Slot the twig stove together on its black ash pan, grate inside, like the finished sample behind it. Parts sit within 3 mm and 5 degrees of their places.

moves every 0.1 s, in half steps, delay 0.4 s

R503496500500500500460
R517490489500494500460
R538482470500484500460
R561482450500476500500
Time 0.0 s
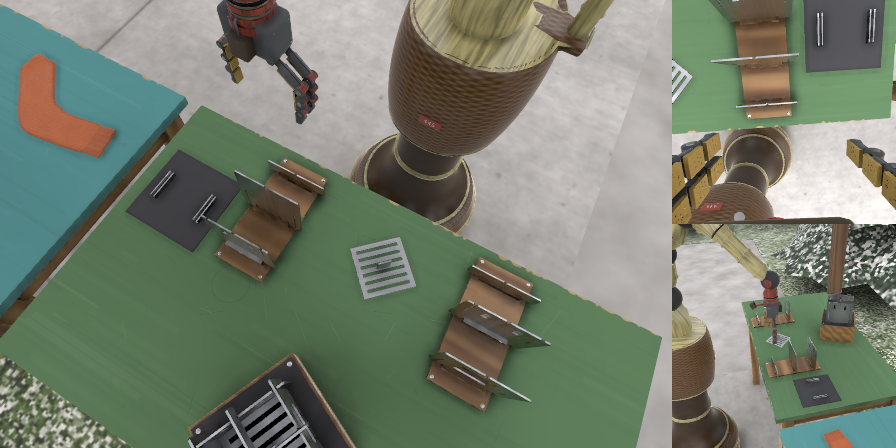C568 R474638368500600500414500552132e546507414

R573492437500470500460
R579500432500466500460
R579502432499466499460
R577504433499466499460
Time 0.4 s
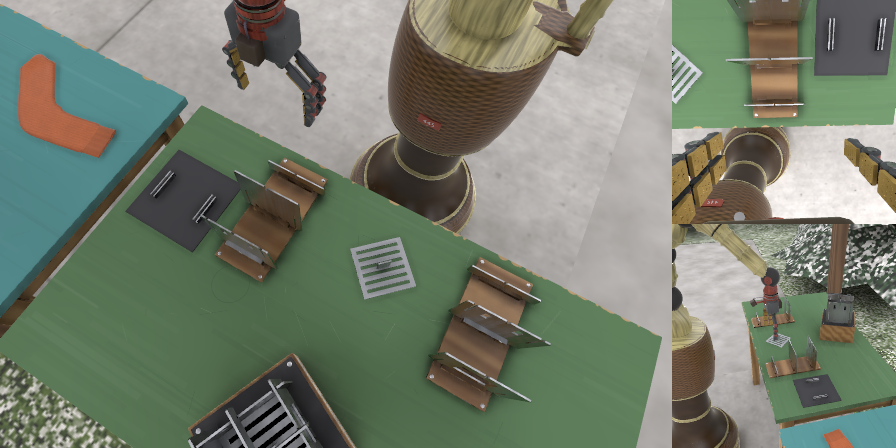C568 R481636362500600500409500542121e550506413

R576506434499466499460
R577508433499466499460
R577510433499466499460
R577510433499466499463
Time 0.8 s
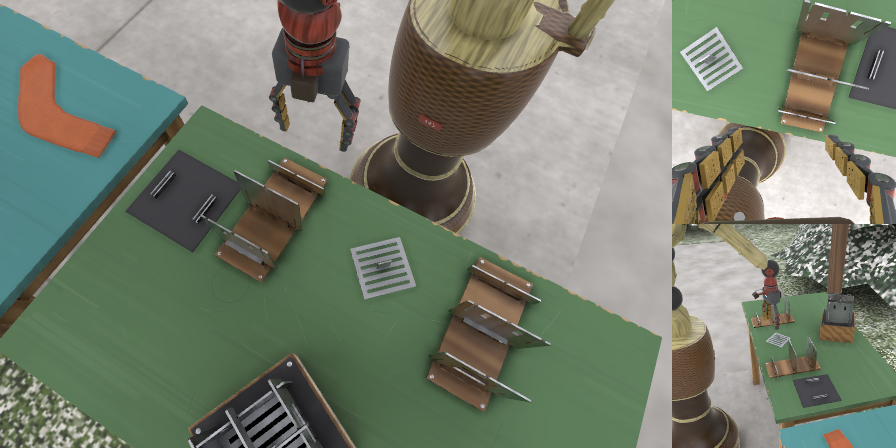C568 R496637348500600501402499521090e555505409

R577510433497466497500
R575510433497466497500
R575510433499466499500
R576512434499466499500
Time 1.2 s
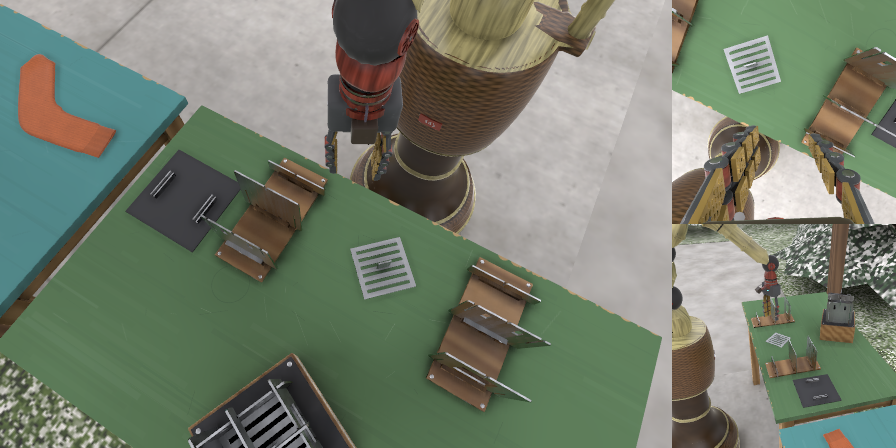C568 R513639334499600501400499495053e560506403

R575510433497466497500
R576510434497466497500
R575510433499466499500
R575512433499466499500
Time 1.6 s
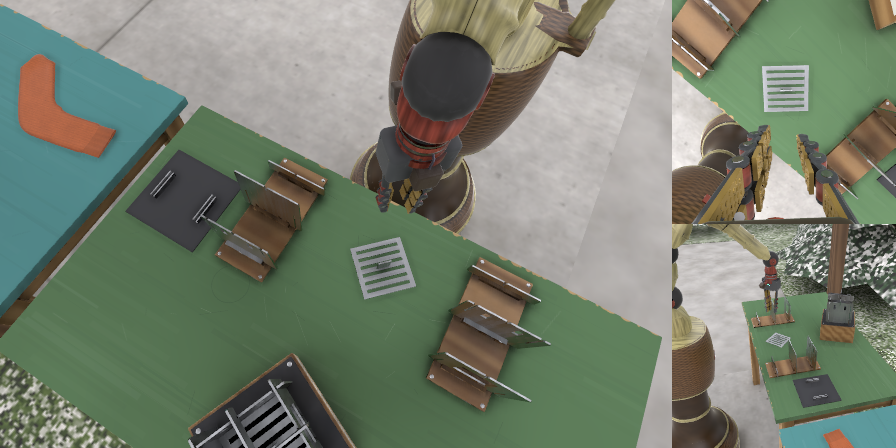C568 R530642318499600501405500470030e564508395

R575512433499466499500
R573510434497466497500
R573510434497466497500
R576510434497466500500
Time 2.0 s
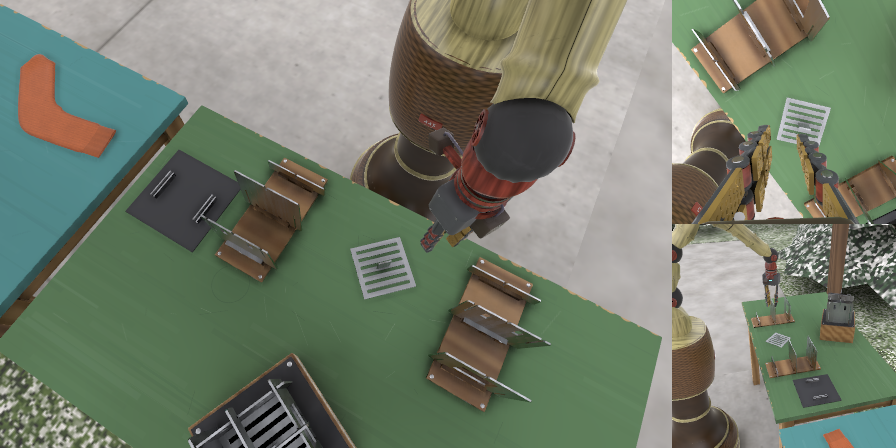C568 R549645301499600501417500444030e570513383

R576512434497466500500
R568510440499470499500
R553506452499476499500
R534502469497484497500
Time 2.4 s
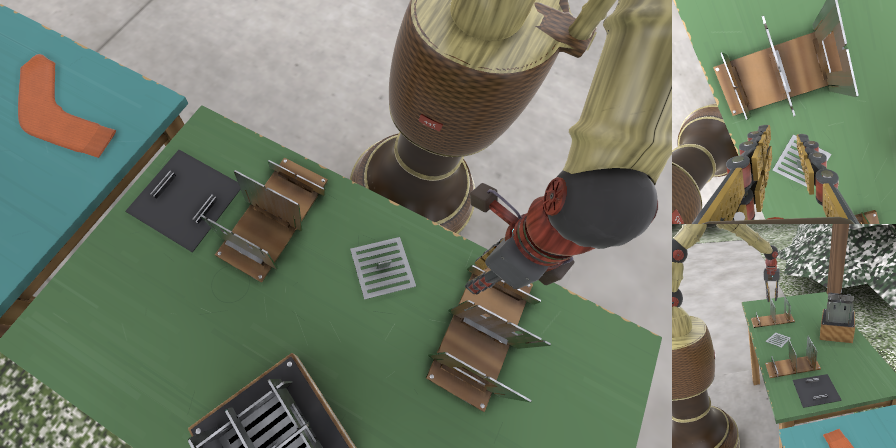C568 R563648288500600501432500427030e574517375

hold
R500496503
hold
hold
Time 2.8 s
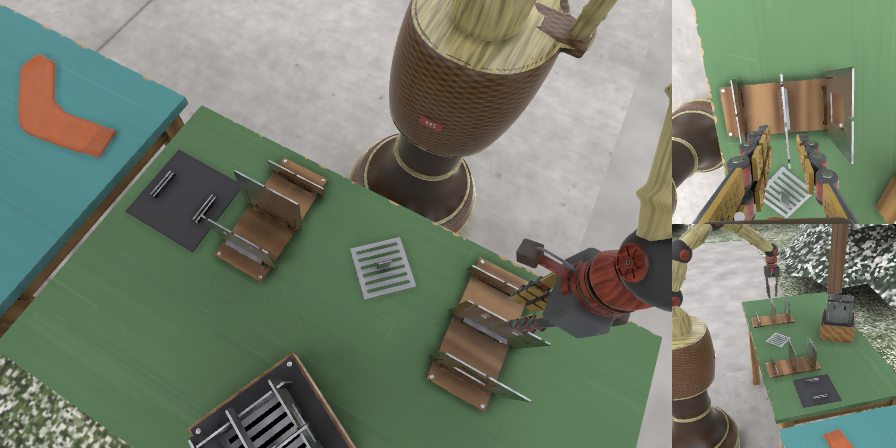C568 R577651276499600501449500414030e580524366

hold
hold
R499494504
R499492504
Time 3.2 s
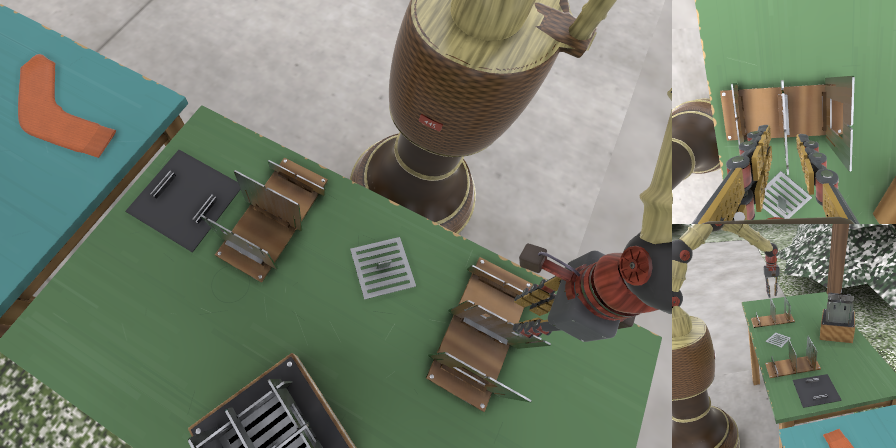C568 R578651275500600500450500414030e581525365

hold
hold
hold
R500526506500498500500
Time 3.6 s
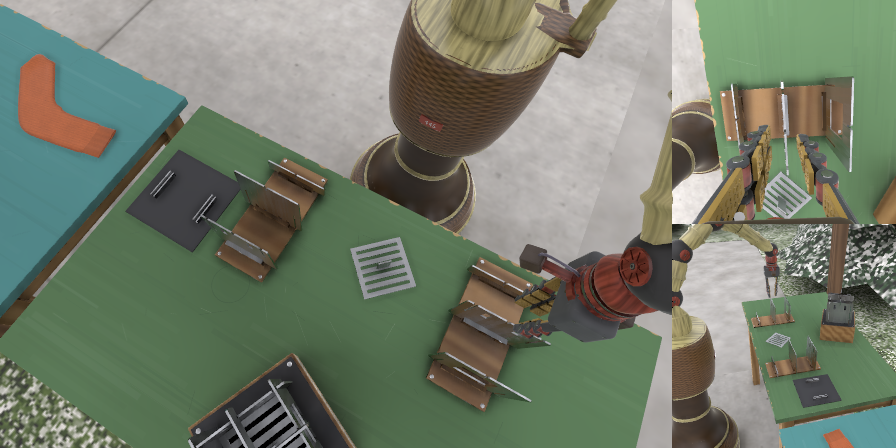C568 R578651275500600500450500414030e581525365

R499552507501498501496
R499564507501498501500
R499556504499498501489
R500550506
R500540506
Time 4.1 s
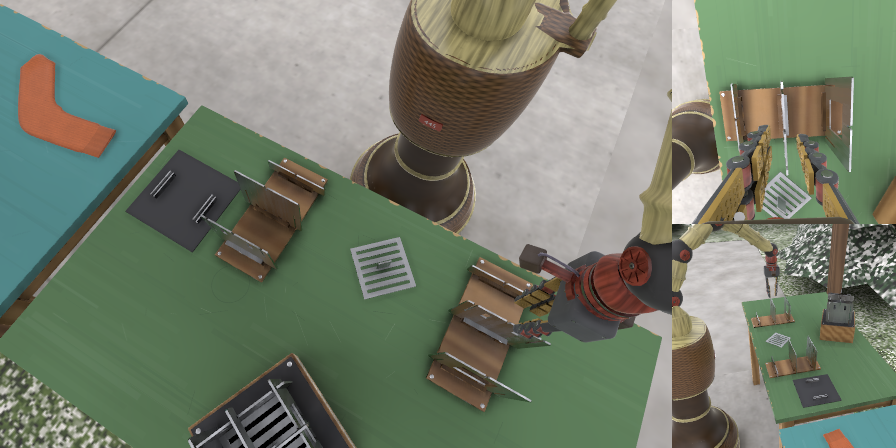C568 R578655276500600500450500413030e581527362

R499520504
hold
hold
R500496503500500500481
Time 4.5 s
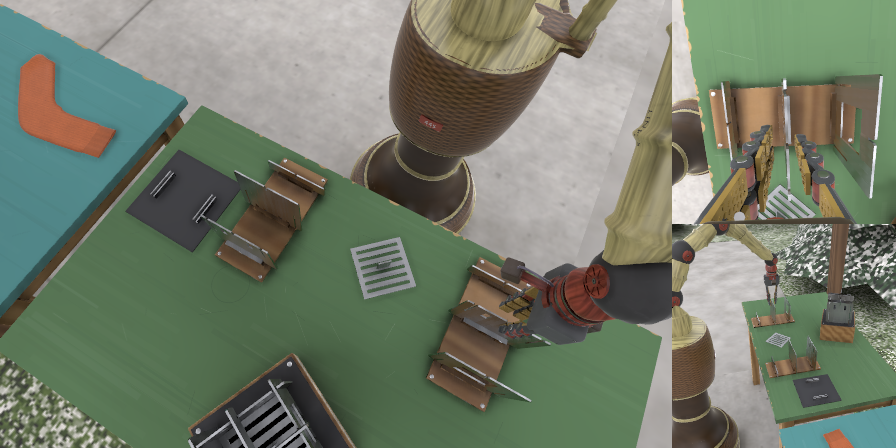C568 R578667276499600501451500413019e581532358

hold
hold
hold
R499496504
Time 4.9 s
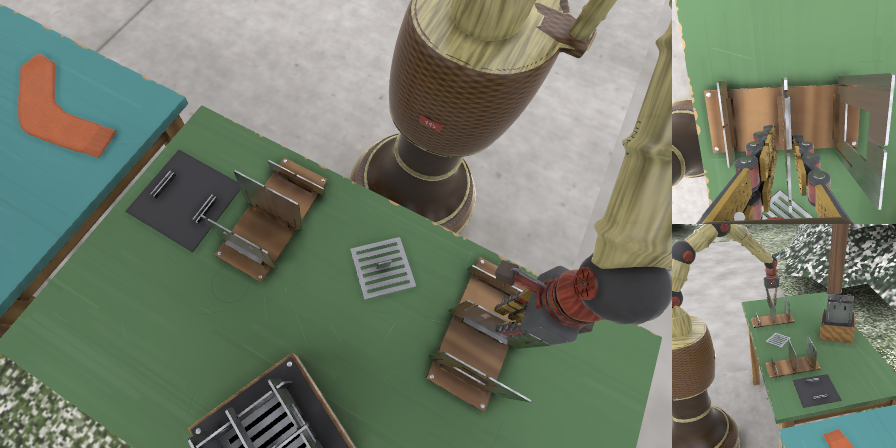C568 R578669276499600500451500413019e581533358

hold
hold
hold
hold
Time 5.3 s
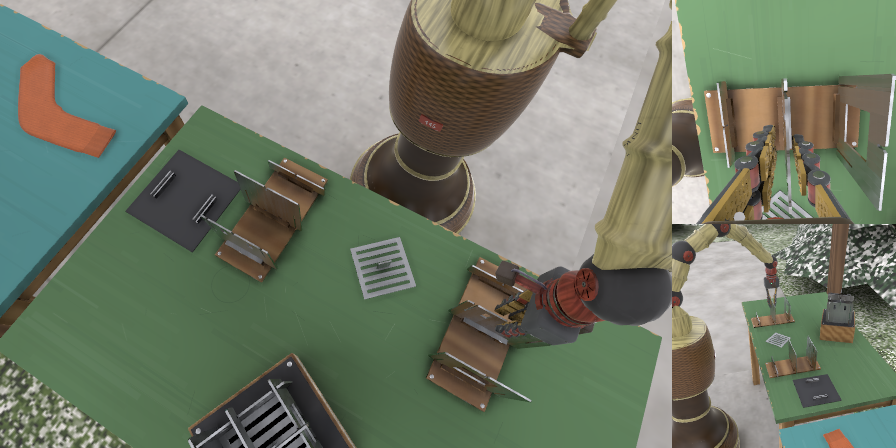C568 R578669276499600500451500413015e581533358

hold
hold
hold
hold
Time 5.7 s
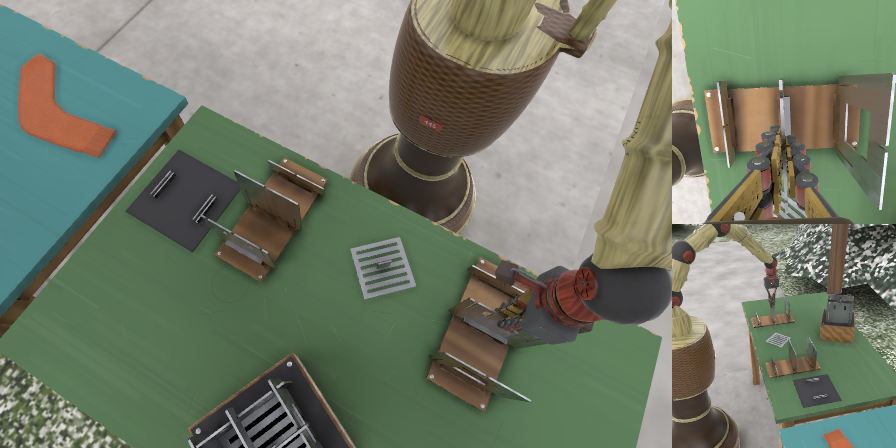C568 R578669276499600500451500413003e581533358

R500472503
R496448504500502500500
R476428516499508499500
R452426534500516500500
R432434549500522500500
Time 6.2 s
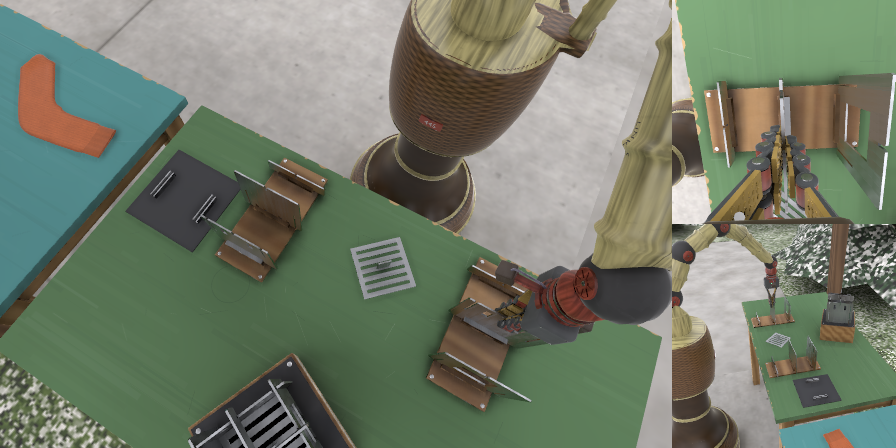C568 R578669276499600501451500413002e581533358

R423444553500524500500
R418450554501526499500
R418452554501528501500
R420452556501528501500
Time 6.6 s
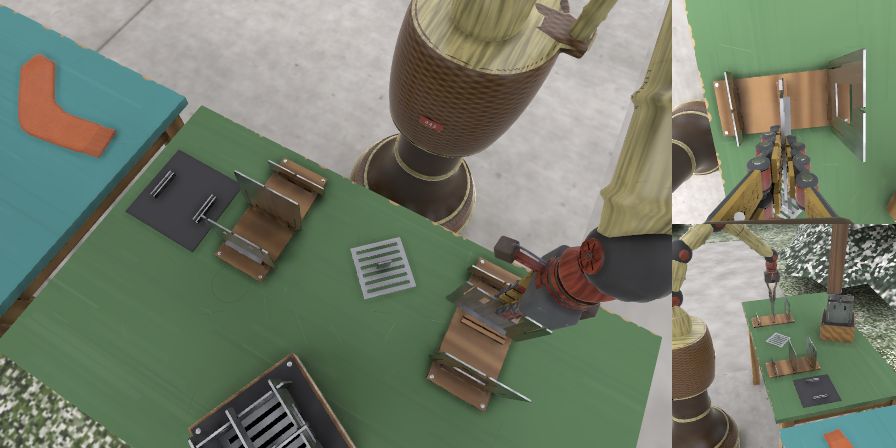C568 R571656281499600500444500417002e579525365

R418452557501528501500
R417454556500528500500
R414456556500528500500
R413458554501528501500
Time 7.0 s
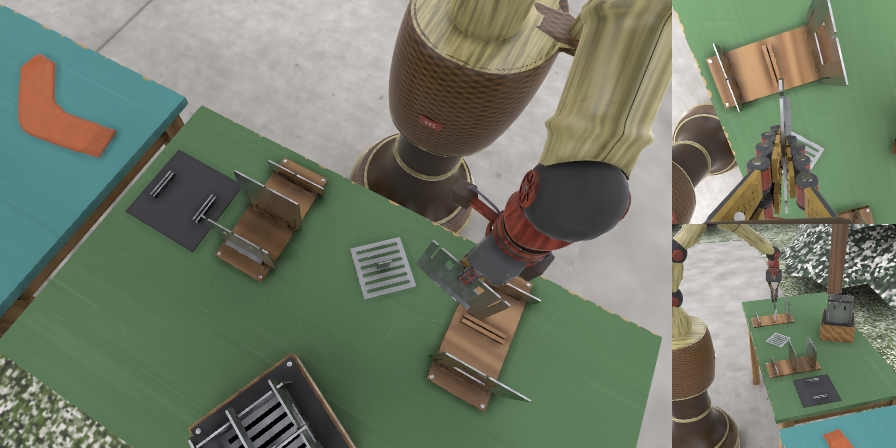C568 R553646292500600500429500430002e572517376

R411460553501530501500
R411462550501530501500
R410464549501530501500
R407468549501528501500
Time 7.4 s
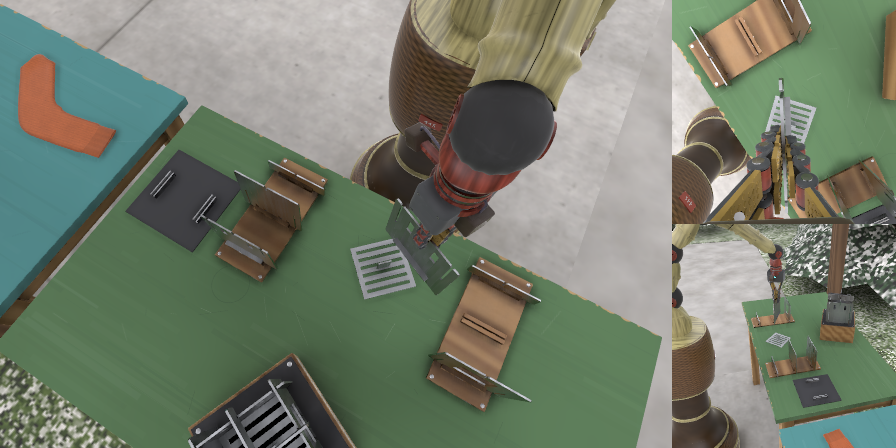C568 R535637304500600500415500447002e566511387

R404470546500530500500
R403474544499530501500
R401476543500530503500
R401480540501530501500
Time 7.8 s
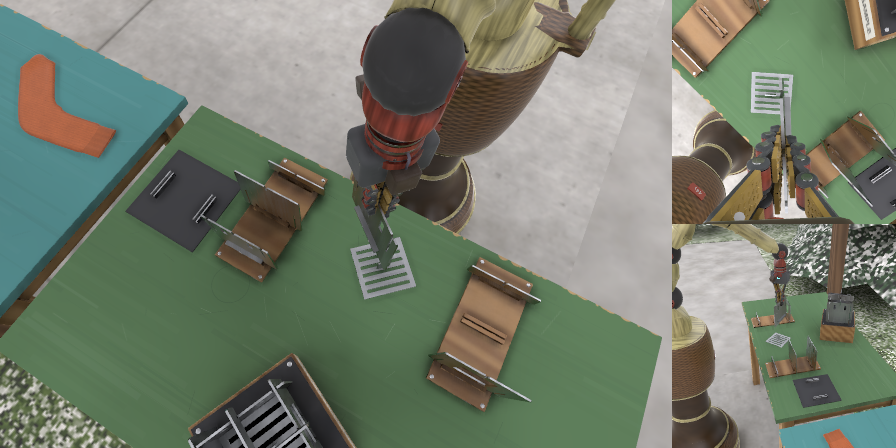C568 R515630315500600501406500467002e561509394

R400484539501530501500
R400488536500530503500
R398490535499530501500
R398494532499530501500
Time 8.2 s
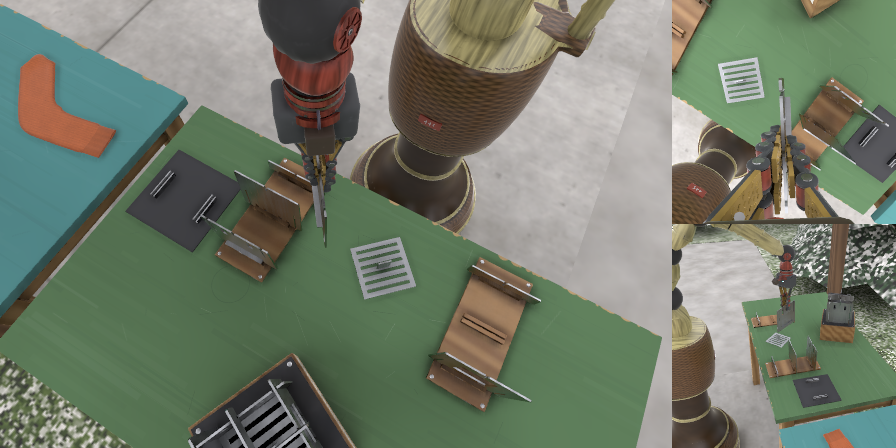C568 R494626324500600500401500489002e553509398

R400500530500530503500
R401508529500530503500
R404518529500528503500
R408532527501526501500
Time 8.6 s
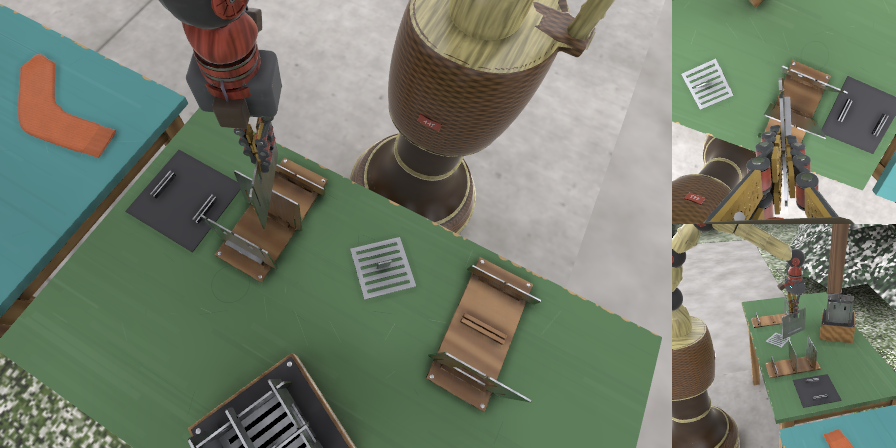C568 R472624331501600500401501512002e543512398

R415546526500526503500
R428564522500522503500
R444576517500518503500
R460588512500514503500
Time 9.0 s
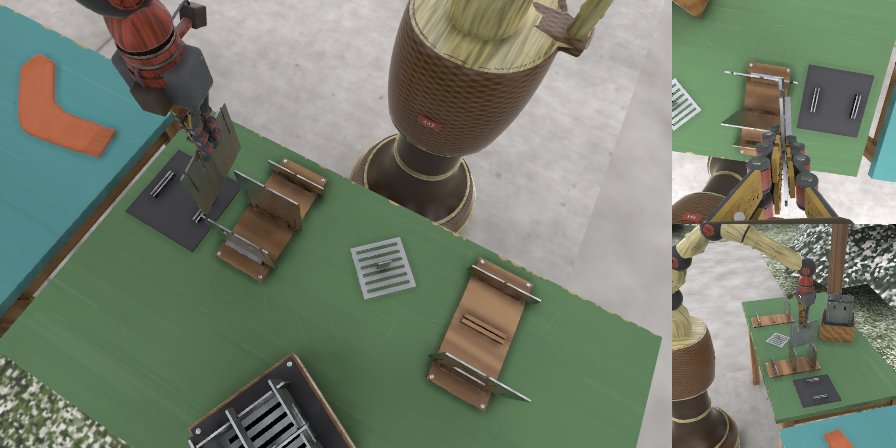C568 R450628338501600501406501533002e530519397

R473592507499508501500
R487582504499504501500
R497564503
R504534501
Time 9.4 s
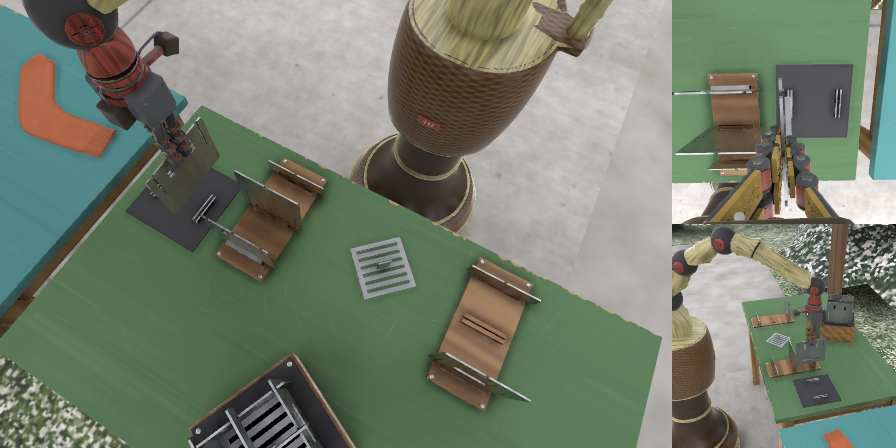C568 R433647342501600501413500549002e514533394

R506506500501500501500
hold
hold
hold
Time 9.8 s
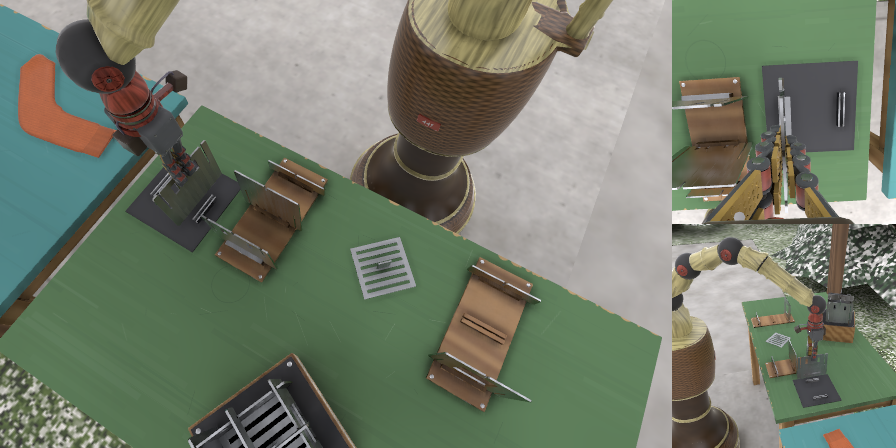C568 R431662343500600500414500551002e509541392

hold
R504492499
hold
R506492500
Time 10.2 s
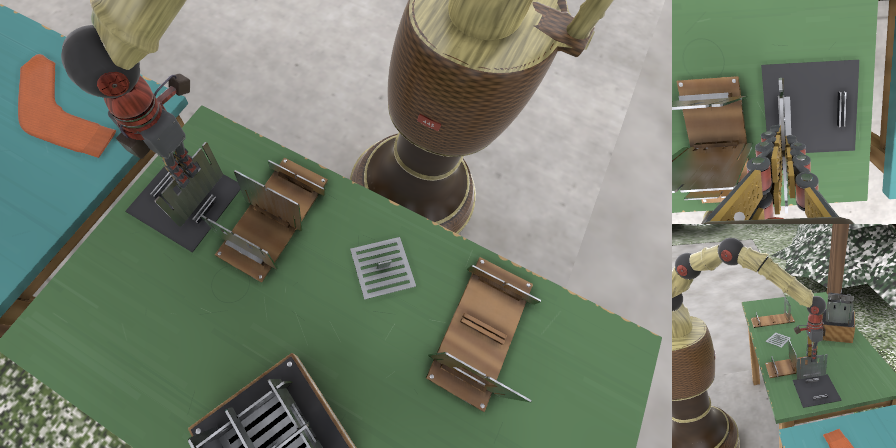C568 R431662343500600501414500551002e509541392

hold
hold
hold
R501504496499500499500
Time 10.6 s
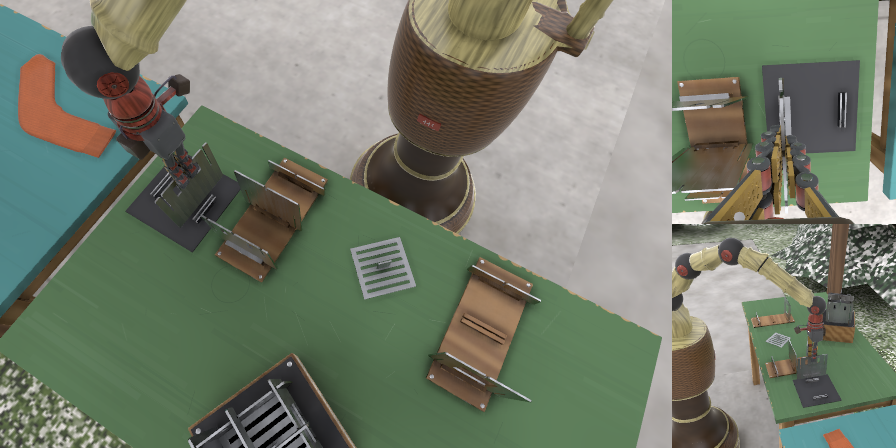C568 R431662343500600501414500551002e509541392

R500514492497498497500
R499520493
R500516497
R503514500
R506512500
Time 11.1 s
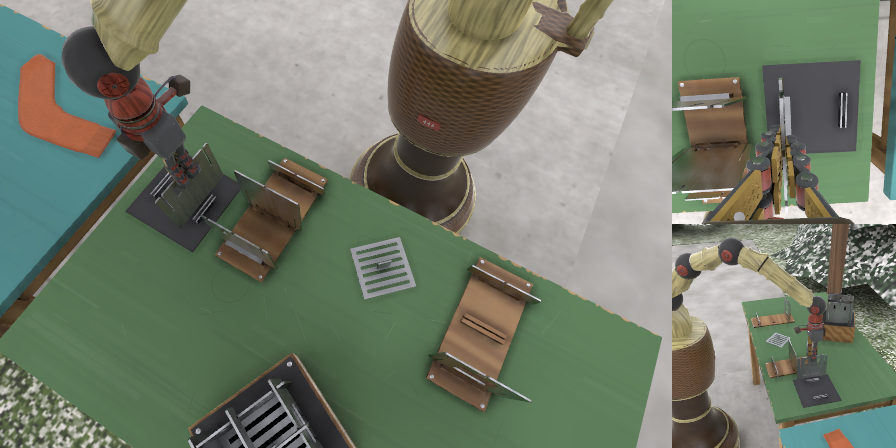C568 R431663342501600500414501551002e508543391

R506510500501500501500
R507508499501500504500
R510502496504500507500
R513496496506500508500
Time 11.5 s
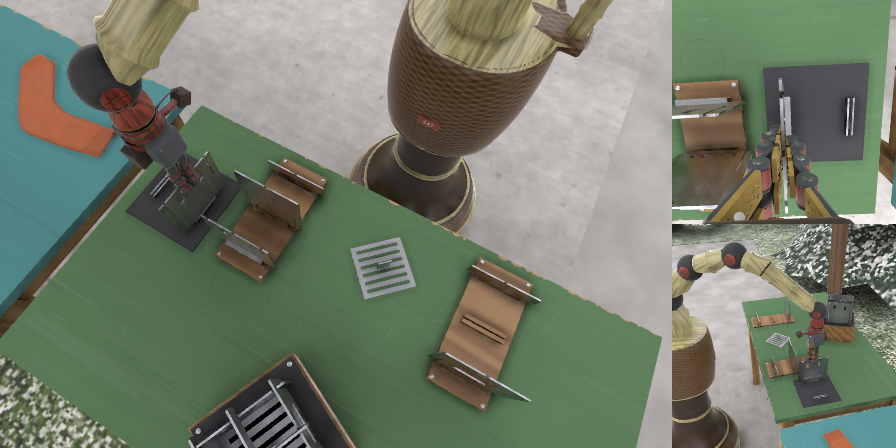C568 R430668341502600500413502550002e507545390

hold
hold
hold
R503498500500500500513
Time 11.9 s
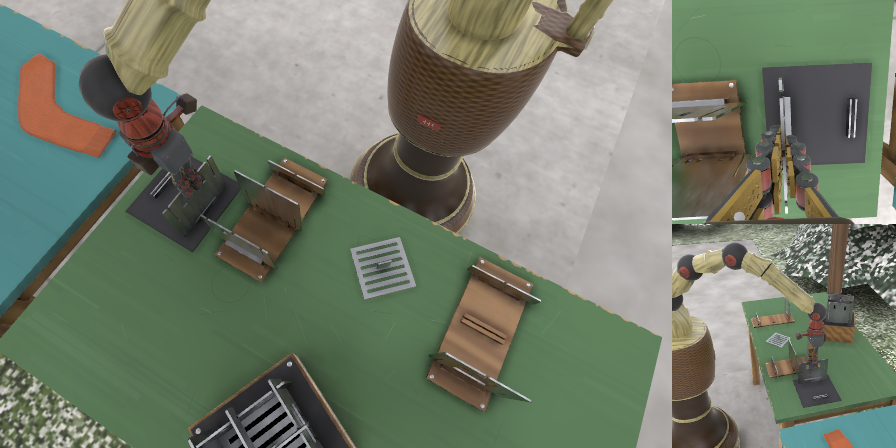C568 R432670340498600502413497550002e508545388

hold
hold
hold
hold
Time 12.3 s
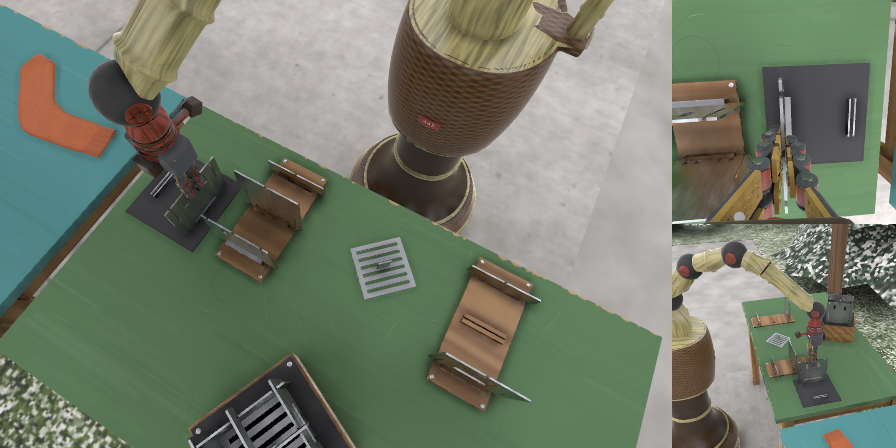C568 R432670340497600503414496550002e509545388

hold
hold
hold
hold
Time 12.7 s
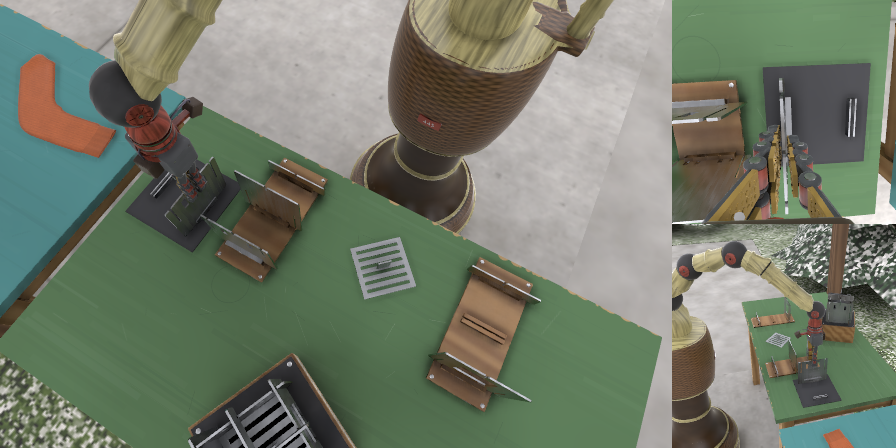C568 R432671340496600503413496550015e509545388

R504472501500500500509
R504446501500500500511
R503424500
R507420499500502500500
R513434493500516500500
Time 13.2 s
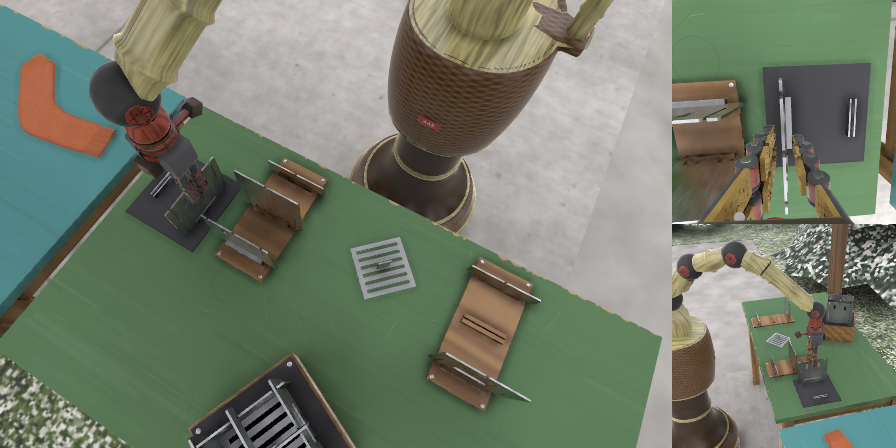C568 R432671340496600503413496550019e509545388

R518456484500530500500
R523476480499536499500
R524486479499538499500
R524494481500538497500
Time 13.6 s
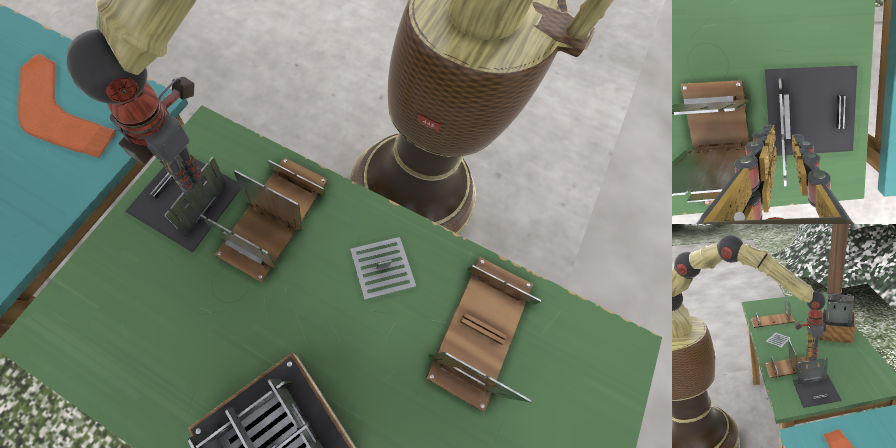C568 R433655339496600502415495552025e514536391

R524496481499538499500
R524498481500538500500
R525500480500538500500
R524502479497538500500
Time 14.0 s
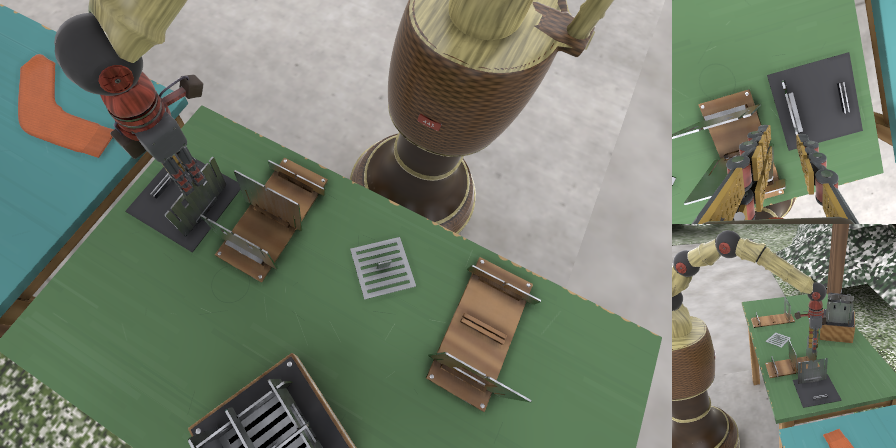C568 R437651336497600503429496571030e516535389

R522502480497538500500
R524500481497538500500
R524500481499538499500
R524502479500538500500
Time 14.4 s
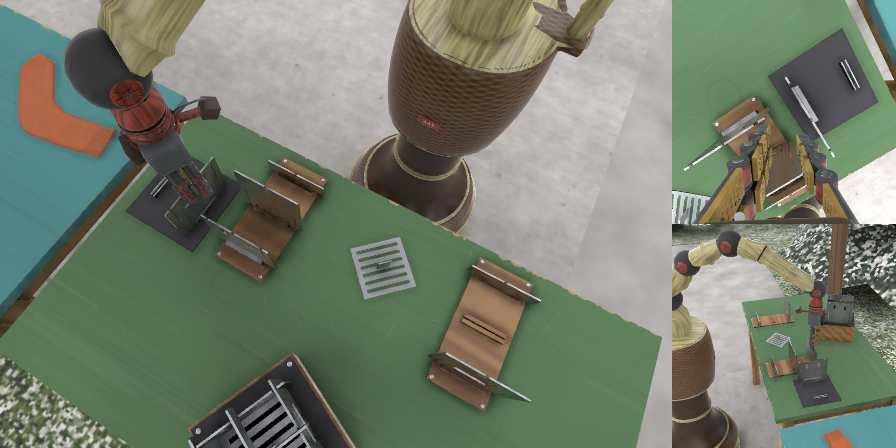C568 R441651331499600503453497588030e517535387

R524504479499538501500
R522504480499538501500
R524502481497538500500
R524504481497536500500
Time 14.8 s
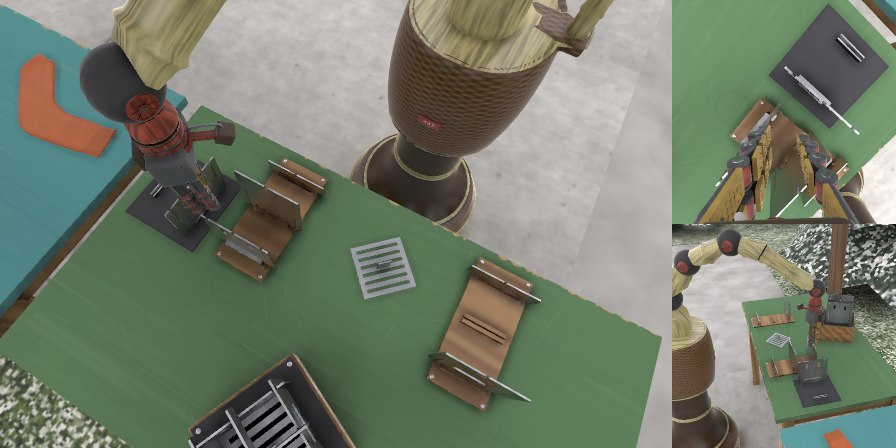C568 R446653326500600502484498599030e519535384

R524504481500536500500
R522504480500538500500
R522502480499538501500
R521502484499532501500
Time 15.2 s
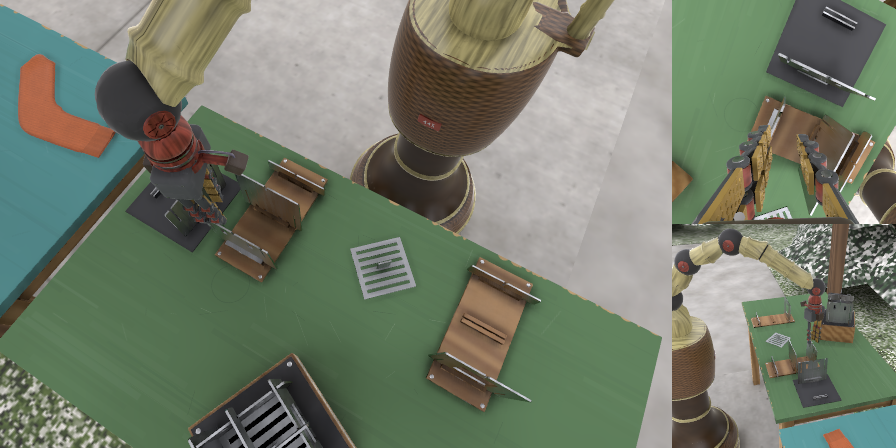C568 R451654321500600501513499599030e521535383

R517500489497524500500
R510498496499514499500
R504496499
hold
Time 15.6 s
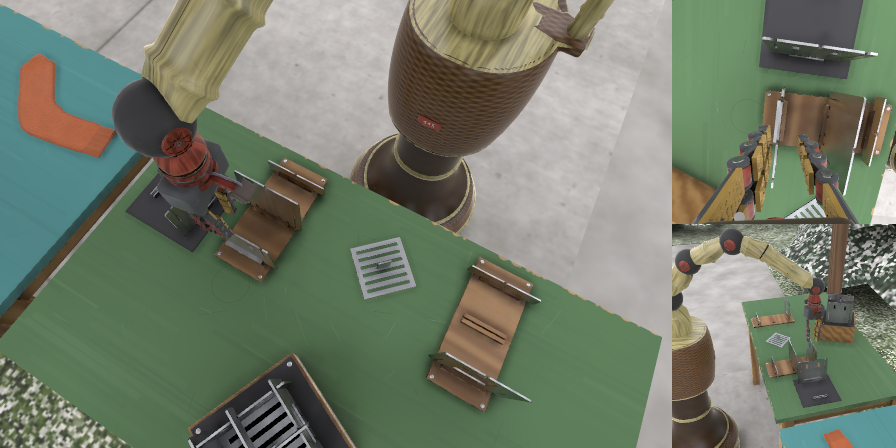C568 R455656317500600501538499593030e523536381

hold
R503516503499500501500
R501534504499502501494
R501542504
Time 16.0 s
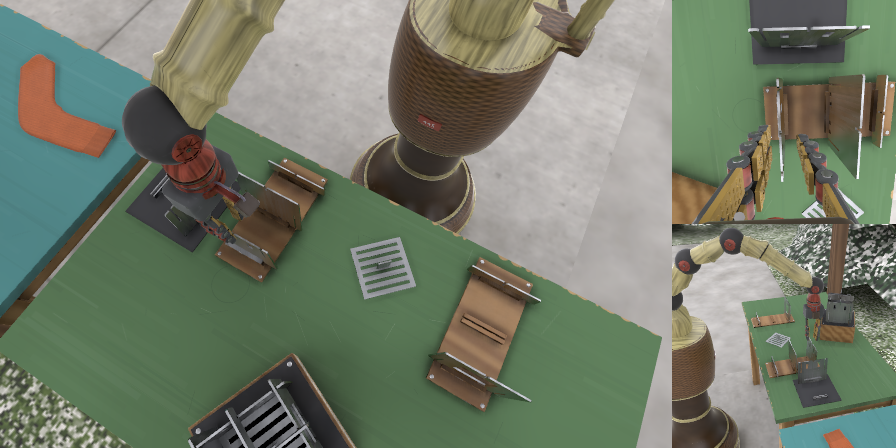C568 R457656316500600500548500588030e523536380

R500538500497500500489
R503534500
R503528503
R503516503
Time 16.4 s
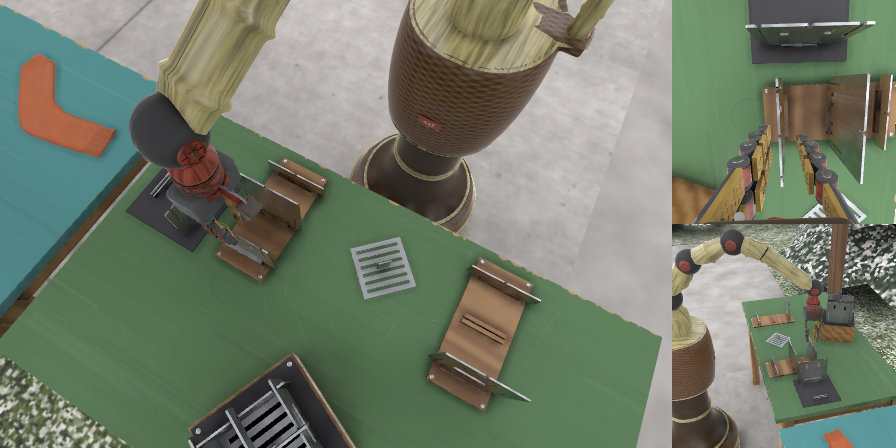C568 R457660316500600500549500587030e523537379

hold
hold
R501494501500500500481
hold
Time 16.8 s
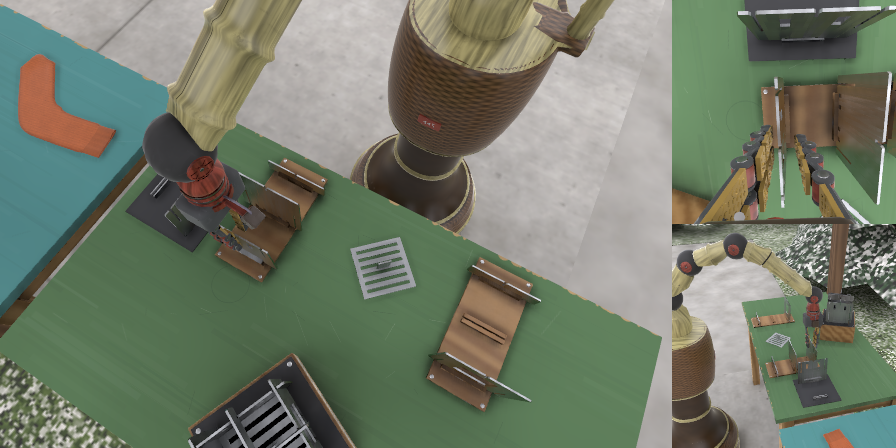C568 R457669316500600499549501587019e520542378

hold
hold
hold
hold
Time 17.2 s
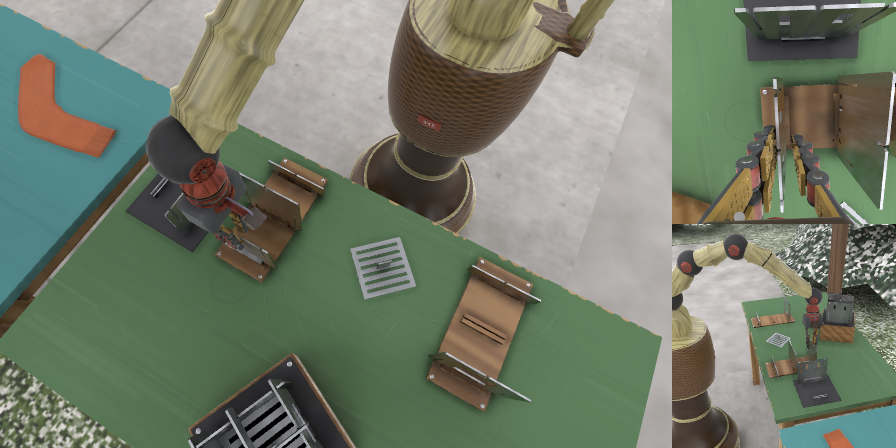C568 R457669316500600499549501587016e520541378

hold
hold
R503474500
R503446500
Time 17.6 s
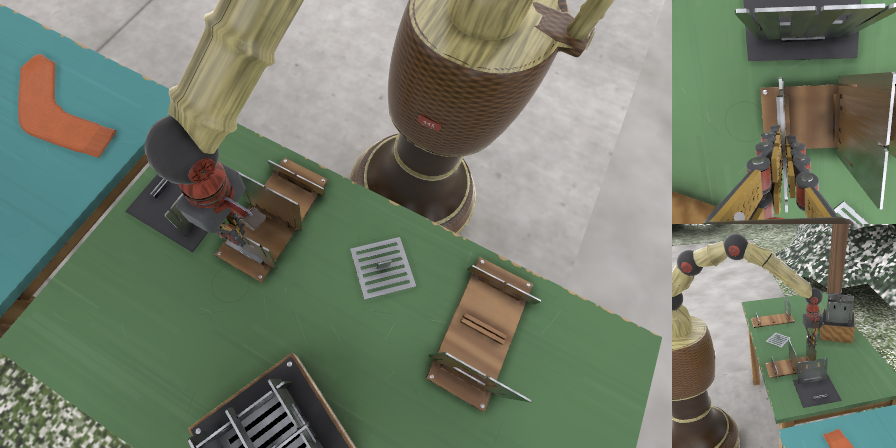C568 R457669316500600499549501587003e520542378

R501414501
R503400503
R501390501
R499388501500498500500
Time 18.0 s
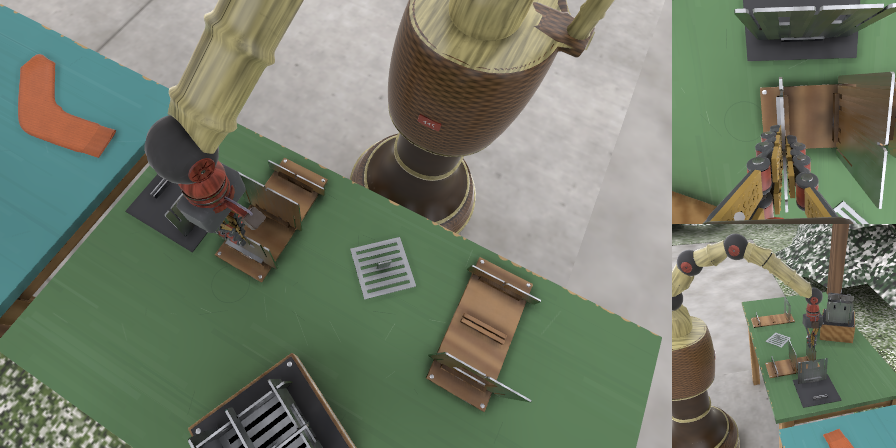C568 R457667316500600499549501587002e522539379

R487390504500490500500
R473398507501482501500
R459420513503474500500
R449444517500468500500
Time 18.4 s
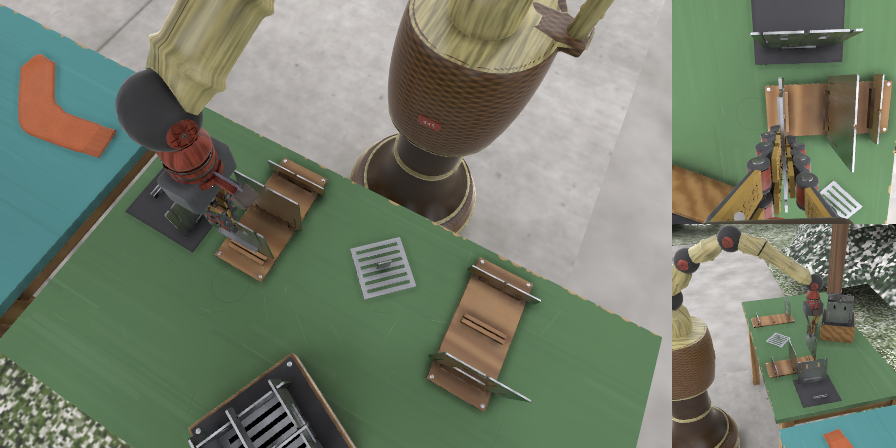C568 R457649316500600499549501587002e525532382

R446468520500464500500
R446478520500464500500
R449488520500464500500
R449492520500464503500
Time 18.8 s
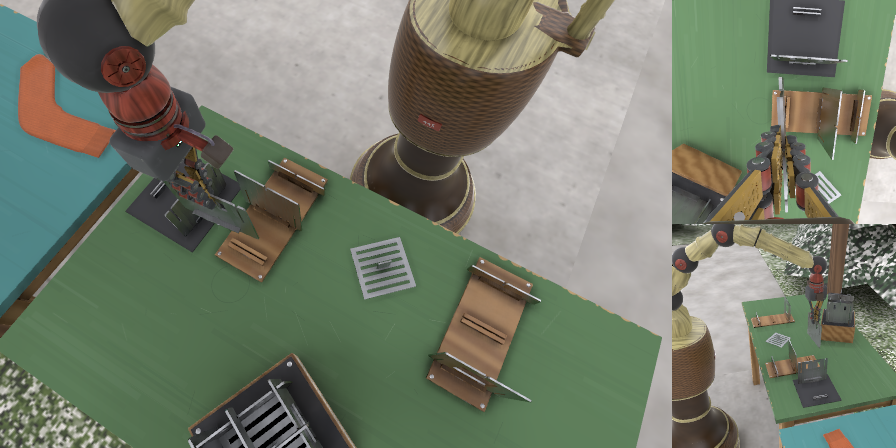C568 R452628317500600499537501593002e526527386

R452498523500464503500
R455498526499464501500
R458502529500464500500
R458504531501464501500
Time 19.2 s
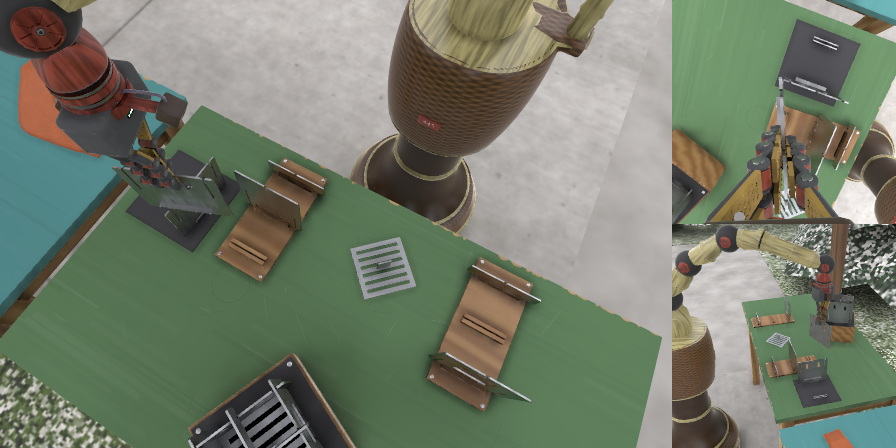C568 R438624322501600499507501600002e517533387

R462508533500464503500
R465508536499466501500
R466510540500466500500
R466512543500464500500
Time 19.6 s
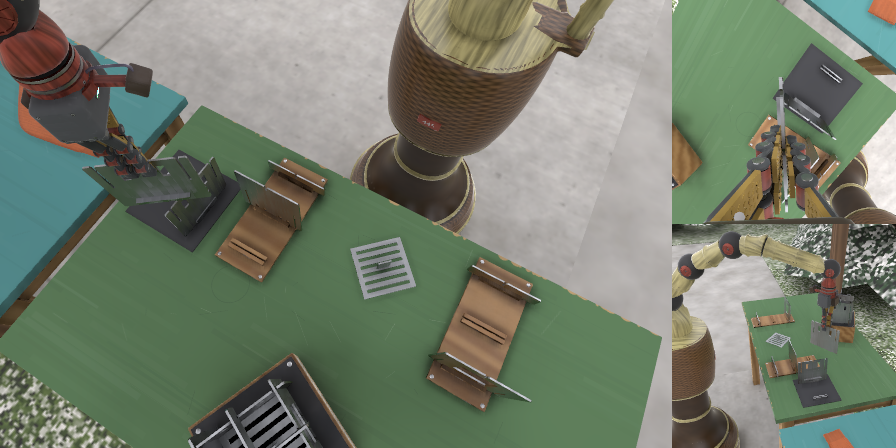C568 R428625327501600499483501598002e512537388

R469518545501464501500
R473520547500464503500
R475522548499464501500
R476530550500464500500
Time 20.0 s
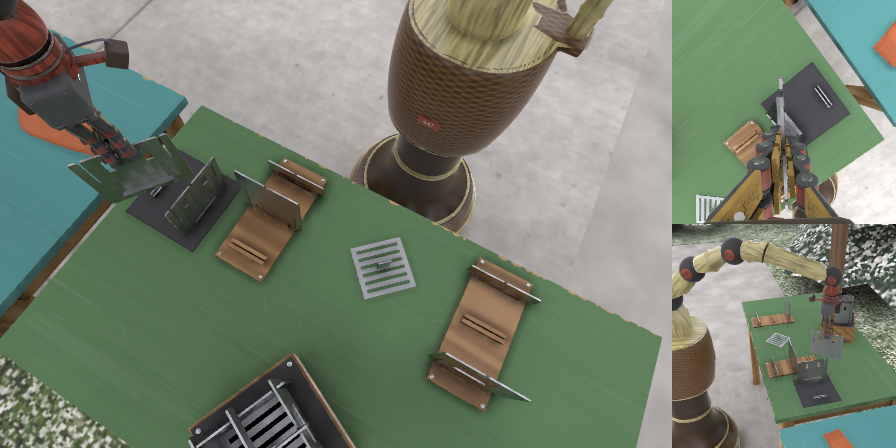C568 R419629334501600499457501590002e507541390

R473546550500466500500
R475562548501466501500
R479578541501472501500
R487584530500478500500
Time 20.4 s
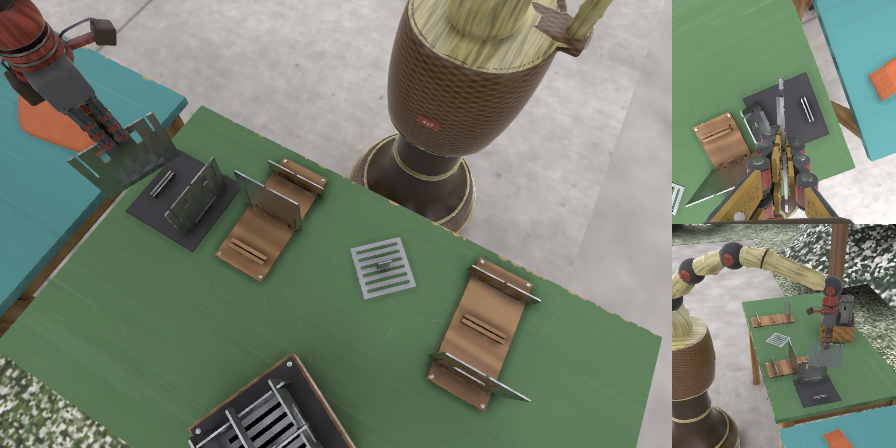C568 R412635344501600499433501575002e503543395

R496578518500488500500
R500560508501494501500
R503530503
hold
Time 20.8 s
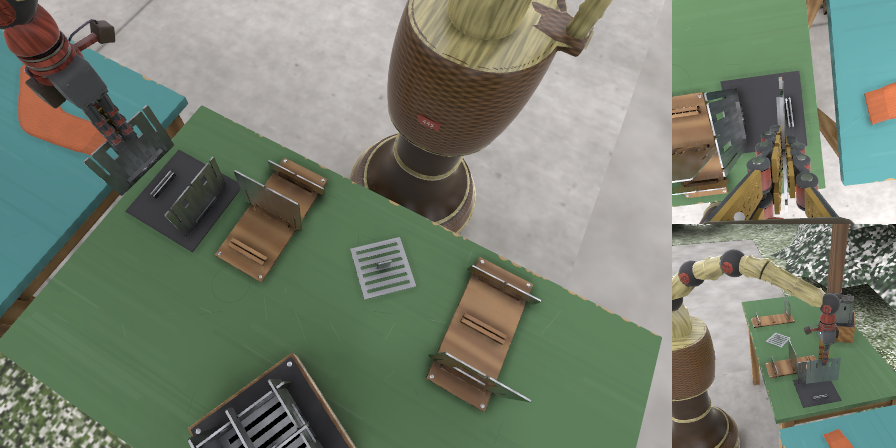C568 R406649354501600499417501556002e497549398

hold
hold
hold
hold
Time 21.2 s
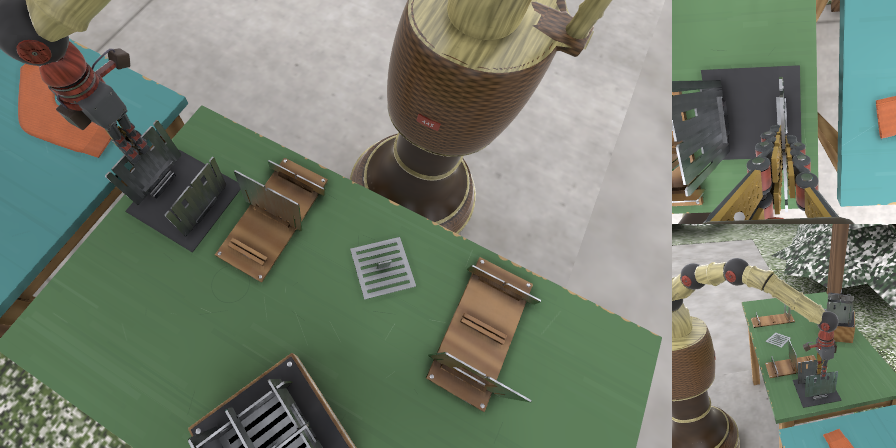C568 R404664357501600500414501550002e494556398

R503504500
R504512499
R504514499
R503512500499500501500
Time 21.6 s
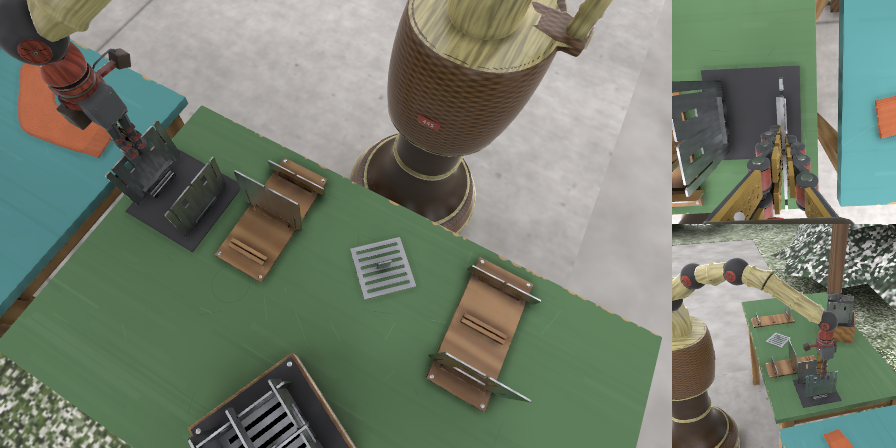C568 R405663357501600500414501550002e494556398

R504510501
R504510501
R506506500501500501500
R508504497503500506500
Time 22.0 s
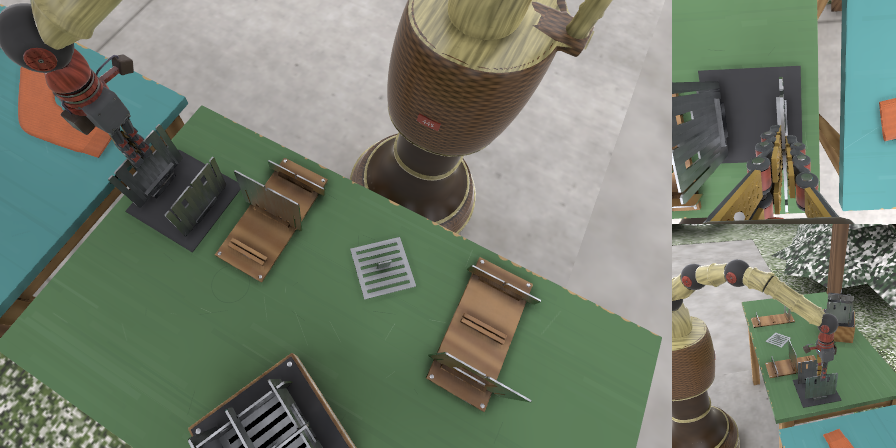C568 R404667356501600500414501550002e493558397

R511500494503500508500
R513500496504500507500
hold
hold
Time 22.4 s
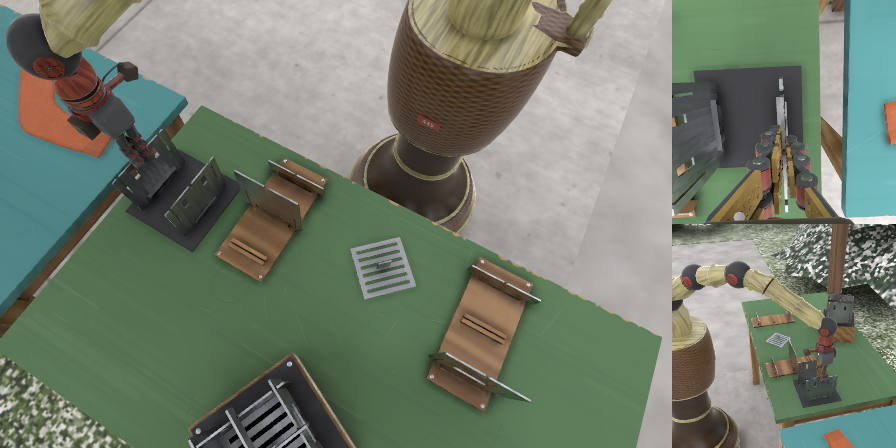C568 R405670356501600500414501550002e493559397

R503500503500500500500
hold
hold
R504502501500500500513
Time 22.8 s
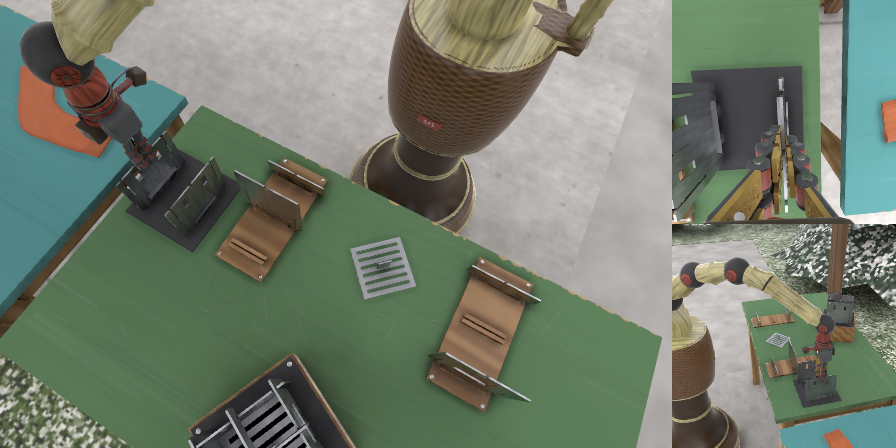C568 R406670355496600502414495550002e495557396

hold
hold
hold
hold
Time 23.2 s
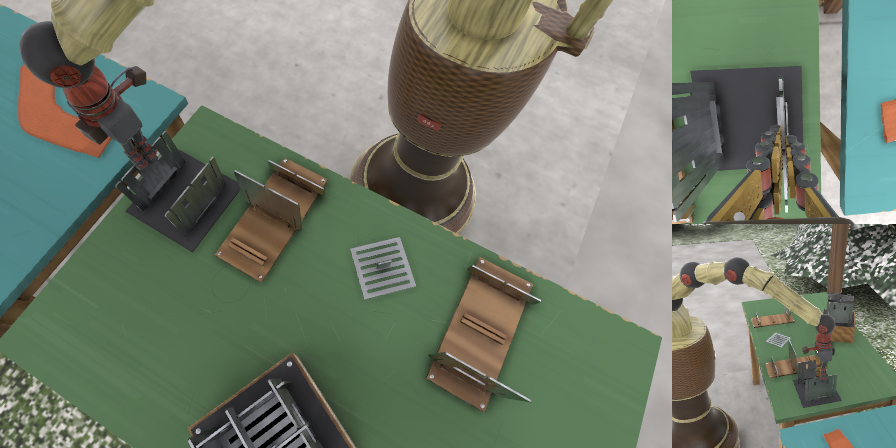C568 R406670355496600502414495550002e495556396

hold
hold
hold
hold
hold
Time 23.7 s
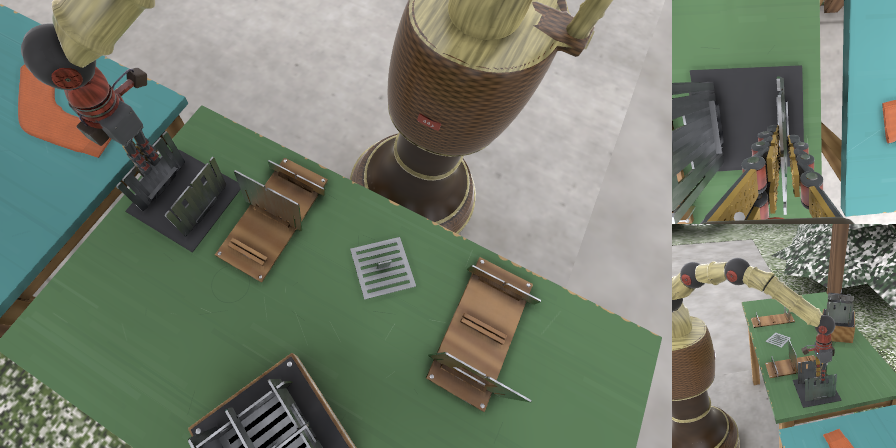C568 R406671355496600502414495550013e495557396

hold
R503472500500500500509
R504444499500500500511
R504422499
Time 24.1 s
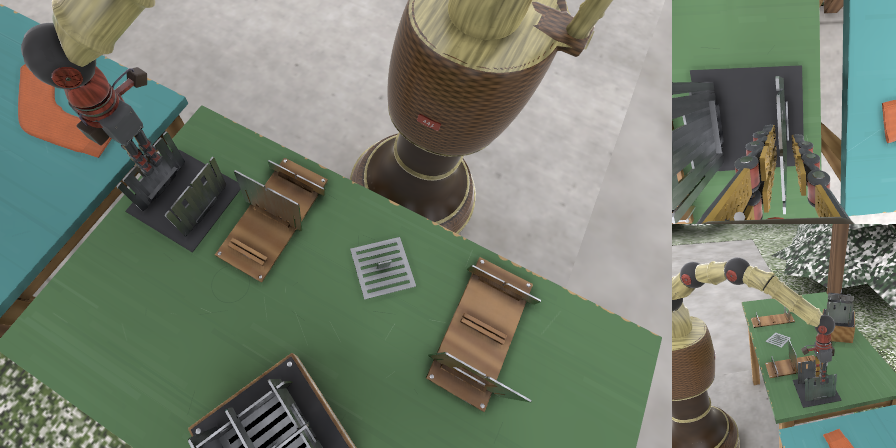C568 R406671355496600502414495550019e495557396

R513420499
R539432477500510500500
R572454456500520500500
R590474443500524500500
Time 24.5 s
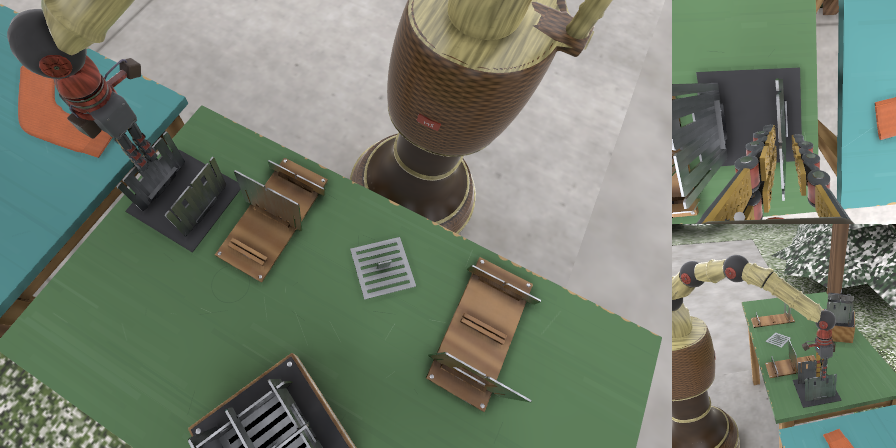C568 R406664355496600502414495550019e497554396

R596484443501526499500
R596490443500526497500
R594494444499526499500
R594496444499526499500
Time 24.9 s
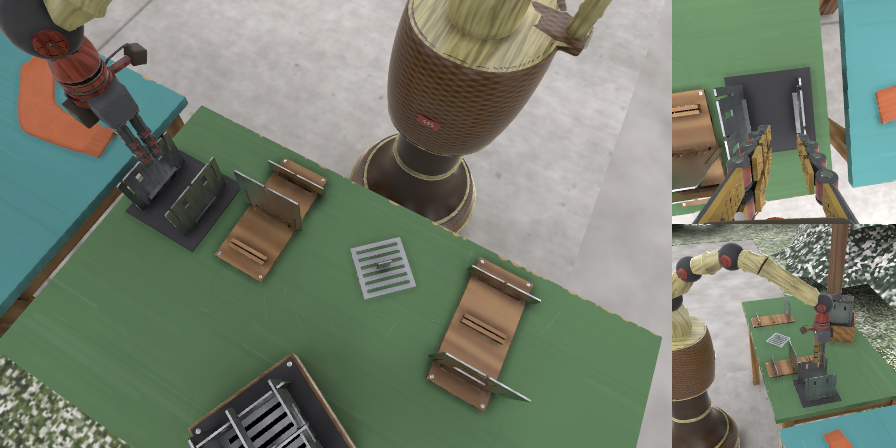C568 R417652349495600502419495558030e504544395

R594496441499526499500
R596498440499526499500
R596498443497526497500
R596500443497526497500
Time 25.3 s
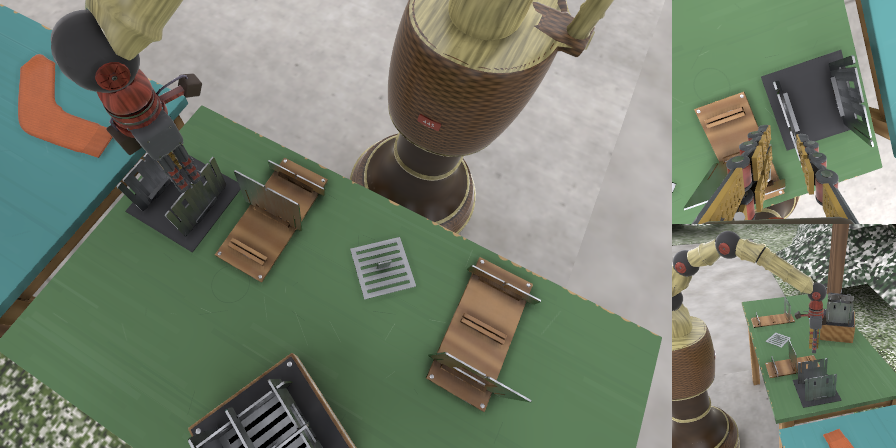C568 R440650334496600503434495575030e518534389

R594500444499526499500
R594500441499526499500
R594500441499526499500
R594502444499526499500
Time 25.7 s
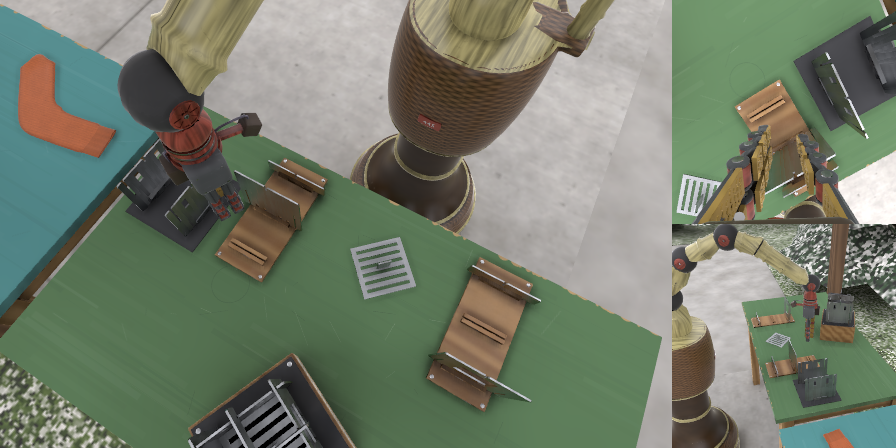C568 R458651323497600503448496586030e526531385

R594502444499526499500
R593500443499526499500
R593502443499526499500
R592502444496526499500
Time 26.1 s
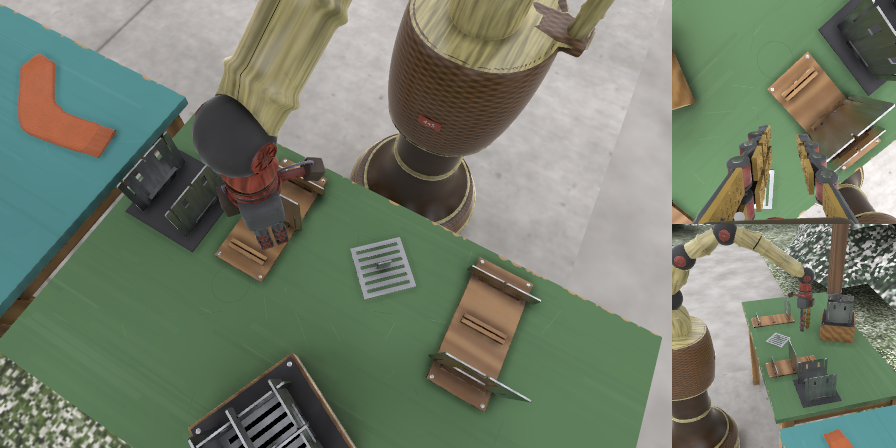C568 R481652308498600503469497595030e537528378

R592500444496526499500
R592500444499526499500
R593502443499526499500
R593502443497524500500
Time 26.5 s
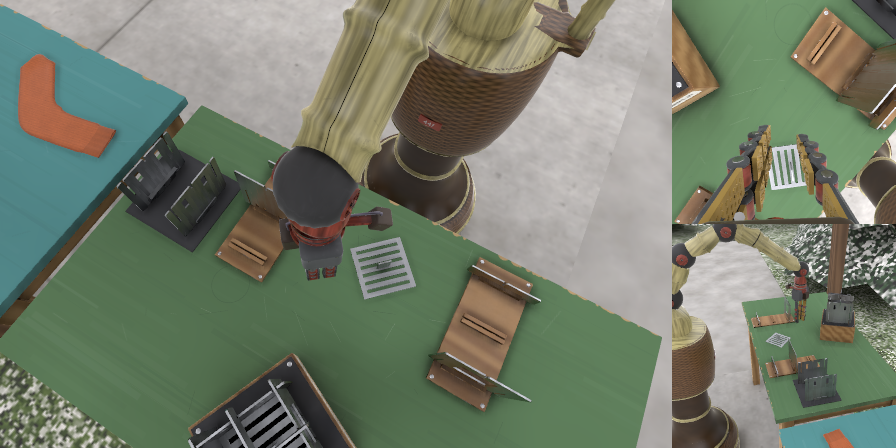C568 R499653297498600503486497599030e544528373

R592502444497524500500
R590500446497526497500
R590500446497526497500
R590502446497526500500
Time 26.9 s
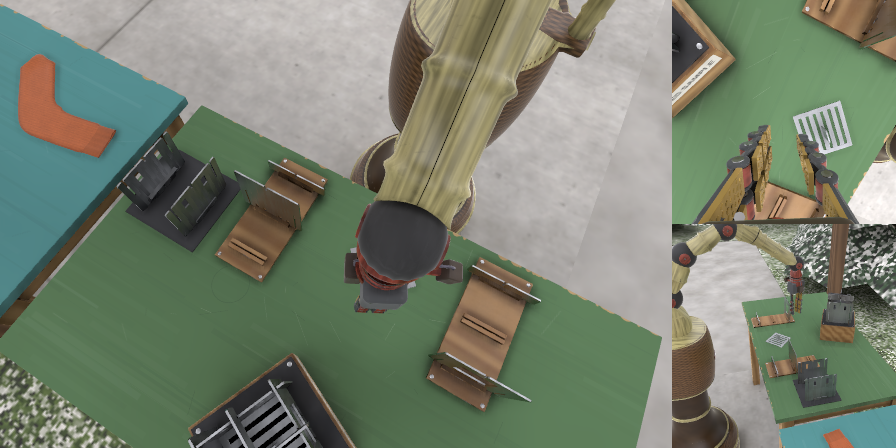C568 R519654284499600502506498600030e553530367

R592502444497526500500
R592502444499526499500
R589500447499526499500
R576500454497522500500
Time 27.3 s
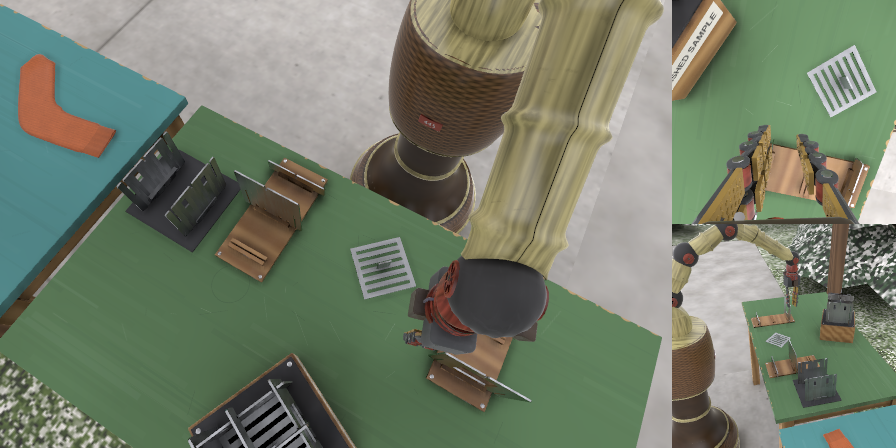C568 R542655269499600501528499596030e564534358

R561498464497516500500
R534498483499510499500
hold
R497496503
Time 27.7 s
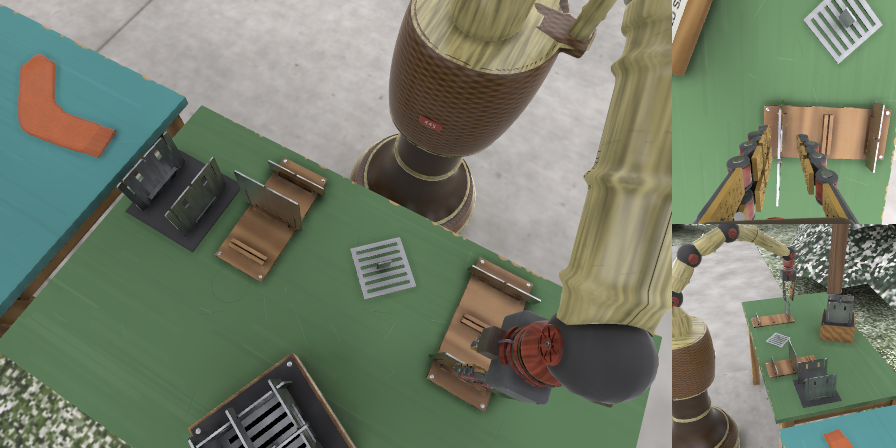C568 R560656258499600502544499590030e571539352

hold
hold
hold
R499496504
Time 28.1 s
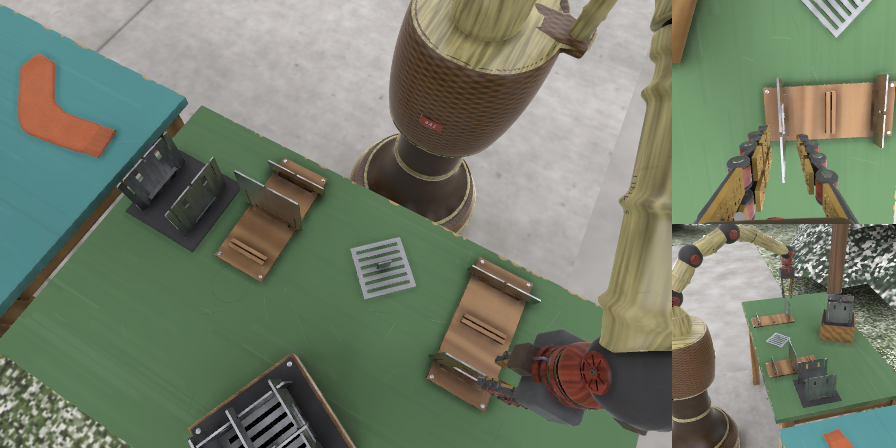C568 R566656254499600501549500587030e575542349

R497496506
hold
hold
R499496504
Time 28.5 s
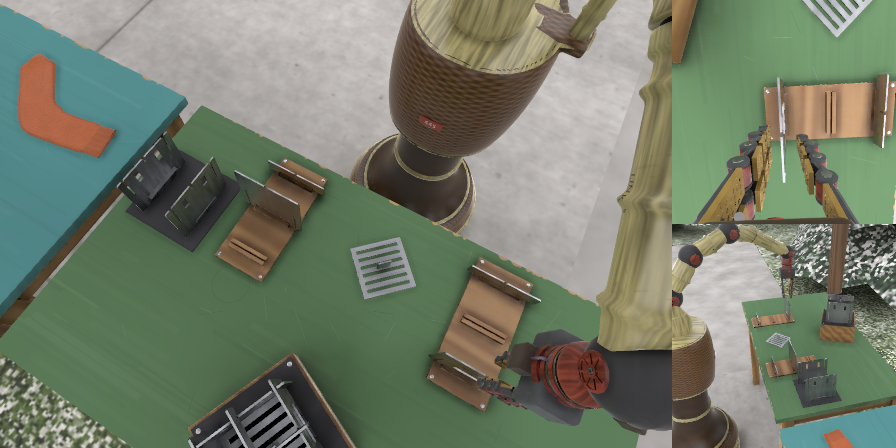C568 R566656254499600501549500587030e575542349

hold
R499506504
R500524503499500499500
R500538503497500497494
R500540503
R500534503499500499489
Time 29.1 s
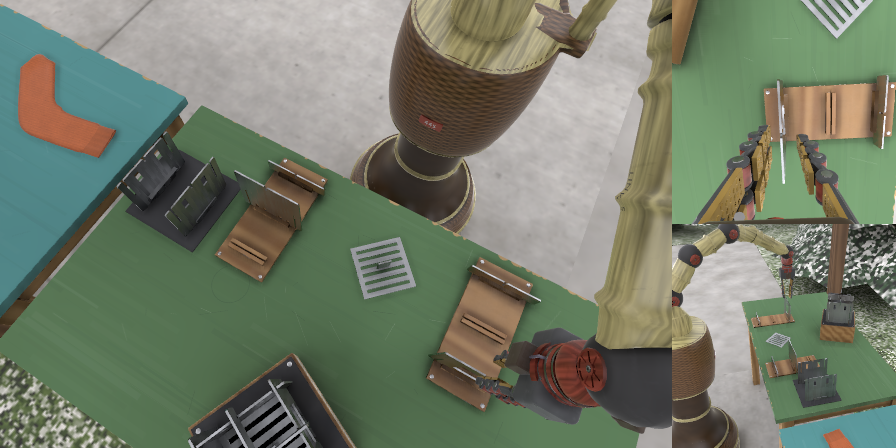C568 R565656254499600501549500587030e575542350

R500530503
R500522503
hold
hold
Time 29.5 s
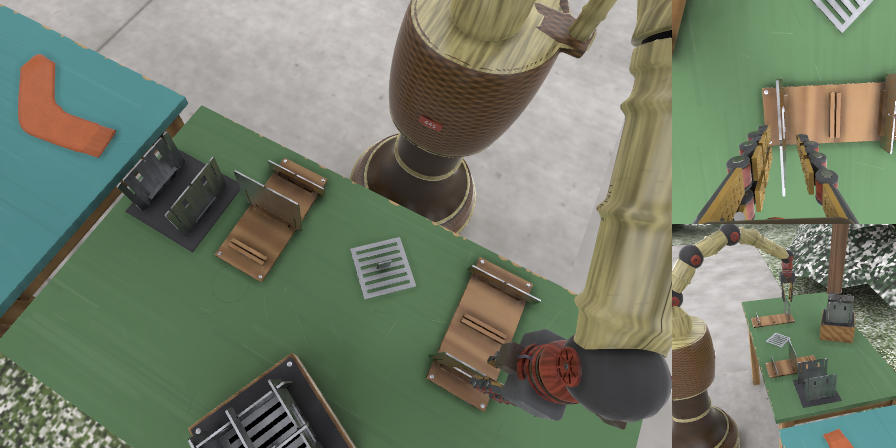C568 R565664254500600500549500587029e574545348

R500494506499498501481
hold
R500496503
hold
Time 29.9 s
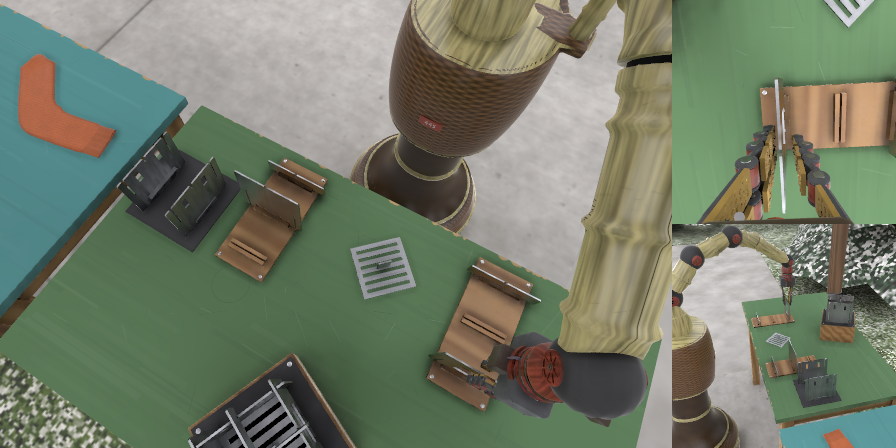C568 R566669254501600500549500587019e574547346

hold
hold
hold
hold
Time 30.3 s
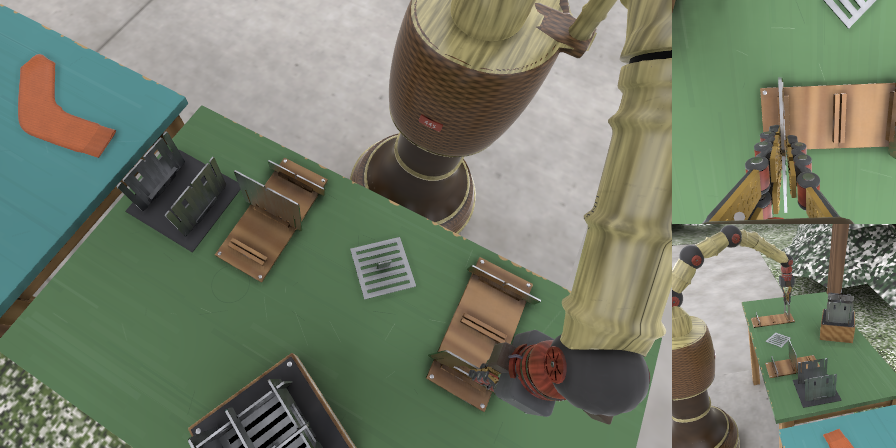C568 R566669255500600499548501587003e574547347

R500472503
R496448507
R473434521
R447440543
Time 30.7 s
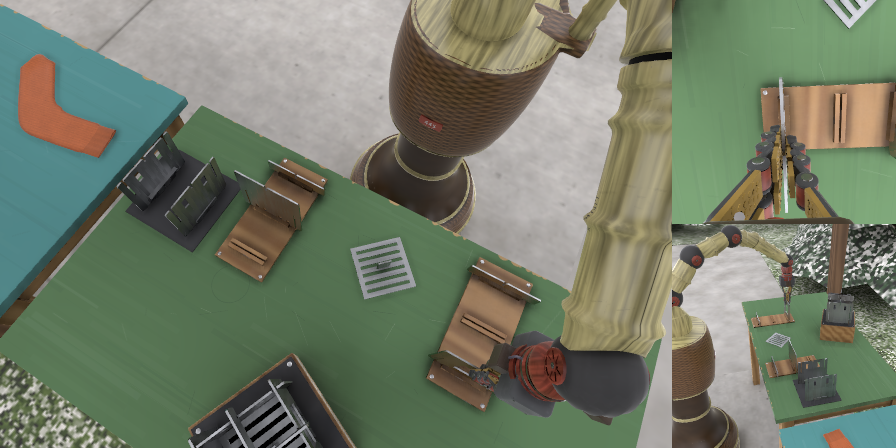C568 R566669254500600499549501587002e574547347

R428452558
R420464564501502499500
R417472564
R417472564
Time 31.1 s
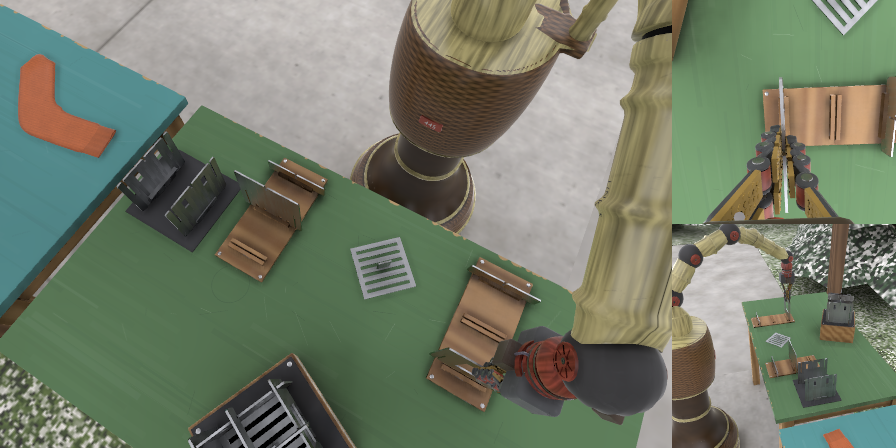C568 R563662256500600499548501588002e574542350

R417472567
R417472567
R416472566
R416472566
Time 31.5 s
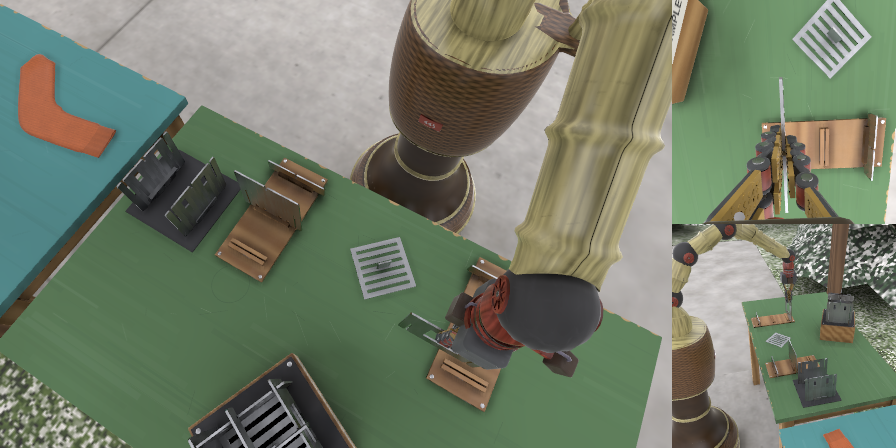C568 R544653271501600499549501587002e564531362

R416472566
R416474566
R416476568
R416474568
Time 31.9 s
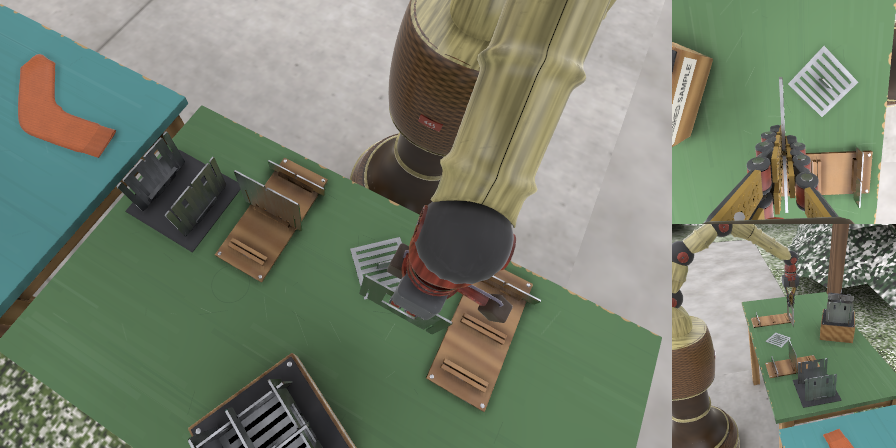C568 R528649283501600499549501587002e559526370

R417474567
R416474566
R416474566
R416476566
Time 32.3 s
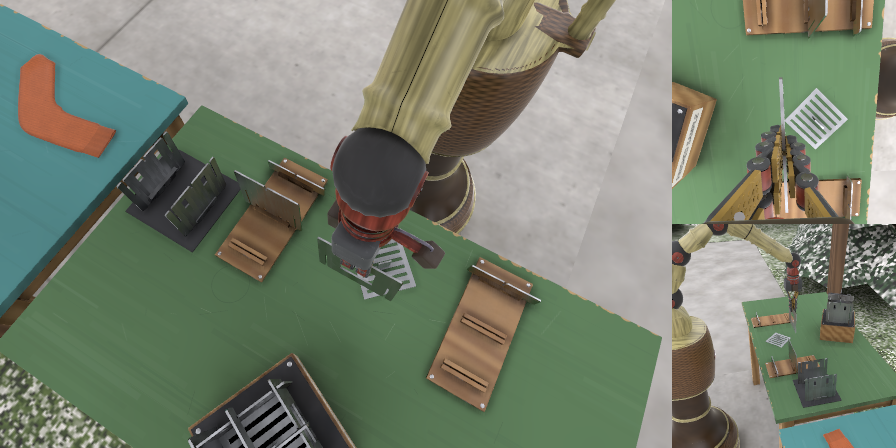C568 R510644297501600499549501587002e552521378

R416476566
R417474567
R417474567
R416476566
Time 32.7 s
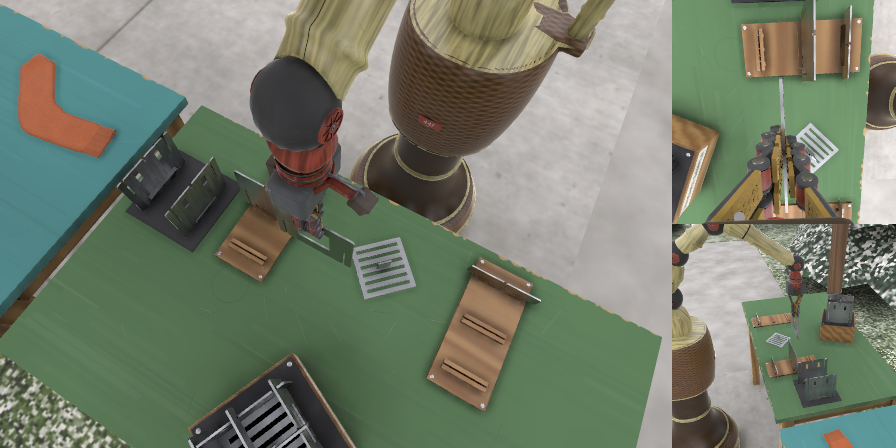C568 R489639313501600499549500587002e544519388

R418478566
R418480566
R418478566
R418480566
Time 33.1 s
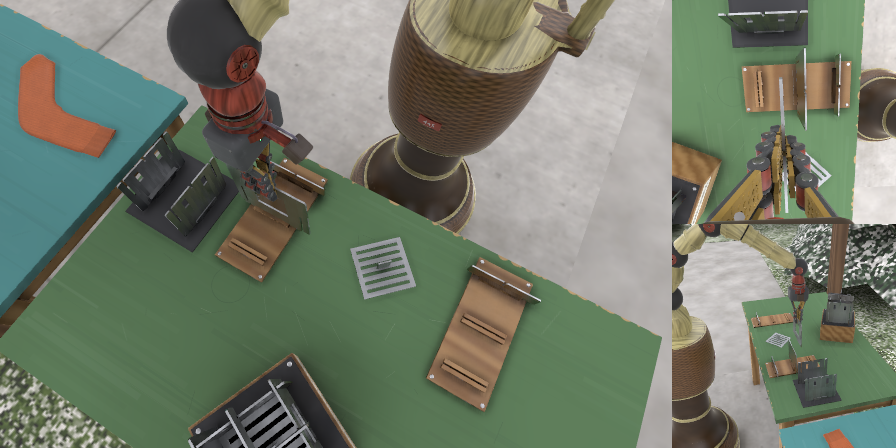C568 R470635327501600499549501587002e537518394

R418482566
R418486566
R418490566501502501500
R421496563
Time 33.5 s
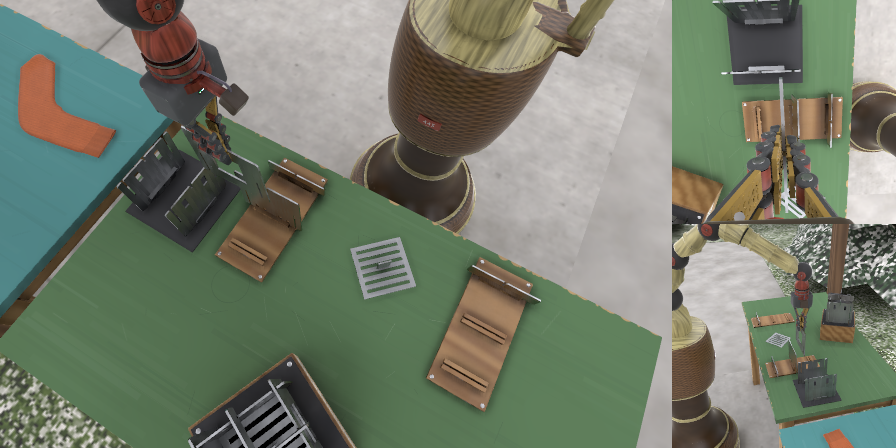C568 R454632340501600499549500587002e531519398

R437510550501500501500
R456520536
R482514518
hold
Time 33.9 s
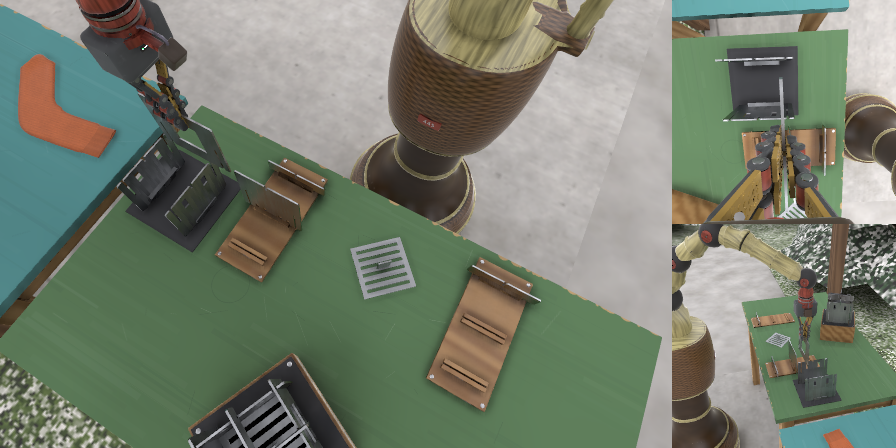C568 R435630354501600499550500587002e521523403

R506492500
hold
hold
hold
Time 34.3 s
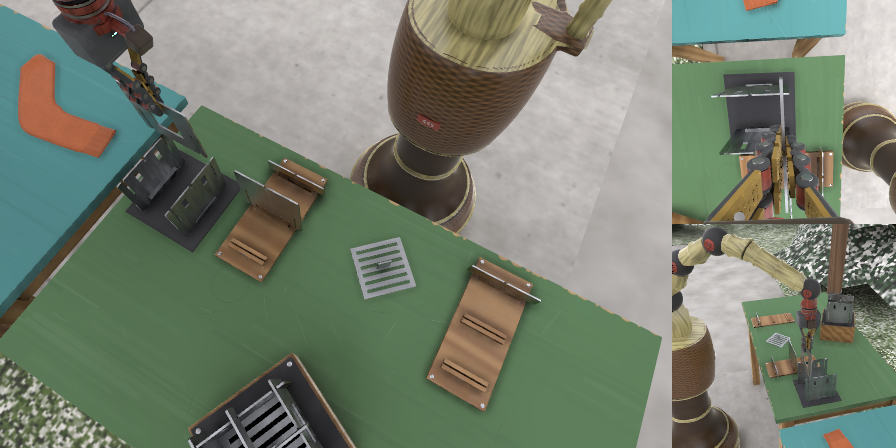C568 R424634362501600500550499587002e514528405

R503494500
R504494499
hold
hold
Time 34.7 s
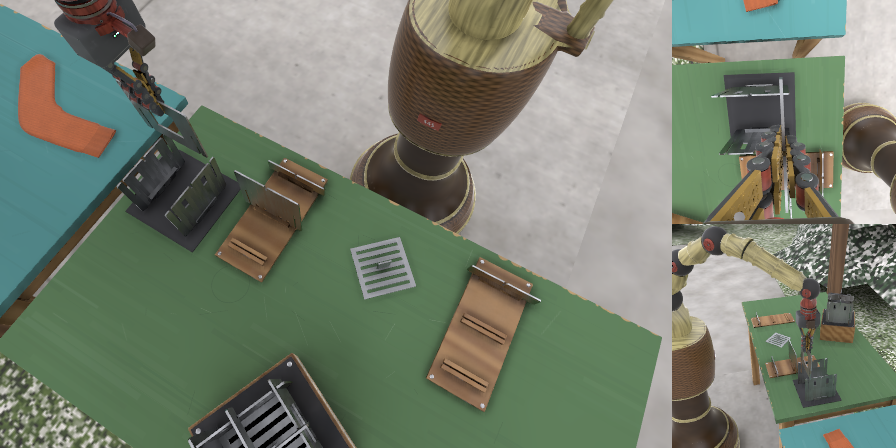C568 R425634362501600500550500587002e514528405

hold
R508502497
R514510494
R514516494
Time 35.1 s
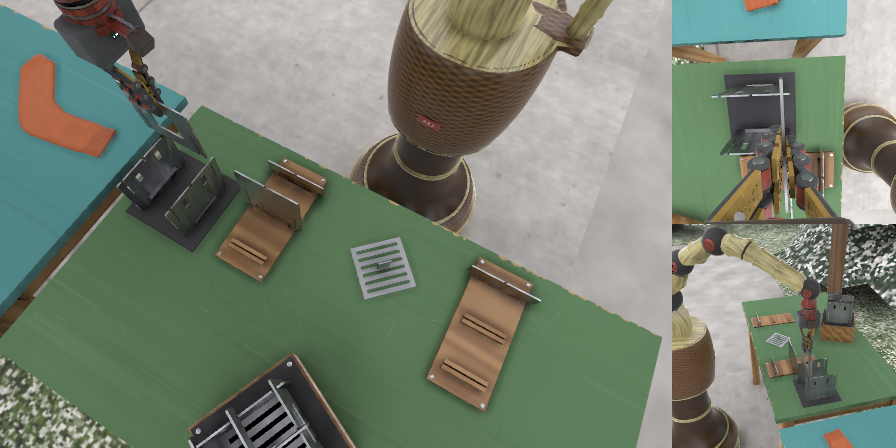C568 R425634362501600500550500587002e514528405

R506518497499500501500
R503532500
R504546501
R504554501
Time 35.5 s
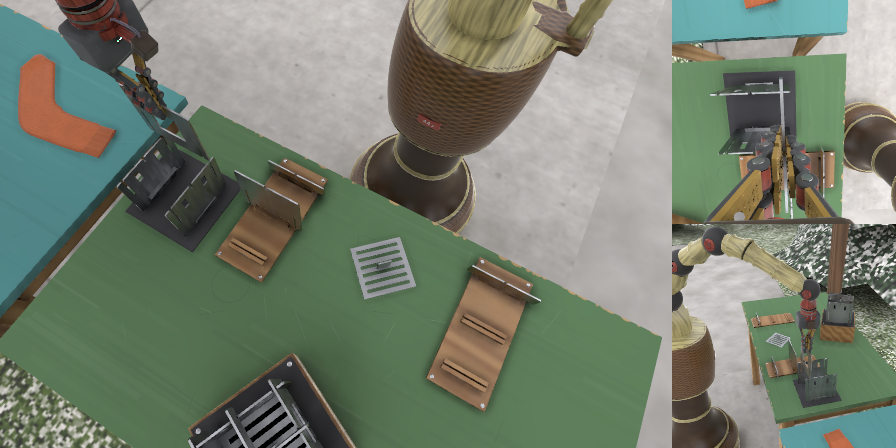C568 R426636361501600500550500587002e514528404

R503550500
R506528500
hold
R504490501
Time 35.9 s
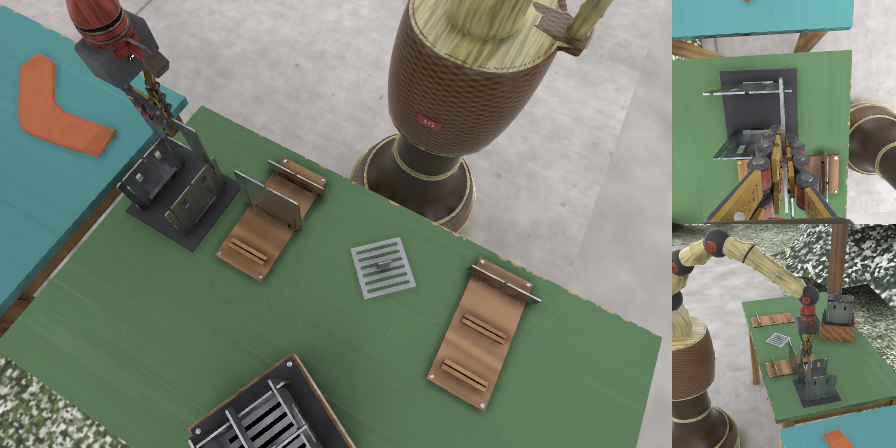C568 R426644361501600500550500587002e512531404

hold
hold
hold
R501502501
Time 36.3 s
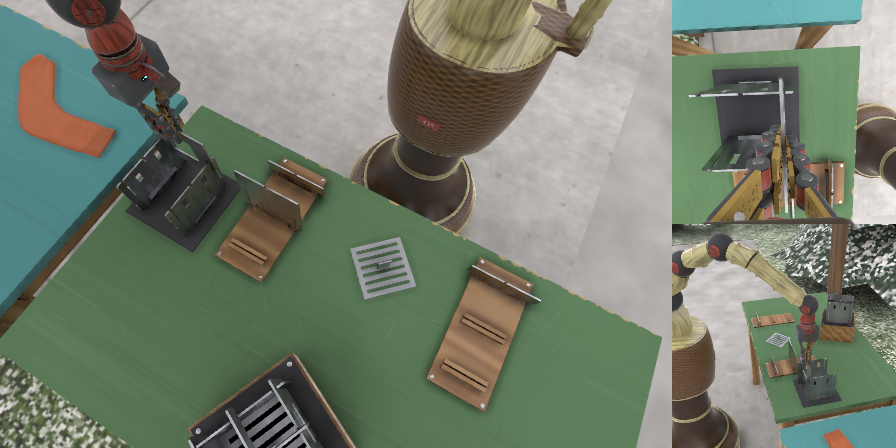C568 R426652361500600499550500587002e511534403

R501508501
R501512501
R501512501
R500514503
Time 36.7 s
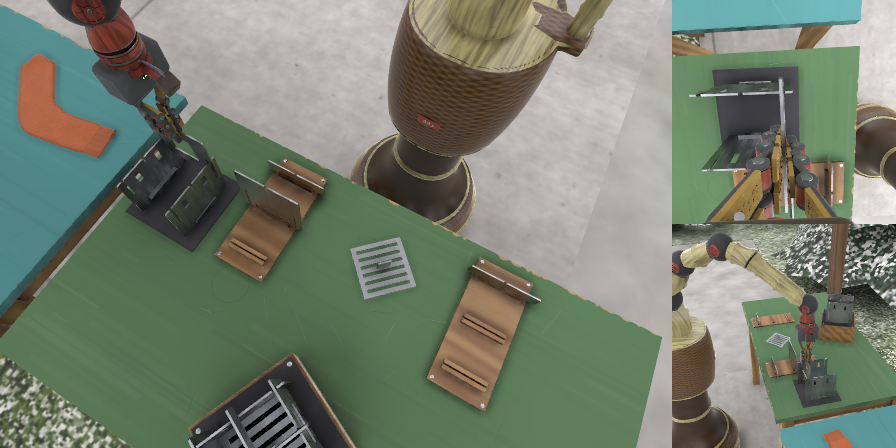C568 R426652361500600499550500587002e510534403

R497520506
R499528504
R501536501
R503540500
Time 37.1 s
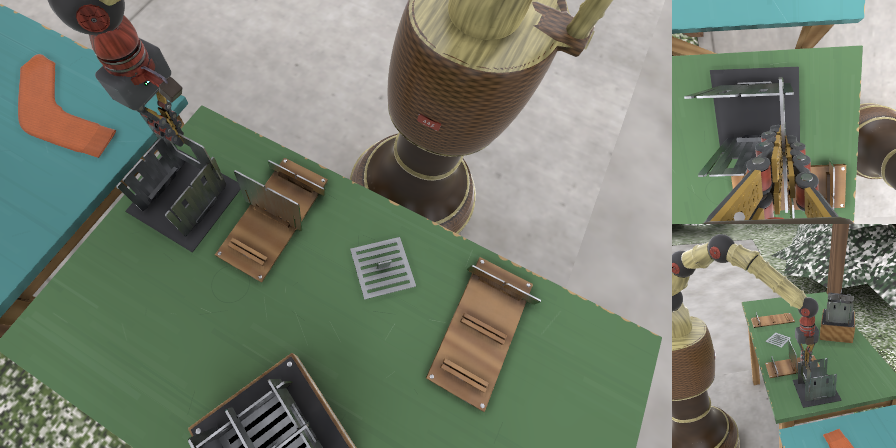C568 R426655361500600499550500587002e509536402

R503538500500502503500
R503528500
R503514500500500500500
R503504500
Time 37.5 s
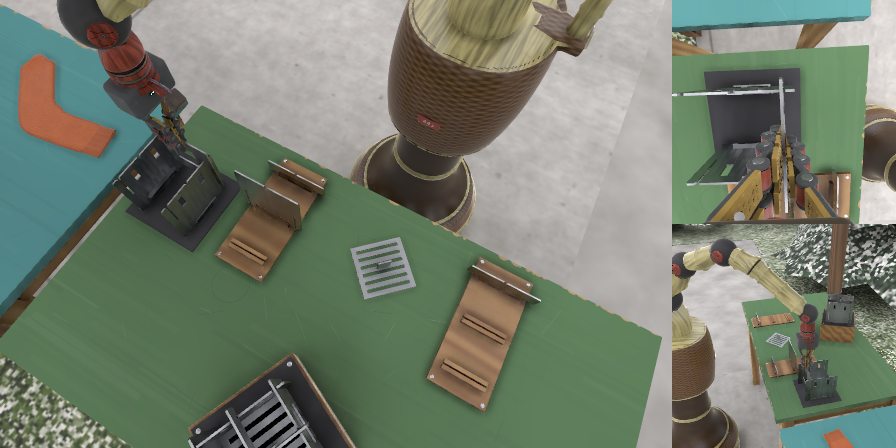C568 R425664361501600500550500587002e506541401

hold
hold
R503498500500500500513
hold
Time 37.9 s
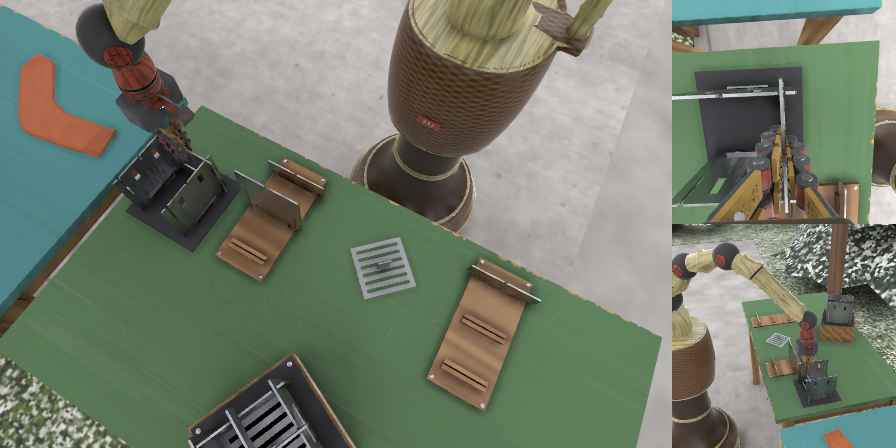C568 R425670361500600500550500587002e505543400

hold
Re491500494
hold
hold
hold
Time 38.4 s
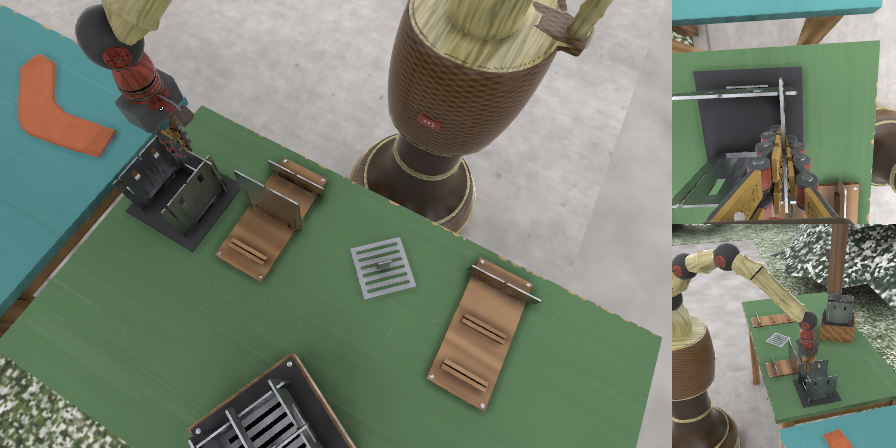C568 R425670361500600500550500587003e505543400

hold
R504496501
hold
hold
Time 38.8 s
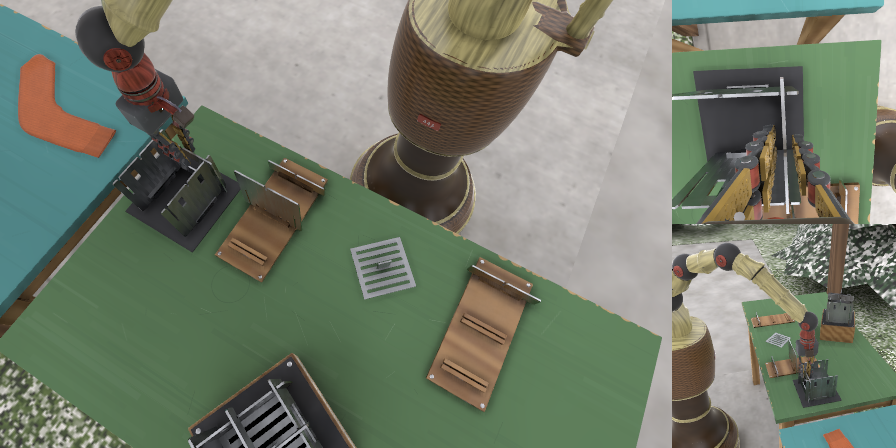C568 R425670361500600500550500587019e504543400

hold
hold
hold
R504494501
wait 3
R501474501500500500508
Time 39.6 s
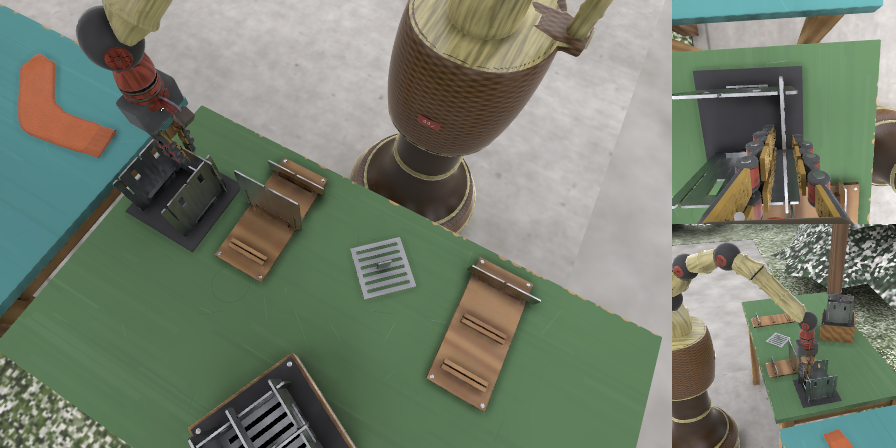C568 R425670361500600500550500587019e504543400

R501448501500500500511
R503428500
R511428500
R532436484
R561454470
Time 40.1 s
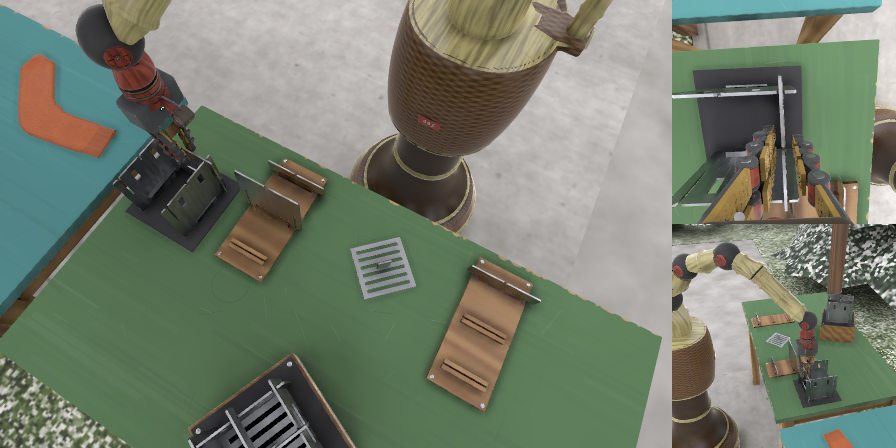C568 R425667361500600500550500587019e506540401

R582474457
R590492451
R593504451
R592508453499498499500
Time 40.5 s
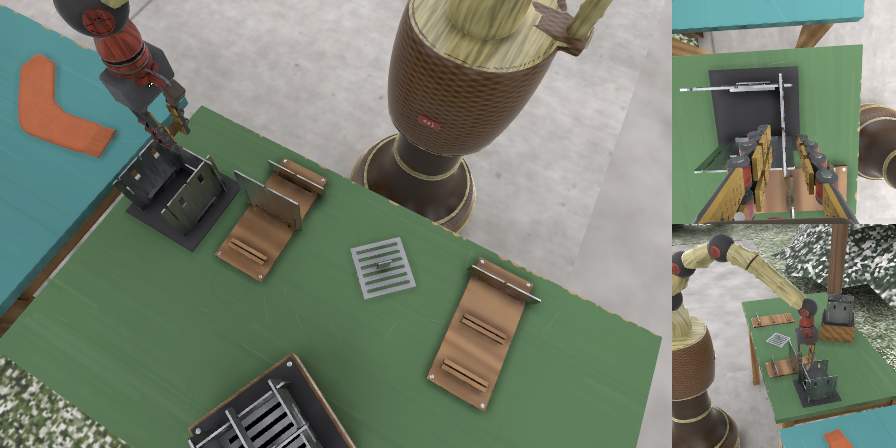C568 R428655360500600499550500587030e511534402

R592510453
R589508453
R579508460
R561508470
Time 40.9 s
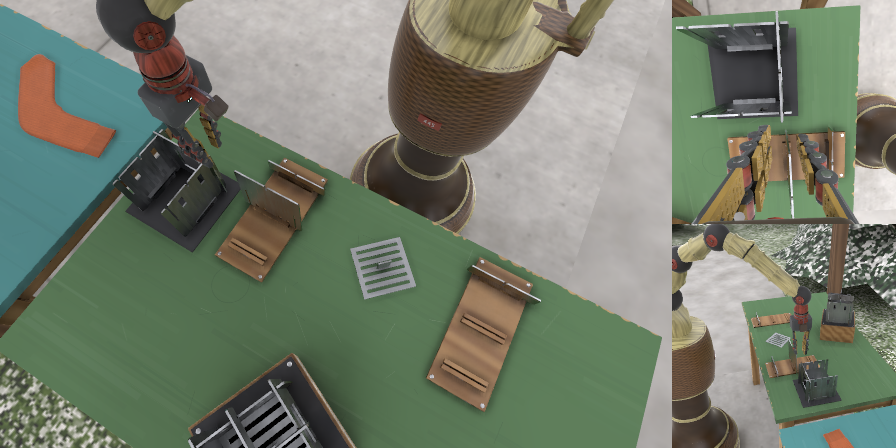C568 R449653348500600500550500587030e524526397

R532502484
R511498497
hold
R500498503
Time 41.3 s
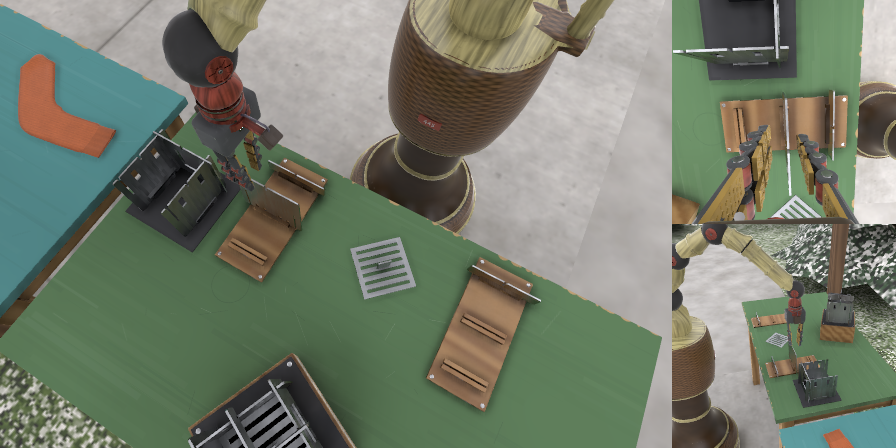C568 R467655339500600500549500587030e532523394

hold
hold
hold
R501498501
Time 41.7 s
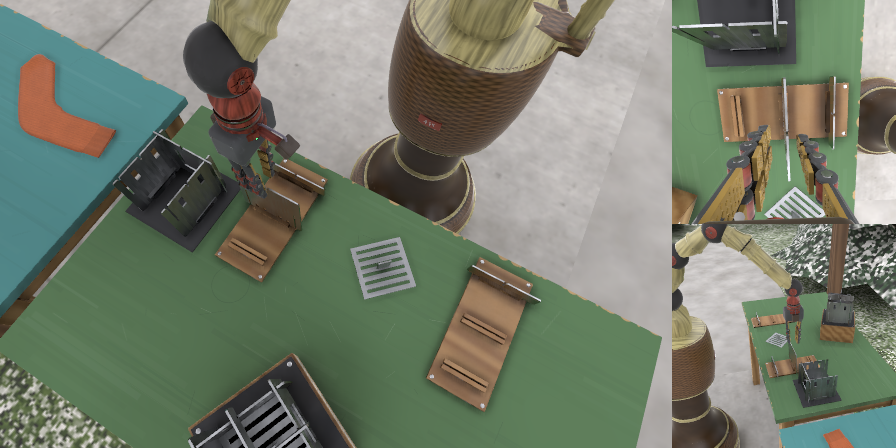C568 R469656338500600499549500587030e532523393

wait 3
R503516500
R503534500500498500494
R503542500
R500536500499500501489
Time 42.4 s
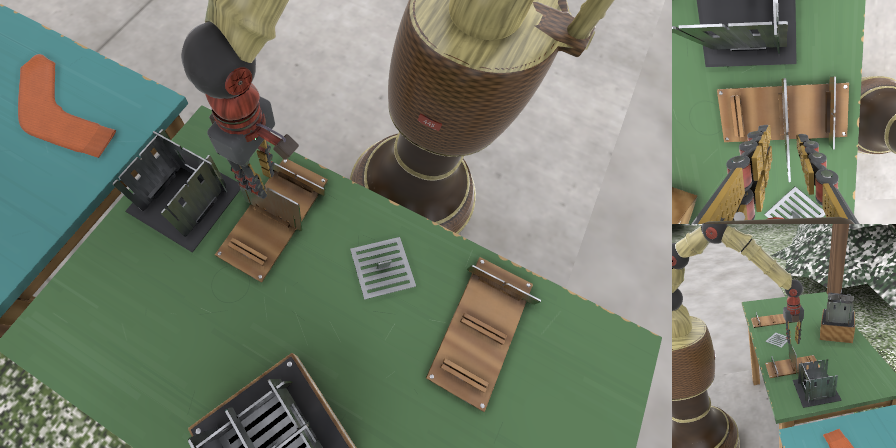C568 R469656338500600499549500587030e532523393

R503534503
R503528503
R501516501
hold
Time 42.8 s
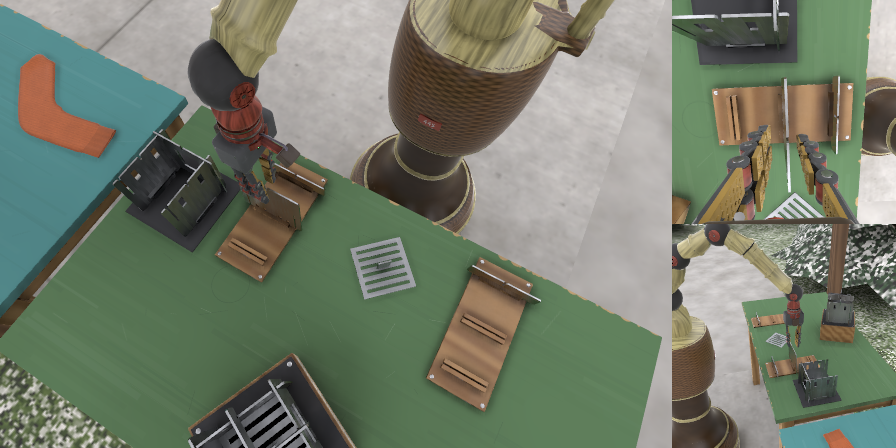C568 R469664337501600500549500587030e529527391

hold
R504496501500500500481
hold
R501496501
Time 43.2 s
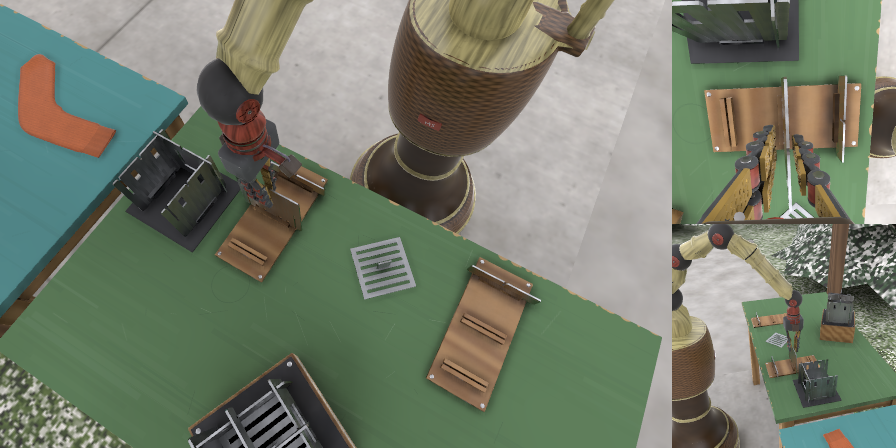C568 R469669337500600499549501587019e528529389

hold
hold
hold
hold
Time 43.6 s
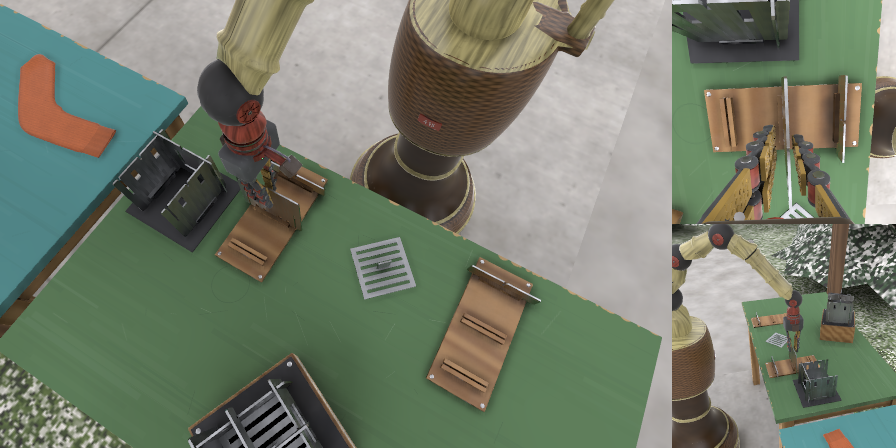C568 R469669337500600499549500587019e528529389

hold
hold
hold
hold
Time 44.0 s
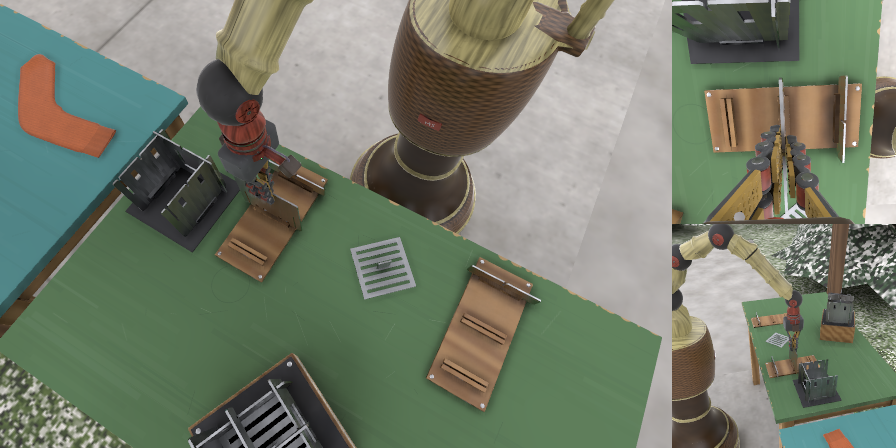C568 R469669337500600499549500587003e528529390

hold
R503472500
R503442500
R501410501
R503390503
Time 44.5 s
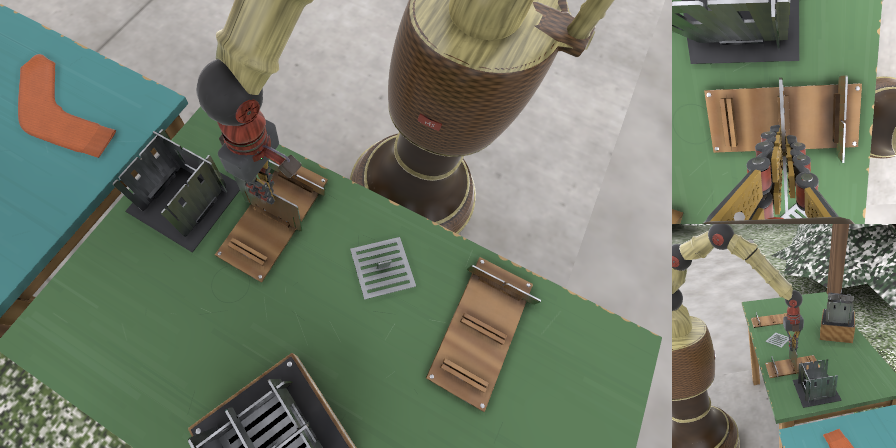C568 R469669337500600499549500587002e528529390

R499382501
R493384501
R472394500
R446404498
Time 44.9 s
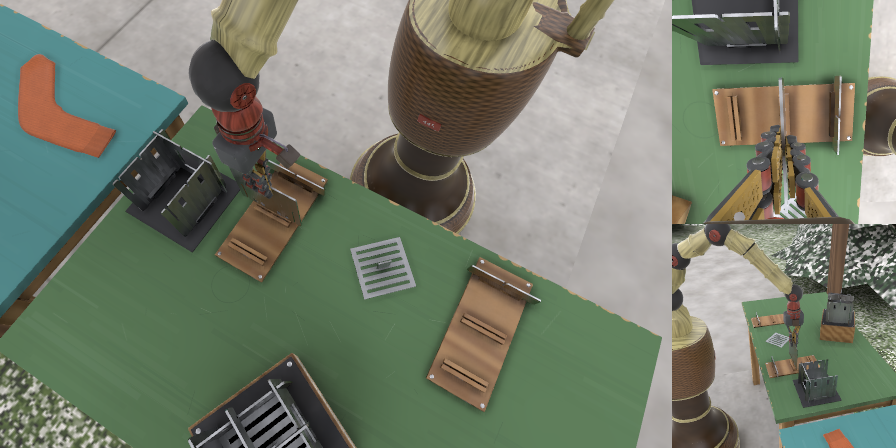C568 R469659337500600499549501587002e531524393

R421428498
R404450498
R395470498501502501500
R391482499
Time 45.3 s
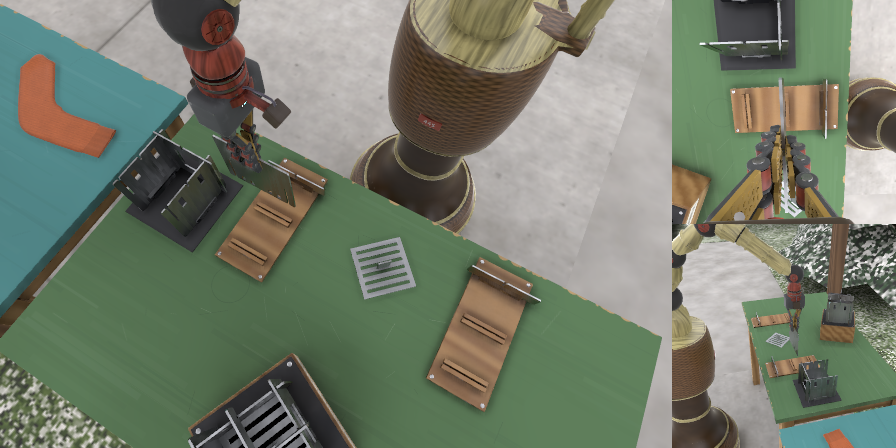C568 R466636338500600499549501587002e537516398

R393492498
R395498498
R397508499
R402520499
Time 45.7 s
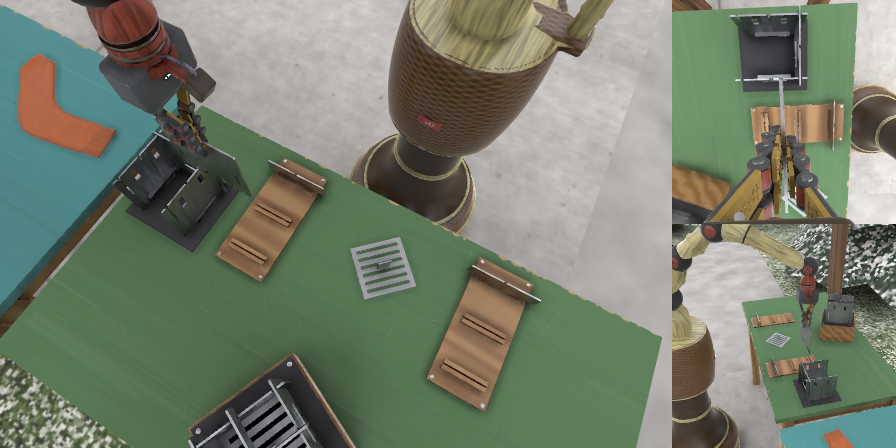C568 R443624336501600500549499587002e522525395

R426536498499502501500
R455542497
R483526500
hold
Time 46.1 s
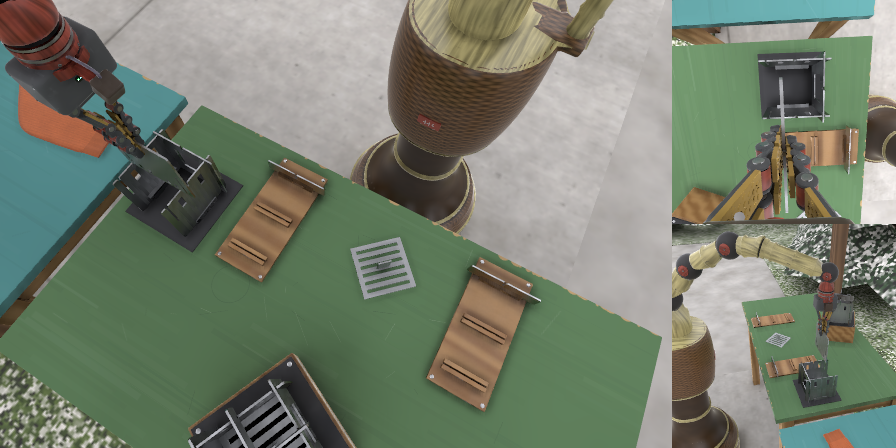C568 R419626336501600500549499587002e505543391

hold
hold
hold
hold
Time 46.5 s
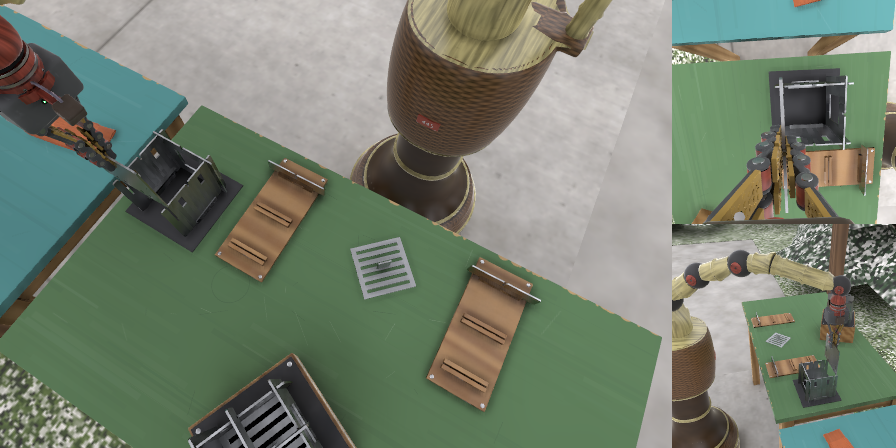C568 R409635335502600500550499586002e500551389

R503496500
R504494501
R504494501
hold
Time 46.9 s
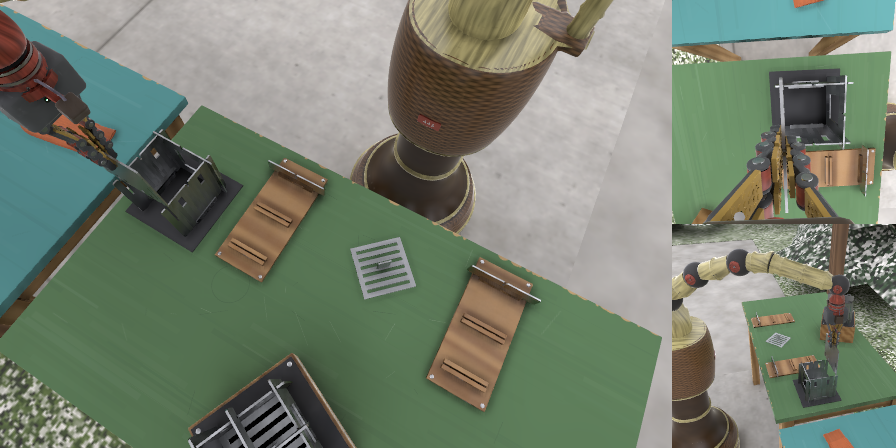C568 R410634335501600500550500586002e500551389

R504494501
hold
R504498501
R506508503499500501500
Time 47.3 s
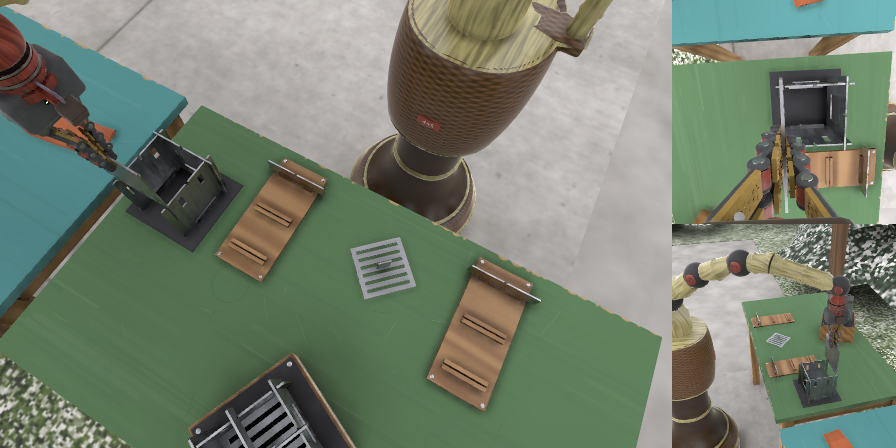C568 R410634335501600500550500586002e500551389

R506516503
R506516503
R504522501
R503538500
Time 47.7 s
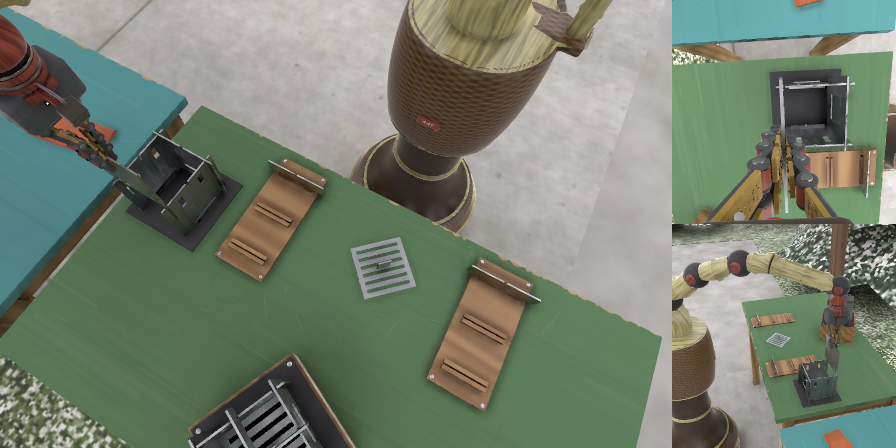C568 R410635335501600499550500586002e500551389

R504550501
R504552501
R504536501
R504512501
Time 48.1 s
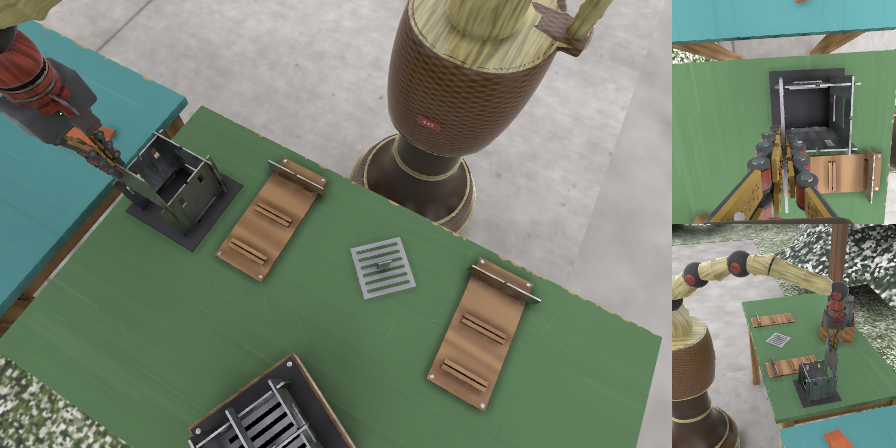C568 R410643335500600499550501586002e499553389

hold
hold
hold
R504494501
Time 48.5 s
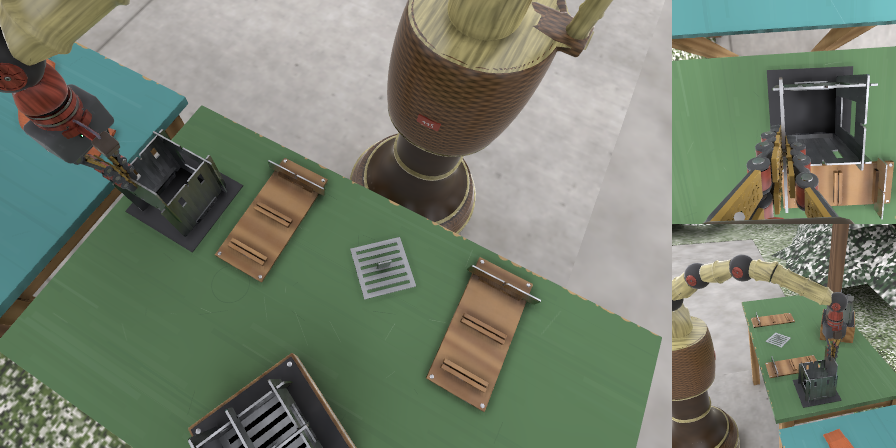C568 R410652335501600499550500586002e498556388

R506492503
R506490503
hold
hold
hold
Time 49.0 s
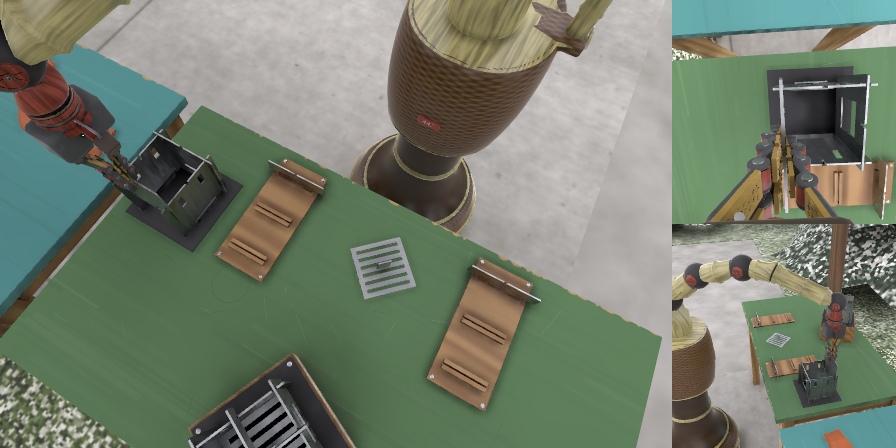C568 R410652335501600499550501586002e498555388

R503500500
R503506500
R503512500
R504512501
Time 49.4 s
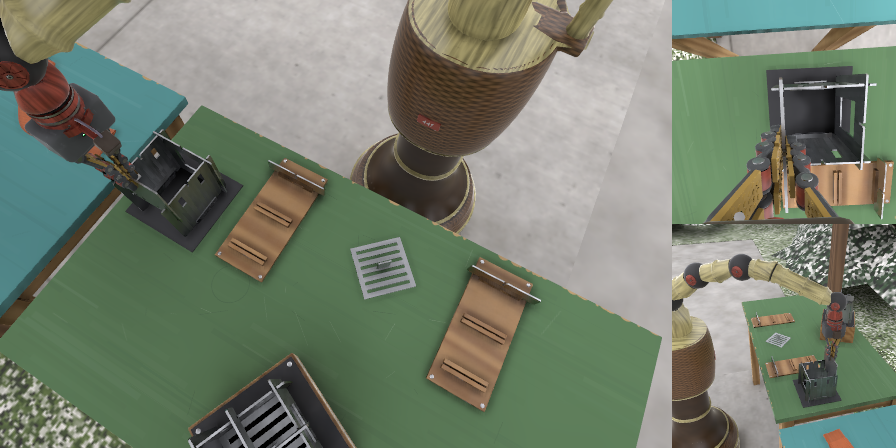C568 R410652336500600499550501586002e498555388

R504516501
R504520501500500500500
R504528501
R503536500
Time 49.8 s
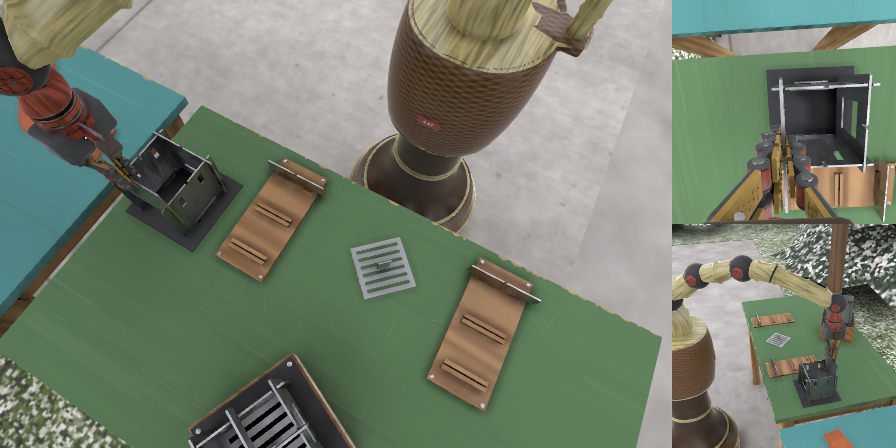C568 R410655335501600499550500586002e498557388

R503538500
R504534501
R504526501
R504516501
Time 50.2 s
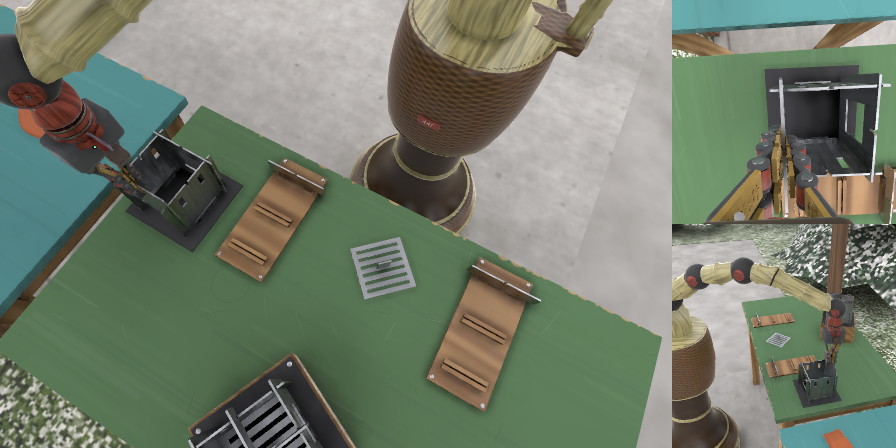C568 R410662335501600500550500587002e497561387

hold
R504494501
hold
hold
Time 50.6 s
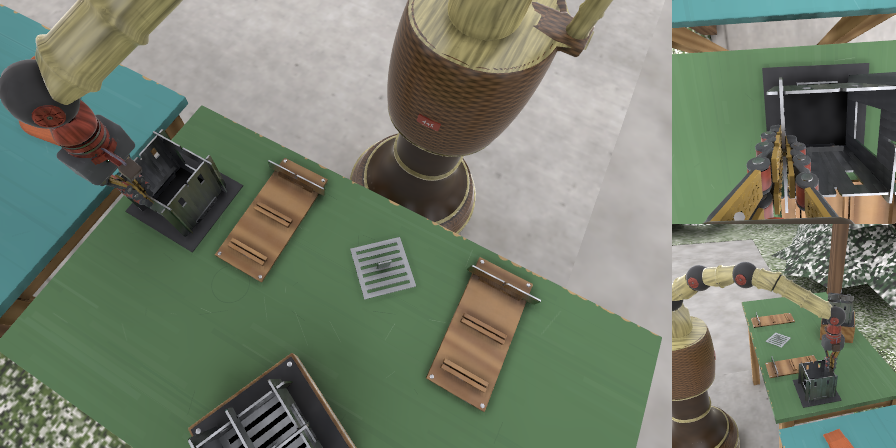C568 R410669335501600500550500586002e496564387

R504498501500500500513
hold
hold
hold
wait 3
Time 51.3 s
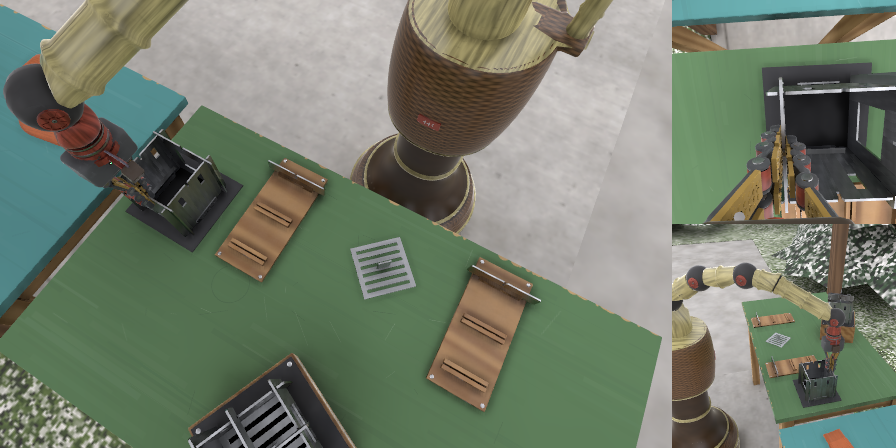C568 R410670335500600499550500586003e495564387

hold
hold
hold
R503472500500500500508
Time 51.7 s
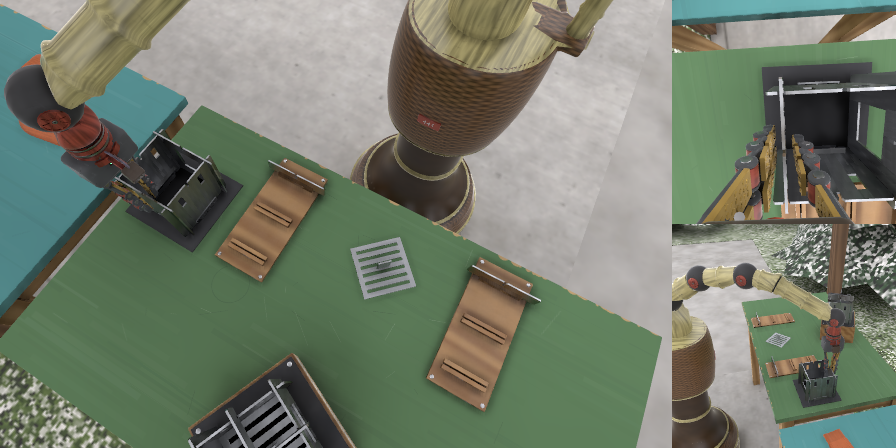C568 R410671335501600499550500586019e495564386

R506448500500500500511
R514434497500498500500
R531440491500494500500
R558458476500490500500
R586478464500484500500
R599490457501480501500
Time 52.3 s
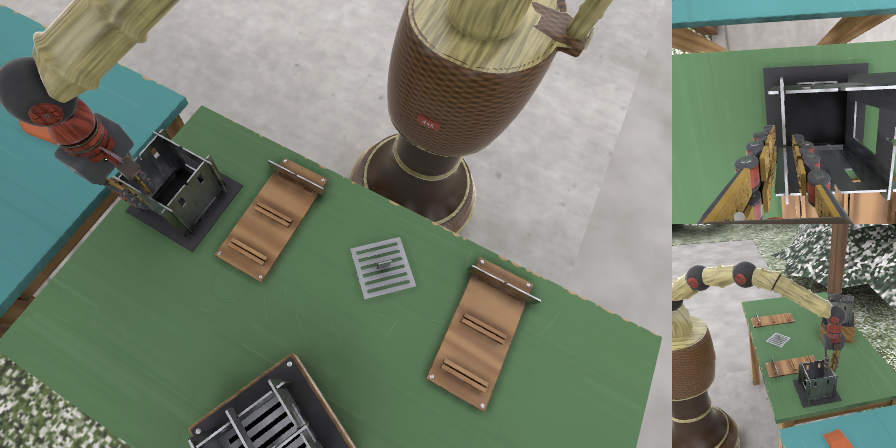C568 R410666335501600499550500586019e496562387

R599490460501482501500
R597494461501482499500
R599498463500480497500
R602504465500480497500
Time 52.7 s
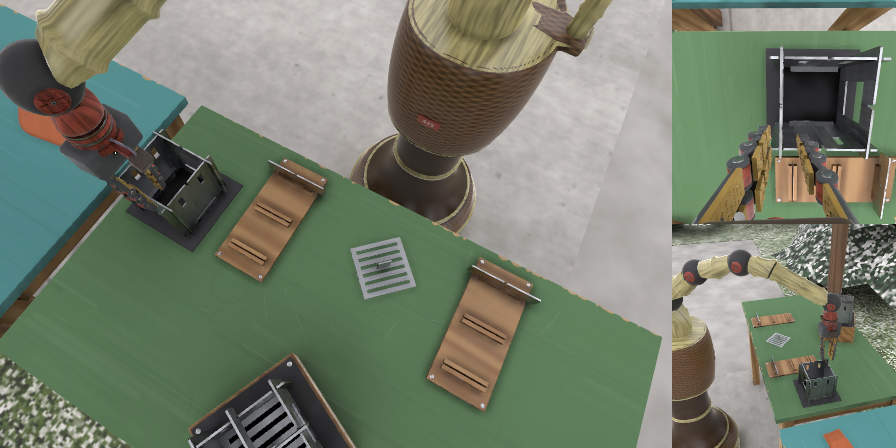C568 R422657330500600499543501590030e504550386

R602508468500482500500
R602512474500482500500
R605514480499482499500
R603518484499482499500
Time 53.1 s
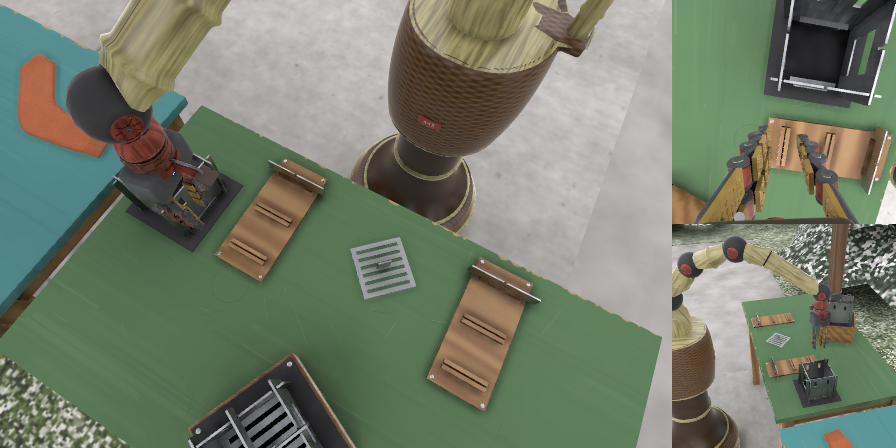C568 R443657321500600500530500596030e516541382

R602522485501482499500
R602524488501482499500
R600524489499480499500
R599528494499480499500
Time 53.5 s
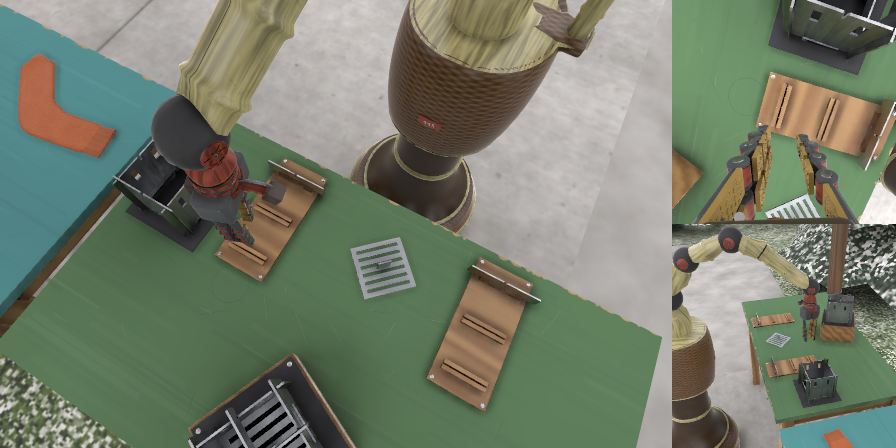C568 R465660315499600500516500599030e527534380

R599528494499482499500
R600530495501484499500
R599530497501482499500
R598532498499482499500
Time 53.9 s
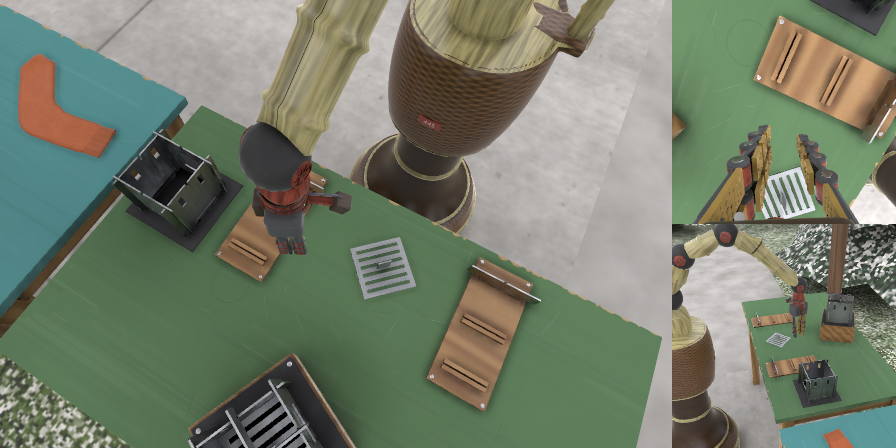C568 R487666312499600500501500600030e538531378

R595532501499484499500
R582528502499486499500
R564520501499488499500
R534510503
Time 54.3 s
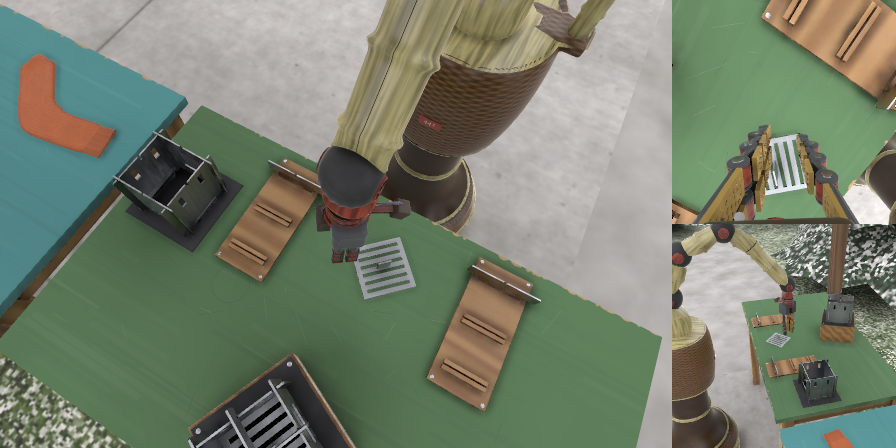C568 R512674310499600501486499599030e549529374

Re498504484
hold
R497498503
R500500503
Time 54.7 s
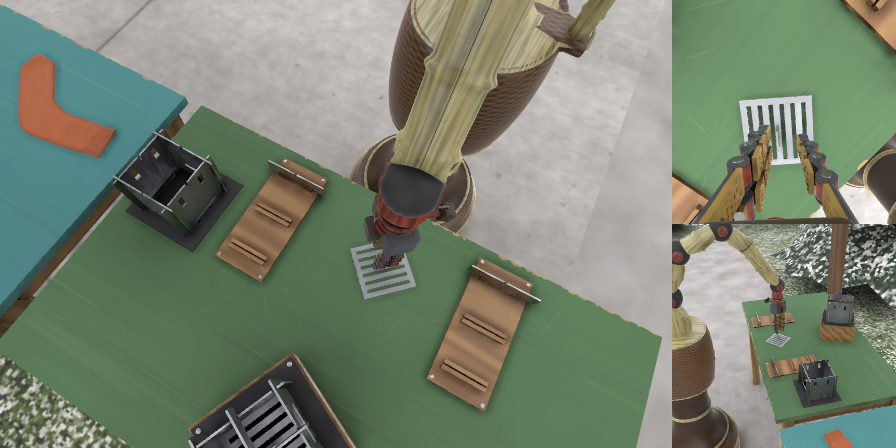C568 R527680310499600500477500597030e555530372

R503516497501498499500
R504532493500498497494
R503540494
R500538497499500499489
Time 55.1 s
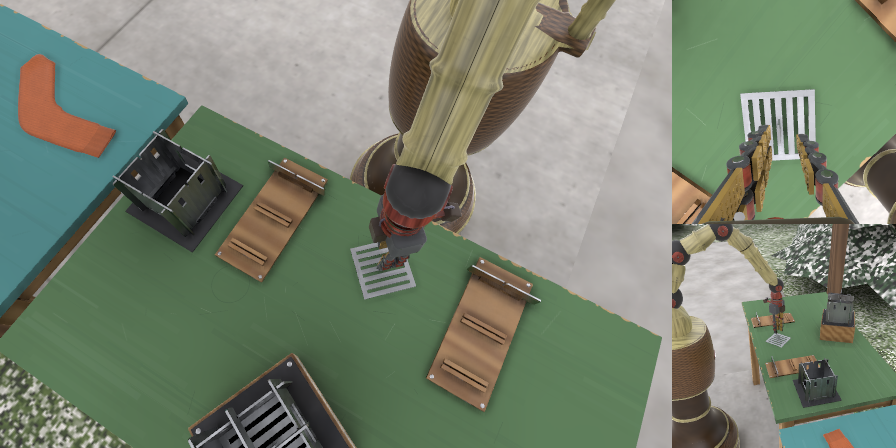C568 R529681310499600500476500597030e555530372

R499532501
R500528503
R500514503
hold
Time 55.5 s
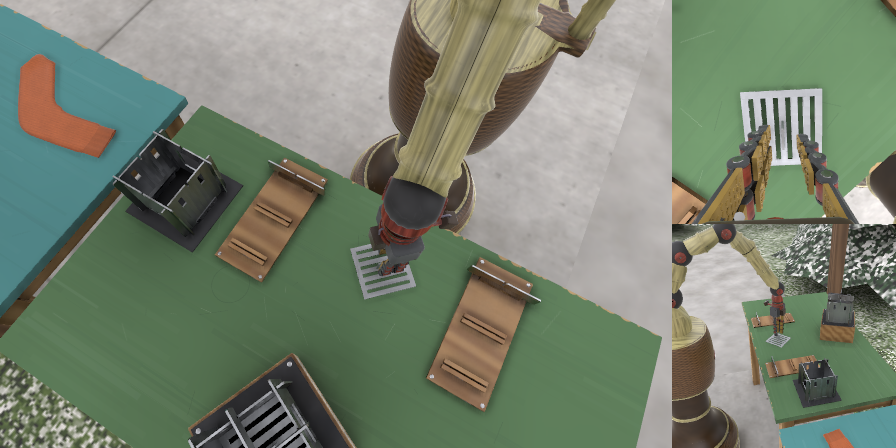C568 R529688309501600500475500597030e553536367

hold
R500496503500500500481
hold
R499498501
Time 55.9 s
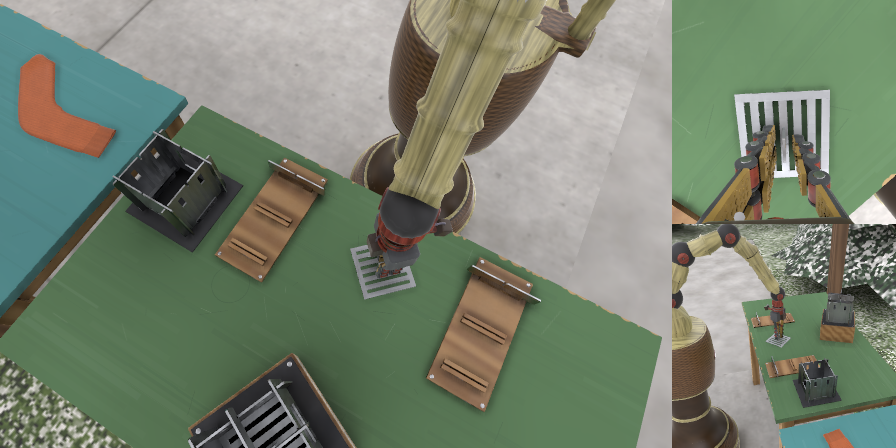C568 R529694309501600500475500597019e552538365

hold
hold
hold
hold
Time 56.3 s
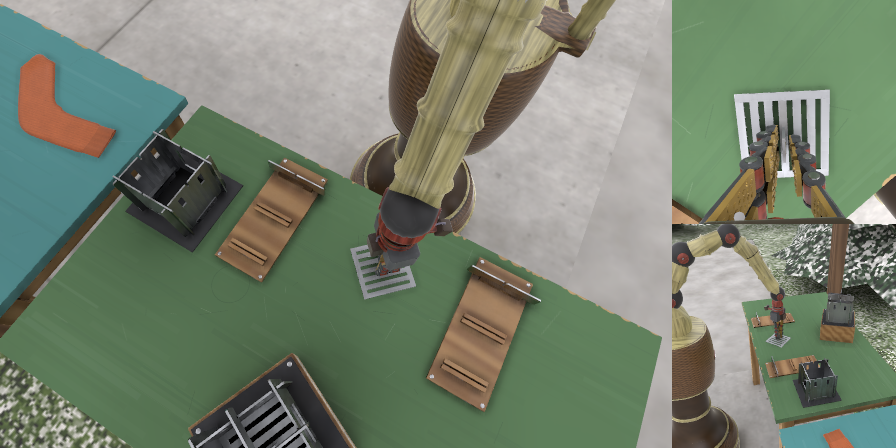C568 R529693309501600500475500597005e552538365

hold
R500474503
R499448504
R490422504499498501500
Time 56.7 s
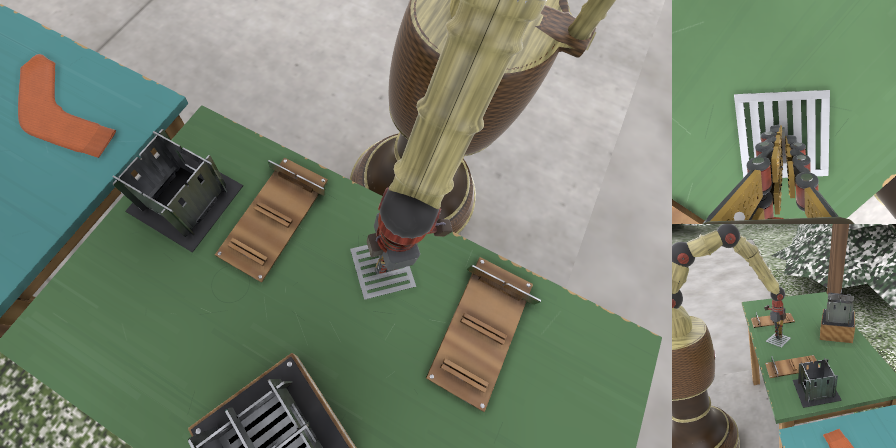C568 R529693308501600500475500597002e552538365

R477412511500494500500
R449422520501490501500
R422442530501484501500
R408456533501482501500
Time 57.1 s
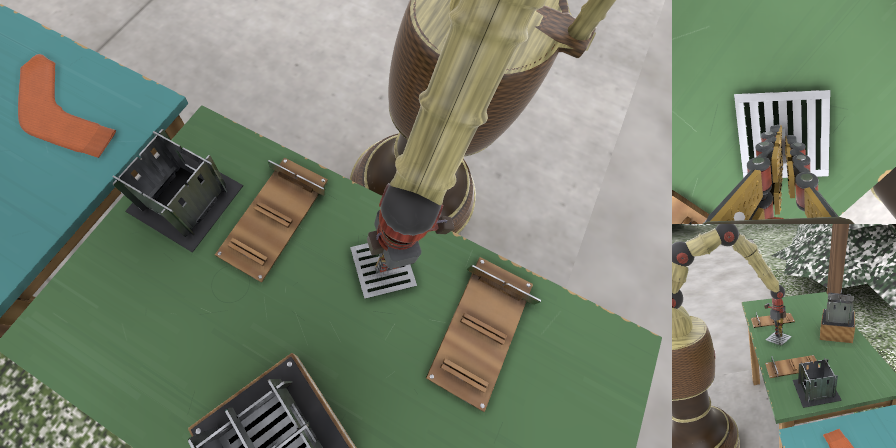C568 R529689308501600500475500597002e553535367

R403458533503482503500
R405462536503480506500
R405464536500480506500
R405466536501480504500
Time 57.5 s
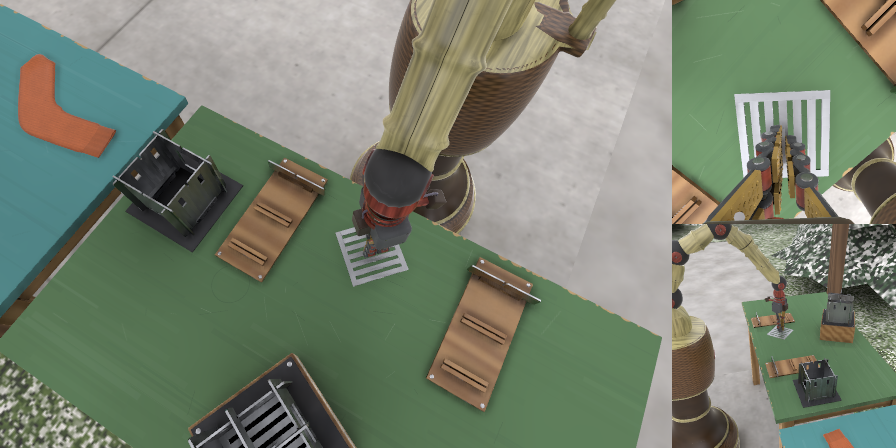C568 R519674313500600500468500595002e551527376

R403468536501482504500
R403470536501482504500
R403470536501480504500
R405470536501480504500
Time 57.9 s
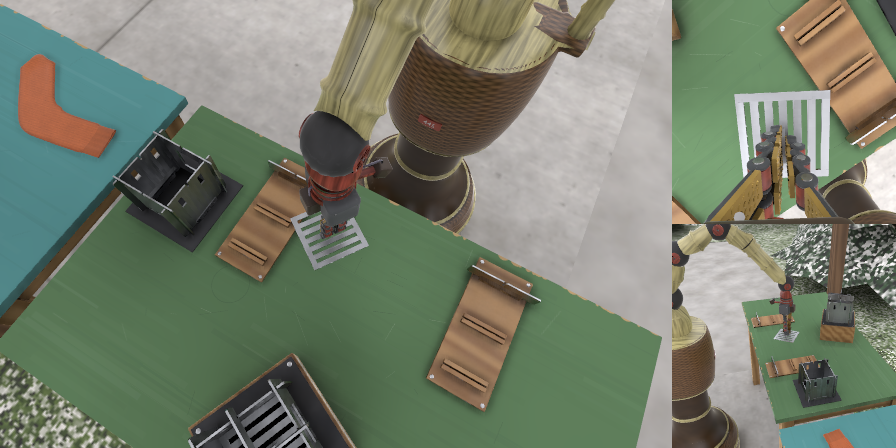C568 R498666319498600500454499589002e544525382

R404470535500480506500
R404472535500480506500
R405474536500482506500
R405474536500482506500
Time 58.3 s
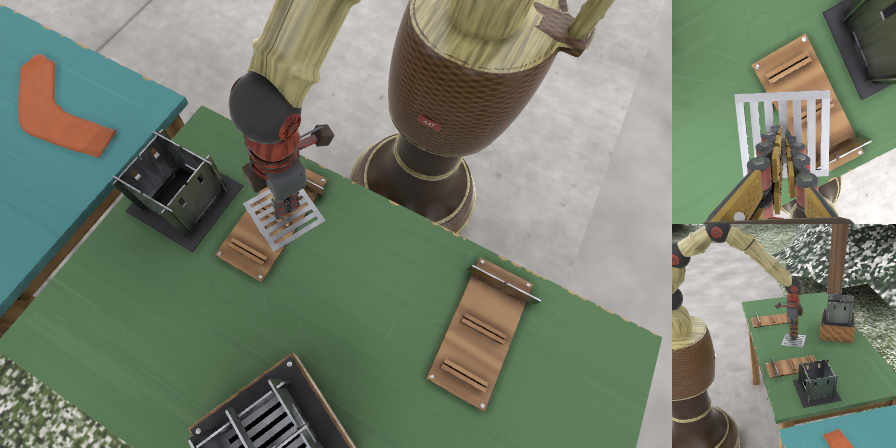C568 R477660327496600501442497581002e536525387

R405476536500480506500
R404478535501480504500
R404480535501480504500
R407486535499480504500
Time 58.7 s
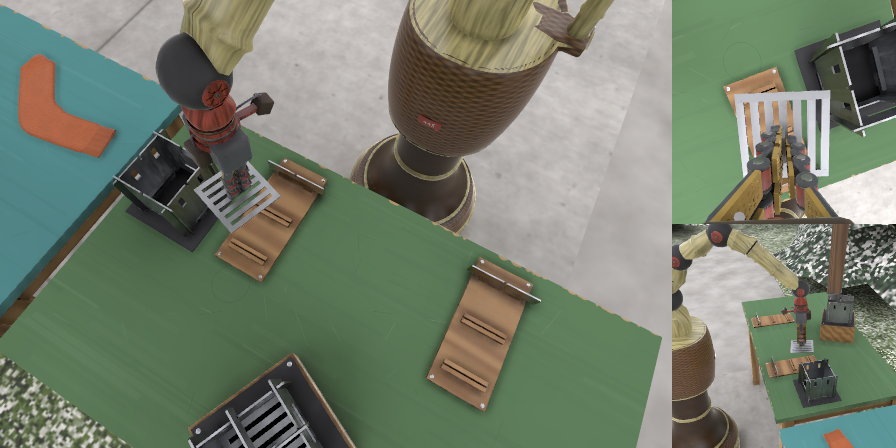C568 R453654335493600500429495571002e525528392

R410494535497482506500
R427508529500486506500
R451520519501490504500
R479516507500494503500
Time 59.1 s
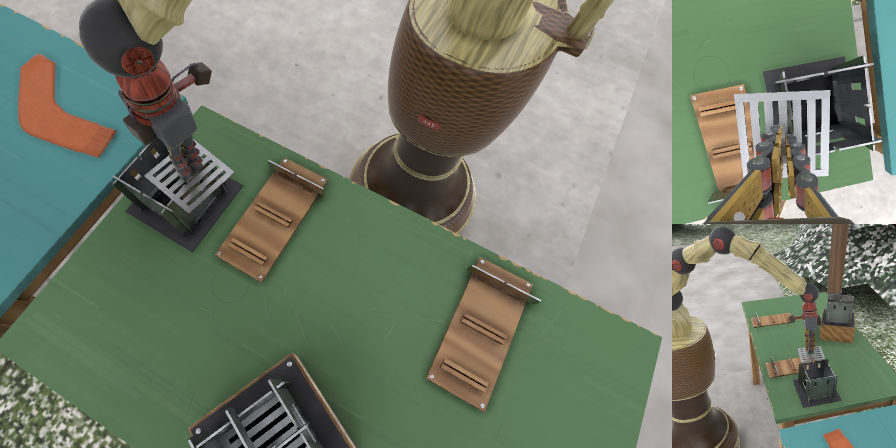C568 R431651343491600499419493559002e514534395

hold
R504492501
hold
R504496501
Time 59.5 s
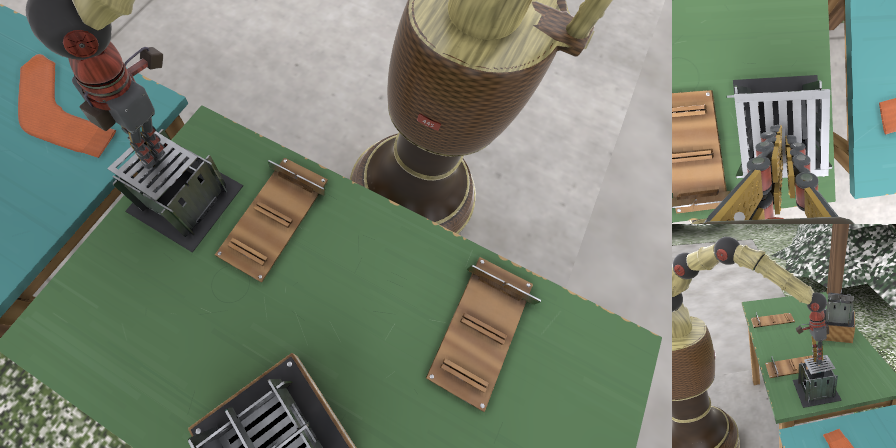C568 R417654348490599498414492551002e508539396

R509506503
R514512503
R516512504500500503500
R511506503
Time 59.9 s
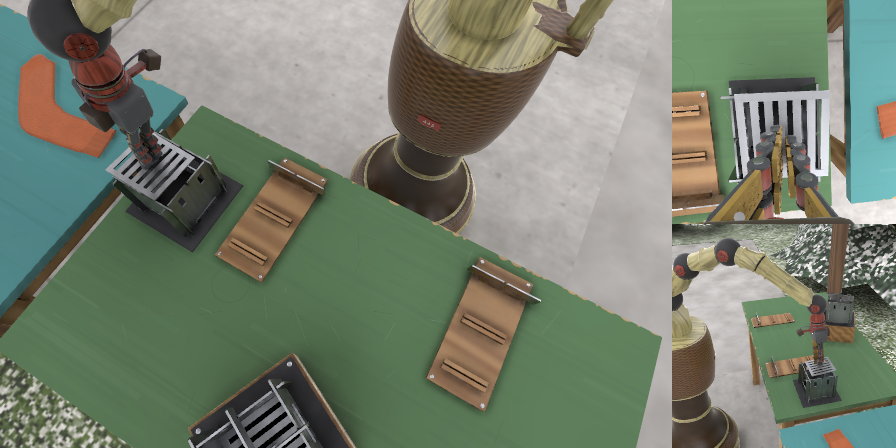C568 R416654348489599497414492550002e507540396

R511504503
R510504501
R507508501
R504514501501500499500
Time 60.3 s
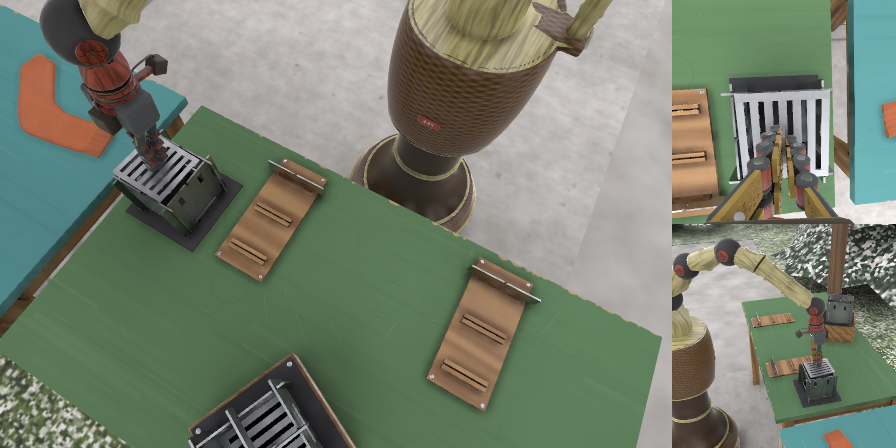C568 R418657349488599497414491550002e508539396

R501524501501500496500
R500532500501500490500
R497538500503500486500
R496544499503500486500
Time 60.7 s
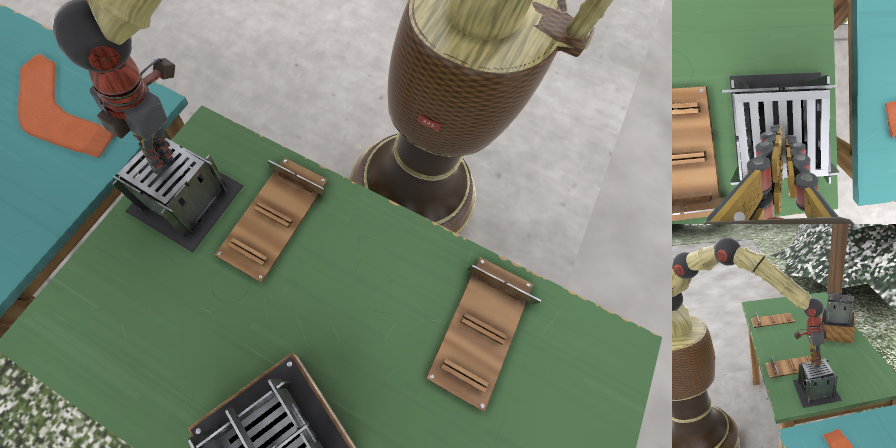C568 R419660349488599497414491550002e508540396

R497552500503500491500
R501556501501500496500
R504552501
R504546501
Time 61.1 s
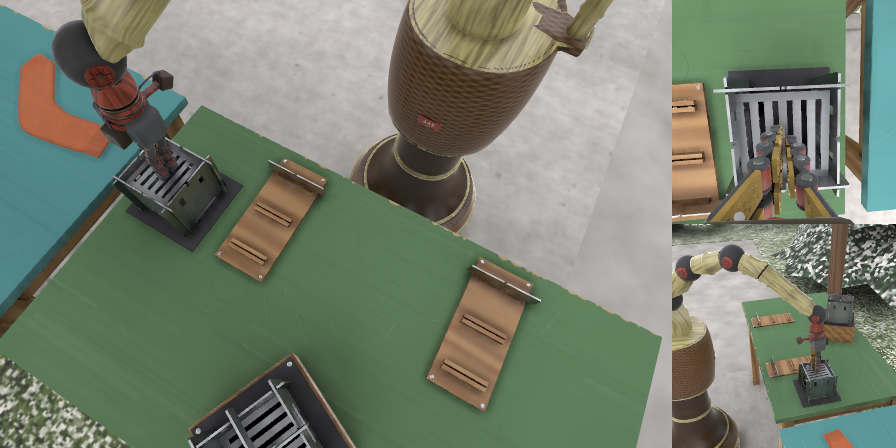C568 R418667349495600499414496550002e503547394

R503534500
R503520500
R503508500
hold
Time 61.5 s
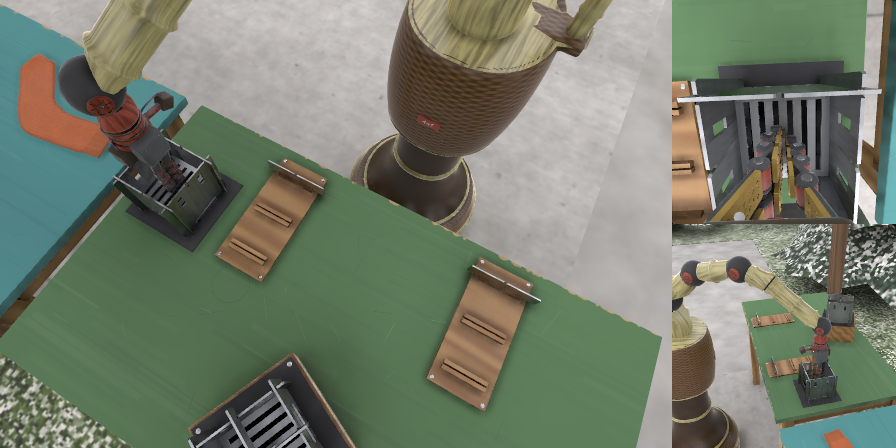C568 R418682349501600501413500550002e497559392

R504498501
hold
hold
R503496500
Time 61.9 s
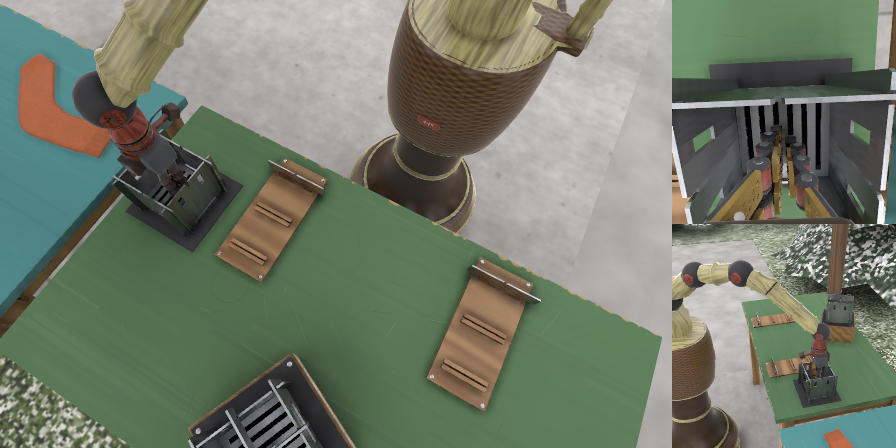C568 R418686349500600501414500550002e496561391

R503498497500500500513
hold
hold
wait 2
R503494503
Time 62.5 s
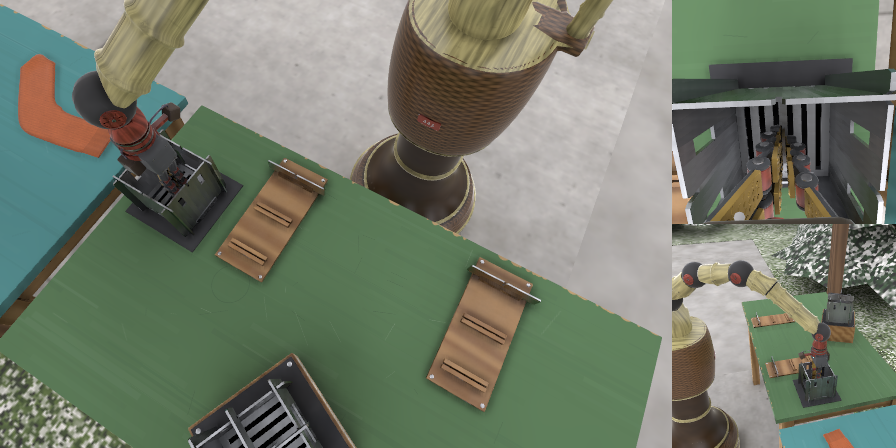C568 R418686349500600501413500550002e496561391

hold
hold
hold
R503472500499500501503
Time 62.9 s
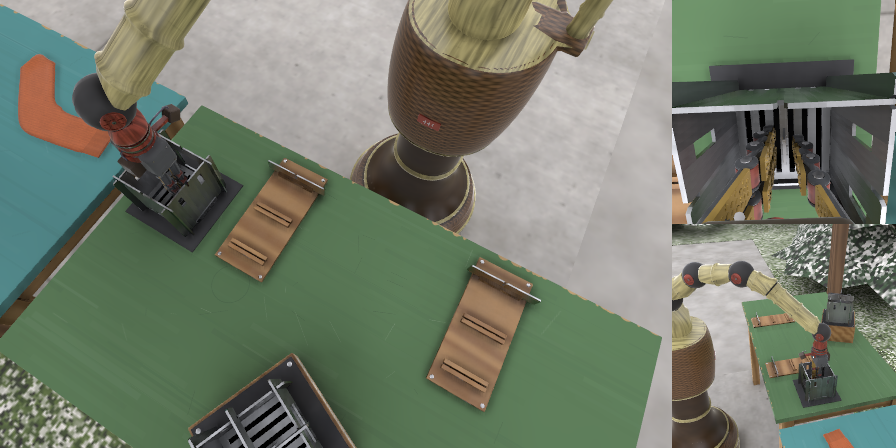C568 R418687348500600501413500550019e496561391

R503448500499500501505
R503434500
R504440501501500499508
R503440500
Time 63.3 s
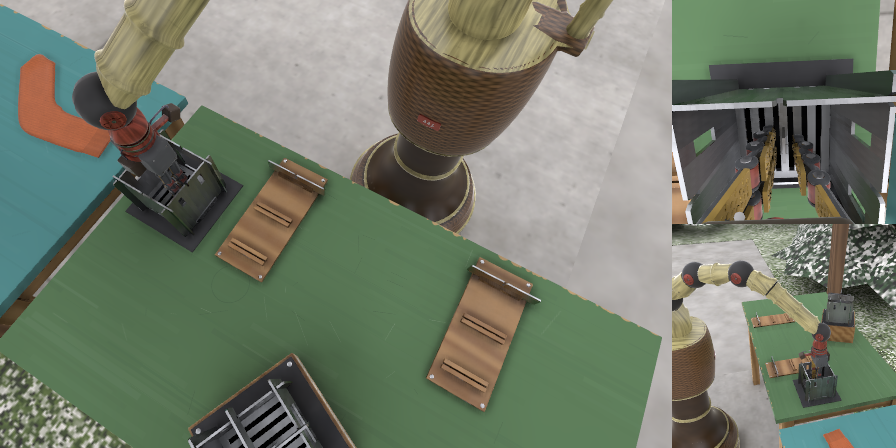C568 R418686348501600501413500550019e497560391

R501442499500500500503
R503440500
R506440503
R513438507500508500500
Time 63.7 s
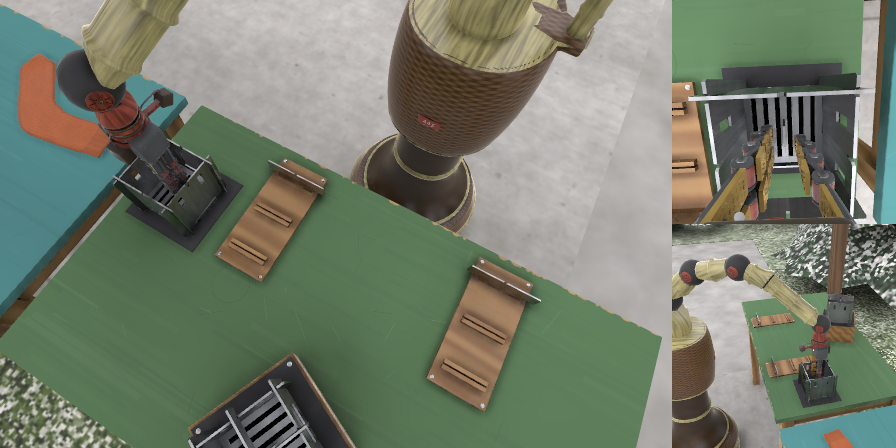C568 R418675348500600500413500550027e499554393

R521444513500516500500
R535462521501524499500
R547480527501532499500
R553492529500536500500
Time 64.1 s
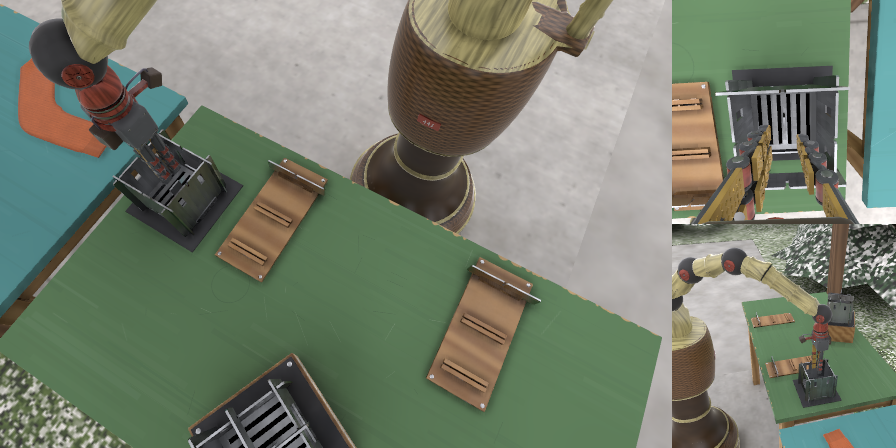C568 R418661348500600500414500551030e503545395

R550492529500538500500
R551496528501536499500
R551498525501536499500
R554504522499536499500
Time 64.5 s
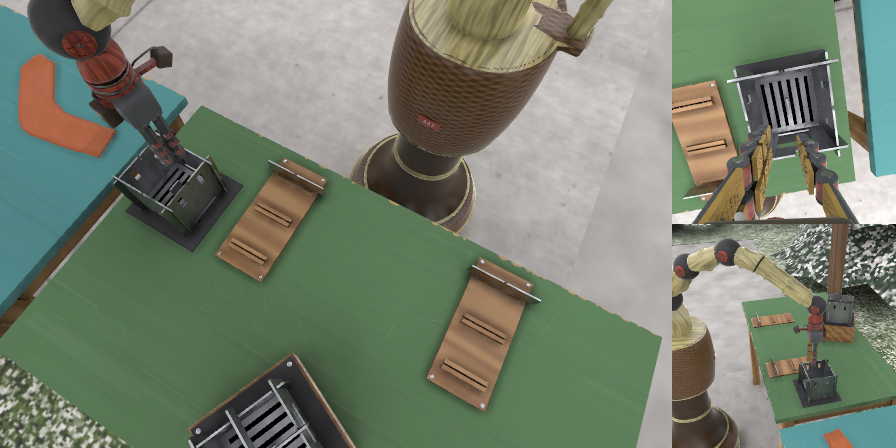C568 R426655353500600500426500567030e510536398

R552506518499536499500
R554512514500536500500
R554514508500536500500
R557518508501536499500
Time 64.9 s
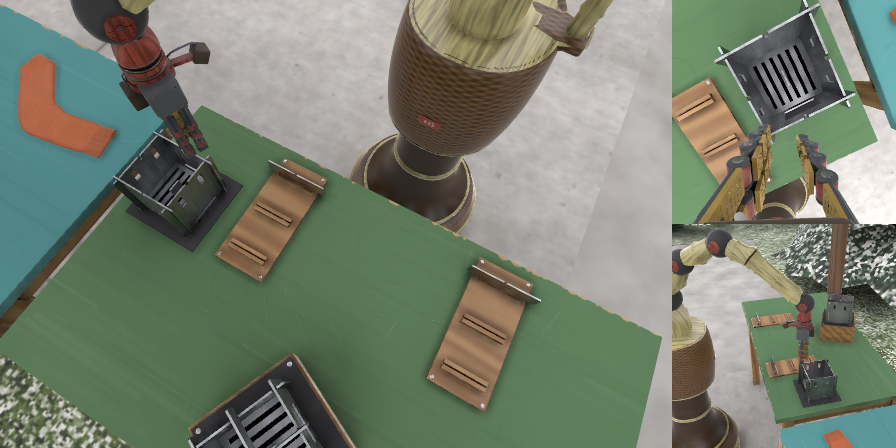C568 R437655359500600501448500585030e517529402

R555520507501538499500
R555522504500538500500
R555524498500536500500
R558526498499536499500
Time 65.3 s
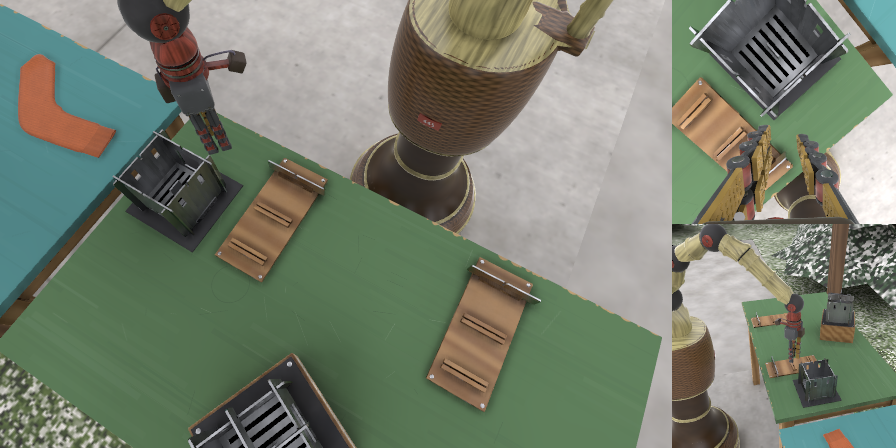C568 R448659362500600500473500596030e522526403

R557528497499536499500
R557528497500536500500
R557530494500536500500
R558530493500536500500
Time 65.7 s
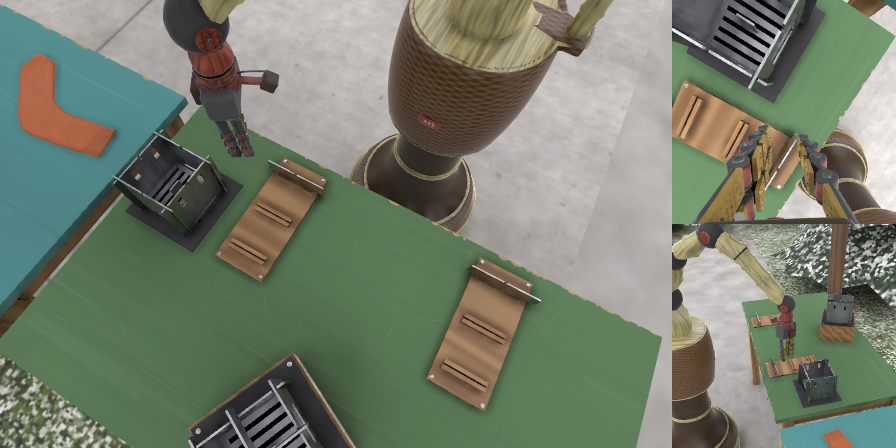C568 R460665362500600500502500600030e526524402

R558532493500534500500
R548526494499530499500
R538520496499524499500
R520510497499514501500
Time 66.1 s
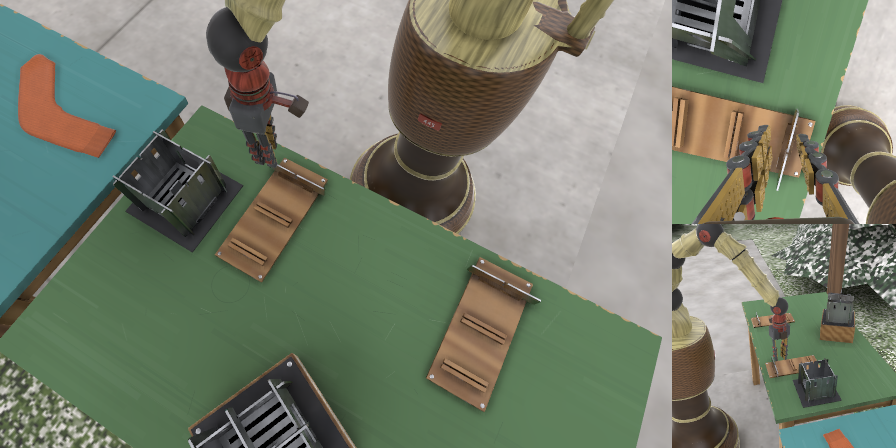C568 R472672361500600500529500596030e530524400

R508502500500504500500
hold
hold
hold
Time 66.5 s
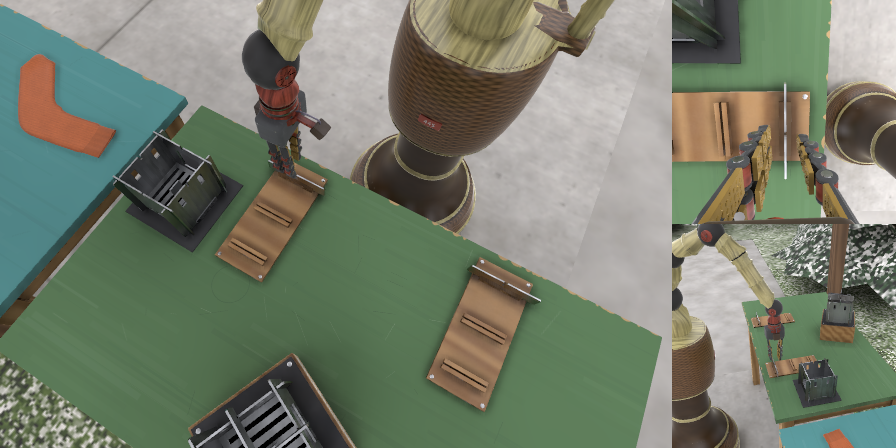C568 R481678359500600500548500587030e532525398

hold
hold
hold
hold
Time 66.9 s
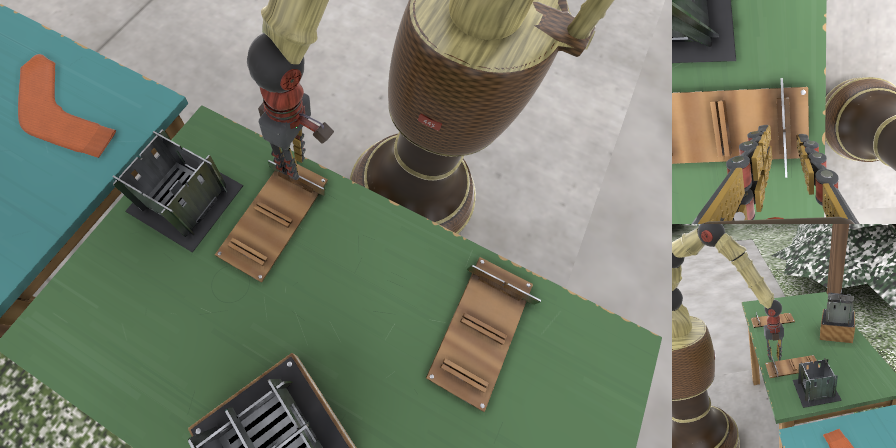C568 R481678359501600500549500587030e531525398

R501516501
R501534501499500501494
R501542501
R501538501500500500489
R501532501
R503528503
R503514503
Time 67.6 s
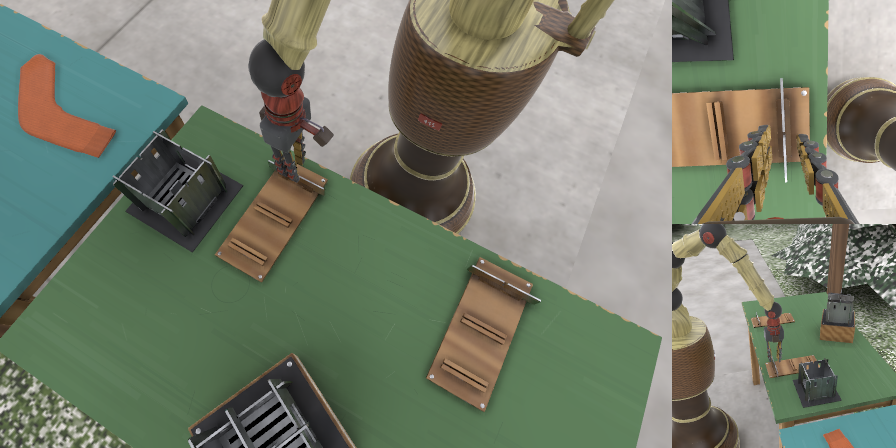C568 R481683359500600500549500587030e528529396

R504502501
R503496500
R503498500500500500481
hold
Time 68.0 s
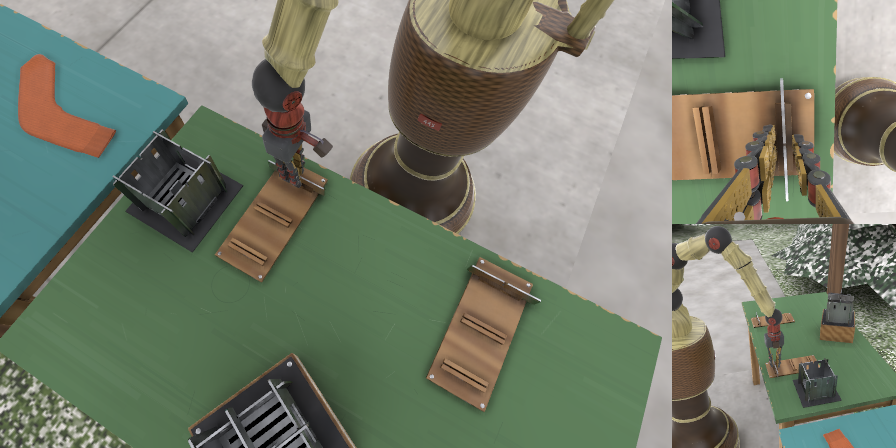C568 R481690359501600500549500587019e526533394

R501496501
hold
hold
hold
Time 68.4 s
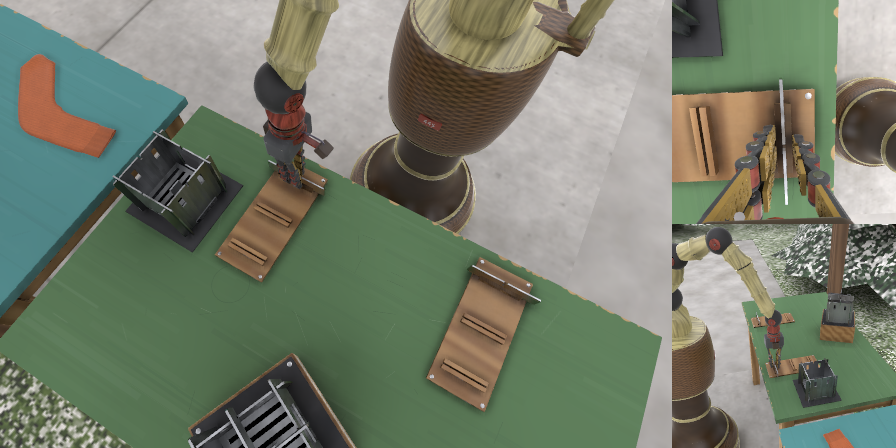C568 R481691359501600500549500587019e526533394

hold
hold
hold
hold
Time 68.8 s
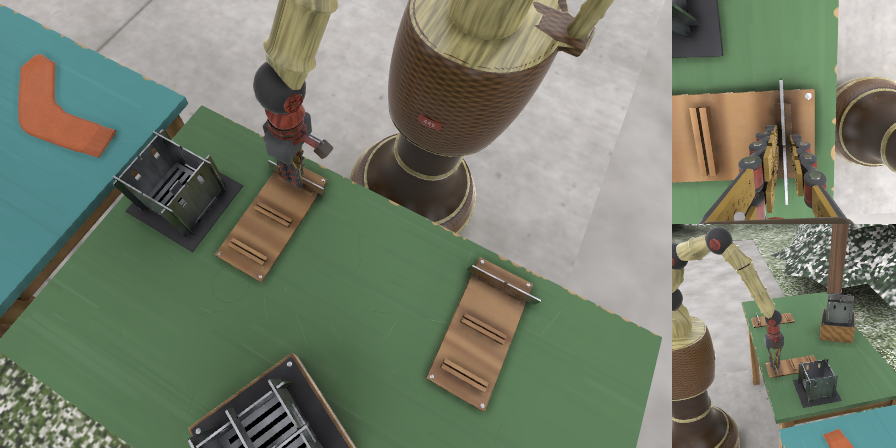C568 R481691359501600500549500587006e526533394

hold
hold
R501474501
R501446501
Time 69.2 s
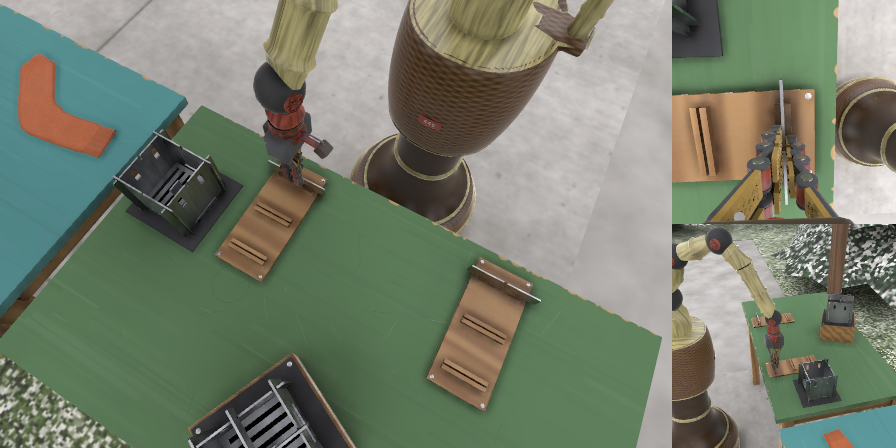C568 R481691359501600500549500587002e526533394

R501418501
R500402500
R486396497
R466402495
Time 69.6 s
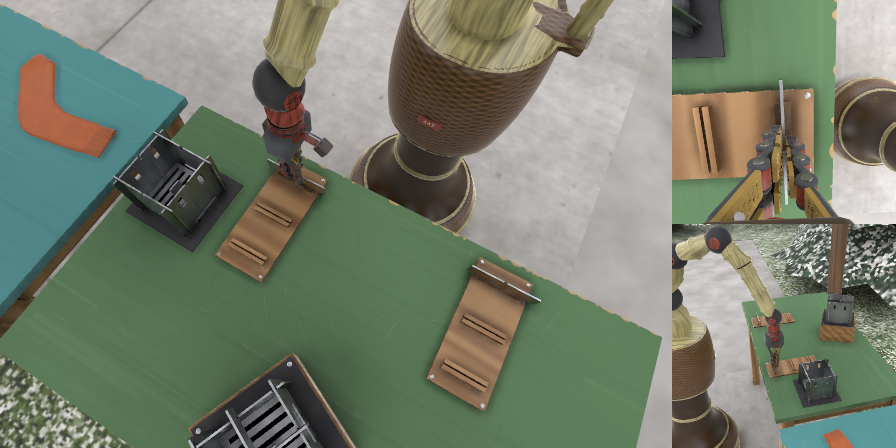C568 R481686359500600500549500587002e528530396

R441420489
R418438486500502500500
R405452485
R401460486
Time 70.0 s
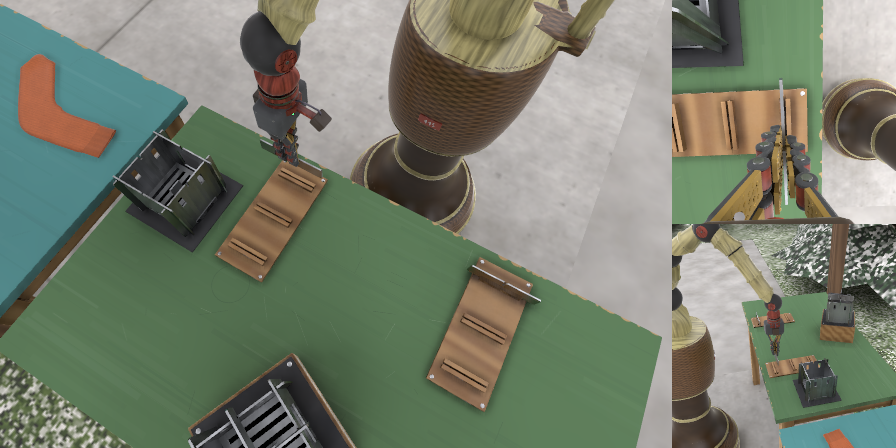C568 R479667359500600499549501587002e535521401

R401468486
R399472485
R399476485
R401482484501502501500
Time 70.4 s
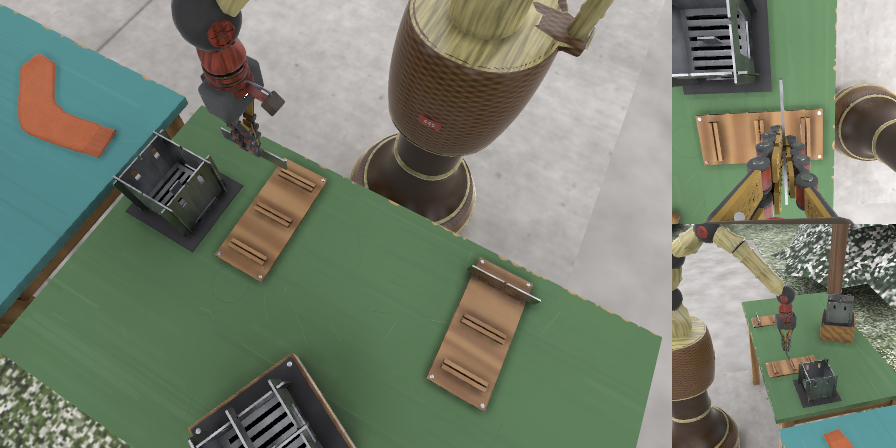C568 R458654355501600500550500587002e528522402

R401492484
R404502484
R425520488
R453532493
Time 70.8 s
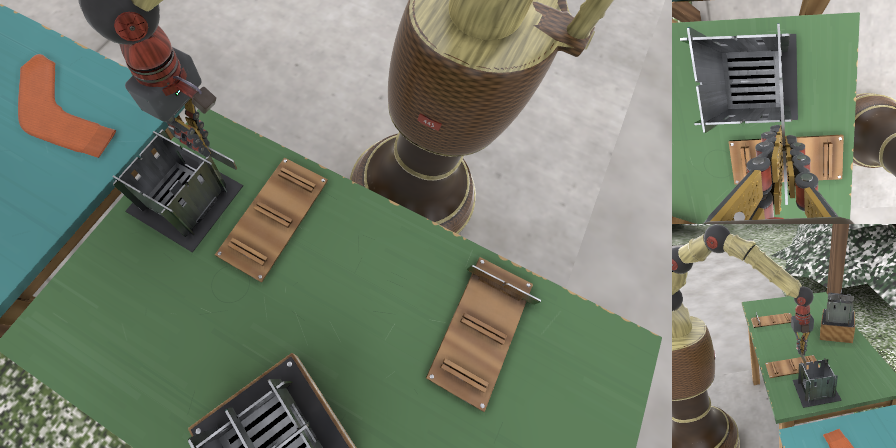C568 R438650352501600500550499587002e518528400

R483522497
R500504500
hold
hold
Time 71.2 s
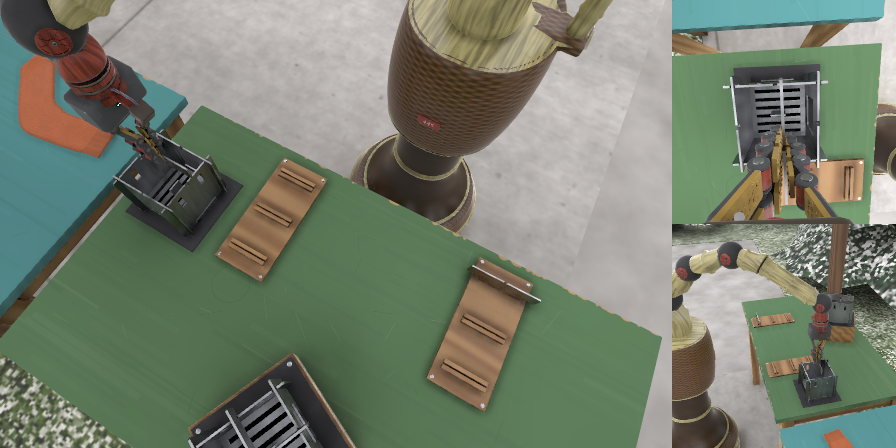C568 R418655349502600501550499586002e503545395

hold
hold
R501496499
hold
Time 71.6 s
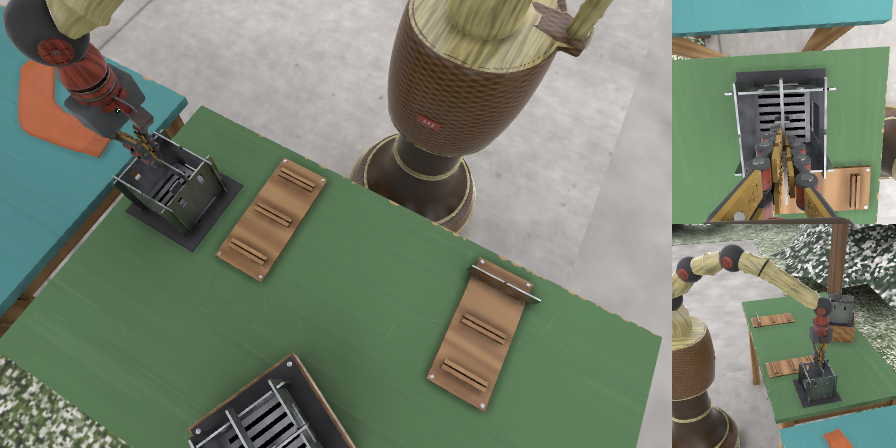C568 R418655349501600500550500586002e503545395

hold
hold
R506506500
R506516500499500501500
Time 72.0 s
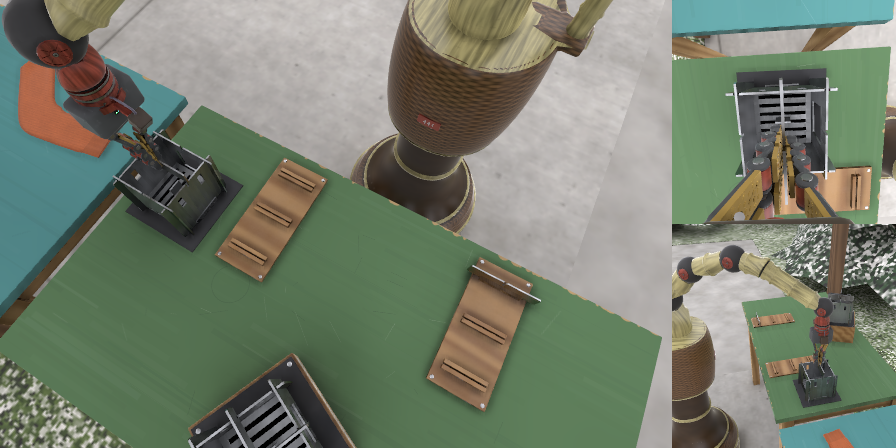C568 R417656349501600500550499586002e503546395

R504520499
R503516500
R503516500
R503516500
R503508500
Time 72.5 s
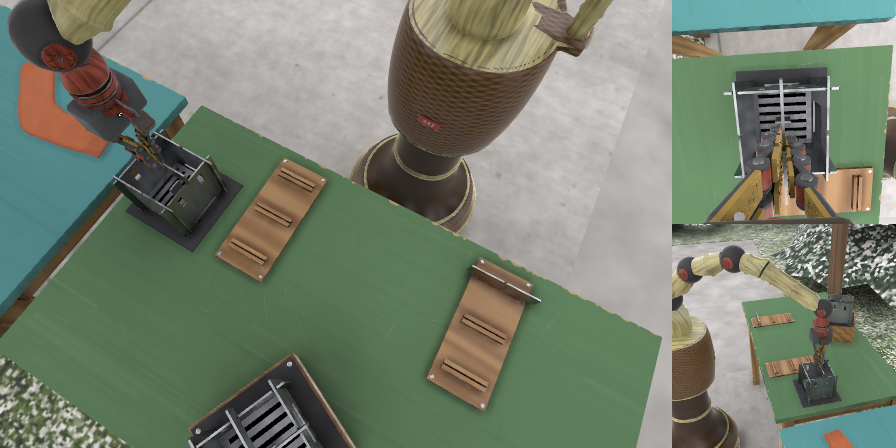C568 R418659348500600500550500586002e502547395

hold
hold
R504502501500500500513
hold
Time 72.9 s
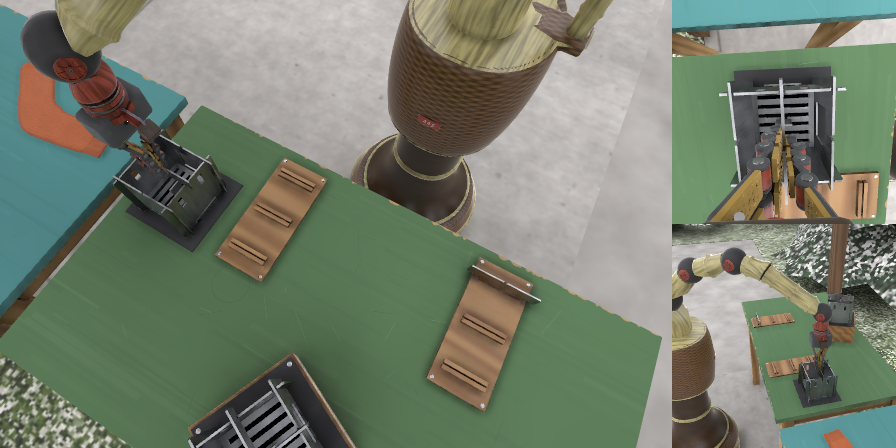C568 R417662348500600500550500586002e502548394

hold
hold
hold
hold
hold
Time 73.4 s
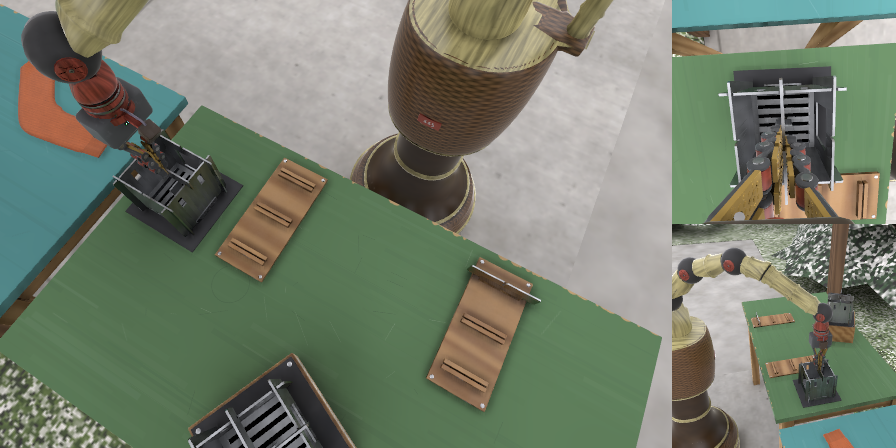C568 R417662348500600500550500586002e501549394

R504494501
hold
hold
hold
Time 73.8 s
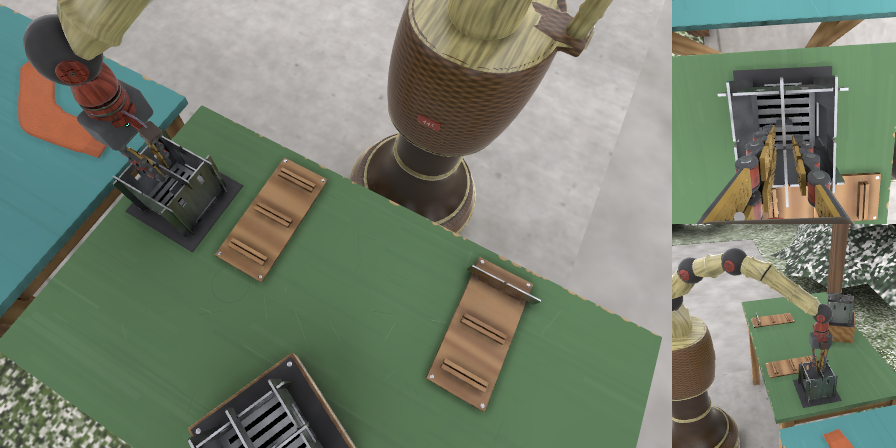C568 R417663348501600500550500586019e501549394

hold
R504494501
hold
R504494501
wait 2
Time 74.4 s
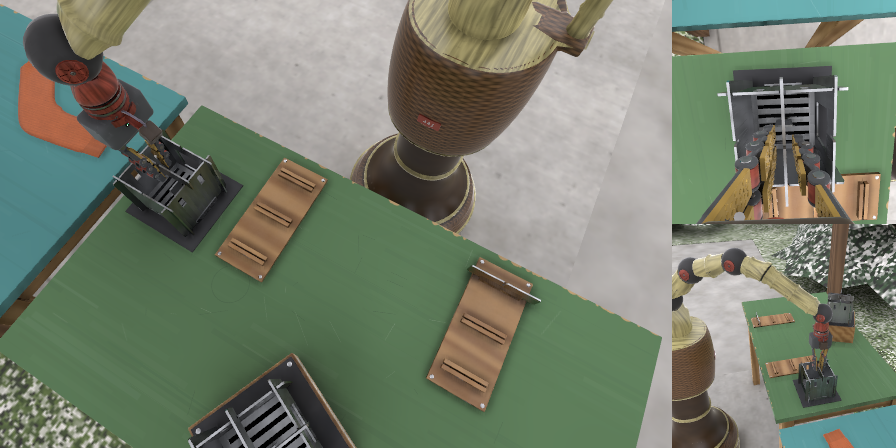C568 R417663348501600500550500586019e501548394

hold
R503472503500500500511
R504444501
R517424497499500499500
R538426493497500497500
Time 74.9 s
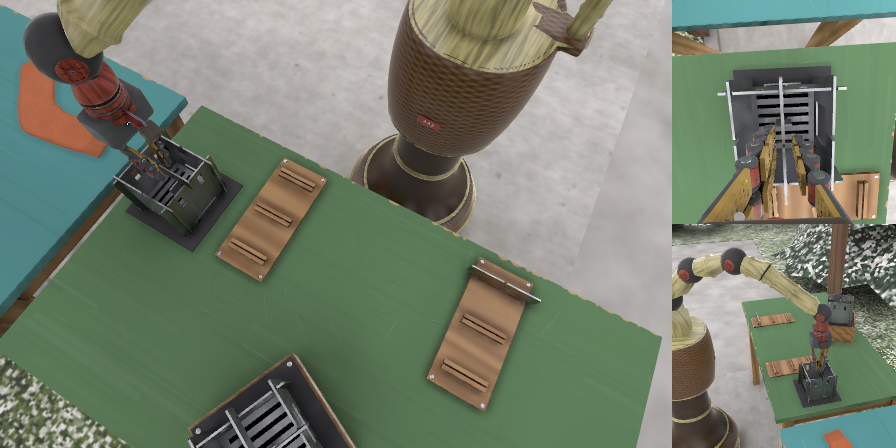C568 R418663348501600500550500586019e502548394

R568454485496500493500
R596490477493500487500
R609512472493500484500
R609516472493500484500
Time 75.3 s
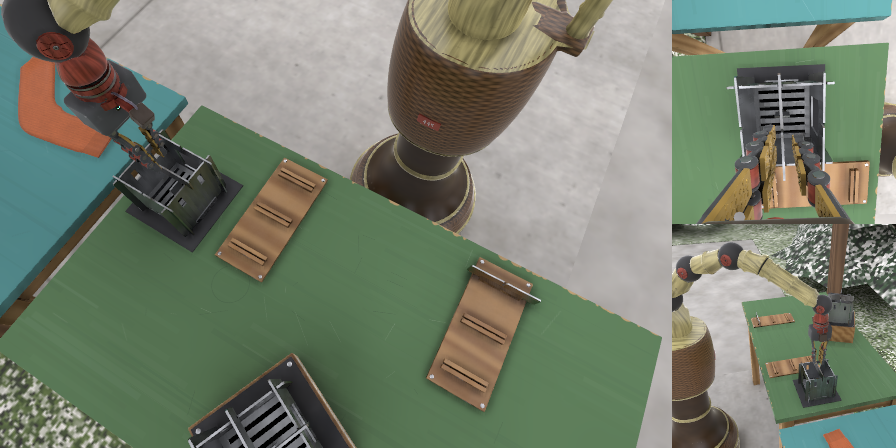C568 R421650348501600498550501586019e506540396

R609518475491500483500
R609520475490500485500
R609524475491500486500
R607524474491500486500
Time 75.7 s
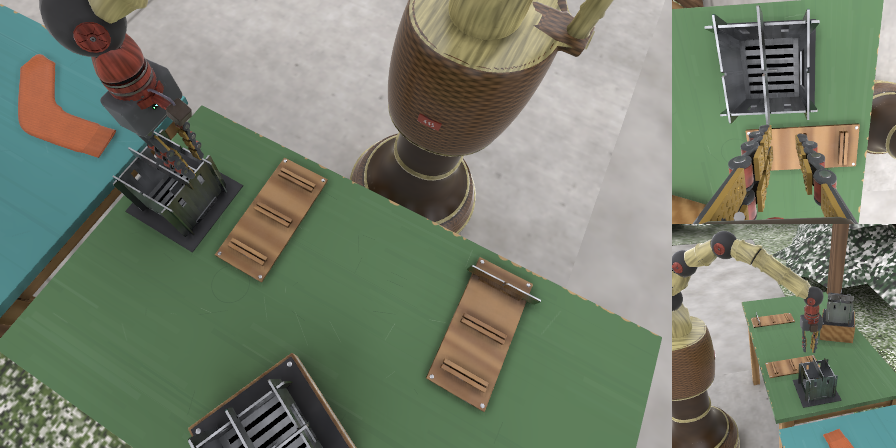C568 R440650343509599494550500586030e513534396

R609524472491498483500
R607524474491500483500
R607526474491500486500
R609528475491500486500
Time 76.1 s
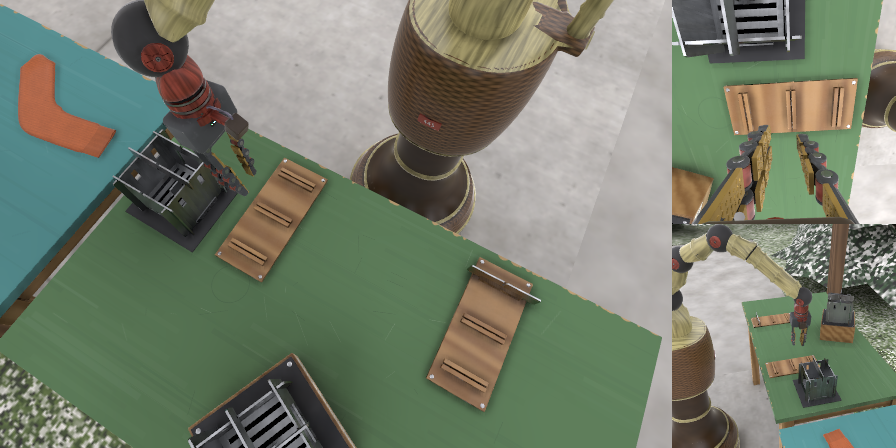C568 R463655337520597488550500586030e521529396

R609526475490500485500
R607526474491500483500
R604526474493500484500
R606528475491500486500
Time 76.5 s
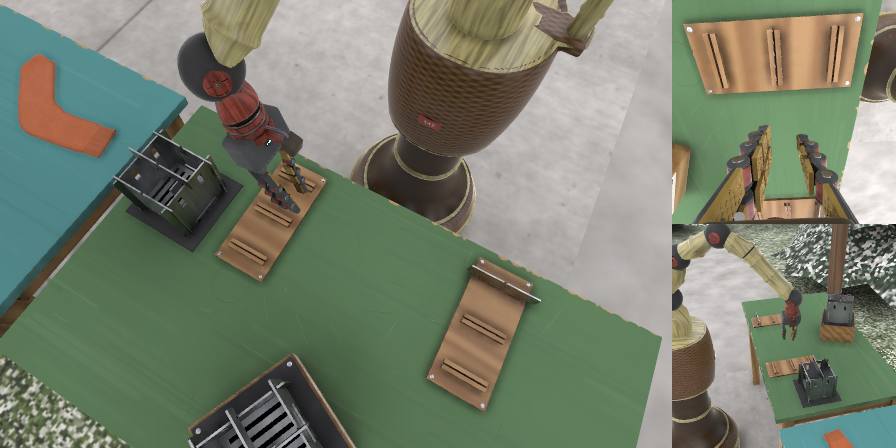C568 R486661331530594482550500587030e527527394

R606528475490500485500
R606526475490500485500
R606526475491500486500
R606526475491500486500
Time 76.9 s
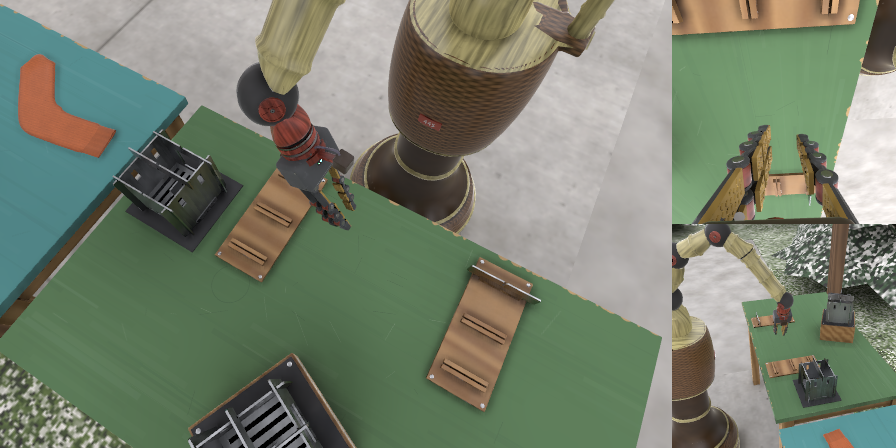C568 R512669325541588477550500587030e533528389

R606526475490500485500e514524463
R606528475490500485500e515528459
R604528474490500485500e518532459
R603528478490500485500
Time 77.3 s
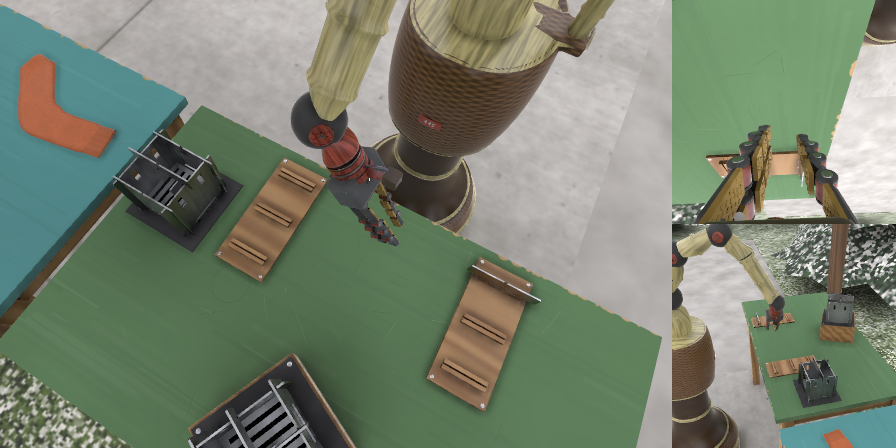C568 R535675319550582472550500587030e539531384

R589520481491500486500
R569516484493500490500
R538508493
R511502500
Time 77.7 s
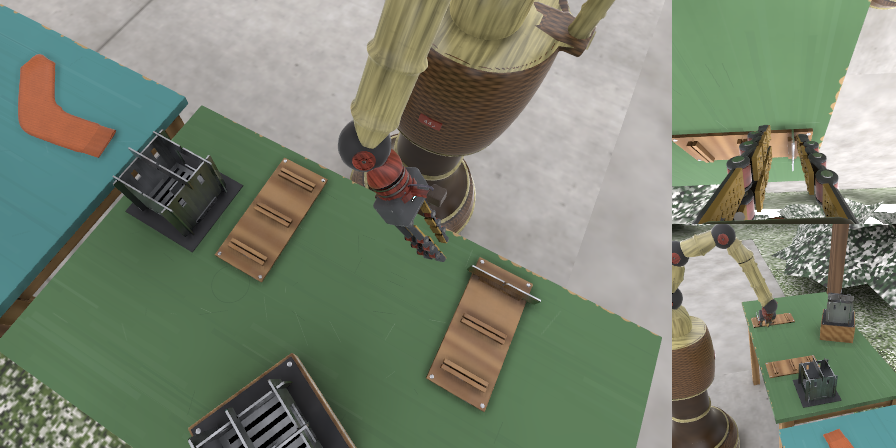C568 R558681313558574467549500587030e544536376

hold
hold
hold
hold
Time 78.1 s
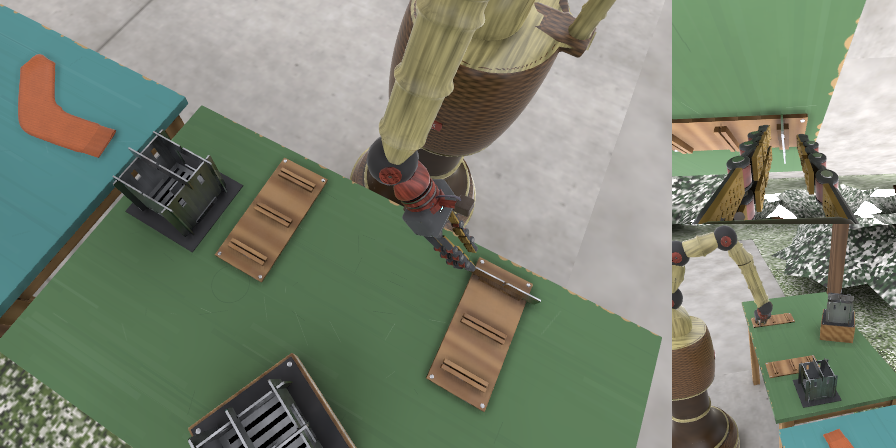C568 R568684311561571465549500587030e547539373

hold
R497498503
hold
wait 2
R513508496
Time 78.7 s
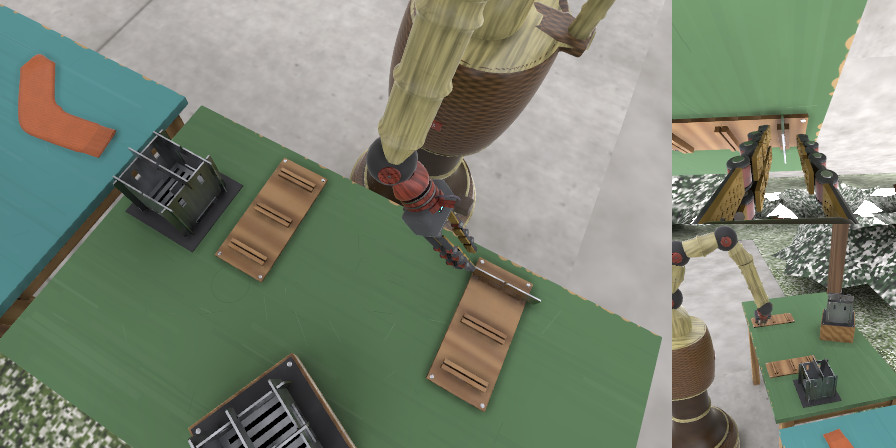C568 R568684311561571465549500587030e546539373

R525520489500500500494
R527526487
R523524486500500500489
R521522490
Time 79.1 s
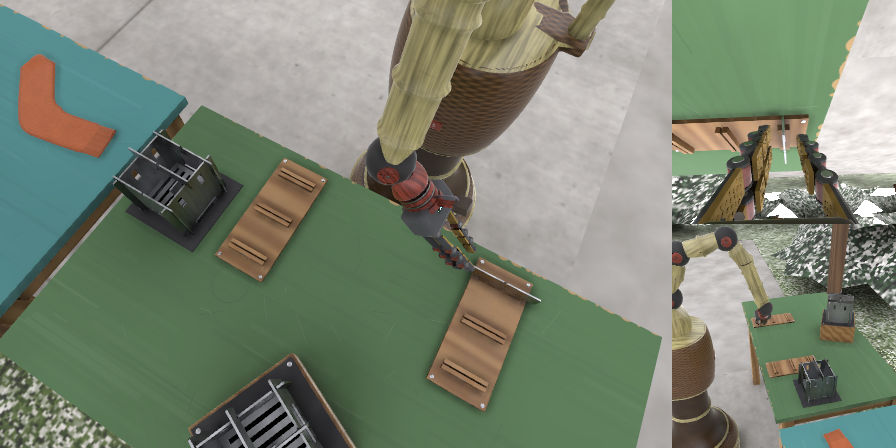C568 R568684311561571465549500587030e547540372

R518518493
R511508497
R504500501
hold
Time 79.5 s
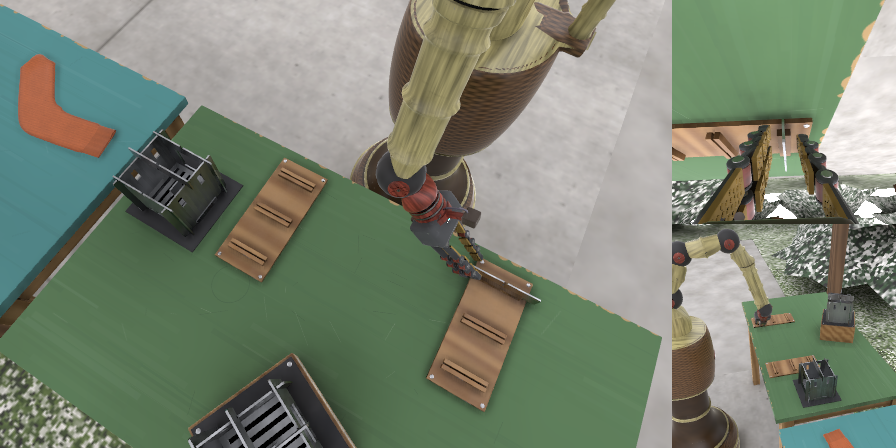C568 R573690308562571466549500587030e548544368

R499496504500502500481
hold
hold
hold
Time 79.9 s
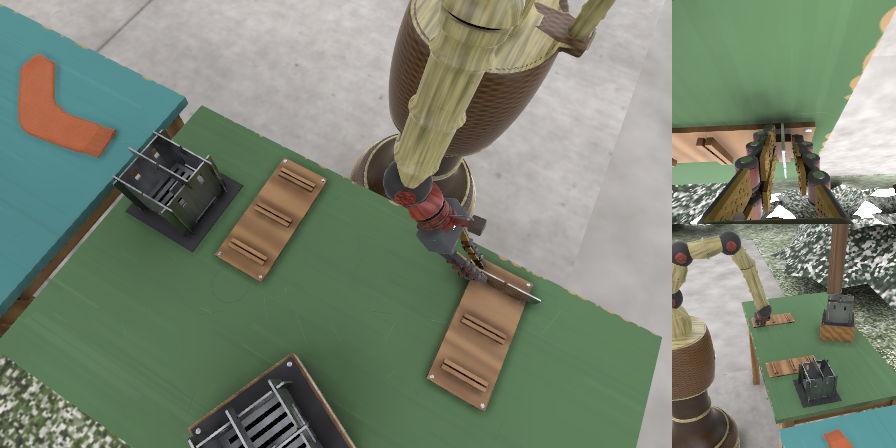C568 R576693306562571466549500587019e550546366

hold
hold
hold
hold
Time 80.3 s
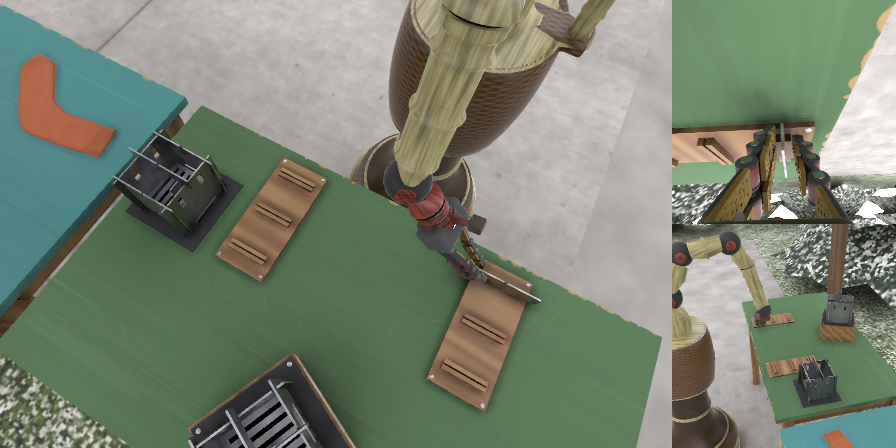C568 R576693306561571465550500587016e550546366

R500496503
hold
hold
hold
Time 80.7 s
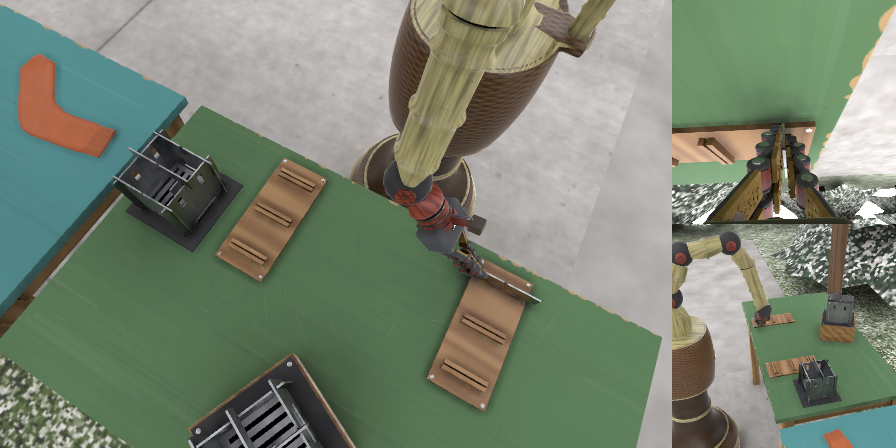C568 R576693306561571465550500587002e550546366

hold
hold
R499496504
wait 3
R493482507503500508500
R489468511509500517500
R485458513514500525500
R483454514517498528500
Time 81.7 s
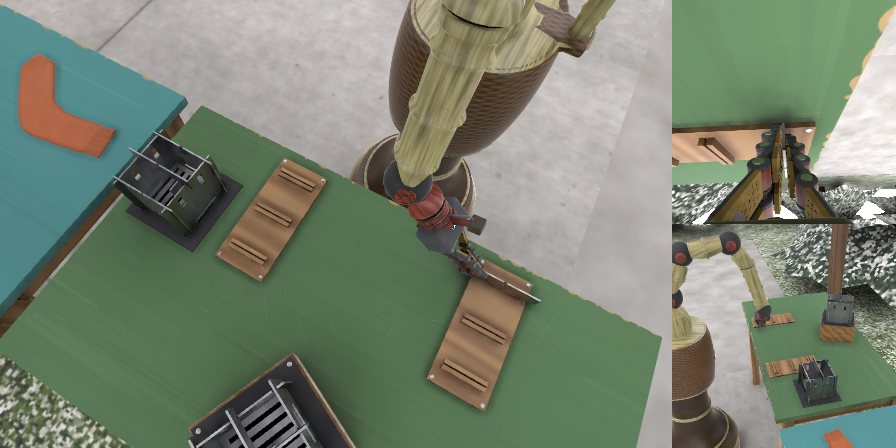C568 R576693306561571465550500587002e550546366

R483452514519498530500
R483452511519500532500
R486456509520500534500
R492458506520498534500
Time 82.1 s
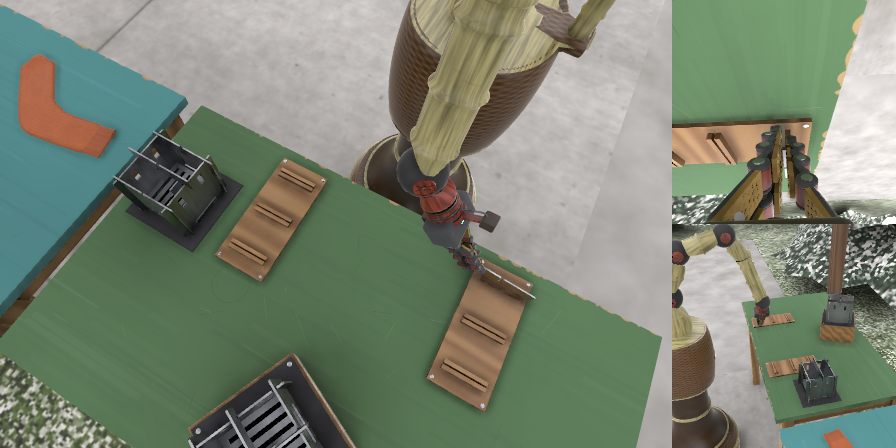C568 R572685308548583472550500587002e557533371

R499460501519498532500
R504460499519500532500
R513464496519500532500
R521466490520500534500
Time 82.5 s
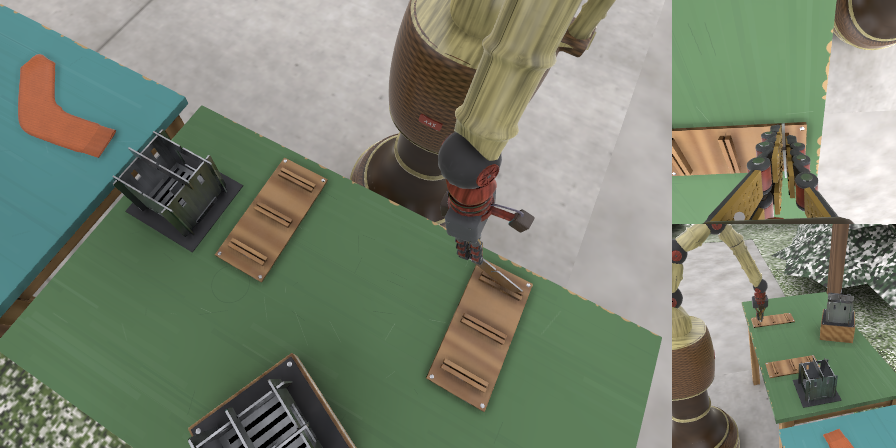C568 R569677310525596485550500587002e566521374

R530470484520500534500
R534472480519500532500
R535476479519500532500
R538478479519500532500
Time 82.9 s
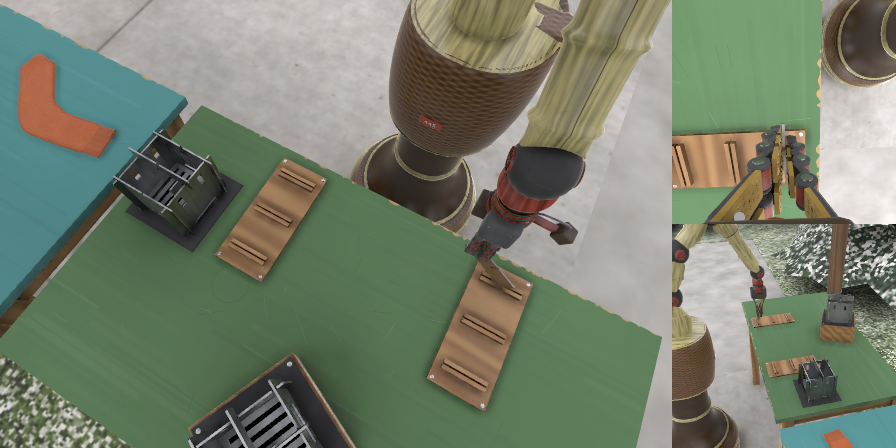C568 R571670309504600497550500587002e574517374

R541482479519500532500
R541486479517500534500
R541490479517500534500
R539492480519500532500
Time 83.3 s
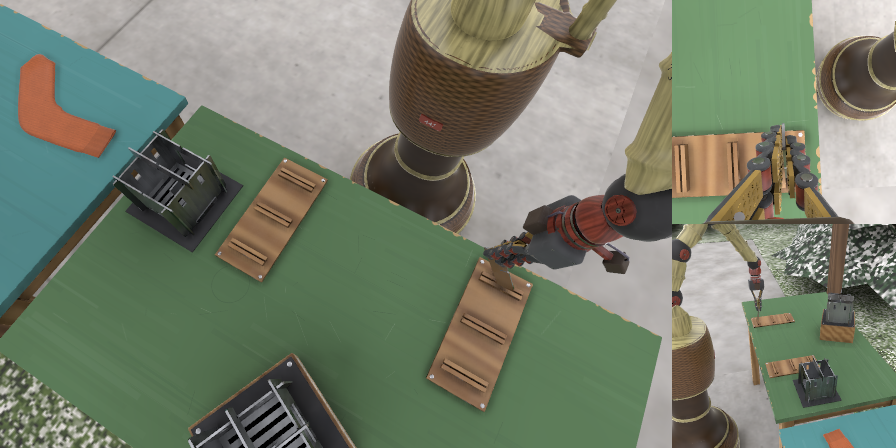C568 R579665305479597512550500587002e587519369

R538496481517500531500
R534500483514500528500
R530502487513498524500
R523504491510498518500
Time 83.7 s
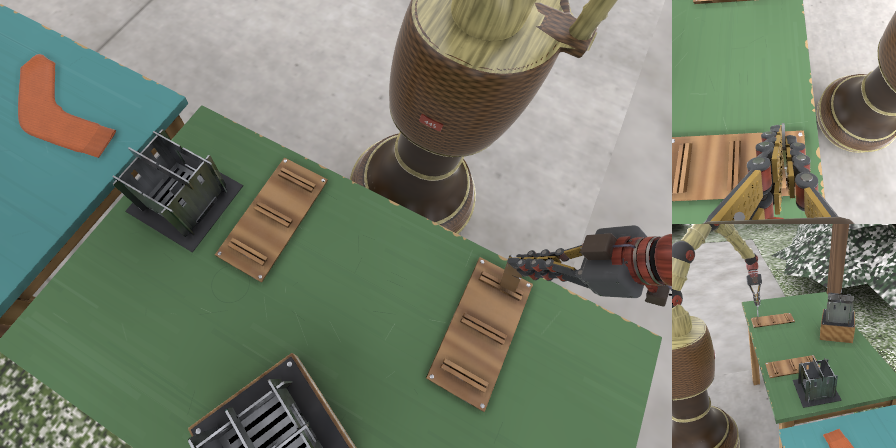C568 R588663300456586525550500587002e600529359

R511500497
hold
hold
hold
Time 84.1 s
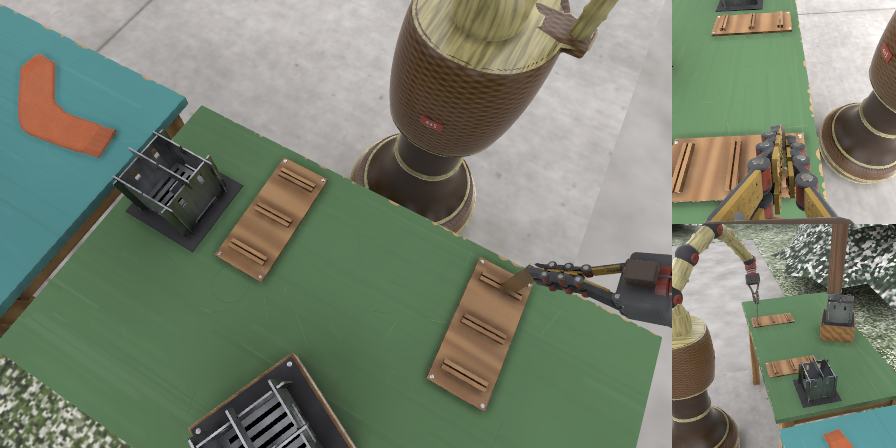C568 R596664295439571534549500587002e613546348

R501498501501502501524
R501498501
R500498503500500500500
hold
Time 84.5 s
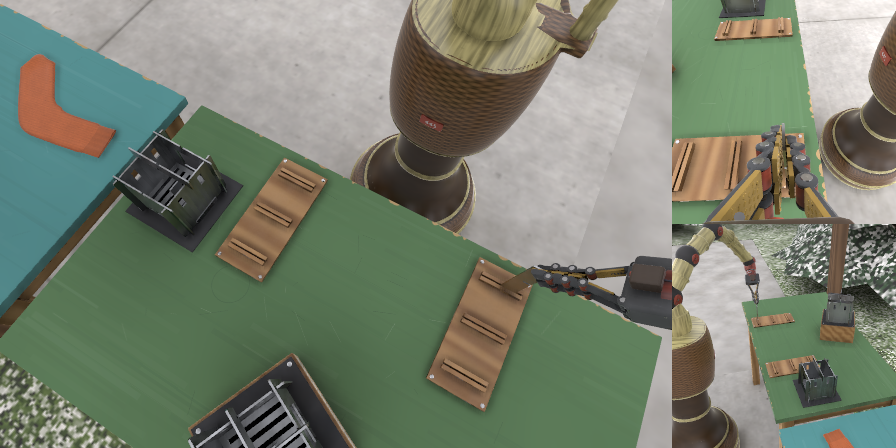C568 R596664295438571534549501587002e613546348

hold
hold
hold
hold
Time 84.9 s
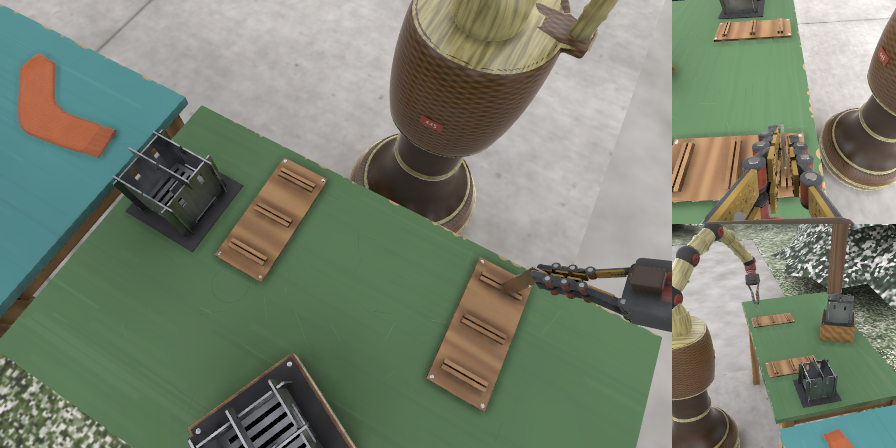C568 R596664295438570535549500587016e613547348

hold
hold
R497496503493500490500
R496496504487500479500
R494494506484500473500
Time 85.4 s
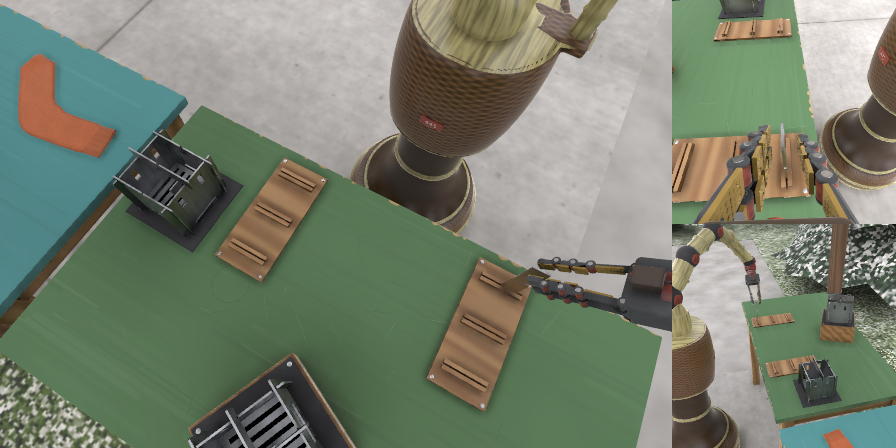C568 R596664295438570535549500587030e613547347

R494496506483500469500
R496498504483500469500
R496498504483500469500
R497498506481500468500
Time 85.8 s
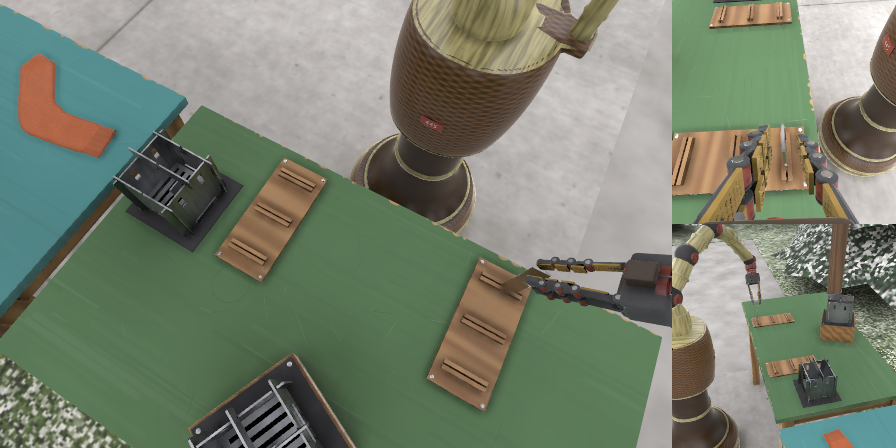C568 R595664295445578530549501587030e610542350

R497498506481500468500
R494498506481500468500
R494498506483500466500
R494500506484500468500
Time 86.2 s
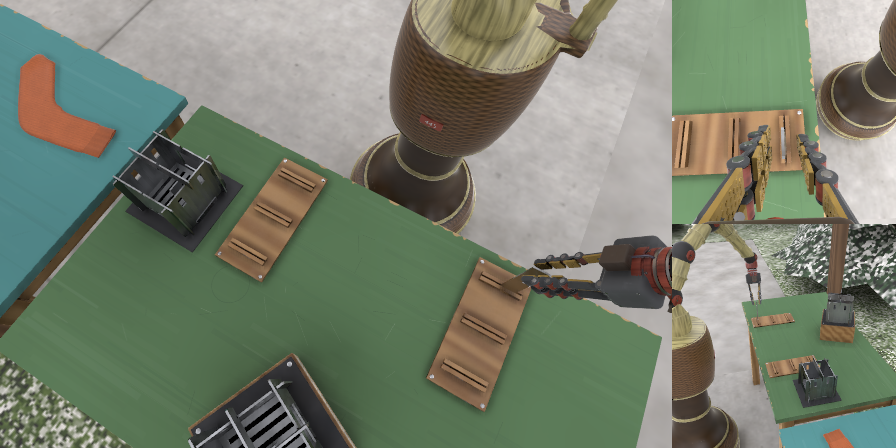C568 R595665296465592519549500587030e602531357

R494500506483500469500
R496500507481500468500
R494500509481500468500
R493502507483500469500
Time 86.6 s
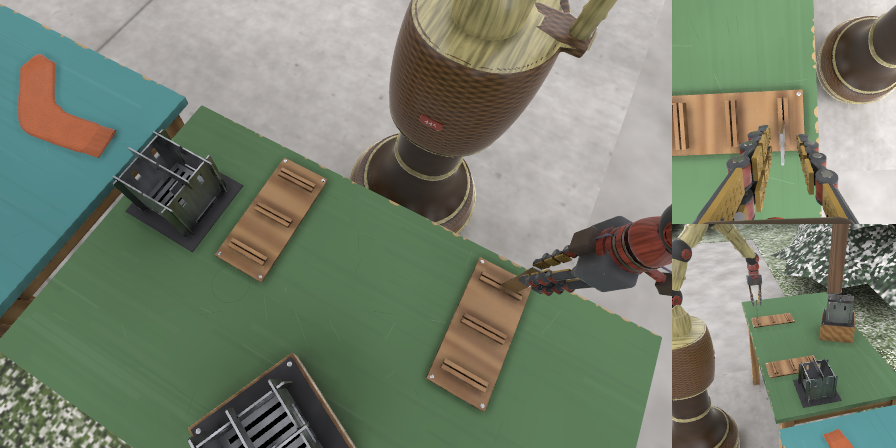C568 R594666296492600505549500587030e591521367

R494502506484500468500
R496504504483500466500
R496504504481500468500
R496504507481500468500
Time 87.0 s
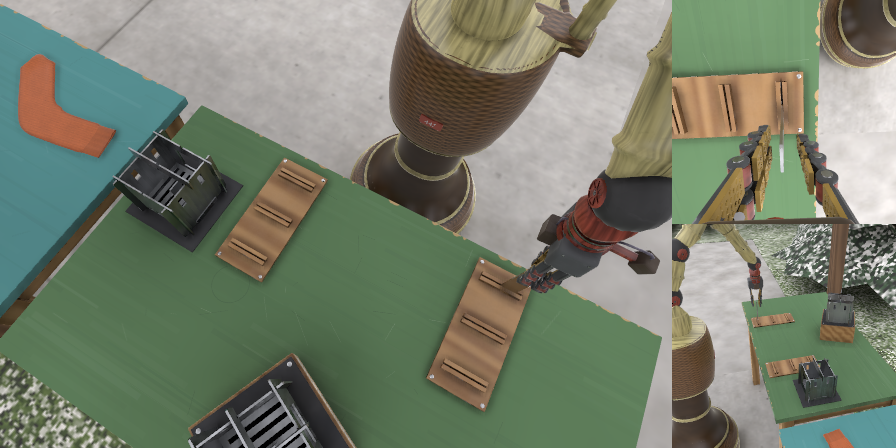C568 R593666297512599493549501587030e585518371

R496504507481500468500
R496504504481500468500
R497504503481498468500
R499506504480498466500
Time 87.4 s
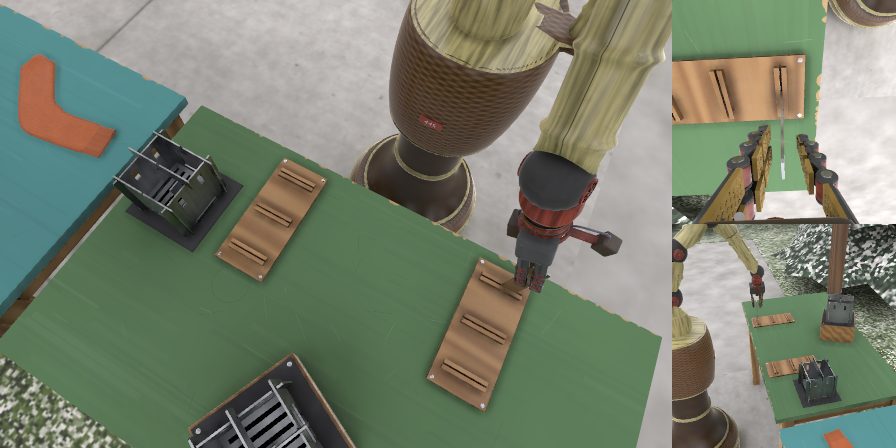C568 R591668298534592480549500587030e576519373

R499506504481500468489
R497502503484500470500
R497500503489500477500
R500500503493500487500
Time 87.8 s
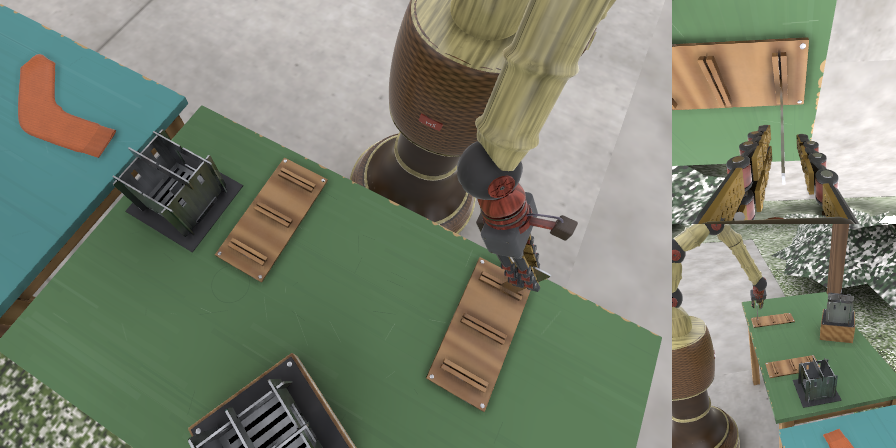C568 R590670298557576468549500587030e565527373

hold
hold
R500496503500500500481
hold
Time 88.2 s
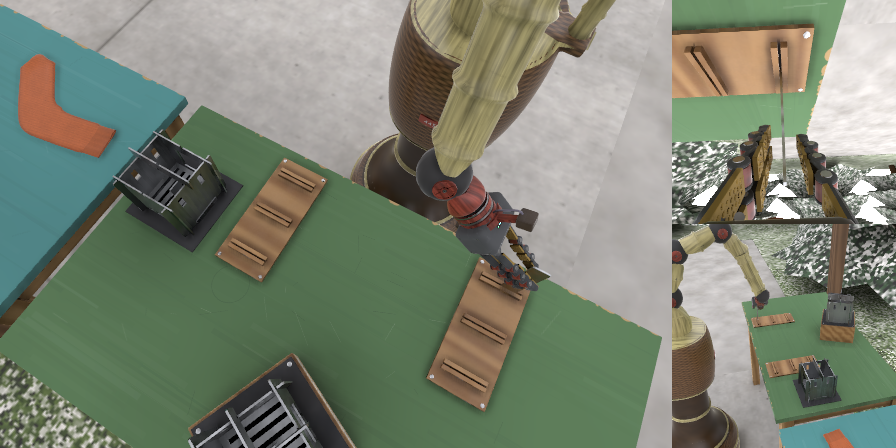C568 R590671298568563462549500587027e559534371

hold
hold
hold
hold
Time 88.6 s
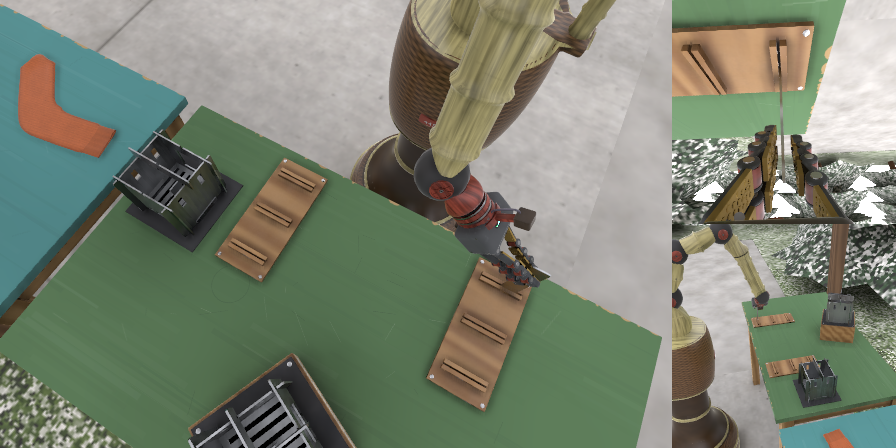C568 R590671298568562461549500587009e559535370

R501472504
R494448506
R466438512504492507500
R434444519507482516500
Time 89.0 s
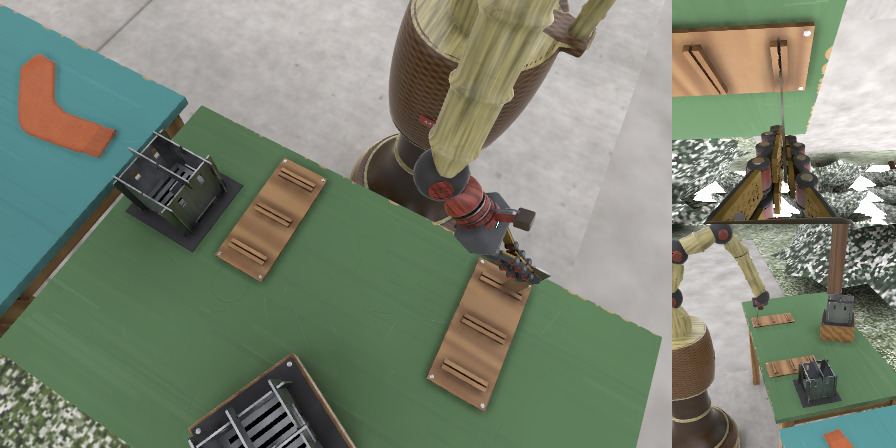C568 R590671298568562461549500587002e559534370

R408456522510476521500
R397468522510474524500
R393474523510472527500
R393474523509472528500
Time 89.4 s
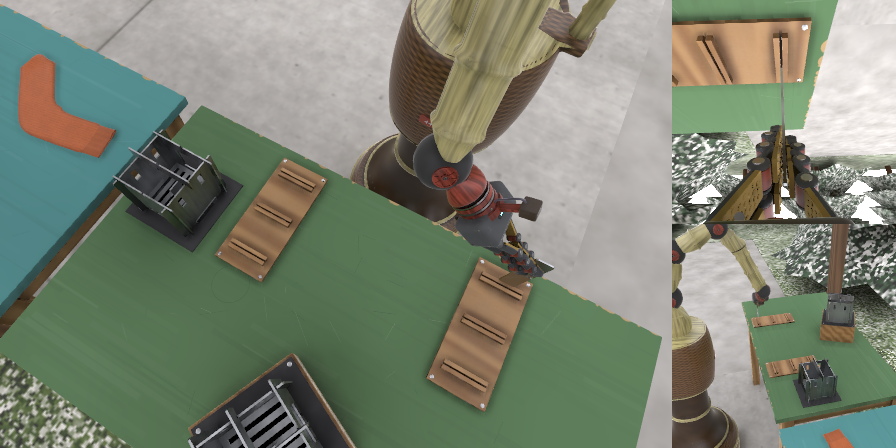C568 R583660300567567467544501590002e558526377

R393474526507474527500
R393474526506474528500
R393476526504472530500
R393476526503472528500
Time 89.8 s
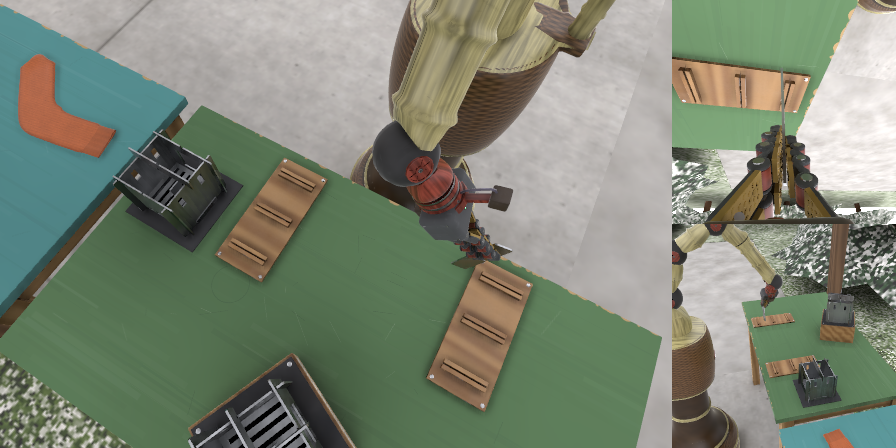C568 R563655304559579482528501596002e555522379

R391480528503472528500
R393480529502472530500
R394482530499472530500
R394480533496472530500
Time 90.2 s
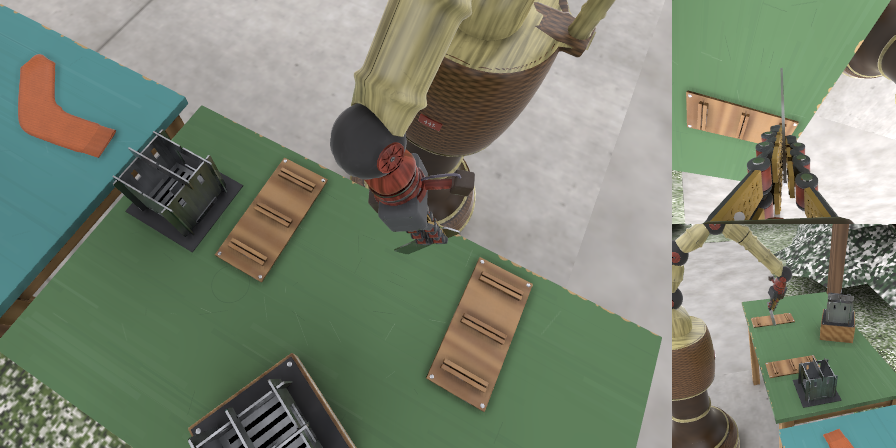C568 R537649310542591497505501600002e550520382

R397484536495472528500
R396484537495472528500
R397486539495474528500
R397488539492474528500
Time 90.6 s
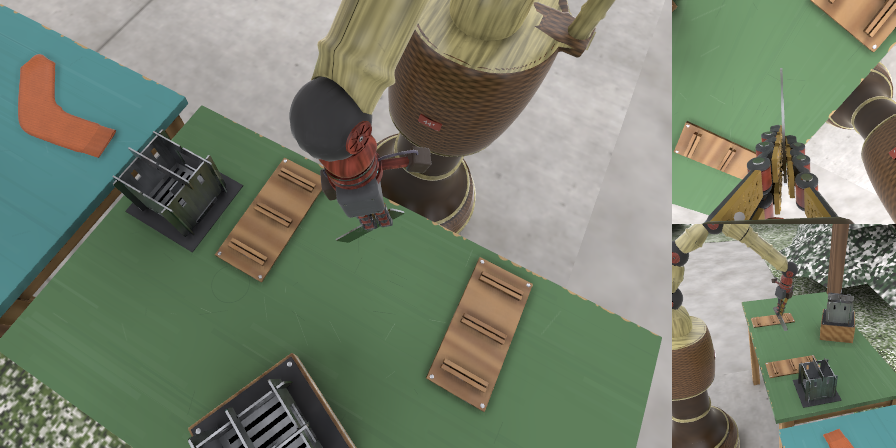C568 R514646316523597503484501599002e548518386

R400490542490472527500
R401490543489472528500
R400492544487472527500
R401492546486472526500
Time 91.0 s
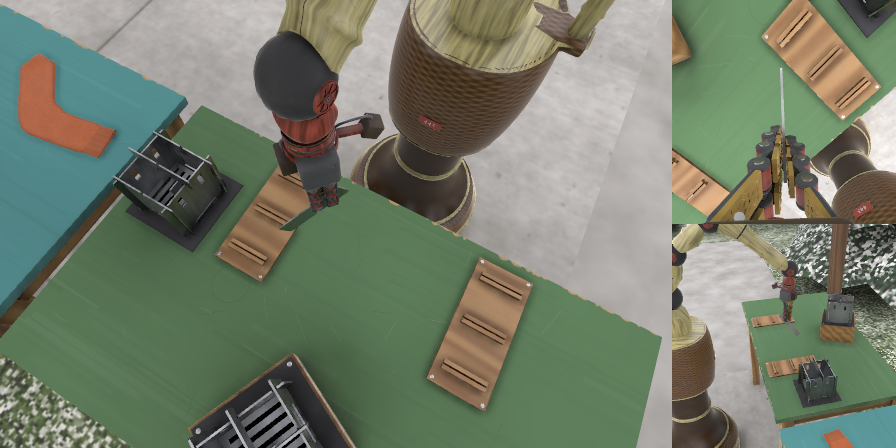C568 R495644323505600500467501595002e546516390

R403494547485474524500
R403494550485474524500
R404498552483472523500
R406500550482472521500
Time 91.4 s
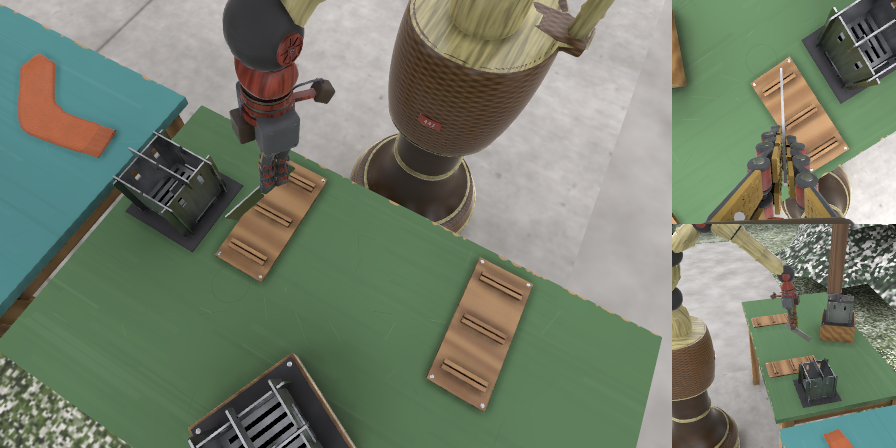C568 R471643333486598488446502584002e543514400

R407502549482474521500
R408504550480476520500
R408510550477476520500
R408518550477474520500
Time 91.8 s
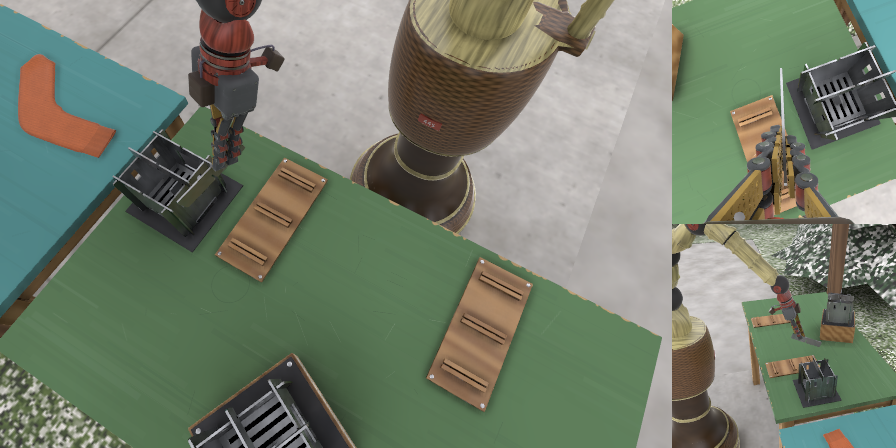C568 R452642342476593474431502573002e540514406

R427532540482480516500
R451540527487486510500
R476528513493492507500
hold
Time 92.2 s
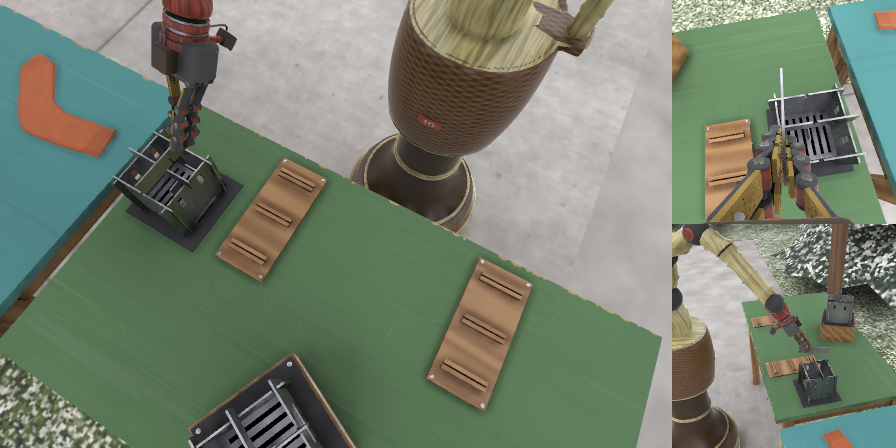C568 R430646354470583453417502556002e528524417

hold
R506496503
R503500503
R501508501
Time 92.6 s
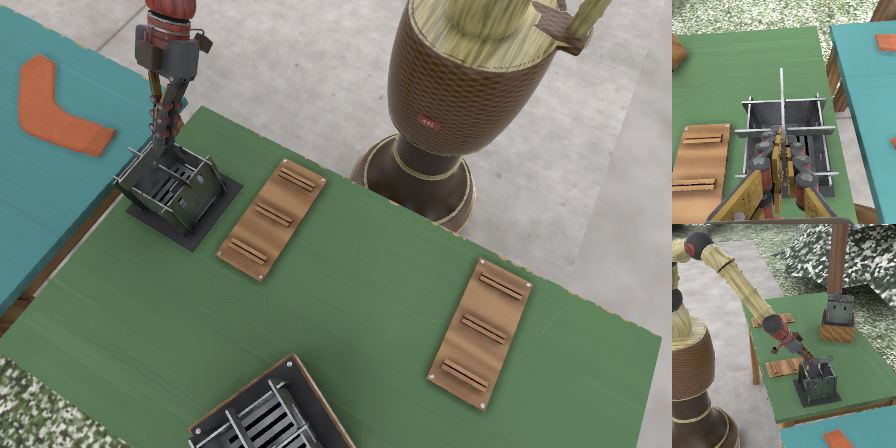C568 R422652357470578446413502549002e522532419

R501516501501502501500
R503520500
R503516500
R503516500
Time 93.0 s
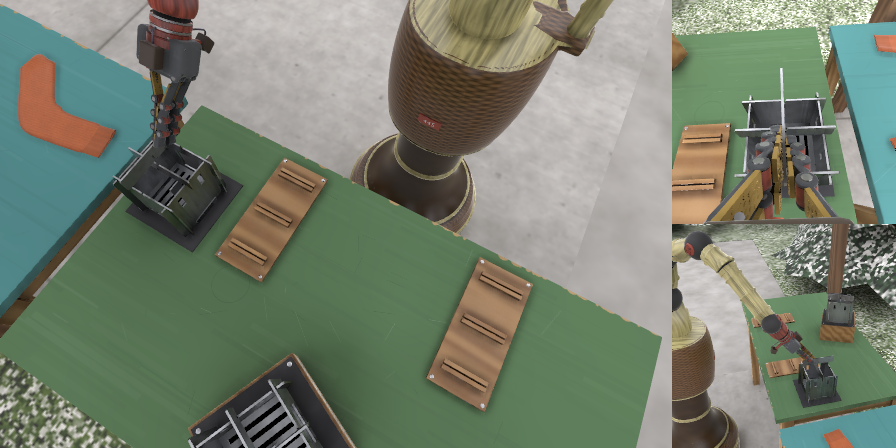C568 R423652357470578446413501550002e522532419

R504518501
R504518501
R501516501
R501516501
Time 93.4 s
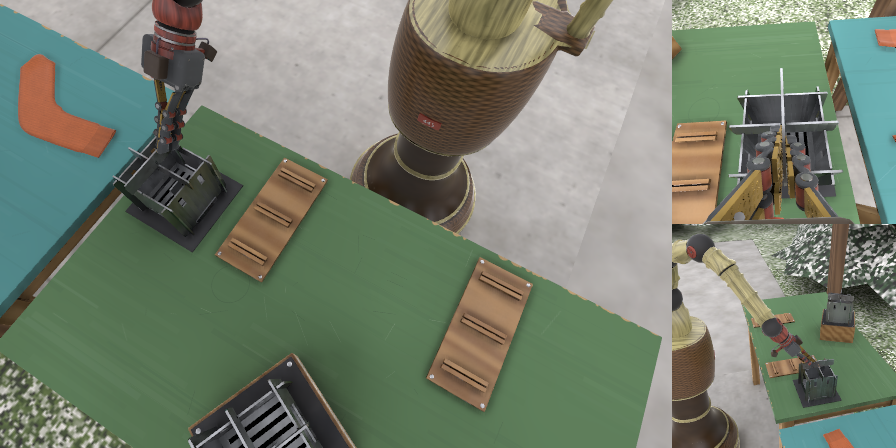C568 R422658357469579447414500550002e520535418

R504516501
R504510501
hold
hold
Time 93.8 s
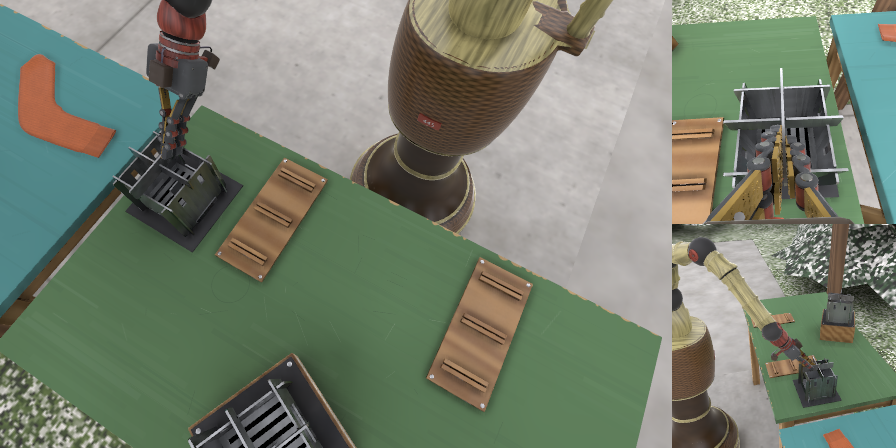C568 R422663357469579446413500550002e519538418

R503502500500500500513
hold
hold
hold
hold
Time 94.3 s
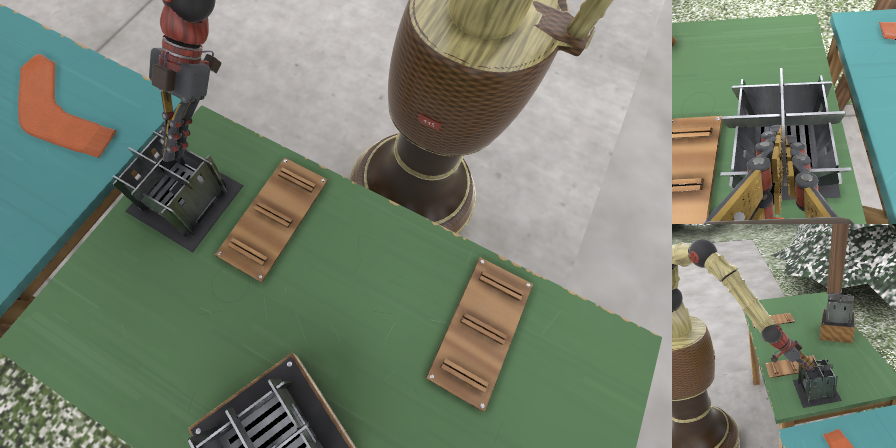C568 R423664357469578446414500550002e518539418

hold
hold
hold
hold
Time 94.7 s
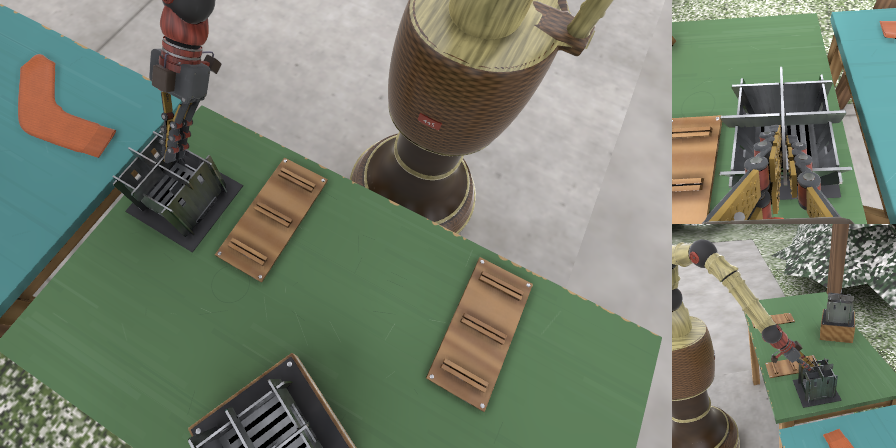C568 R422665357469579446414501550013e518539418

R503496503
hold
hold
hold
hold
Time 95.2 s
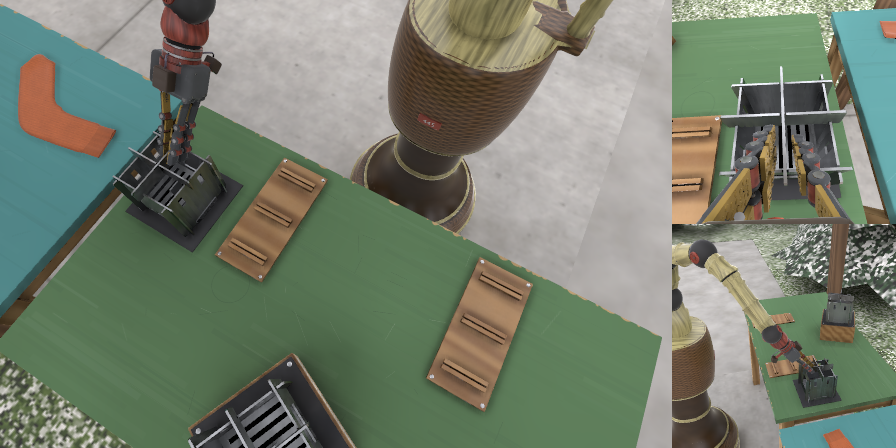C568 R423664357469579446414500550019e518539418

hold
R506496497
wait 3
R510480513500500500506
R516464524500500500511
R519452530
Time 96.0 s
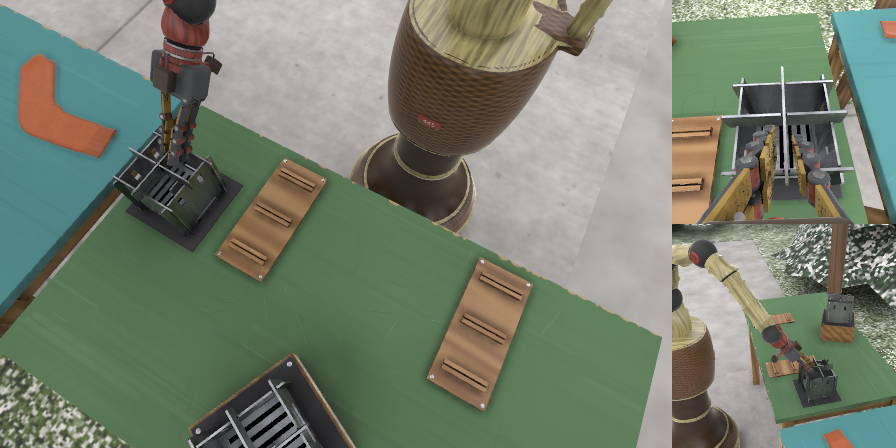C568 R423664357469579446414500550019e519539418

R521452530503500500523
R519444527510500496500
R516434524515500490534
R514430520523500486500
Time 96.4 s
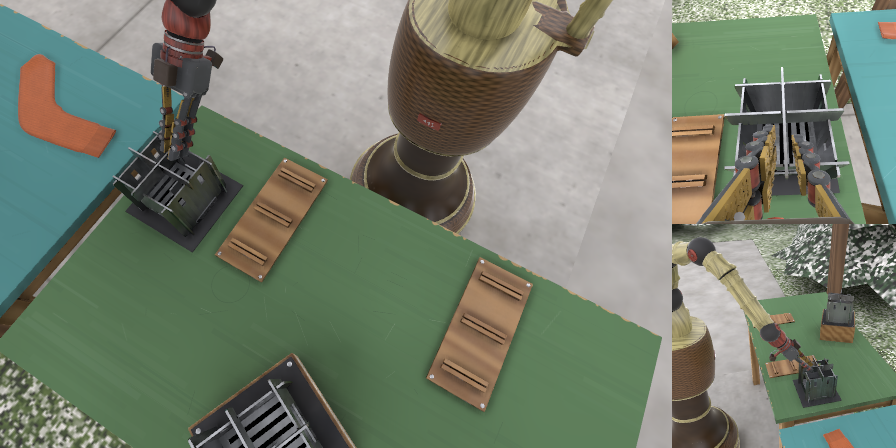C568 R425660360469578446414500550019e523534420

R513432515527500484535
R509432514528500483500
R509434514528500483529
R507442513525500486500
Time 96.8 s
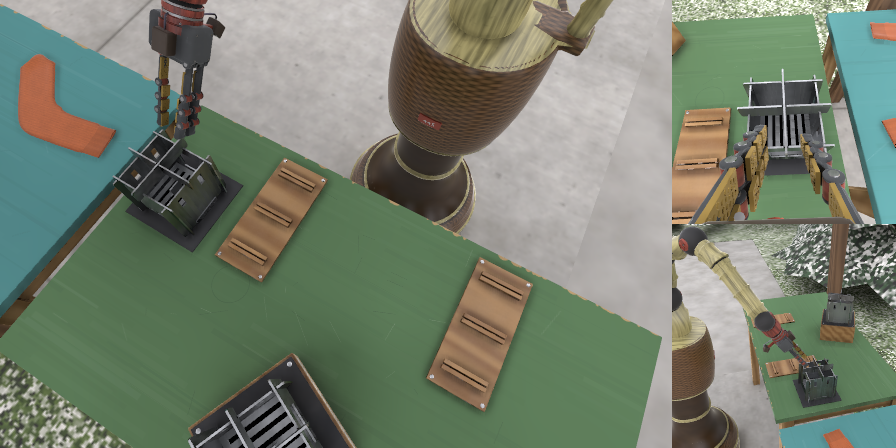C568 R428649365471582451414500551043e527526422

R507456510520500489500
R506474506511500494500
R503488503
R501496501501500499500
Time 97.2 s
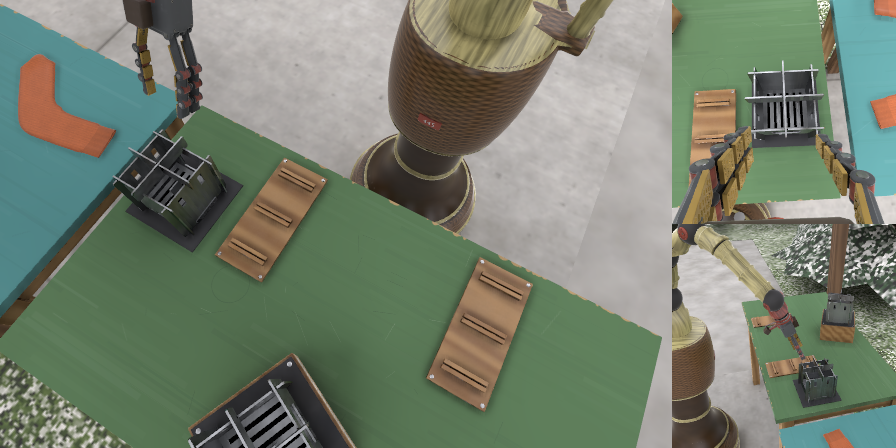C568 R430634369483594470414500550084e529517419

R501496501
hold
hold
hold
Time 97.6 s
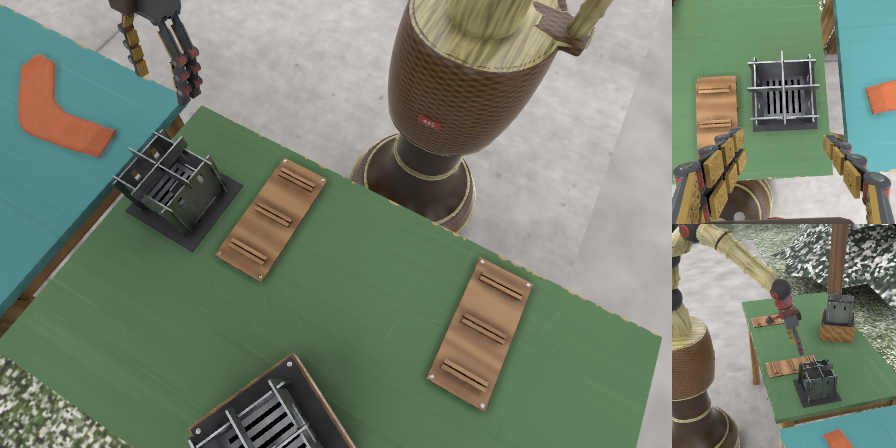C568 R430629370486596477414500550090e529516418

hold
hold
hold
hold
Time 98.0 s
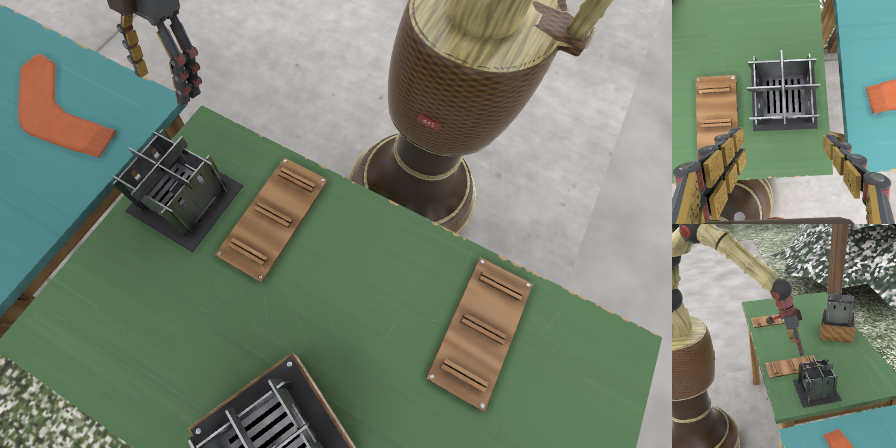C568 R430630370487597477414500550090e528517418

hold
hold
hold
hold
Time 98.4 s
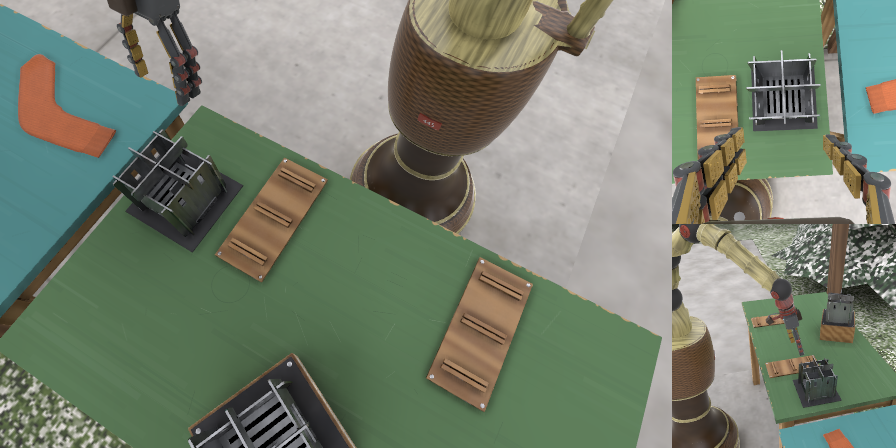C568 R430630370487597477414500550090e528517418

hold
hold
hold
hold
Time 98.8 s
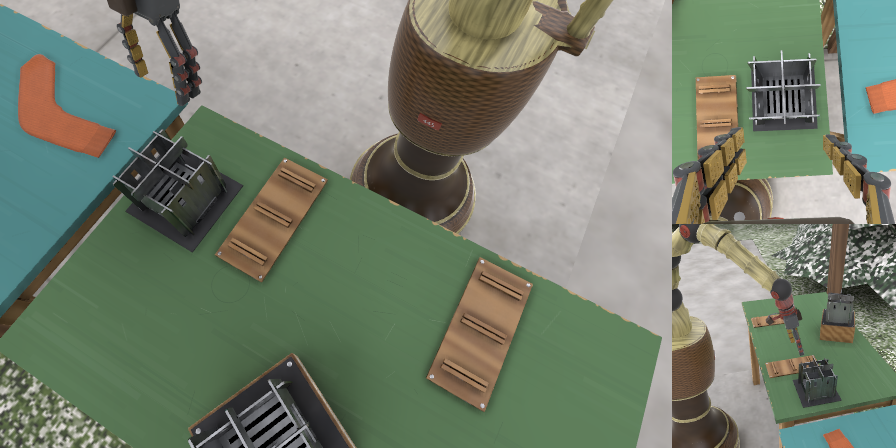C568 R430630370487597477414500550090e528517418

done
